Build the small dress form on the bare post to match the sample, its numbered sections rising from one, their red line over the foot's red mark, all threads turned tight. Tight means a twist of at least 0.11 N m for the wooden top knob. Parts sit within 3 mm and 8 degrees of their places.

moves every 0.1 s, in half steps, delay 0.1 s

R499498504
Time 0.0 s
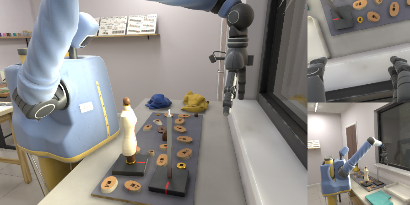C518 R566554421500600500549500587152t500408677i515590678m485590678e455457398

hold
hold
R499496502
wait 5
R496498505t500501500i500499500m500499500
R482496509t500509500i500491500m500491500
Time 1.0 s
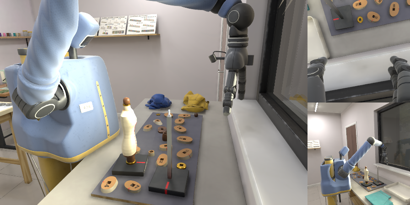C518 R566554421500600500549500587152t500408677i515590678m485590678e455457398

R463494514500498500500t500512500i500488500m500488500
R440494520500496500500t500511499i500489499m500489499
R424492526500494500500t500508499i500490499m500490499
R418492528500494500500t500506500i500489500m500489500e445486466
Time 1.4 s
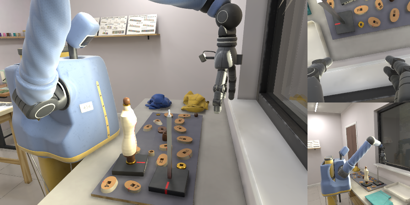C518 R556553424500600500547500588132t500422677i515576678m485576678e449456394

R419492529500494500500t500506500i500488500m500488500e446486469
R434494524502494501500t500506500i500488500m500488500e460492473
R455494517t500507500i500488500m500488500
R477498509t500508500i500488500m500488500
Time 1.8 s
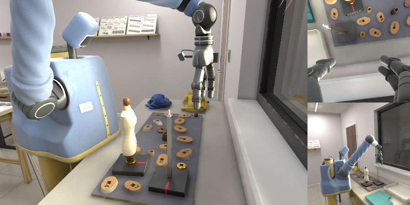C518 R540552429501600500543500590110t500430677i515562678m485562678e437452387

Rt500509500i500488500m500488500
Rt500509500i500488497m500488497
Rt500509500i500488491m500488491
Rt500510500i500487484m500487484
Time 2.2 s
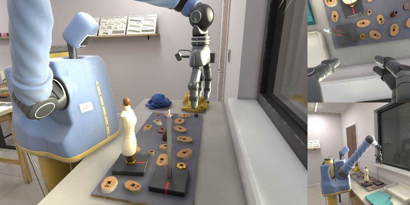C518 R539552430500600500544500590083t500440677i515546676m485546676e436452386

Rt500510500i500488486m500488486
R498496506t500511494i500496492m500496492
R498494506t500512488i500497497m500497497
R498496506t500512484i500499499m500499499
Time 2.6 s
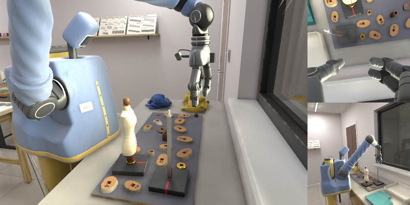C518 R539552430500600500544500590057t500454673i515533661m485533661e436452386

Rt500511490i500498499m500498499
Rt500509500i500494498m500494498
Rt500498503i500499500m500499500
Rt500499497i500501501m500501501
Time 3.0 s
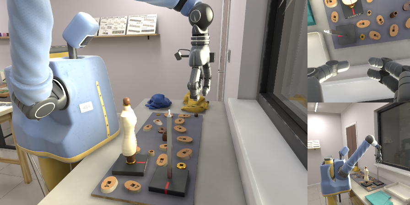C518 R539552430500600500544500590041t500467662i515531659m485531659e436452386

R499494504t500499496i500501500m500501500
R499486504t500506496i500495498m500495498e503492500
R500478503t500499499i500501500m500501500e503482500
R500472503t500500499e504474498
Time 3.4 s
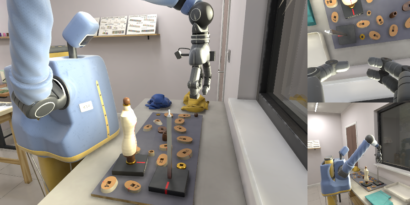C518 R539550430500600500544500590038t500468659i515528659m485528659e436451386

R497466503e503470497
R497456503e503464497
R497450503e503460500
R500448503e502458501
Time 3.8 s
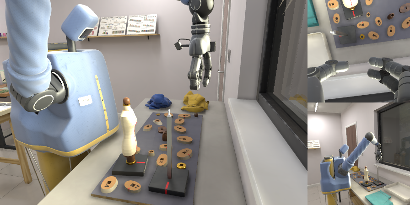C518 R538542430500600500544500590042t500467659i515531660m485531660e435444386

R500450503e502458501
R499456504e503462500
R499456504e504464498
R500456503e504464498
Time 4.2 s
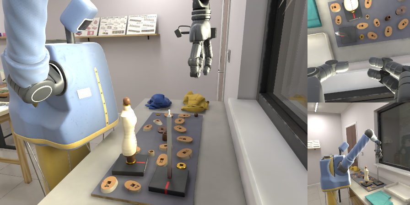C518 R539532430500600500544500590042t500467659i515531660m485531660e435434387

R500458503e504462498
R497458503e504462498
R497458503e503462497
R499456504e504462498
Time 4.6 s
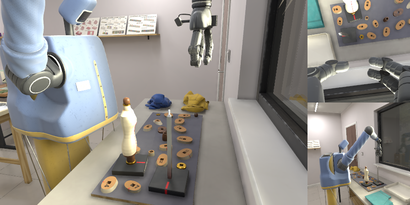C518 R539523430500600500544500590042t500467659i515531660m485531660e435425387

R499458504e504462498
R499456504e504462498
R500456503e504462498
R500456503e504462498
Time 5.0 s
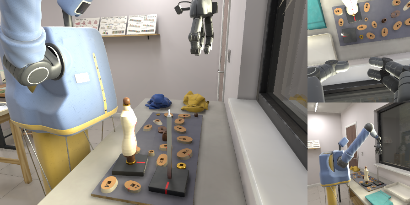C518 R539514430500600500543500590042t500467659i515531660m485531660e435416387

R497458503e503462497
R497456503e503462497
R499454504e503462500
R499456504e503462500
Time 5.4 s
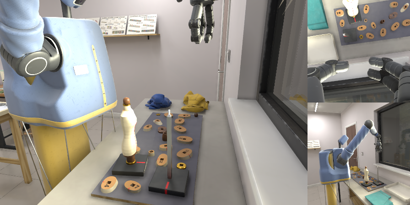C518 R539506430500600500544500590042t500467659i515531660m485531660e435407386

R499458504e504462498
R499458504e504462498
R499458504e504462498
R497456503e503462497
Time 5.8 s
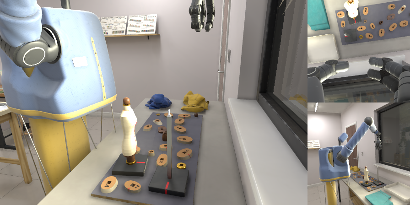C518 R539496430500600500544500590042t500467659i515531660m485531660e435398387

R497456503e503462497
R499458504e504462498
R500458503e504464498
R500458503e504464498
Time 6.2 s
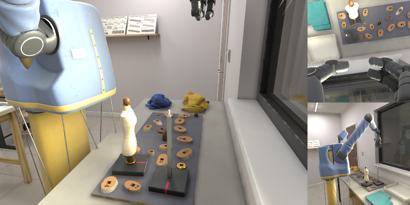C518 R539487430500600500544500590042t500467659i515531660m485531660e435389387

R499460504e504464498
R499464504e505466497
R499470504e506468492
R499478504e505478494
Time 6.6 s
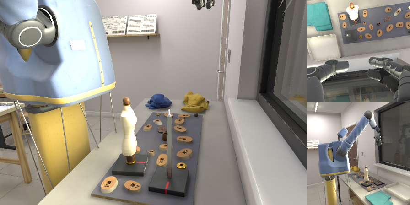C518 R539479430500600500544500590042t500467659i515531660m485531660e435380386

R497486503e504490495
hold
R499496504
hold
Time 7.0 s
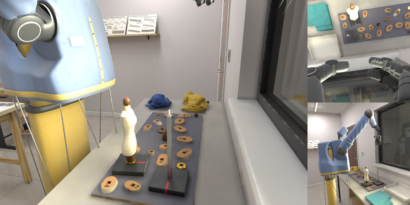C518 R539477430500600500543500590042t500467659i515531660m485531660e436377386

hold
hold
B499503500
B497512500
B494525500
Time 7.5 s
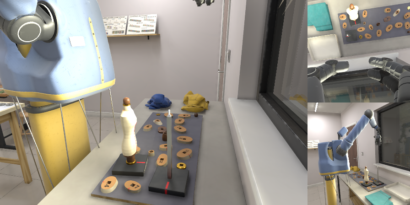C518 R539477430500600500543500590042t500467659i515531660m485531660e436377386

B490537500
B488547500
B486554500
B485558500
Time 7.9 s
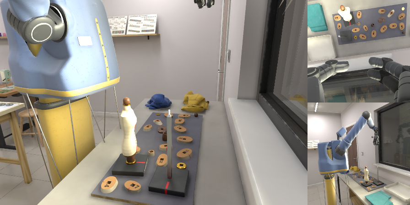C518 R544477449500600500543500590042t500467659i515531660m485531660e441377402

B486556501
B487552500
B489544500
B492532501
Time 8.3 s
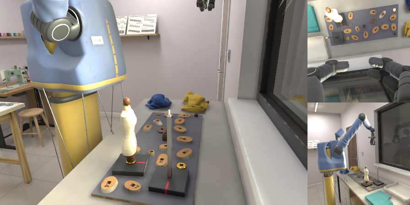C518 R550477472500600500544500590042t500467659i515531660m485531660e446377425

B495519501
hold
hold
hold
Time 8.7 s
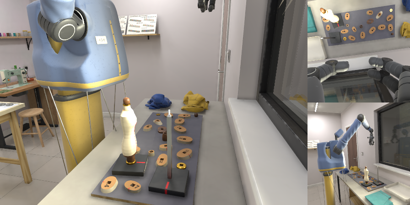C518 R552477479500600500543500590042t500467659i515531660m485531660e449377434

hold
hold
hold
hold
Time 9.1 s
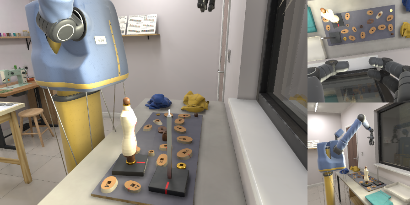C518 R552477478500600500543500590042t500467659i515531660m485531660e449377434

hold
hold
R494518498498494499500
R491542495500488497500
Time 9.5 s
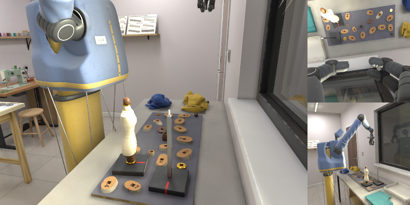C518 R552477478500600500543500590042t500467659i515531660m485531660e449377434

R486568489499480494500
R481588482498472493500e493536448
R479598478499466492500e491540444
R476600478500462490500e490546440
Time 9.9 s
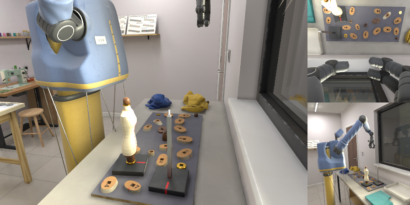C518 R549495475504600499526500597042t500467659i515531660m485531660e449383426

R476598478500460490500e489550437
R478600477502458488500e488554436
R479598478503456487500e485556436
R478596477504456488500e483562435
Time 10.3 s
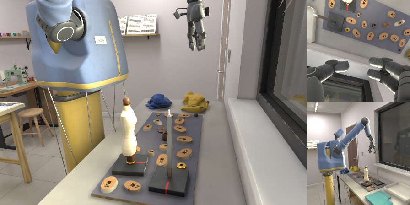C518 R544517469511599503495498600042t500467659i515531660m485531660e446392414

R478596477504454488500e483566435
R479594478506454489500e484568438
R479596478506452489500e484574438
R481596476508452491500e484576440
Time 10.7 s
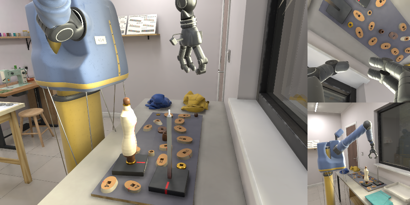C518 R540539464516598511460496592042t500467659i515531660m485531660e443405401

R481596476509454492500e485576446
R481594476509454492500e486576450
R481594476509454492500e491574457
R482594475509454495500e501572464
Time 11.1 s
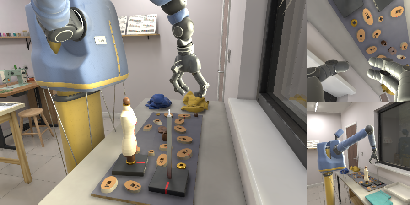C518 R536560458515596524430493571042t500467659i515531660m485531660e441421391

R482596475511454496500e509566474
R481598476511456496500e515568479
R482596478510458498500e510592469
R482594475508460499500e506616464
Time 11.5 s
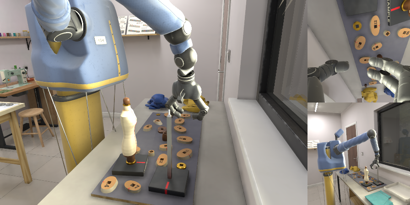C518 R532582453507593535410490542042t500467659i515531660m485531660e443435385

R480600474507460501500e513618472
R481600476507462501500e520616482
R482604480507466501500e515622484
R485600480506470502500e516622493
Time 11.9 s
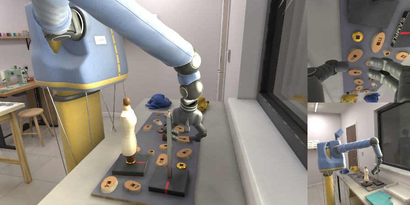C518 R528604447494590542402488513042t500467659i515531660m485532660e446459379

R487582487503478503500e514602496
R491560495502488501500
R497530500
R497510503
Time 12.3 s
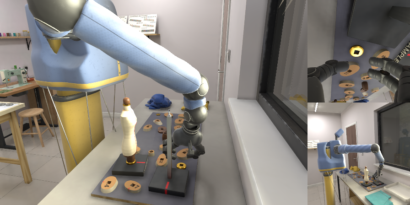C518 R526621444487589544401486498042t500467659i515532660m485532660e449480378

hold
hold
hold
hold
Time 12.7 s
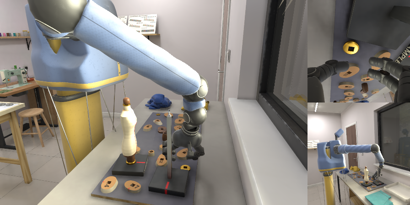C518 R526621444487589544401487499042t500467659i515532660m485532660e449481378

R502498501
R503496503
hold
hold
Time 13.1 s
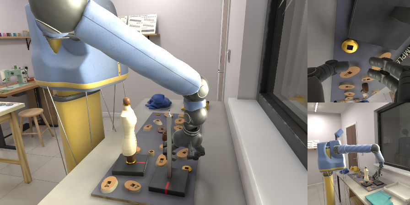C518 R526621444488589544401487499042t500467659i515532660m485532660e450481378

hold
R509484505
R519470508500502500500
R531470512500516500500
R539478516500534500500
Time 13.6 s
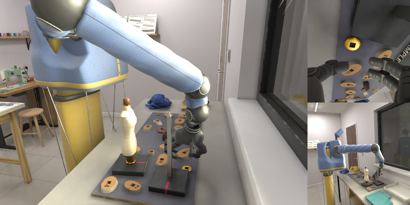C518 R528619445488589544401487499042t500467659i515532660m485532660e450479379

R539486516500550500500
R535492513500562500500
R531494512498568499500e444540477
R528494513500570497500e450534480
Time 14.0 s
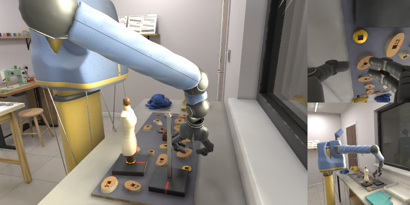C518 R537615448503589545407486534042t500467659i515532660m485532660e443484376

R527496514500570497500
R526496516500570497500
R524498515501570498500
R525498513501570498500e483532496
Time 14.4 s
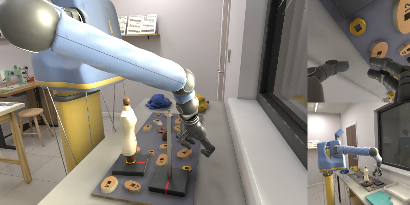C518 R544615450525589537436487576042t500467659i515532660m485532660e434491373

R522502508500570497500e496528502
R517502501498568499500e505524504
R501506496498568499500e503522503
R488506490498570499500
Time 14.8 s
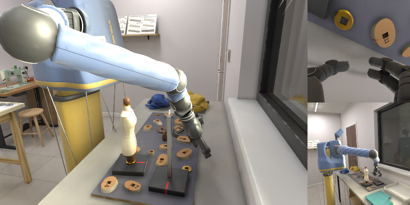C518 R550616450540589520482486597042t500467659i515532660m485532660e434497373

R478504489498570499500
R476506491498568499500e525514510
R478504492498566499500e539512516
R478502492497564500500e542528519
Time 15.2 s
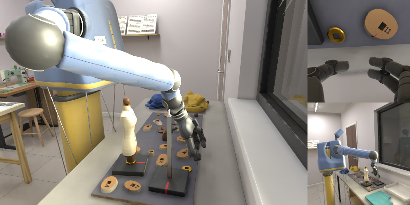C518 R546618447545589497534486593042t500467659i515532660m485532660e437501374

R478504492497562500500e553530527
R479504491497560500500e566516533
R479502491499560502500e575504538
R478504492497562503500
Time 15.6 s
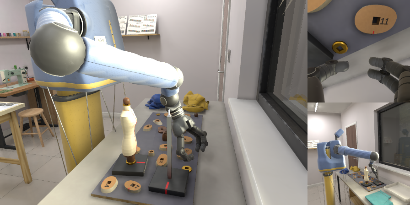C518 R542619444540589477572485568042t500467659i515532660m485532660e447505379

R479504491497562503500e583494544
R476504491497564503500e593458547
R476502488497562503500e598428554
R475500487497556503500e585424551
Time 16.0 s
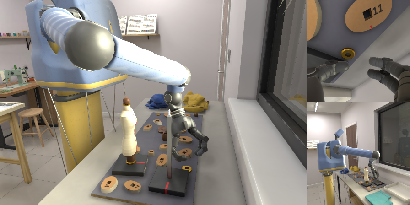C518 R536620441525589463595485528042t500467659i515532660m485532660e464502388

R476500488497548503500e565436543
R479500488497540503500e551448536
R482498490499528504500e532460524
R490498497500514503500e514480511
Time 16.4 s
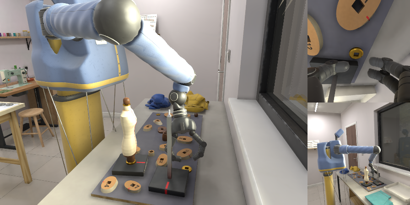C518 R531621437510589455599485492042t500467659i515532660m485532660e479487397

hold
hold
hold
R502510504e512492507
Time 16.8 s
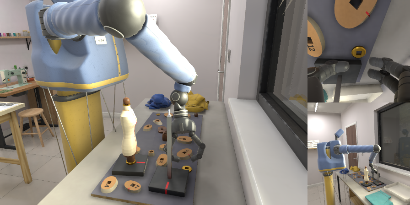C518 R530621436506589455598486486042t500467659i515532660m485532660e481485398

R503524505499496502500e523488519
R503530505e519502515
R500530503500498500500e506514502
R499522502e497520497
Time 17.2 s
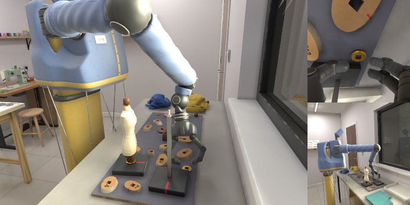C518 R531626437506589455598487488042t500467659i515532660m485532660e485483402

R499512502
R497506503
hold
hold
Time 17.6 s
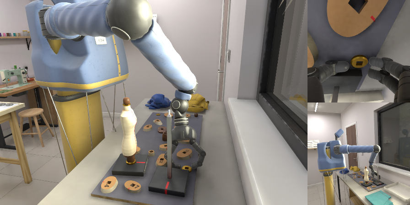C518 R531630436506589455598487488042t500467659i515532660m485532660e485486402

hold
R500498503t500505500i500496500m500496500
R500500503t500513500i500488500m500488500
Rm500488500
Rt500500499i500500499m500501500
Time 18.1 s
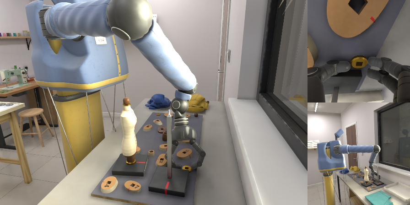C518 R531630437506589455598487488033t500472659i515528660m485527660e485486402

Rt500502496i500497497m500503499
Rt500505495i500494496m500501498
Rt500506497m500497498
R497494503t500509497i500492498m500495498
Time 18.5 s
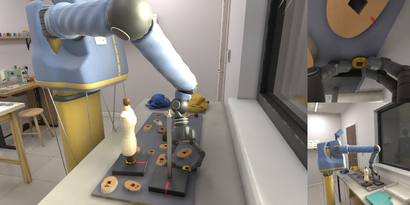C518 R531630437506589455598487488032t500472658i515528659m485525659e485486402

R498476509i500491498
R497456516500498500500t500507498i500491497m500498500
R495440532500490500500t500503499i500492497m500502501
R490432546500480500500t500502499e511440512
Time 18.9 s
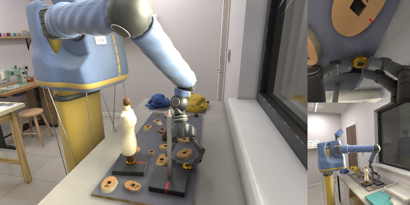C518 R531626438507589455598487489028t500474658i515530661m485520657e485483402

R483422543500472500500t500503499i500491497e504424508
R476414529499466502500t500505498i500491496m500499500e479426488
R467410515499460502500t500506497i500491496e449430464
R466402503500454500500t500506497i500495498m500496499e425426449
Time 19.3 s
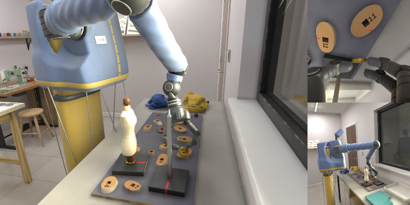C518 R527610446516589457599487509025t500476658i515524659m485522658e484469402

R464406497500452500500t500505498i500496500m500496499e404434437
R465404495500450500500t500496503i500503503m500502502e383442428
R468408492499450502500t500499502i500500502m500500502e367452425
R472420490499456502500t500499503i500500502m500500502e368464434
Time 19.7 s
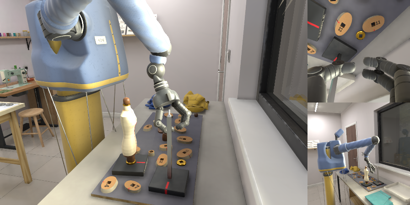C518 R521592446529589464591486539015t500482655i515519658m485519658e466453391

R484458497502476501500t500502500i500498500m500499500
Rt500500501i500499501m500499501
hold
R501498506500498500500t500495500i500505500m500504500 B500500500
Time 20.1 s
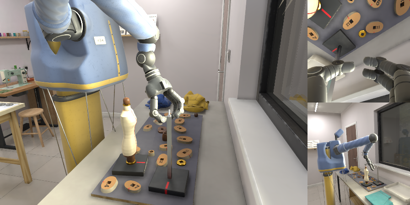C518 R516579445536589473578487561017t500480658i515519660m485520660e449448383

R496500517500490500500t500486501i500513500m500513500
R493506533500482500500
R493514553498468499500t500492501m500508500
R492520566498454499500t500498500
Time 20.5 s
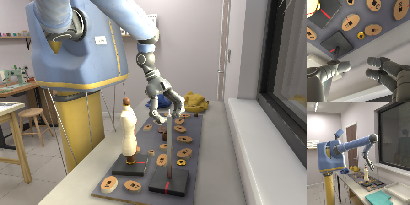C518 R516580448538589476574487566038t500469659i515529660m485529660e449449383

R494522570500444500500t500500499e455556466
R494524570503438500500e439564461
R494524567501436498500e430566459
R495524566501432498500e432566463
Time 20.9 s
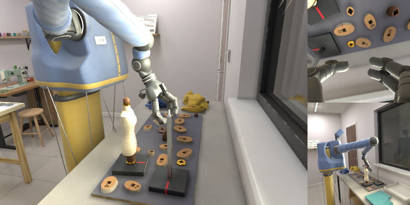C518 R516585461544589489548488587043t500467659i515532660m485532660e445459379

R499524561503434500500
R502526558503434500500
R503532557503432500500
R505536548503434500500e476544488
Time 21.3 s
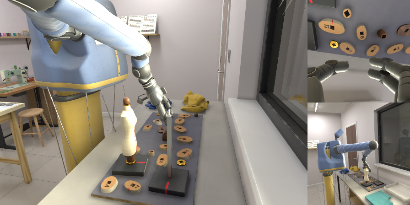C518 R515592477543590513494488599043t500467659i515532660m485532660e438471374

R509538533503442500500e485532493
R513536516503448500500e491528495
R516534493503448500500e487522494
R518534471503446500500e482512493
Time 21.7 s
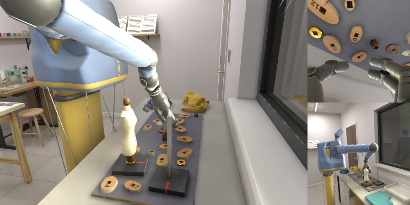C518 R517599484534590529457487589043t500467658i515532660m485532660e437478373

R520528454500442500500e495496496
R521522442500438500500e509488505
R524518439500436500500e528480513
R521526437500436500500e545482521
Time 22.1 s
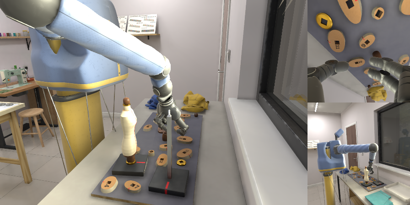C518 R521606475516589542420487558043t500467659i515532660m485532660e437477374

R526518433500436500500e550490520
R522526432499438502500e555508521
R522530435497444500500e561514529
R520534441497452500500e557524526
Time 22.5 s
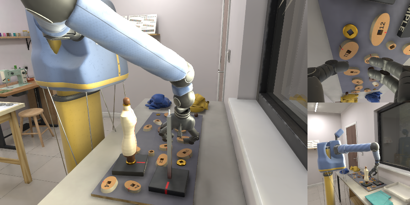C518 R525611462497589546403486519043t500467659i515532660m485532660e447475378

R510536462497468500500e543526520
R500532487497486500500e527520514
R497518500e513514506
R497504503
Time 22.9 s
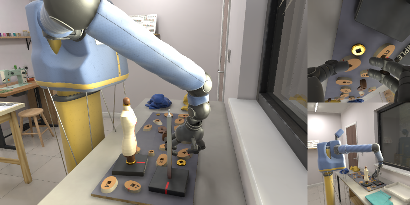C518 R528620451483589543401487490043t500467659i515532660m485532660e456480382

hold
hold
R499512502500494500500
R498526499500490500500
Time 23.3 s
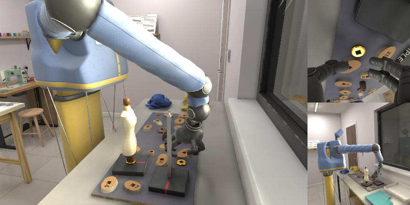C518 R527621451483589542401487489043t500467659i515532660m485532660e456480382

R500532500498492499500
R499530502
R497524500
R497516500
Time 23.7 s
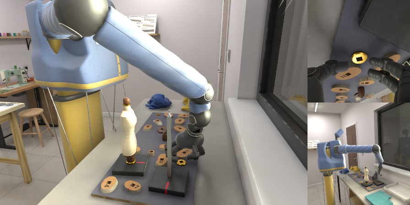C518 R527628451481589541402487484043t500467659i515532660m485532660e460484384

hold
hold
R500498503
hold
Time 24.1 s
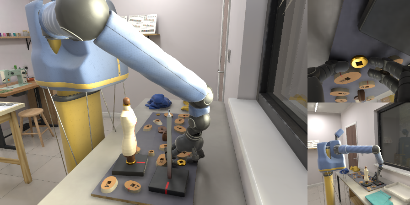C518 R527630450482589541402487484043t500467658i515532660m485532660e460485384

Rt500505500i500495500m500496500
Rt500513500i500488500m500488500
R499500502i500488500m500488500
Rt500501499i500498499m500499499
Rt500503496i500494496m500501498
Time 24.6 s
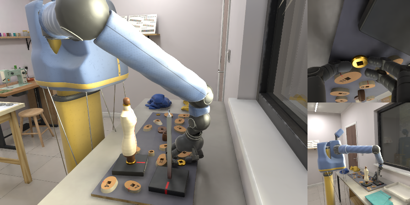C518 R527630450482589541402487484030t500473660i515529662m485523660e460485384

Rt500506495i500492495m500499497
hold
Rt500508497i500490497m500496499
R499496502
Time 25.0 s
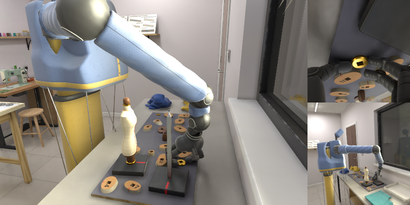C518 R527630450481589541402487484030t500473658i515529660m485522657e460485384

R499476502
R497450503t500508497i500489496m500499500
R497418500e484448492
R497396495t500507497i500488496
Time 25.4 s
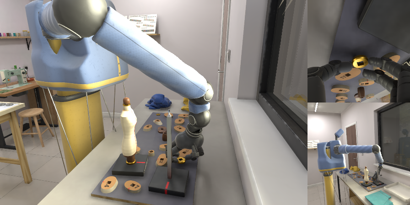C518 R527625450482589541402487484028t500474658i515530661m485519657e458482383

R494382488i500487496
R491378480m500499500
R489378476t500508496i500487495
R489382476500500503500m500499500e464432494
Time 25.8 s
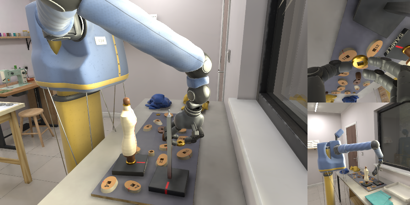C518 R526602447482590541402488485027t500474659i515530662m485519657e450467380

R489384476500514503500e446440487
R487386474500528503500e424460476
R484392469502540501500e405476471
R481400466502546501500e396484472
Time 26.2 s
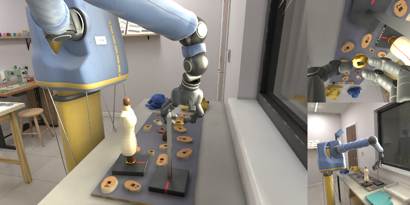C518 R523577441487590542401487496027t500474659i515530662m485518657e436455376

R479408459502548501500e389490474
R477418455502546501500e394498478
R475432449502542501500e399504482
R474446443502536501500e408506487
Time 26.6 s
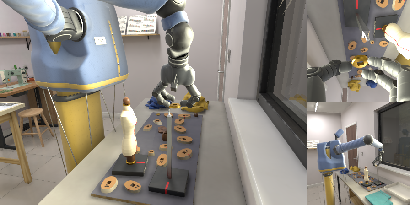C518 R519557432502589545406487530027t500474659i515530662m485518657e411452370

R475468449502526501500e429510491
R480482455500518500500
R488492477499510502500
hold
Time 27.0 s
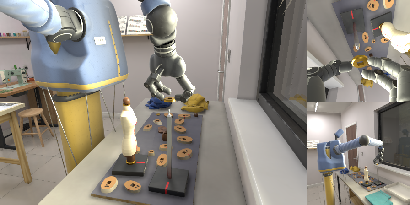C518 R514549420512589544414487550027t500474659i515530662m485518657e395453369

hold
R499498504
hold
hold
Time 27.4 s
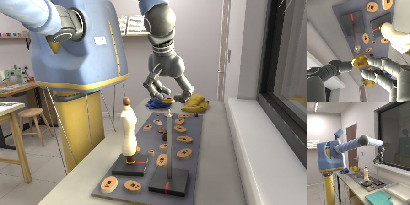C518 R514549419512589544415487551027t500474659i515530662m485518657e394453369

hold
R497496503t500508497i500486494
hold
hold
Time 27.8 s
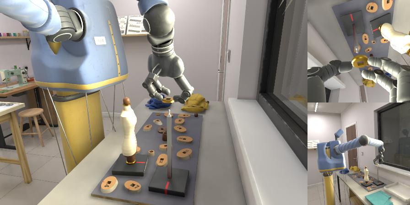C518 R513549419512589544415487551027t500474659i515530662m485518657e394453369

hold
R500514500503500500500
R501532498506498499500
R500542500
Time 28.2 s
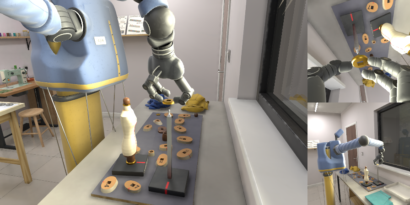C518 R513552419512589545415486551027t500474659i515529662m485518657e394454368

R500538503
R500530503
R499522504e500506497
R497518503
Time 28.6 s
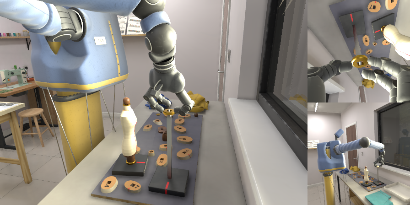C518 R514559418512588546415485550027t500474659i515529662m485518657e395458368

R499520502
R500526503
R499536504
R498554506
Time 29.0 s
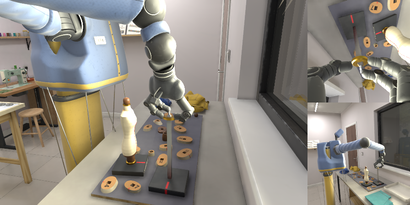C518 R514566418512588546415485550027t500474659i515529662m485518657e396460367

R499570504
R499580504e514532496
R497586503e520534498
R499586502e518540497
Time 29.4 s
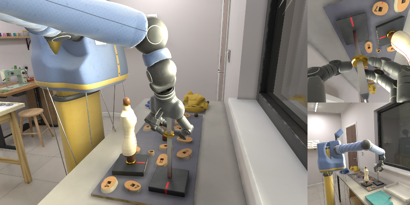C518 R514582418512588546415485550027t500474659i515529661m485519657e400466367

R499588504e523540498
R497588503e520542498
R497586503e521540499
R497586503
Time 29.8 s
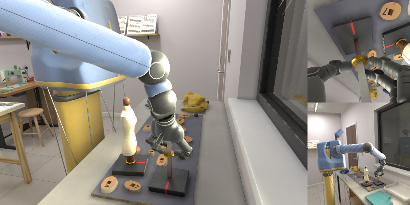C518 R514602418512588546415485550027t500474659i515529661m485519657e405473366

R500582503
R499574502
R499558502498502499500
R497538503
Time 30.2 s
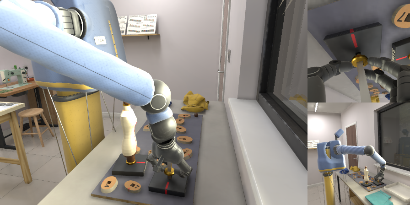C518 R514619418512588546415485550027t500474659i515529661m485519658e410482367

R499520502
R499508502
hold
hold
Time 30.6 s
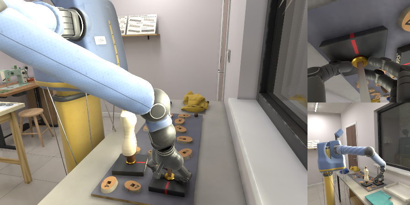C518 R514624418512588546415486551027t500474659i515529662m485519658e411486367

Rt500504498i500493497
Rt500501500i500499500m500499500
Rt500498500i500501500m500502500
Rt500497500i500503500m500503500
Rt500495500i500505500m500505500
Rt500493500i500508501m500510501
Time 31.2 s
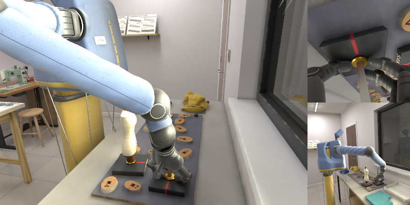C518 R514624418512588546415485551030t500473659i515530661m485520658e411486367

Rt500493500
Rt500494501m500507502
Rt500495500i500503500
Rt500498500i500497499m500502501
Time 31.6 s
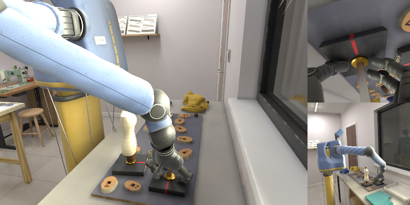C518 R514624418512588546415486551044t500467658i515536661m485530659e411486367

Rt500501501i500496499m500498500
Rt500506500i500492498m500495498
Rt500508498i500492497m500494498
R499498504t500499501i500499500m500503501
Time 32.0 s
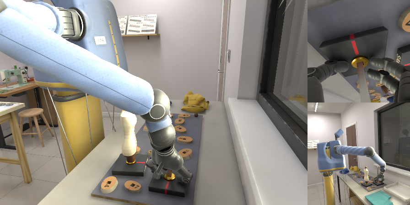C518 R514624418513588546415486551041t500467658i515533660m485529659e411486367

hold
hold
R499484502t500496501e504488498
R498462499i500501500
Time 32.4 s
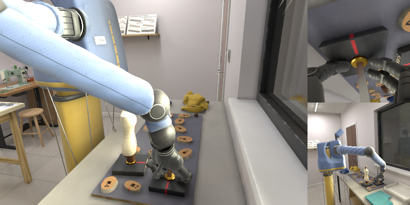C518 R514624418512588546415486551041t500468658i515531660m485531660e411486367

R497434487500496500500t500499500
R490410468500492500500
R488396461502486501500t500501500
R489386463502480501500e490440502
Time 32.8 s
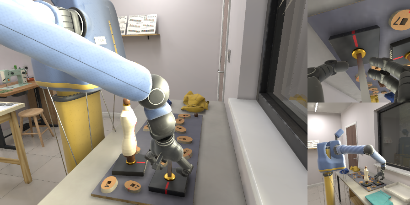C518 R513612415512588546414486549044t500466659i515532660m485532660e407479366

R495382475502474501500e502452504
R499378486502470501500e509458505
R501378496502466501500
R502380501502466501500
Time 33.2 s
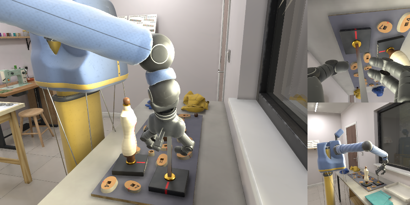C518 R511590408506588548407487535043t500467659i515532660m485532660e403468367

R504390514503468503500
R502406530503470503500e547442518
R502424551502472501500e543448517
R502448574502474501500e544464515
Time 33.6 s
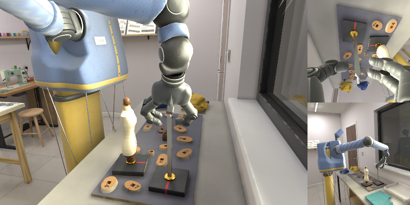C518 R511564410493587549401487510043t500467659i515532660m485532660e409455369

R501474594503474503500e553480515
R502494608503472503500e563492515
R502512615502474501500e565502515
R499526621503478500500e567512516
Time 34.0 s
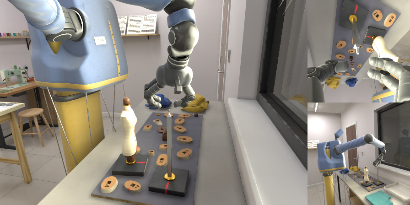C518 R511557429483586547401486490043t500467659i515532660m485532660e420449373

R498534620503484500500e560522512
R499540618e552532509
R499544615
R499550615
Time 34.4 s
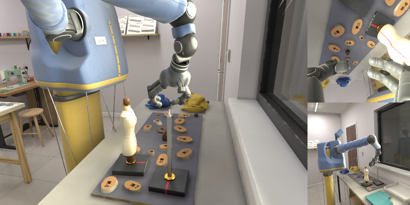C518 R511565454477586545403486478043t500467659i515532660m485532660e433452376

R499556612
R500560608e560550518
R499566605e562552519
R499572602e562564522
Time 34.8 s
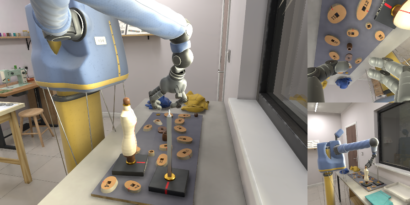C518 R511577478476586545404485478043t500467659i515532660m485532660e448462379

R498580594e559568522
R499588584e558572530
R500596570e551578526
R500606557e544586525
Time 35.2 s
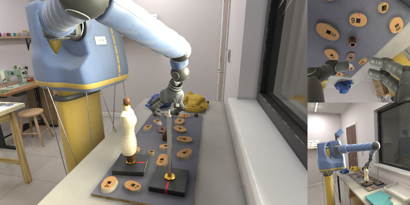C518 R511595499476586546404485478043t500467659i515532660m485532660e463475386

R500598538e529574521
R498578522e517560514
R499550507e502536504
R499522502
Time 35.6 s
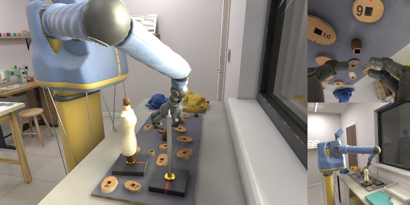C518 R512615507476586546404486478043t500467659i515532660m485532660e472491391

R500502500
hold
hold
hold
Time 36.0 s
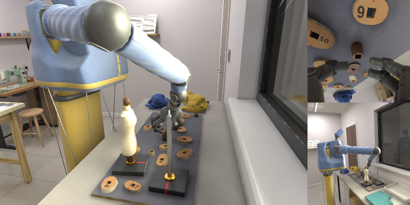C518 R512618507477586546403486478043t500467659i515532660m485532660e472493392

hold
R502498501
hold
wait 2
R499512502500498500500
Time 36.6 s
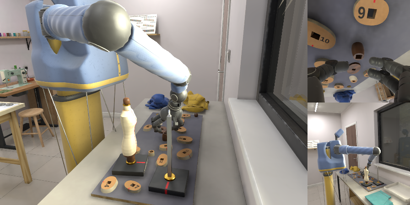C518 R512618507478586546403486478043t500467659i515532660m485532660e472493392

R496528502500496500500
R496534502
R497532503
R499524502
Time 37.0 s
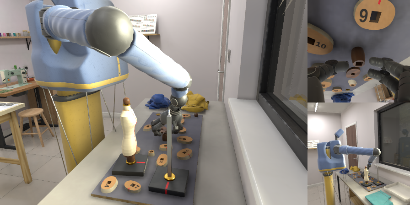C518 R511624507476586546404486477043t500467659i515532660m485532660e473496393

R499516502
hold
R497502503
hold
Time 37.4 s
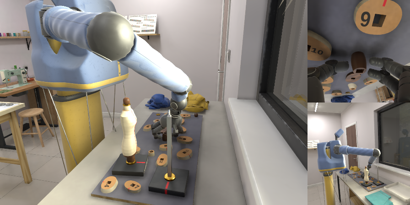C518 R511628507477586546404486477043t500467659i515532660m485532660e473499393

R499498502
Rt500505500i500496500m500496500
Rt500512500i500488500m500488500
Rt500504499i500497499m500497499
Rt500500499i500498500m500498500
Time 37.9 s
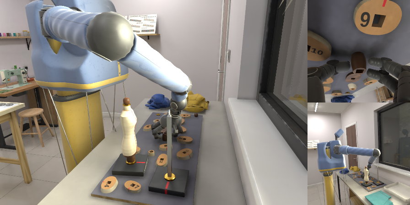C518 R511628507477586546404486477033t500472659i515528660m485528660e473499393

Rt500497499i500498499m500499499
Rt500506497i500492497m500492497
Rt500513494i500487495m500487495
Rt500517492i500485494m500486494
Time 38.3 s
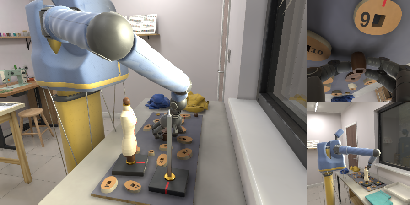C518 R511628507477586546404486477029t500473657i515524659m485523659e473499393

R500494503t500515492m500491496
R500476503t500517491i500482493m500493498
R497454503t500514493i500484495m500496500e499466494
R499422502t500510495i500486496m500501502e492448488
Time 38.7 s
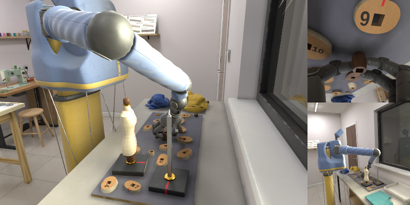C518 R511626507477586546404486477021t500476658i515525659m485513655e472498393

R500396503500504500500t500509496i500488497m500502502e482440480
R500388503500506500500t500507496i500490497m500503502e475438477
R500390500500508500500m500502501e468440476
R500402487502508501500t500506496i500491496e461444476
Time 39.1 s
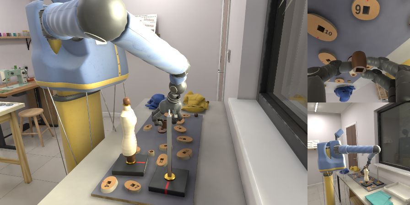C518 R511606507479586546403487479022t500475659i515525661m485515658e469485389

R500418474500508503500t500505497i500491497m500501500
R501426454500508503500i500492497
R502426434502508501500t500504498
R500428418500510500500i500491497
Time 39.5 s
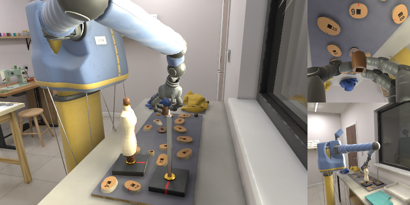C518 R511587501481586547402486486023t500475658i515525660m485516658e459473384

R501434410500512500500t500505497e414456466
R502438406500512503500t500508497i500489497m500497500
R501442400500512503500
R503448399499512502500m500498499
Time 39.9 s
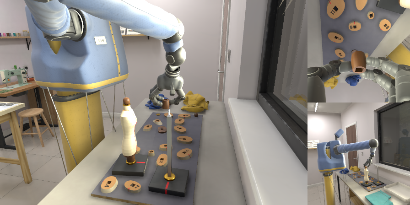C518 R512572481486586549401487495023t500475659i515524661m485516658e439463376

R502450396499512502500t500507496i500490496e421472480
R502452396499512502500t500506497i500491497m500501500e426472483
R503454399499512502500t500505497i500492497m500502501e436482487
R502454396499510502500e442484489
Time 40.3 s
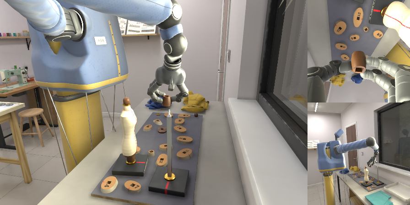C518 R512562458491586551401487504022t500475659i515524661m485515658e421458371

R502458396497510500500e451482494
R502460396497510500500e458482497
R500462402499508502500e472482500
R502470422
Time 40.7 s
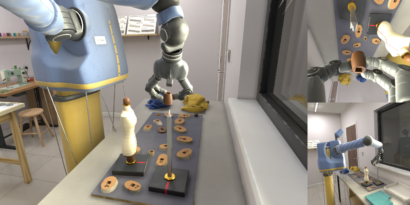C518 R512552434495586552402487513023t500475659i515524661m485516659e409454369

R502480447497502500500
R502488473497502500500
R499494494
hold
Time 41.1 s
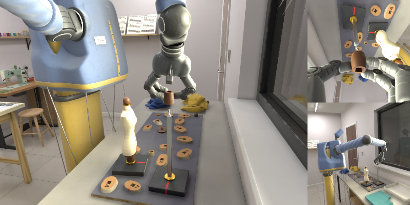C518 R512548420497586552402487516023t500475659i515524661m485516659e405452369

hold
hold
hold
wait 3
R499508504502498494500
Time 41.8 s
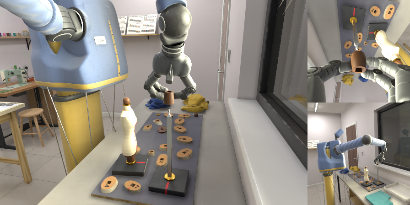C518 R512548421496586551402486516023t500475659i515524661m485516659e406452370

R500520503505496491500
R497530500504496493500
R499534502
R499530504501500498500
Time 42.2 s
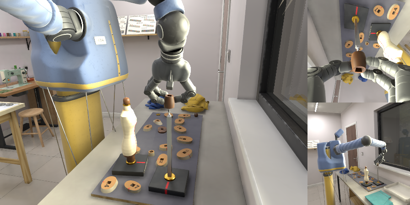C518 R513552420499585553401491513023t500475659i515524661m485516659e404455369

R499524504
R500520503
R497520503e507508501
R497524503e507506501
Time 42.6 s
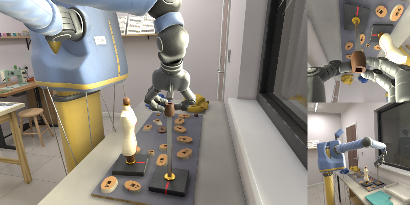C518 R513559421499584554401491513023t500475659i515524661m485516659e404459368

R500530503
R500548503
R500566503
R499578504
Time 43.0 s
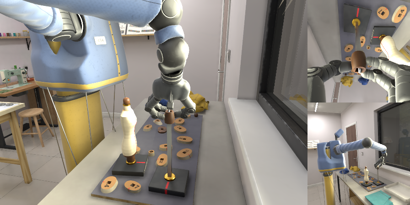C518 R513566421499584554401491513023t500475659i515524661m485516659e406461368

R500584503
R500584503e521534499
R499584504
R499586504t500505498i500491496
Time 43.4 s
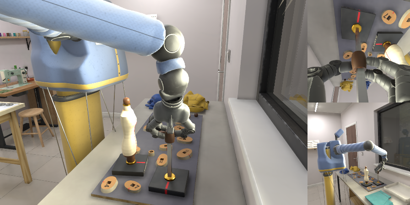C518 R513585421499584554401491513023t500475659i515524661m485516659e410469367

R499586502
R499584502
R500582503m500499500e524540502
R500570503m500499499
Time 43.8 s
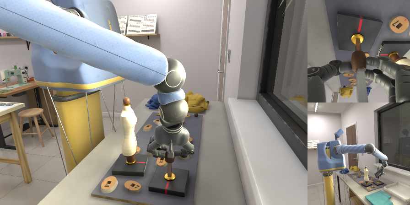C518 R513605421499584554401491513023t500475659i515524661m485516659e415479368

R500556503
R500534503
R499520502t500506498i500490496m500499500
R499508502498500499500
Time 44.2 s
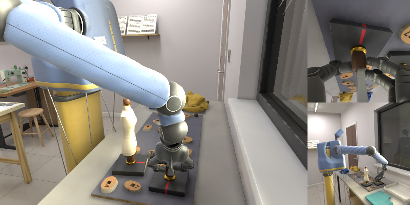C518 R513618421499584554401491513023t500475659i515524661m485516658e419485368

Rt500506497
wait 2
Rt500503499i500495498
Rt500500501i500499500
Rt500498500i500501500m500502500
Rt500497500i500502500m500503500
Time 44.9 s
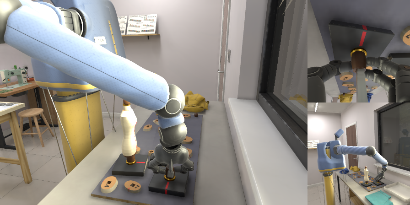C518 R513619421500585553401492513023t500475659i515525661m485516659e419485368

R499498504t500496500i500504500m500505500
Rt500493499i500508499m500512500
Rt500489504i500513506m500518506
Rt500492503i500509504
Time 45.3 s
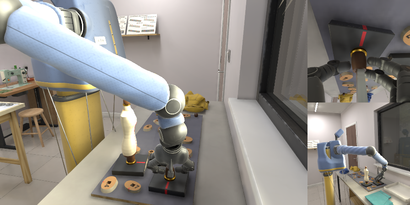C518 R513619421500584554401492513033t500470659i515529661m485522659e419485368

Ri500504502m500509504
Rm500504501
hold
hold
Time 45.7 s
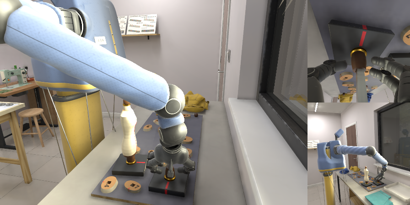C518 R513619421500584554401492513053t500462662i515538664m485537665e419485368

R500484503t500499501
R500464503
R500434503
R499406502e481454498
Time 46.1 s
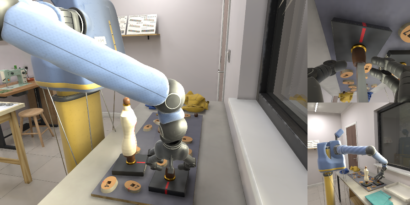C518 R513616421500584554401492513054t500461663i515538664m485537665e418484368

R500384503e477442497
R499378504e479444501
R499378504
R500378503
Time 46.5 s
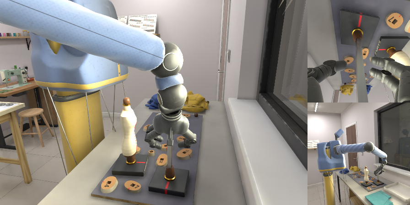C518 R513590421501585553401492514054t500461663i515538664m485537665e411472367

R502376501
R500378503e489448507
R502378504e489446507
R502384504e494454508
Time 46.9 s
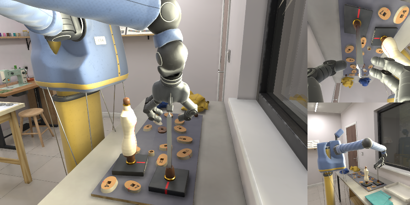C518 R513564421501585553401492514054t500461663i515538664m485537665e405461368

R499406507e495464506
R499438517
R500478538
R498516566
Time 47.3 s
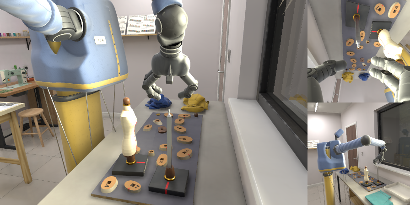C518 R513547423500585553401492514054t500461663i515538664m485537665e402453369

R496546587
R496556597500504500500e518532497
R493562603499506502500e525532497
R493564603497506500500e534538499
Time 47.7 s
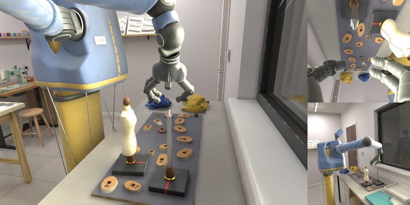C518 R513557441500585553402491515054t500461663i515538664m485537665e407458369

R495564604498506499500e536538501
R496564606498506499500
R495564604497506500500
R495564604497508500500
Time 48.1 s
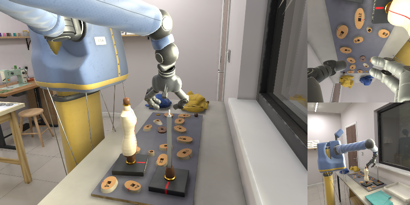C518 R512570461501586551402490518054t500461663i515538664m485537665e417465369

R495564604497508500500e562542509
R494564606497508500500e571540517
R494566606497508500500
R495566604496508499500
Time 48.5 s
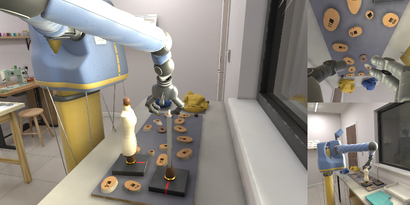C518 R511586485502588548404489524054t500461663i515538664m485537665e433473372

R496564603496506499500
R495564604497506500500e586556540
R495564604497508500500e584556543
R495564604497508500500e583564550
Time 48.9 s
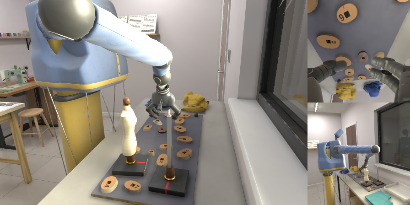C518 R510599505503589546405489528054t500461663i515538664m485537665e453485380

R495562601e578566553
R493564600497504500500
R495556589497504500500
R497542570498504499500
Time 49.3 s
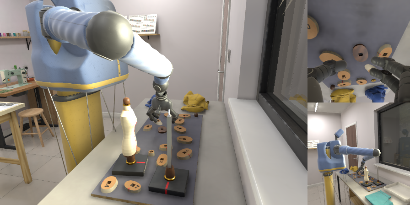C518 R510615529504590544406488532054t500461663i515538664m485537665e473498393

R497524542
R496510517
R499500504
hold
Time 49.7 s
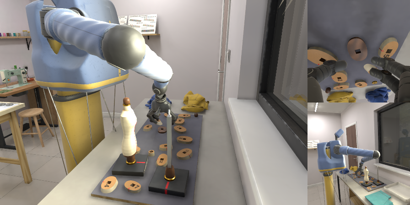C518 R509620536505590543407489534054t500461663i515538664m485537665e480506400

hold
R500512503
R497528503
R497534503e494522501
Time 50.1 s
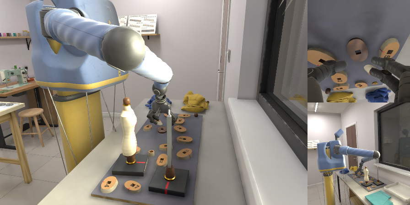C518 R509622536505590544406489534054t500461663i515538664m485537665e480507400

R499532502e496518502
R499526502
R499518502
R499508502
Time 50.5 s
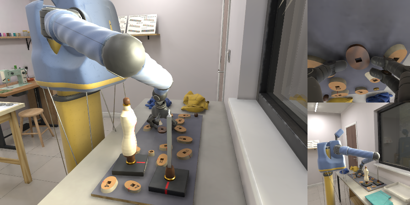C518 R509629536505590544406489533054t500461663i515538664m485537665e479512401

hold
hold
Rt500505496i500495496m500495496
R497504503
Ri500495497
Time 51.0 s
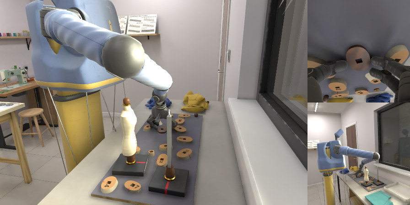C518 R510629536506590544406490534053t500462662i515537664m485537664e479512401

Rt500499501i500501500m500497499
Rt500496503m500495499
R499498502t500500502i500499499m500497498
R499496502t500503500i500497498m500497499
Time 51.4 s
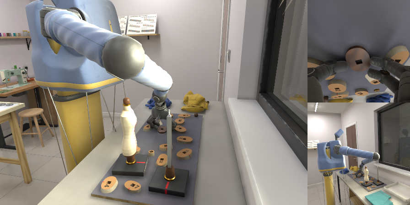C518 R509630536505590544406489534047t500464660i515534661m485531660e479513401

R499494502t500504498i500496498m500498499
R500494503m500498500
R500494503t500502498
R500492503t500502498i500497500
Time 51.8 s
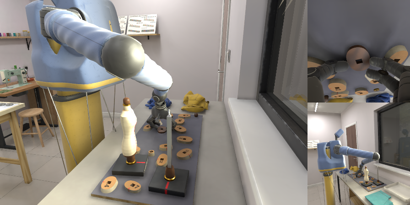C518 R509629536505590544406489534042t500466660i515533660m485528659e479512401

R499488502t500504498i500494500m500497500
R499482502t500505498i500494499m500496499
R500480503t500505498i500495499
R500482503t500502501i500500501m500502501
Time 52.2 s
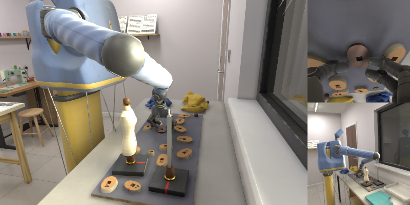C518 R509627536505590544406489534035t500469658i515528659m485525659e479511400

R497490503i500501501
hold
hold
R499486502t500498500i500501500m500502500
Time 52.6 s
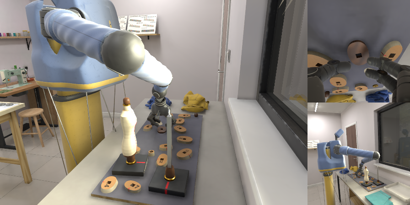C518 R509625536505590544406489534033t500471658i515527660m485526660e479510400

R499476502500498500500t500492502i500510504m500510504
R497476503500496500500t500491504i500510505m500510505
R497484503499494502500t500493503
R497490503
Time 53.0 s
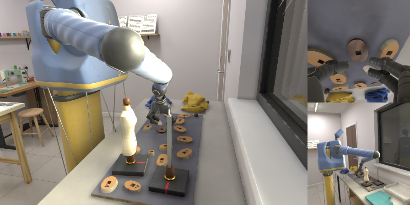C518 R509621536505590544406489532047t500465661i515535663m485534663e479507400

hold
Rm500501500
hold
R499502502
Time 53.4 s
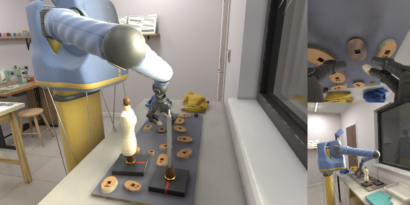C518 R509620536503590543406488531053t500462662i515537665m485537665e480506400

R499514502t500499501
R500526503501500498500
R500532503
R499532502
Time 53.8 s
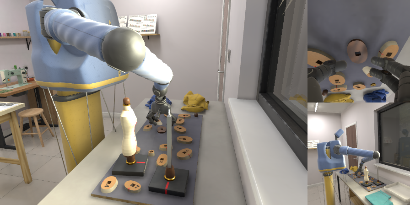C518 R509623536503590544405489531054t500461663i515537665m485537665e479509400

R499524502
R497518503e499508502
R497508503
hold
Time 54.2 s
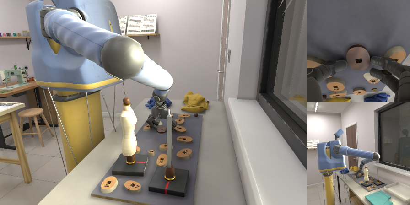C518 R509629536504590544405489531054t500461663i515537665m485537665e479513401

hold
Rt500505496i500492495m500492495
R497504503i500490495m500490495
Ri500497497m500496497
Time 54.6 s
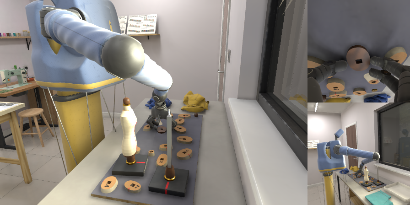C518 R509630536504590544405489530047t500464661i515533662m485533662e479512401

Rt500498502i500504501m500497499
Rt500499503i500497498
R499498502t500501503i500495498m500497499
hold
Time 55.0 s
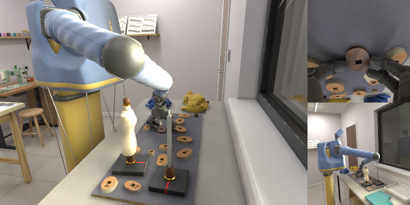C518 R509630536504590544405489531045t500463661i515532660m485529660e479513401

Rt500503498i500495499m500497499
hold
hold
R500498503t500504498i500495499
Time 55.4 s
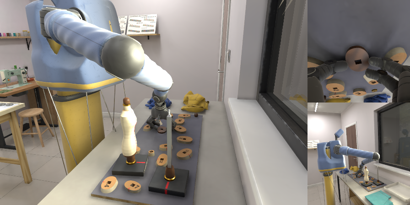C518 R508630536504590544405489531043t500464661i515531660m485526659e479513401

R500496503i500494499m500499500
hold
R499494502t500505498i500493498m500498499
R499490502
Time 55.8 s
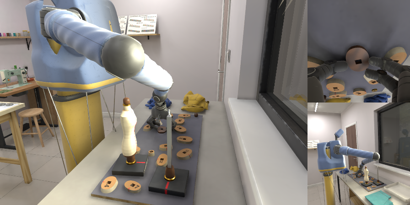C518 R509629536504590544405489531042t500464660i515532661m485525659e479512401

R500488503t500506497i500492497m500498499
R499486504
R497482503t500507498i500490497m500498500
R499480502
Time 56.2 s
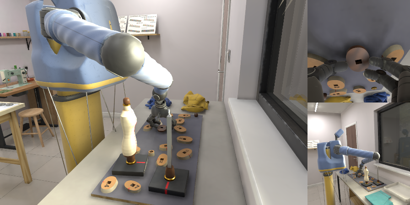C518 R509627536504590544405489531041t500464660i515532661m485523658e479511400

R499482502t500508497i500489496m500498500
R499488502
R500494503
hold
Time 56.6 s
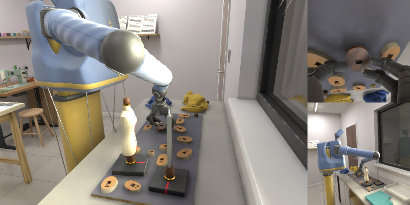C518 R508624536504590544405489531039t500465660i515532662m485521658e479509400

hold
Rt500508496i500488495m500499499
R498494499
R498488490
R498480480
R499474473
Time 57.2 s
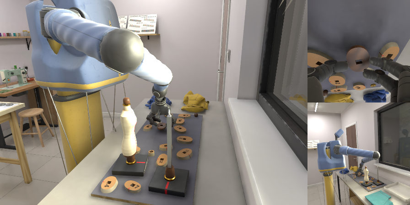C518 R508623535504590544405489531039t500465659i515532662m485520657e478508399

R501464464
R501452454e464450465
R502442447499504502500
R503436443499510502500
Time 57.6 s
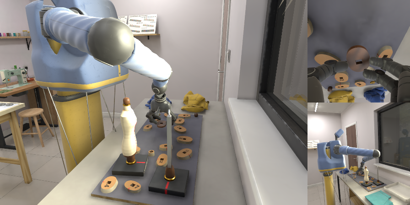C518 R508615527504590544405489531039t500465659i515532662m485520657e472500393

R501432442500516500500
R503432443500522500500
R503436448500526500500e434454461
R505440450499528502500
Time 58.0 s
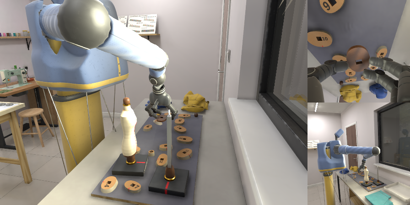C518 R509601513509590543410489542039t500465659i515532662m485520657e458489383

R504442454499528502500
R505440453500528500500t500507497i500487494
R504442457500528500500e438464475
R504442457500530500500e439456476
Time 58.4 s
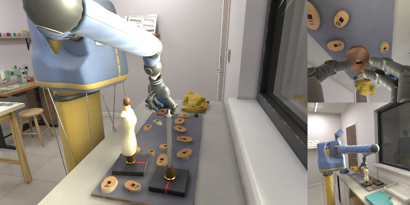C518 R510588502518590540421489560039t500465659i515532661m485520657e445480376

R504446457500530500500
R504448457499530502500
R504452457499530502500
R507452454500530500500
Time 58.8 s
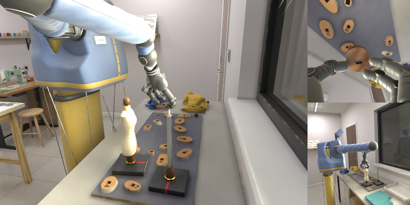C518 R511577491527590535437489577039t500464660i515532661m485520657e433471373

R505454453500530500500
R504458451500530500500
R506460451499532502500e451472491
R508460449499532502500e454470493
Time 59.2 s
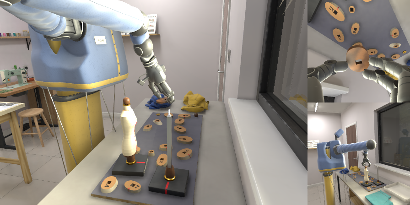C518 R512567480534590529456488589039t500464660i515532661m485520657e422466370

R507464447498530499500
R506466445498530499500
R507470444499532502500
R508472442499532502500
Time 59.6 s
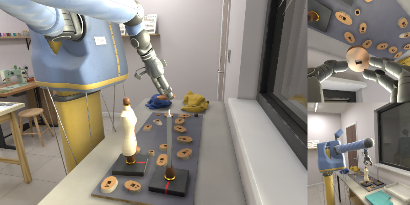C518 R514560468540590520479488597039t500464660i515532661m485520657e413461369

R507474441498532499500e461490497
R507474438498530499500e460486498
R507478438499530502500
R508480437499530502500
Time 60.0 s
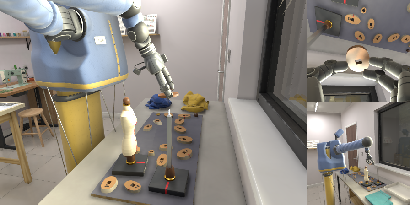C518 R516554453543590510502488599039t500464660i515532661m485520657e406457368

R509482435497530500500
R509484432497528500500
R509486429500528500500
R510488428500528500500e473502498
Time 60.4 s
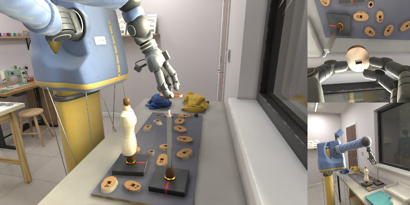C518 R518551438544590500524488596039t500464660i515532661m485520657e400457368

R508490427497526500500e477496499
R507492431497524500500
R507496441498520499500
R505496455498514499500
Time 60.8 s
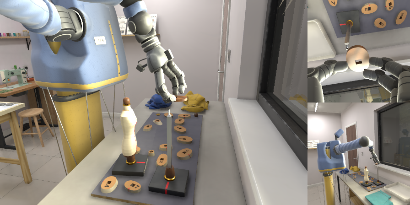C518 R519549421543590492543488590039t500464660i515532661m485520657e395456368

R503496474497508500500t500508498i500486494
R501496493
R500496503
hold
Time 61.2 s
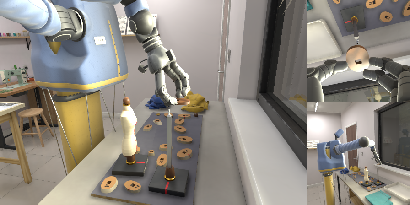C518 R520549414542590488549488587039t500464660i515531661m485520657e394457368

hold
R484502510500500497500
R469510519498498496500
R465518521498498493500
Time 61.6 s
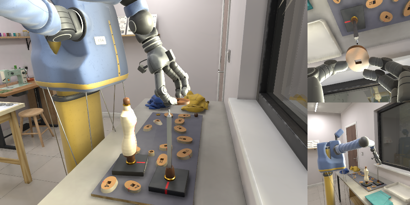C518 R519549414543590488549488587039t500464660i515531661m485520657e393458368

R470524517499496492500
R481530510501496493500e463530498
R495532503e478522498
R500530503
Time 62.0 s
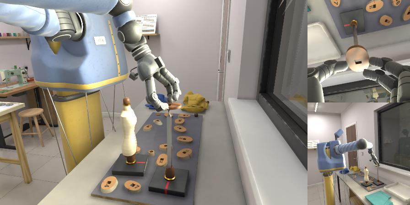C518 R513555417548587488546487588039t500464660i515531661m485520657e386463367

R499524504
R499520504498500499500
R499520504
R499524504
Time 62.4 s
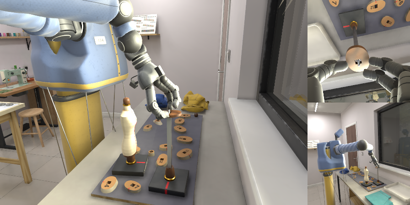C518 R514561417548587488546486588039t500464660i515531661m485520657e386466366

R497532503
R497550503
R499564504t500508496i500494499e500532497
R501578506t500509496i500497502m500496501e505536497
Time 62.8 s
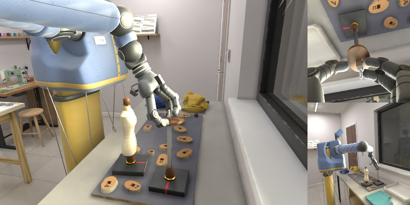C518 R514569417548587488546487588031t500467660i515520656m485520657e386470366

R499584507t500507497i500500503m500498501e505538497
R501586508t500505498m500500501
R501588508t500505499i500500502m500500501
R498586509t500505499i500501502
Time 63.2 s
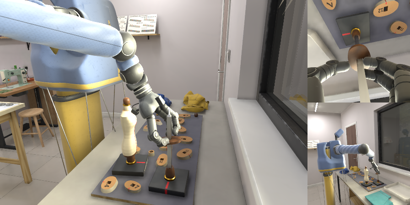C518 R514588417548587488546487588028t500468659i515519658m485518658e390477365

R499584507t500507498i500500501m500499501e506540499
R499572507m500499500
R499556507
R499540507t500506498
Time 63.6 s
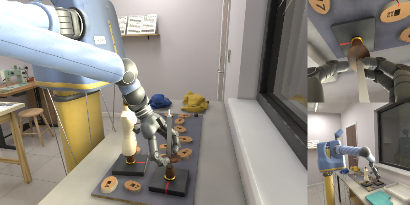C518 R514604417548587488546487588028t500468660i515518658m485518659e392485365

R501524508500500500500i500501501
Rt500505497m500501500
hold
R501506506
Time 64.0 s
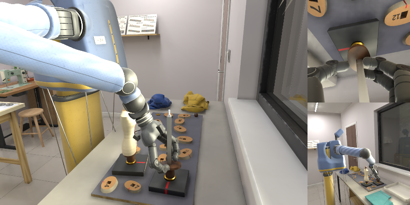C518 R514611417548587488546487588028t500468660i515518657m485518659e393488365

Rt500506498m500499500
Rm500499500
Rt500504503i500505506m500505504
Rt500496509i500513510m500516510
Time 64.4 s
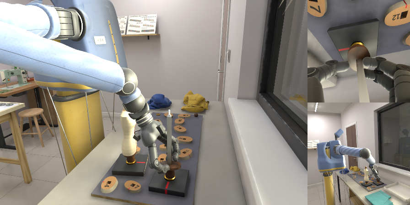C518 R514611417548587488546487588028t500467659i515518657m485518659e393489365

Rt500490511i500524516m500519510
Rt500489507i500527516m500517508
Rt500492503i500530515m500511505
R502512504t500495502i500531513
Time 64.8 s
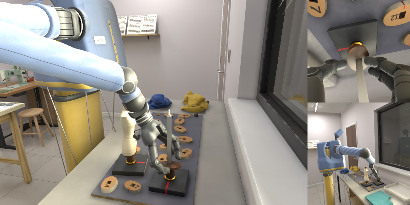C518 R514610417548587489546486588048t500459670i515522662m485537670e393488365

Rt500499501i500516505
Rt500498501i500499499
Rt500501499i500493498m500501500
Rt500502498
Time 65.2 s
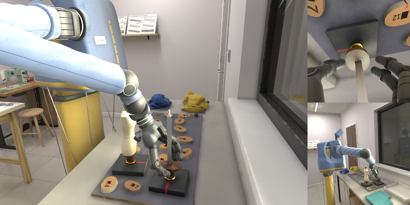C518 R514612417548587488546487588068t500455672i515549674m485542673e394489365

hold
R500494503t500500499
R500476503t500499501i500499500
R500450503t500499501
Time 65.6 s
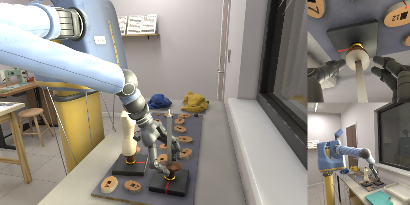C518 R514612418548587488546487588064t500457670i515544673m485543673e394489365

R500418503e483464496
R500394503e481452498
R500382503e482446500
R500378503e480444502
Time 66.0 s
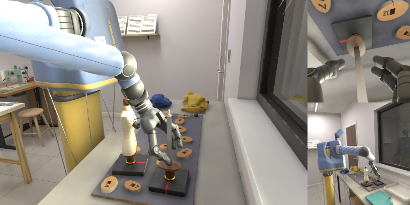C518 R514596418548587488546487588065t500455671i515543673m485543673e390482365

R500376503e482446503
R503378503e482446503
R502378504e483446505
R502378504e483448505
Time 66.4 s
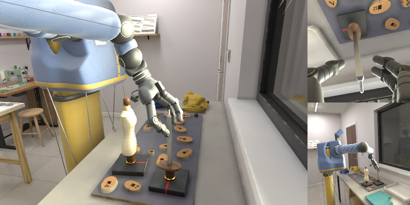C518 R514570418549587488546486588065t500455671i515543673m485543673e387470366

R501394506e486458504
R503414513e495466503
R508444540502498501500e523470506
R515470574500494500500e552472506
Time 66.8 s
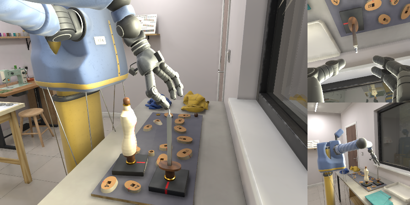C518 R514547418548587488546487588065t500455671i515543673m485543673e385460367

R520486596499480502500e556476504
R521494607499466502500
R518498608500458500500
R516500606500452497500e534510502
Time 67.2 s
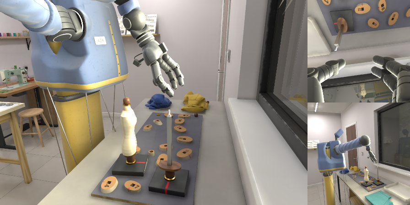C518 R518544437549587494533487594065t500455671i515543673m485543673e399453369

R516508601500450497500e533514501
R517516596501448498500e531520500
R518528595501446498500e536526501
R518534589501444498500e540536502
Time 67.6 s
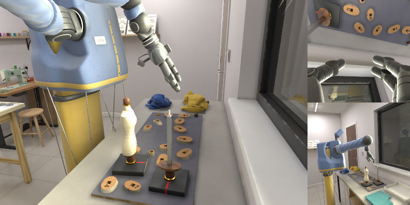C518 R522546459548587512497488599065t500455671i515543673m485543673e410454370

R517542584501444498500e541542500
R517548581501442498500e547544502
R516554575501442498500e552544506
R516556572501442498500e556544507
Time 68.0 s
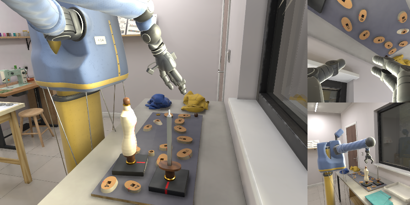C518 R526556478539587530457489589065t500455671i515543673m485543673e423460371

R516562569501442498500e565544515
R514566568501442498500e572542520
R514570565501442498500e578544528
R515568564501444498500e583536531
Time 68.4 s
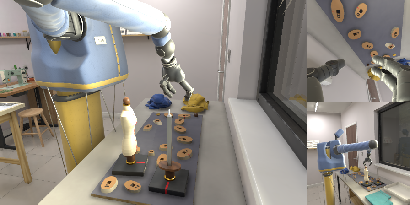C518 R528568491526587543426489567065t500455671i515543673m485543673e440468375

R513570563501446498500e586534537
R513572563500446497500e593534547
R512574564500448497500e597532556
R512576567501448498500e600532564
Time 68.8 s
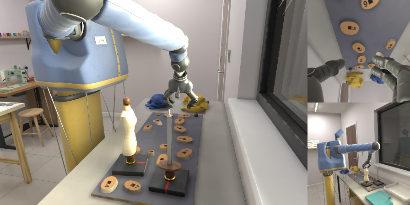C518 R532585506504586551404489525065t500455671i515543673m485543673e461475385

R512576567501452498500e598532573
R508580569498454499500e601534582
R507578570500456497500e594534587
R504578571500462497500e583540585
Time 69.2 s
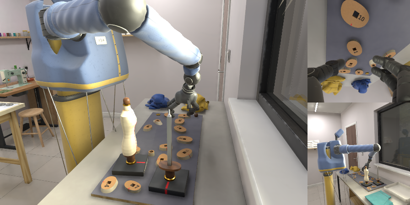C518 R534603520484586549401490487065t500455671i515543673m485543673e484482401

R497562557498476499500e559534566
R493542541498488499500
R494520521
hold
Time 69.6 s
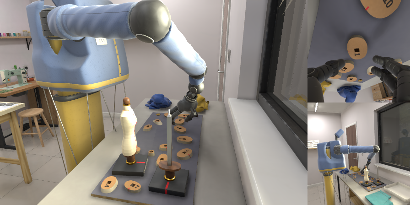C518 R534617532475586545406490467065t500455671i515543673m485543673e498489416

hold
R500498503
hold
R500506503
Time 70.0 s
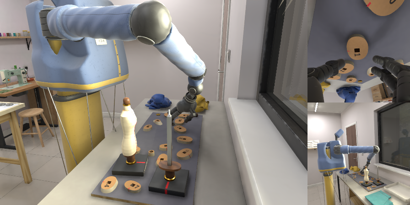C518 R534618533475586545406491467065t500455671i515543673m485543673e499490416

R499520502500498500500
R499532502
R500536503
R500530503
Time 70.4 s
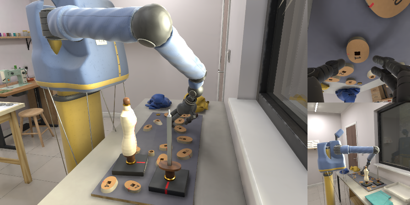C518 R534621533475586545407491466065t500455671i515543673m485543673e499493417

R499520502
R497512503
R497504503
hold
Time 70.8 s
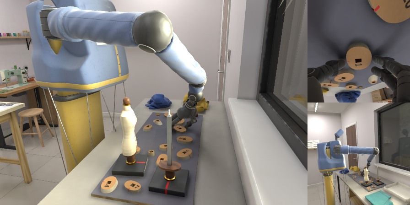C518 R534627533475586545406491466065t500456671i515543673m485543673e499496418

hold
R499506502t500504495i500495493m500495493
R499508502t500506492
Ri500496493m500496493
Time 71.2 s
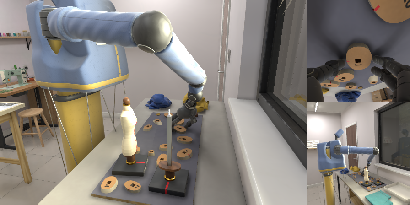C518 R534627533476586545406492466063t500456670i515541671m485541671e499497418

R497502503t500502497i500498495m500496492
Rt500497505i500499500m500498497
Rt500500505i500497501m500500502
Rt500504503i500496501m500499503
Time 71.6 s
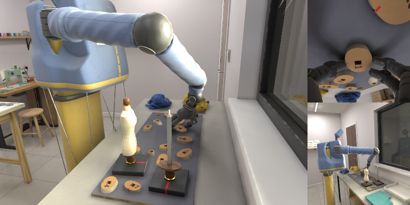C518 R534628533475586545406491466054t500460665i515539664m485535661e500497418

R497498503t500507500i500494499m500497501
R500480497
R507456488499502502500t500508496i500493496m500496497
R517430467500514500500t500507495e470452460
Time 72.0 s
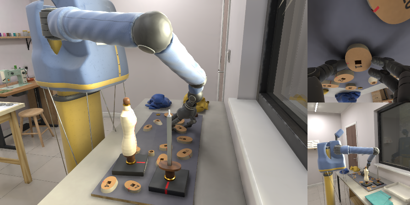C518 R534628533475586545406491466052t500461668i515538666m485534664e499496418

R521418445500526500500
R514412432500536500500t500506495i500490494m500497496
R503412427502542501500t500507494i500490495
R496414429502544501500
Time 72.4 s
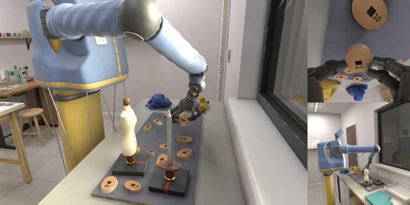C518 R538610522484586548402491484049t500463665i515538663m485530661e488486405

R493414432502546501500
R491418436500550500500e394468424
R488418436500552500500
R486416435500552500500
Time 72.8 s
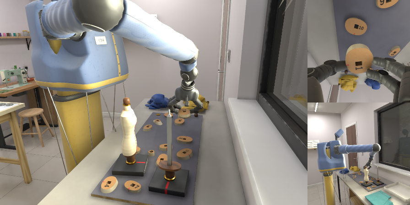C518 R537592506502586551402491519048t500463662i515539662m485528658e465479387

R483420435502552501500
R486424435502552501500e399470459
R486428432499554502500e401466460
R484432431500554500500e405472471
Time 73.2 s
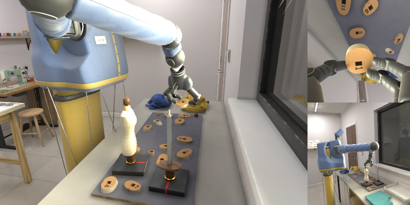C518 R534574491522586547418491556048t500463662i515539662m485528658e442472376

R485434426500554500500
R482444421500554500500
R485446418500554500500
R483454414499554502500e422478485
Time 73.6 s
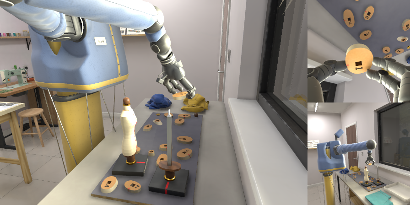C518 R531561474539585534447491585048t500463662i515539662m485528658e422466370

R483460414499552502500e431478490
R484464409499550502500e434486492
R482470405499550502500e435490494
R483474401497548500500e441492496
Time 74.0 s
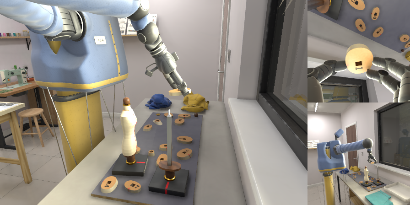C518 R527552453549585517485490598048t500463662i515539662m485528658e406462368

R483480398497546500500e441494496
R482486395499544502500
R481490400499540502500
R485494418497530500500
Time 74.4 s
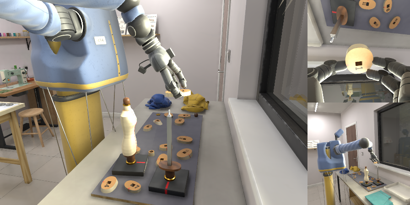C518 R524548433552585501516489598048t500463662i515539662m485528658e393461367

R490496443496520502500t500506498i500491498m500501500
R496498471
R499498494499504502500
hold
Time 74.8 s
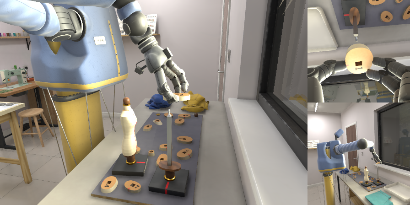C518 R521547416551586490535490593048t500463661i515539662m485529658e387462367

Rt500505499i500492498m500501501
R497500503
R485506506e474506497
R471516510504498498500t500504499e459516500
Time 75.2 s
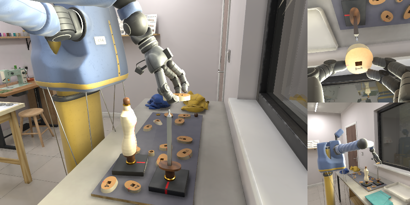C518 R521547416550586490536490593049t500463662i515539662m485529659e388462367

R470524512508498499500
R474532510510498498500
R486536507507498498500i500493498m500501500
R495536503
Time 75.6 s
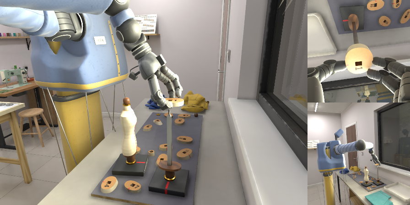C518 R515553417551586494535485593049t500463662i515539662m485530659e380466367

R500530503
R500524503
R497520503
R497518503t500505499i500492498m500499500
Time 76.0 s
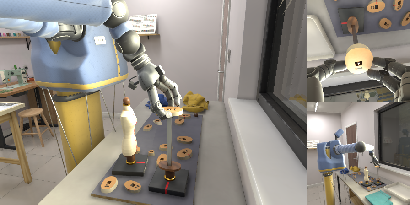C518 R515560417552586496534484593049t500463662i515539662m485530659e379470366

R499522504
R499528504
R500544503e496516499
R497562503e496522499
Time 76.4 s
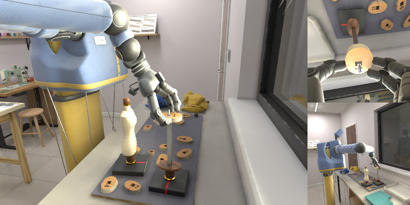C518 R515566417552586496534484593049t500463662i515539662m485530659e379473366

R497572503e496532499
R499580502e498540499
R499582502e503536500
R497586503t500504499m500501500
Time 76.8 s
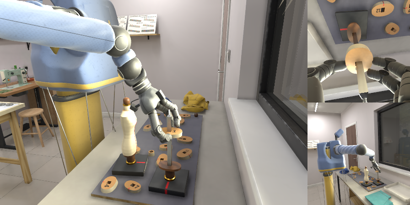C518 R515582417552586496534484593049t500463662i515539662m485530659e381478366

R497584503
R497578503
R499568502
R499554502e503524500
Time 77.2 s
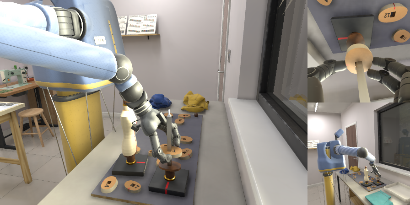C518 R515601417551586496534484593049t500463662i515539662m485530659e384486365

R499536502t500505498m500499500e501512498
R497520503
R499506502
R499500502
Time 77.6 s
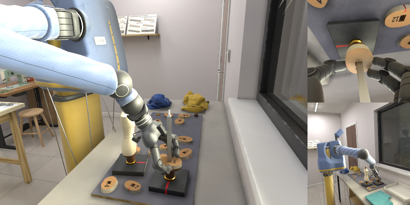C518 R515610417552585496534484593049t500463662i515539662m485530659e386490366

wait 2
Rt500502499i500496499
Rt500500501i500499500
Rt500498503i500501503m500502500
Rt500497504i500503505m500503500
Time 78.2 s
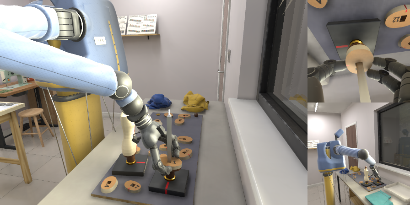C518 R515610417552585496534484593049t500463661i515540662m485530659e386490366

Rt500496506i500504506m500505502
Rt500494509i500502508m500511513
Rt500496506i500501506
Rt500495503
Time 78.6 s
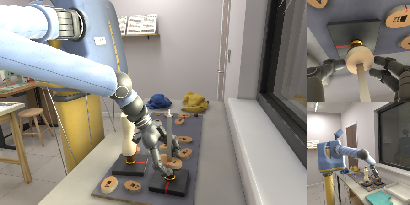C518 R515611417552585496534484593063t500456671i515545671m485539668e386490366

Rt500500499i500499501m500502503
Rt500501499
Ri500499500
hold
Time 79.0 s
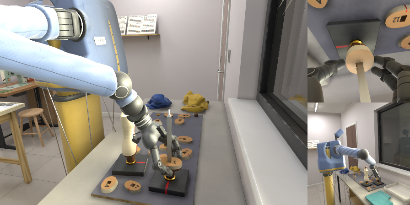C518 R515610417552585496534484593066t500455672i515544673m485543673e386490366

hold
hold
R499484504
R499462504
R500432503
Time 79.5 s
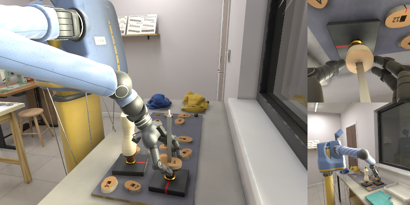C518 R515609417552585496534484593065t500456671i515543673m485543673e386490366

R500404503502500501500e479460501
R502384504
R502376504
R500376503e483452502
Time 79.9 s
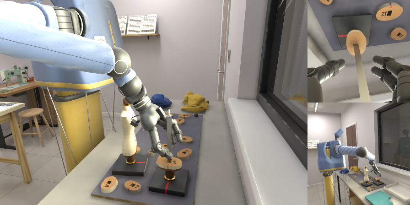C518 R515591417552585497534483593065t500456671i515543673m485543673e382482366

R503374503e482446503
R502376504e486452504
R502378504e486456504
R502392507e492460504
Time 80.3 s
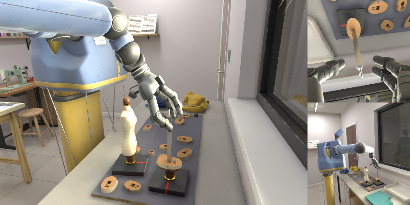C518 R515564417552585497534483593065t500456671i515543673m485543673e378471366

R503418513e500470503
R506450533500498500500e516478503
R511484566500496500500e543480501
R514512594499490502500
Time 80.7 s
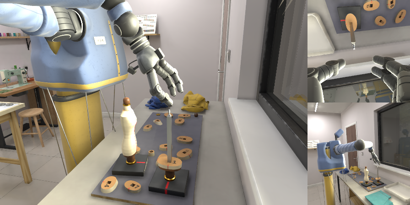C518 R515546420552585497533483593065t500456671i515543673m485543673e379464367

R515526611499482502500
R516530616500474500500
R516530614498468499500e571508504
R514530612498466499500e575510507
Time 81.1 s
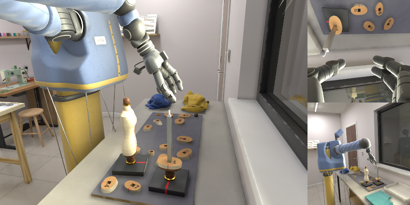C518 R519552442551586502522484596065t500456671i515543673m485543673e397462367

R514530612500464500500e573514508
R514532612500464500500e575520509
R515532611498462499500e574522511
R515530608498460499500e575526515
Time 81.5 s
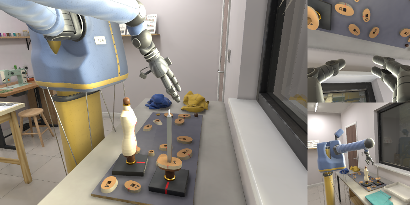C518 R523559467549586514496486599065t500456671i515543673m485543673e418463370

R514530609500458500500e576530518
R515530608501460498500e575528522
R517534609500458497500
R518532608500458497500
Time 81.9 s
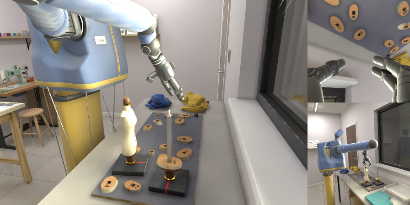C518 R526566490543586527467487593065t500456671i515543673m485543673e439467375

R517534609501458498500
R516538606501460498500e585536544
R515540605500462497500
R515542608500462497500
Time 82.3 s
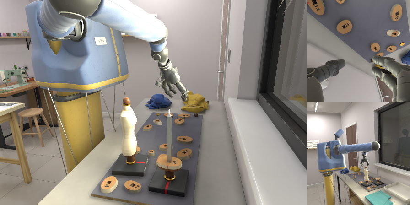C518 R530575513534586539440488579065t500456671i515543673m485543673e460474384

R516546606500462497500
R516552601500464497500e580544560
R514558599500466497500
R514566597500470500500
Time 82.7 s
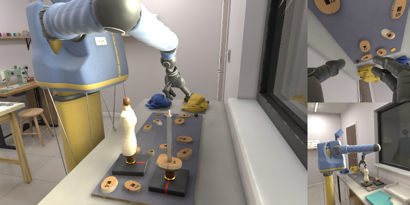C518 R534585536523586546420490559065t500456671i515543673m485543673e480482398

R513574591500472500500
R512584580500478497500e553564564
R508592563500486497500e538566554
R505588545e521572541
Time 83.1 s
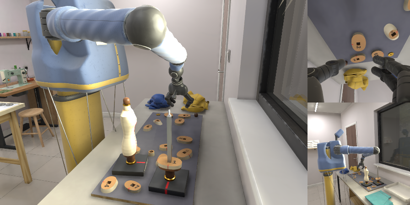C518 R537602556513586549409490540065t500456671i515543673m485543673e496495414

R501574524e506560521
R500548510
R500518503
R500502500
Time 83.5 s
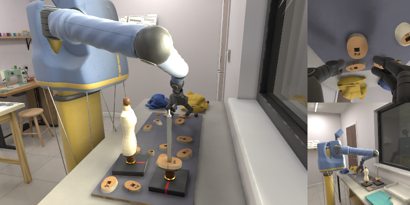C518 R538618562511586550408490537065t500456671i515543673m485543673e500507421

hold
R499498502500500500500
R499506502
R499522502500498500500
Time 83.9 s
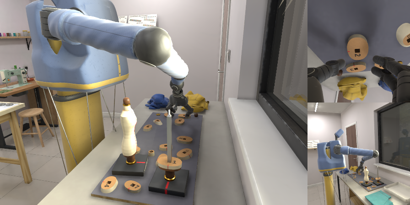C518 R538618562512586550408491538065t500456671i515543673m485543673e499507421

R497532503
R499534504
R500530503
R499522502
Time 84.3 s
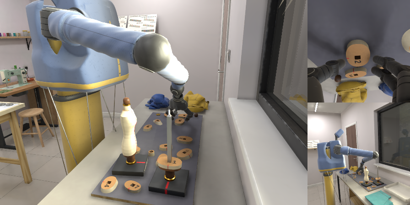C518 R538625562511586550408490537065t500456671i515543673m485543673e499512421

R497512503
R499506502
hold
hold
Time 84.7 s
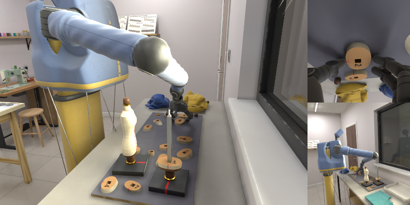C518 R538627562512586550407491537065t500456671i515543673m485543673e498514421

R499508502t500504495i500495493m500495493
R499510502t500505492
Ri500495492m500496492
R496502502t500503496i500496493m500496493
Rt500499504i500499500m500498497
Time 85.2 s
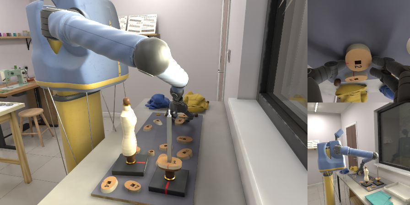C518 R538629562512586550407491537056t500460664i515539666m485538666e498515422

Rt500500506i500498502m500500502
Rt500504504i500496502m500499503
R499498504t500507501i500494500m500496502
R498480506i500495499m500496500e504480498
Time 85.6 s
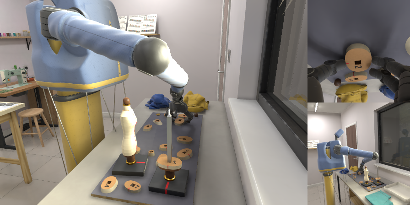C518 R537628562512586550408491537055t500459667i515538665m485536664e498515421

R499456504t500508495i500493495m500496496e504466493
R499434494500506500500e495458481
R495428478500512500500i500492496e484456466
R492426447500518500500t500508494i500490496m500498497e463454444
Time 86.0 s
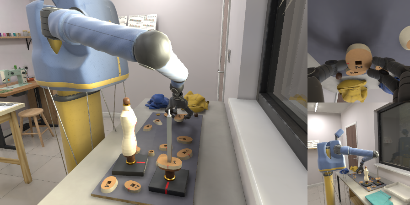C518 R537620561513586550408491539050t500462666i515538664m485530662e499509420

R489434416500522500500i500490496e440456422
R487440402502524501500e424456412
R488446397500528503500e420454414
R488448397499530502500e417458422
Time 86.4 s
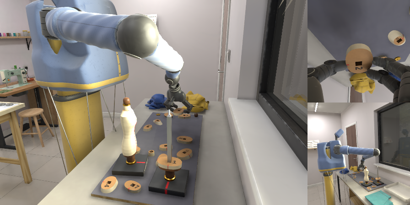C518 R535605545521585548416491553048t500463662i515538662m485528659e487498405

R488448397500532500500t500506498i500491497e409462425
R487450399500532500500t500505498i500492498m500501500e406462428
R487448396499534502500e406458431
R487448399499536502500t500504499m500502500e410456442
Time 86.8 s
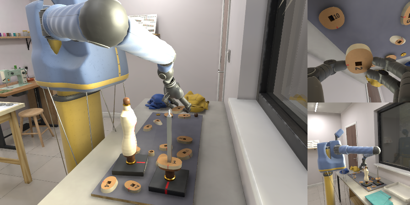C518 R533594521531585542431490572048t500463662i515539662m485529659e467489388

R488448400498536499500e409456447
R488448400497536500500i500493498
R490450402499536502500i500492498
R490450399499536502500t500506498m500499500
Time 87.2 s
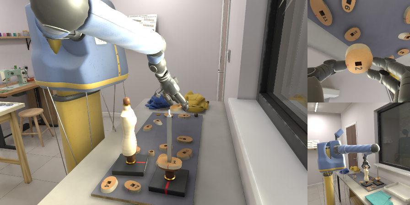C518 R530583498541585531453491588050t500462662i515538662m485530659e448479378

R488448397500538500500e409462469
R488448397499538502500e412458475
R488450400497536500500e418462480
R490448402497534500500e419470483
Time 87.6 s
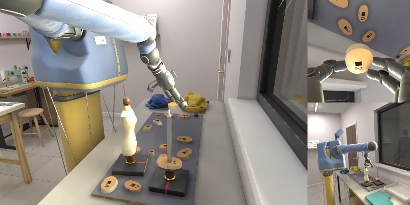C518 R527572475548585519480490597049t500462662i515538662m485530659e428471371

R491448400499534502500e420472487
R489448396499534502500e415474487
R488448397497532500500t500505498e424480492
R489446396497532500500e427480495
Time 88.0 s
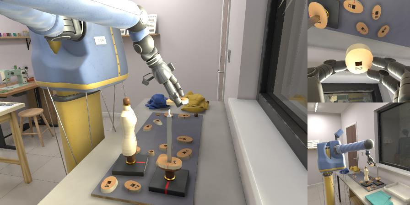C518 R525561452551585506505490599049t500462662i515538662m485529659e410464368

R491448397499530502500m500501500e429484496
R491448397499528502500e429490496
R489454403499524502500e434494498
R492470424497518500500
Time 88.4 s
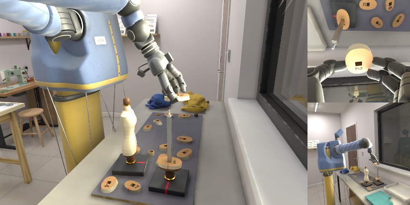C518 R522550428552586495527490596049t500462662i515538662m485530659e394461367

R495488449497512500500
R499496476
Rt500506498m500499500
hold
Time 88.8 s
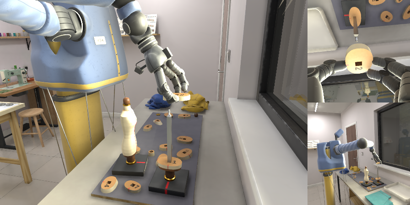C518 R521547416551586490535490593049t500462662i515538662m485530659e387461367

hold
hold
hold
R484508507502500501500
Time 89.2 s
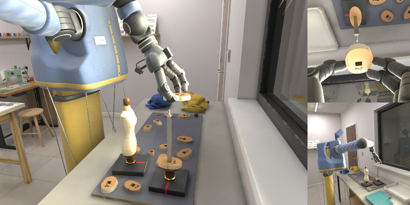C518 R521547416551586489536491593049t500462662i515539662m485529659e387461367

R471520510504498501500t500505499m500501500
R468528510507498498500
R472534508508498499500
R485538506506498499500
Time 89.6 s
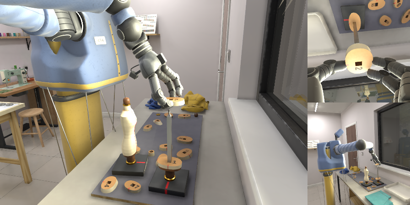C518 R516551417551586492535488593049t500462662i515538662m485530659e382464367

R497536503e486518499
R502532504t500506498m500499500
R499524504
R497520503
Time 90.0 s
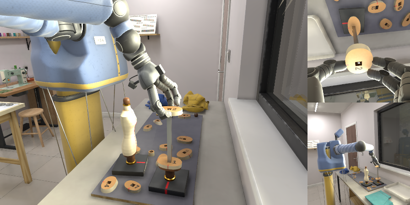C518 R515559417551586495534485593050t500462662i515538662m485530659e380468366

R497522503
R497528503
R499538504
R500560503
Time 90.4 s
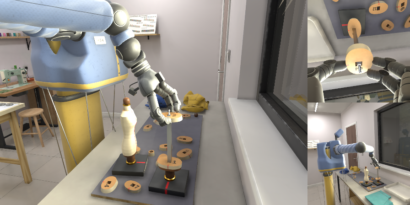C518 R515566417551586495534485593049t500463662i515539662m485529659e380471366

R499576502t500505499i500492498m500501500e501528498
R497584503
R497588503
R497588503
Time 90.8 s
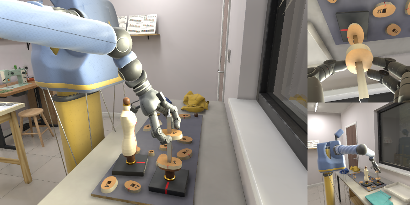C518 R515581417551586495534485593049t500463662i515539662m485530659e383477366

R497586503
R497574503i500491498m500499500e504532501
R497562503
R497542503
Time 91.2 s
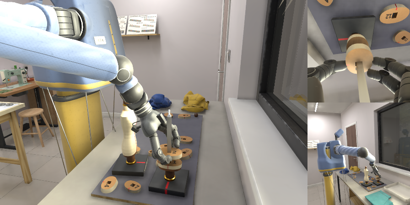C518 R515602417551586495534485593049t500463662i515539662m485530659e385485365

R497524503
R499508502
hold
hold
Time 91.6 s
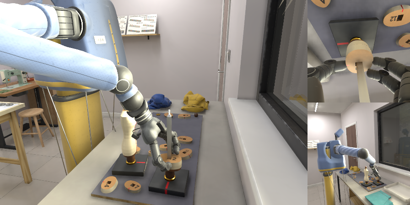C518 R515607417551586495534485593049t500463662i515539662m485529659e386488365

Rt500502499i500496499
Rt500501500i500499500
Rt500498503i500501503m500502500
Rt500497504i500502505m500503500
Rt500495506i500502505m500505502
Rt500494509i500502508m500511513
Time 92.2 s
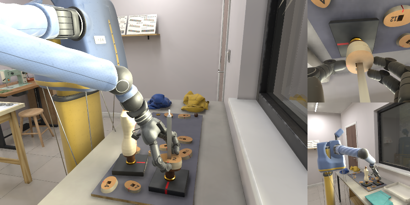C518 R515607417551586495534485593054t500460665i515542666m485531659e386488366

Rt500496506i500502506
Rt500496503m500506509
Rt500500499i500499501m500502504
Rm500501501
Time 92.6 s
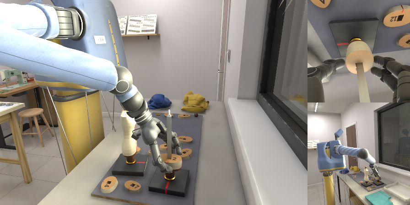C518 R515607417551586495534485593067t500454673i515544673m485542672e386488365

Rt500502499
hold
hold
R500496503
R500484503
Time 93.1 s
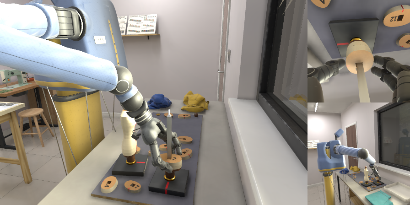C518 R515607417551586495534485593065t500455671i515543673m485543672e386488366

R500462503
R499434504
R500404503e483456499
R502386504
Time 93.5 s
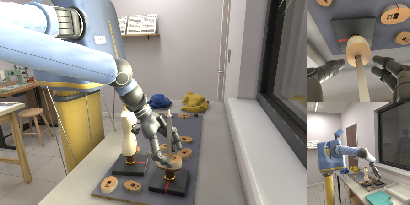C518 R515599417552586495534485593065t500456671i515543673m485543672e384485365

R502376504
R500376503e482452503
R500378503e486450504
R502378504e486452504
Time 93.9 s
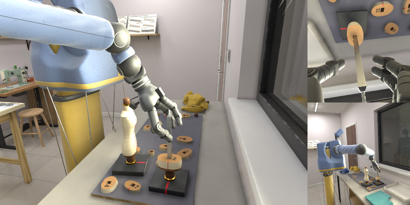C518 R515574417552585495534485593065t500456671i515543673m485543672e380475366

R502380504e486456504
R504400511e499462504
R505430525e513472503
R512466551e540476502
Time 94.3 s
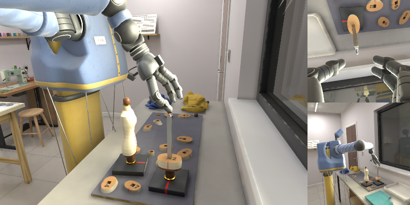C518 R515552417552585495534485593065t500456671i515543673m485543672e379465367

R519496585500498500500e570476503
R522518609499496502500e594480502
R523526617499496502500e609482506
R523526617500496500500e619488515
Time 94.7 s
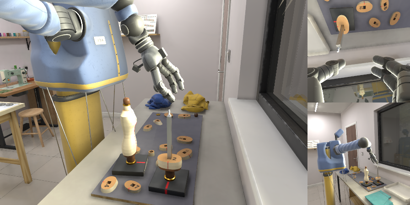C518 R518548434551586495533485593065t500456671i515543673m485543672e395459368

R521528620500494500500e624488522
R519528619500494500500e630490531
R519526616500494500500e630492539
R520526612500494500500e630498547
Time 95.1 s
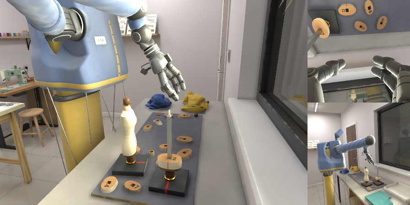C518 R524555459551586497530486594065t500456671i515543673m485543672e426454373

R519528613498494499500e633500555
R520526612498494499500e632500566
R520526615500494500500e627506572
R520526612500492500500e617510578
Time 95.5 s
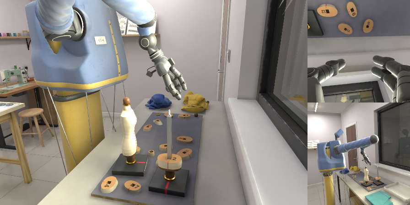C518 R529562483551586498526487596065t500456671i515543673m485543672e458452387

R519526613498492499500
R518526610498494499500
R520530615500494500500e602518596
R520532617499492502500
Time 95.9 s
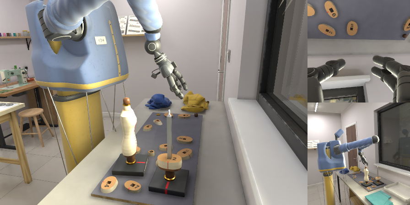C518 R534568506552586499521488597065t500456671i515543673m485543672e486453408

R520532615497494500500
R520534615498494499500
R520538615500492500500e570540607
R520540612500494500500e561542602
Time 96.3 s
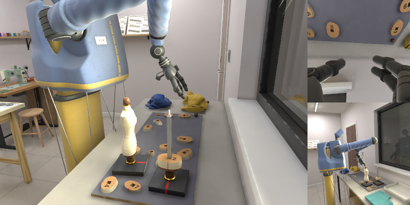C518 R539576531551586501517489598065t500456671i515543673m485543672e508457434

R520546612501494498500e554546601
R520550609500494497500
R518552605498494499500
R517560602500494500500
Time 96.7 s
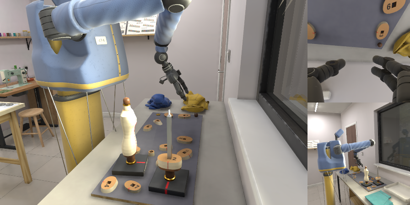C518 R544586555551586503512490599065t500456671i515543673m485543672e522466458

R517568596500494500500
R516576588e524570579
R511584571500498497500e515572567
R508586553e508574548
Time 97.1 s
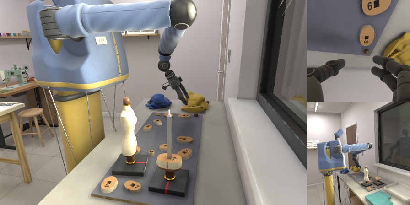C518 R548601577551586504509491599065t500456671i515543673m485543672e528480479

R505574532501498498500e500580510
R500556513e490592481
R498528499e489566473
hold
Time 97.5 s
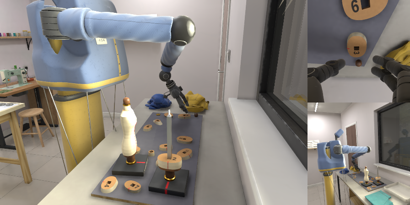C518 R550617585551586504508491599065t500456671i515543673m485543672e529497485

hold
hold
hold
hold
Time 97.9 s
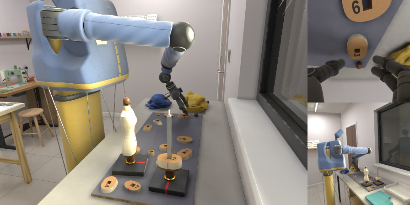C518 R550619585551586504508490599065t500456671i515543673m485543672e528501484

R498500499
R497500497
R497498497
hold
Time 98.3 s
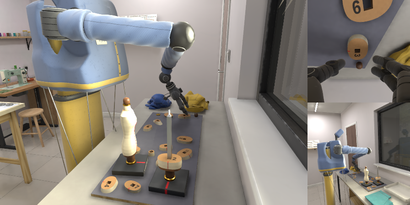C518 R550619584551586504508490599065t500456671i515543673m485543672e528501483

hold
R499500502t500500499i500499499m500499499
R499512502t500502499i500498500m500499500
R499526502t500506498i500496499m500496499
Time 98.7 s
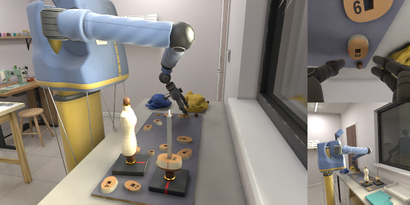C518 R550619584551586504508490599064t500456671i515543672m485542672e528501483

R499534502t500502499i500499500m500499500
R496534502t500504499i500497499m500497499e489546488
R497526500t500506499i500495499m500495499e486552479
R497518500t500506499e486548479
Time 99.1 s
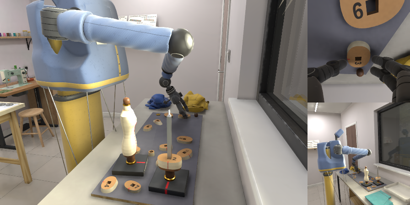C518 R550627584551586504508490599056t500461669i515540672m485539671e527508482

R497508500t500495500i500503499m500503499e491528485
Rt500493499i500503498e495514493
Rt500492500i500503499
Rt500492501i500503500
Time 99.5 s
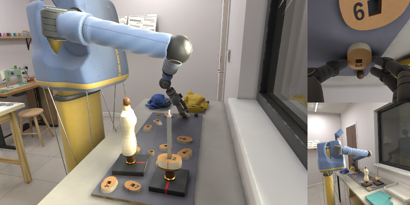C518 R550628584552586504508490599055t500462668i515539670m485540670e525514480

R497504500t500496499i500498494m500496494
R497506500t500502493i500496492m500495492
R496508499t500503493i500495492m500496492
R497504500i500495496m500496495
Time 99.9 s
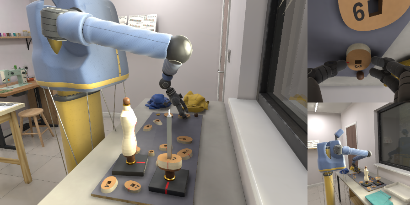C518 R550629584551586504508491599053t500461663i515537663m485536664e525514480

Rt500499503i500499500m500500501
Rt500500506i500497501m500499502
Rt500504504i500496500m500497501
Rt500507502i500494499m500496499
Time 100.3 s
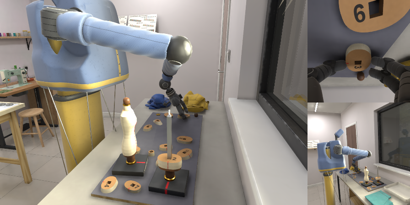C518 R550629584551586504508490599052t500461664i515536662m485535663e525515480

R500498503t500507500i500495499
R500480503t500508496i500493496m500496496
R500458503
R498438493t500507493i500491496m500497497
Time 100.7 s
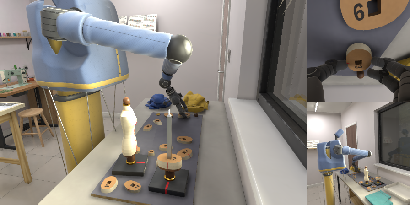C518 R550626584551586504508490599047t500463664i515536662m485530660e525514480

R495428483500502500500t500506495e505452481
R490432453i500491498m500499500e500444456
R486438422500502500500
R484446399500504500500
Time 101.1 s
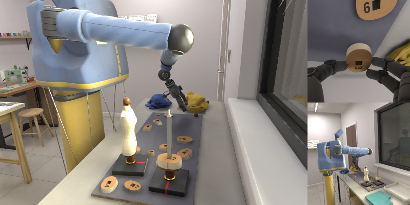C518 R548612577552586504509490599046t500464661i515536661m485528658e526503475

R484452394
R482454392497504500500e469454395
R482454395497506500500e465452397
R482454395e455458391
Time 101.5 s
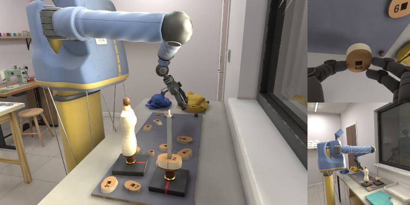C518 R544601553552586503511490599046t500464661i515536661m485528658e520494453

R482456395499504502500e446460386
R482456395499506502500e441464389
R485450395500506500500e430458386
R484454396500504500500
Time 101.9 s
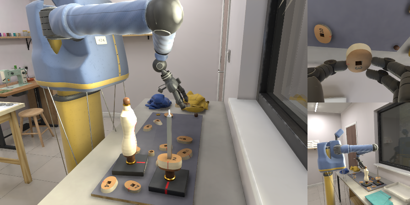C518 R540592530552586501515490598046t500464661i515536661m485528658e509484430

R484454396499504502500
R482454395499506502500
R483454398498506499500e399470399
R484454396498506499500e389472402
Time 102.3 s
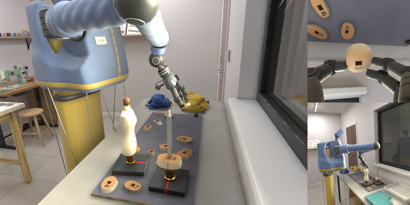C518 R537582506552586499518490598046t500464661i515536661m485528658e490476407

R484454396499504502500e379476404
R483454398499504502500e368478408
R483454398500506500500e364482417
R484454396500506500500e360488425
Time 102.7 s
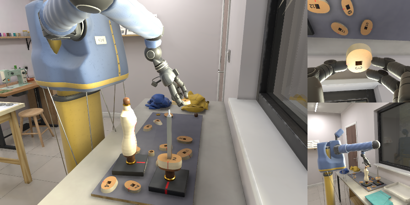C518 R533573486552586498521490597046t500464661i515536661m485528658e465470387

R484452396e361492436
R484452396499504502500e362494444
R484454396500506500500e360496453
R484454396e364496464
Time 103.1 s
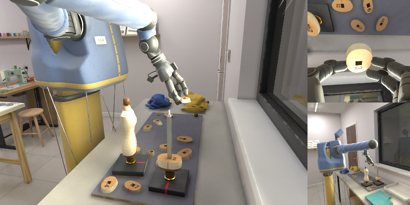C518 R529562460551586496525490596046t500464661i515536661m485528658e435467374

R481454397500504500500e365500470
R481452397500504500500e371502477
R483454398497504500500e386504484
R484458399497504500500e391508488
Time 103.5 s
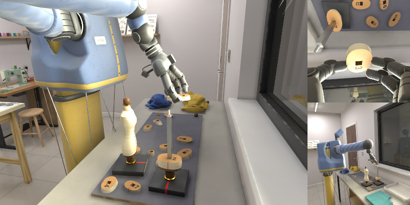C518 R525553436551586495527490596046t500464661i515536661m485528658e407465367

R486464403500504500500e401510494
R487482427500504500500
R491496451
R496502479
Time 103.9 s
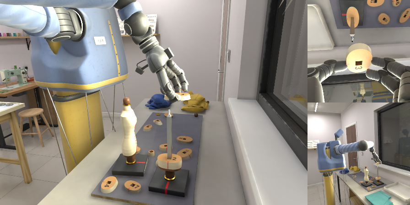C518 R522547419551586494529489595046t500464661i515536661m485528658e388466366

hold
R499498504
hold
hold
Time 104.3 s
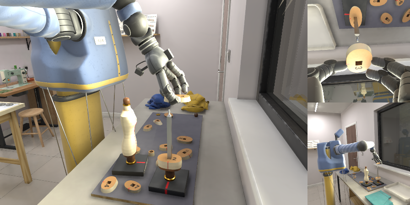C518 R522548416551586493530490595046t500464661i515536661m485528658e386468366

hold
R499496504
R499496507
hold
hold
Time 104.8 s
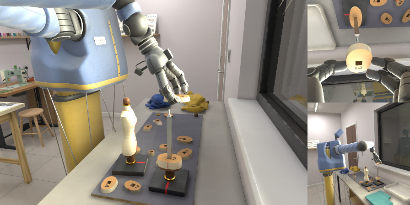C518 R521548416551586493530490595046t500464661i515536661m485528658e386467366

hold
R483504505501500498500
R470514509504500498500
R467524509507500498500
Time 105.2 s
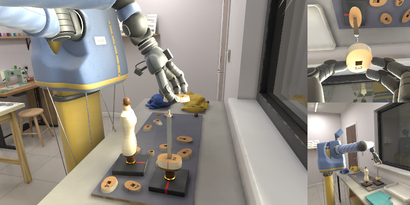C518 R520548416551586493530490595046t500464661i515536661m485528658e384468366

R475532508510500498500
R486534504507500498500
R496534502
R500528503
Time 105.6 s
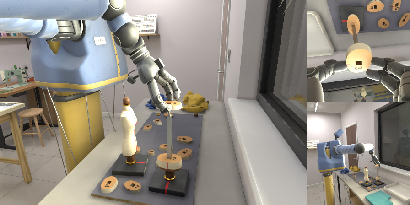C518 R515554417553585498530484594046t500464661i515536661m485528658e377473366

R499524504e494506501
R499520504
R499518504
R497526503
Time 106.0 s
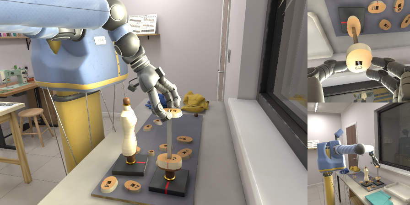C518 R515561417553585498530484594046t500464661i515536661m485528658e377475366

R497532503
R499550504
R500568503
R499580502
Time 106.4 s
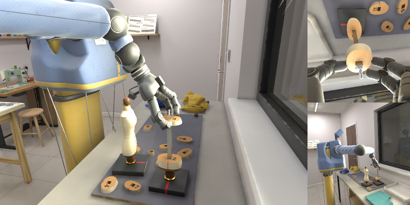C518 R515570417553585498530484594046t500464661i515537661m485528658e377479366

R497584503e500528500
R497586503e501528498
R499582502
R497570503
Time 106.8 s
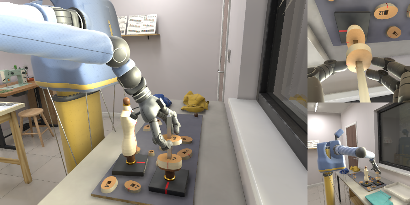C518 R515588417552585498530484594046t500464661i515537661m485528658e379485366

R497556503
R497538503
R499520504
R497506503
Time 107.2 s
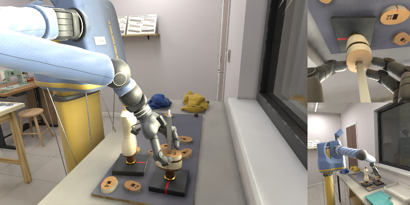C518 R515602417553585498530484594046t500464661i515537661m485528658e381491366

R497500503
hold
hold
R500500503t500503500i500495499
Rt500499500i500499500
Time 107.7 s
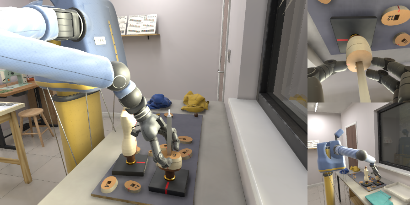C518 R515603417553585498529484594046t500464660i515537661m485528658e381492366

Rt500498503i500501503m500502500
Rt500497504i500503505m500503500
Rt500495507i500502505m500505500
Rt500490511i500505509m500510511
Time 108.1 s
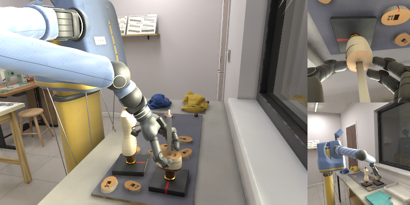C518 R515602417553585498529484594049t500463662i515540665m485530659e381492366

Rt500490508i500502505
Ri500500502m500506508
Rt500502499i500498499m500503503
R497494503500500500500t500503498
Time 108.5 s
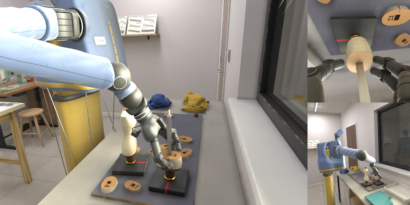C518 R515603417553585498530484594065t500454671i515543671m485539669e381492366

Rt500503497
hold
hold
hold
R495490503
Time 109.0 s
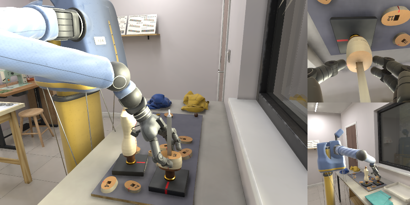C518 R515603417553585498530484594061t500458668i515542670m485541670e381492366

R483480505t500500501
R468466507
R454456509
R451454509
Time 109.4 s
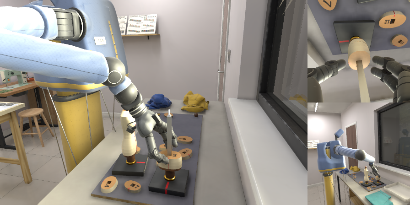C518 R510598418553585498530484594061t500458669i515542670m485541670e376490366

R460464508
R477476507
Re487488500
R500496503
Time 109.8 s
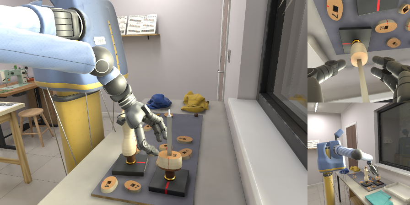C518 R503592419553585498529484594061t500458669i515542670m485541670e367488367

hold
hold
Rt500497501i500502501m500502501
Rt500486507i500512506m500513506
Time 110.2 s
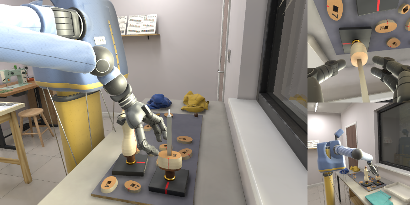C518 R503592419553585498530484594061t500458669i515542670m485541670e367487367

Rt500468510i500527509m500531509
Rt500463507i500536507m500541506
Rt500470501i500531502m500529502
Rm500515499
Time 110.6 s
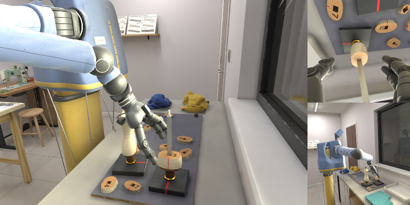C518 R503592419553585498530484594133t500421679i515575680m485578680e367487367

Rt500491498i500510498m500508499
Rt500494498
Rt500497499
R494494501500502500500t500509500i500492500m500491500
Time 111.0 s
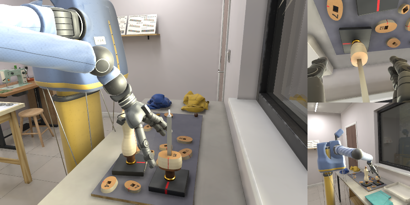C518 R503592419553585498530484594152t500409677i515589678m485590678e367487367

R488488496500506503500t500513500i500488500m500488500
R480482489499512504500t500511500i500489500m500490500
R473478483499516507500t500509499i500490499m500490499
R465476479501522508500t500507500i500489500m500490500
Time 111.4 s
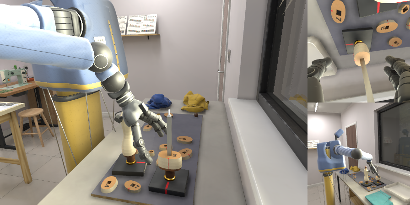C518 R501590417551586496534484593136t500420677i515578678m485579679e366486368

R459474477501528511500t500506500i500489500m500490500
R455476476501532514500t500506500i500488500m500489500
R455478476501534514500t500507500i500489500m500489500
R455482479503536515500t500507500i500488500m500489500
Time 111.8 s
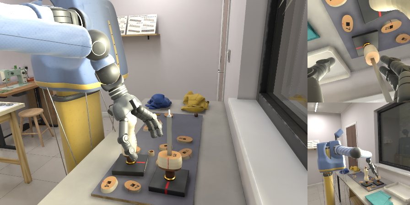C518 R490585411542590487555486582111t500430677i515562678m485564679e364483368

R451490484503536515500t500508500i500488500m500489500
R452496489503536515500t500509500i500488500m500489500
R452504492506536515500t500509500i500488500m500489500
R453514498509536515500t500509500i500489500m500488500e515492497
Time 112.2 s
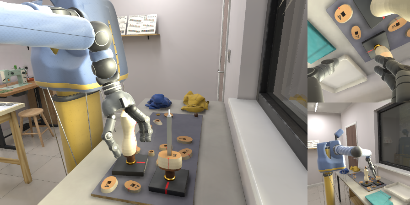C518 R480584407528594481576490564087t500440677i515548678m485550678e366481367

R456522503507536514500t500509500i500495500m500490500
R460526508508536512500t500509500i500496500m500495500
R463532514511536512500t500511500m500497500
R468536517511538512500t500502499i500497499m500497499
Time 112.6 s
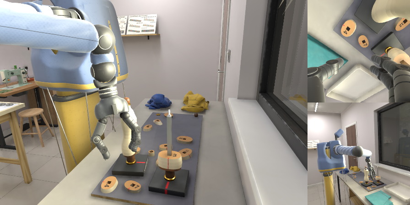C518 R470589407515597482591493540066t500451677i515540678m485540679e369480367

R471538520511536509500t500511498i500490498m500489498e523490498
R474540520512536507500t500502500i500499500m500499500e511490499
R472540518512536507500t500511499i500494499m500494499
R469544519513534506500t500501501i500505501m500505501
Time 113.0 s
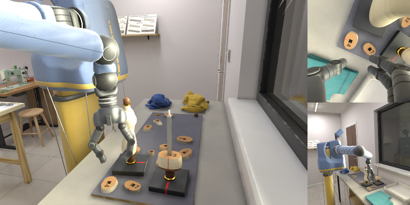C518 R464598411505599488599497513053t500459676i515535677m485535678e374480366

R469546519513532503500
R469548519512530502500
R473548517510528500500m500502500
R480546515508522499500t500499500
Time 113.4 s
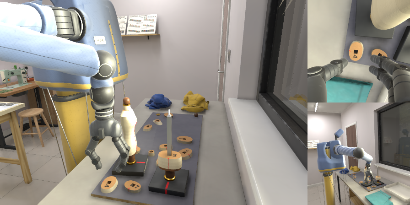C518 R457610415500600497599500488055t500461677i515538678m485538678e372484367

R486540511506510499500
R492526506503504500500
hold
R499498504
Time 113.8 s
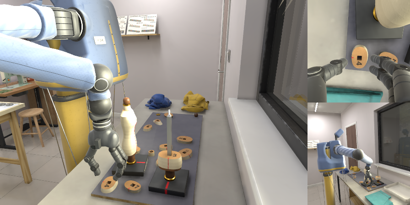C518 R455617416500600500598500480056t500460677i515538678m485539678e370488367

hold
hold
R500512503
R502526501
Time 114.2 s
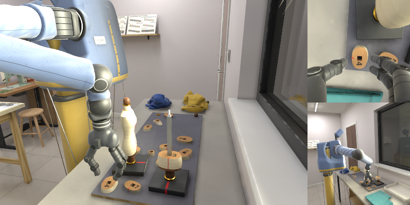C518 R455618416500600500598500480056t500460677i515538678m485539678e369488367

R502532501
R502530501
R500524503
R497514503
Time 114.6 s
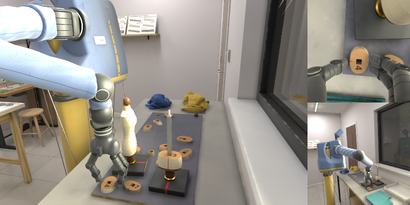C518 R455625416500600500598500480056t500460677i515538678m485539678e372491367

R497504503
hold
hold
Rt500505500i500495500m500495500
hold
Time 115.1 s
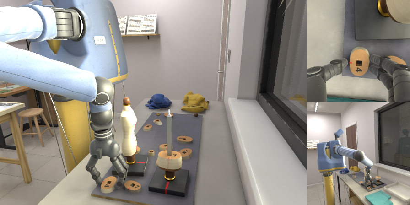C518 R455627416500600500598500480056t500460677i515538678m485539678e372492367

Rt500505500i500495500m500495500
Ri500499500m500499500
Rt500505499i500497499m500497499
Rt500507498i500495499m500494499
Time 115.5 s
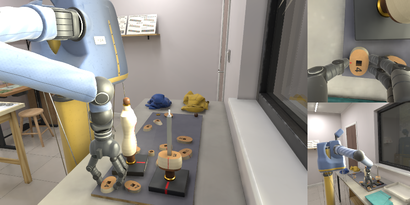C518 R455627416500600500598500480047t500465677i515534678m485534678e372492367

Rt500508498i500494499
Rt500508498i500493499m500493499
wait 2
R492498504
R478498508500504500500
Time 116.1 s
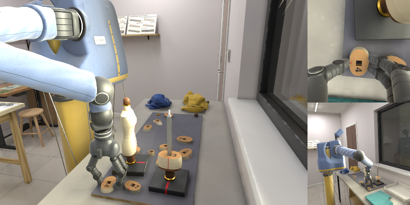C518 R455627416500600500598500480044t500466676i515533678m485533678e372492367

R468498510500508500500
R466498511499508502500
R475498508499506502500
R489498507
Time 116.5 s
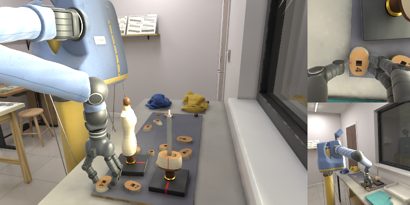C518 R449627418500600500597500476044t500466676i515533678m485533678e367492368

hold
R500498503500500500500
hold
Rt500504499i500497499m500497499
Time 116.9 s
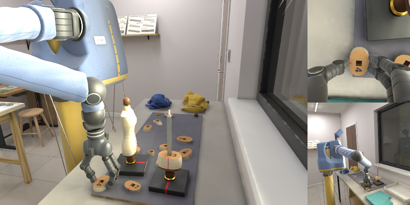C518 R448627418500600500597500475044t500466676i515533678m485533678e366492368

Rt500501500i500500501m500500501
Rt500498500i500502500m500502500
Rt500497500i500503500m500503500
Rt500496500i500504500m500504500
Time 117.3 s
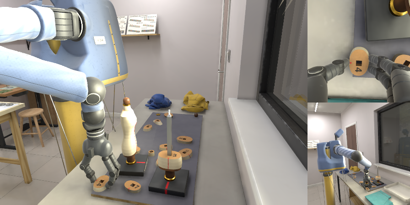C518 R448627418500600500597500475047t500465677i515534678m485534679e365492368

Rt500495500i500505500m500505500
hold
hold
hold
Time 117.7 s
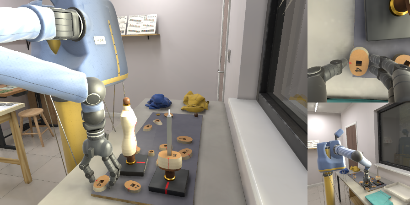C518 R448627418500600500597500475057t500459677i515539678m485539678e366492368

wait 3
R497500503498500493500
R495504503495500478500
R490504502493500477500
hold
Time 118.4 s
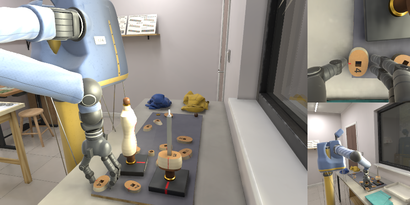C518 R448628418507600498597493475058t500459677i515540678m485540678e359493369

hold
hold
hold
hold
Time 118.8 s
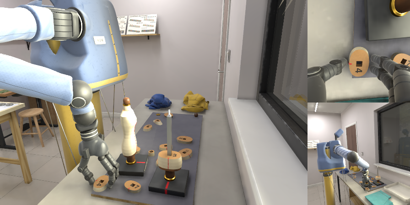C518 R448628418512599497596488475058t500459677i515540678m485540678e355493370

R497498503t500508500i500491500m500491500
R499500504t500502500i500498500m500498500
Rt500508499i500494499m500493499
Rt500502500i500498500m500498500
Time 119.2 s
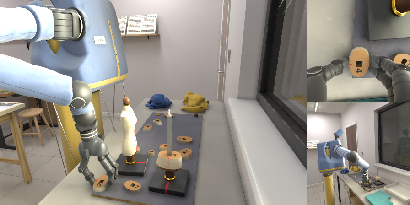C518 R448628418512599497596488475050t500463677i515535678m485536678e354493370

Rt500509498i500493498m500493498
R500494503t500515496i500488497m500488497
R500474503t500518495i500486497m500486497
R500448503500498500500
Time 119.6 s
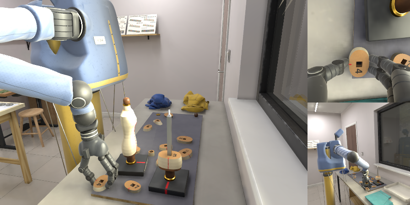C518 R448628418512599497596488475046t500465676i515534677m485534678e355493370

R506422499500484500500m500486497
R515402497500470500500
R528396492500460500500i500487497e481472505
R537398489500454500500e494470501
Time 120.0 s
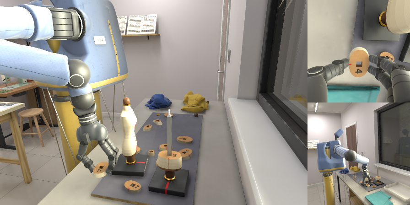C518 R450610418513599499599487490046t500465676i515533678m485533678e349489372

R544400487499450502500
R544406487499448502500
R544408487500444503500
R543406486502442501500
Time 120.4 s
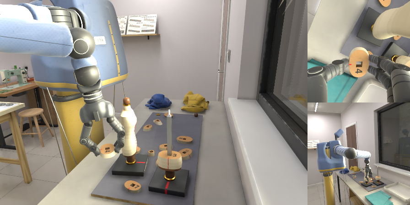C518 R459589414513599503595487528046t500465676i515533678m485533678e350483371

R544406487500442500500
R543410489499442502500e536466491
R544412490499442502500
R548412492500442500500
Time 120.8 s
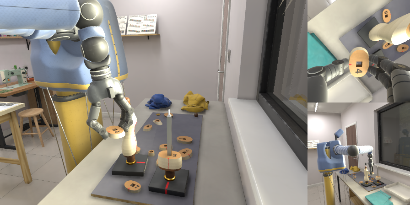C518 R467570411510599508574487565046t500465676i515533678m485533678e357477370

R552420496500444500500e559462494
R554428500499446502500e562442494
R560432505499446502500e574432498
R569436510499446502500e580430500
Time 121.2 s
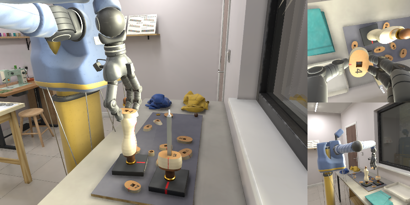C518 R479553409506599512541487590046t500465676i515533678m485533678e369467368

R577448516500448500500e590420509
R582460523500450500500e596406519
R584474533500452500500e599400527
R588486538498454499500e611420531
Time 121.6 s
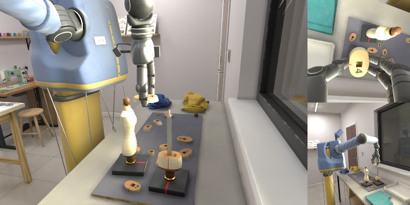C518 R496543413500599513502487599046t500465676i515533678m485533678e390448370

R587502542498456499500e611458526
R587516545500458500500e612482524
R572522541501466498500e592494521
R553520533500478497500e564498516
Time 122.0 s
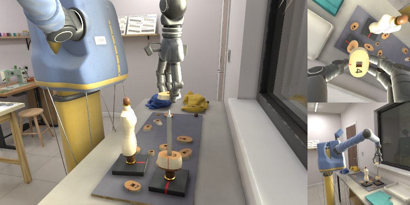C518 R515545421495599512470487594046t500465676i515533678m485533678e415435376

R526510522500488497500e531504507
hold
hold
hold
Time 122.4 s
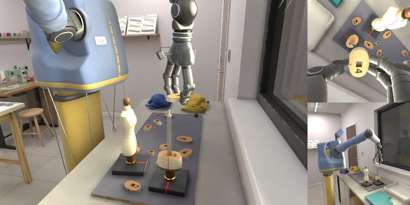C518 R520548424495599512462487592046t500465676i515533678m485533678e425434379

R486502491
R474506478
R466508472498502499500
R465510474
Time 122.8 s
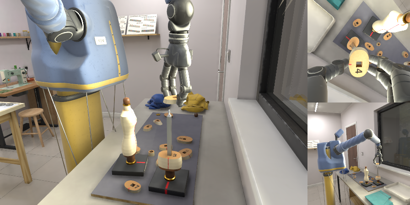C518 R517549421495599512463487592046t500465676i515533678m485533678e421435377

R474520484
R488530496
R499530502498500499500e502516494
R502526501e501512496
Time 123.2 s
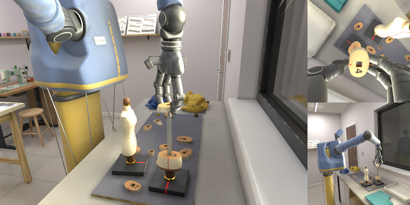C518 R512555417496599512463488592046t500465676i515533678m485533678e416439375

R499520504
R497516503
R497508503
hold
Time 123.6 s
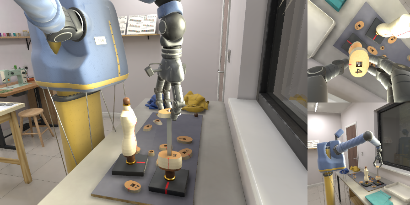C518 R512559417496599511463488592046t500465676i515533678m485533678e417441374

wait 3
Rt500513497i500490498m500490498
Rt500505499i500497499m500496499
Rt500499500i500501500m500501500
Rt500498500i500502500m500502500
Rt500497500i500503500m500503500
Rt500496500i500504500m500504500
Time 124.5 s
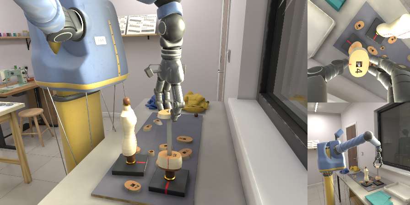C518 R512559417496599511463488592049t500463676i515535678m485535678e417442374

Rt500496500i500504500m500504500
hold
Ri500502500
hold
R500496503501502498500
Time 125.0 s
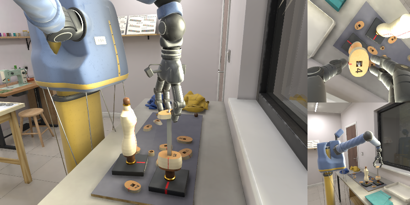C518 R512559417496599511463488592058t500459676i515539678m485539678e417442374

R499496502506506489500
R496496502511512478500
R494496501514516470500
R497494500517518467500
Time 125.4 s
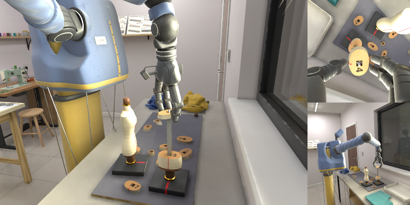C518 R512559417504599515467487593058t500459676i515540678m485539678e408445372

R497494503518518466500
R497496503518516466500
R499496502517516467500
R497496500516514471500e399554500
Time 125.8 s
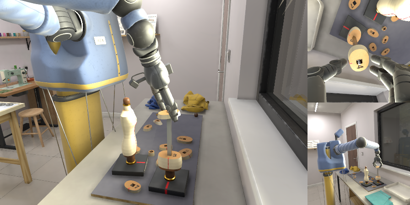C518 R513559417533591525476482595058t500459676i515540678m485539678e384458368

R499496502510508482500
hold
hold
hold
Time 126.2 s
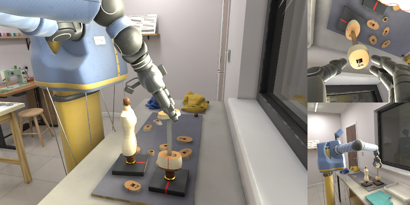C518 R513558417544586528479479595058t500459676i515540678m485539678e371465368

R496498505499500492500t500504500i500496500m500496500
R493500505497500487500t500507500i500494500m500495500
R493500505498500490500t500503500i500498500m500497500
Rt500502500i500498500m500497500
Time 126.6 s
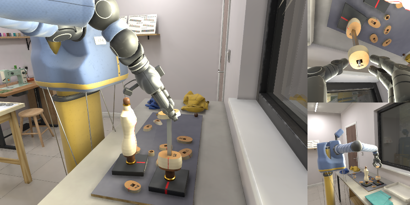C518 R512559418548583527477482596050t500463676i515536678m485536678e367467368

Rt500505500i500495500m500495500
Rt500505500i500495500
Rt500501500i500500501m500499500
R497496503500502500500t500504499i500497499m500498499
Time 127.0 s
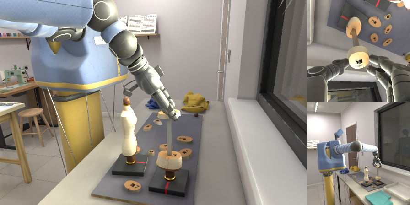C518 R513559418549583527477482596046t500465677i515534678m485532678e366468368

R497494503500512503500t500509498i500493498m500495499
R499490504502524504500t500512497i500490497m500493498
R499490504502532504500t500510497
R499494504503536505500t500511497i500487497m500495499
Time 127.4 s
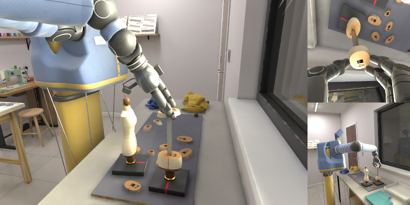C518 R512558417550584522490481598041t500468676i515536678m485526676e366467368

R499496504502538504500t500510498e510490500
R499496504500538503500i500485497
R499496504502538501500
R498496506500536500500
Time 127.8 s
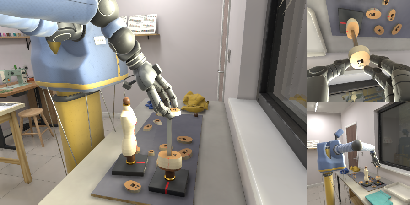C518 R512558417552585509518479596038t500469676i515536678m485523676e369465368

R499496504500534500500
R498496506500530500500
R499496504497518500500
hold
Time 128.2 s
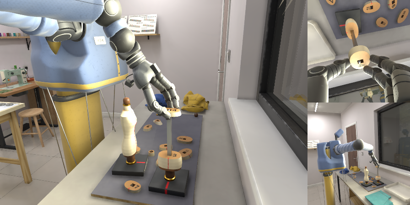C518 R512558417553585496540478589038t500469676i515536678m485523676e374464368

hold
R497498503500500500500
Rt500508497i500486497
R497504500504506498500
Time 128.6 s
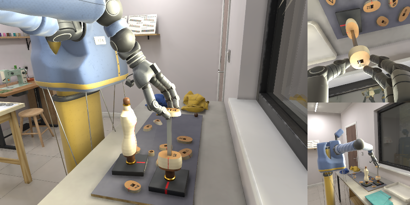C518 R512558417553585495541479589038t500469676i515536678m485523676e375463368

R497512497505510497500t500508498
R498518499t500509498
R499516502t500510498i500485497m500499500e490508500
R497508503
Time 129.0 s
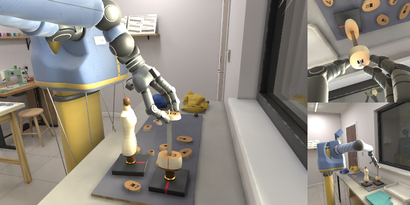C518 R512561416554584495545476586038t500468676i515536678m485523676e374465367

R499500504
hold
Ri500487497
Rt500508498i500487498m500501501
R500508503
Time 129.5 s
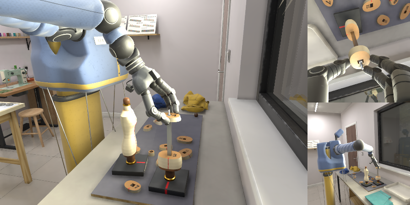C518 R512562416554584495545476586038t500469676i515536678m485522676e374465367

R499522504t500507498
R499540504i500488497m500501500
R499556502t500506499
R499568502i500489498m500502500e503528497
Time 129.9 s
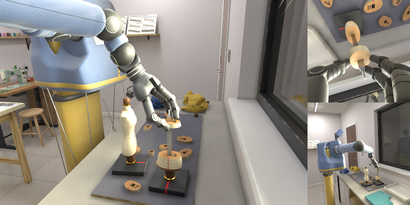C518 R512569417554584495545476586039t500468676i515536679m485523677e375467367

R497574503e505532497
R497578503i500489498e505534497
R497576503e508536496
R497562503e504528498
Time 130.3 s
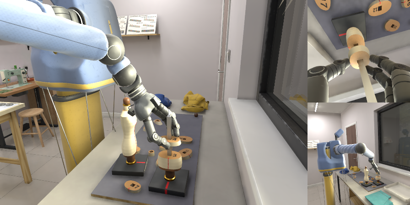C518 R512586416554584495545476586040t500468677i515536679m485525677e379473366

R499546504e501528498
R500530503e494526501
R499518502e493520499
R499506502e491514498
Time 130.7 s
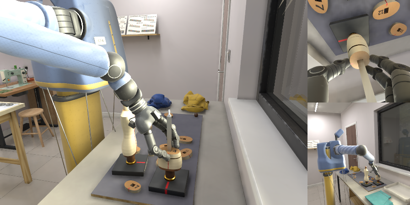C518 R512596416554584495545476586040t500468677i515536679m485525677e381479366

hold
R497498503
hold
Rt500505499i500491498
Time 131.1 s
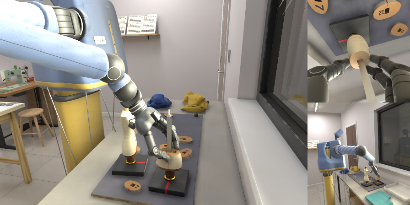C518 R512597416554584495545476586040t500468677i515536679m485525677e380480366

Rt500502500i500497500
Rt500499500i500501500m500501500
Rt500498500i500502500m500502500
Rt500496500i500503500m500504500
Rt500496500i500504500m500505500
Rt500493500i500506500m500512501
Ri500503499
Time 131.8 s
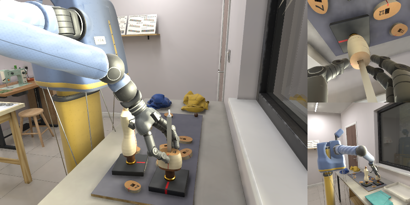C518 R512597416554584495545476586046t500465677i515539679m485528677e380480366

Ri500499500m500508501
Ri500498500
Ri500498500
R500496503m500501500
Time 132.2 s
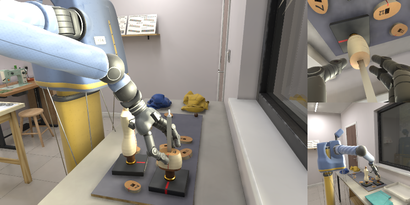C518 R512597416554584495545476586059t500459677i515541679m485539678e380480366

R500492503
R500474503m500501500
R499448504
R500414503e476466504
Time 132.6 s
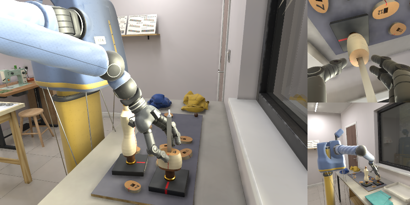C518 R512593417554584496545476586059t500459677i515540678m485540678e379479366

R500390503e476458504
R502378504e478456505
R502374504e482454506
R500374503e481456508
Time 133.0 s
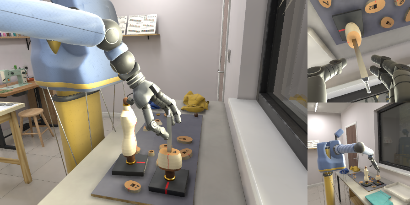C518 R512570417555584495544476586059t500459677i515540678m485540678e375471367

R502378504e482460506
R501400511e491464505
R503430525
R506458559500494503500
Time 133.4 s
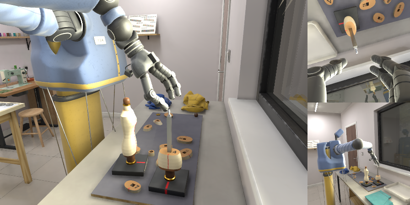C518 R512547418555584495545476586059t500459677i515540678m485540678e372462368

R507478593501486506500
R507490612501478508500e571462504
R508494617500470510500e579460508
R506498619498466512500e586466508
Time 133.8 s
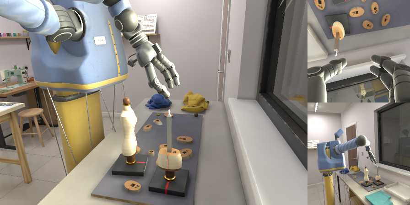C518 R513543438551586502535478591059t500459677i515540678m485540678e385453369

R504502619500464513500e590466514
R499510615499462514500
R494520614497458513500
R490532608496458512500
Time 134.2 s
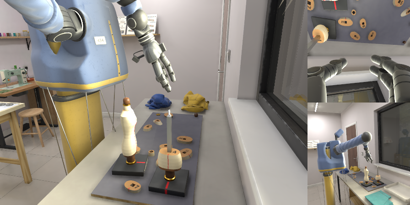C518 R514546463540591512511482598059t500459677i515540678m485540678e408444372

R484542605494458513500e603494525
R480550600494456513500e606500532
R477556595493456512500e607512533
R473562589491456511500e612520540
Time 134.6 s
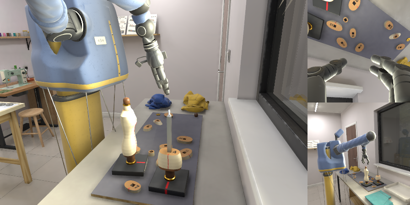C518 R510556485526595519480486597059t500459677i515540678m485540678e434441379

R470566584491456511500e613524548
R467572582491458511500e615532555
R467576579490458510500e617538562
R464578576488458506500e618546571
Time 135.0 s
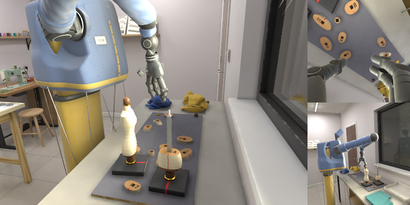C518 R503572502512598517451490587059t500459677i515540678m485540678e461445390

R463580573488458506500e614552578
R461582574488460506500e614556591
R462580572487462503500
R462580572487464503500
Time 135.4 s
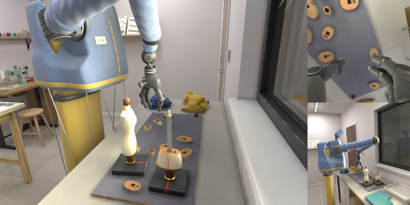C518 R495590518503599510427495568059t500459677i515540678m485540678e489456410

R463582573487466503500
R466584576489468501500e588578621
R473582574490472500500e575576623
R483566561494482498500e551564593
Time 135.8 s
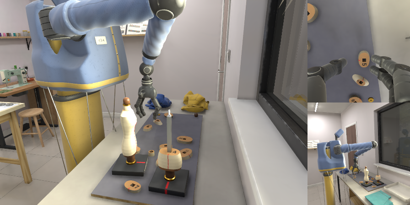C518 R488609533499600502412499547059t500459677i515540678m485540678e512472436

R493548546497492497500
R497524523
R499506507500498500500
hold
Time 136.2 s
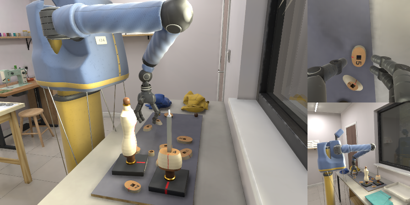C518 R487618541500600500409500542059t500459677i515540678m485540678e520483452

hold
R499512502t500504500i500495500m500496500
R499526502t500505499i500497499m500497500
R500532500t500514497i500490498m500490499
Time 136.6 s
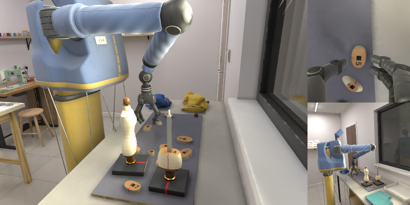C518 R487620541500600500409500541055t500460677i515538678m485538678e520484451

R498530499t500504499i500497499m500498499
R497524500t500498501i500500501m500500501
R499516502m500503501
hold
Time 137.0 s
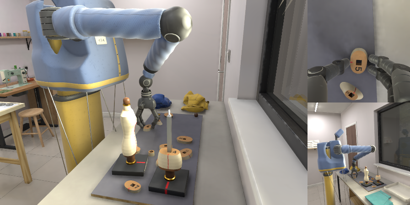C518 R487626540500600500409500541045t500466676i515534677m485534678e520490451

hold
Rt500499500
R500500503
Rt500505500i500495500m500495500
Ri500494500
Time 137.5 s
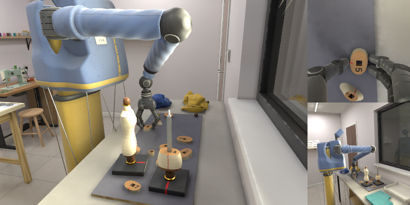C518 R487627540500600500409500541050t500463677i515536678m485536678e519491451

Rt500505500i500494500m500495500
Ri500498500m500498500
Rt500505499i500497499m500497499
Rt500508497i500495498m500495498
Ri500494498
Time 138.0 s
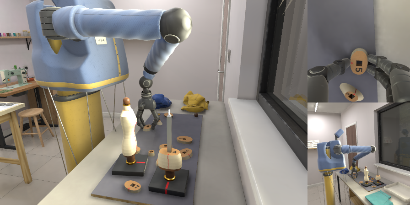C518 R487627540500600500409500541041t500468677i515531679m485531678e519491451

Rt500508498i500493498m500494499
hold
hold
R502498501
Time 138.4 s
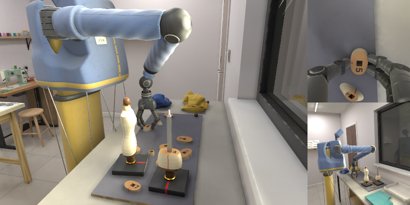C518 R487627540500600500409500541039t500469676i515531678m485531678e519491451

R519498495
R541498487500498500500e489482473
R556498479500496500500
R563498477500496500500
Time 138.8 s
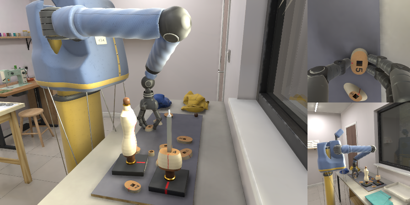C518 R492627539500600500409500541039t500469676i515530678m485531678e518489448

R566498476500496500500
R567498478500496500500
R567498478500496500500
R567498478500494497500e489480478
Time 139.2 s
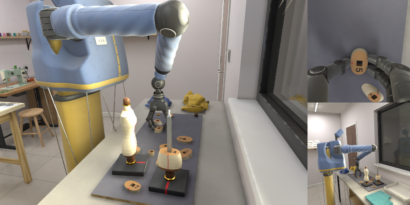C518 R506627533499600500407499537039t500469676i515530678m485531678e515486441

R567498478500494497500e493480484
R566498476498494499500
R565498478500494500500
R566496476
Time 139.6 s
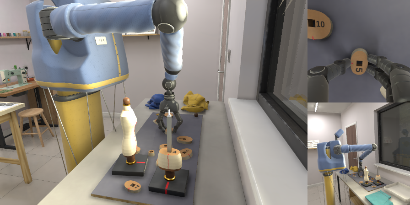C518 R521627528500600500406500533039t500469676i515530678m485530678e513482438

R566500476498496499500e495492491
R566498476498494499500e500488500
R565496478500494500500e498490496
R566498479500496497500e498492496
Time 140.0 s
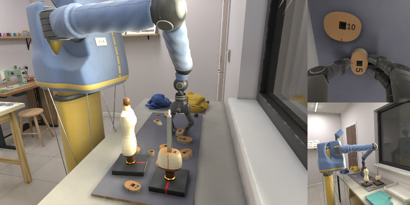C518 R536627522499600500404499530039t500469676i515530678m485530678e512480436

R566502479500496497500
R566496476500496497500
R559498478498496499500
R548498482
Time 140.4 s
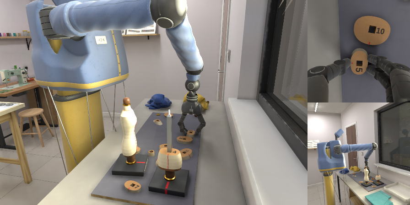C518 R550627516500600500404500526039t500469676i515530678m485530678e512478436

R529498493
hold
R499498502501500498500
hold
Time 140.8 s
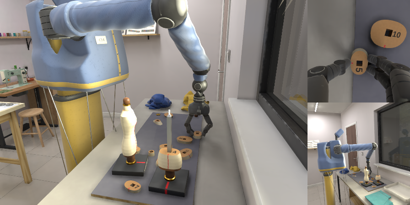C518 R557627514499600500403500525039t500469676i515530678m485530678e513478437

hold
R499498504
Rt500504499i500497499m500497499
Rt500500499i500499500m500499500
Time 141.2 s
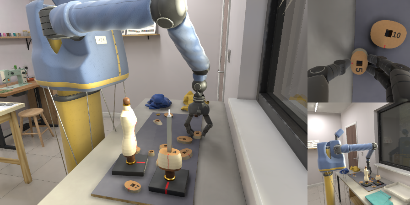C518 R557627513500600500403500525039t500469676i515530678m485530678e512478436

Rt500498500i500502500m500502500
Rt500498500i500503500m500503500
Rt500497500i500504500m500504500
Rt500495500i500505500m500504500
Ri500503500
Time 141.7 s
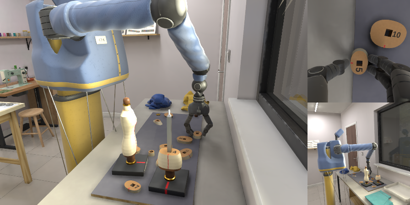C518 R557627514500600500403500525045t500466676i515533678m485533678e512478436

hold
hold
hold
R499498502507502501500
R500498500520508501500e473518447
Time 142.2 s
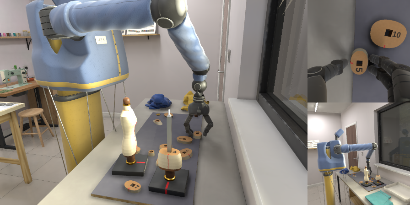C518 R557627514500600500403500525051t500462676i515536678m485536678e512478436

R500498497530514501500
R501498496537516502500
R503500497541516500500
R501500498541518500500
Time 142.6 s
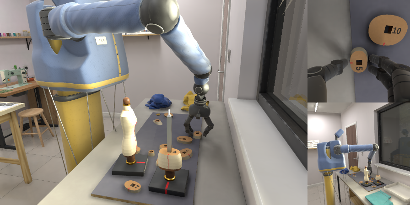C518 R557627514500598520406493533051t500462676i515536678m485536678e503484422

R501500498540516502500
R501500498537516502500
R501498498528512500500
hold
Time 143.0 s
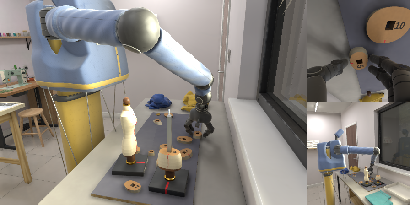C518 R557627514502590544410483540051t500462676i515536678m485536678e488497406

R499498502
hold
hold
hold
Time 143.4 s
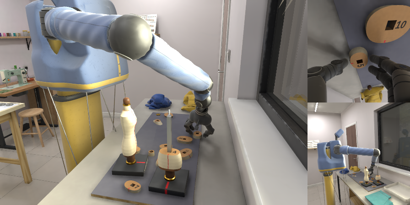C518 R558627514504585552411479541051t500462676i515536678m485536678e484500403

hold
hold
hold
R499500504t500508500i500492500m500491500
R499500507t500502500i500499500m500498500
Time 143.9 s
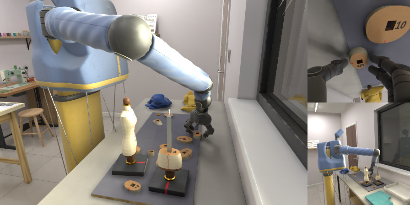C518 R557627514504585552411479541051t500462676i515536678m485536678e484500402

Rt500507499i500495500m500494499
Rt500505500i500496500m500495500
Rt500504500
R499494502t500498500i500501500m500496500
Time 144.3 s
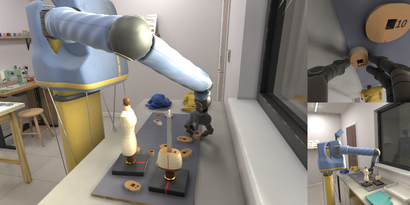C518 R557627514504585552411479541040t500469676i515532678m485529678e484500403

R497478497t500505499i500495499m500497499e495484493
R493458489500502500500t500513496i500490497m500493497e485472483
R484436469500510500500e462462461
R475424446500520500500t500509498i500491498m500496499e433458440
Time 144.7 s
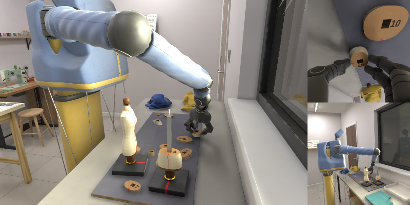C518 R557622513505585552412479542036t500470676i515532678m485525677e483496401

R473422429500526500500t500510497i500490497m500494498e418464433
R479428421500530500500t500512497i500488498m500492498e413466436
R486434416502534501500t500514496i500487497m500491498e407468440
R491434416502536501500t500515495i500486496m500490497e411470445
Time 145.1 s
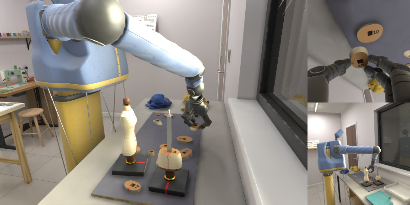C518 R552608500513585550419480555035t500471676i515532678m485525677e466488387

R490438414500538500500i500485496
R493436417500540500500t500516495i500484496m500488496
R487438417500540500500e411470461
R483440419499540502500
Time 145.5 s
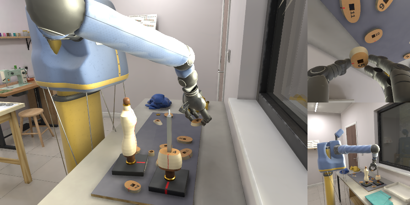C518 R550593479529585544441479578035t500472676i515532678m485525678e446481377

R476438421499542502500i500482495
R471438425500542500500i500479495
R465436425500544500500e407474475
R462438430500542500500e416470483
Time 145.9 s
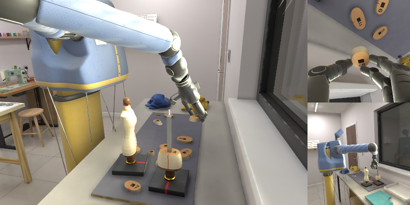C518 R546581462540585534465479591027t500474676i515533679m485514674e426475370

R458438432499542502500
R455436432499542502500
R451436434499540502500
R448436434499538502500t500512496i500480494m500501501e417474494
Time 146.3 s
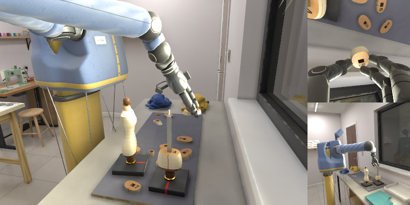C518 R536566444549585518500479598027t500474676i515533679m485514674e407469367

R446436433499538502500e422476498
R445436434499536502500e420480500
R443438438499532502500e419484501
R444440442499528502500t500512497i500481495e425490503
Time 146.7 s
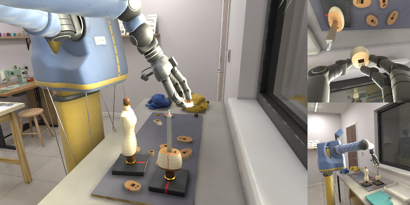C518 R524553428553585504527479594028t500474676i515533679m485515675e389464367

R455450453499522502500e442494504
R467466468499514502500
R484482485499508502500t500511496i500482495
R497492497t500510497i500484496m500501501
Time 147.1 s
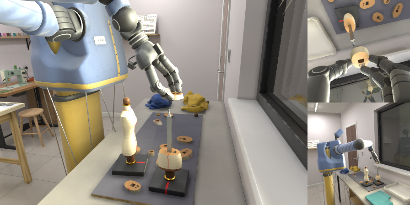C518 R514543417553585495543478588028t500474676i515533679m485515675e376462368

Rt500507498i500486497m500503502
R499498504499500502500t500503499i500489497m500506502
R496500505t500502500i500490498m500506502
R492514504
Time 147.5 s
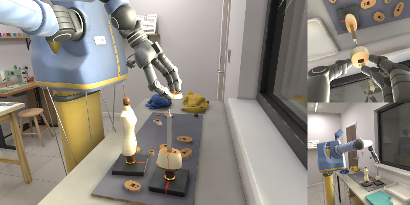C518 R514542416552585494544479587029t500473676i515533679m485517676e376462368

R489530501t500505499i500490498m500502500
R490542500
R492546501501502498500
R496540502
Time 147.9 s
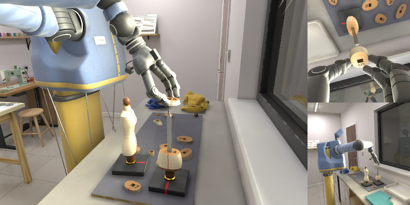C518 R512549416552585494544479587033t500471677i515532679m485522677e375465367

R497532503t500507498m500499500e490516500
R499524504t500506498e494508501
R498522506
R499520504
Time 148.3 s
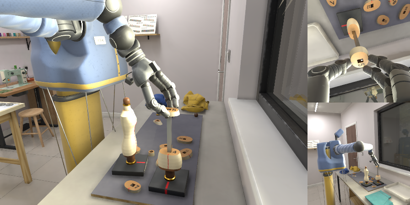C518 R512557416552585494545479587033t500471677i515532679m485521677e374468367

R497522503
R499530502t500506498i500489497
R499542502t500508498i500487497m500498500
R499560502t500509497i500485496m500497499
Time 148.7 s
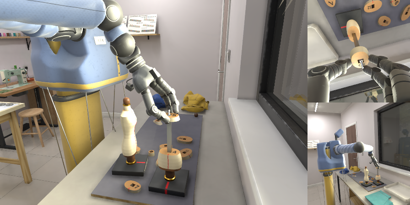C518 R512562416552585494545478587032t500472676i515533679m485521677e375471367

R499574502t500510497i500484496m500496499e503532497
R499582502t500511497i500483496e505532497
R499584502t500512497i500482495m500497499e501534498
R497572500t500511497e498530499
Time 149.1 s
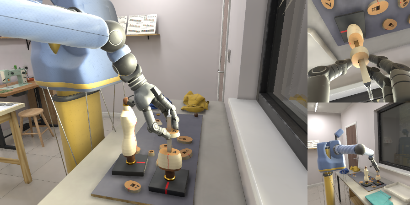C518 R512578416552585494545478587030t500473676i515533679m485517676e377476366

R496558502t500510497i500484496m500499500e498524499
R497538503t500508497i500485496m500501500e496522499
R499522502t500506498i500486496m500502500
R499508502m500503501
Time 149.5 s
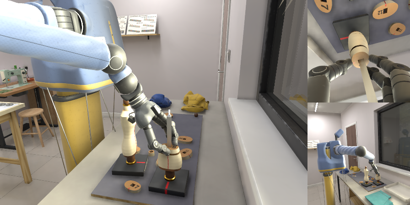C518 R512592416552585494545478587029t500474676i515534679m485516676e379482366

hold
Rt500508498i500483496m500499500
Rt500509497i500481495m500498499
Rt500507498i500486497
Rt500502499i500495499m500499500
Rt500499500i500501500m500502501
Rt500498500i500502500m500504501
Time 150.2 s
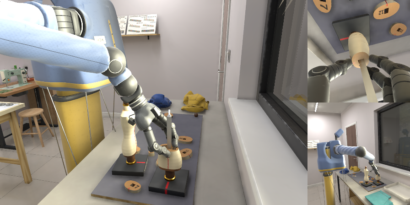C518 R512593416553585494545478587030t500473676i515535679m485516676e379482366

Rt500496500i500503500m500505501
Rt500495500i500504500m500506501
Rt500488500i500511499m500522501
Rt500485500i500513499m500530501
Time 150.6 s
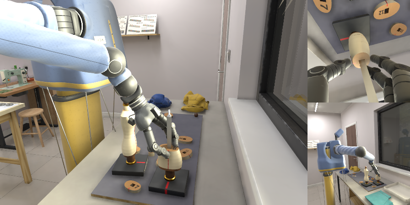C518 R512593416553585494545478587040t500468676i515539679m485522676e378482366

Ri500507499m500525500
Ri500500499m500509501
Ri500496500m500499501
hold
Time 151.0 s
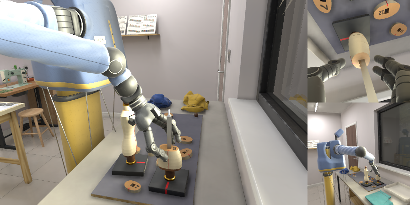C518 R512593416553585494545478587070t500455676i515548678m485548677e379482366

R499494504
R497476503
R493454505499498502500
R480428509499492502500
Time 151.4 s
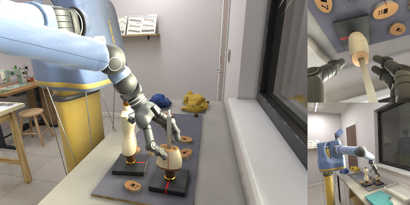C518 R511590416553585494544478587067t500455676i515545678m485544678e378482366

R466410516500486500500
R462414528498474499500
R467426543497464500500e451478509
R483436561497456503500e476478504
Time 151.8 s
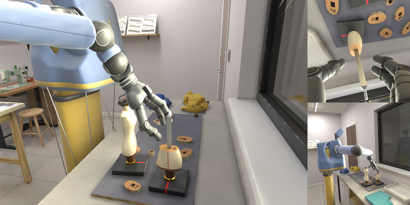C518 R504573420553585501531479593067t500455676i515545678m485544678e367478367

R499438577497450503500e503478500
R508450582497448500500
R513462583497446500500
R513480583497446500500
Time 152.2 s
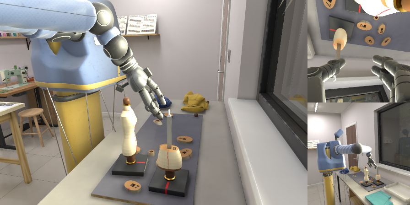C518 R504562436549585517496482598067t500455676i515544678m485544678e368473367

R511502581498446499500
R512526577498444499500e561500495
R513542570498442499500e572504497
R512556564498442499500e577512498
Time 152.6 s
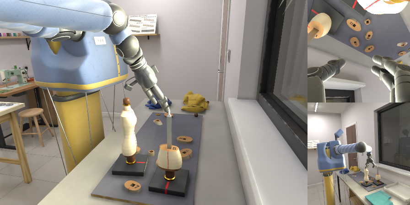C518 R507564453539586534456485589067t500455676i515544678m485544678e382470366

R510564557500444497500e574520501
R508568553498444496500e577526504
R508572550498444496500e586524506
R508574548500444497500e593522509
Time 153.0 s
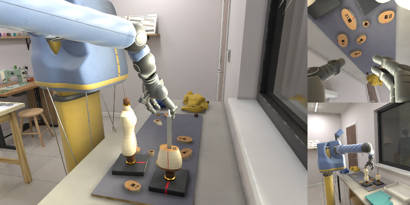C518 R508580465522586546423487562067t500455676i515544678m485544678e401473366

R509576546500446497500e598526516
R508584548498448496500e602532521
R509584549498450496500e606532525
R507586545500454497500e604532531
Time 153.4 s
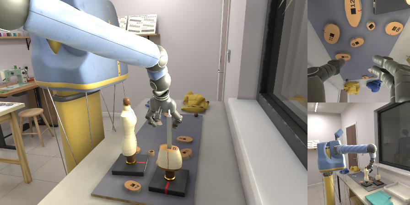C518 R510597475504586552404489526067t500455676i515544678m485544678e423479369

R507586542500460497500
R504572529498474496500
R500552518498486499500
R496526507
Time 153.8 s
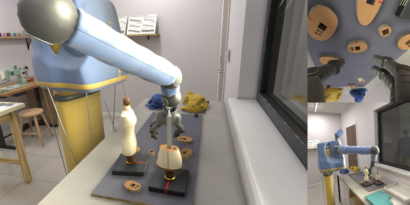C518 R512615482492586551400491500067t500455676i515544678m485544678e444486376

R497508503
R500498503498500499500
hold
R500498503
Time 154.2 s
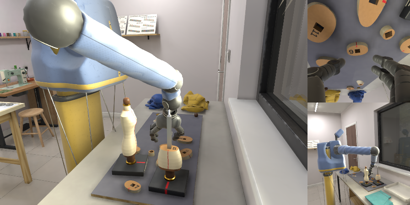C518 R512617483491586551400491499067t500455676i515544678m485544678e446489377

R500512503
R500524503
R500530503
R500532503
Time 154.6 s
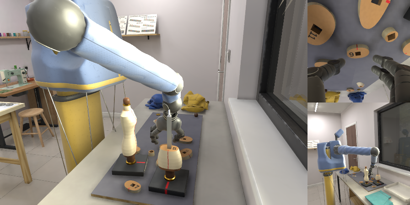C518 R512621483491586551400491499067t500455676i515544678m485544678e447491377

R497526503
R497516503
R500506503
hold
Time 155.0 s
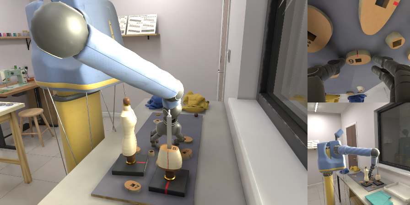C518 R512626483491586551400491499067t500455676i515544678m485544678e448494378

R500500503500498500500t500499501
hold
Rt500498501
Rt500503500i500496500m500496500
Rt500505500i500495500m500495500
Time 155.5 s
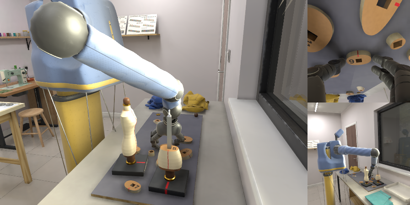C518 R512626482492586551400491498066t500456676i515544678m485544678e448494378

Ri500495500m500495500
Rt500505500i500495500m500495500
Rt500505500i500495500m500495500
Rt500502500i500499500m500499500
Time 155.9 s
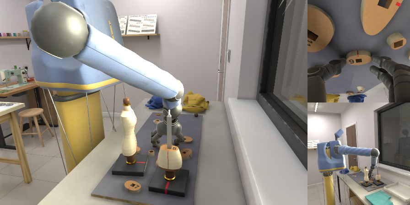C518 R512626483492586551400491498059t500458677i515540678m485539678e448495378

Rt500506499i500496499m500497499
Rt500510498i500493499m500495499
R496498502t500511498m500495499
R497480497t500511498i500491499m500495499e497482497
R502456488500502500500i500489498m500496499
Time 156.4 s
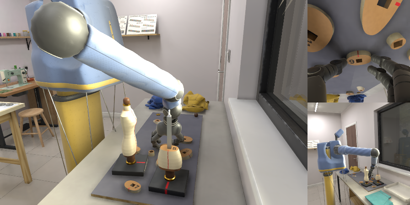C518 R512626483491586551400491498053t500460676i515540678m485533677e448494378

R507430467500508500500i500487497
R506416445500516500500m500498500
R507404438500522500500e420446468
R501398444499526502500e418446471
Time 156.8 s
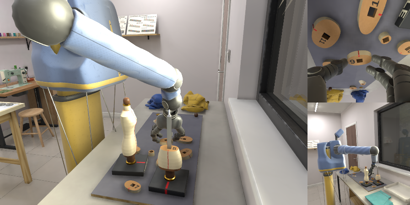C518 R513613475495586551400491505051t500462676i515540678m485529677e439486374

R501394452499530502500e412452475
R501390454500530500500e408458479
R499392458502528501500e411460482
R499392458502526501500e418460487
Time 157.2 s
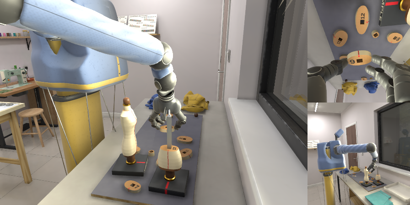C518 R513590463506586551404492526050t500462676i515540678m485529677e420474369

R500392456500520500500e428460493
R501392452500514500500e436462497
R497400446e446464500
R501406436e455468502
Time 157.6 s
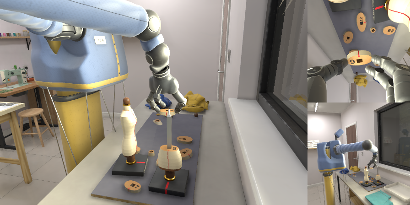C518 R513567453515586549409492541050t500462676i515540678m485529677e403465367

R500420428e462474502
R499432419e466476503
R498448413e472482503
R498464413e480488502
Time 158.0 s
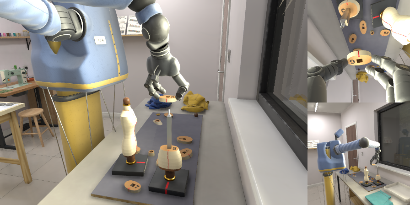C518 R513549436515586549410492542050t500462676i515540678m485529677e393459367

R498480426
R499492445
R500496472
hold
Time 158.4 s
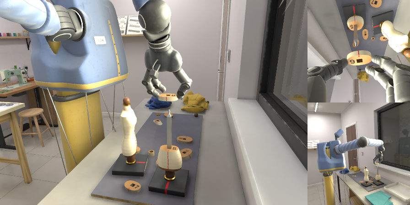C518 R512544420515585550410491542050t500462676i515540678m485529677e389457368

R499498504
hold
R500500503499500502500
R502516501499502502500
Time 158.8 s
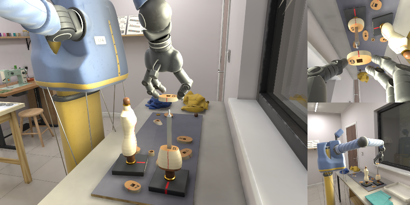C518 R512544418514586549409491542050t500462676i515540678m485529677e389457368

R503534500499502502500
R500542500
R499540502
R497532503
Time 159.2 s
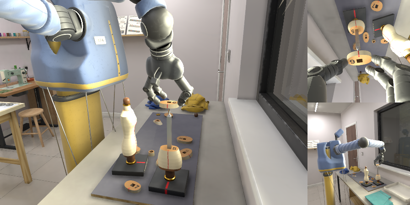C518 R513551418514586549410490542050t500462676i515540678m485529677e391459367

R499524504e503506500
R500520503
R500520503
R499524502
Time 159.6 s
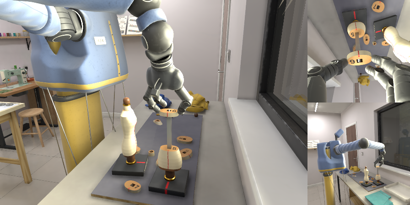C518 R513557418514586549410490542050t500462676i515540678m485529677e392461367

R497530503500502500500
R497546503
R499564504
R499578504e515528497
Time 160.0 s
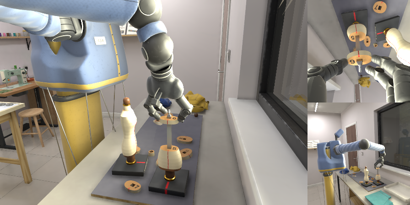C518 R513565418514586549410490543050t500462676i515540678m485529677e393464367

R500580503
R499572502498500499500
R497560503
R497538503
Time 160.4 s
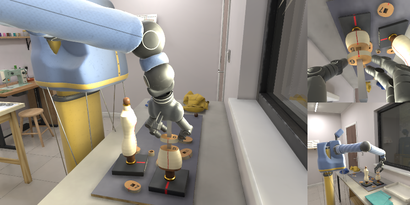C518 R513583418514586549410490542050t500462676i515540678m485529677e397471366

R499520504
R499506504
hold
hold
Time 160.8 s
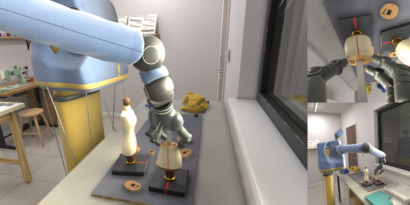C518 R513589418514586549410490543050t500462676i515540678m485529677e398473366

Rt500507499i500490499
Rt500502500i500497500
Rt500499500i500501500m500501500
Rt500498500i500502500m500502500
Rt500497500i500503500m500504500
Rt500496500i500504500m500505500
Rt500494500i500505500m500512501
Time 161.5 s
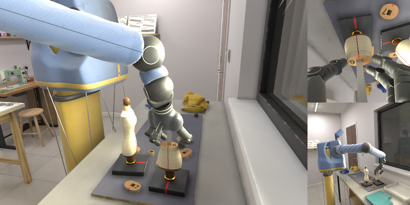C518 R513589418514586549410490543055t500459676i515543678m485531677e398474366

Rt500496500i500502500m500511501
Ri500499500m500509501
hold
hold
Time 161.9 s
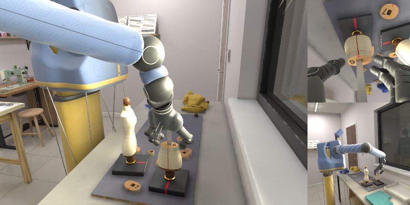C518 R513589418514586549410490543067t500454676i515546678m485542678e398474366

hold
R500494500
R494482488500504500500
R489468473500510500500
R480456458500524500500e440494500
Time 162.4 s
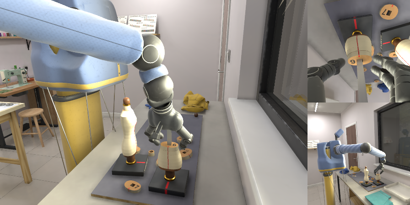C518 R513587416515586549411490544068t500454676i515545678m485544678e396473366

R471452448500540500500e411496502
R457462445500552500500
R446476446500560500500
R441490452500562500500
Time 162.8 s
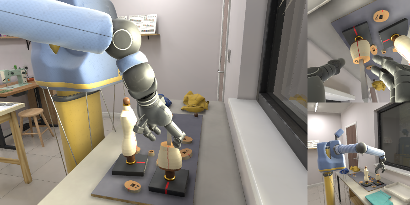C518 R508579407525586544422490562068t500454676i515545678m485544678e377473366

R444500462500560500500
R447516477500558500500
R450528495500556500500
R453542510500558500500
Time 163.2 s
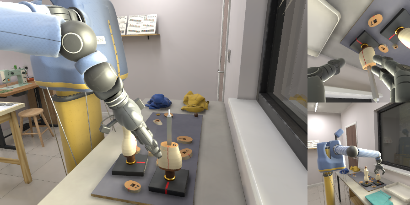C518 R495580396543586527463490592068t500454676i515545678m485544678e351479371

R458550523500560500500
R463556532498562499500
R468558539498562499500
R473562543501562498500
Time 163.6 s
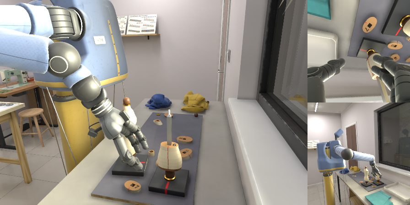C518 R486591399551586505508489599068t500454676i515545678m485544678e341484374

R475564544501562498500e543510486
R475570544498560499500e569512479
R477572541497552500500e584520476
R483564530500534500500e560528487
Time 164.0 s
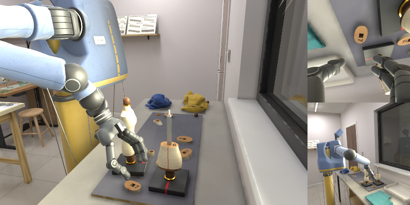C518 R481606407548586482552488584068t500454676i515545678m485544678e351487371

R488550518500518500500e529528496
R492526509e507520501
R496506505
R499498504500500500500
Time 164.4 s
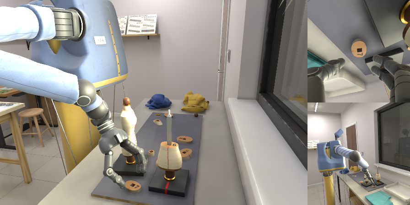C518 R478617411544586474567489574068t500454676i515545678m485544678e360492369

hold
hold
hold
hold
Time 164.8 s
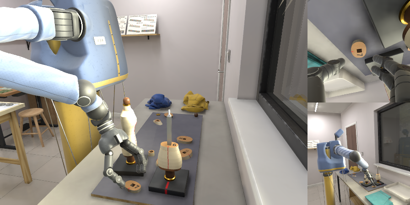C518 R478617411544586474567488574068t500454676i515545678m485544678e360492369

R500496503
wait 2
R502504504t500504500i500496500m500496500
R502512504500498500500t500505500i500495500m500495500
R502514504t500505500i500495500m500495500
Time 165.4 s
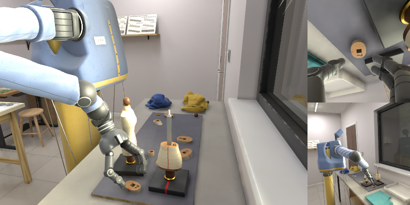C518 R478618411544586474566488574064t500456677i515543678m485542678e361492369

R500516503t500505500i500495500m500495500
R499520504500498500500t500505500i500495500m500495500
R499522504t500507499i500494499m500495499
R500520503t500502500i500497500m500498500
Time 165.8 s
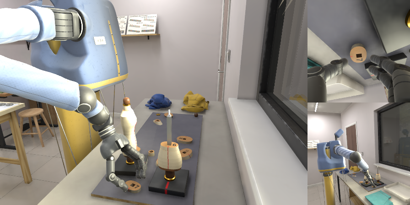C518 R478622411544586474565489575054t500461677i515538678m485537678e362494369

R499518502
R499510502498500499500
hold
hold
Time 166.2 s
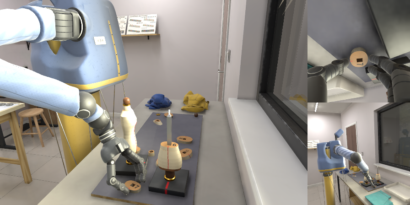C518 R478626411545586474565489575049t500464676i515535678m485535678e363496369

Rt500503500i500496500m500496500
Rt500504500i500495500m500495500
Ri500494500m500495500
Rt500505500i500494500m500495500
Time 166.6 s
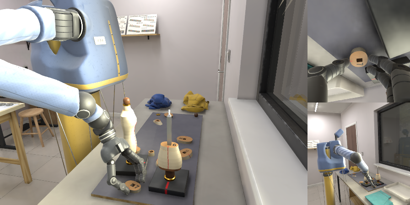C518 R479626411545586474565489575043t500467676i515534678m485532678e363496369

Rt500504500i500494499m500495500
Rt500504500i500493499
Rt500501500i500496499m500499500
Rt500505498i500493498m500498499
Rt500508497i500490497m500495498
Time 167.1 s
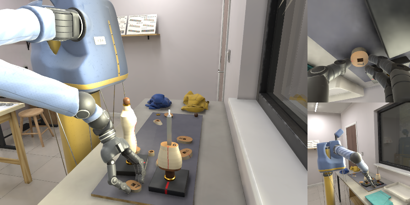C518 R479626411545585474565488575037t500470677i515533679m485527678e363496369

hold
R499494502t500508498i500488497m500496499
R497474503
R500450503t500505499i500490498m500499500
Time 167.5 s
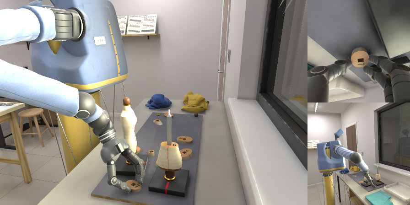C518 R478626411545586474565488575033t500472675i515533678m485522676e362496369

R507422498500498500500t500502500i500492499m500503501e478468505
R513402490500494500500e471458504
R522392476499492502500t500504499m500502501e467464506
R530386460499492502500t500506498i500492498e465466508
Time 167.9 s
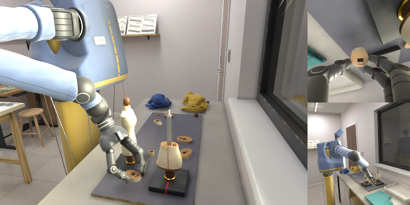C518 R479612410546585475563488576034t500471676i515532678m485523677e358490369

R535388454502492501500t500507498m500498500e471462507
R536392452502490501500t500508498i500491498m500497499
R536390452499490502500i500490498
R536392452499490502500
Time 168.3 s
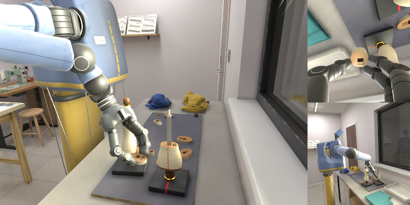C518 R486588400547586479558488581033t500471676i515532678m485522677e351483371

R539392459499488502500t500509497i500488497m500498499
R538396469500488500500
R537406483500490500500
R537416496500492500500t500507498i500489497m500500501e524470496
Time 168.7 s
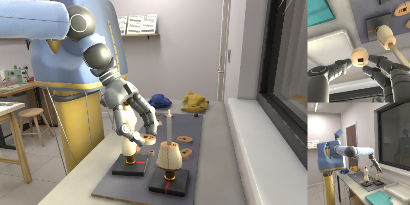C518 R494565391549586483550488586032t500472676i515532679m485520676e350478371

R537426515497494500500t500508498i500488497e529468493
R539426532497494500500t500507498
R539440550500492500500t500506499i500490498m500501500
R538454567500492500500t500505499
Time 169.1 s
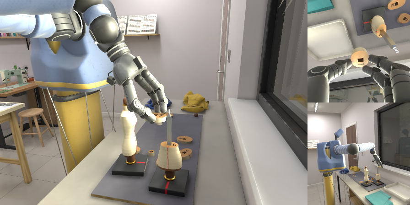C518 R501551391550586485546489588032t500472676i515532679m485520677e358472369

R535466583500494500500t500506499
R533476592500494500500t500504499i500492499m500503501e565470493
R527486581500494500500e557472497
R518490564e542480499
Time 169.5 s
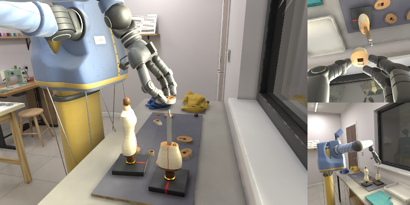C518 R509542407550586488542489590033t500471677i515532679m485521677e373465368

R508494535500498500500
R500498513
hold
hold
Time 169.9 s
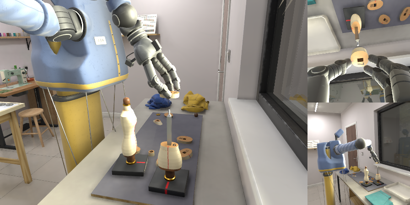C518 R513541417550586488539489591034t500471677i515532679m485523677e380461367

hold
hold
R501496506
hold
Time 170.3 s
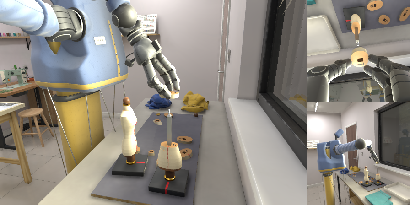C518 R512541417550586489539489591034t500471677i515532679m485523677e381461367

hold
hold
R497516503
R499536502
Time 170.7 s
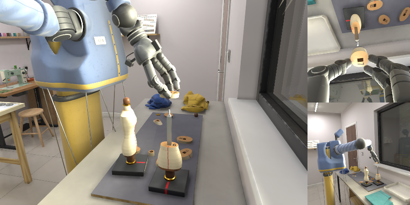C518 R513541417550586489539489591034t500471677i515532679m485523677e381461367

R499546502501498498500
R499546502
R496540502i500492498
R497532503
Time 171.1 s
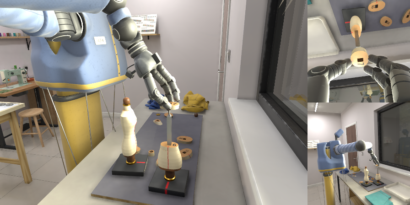C518 R512552417551586490538488592034t500471677i515532679m485523677e380466367

R499524504
R499522504i500493498
R499522502e494508501
R499522502
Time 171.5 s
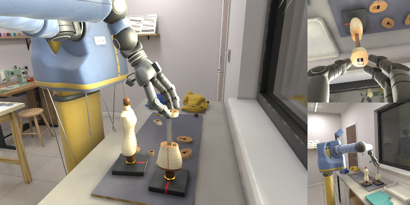C518 R512558417551586490538488592034t500471677i515532679m485523677e380470366

R499532504
R497550503
R500566503
R499578504
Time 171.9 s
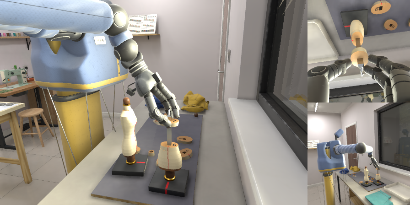C518 R512566417551585490538488592034t500471677i515532679m485523677e381473366

R497574503t500506498i500492498m500499499e497532497
R497562503t500507498i500491498m500498499
R497540503t500508498i500490498m500497499
R496522505500500500500t500509498
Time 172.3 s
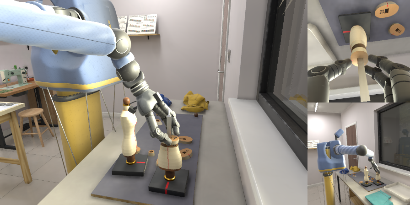C518 R513583417551586490538488592029t500474676i515530678m485522677e382479366

R497508503i500492498
Ri500491498m500498500
Ri500492498m500499500
Rt500502500m500500501
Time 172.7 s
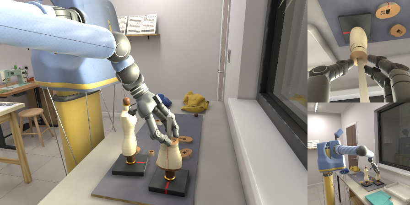C518 R512584417551585489538489592025t500477675i515530678m485520676e383480366

Rt500501501i500493499m500502501
Rt500499501i500493499
Ri500494499m500502500
Rt500497501i500495499m500503500
hold
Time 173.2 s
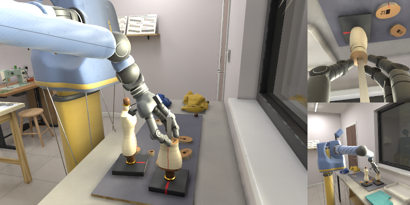C518 R512584417551585489538489592027t500477675i515531679m485522677e383480366

hold
Rt500500501i500493499m500499500
Rt500502500i500491498m500497499
Ri500492498
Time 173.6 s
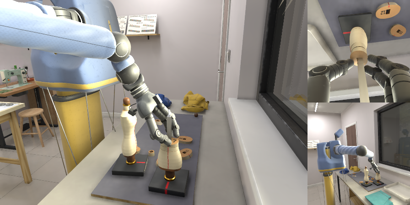C518 R512584417551585489538489592027t500477675i515531679m485523677e383480366

R500502503t500496501i500497499m500504500
R500500503t500488502i500503500m500512502
R500498503t500485502i500506500m500514502
Rt500485502i500506500
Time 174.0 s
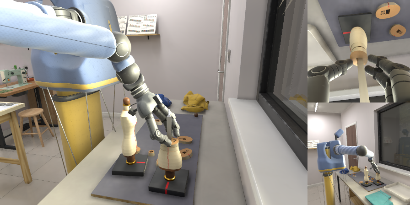C518 R513584417551586489538489592032t500474675i515531678m485526677e383480366

R499494504t500493501m500505500
Rt500498500
R499494504
Rt500501500m500501500
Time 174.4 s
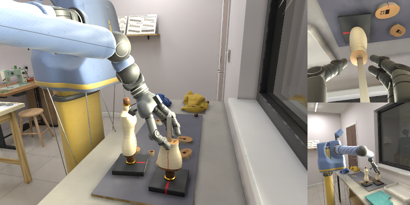C518 R513584417551586490538488592053t500461677i515537679m485536678e383480366

hold
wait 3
R497496500
hold
hold
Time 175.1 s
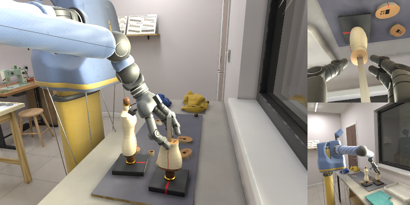C518 R512584417551586490538488592053t500462677i515537679m485537678e382480366

hold
R499476504t500499500m500501500
R499450504
R499420504e489468501
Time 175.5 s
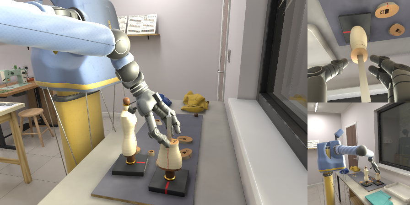C518 R512581417551585490538488592053t500461677i515537679m485537678e382480366

R502396504e485456503
R502382504e486450504
R501384506
R503398505
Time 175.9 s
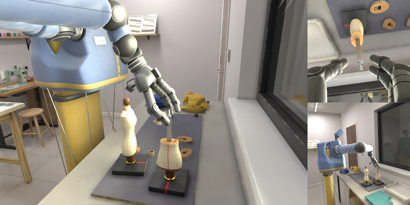C518 R512559417551585490538488592054t500461677i515537679m485537678e379471366

R507422514
R520448539500490500500
R531472567500478500500e540482502
R539486586499466502500e547482500
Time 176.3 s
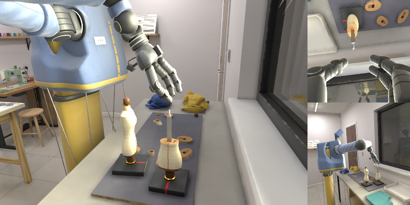C518 R514545420551585491536488593054t500461677i515537679m485537678e382464367

R542494594499458502500e550492499
R541498593500452500500e546504501
R539498591501448498500e544508503
R536500589501446498500e544508503
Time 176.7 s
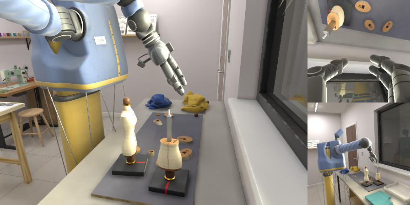C518 R524544442550586508502489599054t500461677i515537679m485537678e396460367

R533502586501446498500e550510505
R526510588503444500500e550512505
R517520586503442500500
R501534581501440498500
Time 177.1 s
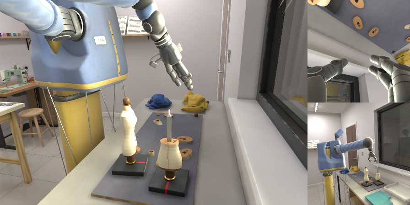C518 R531546461542586528462489592054t500461677i515537679m485537678e409460368

R484544567501442498500
R469554554501442498500e521530499
R457558543500442500500e520524501
R449560531500442500500e516524503
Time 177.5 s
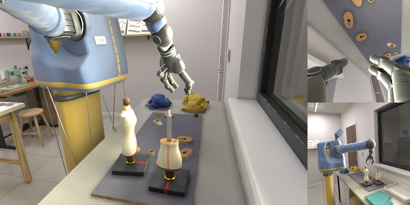C518 R526556475527586544426489566054t500461677i515537679m485537678e419465369

R444562521500440500500e516526503
R442562514502440501500e518520500
R443560510502442501500
R441560506500444500500
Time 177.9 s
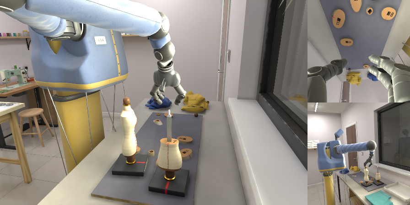C518 R514570479505585552404489527054t500461677i515537679m485537678e424469370

R436562502497442500500
R436560502497442500500e547506515
R435562504499444502500e551500516
R433562502499444502500
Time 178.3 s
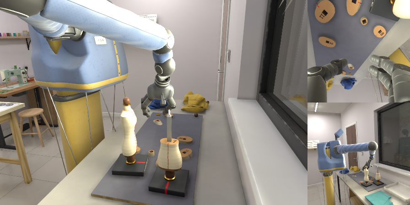C518 R500584479483586549402489485054t500461677i515537679m485537678e432472372

R432564501497446500500
R429568501497448500500
R431568503500450500500
R433572502500452500500e555526524
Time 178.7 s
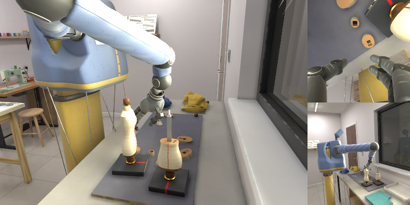C518 R484599479465586538416489448054t500461677i515537679m485537678e444475376

R439574502497458500500e556528523
R455566502497472500500e539534519
R473548504497486500500e522530511
R486524501
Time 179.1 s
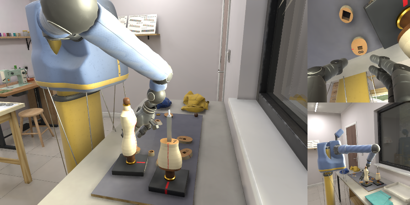C518 R473615478456585528432489427054t500461677i515537679m485537678e454481381

R496504502498498499500
hold
hold
R500512503
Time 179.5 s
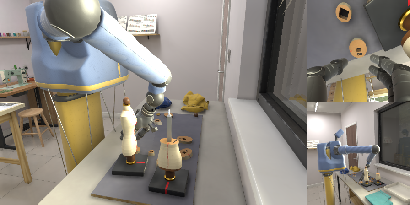C518 R472617478456586527433489426054t500461677i515537679m485537678e456483381

R500528500e506518502
R500534500e509518505
R500532500
R499526502
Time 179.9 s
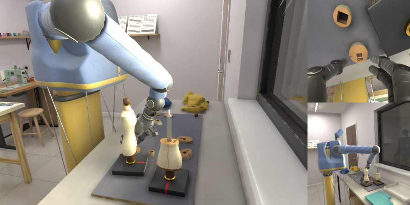C518 R472623478456586527434489426054t500461677i515537679m485537678e458486383

R499514502
R497506503
hold
hold
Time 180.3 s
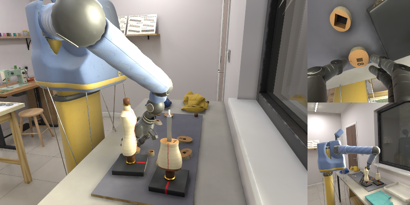C518 R472626478456586527433489426053t500461677i515537679m485537678e458489383

Rt500505500i500494500m500495500
hold
Rt500505500i500494500m500495500
Rt500506500i500494500m500495500
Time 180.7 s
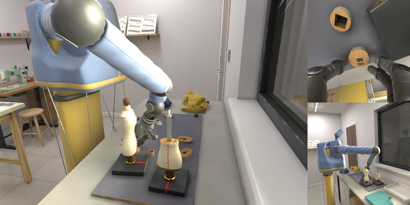C518 R472626478457586527433490426048t500464677i515535679m485533678e458489383

Rt500506500i500493499m500495500
Rt500502500i500497499m500499500
Rt500505498i500494498m500498499
Rt500508497i500491497m500496498
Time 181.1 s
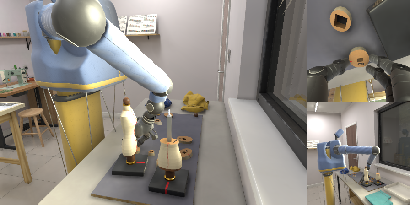C518 R472626478456586527433489426043t500466677i515534679m485529678e458489383

R499488502t500510497i500490498m500495498
R500466503i500489498m500495499
R503444505500506500500
R508430509500518500500
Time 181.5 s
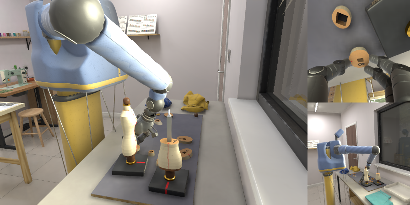C518 R472621478457586527433489427038t500468676i515534678m485524676e457487382

R526428522500530500500i500488498m500499500
R552440537502540501500e473480488
R567450542502546501500
R566456533502546501500
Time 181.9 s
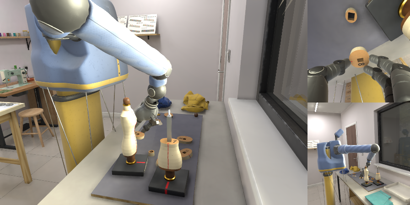C518 R480608484464586537417489445038t500468676i515534679m485523676e450481379

R563452515500548500500
R560442492501554498500
R553434476501558498500
R548432467501558498500e404484468
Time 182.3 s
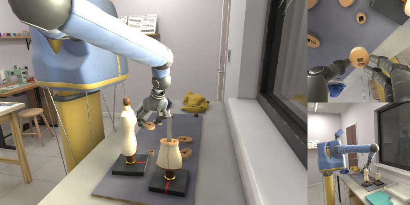C518 R494596485481586547403489480038t500468676i515534679m485523676e441479375

R547434461501558498500e405482471
R543436460501558498500e405488477
R540436458500560500500e407492478
R537434455500562500500e410494483
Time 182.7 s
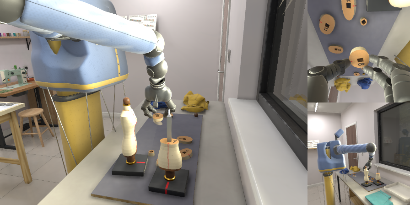C518 R505582476504586551404490525037t500468676i515534679m485523676e422475369

R533436457501560498500e416492489
R531440456501560498500e425486491
R534438455500560500500
R534438455500560500500
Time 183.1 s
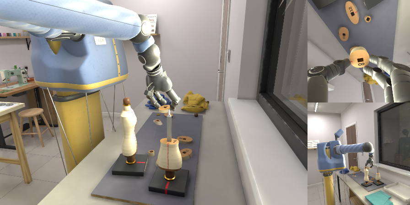C518 R513569465526586544425489565037t500468676i515534679m485523676e405472366

R531440453500560500500
R528438450498560499500
R526436446498560499500e475474503
R526436443498558499500e482468503
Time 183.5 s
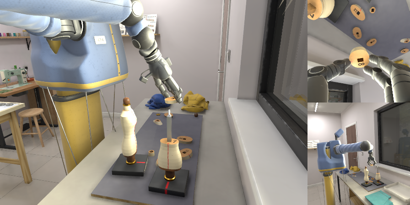C518 R520556453543586528461489592037t500468676i515534679m485523676e397468366

R521438440500556500500e486470504
R513442436500556500500e485470503
R503450433497552500500
R490460430497548500500
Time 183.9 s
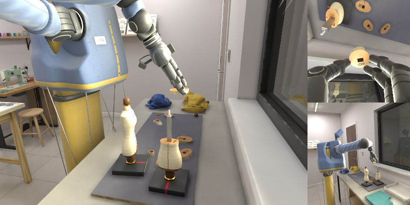C518 R524543438551586509503488599037t500468676i515534679m485523676e394461367

R476474431497544500500
R459488433499542502500
R453500444499536502500e454504499
R455510461497526500500e459506500
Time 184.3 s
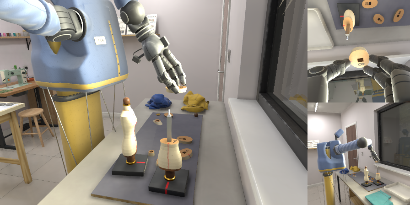C518 R518539422551586492534488593037t500468676i515534679m485523676e387459367

R466510478497516500500
R485504493499508502500
hold
hold
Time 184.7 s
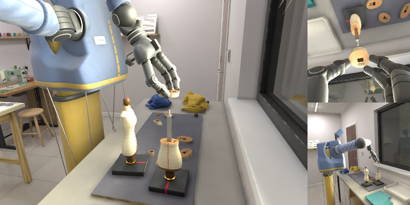C518 R512541417550585486544489589037t500468676i515534679m485523676e382460367

hold
R497514503
R497534500502500501500
R498544499
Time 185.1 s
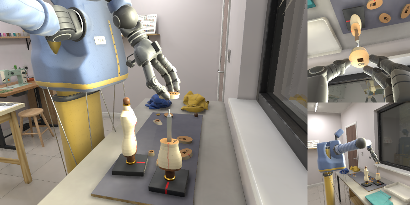C518 R512543417549586486544489589037t500468676i515534679m485523676e383460367

R497546500503502500500
R499542502503502500500
R499534504
R499526504
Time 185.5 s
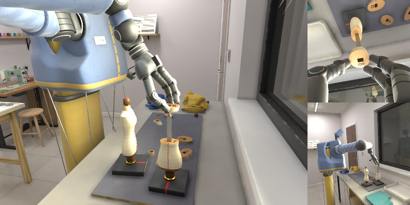C518 R512552416549586487545487588037t500468676i515534679m485523676e383465367

R499520504e490508500
R497520503i500487497
R499520504
R500528503
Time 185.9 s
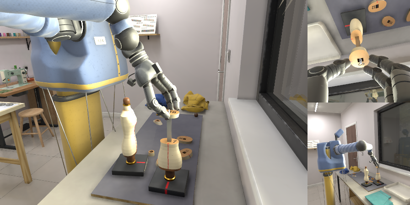C518 R512559417549586487545487588037t500468676i515534679m485523676e383467366

R499540502
R497556503
R499570504
R499570504e500532497
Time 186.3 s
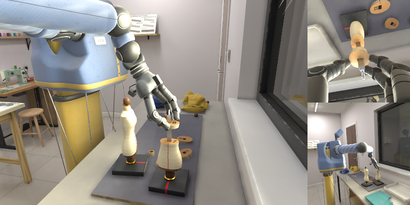C518 R512570416549586487545487588037t500468676i515534679m485523676e384472366

R497556503
R497536503
R497522503
hold
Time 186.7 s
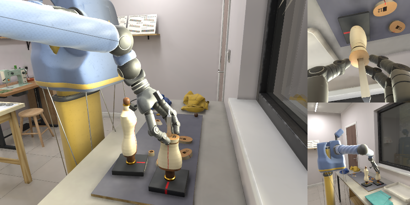C518 R512581416549586487545487588037t500468676i515534679m485523676e385477366

R499500504
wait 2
Rt500506499i500490498
Rt500502500i500497500
Rt500499500i500501500m500501500
Rt500498500i500502500m500502500
Rt500497500i500503500m500504500
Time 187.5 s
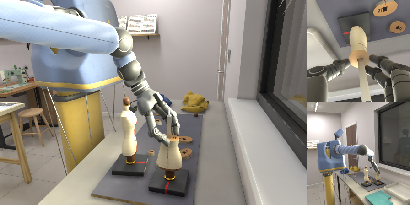C518 R512582417549586488545487588040t500467676i515536679m485523676e385478366

Rt500496500i500504500m500505500
Rt500488500i500511499m500517501
Rt500482500i500517499m500525501
Ri500512499m500521501
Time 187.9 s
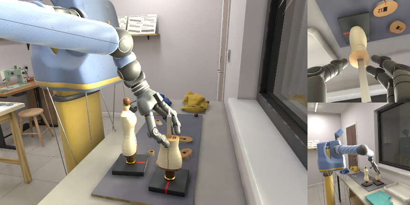C518 R512582417549586488545487588058t500458676i515543678m485535677e385478365

Ri500506500
hold
hold
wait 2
R497492503m500501500
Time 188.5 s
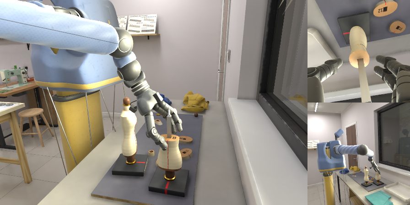C518 R512582417549586488545487588082t500447676i515552678m485551678e385478365

R497474503
R493452505
R481428510499496502500
R468418517499494502500e458468504
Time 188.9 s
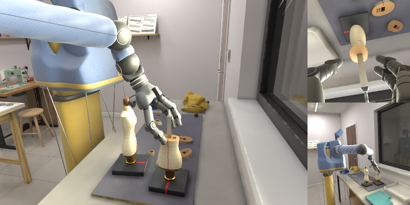C518 R511575417549586488545487589083t500447676i515552678m485551678e384476366

R464430535500492503500
R470452558501488506500
R486478587499484507500
R500496608499480507500e575478499
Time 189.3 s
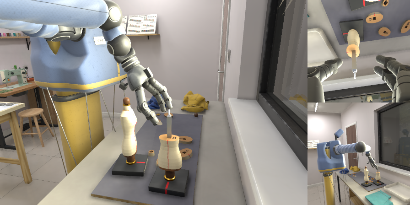C518 R504562426548587491538488592083t500447676i515552678m485551678e380470366

R506506619499476507500e596478503
R511510620499474507500e603482507
R510512617499474507500
R510514611499474507500e613488520
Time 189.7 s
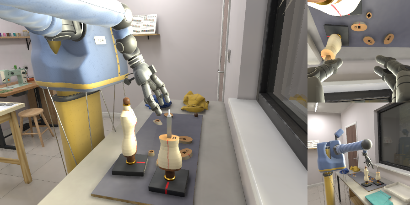C518 R506565451545589499522491597083t500447676i515552678m485552678e402464367

R510510580501482506500e580458522
R504504542502490504500e536428522
R499498517e511416522
R498496512e508404528
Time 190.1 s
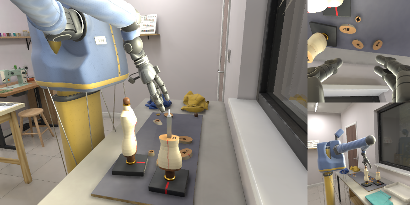C518 R508567465541591503511492599083t500447676i515552678m485552678e423454372

R502500523502496501500e530392542
R504504529502494501500e546372564
R503500518e545360581
R500494500499500502500e531370582
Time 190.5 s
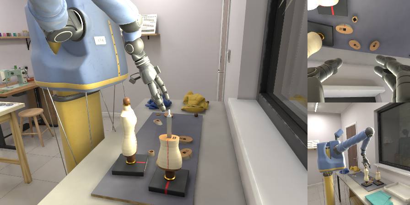C518 R508568469541591505508491599083t500447676i515552678m485552678e434428384

R497492497499498502500e511424550
R496496505e502476517
R498500509e505498504
R503500513500498500500e510500503
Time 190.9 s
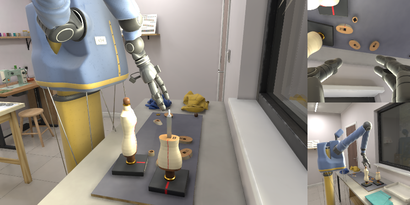C518 R508568469541591504508492599083t500447676i515552678m485552678e440409397

R505500517499496502500e512498504
R502498517499496502500e509498505
R500498516e506500502
R499500514500498500500e506502502
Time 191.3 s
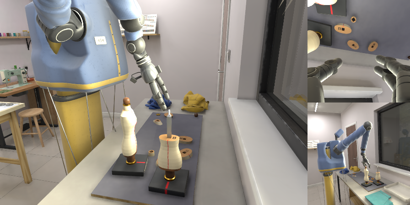C518 R509568471540592505505492600083t500447676i515552678m485552678e444408400

R499500514500496500500e506502502
R501498514e506500502
R501500514499498502500e509500502
R503502525499496502500e521496515
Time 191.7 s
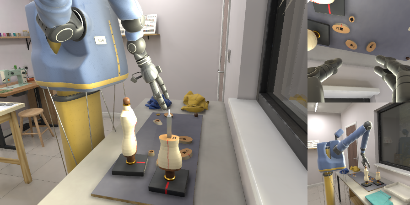C518 R509568474539592506504492600083t500447676i515552678m485552678e447407402

R507506555500488503500e555482550
R507510580499482504500e575496556
R510512598496480505500e577546519
R510514608496480505500e575594487
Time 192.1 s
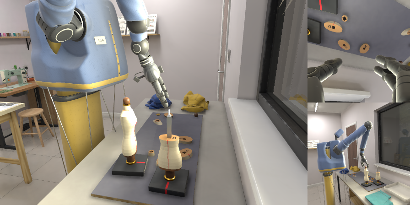C518 R510571486536593508494494600083t500447676i515552678m485552678e459404412

R511516610499482504500e584602499
R513518614499486502500e600564545
R513518619499490502500e607528590
R511518623e601516611
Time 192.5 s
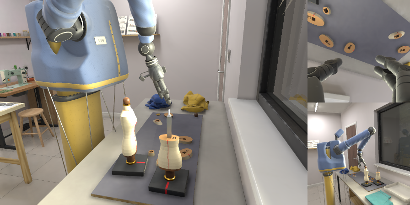C518 R513574507533594511483495598083t500447676i515552678m485552678e480420418

R510518617e588516611
R511522613e579520611
R511524610e574526615
R511528613e567532617
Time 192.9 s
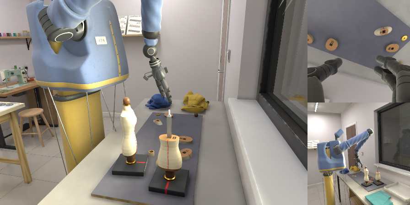C518 R517580535532594510481496598083t500447676i515552678m485552678e502422446

R510532614e562536617
R510536614e554544614
R510540614e548548612
R511548610e541554608
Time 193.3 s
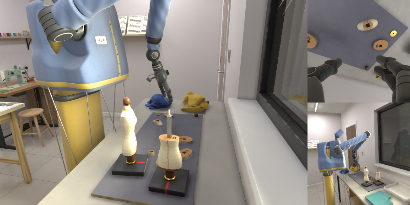C518 R519588560532594510481495598083t500447676i515552678m485552678e516429473

R511548597e533554592
R506548578e529568562
R505546563e529590524
R504550552e528608507
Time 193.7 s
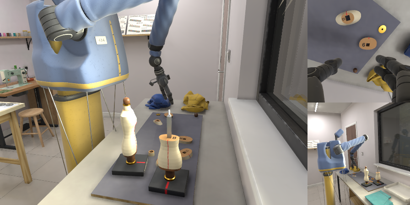C518 R522599579532594510481496598083t500447676i515552678m485552678e524442494

R503556544e525626495
R502560538e519622492
R500560528e512608494
R499554517e507600485
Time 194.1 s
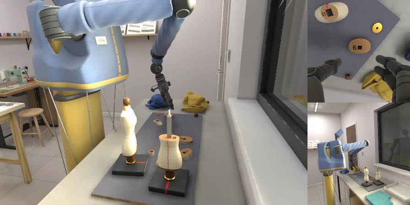C518 R524611589531594511481495598083t500447676i515552678m485552678e530467495

R496534507e504570483
hold
hold
hold
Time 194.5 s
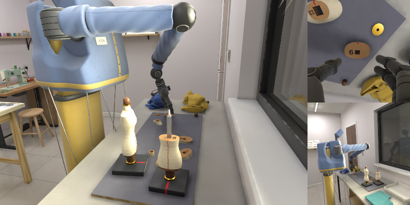C518 R523618590532594511481495598083t500447676i515552678m485552678e531481494

hold
hold
R498500499
hold
R498500499
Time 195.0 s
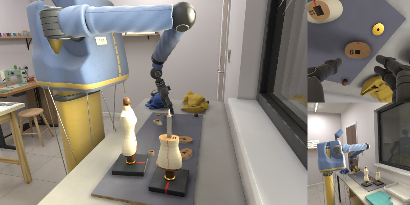C518 R523618590532594511481495598083t500447676i515552678m485552678e530481494

R498498499
hold
hold
R497512500e499538479
R497528497e495574465
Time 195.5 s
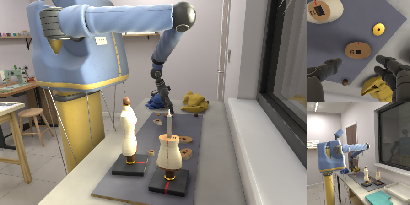C518 R523618590532594511481495598083t500447676i515552678m485552678e530481493

R498536496e492590460
R498532499e489586463
R497524500e488572470
R496518502e491550480
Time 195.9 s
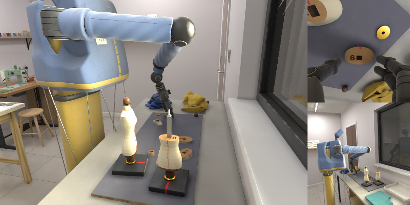C518 R523625589532594511481495598083t500447676i515552678m485552678e529498486

Re494528488
hold
hold
hold
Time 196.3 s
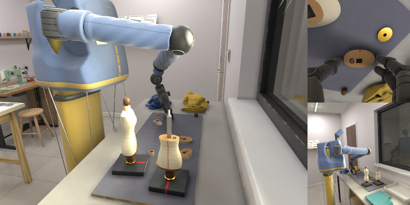C518 R523627589532594511481495598083t500447676i515552678m485552678e528505484

Rt500505501i500496500m500495501
Ri500495500
Rt500505500m500495500
Rt500505500i500495500m500495500
Rm500495500
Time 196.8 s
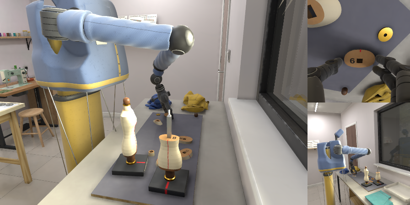C518 R523627589532594511481495598079t500448677i515551678m485547678e528504484

Rt500505500i500495500
hold
Rt500505500
Rt500505500i500495500
Ri500499500
Rt500505500
hold
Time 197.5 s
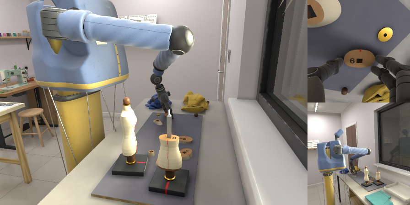C518 R523627589532594511481495598073t500451677i515551678m485542678e528504484

Rt500505500i500499500
Rt500501500
Rt500505499i500496500m500496499
Rt500509499i500493500m500493499
R499500502t500511499i500491500m500493499
R499480502t500509499m500494500
R500456500t500510498i500488499m500494499
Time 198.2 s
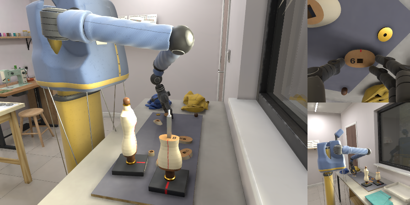C518 R523627589532594511481495598067t500454676i515550678m485538677e528504484

R498436493500496500500t500508499
R498428477500492500500t500506499i500490499m500498500
R496430445500488500500t500504500i500491500m500501501e490438424
R495438411500486500500t500503500i500493500m500502501
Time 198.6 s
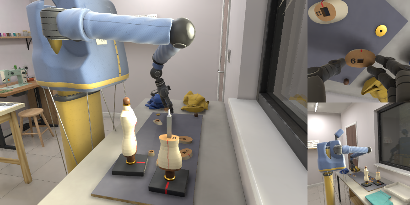C518 R523615587532594512478495597063t500456676i515550678m485533677e528496480

R492448396500484500500t500502500m500503501
R492454390500482500500t500502500i500494499
R495454390500480500500t500502500m500502500
R495456392500480500500e429460349
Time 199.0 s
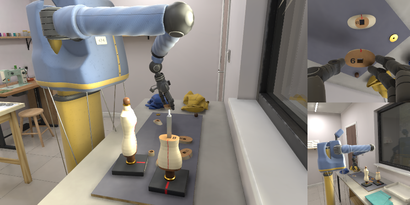C518 R522603566530594516466495594065t500455677i515550678m485535678e521485453

R495458398499480502500t500504500i500494500e422460361
R496458401499480502500t500506499i500493500m500499500
R496458401500480500500i500492500m500498500
R495458398500480500500
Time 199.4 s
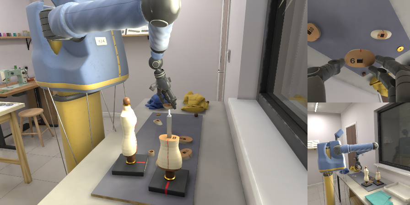C518 R520593542528594520452495588065t500455677i515549678m485536678e504477423

R497458399499480502500i500493499e387470382
R496458401499478502500t500504499m500500499e383468394
R497456397500476500500t500503500i500494500m500501500e369470395
R494456394500476500500t500502500m500502500e364474404
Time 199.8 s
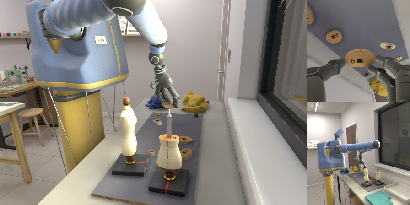C518 R519584520524594524439495579064t500455677i515550678m485534678e479470398

R495454390499476502500t500504499m500501500e365472416
R495456392499476502500t500506499i500492499m500499500e372478432
R496454394499478502500t500507499m500498500e379476445
R498454392499478502500i500491499e386474456
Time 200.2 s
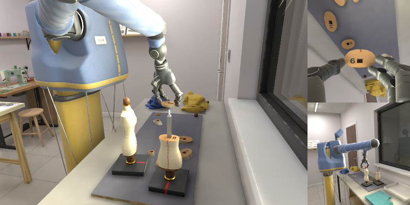C518 R517575495519594529425495566065t500455676i515549679m485535678e451464380

R498456392499478502500i500492499e392480461
R495456392499478502500t500505499i500493499e402480472
R495454390497478500500t500504500m500501500e410480478
R496454391497478500500t500503500i500494500e419480483
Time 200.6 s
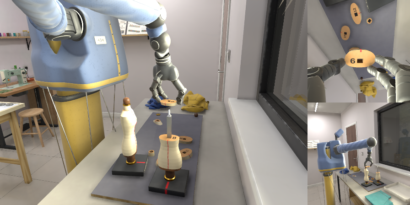C518 R516566474514594532416495554064t500455677i515549678m485534678e427459372

R496454394499480502500m500502500e432482488
R496454391499482502500e439484492
R496454391499484502500t500505499i500493499m500501500e451482496
R495456392496484502500t500506499i500492499m500499500e458482497
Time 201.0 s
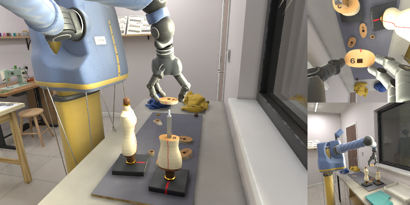C518 R515556450510594534408495540065t500455677i515549678m485535678e410455370

R496460404496486502500t500507499i500491499m500498500e472482500
R498468426497490500500t500506499e485484503
R500480456i500492500
R500488482497498503500t500505500i500493500
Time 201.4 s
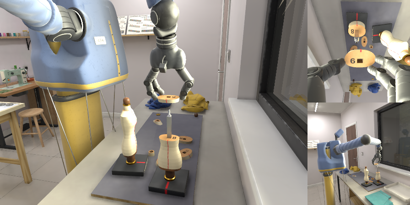C518 R513547426506594535404495528064t500455677i515549678m485534678e402451370

R498496499t500504500m500501500
Rt500503500i500494499
Rm500502500
hold
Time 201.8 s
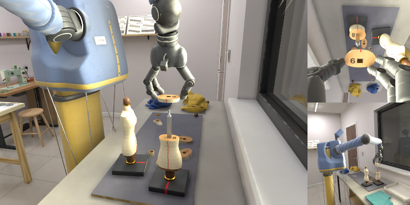C518 R513546423504594534404494528065t500455677i515550678m485534678e403450370

hold
R501498506t500505499i500492499m500499500
hold
R499496504t500506499
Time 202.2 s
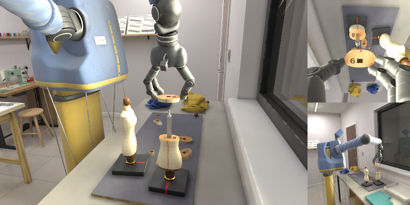C518 R513546423504594534404494528065t500455677i515549678m485535678e403450370

Ri500493500
Rt500505500
R499498502
R499506489t500504500i500493500
R499516473501502498500
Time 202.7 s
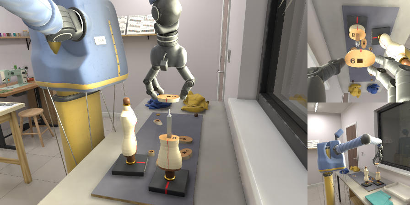C518 R513546423504594534404494528065t500455677i515550678m485535678e403450370

R499526476503502500500t500503499i500494499m500501500
R499534489503502500500
R500534500
R499528504t500505500i500493500m500499500
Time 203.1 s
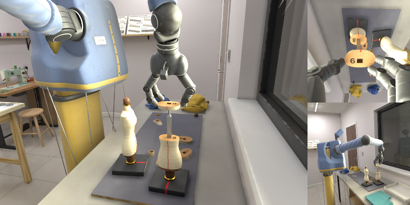C518 R513552418505593536404494528065t500454677i515549678m485535678e402454369

R499522504t500507500i500492500m500498500
R499520504t500508499
R499524502t500506499
R499528502t500504499i500493499m500501500e500510497
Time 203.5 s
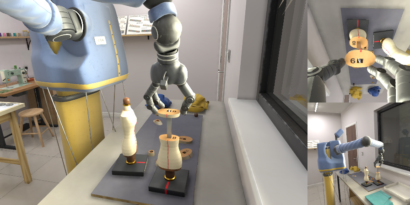C518 R513558419505593536404494529064t500455677i515550678m485534678e402457368

R499542504t500503499i500494499e503512497
R499556504t500502499m500502500
R500564503t500503500
R500558503t500505500i500493500m500499500
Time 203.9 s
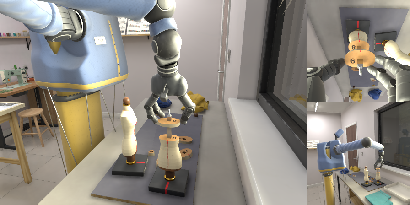C518 R513568419505593536404494529065t500454676i515549678m485535678e404460368

R497542503t500508500i500491500m500498500
R497524503t500508499m500497500
R497510503t500507499i500492500m500499500
Rt500504499i500493499m500501500
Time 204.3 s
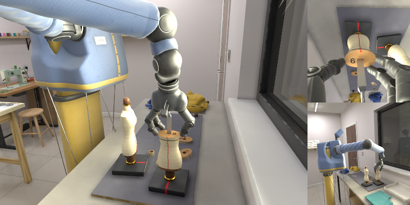C518 R513578418505593536404494529064t500455677i515550678m485533678e406465367

Rt500503499i500494499m500502500
Rt500502500
Ri500496500
Rt500501500i500498500m500501500
Rt500499500i500501500
R499498504t500498500i500502500m500502500
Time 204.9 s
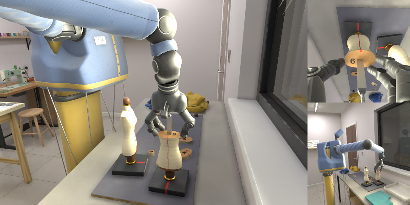C518 R513578418505593536404494529066t500454677i515550678m485534677e406465367

Rt500497500i500503500m500503500
Rt500496500i500504500m500505500
Rt500492500i500509500m500520501
Ri500505500m500520501
Ri500501500m500513501
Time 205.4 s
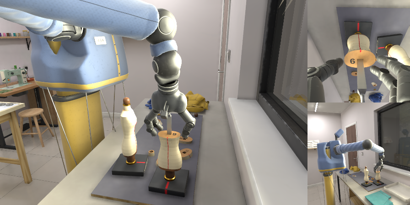C518 R513579418505593536404494529082t500447677i515557678m485547678e406465367

Ri500496500
hold
hold
R499494502m500499500
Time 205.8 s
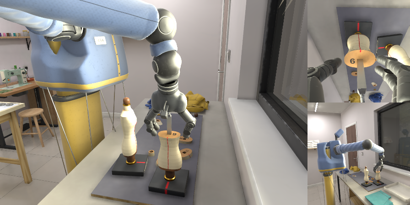C518 R513579418505593536404494529087t500445677i515555678m485555678e406465367

R499482489
R496468473
R494460469497502500500
R496460473e489480501
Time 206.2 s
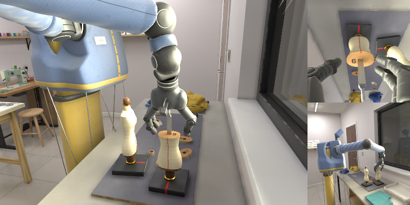C518 R513574414505593536404494529087t500445677i515554678m485554678e404464367

R506472508497502500500
R515490548494504501500
R523508586493506502500
R530514609490506502500e569498510
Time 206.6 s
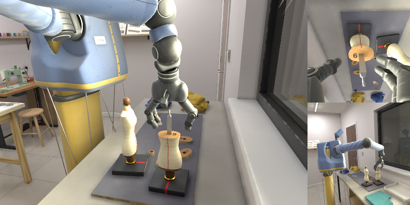C518 R515570419506594532405495532087t500445677i515554678m485554678e405461368

R530518615490506502500e583496516
R529518619490508502500e592502521
R529520616489510501500e595506523
R529522616489508501500e604502531
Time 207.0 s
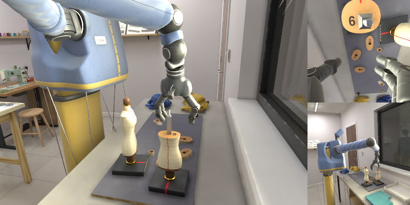C518 R522575443505597524408496538087t500445677i515554678m485554678e423460371

R529524616490508502500e612504540
R528528618490508502500e619506551
R529532614490508502500
R527538612490508502500
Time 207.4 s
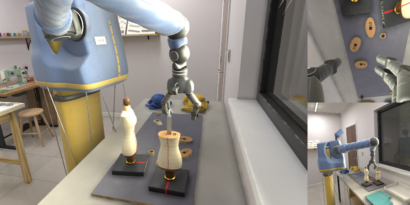C518 R529582467505599516410497544087t500445677i515554678m485554678e449460380

R525550606492508501500
R525556596492508501500e603536566
R521566585493506502500e597540571
R516572572494504501500
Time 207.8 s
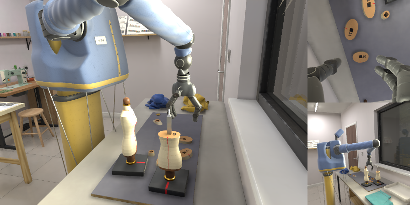C518 R535594489503600509413498549087t500445677i515554678m485554678e475466395

R510578554496504499500
R507584539
R505574522
R503558513e511542509
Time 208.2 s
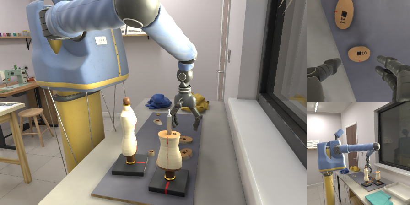C518 R537612499502600506414499551087t500445677i515554678m485554678e490478407

R501532506
R497510503
R497498503500500500500
hold
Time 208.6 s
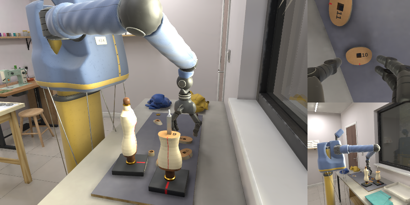C518 R538618500503600506414499551087t500445677i515554678m485554678e492484408

R500500503
R500510503
R500524503
R500532503
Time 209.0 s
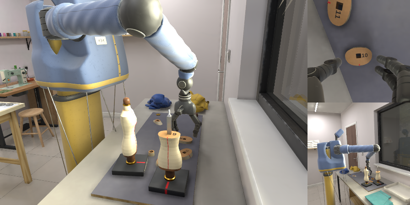C518 R538620500502600506414499551087t500445677i515554678m485554678e492485409

R497532503
R497526503
R499518502
hold
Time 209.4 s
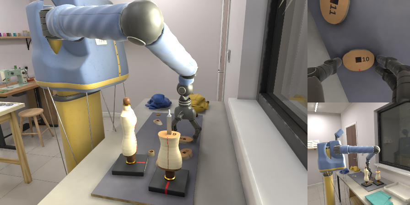C518 R538626501502600507414499551087t500445677i515554678m485554678e492490409

hold
R499500502
hold
Rt500503500i500496500m500497500
Rt500505500i500495500m500495500
R499500502
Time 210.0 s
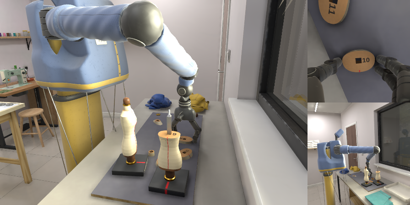C518 R538627500502600507414499551084t500446677i515554678m485553678e492491409

Rt500505500m500495500
Rt500505500i500495501m500495500
Rm500495500
Rt500501499i500498500m500499499
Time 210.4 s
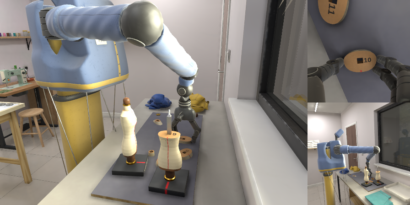C518 R537627500502600507414498551077t500451677i515553678m485547678e492491409

Rt500505499i500495499m500497499
Rt500509499i500492499m500495499
Rt500509499i500490499m500493499
Rt500510499i500490500m500492500
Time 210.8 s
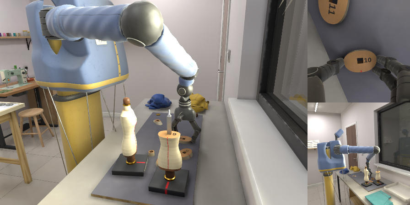C518 R538627500502600507414498551074t500453676i515552678m485546678e492491409

Rt500510499i500489500
hold
Rt500511499
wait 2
R499498502
R497480497
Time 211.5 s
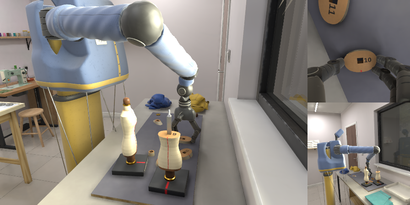C518 R538627500502600507414499551072t500454676i515552678m485545678e492491409

R495458491
R487434471500516500500e470456468
R478422454500534500500
R479416447500546500500
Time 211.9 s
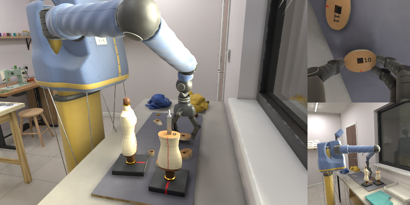C518 R536619497503600506417499555072t500454677i515552678m485545678e489485405

R481416448500554500500e444448452
R484416453499558502500
R487418459499558502500
R488420464500560503500
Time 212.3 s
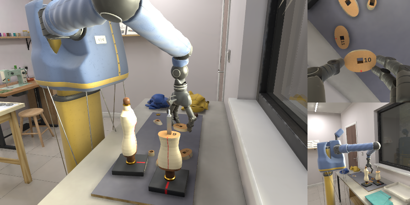C518 R532601485506600505444499583072t500454677i515552678m485545678e477473395

R488418464500562503500
R488422464499560502500e460452480
R488422464499562502500e460450483
R490422468499564502500e460456480
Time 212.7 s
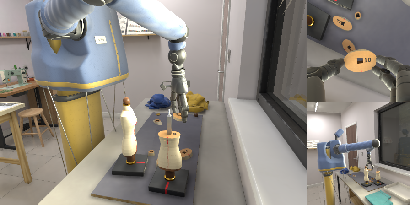C518 R529584476507600502487499599072t500454677i515552678m485545678e467464389

R491422467499564502500e463458485
R489426466499562502500e461464484
R489426466500564500500e457464483
R488430461500564503500e459462487
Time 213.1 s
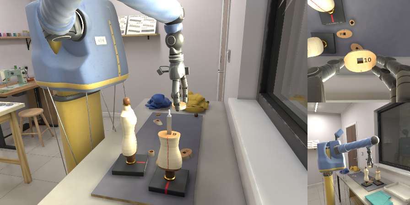C518 R526567468508600498535499594072t500454677i515552678m485545678e458454386

R486432457500562503500e456462487
R485436452499562502500e451440494
R483442448499562502500e448438494
R483448442499562502500e441434496
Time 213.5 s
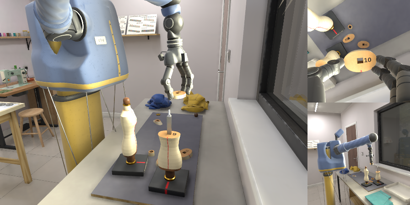C518 R523553458506600496575499567072t500454677i515552678m485545678e448443384

R481456435500560500500e437420505
R479464428500560500500e433416510
R478472423500560500500e435446501
R475484417499560502500
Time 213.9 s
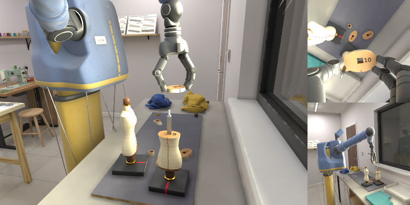C518 R519544443503600494597499525072t500454677i515552678m485545678e435426385

R472496410499558502500
R472508410500554500500e443528472
R472518410499552502500
R477518430497540500500
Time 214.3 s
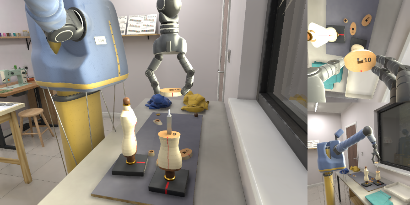C518 R514542426500600494599499486072t500454677i515552678m485545678e421427381

R483516448497528500500
R489508473497516500500
hold
R500498503
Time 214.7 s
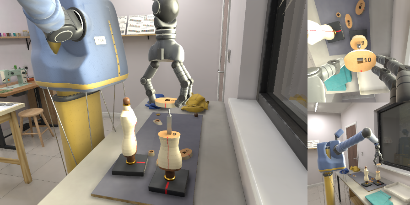C518 R509547410498600494591499459072t500454677i515552678m485545678e414432377

hold
R499498504
R502502517
R506508533e519502502
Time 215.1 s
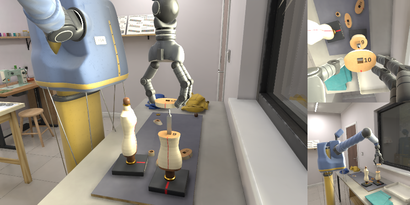C518 R509547410498600493591499459072t500454677i515552678m485545678e414432377

R508518535498500499500e522504502
R504528527e517514498
R500532516500500497500e505520494
R498532506
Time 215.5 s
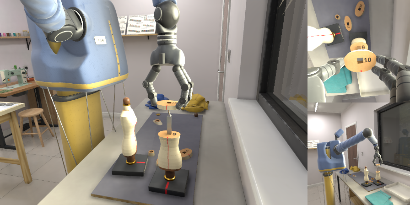C518 R511551416498600492591498459072t500454677i515552678m485545678e419433378

R497526503
R499522502
R500520503
R499522504
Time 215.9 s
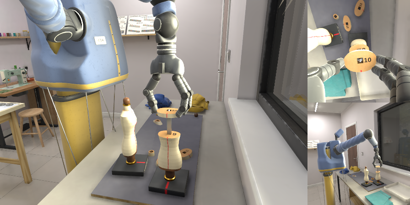C518 R511558416499600492591497459072t500454677i515552678m485545678e420436377

R499530504
R499542504
R497552503e512528494
R500554503
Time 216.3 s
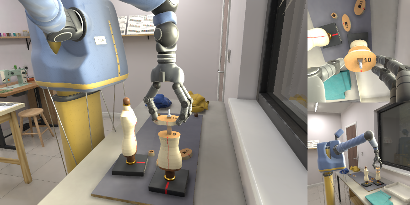C518 R511566417499600492591498459072t500454677i515552678m485545678e423441376

R499542504
R499524504
R497510503
hold
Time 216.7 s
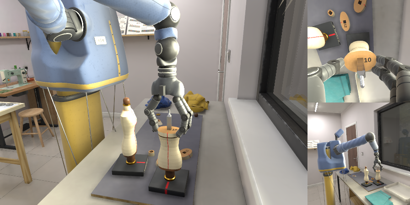C518 R511575416499600492591498459072t500454677i515552678m485545678e425445375

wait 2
Rt500506500i500494500m500496500
Rt500501500i500499500m500499500
Rt500499500i500501500m500501500
Rt500498500i500503500m500503500
R499498504t500497500i500504500m500504500
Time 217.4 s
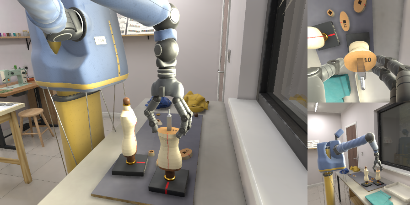C518 R511576416500600492591497459075t500452677i515553678m485546678e425446375

Rt500492500i500506500m500508500
Rt500490500i500506500m500510500
Rt500493500i500502500
Ri500499500
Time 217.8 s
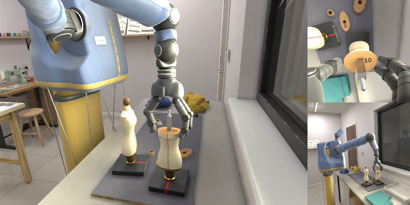C518 R511576417500600492591497459088t500445677i515558678m485553678e425446375

Ri500498500
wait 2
R501492508
R505478525
R511472543499494502500
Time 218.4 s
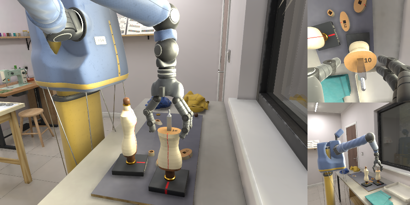C518 R511576417500600492591497459093t500442677i515558678m485557678e425446375

R517482558499486502500e539482516
R522502567500476500500e550490520
R526528573500466500500
R529550572502458501500
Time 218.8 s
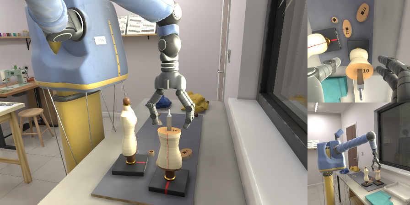C518 R515573428500600492595497469093t500442677i515557678m485557678e434442379

R531562569502454501500
R531566567500452500500e573536524
R532568565501450498500e571536527
R531568564501448498500
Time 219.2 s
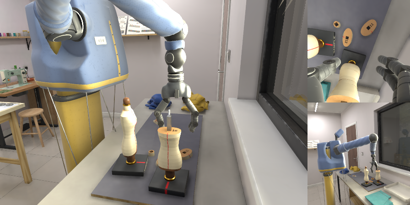C518 R522586443501600492600499502093t500442677i515557678m485557678e452448385

R529570562500450500500
R529574562500452500500
R529578560501456498500e562554532
R525576551501464498500e551560526
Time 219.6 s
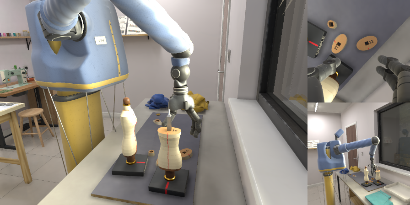C518 R529602456503600493592500539093t500442677i515557678m485557678e469458392

R516564534500478497500e526574509
R508544519500490497500e502570491
R499520507
hold
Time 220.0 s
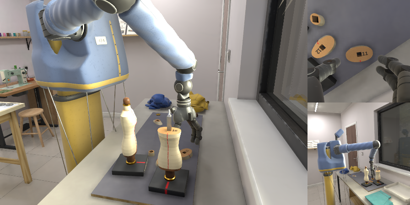C518 R533617464504600494583500556093t500442677i515557678m485557678e477471395

hold
hold
R500512503
R500528503
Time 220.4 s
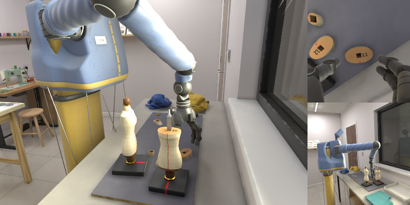C518 R533617464505600495583499556093t500442677i515557678m485557678e476472395

R500534503
R500532503500500500500
R499526502
R499514502
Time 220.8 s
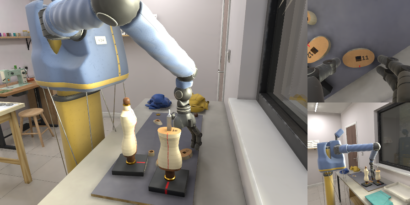C518 R533625464505600495583499556093t500442677i515557678m485557678e478478396

R497506503
hold
hold
hold
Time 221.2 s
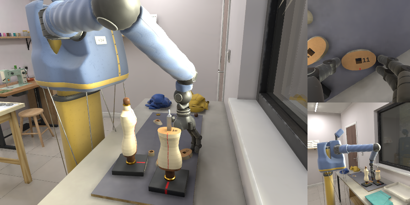C518 R533627464505600495583499556093t500442677i515557678m485557678e477480396

Rt500504500i500495500m500492500
Rm500490500
R500500503t500504500i500495500m500495500
Rt500504500i500495500m500496500
R499500502t500504500i500494501
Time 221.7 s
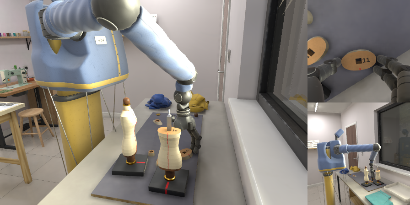C518 R533627464505600495583499556086t500444677i515555678m485549678e478480396

Rt500505500
Rt500505500i500495500
R499496502t500500499
R499478502t500502500i500498500m500498500e502486501
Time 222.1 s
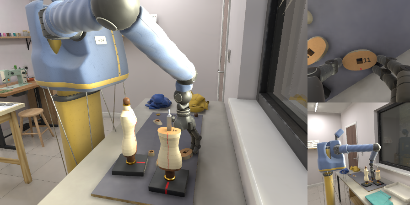C518 R533627464505600495583498556081t500448677i515554678m485548678e477480395

R499454502t500507499i500496500m500495499e496466499
R498422499500508500500t500511499i500494500m500492499e485448493
R494400492500518500500i500492500e471440484
R491386482500526500500t500511499i500488499m500494499e461430478
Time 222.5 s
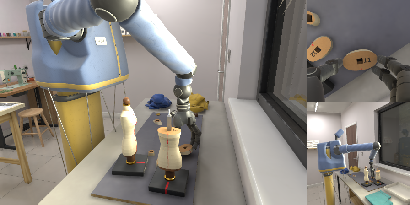C518 R533618464505600495584499554076t500450676i515554678m485543678e476473395

R487388474499530502500t500509499e455436476
R487390469499534502500t500508500i500491500m500497500e452434479
R486394470500536503500t500506500i500492500m500499500e450438480
R485392467500538503500t500505500i500493500m500500501e447438483
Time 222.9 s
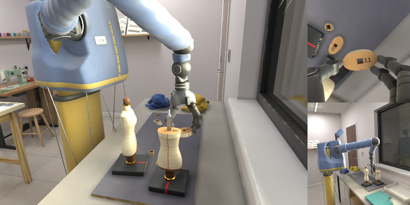C518 R530594458504600494594498535074t500450676i515554678m485541677e466457390

R485392467499538502500i500493500e446444481
R484392466499540502500e441446480
R482396465500540503500t500505500e441450483
R480398458500538503500e437450485
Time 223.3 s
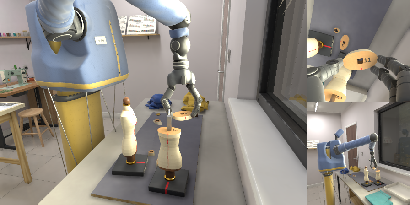C518 R527571451502600493600498506075t500450677i515554678m485542678e454444387

R478404454499538502500t500504500i500494500e433454484
R473414447499536502500i500493500e431466483
R471430440500532503500e431474483
R469454436500528503500t500505499i500492499m500500499e435468488
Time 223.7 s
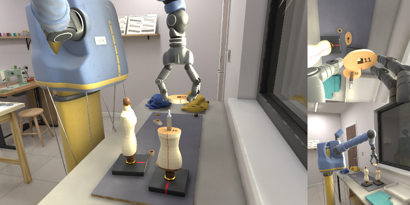C518 R521551440500600493598498478075t500450677i515554678m485541678e439434383

R467476429499524502500e433450497
R463492418497524500500e431460496
R461498412500522500500e427496482
R467502424500514500500t500506500i500492500m500499500
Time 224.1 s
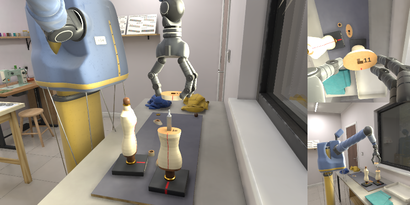C518 R514545424498600493591499460075t500450676i515554678m485542677e424426382

R476504444
R489502473497502500500
hold
hold
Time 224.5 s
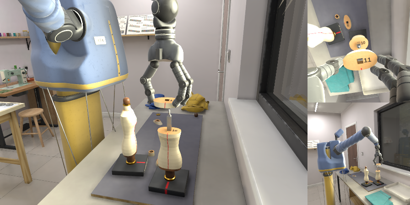C518 R509547410498600494589499453075t500450677i515554678m485541677e414429378

hold
R502502520497500500500
R506512533496500502500
R508520535494500501500
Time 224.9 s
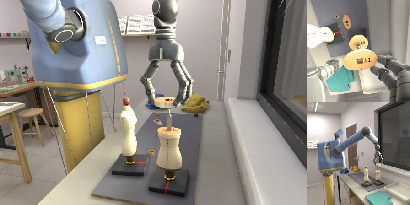C518 R509547412498600493588499453075t500450677i515554678m485541677e416428379

R508526528493502499500e533502507
R502530517
R499530507
R497528503
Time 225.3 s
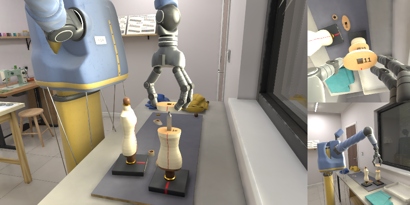C518 R511553417497599489588497452075t500450677i515554678m485541677e423428381

R499522502
R499520504
R499520504
R499524504
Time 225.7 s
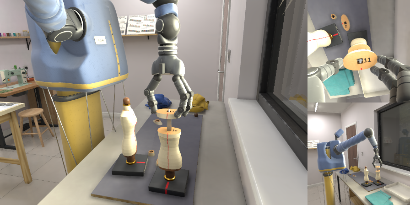C518 R511558417497599489588497453075t500450677i515554678m485541677e425432379

R499532504e508518496
R499540504
R499544504
R499536504
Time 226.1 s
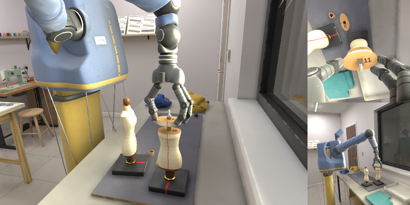C518 R511566417497599489588497453075t500450677i515554678m485542677e428435379

R499522504
Ri500493500
hold
R499498504
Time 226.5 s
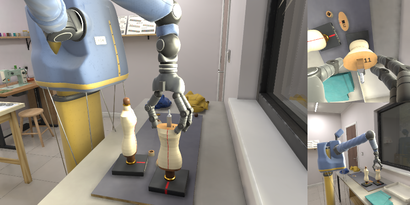C518 R511572417497599489588497453075t500450677i515554678m485542677e429439378

Rt500505500m500499500
Rt500503500i500495500
Rt500501500i500498500m500499500
Rt500499500i500501500m500501500
Rt500498500i500502500m500503500
Rt500497500i500503500m500504500
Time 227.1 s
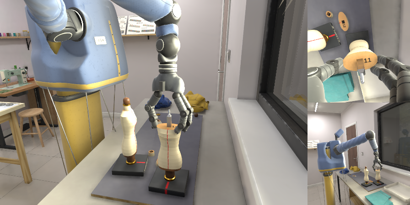C518 R511572417498599489588497453076t500450677i515555678m485542677e429439378

Rt500496500i500504500m500505500
Rt500493500i500506500m500514500
Ri500503500m500512501
Ri500499500m500508500
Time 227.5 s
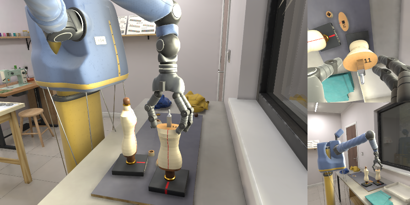C518 R511572417497599489588497453087t500445677i515560678m485549678e429439378

Ri500496500m500502500
hold
hold
R501494506
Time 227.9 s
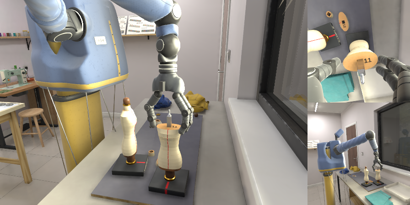C518 R511572417497599489588497453093t500442677i515558678m485557678e429439378

R505484517
R511472534499498502500e521482512
R516472560502496504500e541478523
R515478579506494508500e552488525
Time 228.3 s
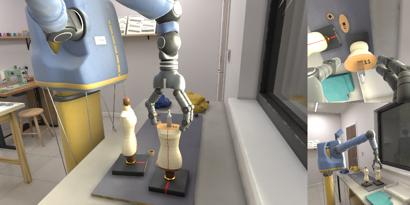C518 R512570420497599489588497453093t500442677i515557678m485557678e432437380

R501488581508492509500e545494521
R486500571510492510500
R476524561511490512500
R476548548510490513500
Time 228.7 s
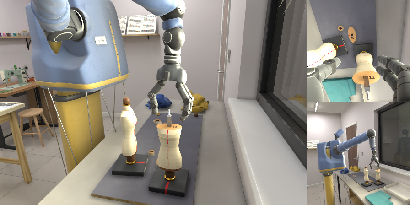C518 R512568437491599494591505458093t500441677i515557678m485557678e442434384

R479576542511488514500
R483594540515486517500e555564506
R485602537513486519500e561568511
R486602533512488517500e560576512
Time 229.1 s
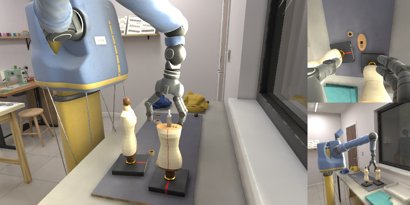C518 R508580445482598500592517466093t500441677i515557678m485557678e452444386

R486602530511488514500e552580512
R487598525508490512500
R489578517505494507500e527582504
R494554511503498503500e502574488
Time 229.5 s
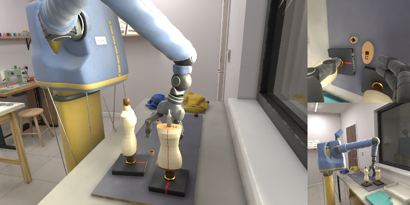C518 R505606452468594506592533478093t500441677i515557678m485557678e466461389

R496528505e495548491
Re497520497
hold
hold
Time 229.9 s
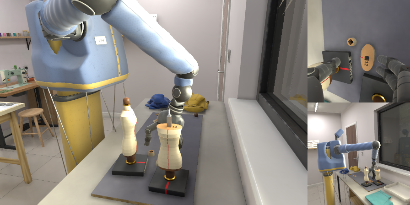C518 R504614453466594508592535479093t500441677i515557678m485557678e466471388

hold
hold
hold
R499498502
hold
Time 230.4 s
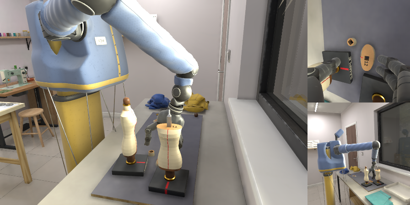C518 R505614453466594508592534479093t500441677i515557678m485557678e466471388

R499498502
hold
hold
R499504502t500504500i500495500m500495500
R499512502500498500500
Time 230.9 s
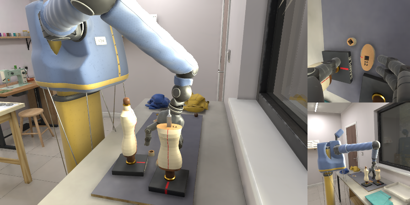C518 R505614453467594508592534479093t500442677i515557678m485557678e466471388

R499514502t500504500i500495500m500495500
R500516503t500504500i500495500m500495500
R500520503t500504500i500495500
R499524502t500504500m500497500
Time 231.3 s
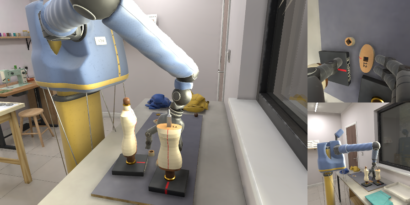C518 R505618453466594508592535480081t500447677i515551678m485550678e467473388

R499522502t500506500i500495500m500495500
R500516503t500502500i500499500m500499500
R499508504
hold
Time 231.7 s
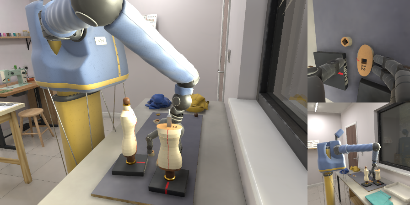C518 R505623453466594508592535480073t500451677i515547678m485547678e468477389

Ri500501500
hold
hold
R488498506e497498497
R474498507e491498495
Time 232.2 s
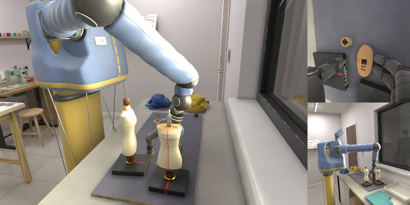C518 R504623453466594508592534480074t500451677i515548678m485548678e468478389

R468496507
R470496509
hold
R497496503
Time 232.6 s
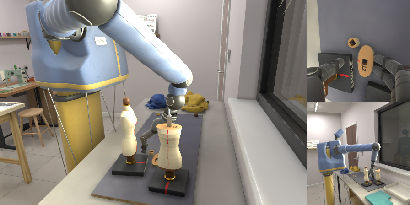C518 R498623454467594507592534480074t500451677i515548678m485548678e465477387

hold
R502496501
hold
hold
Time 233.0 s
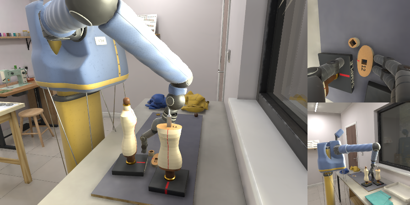C518 R499622454466594507592534480074t500451677i515548678m485548678e465477387

R501484506t500496500i500504500m500504500
R503470513t500488500i500512500m500512500
R509470523498496499500
R512476533497488497500i500508500
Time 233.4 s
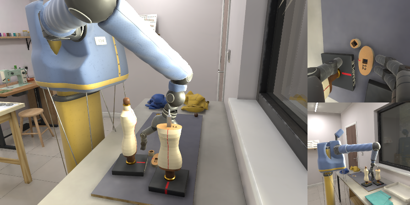C518 R499619456467594507592534481089t500443677i515555678m485555678e465475387

R512486536496468492500e545480534
R512492536497448487500
R511496534497440485500t500499500
R510498526498438483500
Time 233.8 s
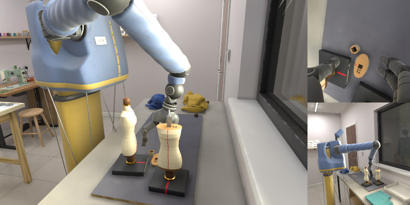C518 R502617462473596497596527507098t500439677i515560678m485559678e473471393

R504500508500436484500e501504498
R500500490503436484500e469518472
R496500479505438484500
R493500477507438485500
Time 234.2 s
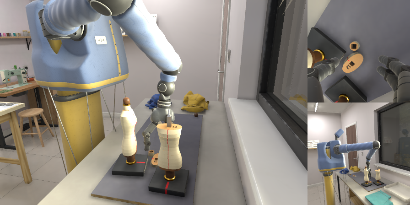C518 R504617462489599489584516552099t500439677i515560678m485559678e474471394

R494498479507442488500e424530448
R494498479507448488500e410540442
R491500480508454491500
R495496481508460494500
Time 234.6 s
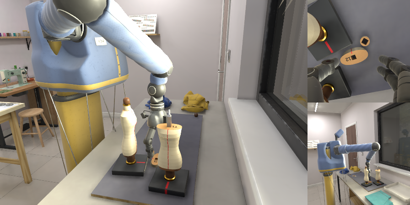C518 R503617457502600492556505583099t500439677i515560678m485559678e459476384

R495498483507466495500
R496498486507474495500
R498498493503486497500
hold
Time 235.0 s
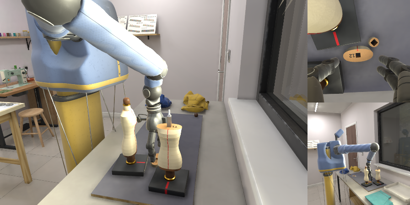C518 R502618454506600498536500593099t500439677i515560678m485559678e447477377

R500498503500500500500
hold
hold
R497512503
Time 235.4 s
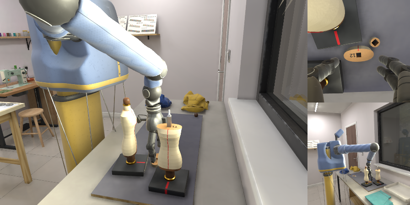C518 R502618453507600498534499594099t500439677i515560678m485559678e445477377

R497526503
R497532503e492540494
R499530502e480552489
R499524502e482544493
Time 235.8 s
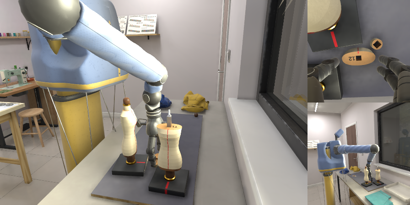C518 R502623453506600499534499594099t500439677i515560678m485559678e446481377

R497518503e491524495
R500506503
hold
hold
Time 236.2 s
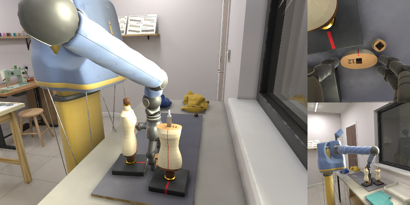C518 R502627453506600499534499594099t500439677i515560678m485559678e444487376

Rt500504500i500496500m500496500
Rt500505500i500495500m500495500
R499500502m500495500
Ri500495500m500495500
Rt500502500i500495500m500495500
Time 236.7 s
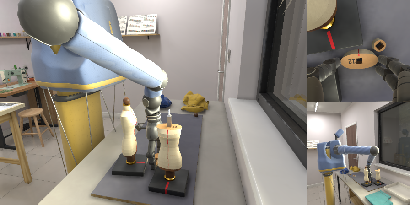C518 R502627453507600499534499594091t500443677i515558678m485555678e444487376

hold
Rt500503500i500495500
Rt500499500i500499500
Rt500503500i500496500m500497500
Rt500507500i500492501m500494500
Rt500509499i500491500m500493499
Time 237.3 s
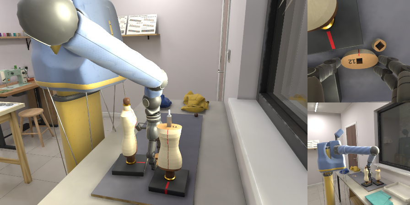C518 R502627453507600499534499594088t500443677i515557678m485551678e444487376

Ri500490500
Rt500510500i500486500m500494500
Rt500508500i500487500
Rt500507500i500488500m500498500
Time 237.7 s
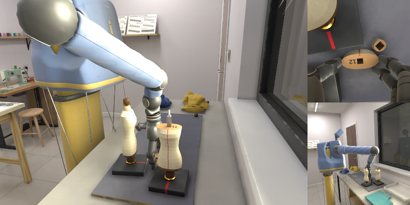C518 R502627453507600499534499594081t500447676i515557678m485543677e444487376

Rt500501500i500493500m500504500
R500494503t500500499i500494500m500505500
R500476503
R500452503t500504500i500492500m500500501
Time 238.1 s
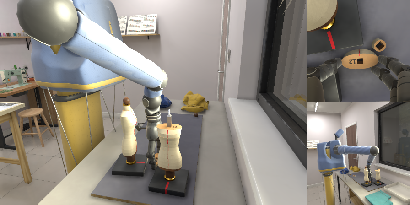C518 R502627453507600499534499594083t500445677i515557678m485544678e444487376

R506432505t500509500i500490500m500496500
R519420505t500512500i500488500m500493500e502450501
R546416507e518440510
R573414508t500508500i500489500m500498500e533442519
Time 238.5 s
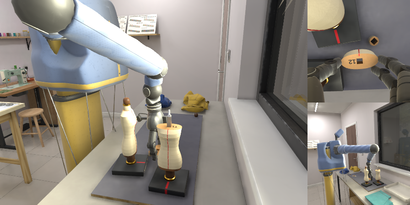C518 R504614453507600498534499594080t500446676i515556678m485542678e443479376

R588420510t500506500i500491500m500502500e541448523
R586424508t500504500i500492500m500503500e541452526
R571428504t500503500m500504500e527456517
R554432497500496500500t500502500i500493500e511462512
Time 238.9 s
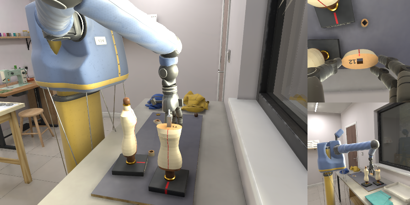C518 R521596454507600498534499594081t500446677i515557678m485542678e452466381

R536432488500482500500t500504500m500501500e493458505
R524430481498464499500t500507500i500490500m500498500
R510430472498450499500t500510499i500488499m500496499
R499432466500440500500
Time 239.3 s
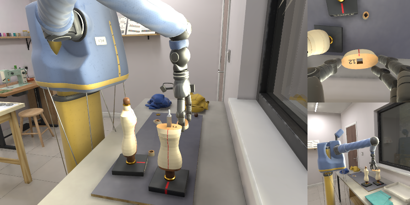C518 R530582452507600499521499598082t500446677i515557678m485544678e452457382

R491436467500436500500t500508500i500489500m500498500e449464484
R484440466500434500500t500506500i500490500m500501501e447464485
R479444465500432500500t500504500i500492500m500502501e446468487
R476446463499432502500t500503500m500503500e443468487
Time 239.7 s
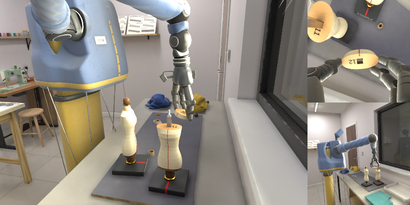C518 R528568444507600503473499596080t500447677i515557678m485541678e441448379

R474446463499434502500t500502500i500493500e445470489
R471446463499436502500t500503500e445474489
R466446459499436502500t500506500i500490500m500499500e444476490
R466448459499440502500t500509500i500488500m500496500e445478491
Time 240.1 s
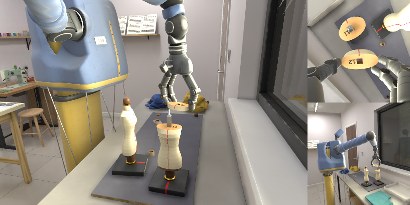C518 R523558436505600505434499575082t500446677i515557678m485544678e428441377

R471456466500454500500t500510500e454484493
R476464475500468500500
R486480489499484502500t500507500i500490500m500499500
R496492499t500505500i500491500m500501500
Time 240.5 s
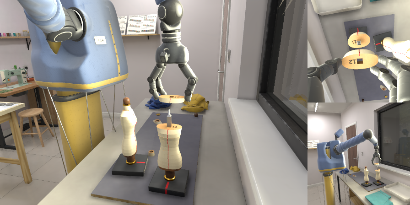C518 R516548427503600507410499543080t500447677i515557678m485541678e418436376

Rt500503500i500492500m500502500
Ri500493500m500503500
Ri500492500m500502500
R497498503t500507499i500490500m500499500
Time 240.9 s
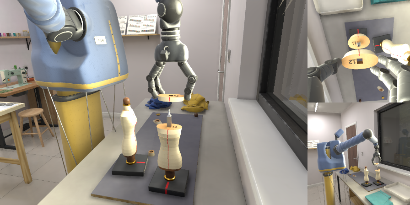C518 R515547426502600507408499540082t500446677i515557678m485543678e418436376

Rt500509499i500488500m500497500
Rt500509499
R499498504t500507500i500489500
Rt500505500i500491500m500501500
Rt500504500i500492500m500502500
Rt500503500m500503500
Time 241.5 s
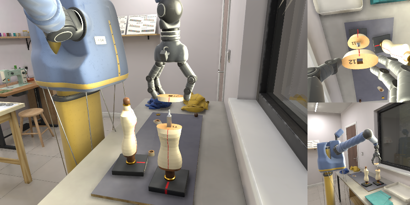C518 R515547426502600507408499540080t500447677i515557678m485541678e418436376

R497498495i500493500
R492504481t500504500i500491500m500501500
R490510471t500507500i500489500m500498500
R491516470500502500500t500509499i500488499m500496499
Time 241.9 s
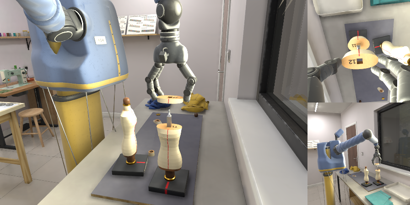C518 R514548423502600507408499540082t500446677i515557678m485544678e416437376

R494524479
R498530493i500489500m500498500
R500530503t500506500i500491500m500501501e507514498
R499524504t500504500i500492500m500502501
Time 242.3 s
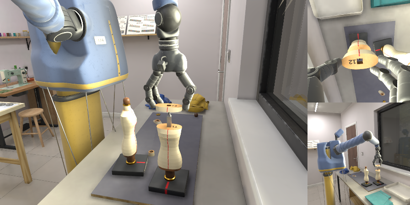C518 R513554419502600507409498540080t500447676i515557678m485541677e414441374

R499520504t500503500i500493500m500502500
R497518503t500502500m500502500
R497518503t500503500
R499520504t500505500i500491500m500501500
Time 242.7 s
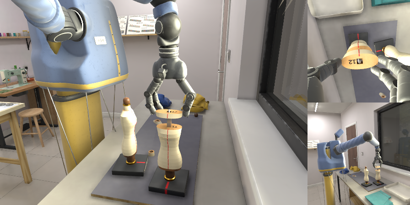C518 R513559419502600507409499540082t500446677i515557678m485543678e415443374

R500528503t500508500i500490500m500498500
R500534503t500509500i500489500m500497500
R499530504
R499522504t500507500i500490500m500499500
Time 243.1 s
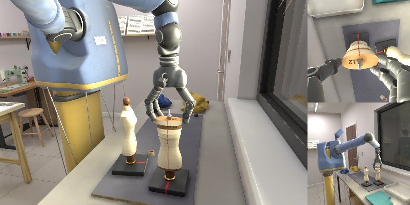C518 R513565419502600507409499540081t500446677i515557678m485542678e417446373

R499512504t500505500i500491500m500501500e503504500
Rt500504500i500492500e502500501
Rt500503500i500493500m500502500
Rm500502500
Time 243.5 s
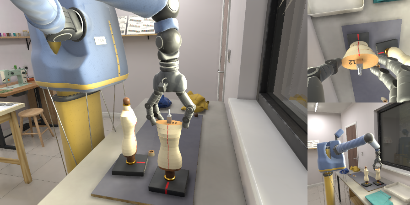C518 R513569419502600507409499540081t500446677i515556678m485542678e418447373

hold
Rt500502500i500496500m500501500
Rt500501500i500500501m500499500
Rt500499500i500502500m500501500
Rt500497500i500503500m500502500
Rt500496500i500504500m500504500
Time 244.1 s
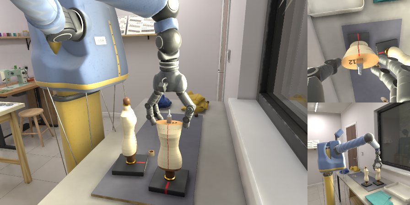C518 R513569419502600507409499540083t500445677i515558678m485544678e418447373

Rt500493500i500507500m500512500
Rt500495500i500503500m500515500
Ri500499500
Ri500497500
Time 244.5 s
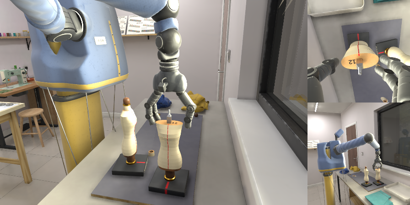C518 R513569419502600507409499540099t500439677i515563679m485557678e418447373

hold
hold
hold
R497490495
R492478481
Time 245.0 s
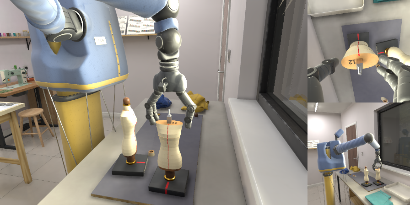C518 R513569419502600507409499540099t500439677i515561679m485560678e418447373

R487472466
R481476451
R475480454
R472482480
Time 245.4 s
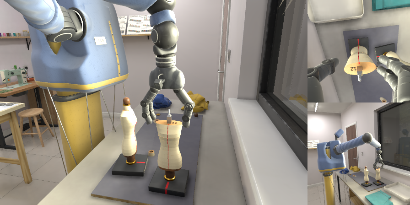C518 R510564410502600507409499540099t500438677i515561679m485560678e411447372

R479486501499500502500
R491492505
hold
hold
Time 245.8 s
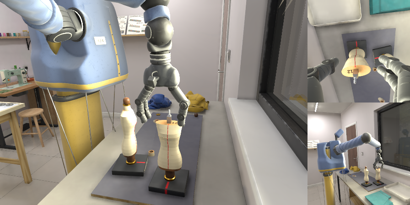C518 R507562409502600507409499540099t500438677i515561679m485560678e406447371

hold
R497496503t500498500i500501500m500502501
Rt500491502i500508501m500509502
Rt500484502i500515501m500514502
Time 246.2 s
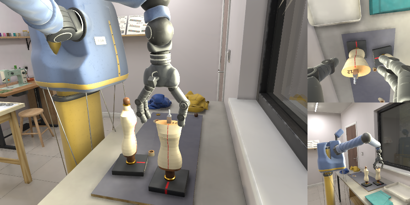C518 R506562409501600507409499541102t500437677i515561679m485562678e406447371

Rt500476500i500524500m500523500
Rt500480498i500517499m500516499
Ri500513498m500514498
Rt500494499
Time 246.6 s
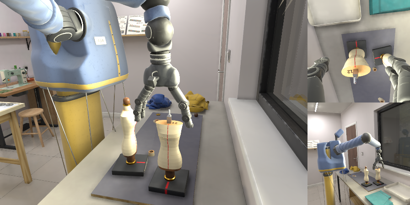C518 R506562409501600507409499541151t500411677i515585679m485585679e406447371

Rt500498499
Ri500502500
R504498514500502500500t500509500i500491500m500491500e507496501
R510498532500508500500t500512500i500487500m500488500e520494504
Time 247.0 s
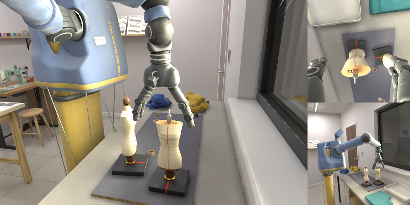C518 R507562409501600507409498541152t500409677i515590678m485590678e406447371

R521496556500514500500t500512500i500489500m500489500e538496508
R531498582497522500500t500509500i500489500m500489500e558498511
R537500594497528500500t500506500i500489500m500489500e568494514
R537500600500530500500t500505500i500489500m500489500e573496518
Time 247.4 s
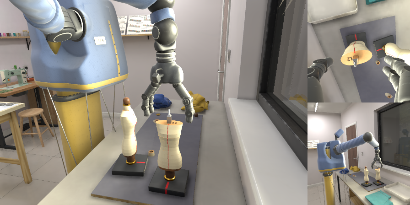C518 R512563422502600505415499553127t500424677i515573678m485574678e415445373

R535502603500532500500t500506500i500489500m500489500e574500519
R532504603500534500500t500507500i500489500m500489500e578504522
R529506604500538500500t500508500i500489500m500489500e579502526
R529506601500538500500t500508500i500489500m500489500e580504529
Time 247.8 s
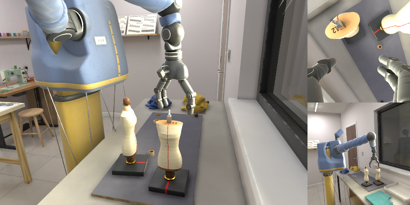C518 R520564444503600504431499573105t500432677i515559678m485560678e434443378

R525510603500540500500t500509500i500488499m500488500e583508534
R525512603500540500500t500509500i500488494m500488495e582510536
R519514600502540501500t500509499i500488487m500488489e581514540
R516516601500542500500t500509500i500488484m500487483e581514543
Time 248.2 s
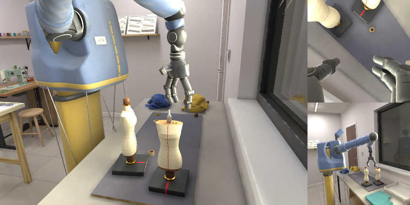C518 R526567466503600502456500590079t500443677i515543674m485544675e454443387

R512518600500542500500t500509498i500490488m500489487e578520543
R507522602502542501500t500512490i500497494m500497493e579524549
R504524599500544500500t500512485i500497498m500497498e578524553
R500526598500544500500t500512485i500499500e574530552
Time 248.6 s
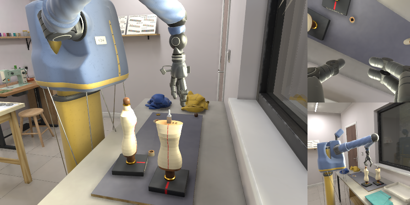C518 R529572487503600501488500599053t500457671i515532660m485533660e473446399

R494530596502542501500t500509495i500498500e569534554
R490534595502542501500t500505503i500493498m500493498e568538558
R485538594500544500500t500497502i500499500m500499500e567542557
R478540590502542501500t500499496m500501500e562546561
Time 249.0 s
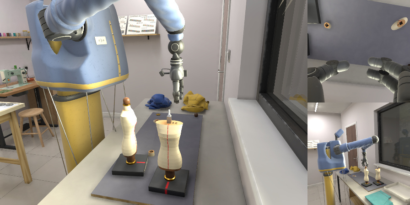C518 R528579508503600499521500598039t500467663i515528659m485528659e491452413

R472544588502542501500t500501495i500503501m500503501e557548560
R466548586502542501500t500503497i500498499m500498499e553554559
R461550582502540501500t500509497i500492497m500492497
R460550581500540500500t500501500i500501501m500501501
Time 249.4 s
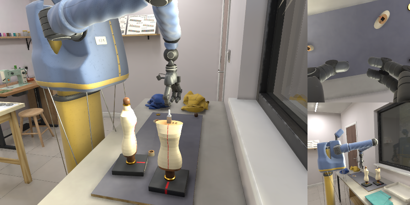C518 R522590527501600499551500586038t500468659i515529659m485529659e505462427

R457552581500538500500e549536576
R458552580502536501500t500496501i500505502m500505502e545512584
R457554581502536501500e541532583
R457556581502534501500e534562569
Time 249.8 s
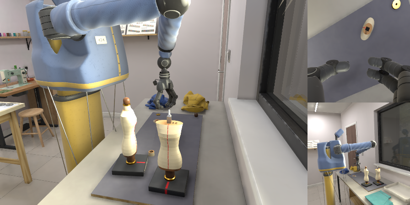C518 R513602544500600499574501568040t500468659i515530660m485530660e517470445

R457560581503532500500e531576572
R459564575503530500500e524574571
R465564565500524500500e519574562
R477556544500514500500e506578533
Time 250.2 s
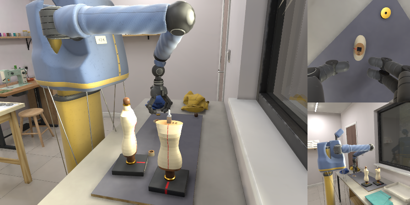C518 R504616560500600500588500548040t500468659i515530660m485531660e524484463

R487538523501506498500e498562506
R492516506e495534493
Re497510495
hold
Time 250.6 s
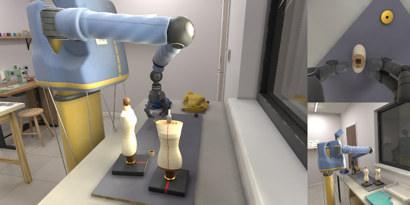C518 R502623565500600500590500544040t500468659i515530660m485531660e525497468

hold
R502512501
R500526500
R500532500
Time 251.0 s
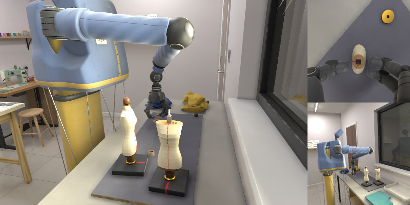C518 R502625565500600500590500544040t500468659i515530660m485531660e525498468

R500530500
R499524502
R499516502
hold
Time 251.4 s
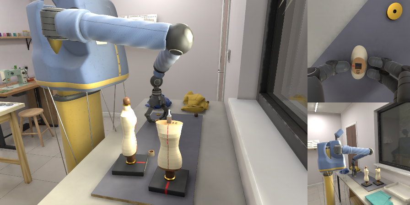C518 R502631565500600500590500544040t500468659i515530660m485531660e524503468

R499500502
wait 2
Rt500507500i500495500m500495500
hold
Ri500495500m500495500
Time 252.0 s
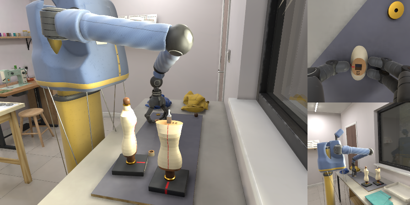C518 R502632564500600500590500544038t500469659i515529660m485530660e524504468

Rt500499499i500499499m500499499
Rt500501498i500498498m500498498
Rt500503497i500497498m500497498
Rt500504498i500497499
Rm500497499
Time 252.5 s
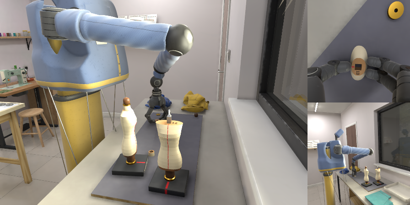C518 R502632564500600500590500544032t500472658i515526660m485527659e524504468

hold
Rt500505498i500496499
R496500499500490500500m500496499
R487500494500474500500e501488496
R480500489500460500500
R479500488500450500500
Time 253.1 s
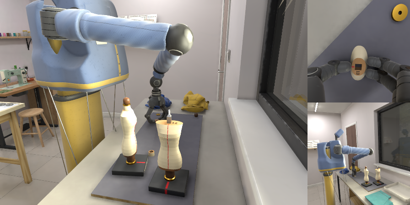C518 R501632564500600500585500552032t500472658i515527660m485527660e524503468

R480500486499446502500
R482500488499446502500
R480500489500444500500e501480498
R480500489500444500500
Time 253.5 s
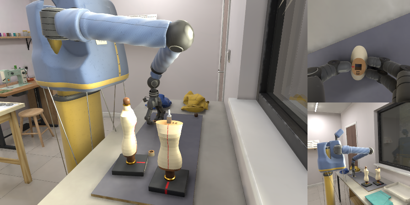C518 R497632561500600500559500581032t500472658i515526660m485527660e525500467

R482500490498444499500
R485500490498444499500
R485500490499444502500e494512482
R485500490499446502500e488532470
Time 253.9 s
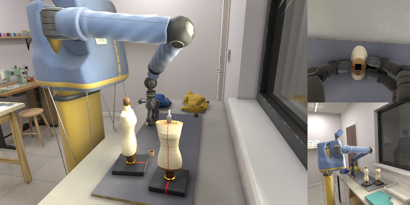C518 R494632558501600500519500598032t500472658i515527660m485527660e525496468

R483500489500444500500
R485500490500446500500
R484500492498446499500
R484500492498444499500
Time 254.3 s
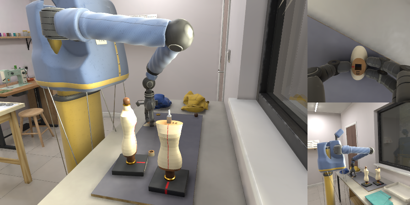C518 R491632556500600501478499597032t500472658i515527660m485526660e524499464

R484500492500444500500
R485500490500446500500e500484500
R483500489498444499500
R482500490498444499500e499498494
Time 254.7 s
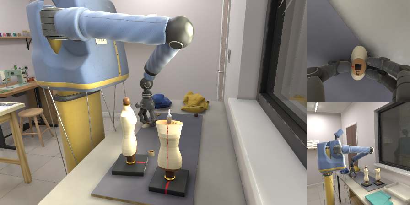C518 R487632553500600500439500579032t500472658i515526660m485526660e524496465

R480500489499444502500e488530467
R480500486499446502500e487532466
R480500486500450500500
R482500488498454499500
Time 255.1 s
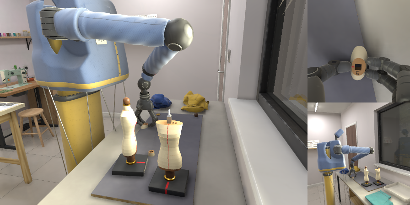C518 R483631551500600500412500547032t500472658i515526660m485526660e523499462

R486500491498468499500
R493500499500486500500
R497500500
hold
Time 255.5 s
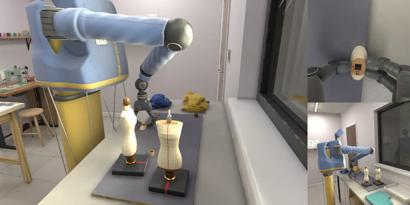C518 R481631549500600500403500525032t500472658i515526660m485526660e523499461

hold
Rt500502499i500498499m500498499
Rt500500501i500499500m500499500
Rt500498500i500502500m500502500
Rt500497500i500503500m500503500
Rt500496500i500505500m500505500
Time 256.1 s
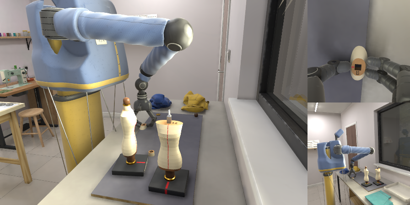C518 R480632548500600500403500525034t500471658i515527660m485527660e523499461

hold
hold
hold
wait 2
R497498503498500493500
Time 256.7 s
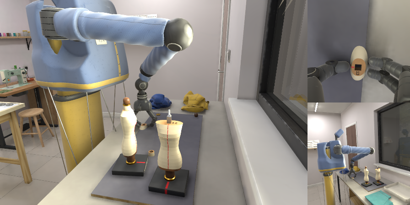C518 R480632548500600500403500525041t500468658i515531660m485531660e523499461

R498500506495502481500
R498500506494502479500
R499498504494502488500
hold
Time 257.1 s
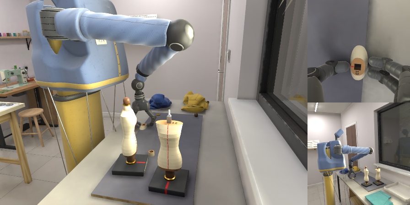C518 R480632549510600498404510526041t500468658i515531660m485531660e525499469

hold
hold
hold
Rt500506500i500496500m500496500
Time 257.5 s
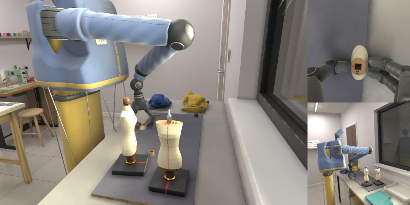C518 R481632549511599496404512526041t500468658i515531660m485531660e526499472

Rt500507500i500490500m500490500
Ri500495500m500495500
Rt500498500i500499500m500501500
Rt500501499i500500499m500500499
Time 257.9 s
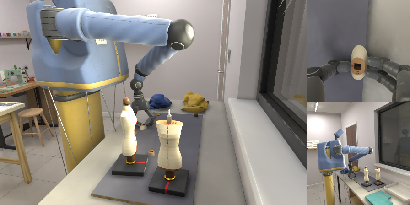C518 R481632549511599496404512526033t500472659i515527660m485527660e526499472

Rt500504497i500497498m500497498
Rt500506497i500495498m500494498
hold
Rt500506498i500494498m500494498
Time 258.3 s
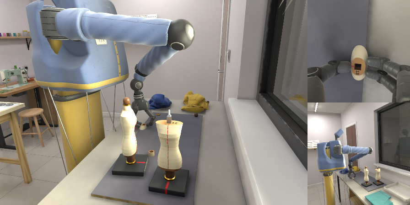C518 R481632549511599496404512526031t500473658i515526660m485526659e526499472

Ri500494498
hold
Rt500507497m500494498
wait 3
R497494503
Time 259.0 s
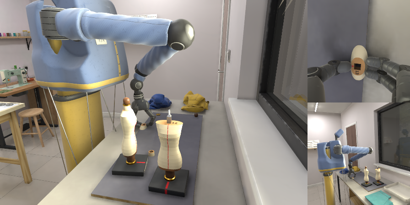C518 R481632549511599496404512526031t500472658i515525659m485525659e526499472

R497488503
R500484503
R500480503
R499482502
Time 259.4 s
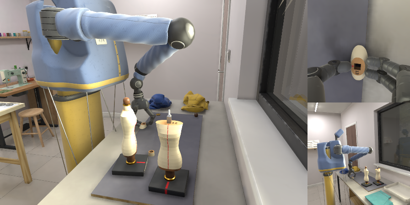C518 R480630549511599496404512526031t500472658i515525659m485525659e526497472

R499484502
hold
hold
hold
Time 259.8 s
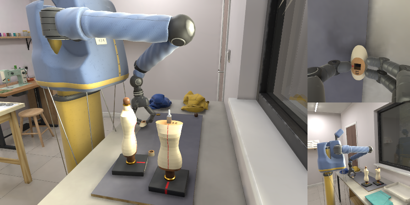C518 R481627549512599496404512526030t500472658i515525659m485525659e526495472

hold
R500488500
R501478496
R503470487
R508466478
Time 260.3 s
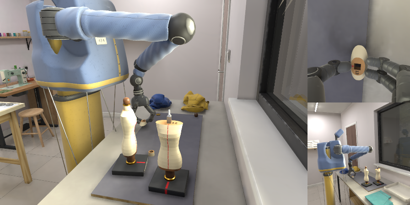C518 R481625548511599496404512526030t500472658i515525659m485525659e526493472

R512462463500506500500e487456440
R515456450500512500500
R519454438500516500500
R523452431500520500500
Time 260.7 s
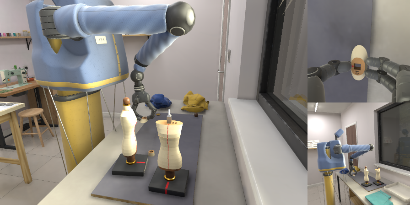C518 R483617540511599496406512530030t500472658i515525659m485525659e524483461

R525452428500522500500e454434398
R523456428500522500500
R524456429500524500500
R524456429500524500500
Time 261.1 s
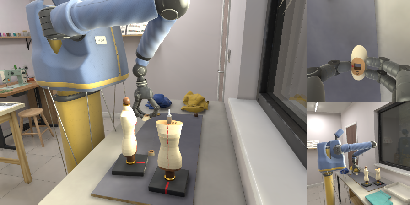C518 R488608526511599495411512543030t500472658i515525659m485525659e514470441

R523458431499524502500
R522460432499526502500
R523460434498528499500e434450426
R522460435498526499500
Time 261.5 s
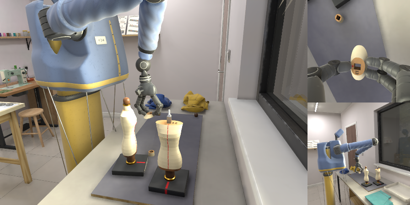C518 R493598508509599493422511561030t500472658i515525659m485525659e501459422

R522458435499526502500
R523460437499526502500
R523462437500528500500
R523460437498528499500e429464447
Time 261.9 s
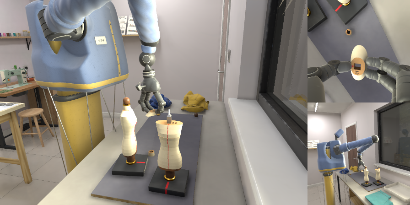C518 R498589493508599491435512575030t500472658i515525659m485525659e486450408

R522460435497528500500e435464457
R521460437499528502500e432470457
R521460437500528500500e430476459
R521460437498526499500e434478461
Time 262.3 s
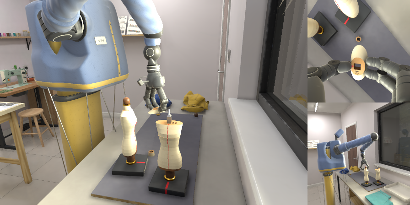C518 R503581478506599490453512588030t500472658i515525659m485525659e471442398

R521460437497526500500e438478465
R522460435499528502500e438482468
R523460437499528502500e440482469
R523460434498526499500e442486473
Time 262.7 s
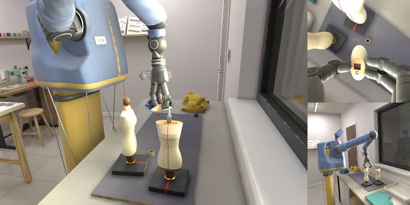C518 R507572464503599489472511595030t500472658i515525659m485525659e457436391

R523458434498526499500e445484479
R522458432499526502500
R523458434499526502500
R524458432497524500500
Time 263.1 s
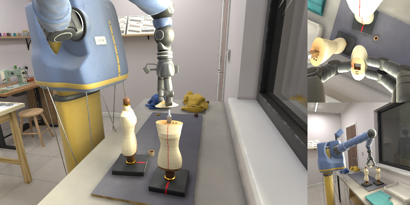C518 R512564448501599489492511599030t500472658i515525659m485525659e445432387

R524456429497524500500
R524458429498524499500e464488491
R524460427498524499500
R524462427497520500500
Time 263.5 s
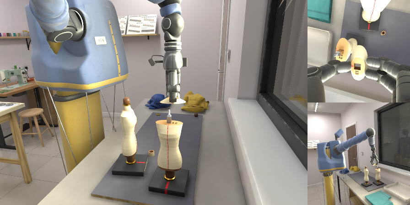C518 R517555432499599489510511599030t500472658i515525659m485525659e436430384

R521472430499518502500
R519484438497516500500
R514502457498512499500
R508512478498506499500
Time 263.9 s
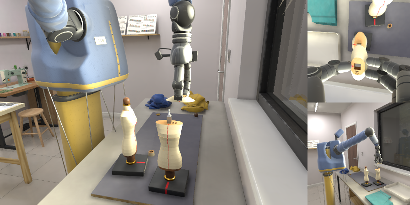C518 R522550418497599489523511597030t500472658i515525659m485525659e432430383

R504510493
hold
hold
hold
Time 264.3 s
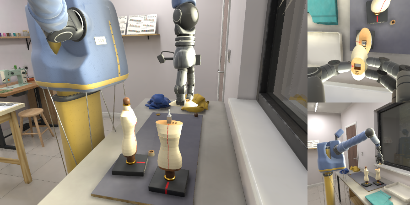C518 R523552413497599489527512596030t500472658i515525659m485525659e432431382

hold
hold
hold
R500496503
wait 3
R484500510e496500499
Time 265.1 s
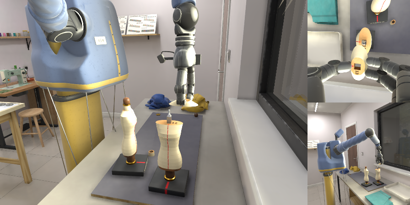C518 R524552413497599489527512596030t500472658i515525659m485525659e432431382

R469502519e485498496
R457504524497502500500
R455506523
R465512521496500502500
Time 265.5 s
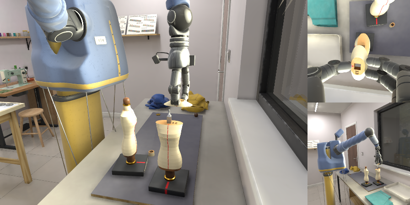C518 R519552415497599488527512595030t500472658i515525659m485525659e430430381

R477520515496500502500
R490528510
R496530505499500502500
R497526503
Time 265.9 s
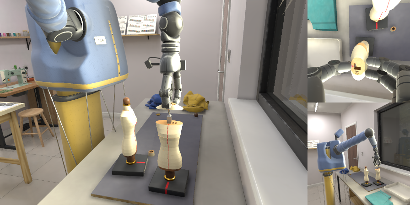C518 R513557418496599485528515595030t500472658i515525659m485525659e429433381

R497520503
R497518503t500508496i500495499e501512496
R499518504e501510496
R500522503
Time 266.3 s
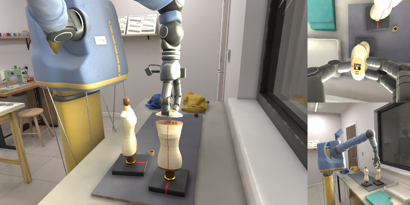C518 R512563418495599485527516595030t500472658i515525659m485525659e431435380

R500524503
R500522503
R499516504
hold
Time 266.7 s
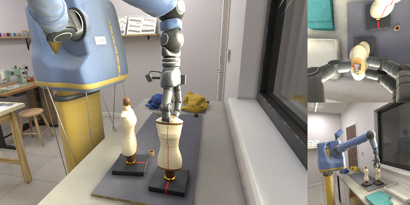C518 R513568418495599485527516595030t500472658i515525660m485525660e433438380

R497500503
Rt500507497i500497500m500496499
Rt500504498i500499501m500498500
hold
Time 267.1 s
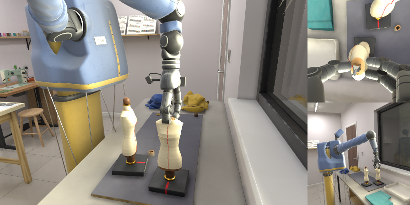C518 R513570418496599485527515595030t500472658i515525660m485525659e433439379

Rt500502499i500499500m500499500
Rt500501500i500499500m500499500
Rt500499500i500501500m500501500
Rt500497500i500503500m500503500
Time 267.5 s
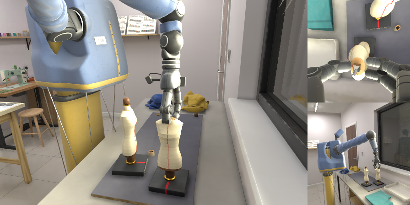C518 R513570418496599485527515595031t500472659i515525660m485525659e433439379

Rt500496500i500505500m500505500
Rt500496500m500505500
Ri500505501m500505501
Ri500505501m500505501
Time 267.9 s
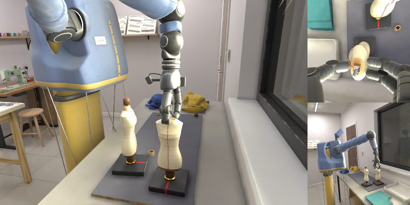C518 R512570418496599485527515595037t500468659i515527659m485528659e433439379

Ri500503501
Rm500501501
Rt500501500
hold
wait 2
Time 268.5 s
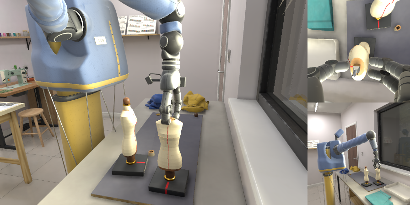C518 R512570418496599485527516595042t500467658i515532660m485532660e433439379

R500486503
R500464503
R499436504e479468504
R499406504e472452508
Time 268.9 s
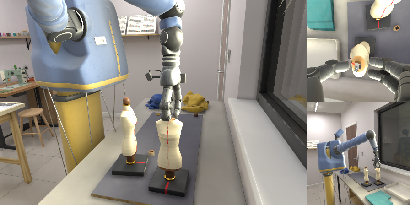C518 R512565418496599485527516595042t500467658i515532660m485532660e432438380

R501400506e473444514
R502420510500500500500e487442523
R512460520500506500500e511450527
R528502541502514501500
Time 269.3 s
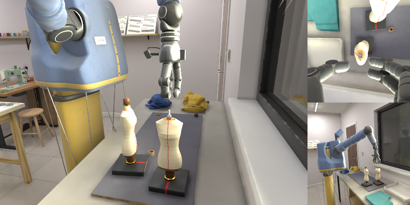C518 R513547419497599485528515595042t500467658i515532660m485532660e427425383

R539538560502524501500
R547560572503534500500
R547568575504540498500e585548516
R543566574505542497500e575548515
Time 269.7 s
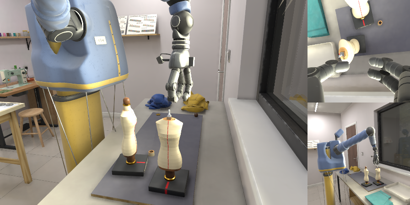C518 R522557432493599488547514587042t500467658i515532660m485532660e443426388

R535568575505546494500e567554513
R525572574505548494500
R511574569505548494500
R495574560504546495500
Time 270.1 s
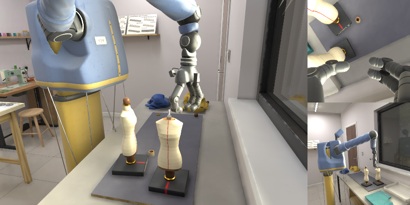C518 R529573448492599493575510566042t500467658i515532660m485532660e459437392

R477574553502546494500e517566488
R460576550504546493500e502566481
R443572541504546493500e484580469
R432568532502546494500e472586462
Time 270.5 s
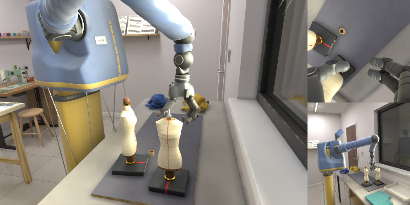C518 R524590459494600497593506536042t500467658i515532660m485532660e465451391

R426564525502542494500e467574465
R420566525502542494500e466568469
R417568525501542496500e467568471
R417574523500540497500e474574478
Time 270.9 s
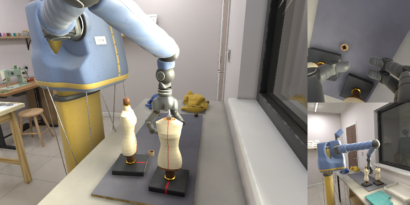C518 R507605464498600500600502503042t500467658i515532660m485532660e460467385

R427574520500532497500e474572481
R448566517500520497500
R472546508501510498500
R488522506e489516494
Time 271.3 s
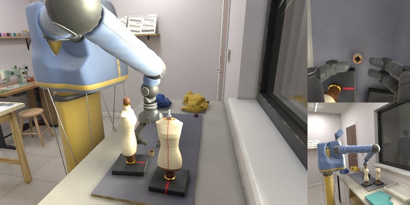C518 R494621468500600500598500483042t500467658i515532660m485532660e456482382

R495504503500500500500e495500496
hold
hold
R502494501
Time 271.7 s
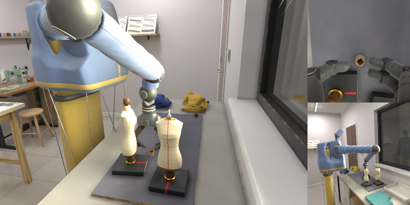C518 R493623468500600500598500482042t500467658i515532660m485532660e456484382

Rt500502500i500498500m500498500
R500490503t500505500i500495500m500495500
R500478503t500505500m500495500
R499486502500502500500t500504500i500495500m500495500
R499508502500504500500t500501499i500498499m500498499
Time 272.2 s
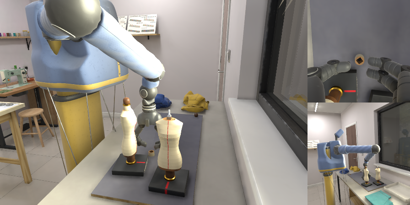C518 R493621468500600500598500482034t500471658i515528660m485528660e456483382

R500516503500504500500t500498500i500499500m500499500
R500506503t500500499i500498499m500498499
Rt500505498i500494498m500494498
Rt500501500i500500501m500499500
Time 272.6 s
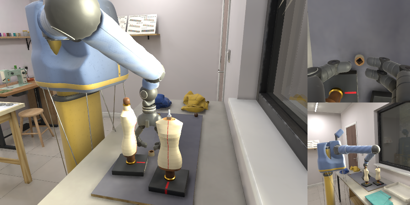C518 R494623468500600500598500479031t500472658i515526659m485525660e456484381

Rt500500501m500502501
R500508503
R500522503e490532497
R499532502e479556494
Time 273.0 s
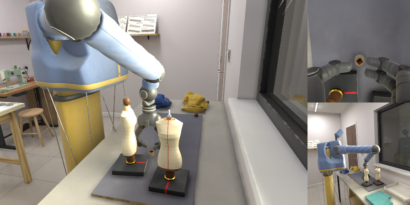C518 R493623468500600500598500480028t500474658i515525660m485524660e456485381

R499534502e479554494
R497530503e487540497
R500516503498500499500e494518498
R497508503
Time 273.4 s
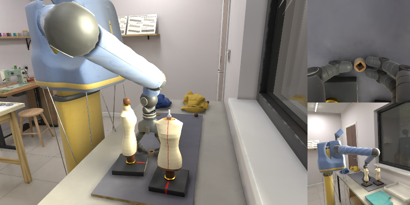C518 R494631468500600500598500480029t500474658i515525660m485525660e454495381

hold
R500498503
hold
Rt500502500i500498500m500499500
Rt500505500i500495500m500490500
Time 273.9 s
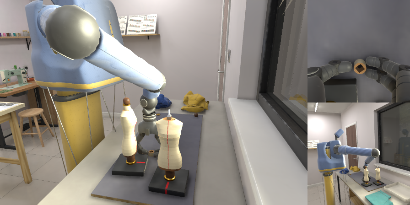C518 R493632468500600500598500480029t500474658i515525660m485525660e454496381

R499500502i500495500m500495500
Rt500504500i500495500m500495500
Rt500498500i500495500m500499500
Rt500499500i500499500
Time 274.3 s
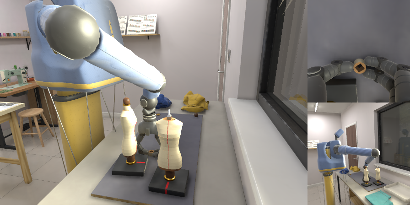C518 R494632468500600500598500480020t500477659i515521660m485519660e454496381

Rt500502499i500498499m500497499
Rt500505497i500497498m500496498
Ri500496498
Rt500505498i500495498m500494498
hold
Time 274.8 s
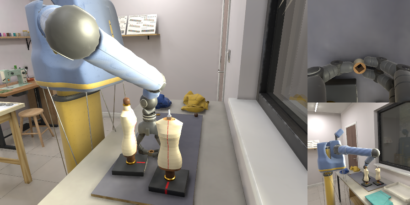C518 R494632468500600500598500480019t500478657i515520660m485519660e454496381

hold
hold
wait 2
R499482504
R500458503
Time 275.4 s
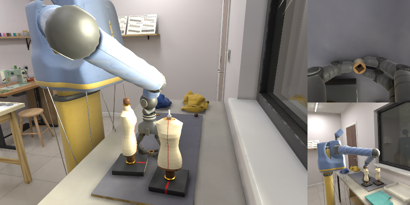C518 R494632468500600500598500480019t500478657i515520660m485519660e454496381

R504430498e488452490
R509406495e486432489
R523390488
R535386479e478414489
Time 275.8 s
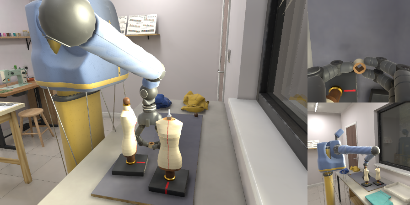C518 R494618467500600500598500479019t500478658i515520660m485518660e452486380

R540388473e477418494
R545386470e471420492
R545388467500496500500e468424495
R547388468500492500500e472424500
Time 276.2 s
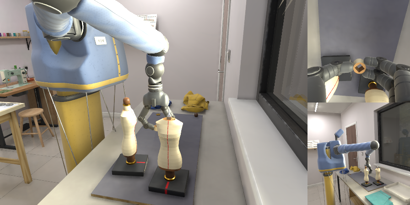C518 R502594461500600500598500480019t500478658i515520660m485518660e447468378

R540396463499480502500
R538400456499466502500
R531408446499458502500
R525418438499452502500e454454493
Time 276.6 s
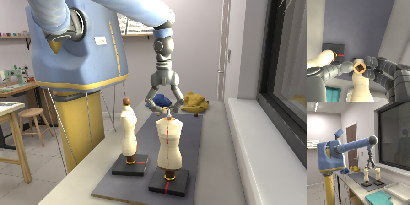C518 R510574454501600500600499491019t500478658i515520660m485518660e440453378

R515432427499452502500e446462490
R510440415500450500500e439470489
R502456409500452500500e438460493
R496468407497458500500e442434504
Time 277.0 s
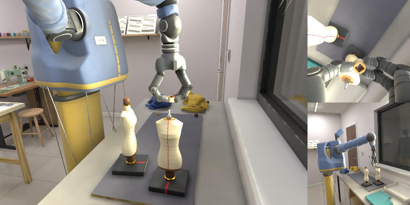C518 R515556436500600501595500531019t500478658i515520660m485518660e428444376

R490480420497468500500e454448506
R492486437497476500500e463480498
R493494464497486500500
R497498487
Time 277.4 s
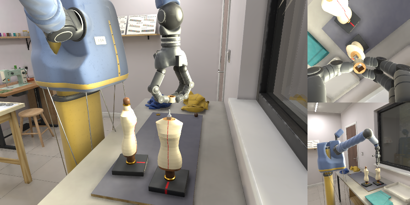C518 R514552418500600501584500555019t500478658i515520660m485518660e418434377

R499498502
hold
hold
hold
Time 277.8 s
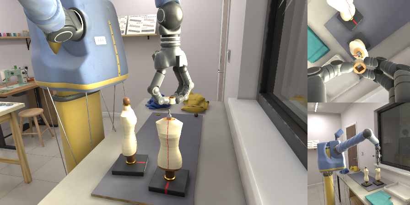C518 R514552415500600500583500556019t500478658i515520660m485518660e417434377

R491510511503500497500
R486522517504498493500
R490532512504496493500
R496536507502498494500
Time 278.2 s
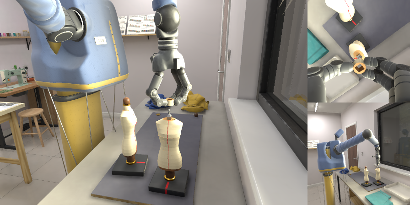C518 R512554417502600501582498557019t500478658i515520660m485518660e415437375

R499534504
R500526503e499516494
R500520503e503510497
R499520504e501514496
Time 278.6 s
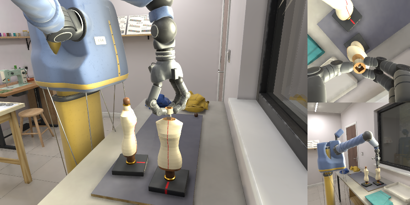C518 R512562417505600502582495557019t500478658i515520660m485518660e414441374

R499520504e499516494
R497516503e497512495
hold
Rt500503500m500495497
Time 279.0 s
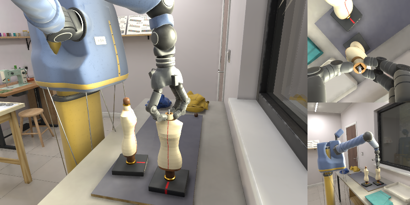C518 R512567418505600502582495557019t500478658i515520660m485518660e415443373

Rt500504500m500494497
Rt500503500m500495497
Ri500496498m500496497
Rt500501499i500499499m500499499
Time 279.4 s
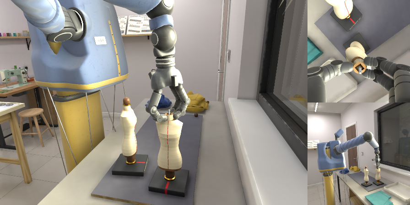C518 R512567418505600502582495557019t500478658i515520660m485518660e415443373

Rt500499500i500501500m500501500
Rt500497500i500502500m500502500
R500498503t500496500i500503500m500503500
Rt500495501i500505500m500505500
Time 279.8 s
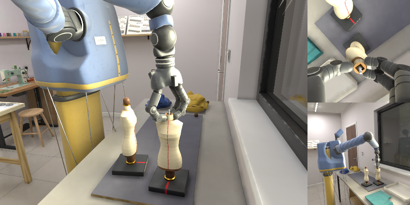C518 R512567418505600502582495557022t500476658i515522660m485520660e415443373

Rt500495501i500504500m500506500
Rt500495501
hold
Rt500500501
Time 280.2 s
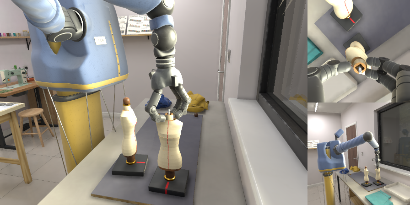C518 R512567417505600502582495557032t500471658i515526660m485526660e416443373

Rt500502500
hold
R499494504
R499476504
R500452503
R499424502
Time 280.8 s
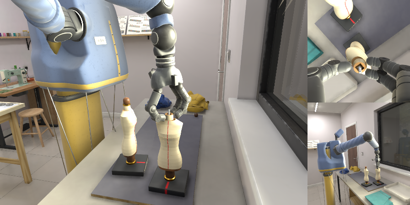C518 R512565418505600502582495557031t500472658i515526660m485526660e415443374

R498408506e480462509
R499420514500498500500e485466509
R498450527500496500500e498476509
R499488556500492500500e519488508
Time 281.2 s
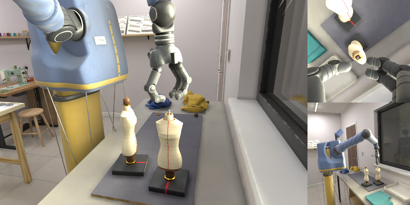C518 R512548419506600502581494558031t500472658i515526660m485526660e411435375

R497514586498486499500e541498510
R495532604497482497500e554504510
R496538613495480496500e564506513
R493540613497478495500e569506517
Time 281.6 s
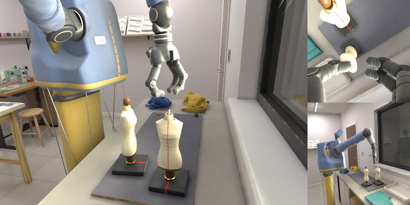C518 R512550434506600501575495565031t500472658i515526660m485526660e419432378

R493540613498476493500
R492540615498476493500
R493540610498476493500e584518527
R491540612498474493500e590516535
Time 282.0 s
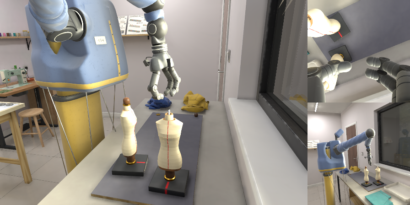C518 R511560459510599499563494578031t500472658i515526660m485526660e438433383

R494538611499472494500e591518541
R494538611501472493500e593524547
R493540610499470492500
R492540607499470492500
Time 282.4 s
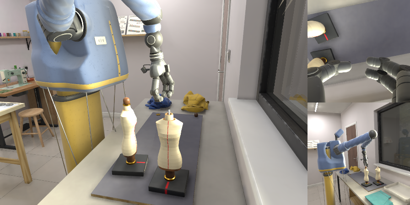C518 R510569483515599499545494589031t500472658i515526660m485526660e461436394

R491542609501470493500e594540559
R493540610502472491500e590542563
R493538610500472490500e589546568
R491538609502470491500e581552569
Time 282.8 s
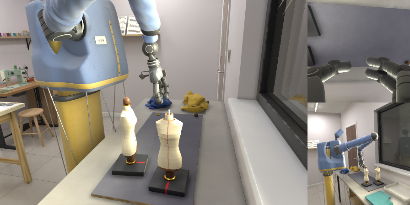C518 R509579506520598503524492597031t500472658i515526660m485526660e485443410

R493540610502470491500e578560572
R494542609502470491500e573562575
R493542610505470491500e565562579
R492540607505472491500
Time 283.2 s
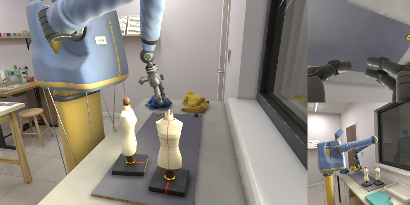C518 R508588530525596508501491600031t500472658i515526660m485526660e505454429

R492540607504472493500
R492540607504472493500
R494542609505474494500e540572571
R494542609505476494500e532570568
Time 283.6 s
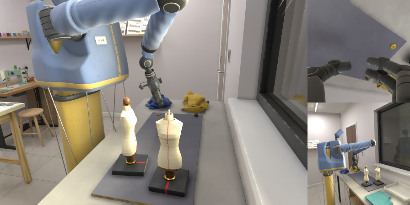C518 R507597553527595516479489597031t500472658i515526660m485526660e518467448

R494542609505476494500e530570568
R494542609505476494500e522572565
R495544607507478495500e518570564
R495548604505482497500e515570561
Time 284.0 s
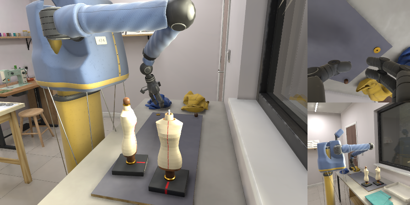C518 R506607577527593524461488591031t500472658i515526660m485526660e525482466

R495552594505484497500e507574552
R497550570503488497500e498590522
R496548540501494498500e488604493
R499524514e488566480
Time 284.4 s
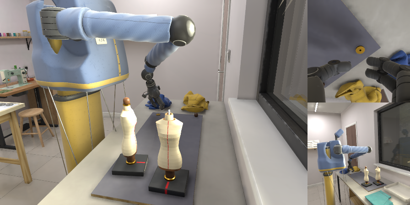C518 R505618597526592530450486585031t500472658i515526660m485526660e528498480

R499508502e494524485
R500500500501500498500
hold
hold
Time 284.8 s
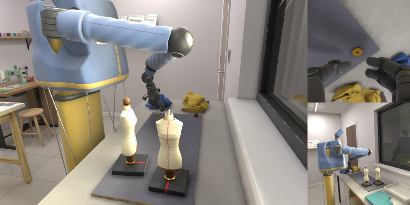C518 R505622599526591531449486585031t500472658i515526660m485526660e526507478

hold
hold
hold
R498500499
hold
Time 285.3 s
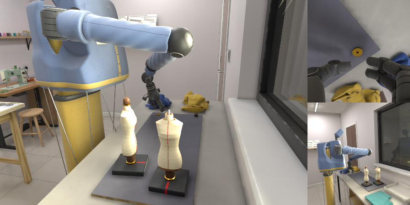C518 R505622599526591531449486585031t500472658i515526660m485526660e526507478

R497498500
hold
hold
R499514502e488538483
R497528500e477574468
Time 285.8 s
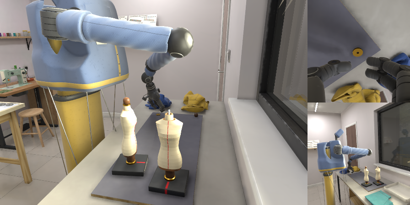C518 R505622599526591531449486585031t500472658i515526660m485526660e526507478

R497534500e479568472
R497532500
R496526502
R497516503
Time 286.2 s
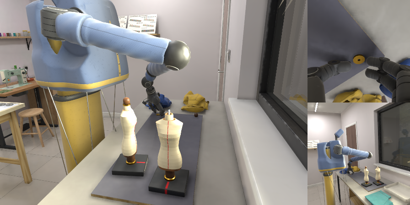C518 R505629599526591531449486585031t500472658i515526660m485526660e522519474

R500508503
hold
Rt500500501
hold
Rt500503501i500496500m500496500
Rt500511501i500488500m500488500
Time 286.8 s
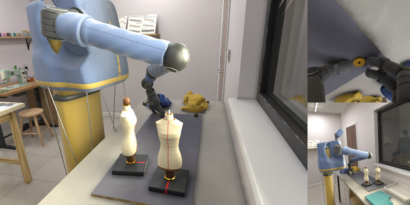C518 R505631599526591531449486585031t500473658i515526660m485526660e522521474

R499502502i500488500
Rt500500499i500499499m500499499
Rt500501497i500497498m500501499
Rt500503496i500495497m500500498
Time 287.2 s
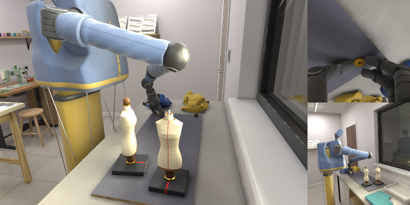C518 R505631599526591531449485585018t500479660i515522661m485517660e522521473

Rt500506497i500492498m500495498
R500498500
R499494502
R499490502t500506498i500491497
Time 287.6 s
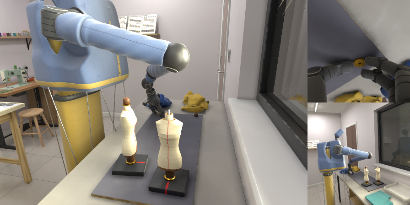C518 R505631599526591531449485585017t500479658i515522660m485515658e522521473

R499482502t500505498
R499466502t500503499i500493497m500501501
R499450502t500502499m500502501
R499434492e513444490
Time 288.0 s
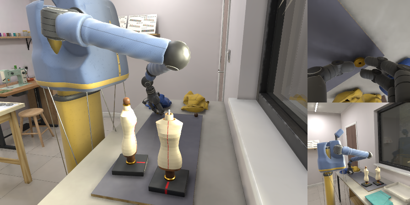C518 R505627599526591531449485585016t500480658i515522661m485514658e523519474

R501428477e509436476
R504434444e497438438
R504440413t500504498i500493497e481442400
R505448393t500505498m500499500e466448374
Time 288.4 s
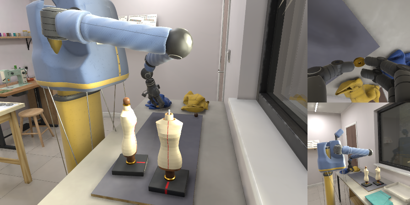C518 R505613593526591531449486585017t500479659i515521661m485515659e524506468

R504454387500502500500i500492496m500498499e454454367
R506454386t500506497i500491496e442452362
R505454390t500507497m500498499
R506456391499502502500
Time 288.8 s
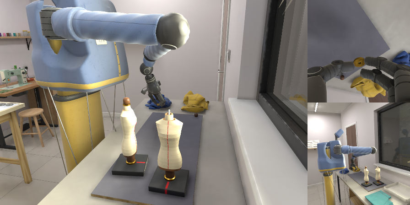C518 R506602568527591531450485585016t500479659i515521661m485514658e515494441

R507458390i500490496m500498500
R507456390t500507496i500489495e399456368
R506454389500502500500e389454371
R506454389e378456377
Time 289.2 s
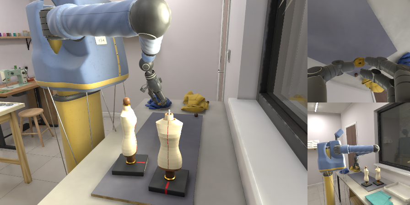C518 R508592543527591531451485586015t500480659i515522661m485512658e496485413

R506456391499502502500
R509456391t500506497
R507458390499502502500i500490495m500501500
R506454389i500489495e355466418
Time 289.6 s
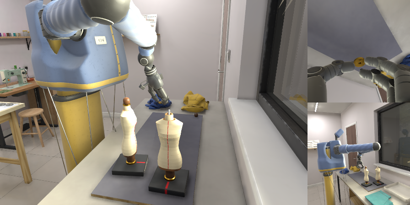C518 R509583518527591531452485587015t500480659i515522661m485512658e469476389

R506454389498502499500t500504498i500491496m500502501e357466432
R507456390498502499500t500505498m500501501e361472443
R507454390t500506497i500490495e365478454
R508454393499502502500m500499499e372484460
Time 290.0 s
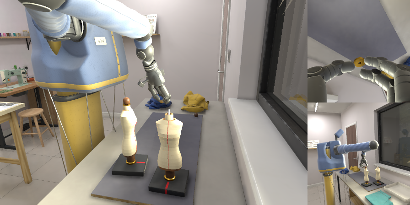C518 R510573493528591530453485587015t500479659i515521661m485513658e438468374

R507456390499504502500m500499499e379486471
R507456390i500490495e384484478
R507456390t500508496i500489495m500499500e393492482
R506454391499502502500m500498500e406494488
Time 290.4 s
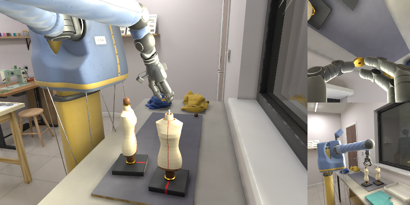C518 R511564468528591530455485588015t500479659i515521661m485513658e411464368

R506456391e418494493
R507456390497502500500e426496496
R506458391e434496498
R506464391e444498499
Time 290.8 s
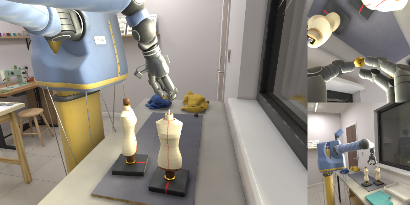C518 R512555446528591530455485588014t500480659i515522661m485511658e393463367

R507474397499502502500e457500499
R504494423
R502512453497502500500
R501512480t500506497m500501500
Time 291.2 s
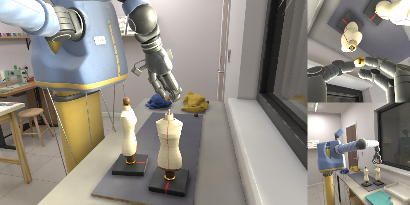C518 R513549423528591530456484589014t500480659i515522661m485511658e384463367

R500502497t500504498i500491496m500503501
Rt500503498
hold
Rt500504498i500492496
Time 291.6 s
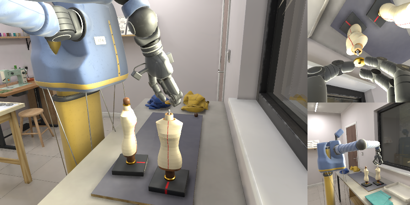C518 R513551418529591529457485589015t500479660i515521661m485513658e383464367

hold
hold
R501496506
hold
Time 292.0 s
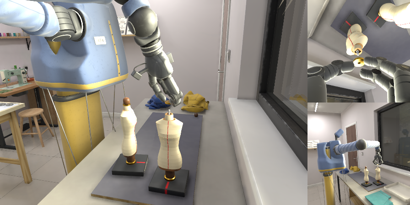C518 R513551418529591529457485589016t500478660i515520661m485513659e383464367

hold
hold
R493508499505500494500
R488518496510500490500
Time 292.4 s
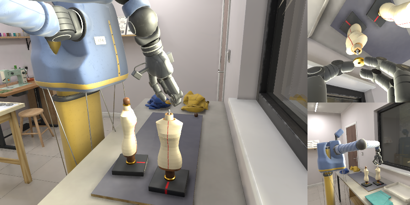C518 R514551418529591529457486589016t500478660i515520661m485513659e384464367

R488520496509500492500t500505497
R496518499505500494500i500493497
R500514503
R502510504
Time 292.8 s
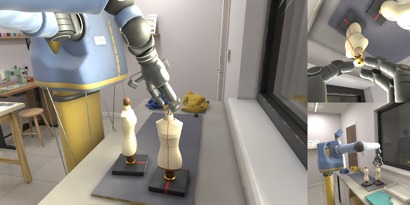C518 R512555417533588534456483588016t500478660i515520661m485513659e377469367

R499508504
R497510503
R497508503t500504498i500496499
R500510503
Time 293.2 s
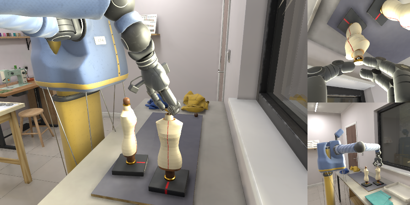C518 R512558417534588534456483588013t500480659i515518660m485513659e376470367

R500508503i500496499
R500508503
Rt500503499i500494498
Rt500504499m500499500
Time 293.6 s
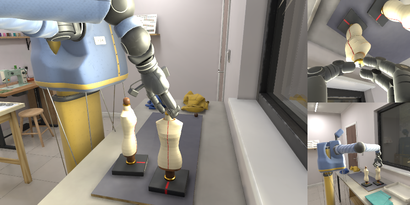C518 R512560417534588534456483588012t500481658i515519661m485513659e376471367

R501498506i500493497
Rt500505498i500492496m500498499
Rt500504498i500494497
Rt500501499i500498499m500500499
Rt500499500i500501500m500502501
Rt500498500i500502500m500504501
Rt500496500i500504500m500505501
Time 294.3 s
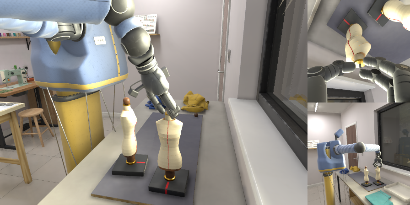C518 R512561417534588534456483588012t500481658i515519661m485512658e377471366

Rt500495500i500505500m500505500
Rt500493501i500506500m500510501
Rt500495500
Rt500497500i500502499
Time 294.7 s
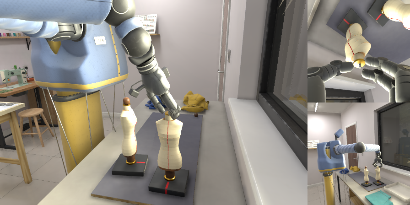C518 R512561417534588534456483588023t500476658i515524661m485519659e377471366

hold
Rm500502500
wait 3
R500494503
R500474503
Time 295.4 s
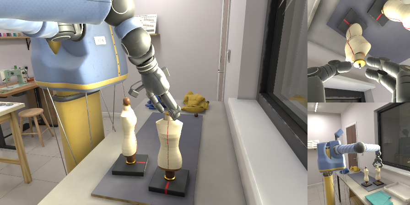C518 R512561417534588534456483588031t500473658i515526660m485526660e377471367

R499452504e493484502
R499434504e489478501
R499430507e493478502
R508454528499498502500
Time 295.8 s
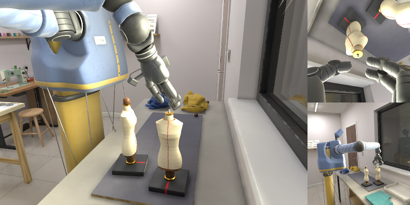C518 R512552417534588534456483588031t500473658i515526660m485526660e376468367

R517488552497496503500
R526516578497494503500
R531532598495492503500e582492500
R532542606493490505500e597490502
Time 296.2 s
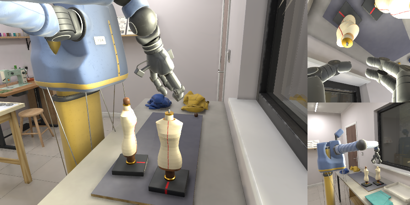C518 R517549430532589533453484587031t500473658i515526660m485526660e384465367

R531542608495490503500e600496507
R531542608493490502500e609502512
R531542608492488504500e614498516
R532542606492488504500e622500525
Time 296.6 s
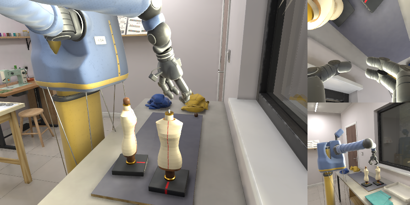C518 R524559452526592531447487584031t500473658i515526660m485526660e408462368

R532544609492488504500e627508531
R532540606492488504500e626506538
R532542606492488504500e627510547
R532542606492488504500e628508558
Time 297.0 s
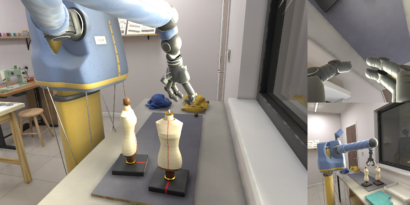C518 R531569473520594527441490580031t500473658i515526660m485526660e438462375

R532542606492488504500
R531542605491488505500
R531544605491486505500
R534542607490486502500e617516591
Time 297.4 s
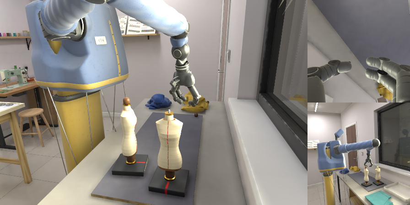C518 R539580498513597522433492574031t500473658i515526660m485526660e468464390

R532542606490488502500e612514600
R531542608490488502500e606518604
R531542605490486502500e596522607
R532544606490486502500e589528609
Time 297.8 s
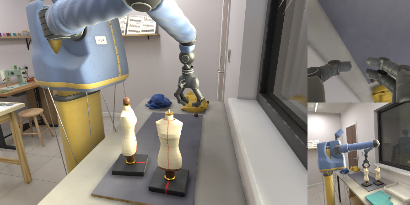C518 R546590520508598516426495567031t500473658i515526660m485526660e494467412

R532544606490488502500e583530614
R531544608490488502500e576528619
R531542605490490502500e566528618
R529544606490490502500e559530623
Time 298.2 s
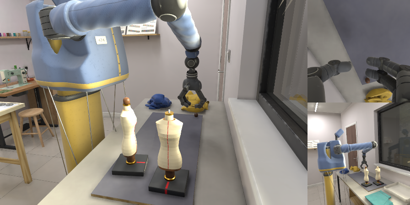C518 R554600543504599510420497560031t500473658i515526660m485526660e513473438

R531544605492490501500e551530624
R533544605493490502500e544530624
R532544603493490502500
R531548601493492499500
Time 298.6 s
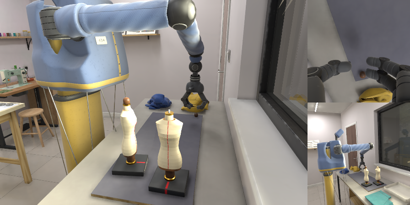C518 R560609563501600504416498554031t500473658i515526660m485526660e525479466

R529548594494492498500
R524542571
R518532548498498499500
R509516520
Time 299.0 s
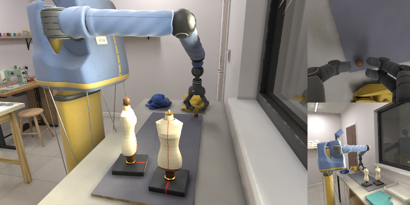C518 R567620582499600500413499550031t500473658i515526660m485526660e530488491

R502502504
hold
hold
hold
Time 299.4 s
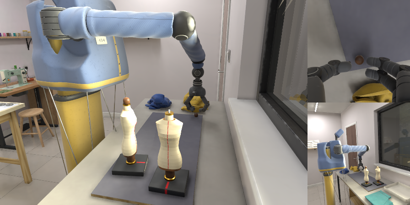C518 R569622585500600500413500549031t500473658i515526660m485526660e530490495

hold
R498498499
R497498497
hold
hold
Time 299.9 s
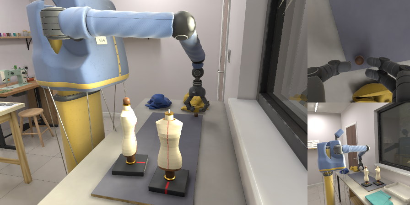C518 R568622585500600500413500549031t500473658i515526660m485526660e530490495

hold
R498510499
R497524500
R499532502
R499530502e497538500
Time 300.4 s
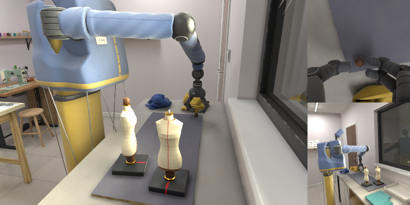C518 R568625585500600500413500549031t500473658i515526660m485526660e530492495

R497522500e495540491
R497516497e497536495
R498506499e497520495
hold
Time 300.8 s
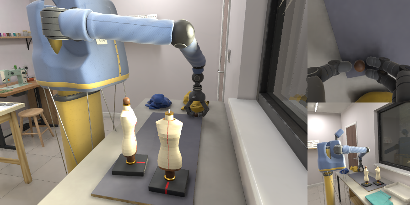C518 R569630585500600500413500549031t500473658i515526660m485526660e530499495

hold
hold
Rt500509500i500492500m500492500
Rt500512500i500488500m500488500
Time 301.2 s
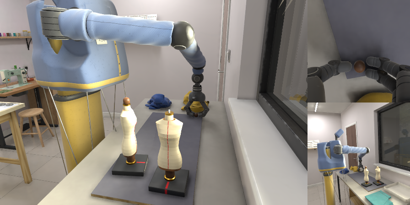C518 R568631585500600500413500549030t500473658i515526660m485526660e530500494

Rt500499500i500500499m500499500
Rt500499499i500500499m500501499
Rt500502497i500499498m500500498
Rt500507497i500495498m500495498
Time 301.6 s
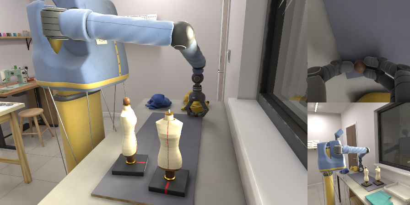C518 R569631585500600500413500549021t500478658i515521659m485521659e530500494

hold
Rt500502500i500497500m500498500
R497486497t500502500
R494464492i500496499m500498500
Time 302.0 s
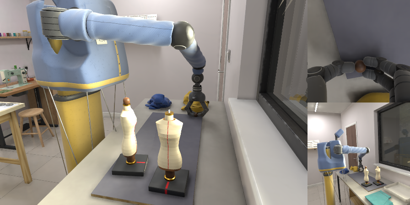C518 R569631585500600500413500549016t500481657i515519659m485519659e530500494

R485444475500494500500t500503499
R474430450500486500500m500497499
R467424429500478500500t500504499i500496498
R465432410500472500500i500495498m500497499
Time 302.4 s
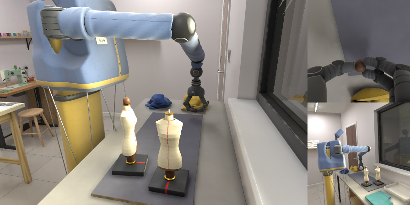C518 R565618577501600500410501543016t500481657i515519660m485519659e529492486

R466444403500470503500t500505498m500496499
R469448399500468503500i500494498e475438404
R471450399499464502500t500506498
R470454401499462502500m500496498
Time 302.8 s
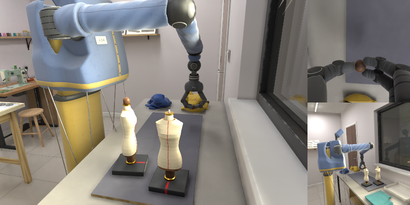C518 R558607558501600500403501524015t500481658i515519660m485518659e525478465

R471458399499462502500
R471458399499462502500
R473456398500460503500e450446413
R474456399499458502500e446444414
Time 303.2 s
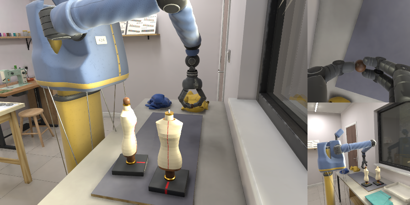C518 R551597533501600500400501491015t500481658i515519660m485518659e516466445

R473458403499458502500e444448420
R472458402499458502500e440450422
R473458403499460502500e435454424
R474456402499458502500e431456426
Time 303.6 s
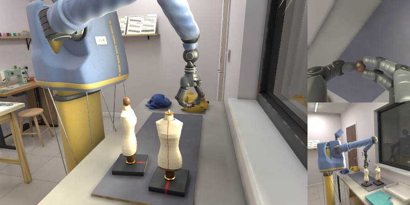C518 R545588511501600500408501460015t500481658i515519660m485518659e503454427

R473458403499458502500e429456432
R475458404499458502500e427456435
R476458403499458502500e423460437
R474458402499458502500e420464440
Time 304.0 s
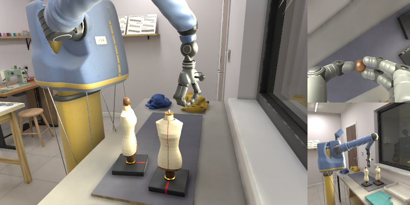C518 R539579489500600501426501433015t500481658i515519660m485518659e487443411

R474456402497458500500e417464443
R472456402497460500500e415466446
R473456403499462502500e414470450
R473458400499462502500e413472455
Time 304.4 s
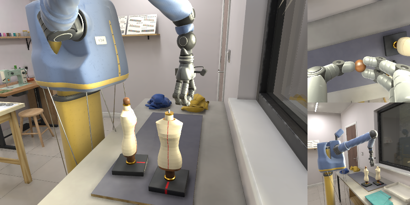C518 R534571469501600500447501415015t500481658i515519660m485518659e468434399

R474456399499462502500e413476458
R470456401499464502500e412476462
R469456399497466500500e410478465
R463456400497468500500e410482468
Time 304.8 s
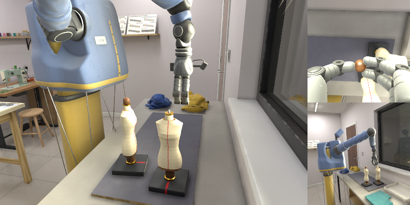C518 R527561444500600501476501403015t500481658i515519660m485518659e447428390

R458458403499470502500e409486469
R450462410499472502500e408492471
R445472424497480500500e413508470
R449484455497490500500e431532467
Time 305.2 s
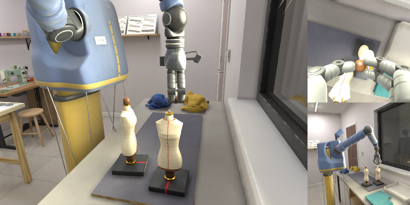C518 R517552423501600501498501400015t500481658i515519660m485518659e426425383

R461492478e456534475
R484496495499500502500
R497498503
hold
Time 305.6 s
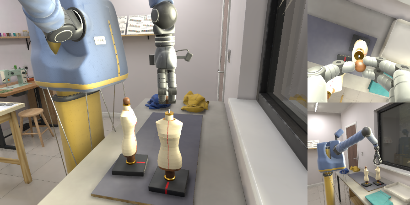C518 R510551418501600501501501400015t500481658i515519660m485518659e415429378

hold
hold
hold
R499496504
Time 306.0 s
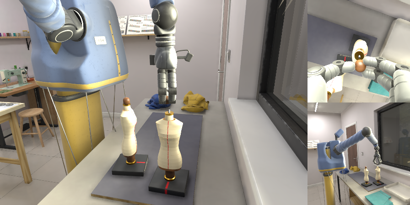C518 R510551418500600500501500400015t500481658i515519660m485518659e415429378

hold
hold
hold
hold
R505508504
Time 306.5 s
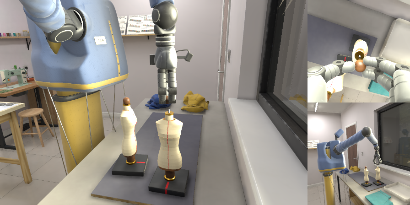C518 R510551418500600500501500400015t500481658i515519660m485518659e415429378

R509520505
R506524505
R502520504
R499514504
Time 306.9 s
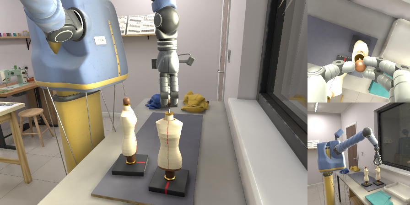C518 R511555418500600500501500400015t500481658i515519660m485518659e418431378

R499510504
R499508504
R499512504
hold
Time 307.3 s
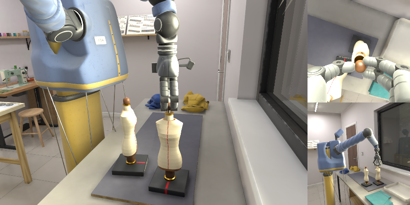C518 R511558419500600500501500400014t500482658i515518660m485518659e419433378

hold
Rt500503498m500497499
Rt500502499i500496499m500498500
R497496503
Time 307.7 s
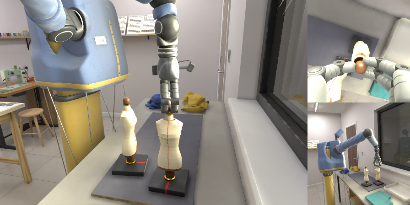C518 R512559419500600500501500400013t500482658i515518659m485518659e419433377

Rm500498499
R497498503500514500500t500504498i500495498m500497498
R499498504500536500500t500505497m500496498
R500496503500562500500e498510496
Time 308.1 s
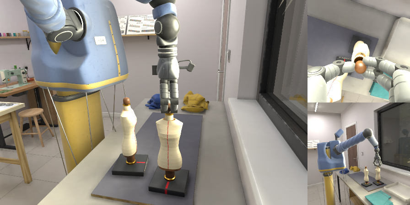C518 R512559419500600500497500400013t500482658i515518660m485517659e419434377

R500496503500582500500t500505498
R500496503500592500500e498516493
R500496503500596500500
R502498501500598500500e499516494
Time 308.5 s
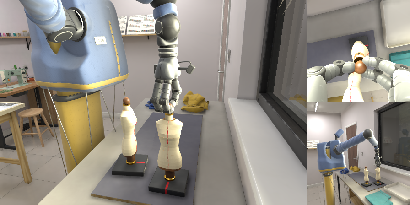C518 R512559419500600500444500417013t500482658i515517660m485517659e419436377

R502498501500598500500
R502496501500596500500
R500496500500598500500e498512496
R500498500500598500500
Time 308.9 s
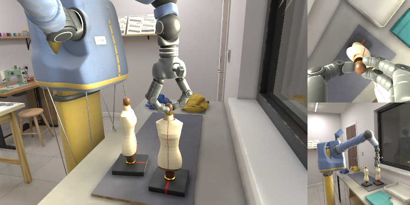C518 R513559418500600500403500476013t500482658i515517660m485517659e419439375

R500498500500596500500
R500498500500594500500e501518496
R497496500499596502500
R497496500499596502500e497512495
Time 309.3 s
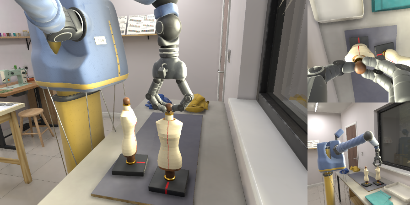C518 R513559418500600500412500548013t500482658i515517660m485517659e418441375

R497498500500596500500
R497498500500596500500
R497496500500596500500e498516496
R496496502500594500500
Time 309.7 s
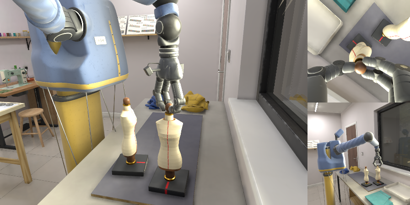C518 R512559417500600500467500594013t500482658i515517660m485517659e418445374

R496496502500594500500e494512495
R496498502500596500500
R496498502500596500500e495512496
R495498503500596500500
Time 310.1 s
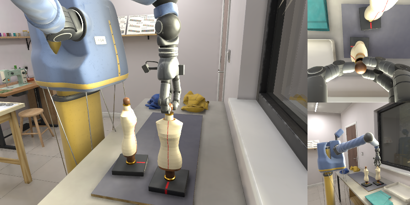C518 R512559417500600500538500592013t500482658i515518660m485517659e417446373

R495496503500594500500
R496496505500594500500e495512496
R496498505500594500500
R496496505500592500500e495512496
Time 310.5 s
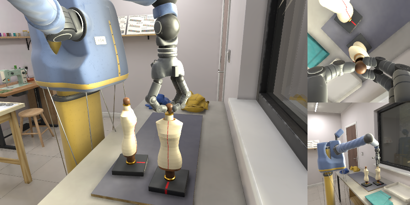C518 R511559417500600500590500543013t500482658i515518660m485517659e416449372

R496496505500590500500
R497496503500590500500e497508497
R497498503500578500500e501480506
R498498506500562500500e500450513
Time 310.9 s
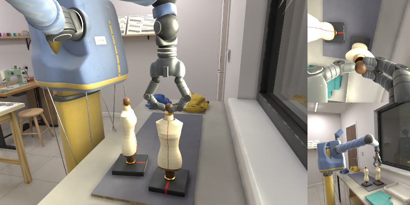C518 R511559418500600500597500476013t500482658i515518660m485517659e416450372

R499496504500538500500e500462510
R497496503
hold
hold
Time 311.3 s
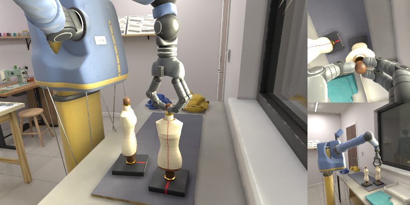C518 R511559418500600500585500447013t500482658i515518660m485517659e417443374

Rt500503498m500497499
R497496503t500501499i500498499m500499499
Rt500499500i500501500m500501500
R497496503t500498500i500502500m500502500
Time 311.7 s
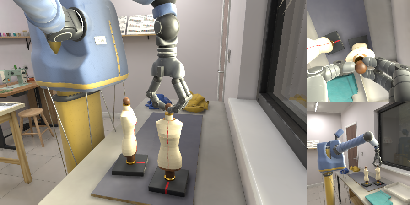C518 R511559418500600500585500447013t500482658i515518660m485518659e417443374

Rt500497500i500503500m500503500
Rt500497500i500503500m500503500
hold
hold
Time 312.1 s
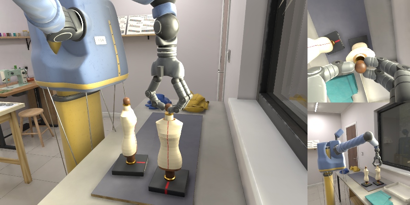C518 R511559418500600500585500447020t500479658i515521660m485521660e417443374

hold
hold
R499496504500498500500m500499500
R499496502500478500500
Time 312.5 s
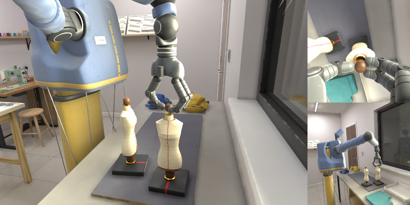C518 R511559418500600500585500448021t500478658i515522660m485522660e417443374

R499496502500454500500e496498499
R499498502500432500500
R499498502500414500500e496488502
R499498502500406500500
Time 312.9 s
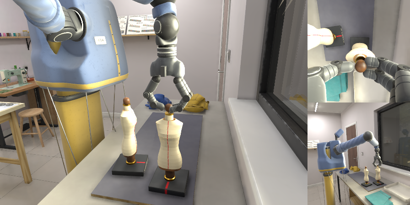C518 R511559418500600500597501477021t500478658i515522660m485521660e417442374

R499494502498404499500
R499496502498406499500e500494503
R500498500500406500500i500499500
R500498503500406500500m500500499e502488504
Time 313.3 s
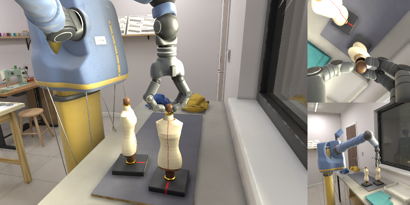C518 R511559417500600500589500546022t500478658i515523660m485521660e417439375

R500496503500406500500
R499496504498404499500e503490505
R500496503498404499500
R500496503500406500500e503490505
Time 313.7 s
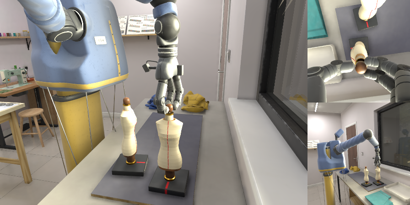C518 R511559417500600500536500593022t500478658i515522660m485522659e418436376

R500496503500406500500
R502496504498408499500m500499499e502490504
R502498504498406499500
R502498504500406500500m500499500e503488505
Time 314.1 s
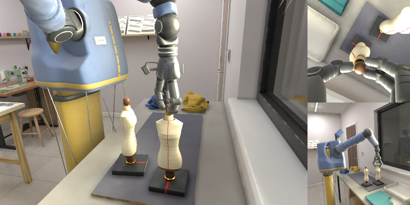C518 R512559417500600500466500594022t500478658i515522660m485522659e419433378

R501496506500406500500
R501496506500406500500e502488504
R501498506500406500500
R499496504498406499500e501490506
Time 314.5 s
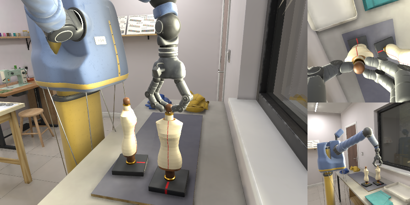C518 R512559417500600500412500548022t500477658i515522660m485521659e420430379

R498496506498406499500t500501499
R498496506500404500500e501488506
R498498506500406500500t500502499
R498498506500406500500e502490504
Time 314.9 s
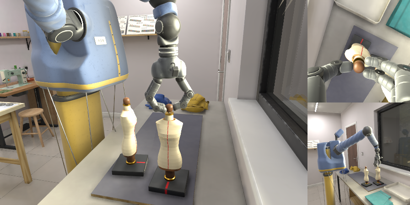C518 R512559418500600500401500487022t500477658i515522660m485521659e421426381

R498496506500408500500
R496496505500406497500e498486506
R495496503500404497500
R497496503500414500500t500502499e497508495
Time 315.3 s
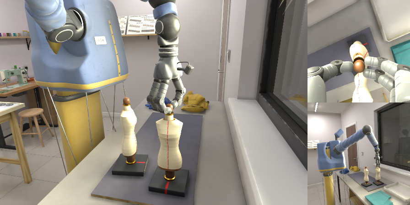C518 R512559418500600500441500419021t500478658i515522660m485521659e421423383

R497498503500430500500e491546477
R499498502500454500500e486554473
R497498500500480500500t500501500
hold
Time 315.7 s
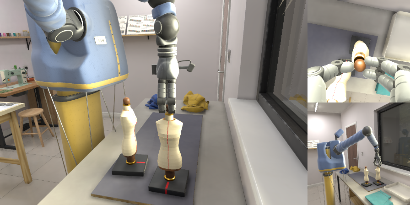C518 R512559418500600501490501400020t500479657i515522660m485521659e419428380

Rt500501500
hold
R500498503t500499501i500495500m500496501e499512494
R503498503e502522491
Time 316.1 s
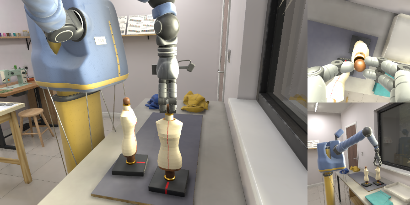C518 R511559418500600500492500400020t500479658i515522660m485521659e419429379

R503498503i500495500m500496501e501520493
R502496504i500501499m500495500e501512496
Ri500502500m500495500
Rt500503499i500498499m500499499
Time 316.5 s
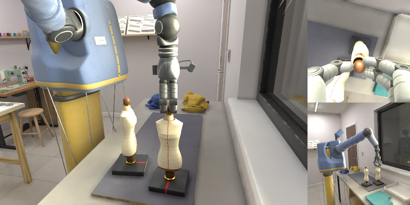C518 R512559418500600501492501400017t500477659i515518660m485516660e419431378

Rt500505498i500495499m500498498
Rt500506497i500494498m500496497
R500498503500514500500t500503498i500496499m500497498e496520492
R500496503500536500500
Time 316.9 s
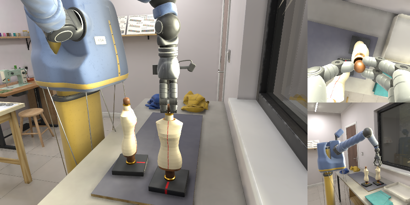C518 R512559418500600501492501400015t500479658i515517660m485516660e419431378

R500496503500560500500t500503498m500496498
R502496504500580500500t500504498
R503496503500590500500t500505498m500495498
R502496501499596502500i500496498e498514493
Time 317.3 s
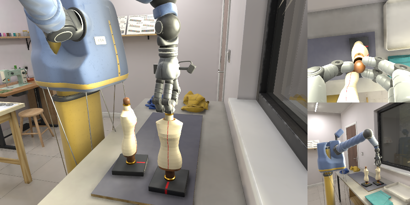C518 R512559418501600501452501413015t500479658i515516660m485516660e419436377

R502496501499594502500t500506498i500495498m500494497
R502496501500592500500e501516496
R500496500500592500500e500502500
R500496500500592500500m500493497e497496500
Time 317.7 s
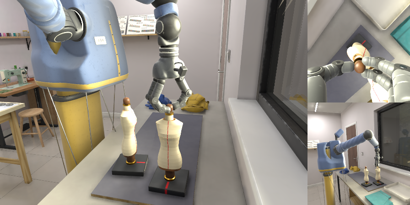C518 R513559418500600500406500466014t500480658i515516660m485516660e419438376

R500496500500594500500
R500496500500594500500
R500496500500594500500e498514496
R499498502500596500500
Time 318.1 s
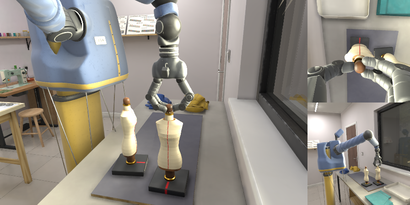C518 R513559418500600500406500535014t500480658i515516660m485516660e419439375

R499498502500594500500
R497496500500594500500e497514495
R497496500502594501500
R497498500502594501500e498514496
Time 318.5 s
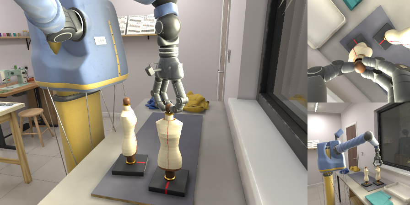C518 R512559417500600500454501589013t500480658i515516660m485516660e418442374

R496498502500596500500
R497496503500596500500
R497496503500594500500e498514496
R497498503500594500500
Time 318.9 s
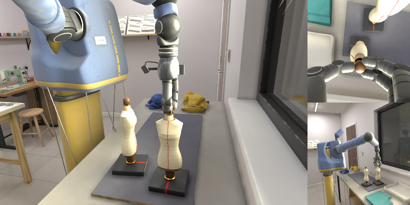C518 R512559417500600500524500597013t500480658i515516660m485516660e417445373

R497498503500594500500e495512496
R497496503502594501500
R497496503502594501500e494512495
R497498503500594500500
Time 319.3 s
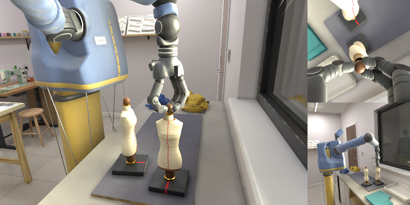C518 R512559417500600500582500557013t500480658i515516660m485516660e417447373

R499498504500594500500
R499496504500594500500e498514496
R499496504500592500500e498502499
R499498504500578500500e499474507
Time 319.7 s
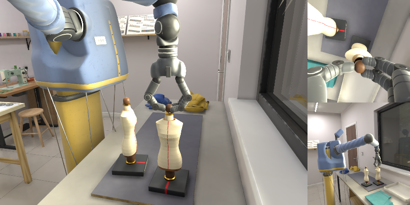C518 R512559418500600500599500489013t500480658i515516660m485516660e417449372

R499496504500562500500e500464510
R499496504500534500500
R499496502500510500500
R499496502t500504498m500495497
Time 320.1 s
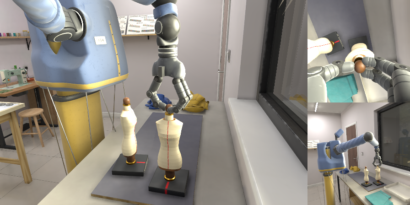C518 R512559418500600500584500446013t500480658i515516660m485515660e418444374

Rt500503499
R497496503500500500500t500503499i500497499m500496498
Rt500501500i500499500m500499500
Rt500499500i500501500m500501500
Rt500498500i500502500m500502500
Rt500497500i500503500m500503500
Rt500497500i500503500m500503500
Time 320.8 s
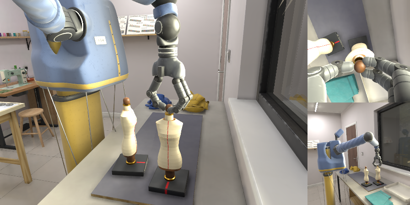C518 R512559418500600501584501446016t500478659i515518660m485517661e417444374

Ri500503499m500503499
Rt500500499
Rm500503500
Rt500501500i500501500
hold
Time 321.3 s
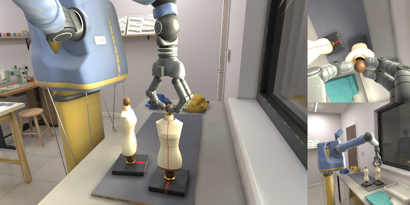C518 R512559418500600501584500446023t500476658i515521660m485521660e417444374

R500498503
R500498503500496500500
R500496503500476500500
R499496502500452500500e497496500
R499496502498428499500
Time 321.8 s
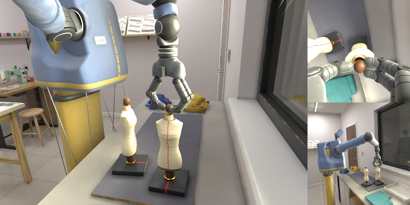C518 R512559418500600501588501452023t500477658i515522660m485522660e418444374

R499496502498412499500e497490503
R499498502500408500500
R499498502500406500500e500492503
R500496503500406500500
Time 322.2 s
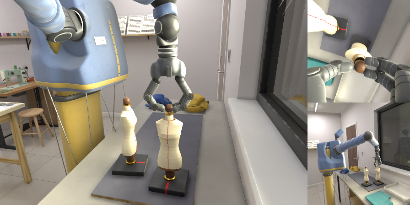C518 R512559418500600500599500512023t500477658i515522660m485522660e418441374

R500496503500406500500e502490504
R502498501500406500500
R502496501498406499500e502490504
R500496503498404499500
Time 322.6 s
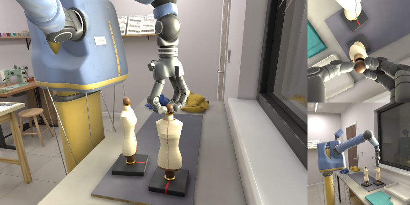C518 R512559417499600501573500568023t500477658i515522660m485522660e418439375

R500498503500406500500e502488504
R500498503500406500500
R502496504498406499500
R502496504498404499500e503490505
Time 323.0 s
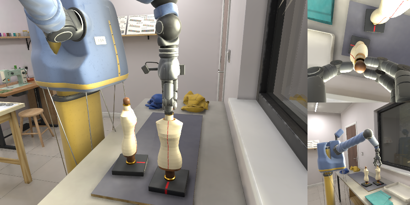C518 R512559417500600500501500600023t500477658i515522660m485522660e419435377

R502496504500406500500
R502496504500406500500e503488505
R499498504498406499500
R501496506498406499500e502488504
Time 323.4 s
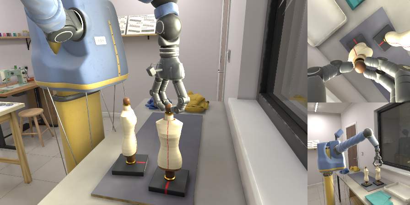C518 R513559417500600500435500576023t500477658i515522660m485522660e420432378

R501498506500406500500
R501496506500406500500e503490505
R499498504500406500500
R498496506498406499500e501488506
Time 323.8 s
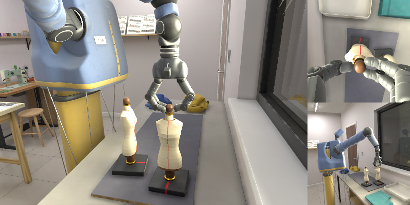C518 R513559418500600500401500513023t500477658i515522660m485522660e421429380

R498496506498406499500
R498496506500406500500e501488506
R496498505500406500500
R499496504500406500500e501488506
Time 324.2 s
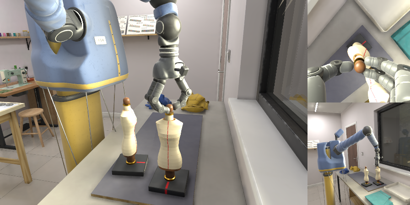C518 R513559418500600500412500452023t500477658i515522660m485522660e422426381

R497498503500404500500
R499498504500414500500e495510493
R496498505500432500500e487548474
R497496503500456500500e486550473
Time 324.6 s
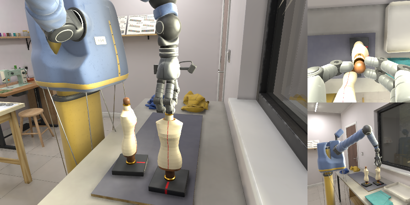C518 R513559418500600500472500404023t500477658i515522660m485522660e422424382

hold
hold
R499498504
hold
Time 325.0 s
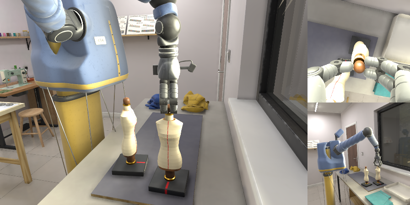C518 R512559418500600501491501400023t500477658i515522660m485522660e420430379

hold
Rt500505500i500495500m500495500
Re495518491
R497496503t500501500m500495500
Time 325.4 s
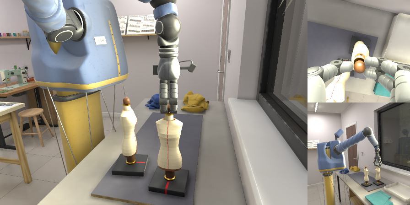C518 R512559418500600500491500400021t500478658i515521660m485521660e420430379

Rt500498500i500499500m500495500
Rt500501499m500499499
Rt500505498i500498499m500499499
Rt500507497i500496498m500497498
Rm500496498
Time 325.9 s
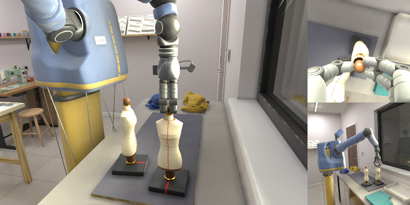C518 R512559418500600500491500400016t500479659i515518660m485517660e420431378

Rt500506497i500495498m500495498
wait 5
R500496503500504500500e495520491
R500496503500526500500e491532485
R500496503500552500500
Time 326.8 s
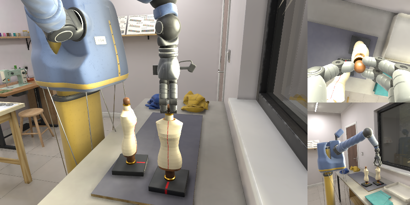C518 R512559418500600500490500401014t500480658i515517659m485517660e420433378

R500496503500574500500
R500496503500588500500e494514492
R502496501500592500500
R502496501500596500500
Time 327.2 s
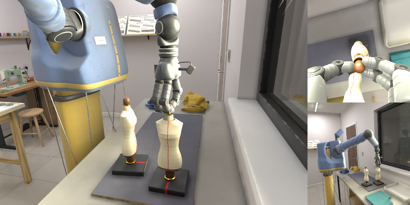C518 R512559418500600500442500419014t500480658i515516659m485516660e419437376

R500496500500594500500e498504499
R500496500500592500500e500494503
R500496500500592500500
R500496500500592500500
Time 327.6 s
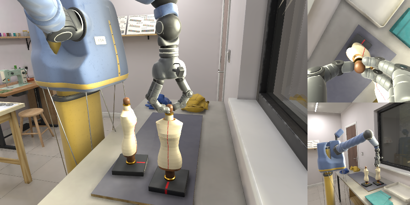C518 R513560418500600500403500477014t500480658i515516659m485517660e419438376

R498496499500594500500e497514495
R499496502499596502500
R499496502499596502500
R497496500500596500500e494512495
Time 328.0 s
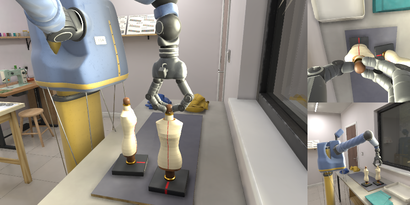C518 R513560417500600500411500546014t500480658i515516659m485517660e419440375

R497496500500594500500
R497496500500594500500
R497496500500594500500e495518493
R496496502500596500500
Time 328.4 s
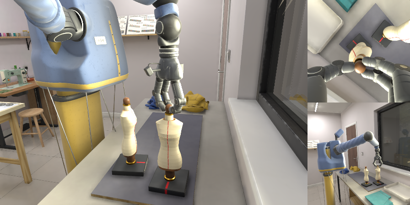C518 R512560417500600500464500593014t500481658i515517660m485517660e418443374

R496496502500594500500e495512496
R496496502500594500500
R497496503500594500500e495510496
R497496503500596500500
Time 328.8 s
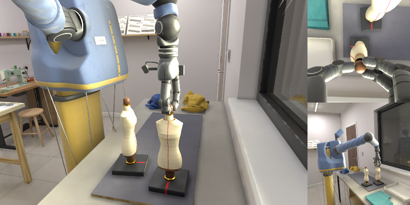C518 R512560417500600500534500594014t500481658i515517660m485517660e417446373

R497496503500594500500
R497496503502594501500e498516496
R497496503502594501500
R499496504500594500500e495510496
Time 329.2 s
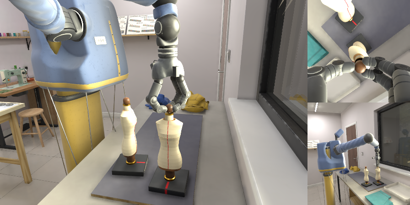C518 R512560417500600500583500555014t500481658i515517660m485517660e417448372

R499496504500596500500
R499496504500594500500e495510496
R499496504500584500500e500490503
R500496503500570500500e502464510
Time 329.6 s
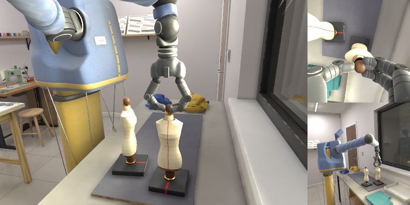C518 R512560418500600500597500478014t500481658i515517660m485517660e417450372

R500496503500546500500
R499496502500520500500e496490502
hold
hold
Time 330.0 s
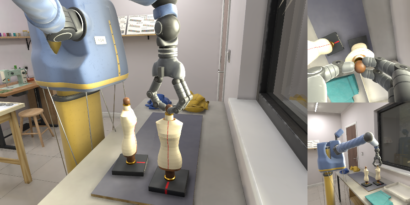C518 R512560418500600500583500445014t500480658i515516660m485517660e417444373

Rt500505498m500495497
Rt500502499i500498499m500498499
Rt500499500i500501500m500501500
Rt500498500i500502500m500502500
Rt500497500i500503500m500503500
Ri500503500m500503500
hold
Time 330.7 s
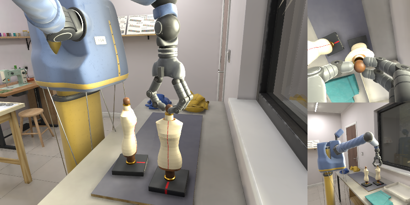C518 R512560418500600500583500444019t500477659i515519660m485519660e417444373

Ri500502500
Rm500501500
hold
Rm500502500
R499496504500484500500
R499496504500460500500m500501500
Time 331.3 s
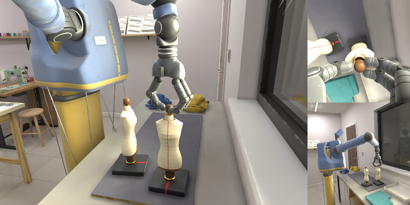C518 R512560418500600500584500446023t500476659i515521660m485522660e417444373

R499498502500436500500e499496502
R499498502500418500500
R499496502500410500500e499492502
R499498502500406500500
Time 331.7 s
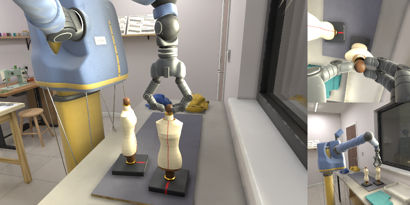C518 R511560418500600501600500495023t500476659i515521660m485522660e417443374

R500498500498404499500e500492503
R502496501498406499500
R500494503500406500500e502490504
R500498503500406500500
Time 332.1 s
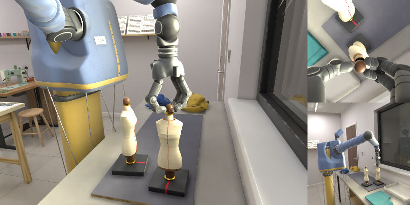C518 R512560417500600500578500562023t500476659i515522660m485522660e418440375

R502498501498404499500e502490504
R502496501498406499500
R500496503500406500500e503490505
R502498504500404500500
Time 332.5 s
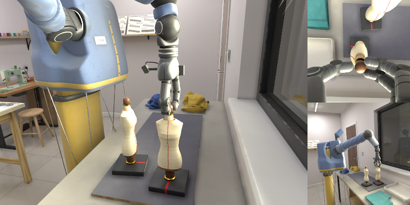C518 R512560417500600500517500599023t500476659i515522660m485522660e418437376

R502496504500404500500e506492505
R500496503498404499500
R501496506498406499500e502488504
R501498506500406500500
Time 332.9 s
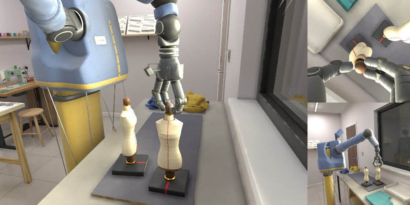C518 R512560417500600500447500585023t500476659i515522660m485522660e419435377

R501496506500406500500e503488505
R499498504500406500500
R501496506498404499500e501488506
R501496506498404499500
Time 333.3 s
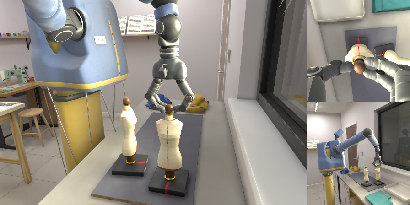C518 R513560417500600500404500529023t500476659i515522660m485522660e420431379

R499496504500406500500e501488506
R498498506500406500500
R498496506498404499500e501488506
R498496506498404499500
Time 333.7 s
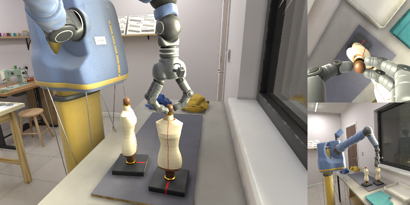C518 R513560418500600500406500467023t500476659i515522660m485522660e421428380

R498498506500406500500e501488506
R497498503500404500500
R497496503500410500500
R497496503500424500500e491532482
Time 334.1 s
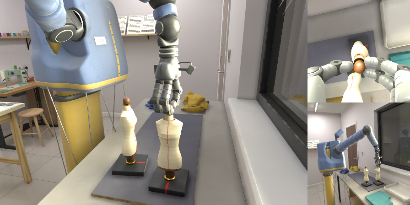C518 R512560418500600500460500409023t500476659i515522660m485522660e422424382

R497496503500446500500e486558470
R497500500500472500500
hold
hold
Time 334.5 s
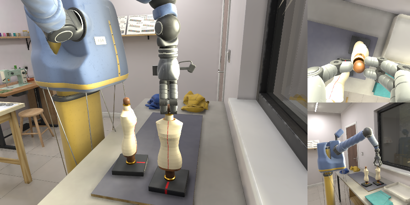C518 R512560418500600501493501400023t500476659i515522660m485522660e420431379

hold
R499496504
hold
R499496504
hold
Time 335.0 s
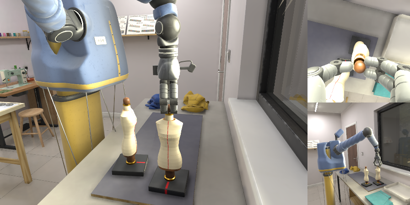C518 R512560418500600500492500400023t500476659i515522660m485522660e420430379

hold
Rt500502500i500499500m500498500
Rt500505500i500495500m500495500e496516492
R499498502t500505500m500495500e494526488
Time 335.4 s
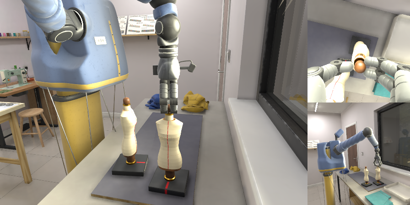C518 R512559419500600500492500400021t500477659i515521660m485521660e420430379

Rt500504500i500495500m500500499e495520491
Rt500500499i500500499m500499499
Rt500502498i500499499m500497499
Rt500504497i500497498m500495498
Rt500503498i500498499m500497499
Rt500504499i500497499m500497499
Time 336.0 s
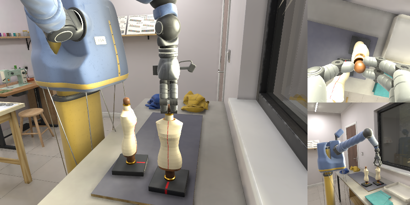C518 R512560418500600500492500400016t500480658i515518660m485519660e419433378

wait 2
Rt500504498i500497499m500496499
hold
R500498503500518500500e493522489
R500498503500542500500
R500498503500566500500t500505498i500496499m500495498
R500496503500584500500t500506498
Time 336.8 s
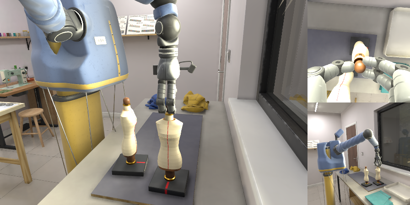C518 R512560418500600500471500404015t500480658i515517660m485518660e419436377

R502496501500590500500
R502498501500590500500i500496498e500508497
R500498500500592500500e500492503
R500496500500594500500
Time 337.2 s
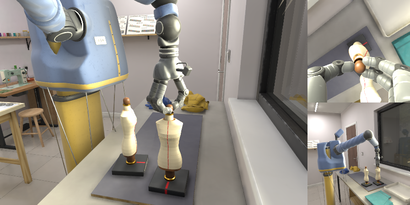C518 R513560418500600500417500444014t500481658i515517660m485517660e419439376

R500496500500594500500
R499498502500594500500e499518494
R499498502500594500500
R499498502500596500500e498512496
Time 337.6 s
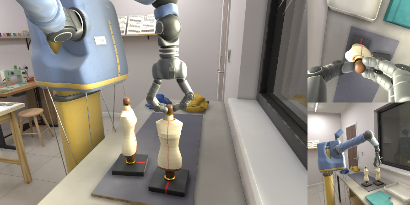C518 R513560418500600500401500512014t500481658i515517660m485517660e419440375

R497498500500596500500
R499496502500594500500
R499496502500594500500e497516495
R496498502500594500500
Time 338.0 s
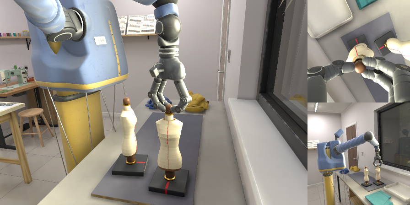C518 R513560417500600500434500575014t500481658i515517660m485518660e418442374

R497498503500594500500e497514495
R497498503502594501500
R497496503500596500500e497514495
R497496503500594500500
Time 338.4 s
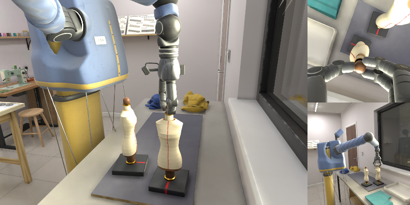C518 R512560417500600500500500600014t500481658i515517659m485518660e418445373

R497498503500594500500e495512496
R497498503500594500500
R499496504500594500500
R499498504500594500500e498512496
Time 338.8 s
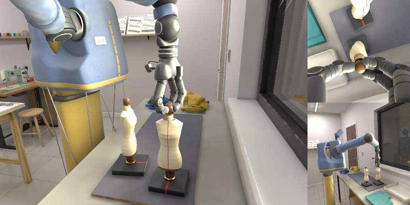C518 R512560417500600500559500581014t500481658i515517660m485518660e417447373

R499498504500596500500
R499496504500596500500
R499498504500594500500e495512496
R499498504500594500500
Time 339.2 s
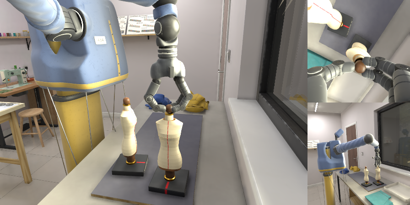C518 R512560418500600500599500513014t500481658i515517660m485517660e417450372

R499496504502590501500e500504500
R502498504502578501500e498470506
R500498503500556500500e500462510
R500496503498530499500
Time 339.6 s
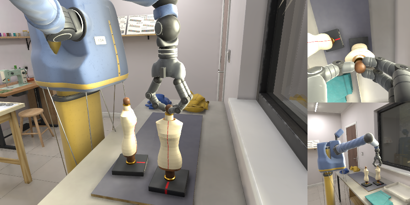C518 R512560418500600501588501452014t500481658i515517659m485517660e417447373

R500496503500508500500
hold
hold
Rt500503498i500497499m500498499
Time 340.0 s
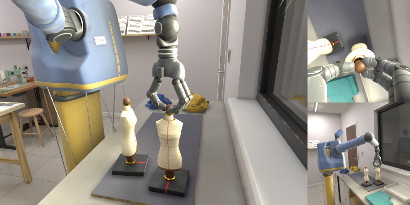C518 R512560418500600501584500446014t500481658i515517659m485517660e418445373

Rt500501500i500499500m500499500
Rt500499500i500501500m500501500
Rt500498500i500503500m500503500
Rt500497500i500504500m500504500
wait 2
Rm500501500
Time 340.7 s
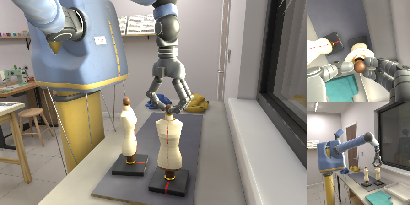C518 R512560418500600501584500446022t500477659i515521660m485521660e418445373

Rm500501500
hold
R497498503500492500500
R499498502500472500500
R499498502500448500500
R499496502500424500500i500501500e499492502
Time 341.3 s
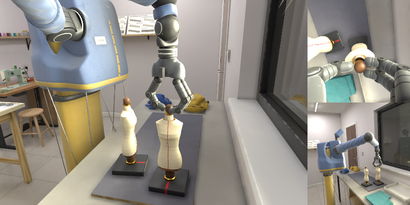C518 R512560418500600501589501454023t500476659i515521660m485522660e417445373

R499496502498410499500
R500496503498406499500e500490503
R500498503500406500500
R500496500500406500500e500492503
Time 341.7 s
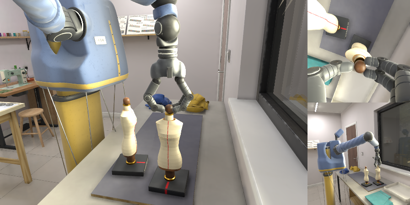C518 R512560418500600500599500516023t500476659i515522660m485522660e418442374

R500498500500406500500
R500496503498406499500e502490504
R500496503498406499500
R500496503500406500500e502490504
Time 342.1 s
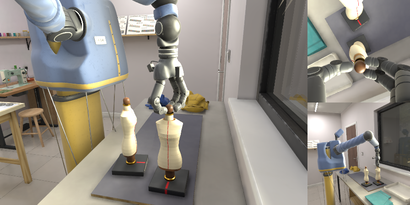C518 R512560417500600500564500577023t500476659i515522660m485522660e418440375

R500498503500406500500
R503498503498406499500e503490505
R503496503498406499500
R502496504500404500500e503488505
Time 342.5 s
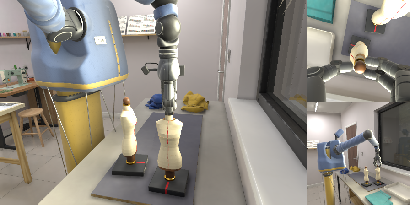C518 R512560417500600500497500600023t500476659i515522660m485522660e419437376

R499498504500406500500
R501496506498406499500
R501496506498404499500e503488505
R501496506500406500500
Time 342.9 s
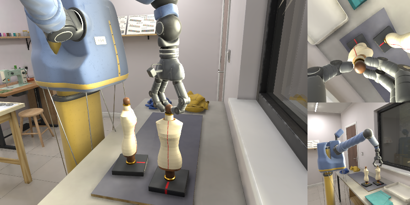C518 R513560417500600500432500573023t500476659i515522660m485522660e420434377

R501496506500406500500e503488505
R499498504498406499500
R499498504498406499500e501488506
R498496506500404500500
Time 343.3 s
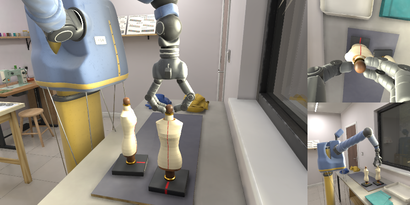C518 R513560418500600500400500510023t500476659i515522660m485522660e421431379

R498496506500406500500
R499498504500406500500e502490504
R499498504498406499500
R498496506498406499500e501486506
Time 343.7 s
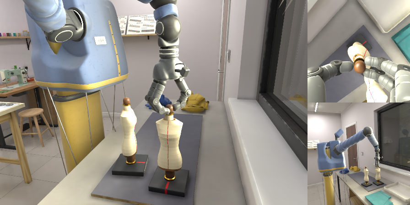C518 R513560418500600500419500441023t500476659i515522660m485522660e421428380

R496496505500406500500
R497496503500418500500e495518491
R497498503500436500500e486554473
R496498502500462500500e486552476
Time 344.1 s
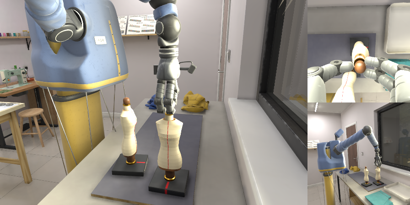C518 R513560418500600500475500403023t500476659i515522660m485522660e421426381

R499498502500486500500
hold
hold
hold
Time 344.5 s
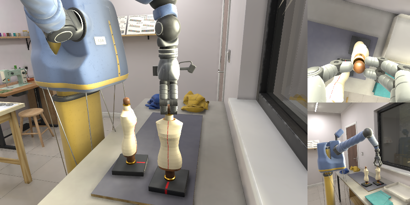C518 R512560418500600501492501400023t500476659i515522660m485522660e420432378

hold
R497498500
hold
hold
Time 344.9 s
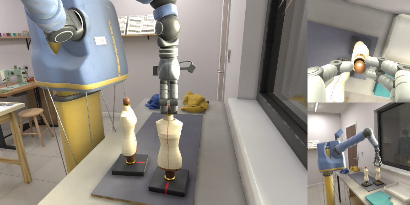C518 R512560418500600500492500400023t500476659i515522660m485522660e420432378

hold
Rt500503500i500498500m500497500
R498498506t500505500i500495500m500495500
Rt500505500m500495500
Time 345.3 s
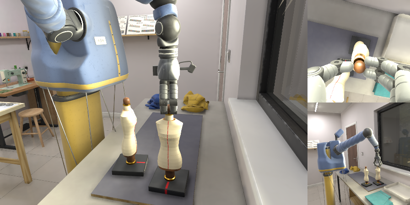C518 R512560418500600500492500400020t500478659i515521660m485520660e420432378

Rt500499500i500495500m500495500
R500496503t500500499i500499499m500499499
Rt500504497i500496498m500496498
Rt500509495i500494496m500494496
R499496504500504500500i500494497
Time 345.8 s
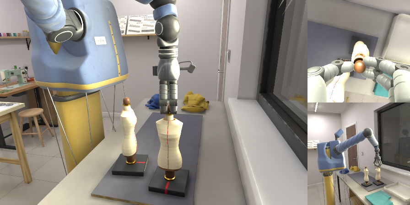C518 R512560418500600501492501400016t500479658i515518660m485517660e420432378

R499496504500524500500t500507497i500495498m500494497
R500496503500548500500m500494498
R500496503500572500500
R500496503500588500500t500508496i500494498m500492497e499514494
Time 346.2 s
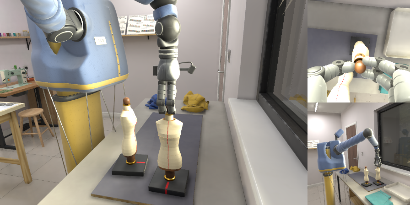C518 R512560418500600501479501402013t500481658i515517659m485517660e420434378

R502496501500592500500t500509495i500493497m500492496
R502496501500596500500
R499496502500596500500t500510495i500492497m500491496e497516495
R499496502500594500500
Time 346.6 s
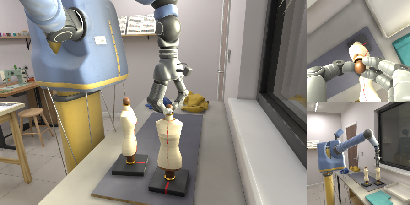C518 R513560418500600500418500443013t500481658i515517659m485516660e419437376

R499496502500594500500
R499496502500594500500e498518493
R499496502500594500500
R499496502500594500500e497512495
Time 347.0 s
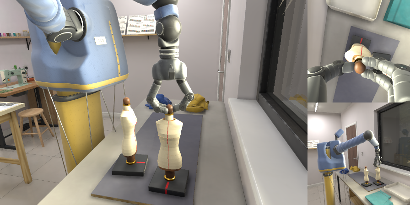C518 R513560418500600500401500511012t500481658i515516659m485516660e419439375

R497496500500594500500
R496496502500594500500
R496496502500594500500e494514495
R496496502500594500500
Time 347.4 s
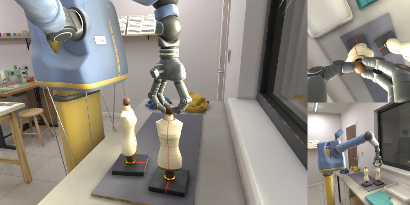C518 R513560417500600500433500574012t500481658i515516660m485516660e418442374

R497496503499596502500
R497496503500594500500e498514496
R496496505498594499500
R495496503500594500500
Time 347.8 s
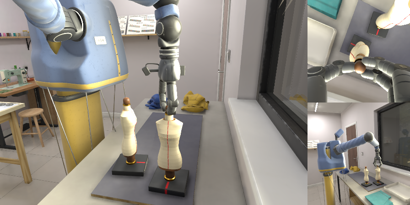C518 R512560417500600500499500600012t500481658i515516660m485516660e418444374

R496496505500594500500e495514496
R496496505499594502500
R496496505500594500500e495512496
R498496506500594500500
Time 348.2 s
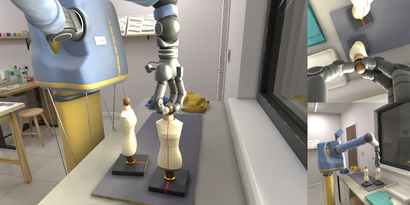C518 R512560417499600500565500576012t500481658i515516660m485516660e418447373

R498496506500594500500e500514497
R498496506500596500500
R498496506500596500500e495512496
R499496504500596500500
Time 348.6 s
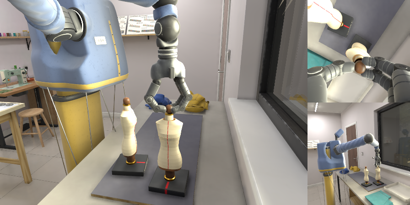C518 R512560418500600501597500523012t500481658i515516660m485516660e417449372

R501496506500584500500e500490503
R501496506500570500500e507458514
R499496504500544500500e506454515
R499496504500518500500
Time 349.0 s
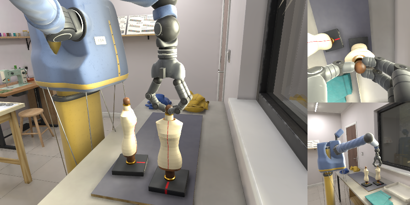C518 R512560418500600501590500457012t500482658i515516660m485516660e417445373

Rt500508496i500494497m500493496
Rt500507497i500495498m500493497
Rm500494497
hold
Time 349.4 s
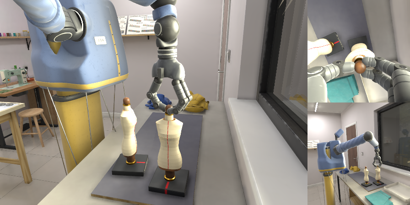C518 R512560418500600500584500445012t500481658i515516660m485516660e418442374

hold
R499496504
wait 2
Rt500505498i500497498m500495498
Rt500501499i500499499m500499499
Rt500499500i500501500m500501500
Rt500498500i500502500m500502500
Rt500497500i500503500m500503500
Rt500496500i500504500m500503500
Rm500503500
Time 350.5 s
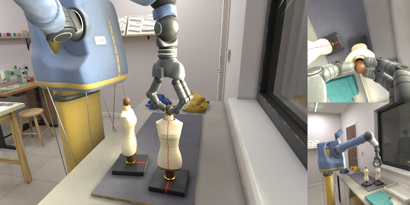C518 R512560418500600501584500446019t500478659i515519660m485519660e418442374

Rt500499500
hold
hold
R499498504500492500500
R497498503500458500500
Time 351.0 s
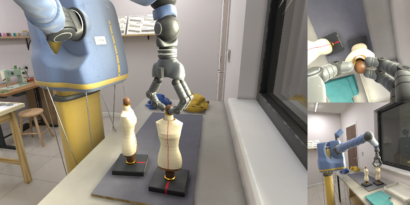C518 R512560418500600501584500446023t500476659i515522660m485522661e418442374

R499496502500424500500e500492503
R499496502500408500500
R502496501498406499500e502490504
R500498500498406499500
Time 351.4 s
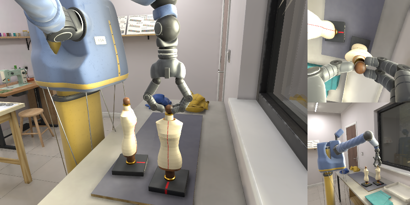C518 R511560418500600501600500500023t500476659i515522660m485522661e418441375

R499496502500408500500e502490504
R500496503500420500500
R500496503498454499500
hold
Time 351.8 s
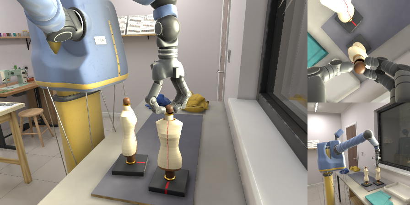C518 R512560418500600501581500558023t500476659i515522660m485522661e418438376

R500496503500498500500
hold
hold
Rt500506500i500495500m500494500
R499498502
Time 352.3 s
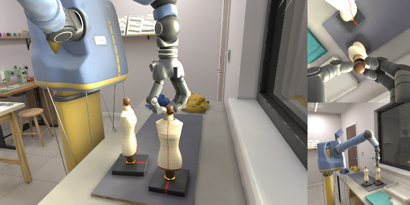C518 R512560418500600501580500560023t500476659i515522660m485522661e418438376

Rt500501500i500495500m500494500
Ri500499499m500499499
R500498503t500503497i500497498m500496497
Rt500508496i500494497m500493496
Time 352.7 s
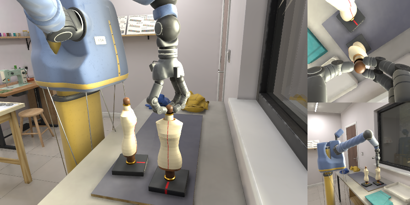C518 R512560417500600501580500560017t500478659i515518661m485518661e418438376

Rt500511494i500492496m500491495
R500496503500506500500t500510495
R499496504500540500500t500510495i500492496m500491496
R499496504499574502500e498510496
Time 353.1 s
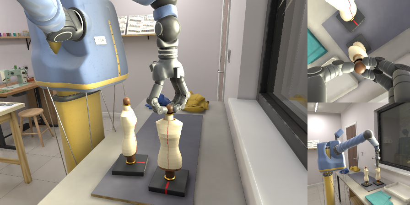C518 R512560417500600501580500560014t500480658i515517660m485517660e418438376

R499496504499590502500
R499496504500594500500e497514495
R499496504500594500500
R501496506500594500500e497514495
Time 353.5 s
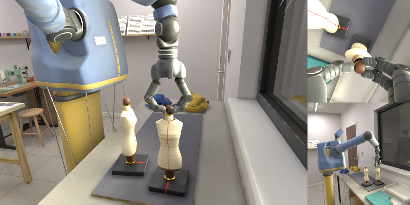C518 R512560418500600500600500500013t500481658i515517659m485516659e418440375

R501498506500584500500
R499496504500550500500
hold
R500498503500502500500
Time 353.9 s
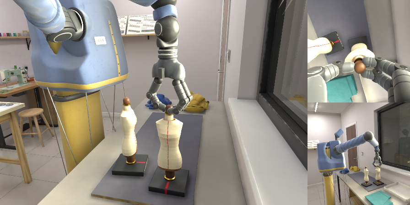C518 R512561418500600500584500446013t500481658i515517659m485516659e418443374

Rt500509496i500493497m500494498
Rt500505498i500496499m500496499
Rt500502500i500499500m500499500
Rt500499500i500501500m500501500
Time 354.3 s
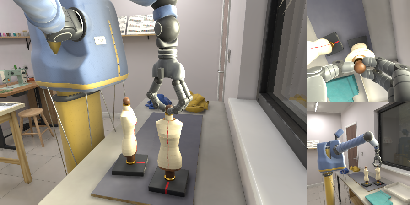C518 R512561418500600500584500445013t500480658i515517660m485516660e418443374

Rt500498499i500502499m500502499
R499498504t500497499i500503499m500503499
Ri500503500m500503500
Rm500503500
hold
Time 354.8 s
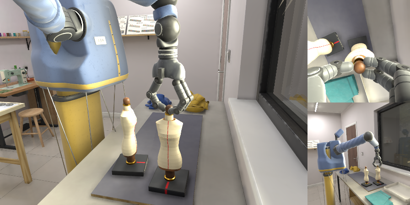C518 R512561418500600501584500445019t500477658i515519659m485518659e418443374

Rm500501500
Rm500501500
R499498502500490500500i500501500
R499498502500456500500t500500501m500501501e499494502
R499496502500424500500
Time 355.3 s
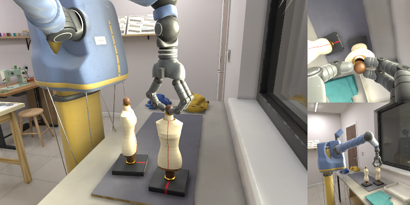C518 R512561418500600501585500448022t500476658i515521660m485521659e418443374

R499494502498410499500
R499496502498408499500m500501500e500492503
R499498502500408500500
R500498503500406500500e503488505
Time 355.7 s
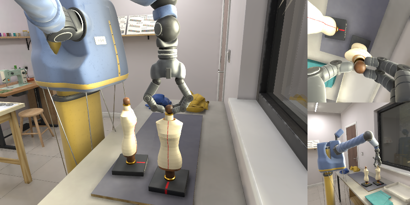C518 R512561418500600500600500508023t500476659i515522660m485522660e418440375

R502498501500418500500
R500496503498454499500
R500496503498486499500
hold
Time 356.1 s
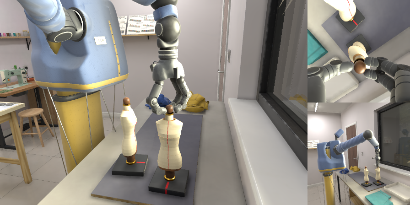C518 R512561417500600500580500560023t500476659i515522660m485522660e418438376

hold
Rt500505500i500496500m500495500
R500496503
Rt500505500i500496500m500495500
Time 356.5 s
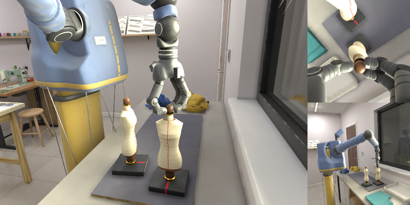C518 R512561417500600500580500561019t500479659i515520660m485520660e419438376

Rt500499500i500501500m500495500
Ri500501500m500495500
Rt500501498i500498499m500499499
Rt500507497i500494498m500497498
R499498502500508500500t500507497
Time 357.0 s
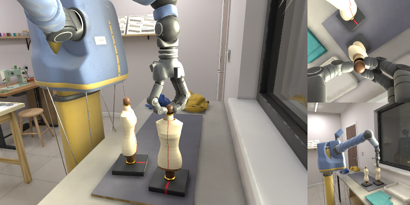C518 R512560417500600500580500560016t500479659i515519660m485516661e419438376

R497496503500540500500t500505498i500496499m500497498
R499496504500574500500t500505497i500496498m500496497e498512496
R499498504502590501500t500507496i500495497m500495497
R499498504502592501500t500508496i500494497m500495497e498512496
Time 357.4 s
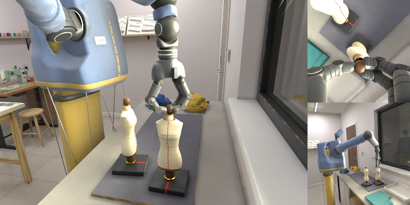C518 R512561417500600500594500535014t500481658i515518660m485516660e418439375

R499498504499594502500t500509495i500493497m500494497
R501496506499592502500
R501498506500584500500t500510495i500492497m500493497e495516493
R502498504500550500500
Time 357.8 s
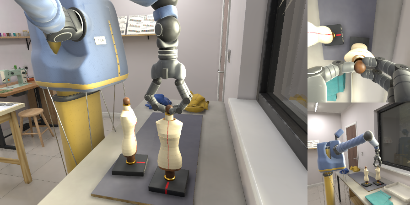C518 R512561418500600500594500466012t500481658i515517659m485515659e418442374

R500496503500516500500
hold
hold
Rt500507497i500495498m500495498
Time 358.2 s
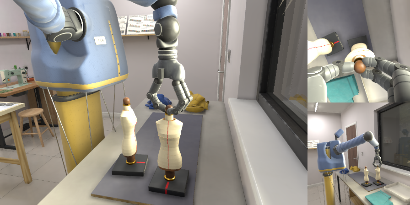C518 R512561418500600500584500445014t500480658i515517659m485515659e418442374

Rt500502499i500498499m500499499
Rt500499500i500501500m500501500
Rt500498500i500502500m500502500
Rt500497500i500504500m500504500
hold
R499498504t500498499
hold
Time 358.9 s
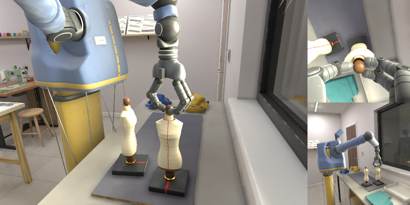C518 R512561418500600501584500446020t500477658i515520659m485519659e418442374

Rt500501500m500502500
Rt500501500i500501500m500503500
R497498503500492500500t500500501m500502501
R499498502500458500500
R499496502500422500500e499494502
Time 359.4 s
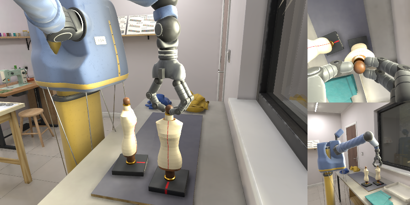C518 R512561418500600501588500452023t500476658i515522660m485521660e418442374

R499496502500410500500
R500496503498406499500e500490503
R500498500498406499500m500501500
R500496500500408500500e502490504
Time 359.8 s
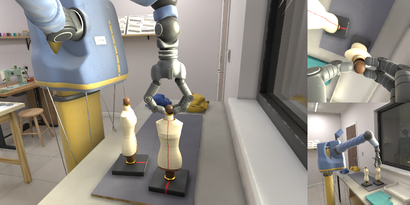C518 R512561417500600500598500518023t500476659i515522660m485522660e418440375

R499498502500418500500
R500496503498454499500
hold
R500496503500498500500
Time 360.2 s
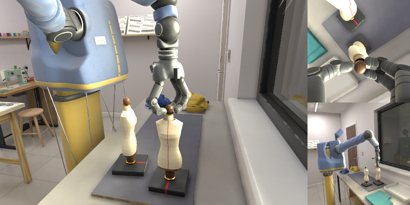C518 R512561417500600500580500560024t500476659i515522660m485522660e418438376

hold
hold
Rt500505500i500496501m500495500
hold
R499496504t500505500i500495500m500495500
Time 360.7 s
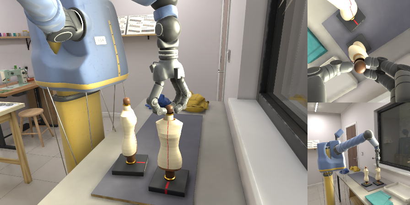C518 R512561417500600500579500561022t500477659i515521660m485521660e419438376

Rt500499500i500500499m500495500
Ri500501499m500495499
Rt500502498i500496499m500498499
Rt500507496i500493497m500496497
hold
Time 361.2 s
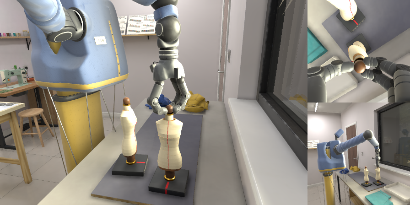C518 R512561417500600500580500561016t500479659i515519660m485516660e419438376

Rt500507496i500494497m500496497
Rt500507497m500496498
R499496504i500493497
Rt500507497
Ri500492497m500496498
Rt500508496m500495498
R499496504500512500500t500510495i500491496m500494497
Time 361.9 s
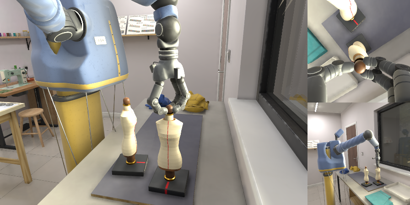C518 R512561417500600501580500560014t500480658i515518660m485515659e419438376

R499496504500548500500i500490496e500508497
R498498506499580502500
R499498507499590502500m500495498e499516494
R499498507500592500500
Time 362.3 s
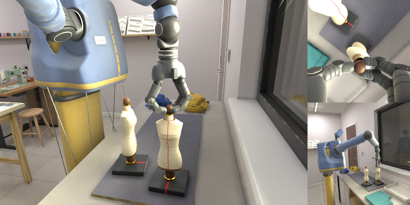C518 R512561417500600501595500531013t500480658i515517660m485514659e419439375

R501498506500594500500e495516493
R501498506500594500500
R502498507500580500500
R502498504500542500500
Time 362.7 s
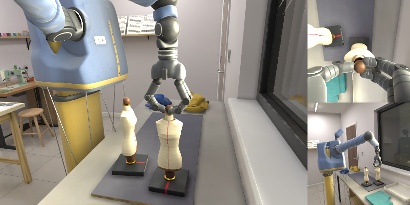C518 R512561417500600501596500470013t500480658i515517660m485513659e418442374

R502498504e502500501
hold
hold
Rt500506497i500494497m500497499
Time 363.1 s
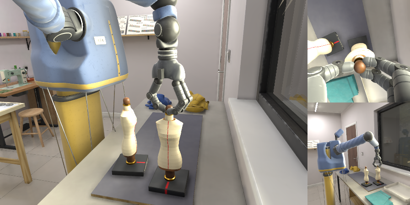C518 R512561418500600501584500446012t500480658i515517660m485513659e418443374

Rt500501500i500499500m500499500
Rt500499500i500501500m500501500
Rt500498500i500503500m500503500
Rt500497500i500504500m500504500
Rt500498499m500504500
Rt500498499m500503500
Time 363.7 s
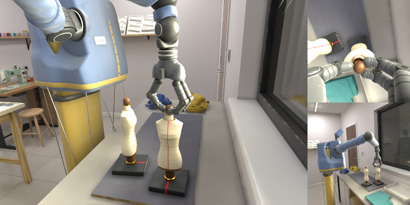C518 R512561418500600501584500446019t500477659i515520660m485516659e418443374

hold
Rt500501500
hold
R497498503500492500500
R499498502500468500500m500502500
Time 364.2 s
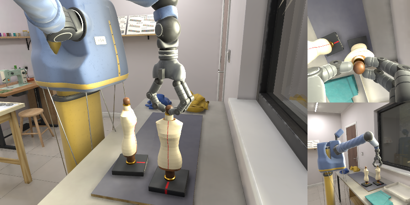C518 R512561418500600501584500446022t500476658i515522660m485519659e418443374

R499496502500444500500m500503501
R499496502498424499500e502490504
R499496502498410499500
R500496503500406500500
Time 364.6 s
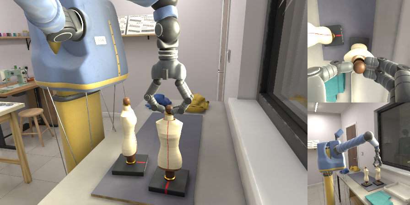C518 R512561417500600501598500482022t500476658i515522660m485521660e418441374

R499496502500404500500e503490505
R500496500498406499500
R502496501498406499500e503488505
R500496503500406500500
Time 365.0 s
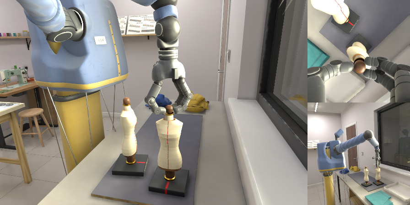C518 R512561417500600500586500551023t500476658i515522660m485521660e418439375

R503494503500406500500e503488505
R502498501498406499500
R500498503498406499500
R500496503500406500500e505488507
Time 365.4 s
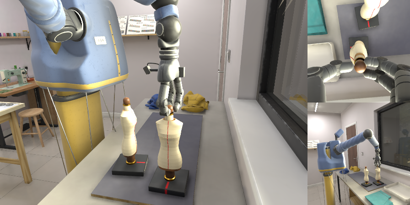C518 R512561417500600500530500595023t500476658i515522660m485521660e419436377

R502496504500406500500
R502494504498404499500e505486507
R501496506498404499500
R501496506498406499500e503488505
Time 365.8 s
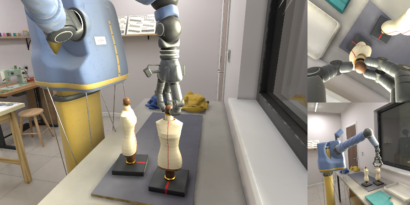C518 R513561417500600500460500592023t500476658i515522660m485521660e420432378

R500496503500408500500
R500496503500406500500e502486507
R499498504498406499500
R499496507498406499500m500501500
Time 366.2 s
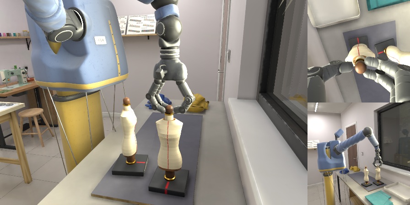C518 R513561417500600500409500542023t500476658i515522660m485522660e421428380

R499496507500406500500e505486507
R499496504500406500500
R499496504498408499500
R498496506498406499500e502488507
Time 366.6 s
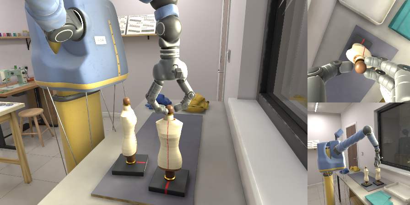C518 R513560418500600500404500472023t500476658i515522660m485522660e422425382

R498496506500404500500
R496496505500406500500e502484510
R496496505500408500500
R499496504500420500500e492520488
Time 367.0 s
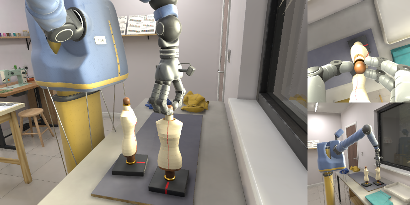C518 R513560418500600500446500416023t500476658i515522660m485522660e423421384

R497496503500438500500e484556469
R497498500500464500500e486550473
R499498502
hold
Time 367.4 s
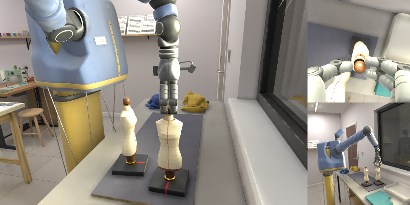C518 R512560418500600501491501400023t500476658i515522660m485522660e421427381

hold
hold
hold
hold
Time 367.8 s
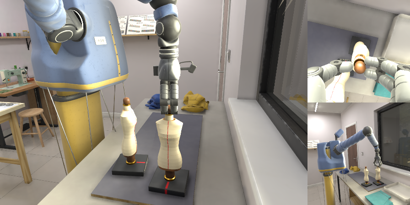C518 R513560418500600500491500400023t500476658i515522660m485522660e421427381

R499498502
R499498502
hold
hold
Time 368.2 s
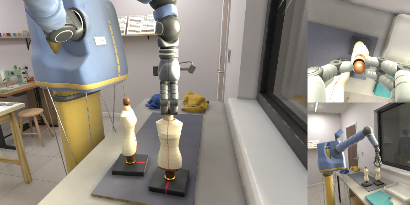C518 R513560418500600500491501400023t500476658i515522660m485522660e421427381

R499496504t500503500i500497500m500497500e496514492
R498494506t500505500i500495500m500495500e493520489
Ri500495500e496516492
Rt500499500i500495500m500495500
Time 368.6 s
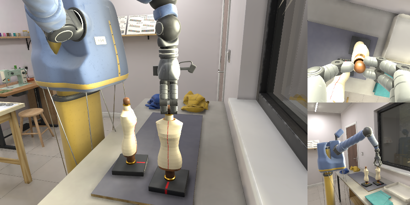C518 R512560418500600500491500400017t500479659i515519660m485519660e420429380

Rt500499500i500499500m500499500
Rt500502499i500499499m500499499
Rt500505497i500498498m500497498
R499498504500504500500t500506497i500496498m500496498
R499498502500524500500e494526488
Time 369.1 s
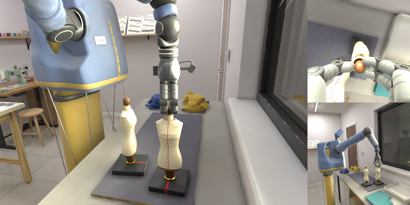C518 R512560418500600500491500400015t500480658i515517660m485518660e420430379

R499496502500548500500t500505498i500495498m500495498
R499496502500572500500
R500496503500588500500t500506498
R500496503500592500500e497514495
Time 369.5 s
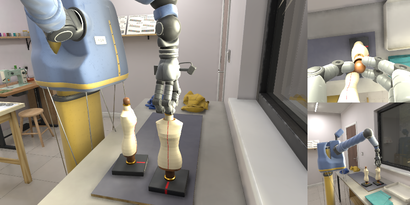C518 R513560418500600501451501413014t500480658i515516659m485517660e420434377

R500496503500596500500
R500496503499596502500
R500496500499594502500e499514494
R499496502500596500500
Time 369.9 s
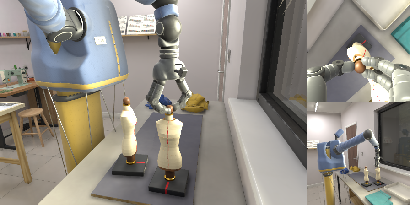C518 R513560418500600500406500467013t500481658i515515660m485518660e420437376

R499496502498594499500e495516493
R497496503500594500500t500506497i500499500m500491497e503506500
R501496506500594500500e502496501
R501496506498592499500
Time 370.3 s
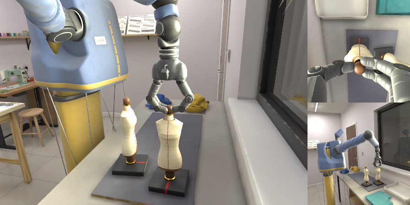C518 R513560417500600500407500537012t500481658i515513659m485518660e419439376

R499496504500592500500
R499496502500594500500e498512496
R500496503499596502500
R503496505499594502500
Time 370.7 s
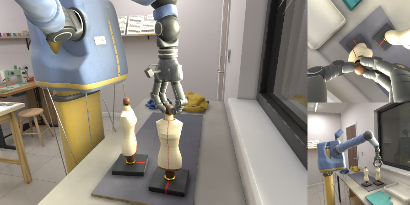C518 R512560417500600500453500588012t500481658i515512659m485520661e418440375

R502496504500596500500e497516495
R500496503500596500500
R500496503500596500500
R500496503500596500500e498514496
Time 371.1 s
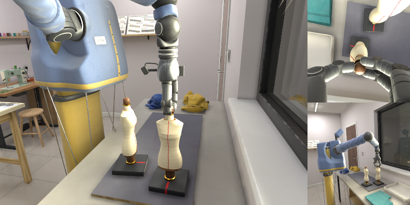C518 R512560417500600500523500597012t500481658i515512659m485520661e418443374

R500496503500596500500i500502501m500490495
R502496501500596500500i500499500e500514497
R500496503500596500500
R502496501500596500500e500514497
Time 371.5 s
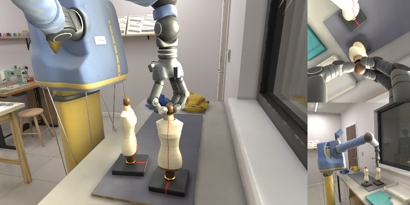C518 R511560418500600500581500558012t500481658i515512659m485520661e417445373

R500496500500598500500
R500496500502598501500e497510497
R499496502502596501500
R499496502500588500500e500494503
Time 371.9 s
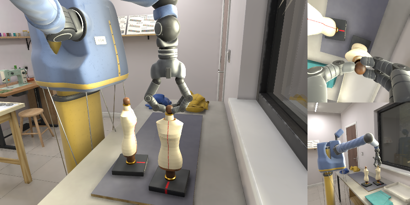C518 R512560418500600501599500489012t500481658i515512660m485520660e417448373

R499496502500572500500e502468510
R499496502500548500500i500503501m500490496e501470508
R496496502500522500500
R497496500
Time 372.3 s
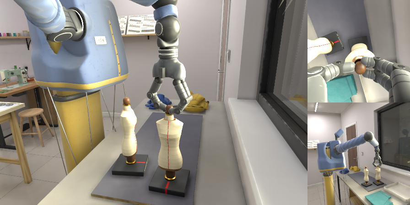C518 R512560418500600500585500447013t500481658i515514660m485519660e418443374

R496496499500502500500
hold
R497496500i500498499m500491496
Rt500504498m500493497
Rt500502499i500499500m500497499
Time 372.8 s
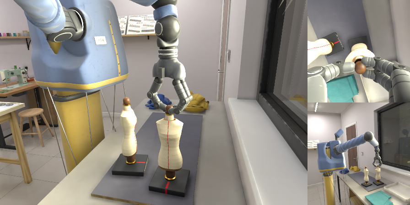C518 R512560418500600500584500445013t500481658i515514660m485518660e418443374

Rt500499500i500501500m500501500
Rt500498500i500502500m500502500
Rt500497500i500504500m500503500
Rt500496500i500504500m500504500
Rt500497499i500503499m500502499
Ri500502499
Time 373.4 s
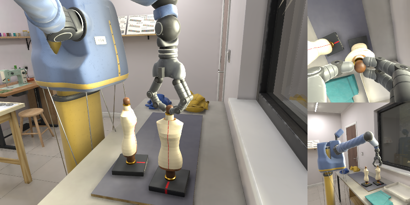C518 R512560418500600500584500445019t500478659i515518661m485521661e418443374

hold
hold
R499498504500494500500m500500501
R497498503500464500500
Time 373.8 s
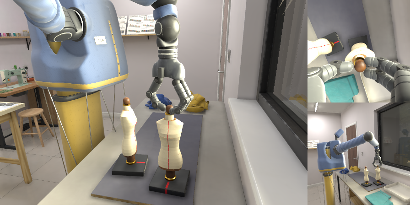C518 R512560418500600500584500445024t500476658i515521660m485522660e418443374

R499496502500428500500e499494502
R499496502500412500500i500499500
R499496502500408500500e500492503
R499496502498406499500i500498500
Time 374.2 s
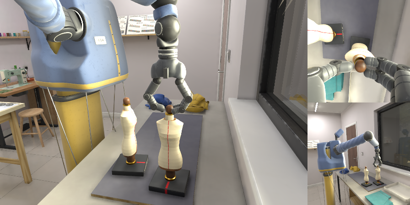C518 R512560418500600501599500487024t500475658i515521660m485523661e418441374

R500496500498406499500e499488504
R499496502500414500500
R500496503500448500500i500498499
R500496503500482500500
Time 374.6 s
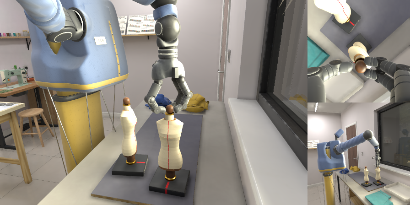C518 R512560417500600500585500553024t500475658i515520661m485523661e418438376

hold
hold
Rt500505501i500499500m500494500
R501496506
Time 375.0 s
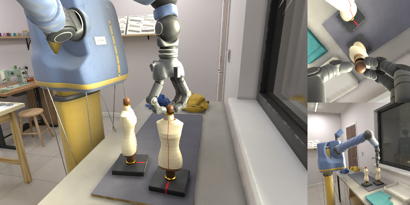C518 R512560417500600500580500560023t500476658i515520660m485522661e418438376

Rt500505501m500494500
Rt500501500m500501499
Rt500502497i500497498m500496497
Rt500506496i500494497m500493496
Rt500505497i500495498m500494497
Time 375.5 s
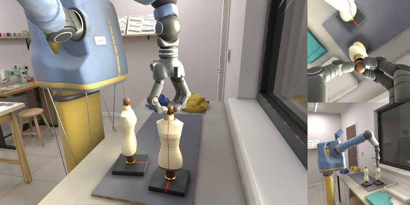C518 R512560418500600501580500560016t500480658i515519660m485519660e419438376

R500496503500506500500m500494497
R499496504500538500500t500505497i500496498e498502499
R499496504500574500500t500506497i500495498m500494498
R498496506500590500500t500507497i500495498
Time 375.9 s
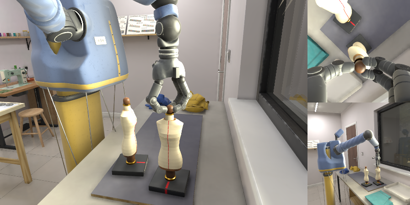C518 R512560418499600501590500543014t500481658i515517659m485517659e419438376

R499496504500594500500m500494498e497516495
R500496503500594500500t500508496i500496498m500491496
R500496503500594500500t500509495i500496498m500489495
R500498503500586500500m500488495e498514496
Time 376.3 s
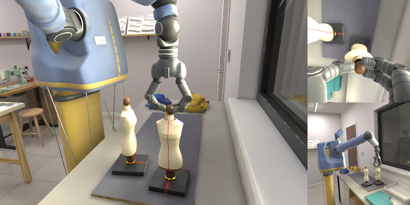C518 R512560419500600501597500475013t500481658i515514659m485518660e418441375

R499496502500552500500
Ri500499499
R497496500
hold
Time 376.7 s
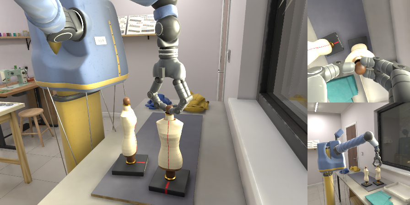C518 R512560419500600500584500446012t500481658i515512658m485519661e418442374

Rt500506497i500500499m500491497
Rt500502499i500500499m500497499
Rt500499500i500501500m500501500
Rt500498500i500503500m500502500
Rt500497500i500504500m500503500
Rt500496500i500505500m500504500
Rt500486500i500517500m500511499
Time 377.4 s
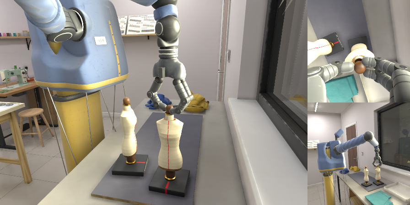C518 R512560419500600500584500446017t500478658i515516659m485521661e418442374

Rt500483505i500528508m500518507
Rt500481515i500532518m500524517
Rt500476517i500521515m500521514
Ri500508508
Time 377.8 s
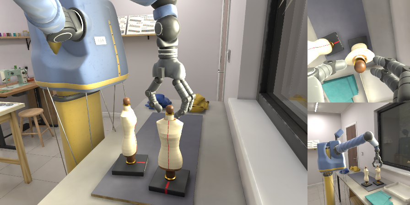C518 R512560418500600500584500446059t500460665i515543669m485540670e418442374

Ri500505503m500507502
hold
Rm500503501
hold
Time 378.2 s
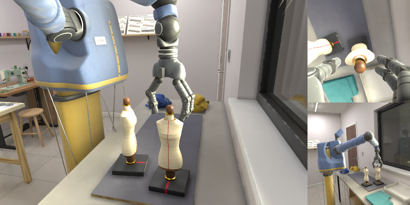C518 R512560418500600501584500446090t500442677i515555678m485554678e418442374

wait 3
R497492503
R496472505
R491450505
R474430510500492500500
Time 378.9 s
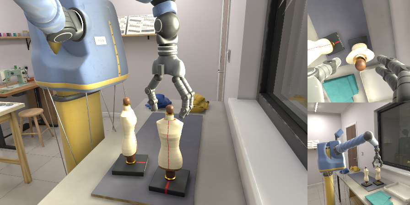C518 R511557418500600501584500446090t500443676i515555678m485555678e417442374

R460424514500480500500e455468502
R455434515499460502500e455470502
R453448516499442502500e458480501
R455460515500434503500e457488499
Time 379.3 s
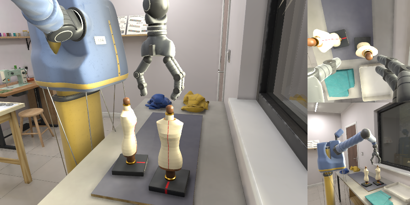C518 R503542421501600500594499466090t500443676i515555678m485555678e408435375

R455466515500430503500e457490499
R453470513499430502500e457494499
R450470516499432502500e456496497
R449472518502434501500e453500498
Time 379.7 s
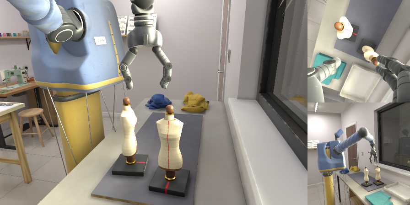C518 R493535423500600500599500517090t500443676i515555678m485555678e398432375

R448474517500436503500e450496498
R452478515499450502500e455488505
R464484512499466502500e465480508
R482490509500482503500e481486505
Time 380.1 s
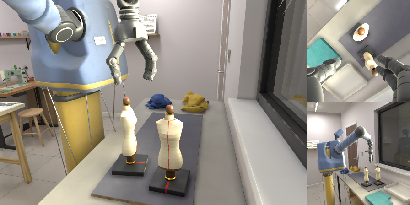C518 R483531426500600500584500554090t500443676i515555678m485555678e388430376

hold
hold
R500498503500502500500
hold
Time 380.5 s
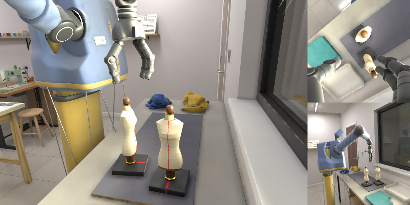C518 R481530426499600500580500560090t500443676i515555678m485555678e387427377

hold
hold
R499496504
hold
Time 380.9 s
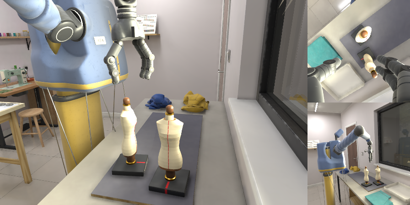C518 R481530426500600500580500560090t500443676i515555678m485555678e387427377

hold
hold
hold
hold
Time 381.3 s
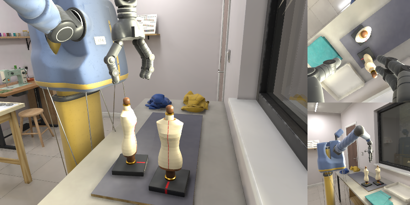C518 R481530426500600500580500560090t500443676i515555678m485555678e387427377

hold
hold
hold
hold
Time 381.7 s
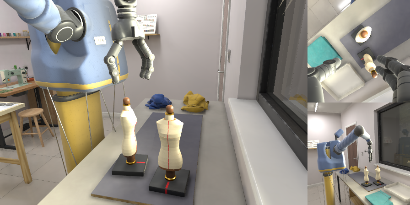C518 R481530426500600500580500560090t500443676i515555678m485555678e387427377

done
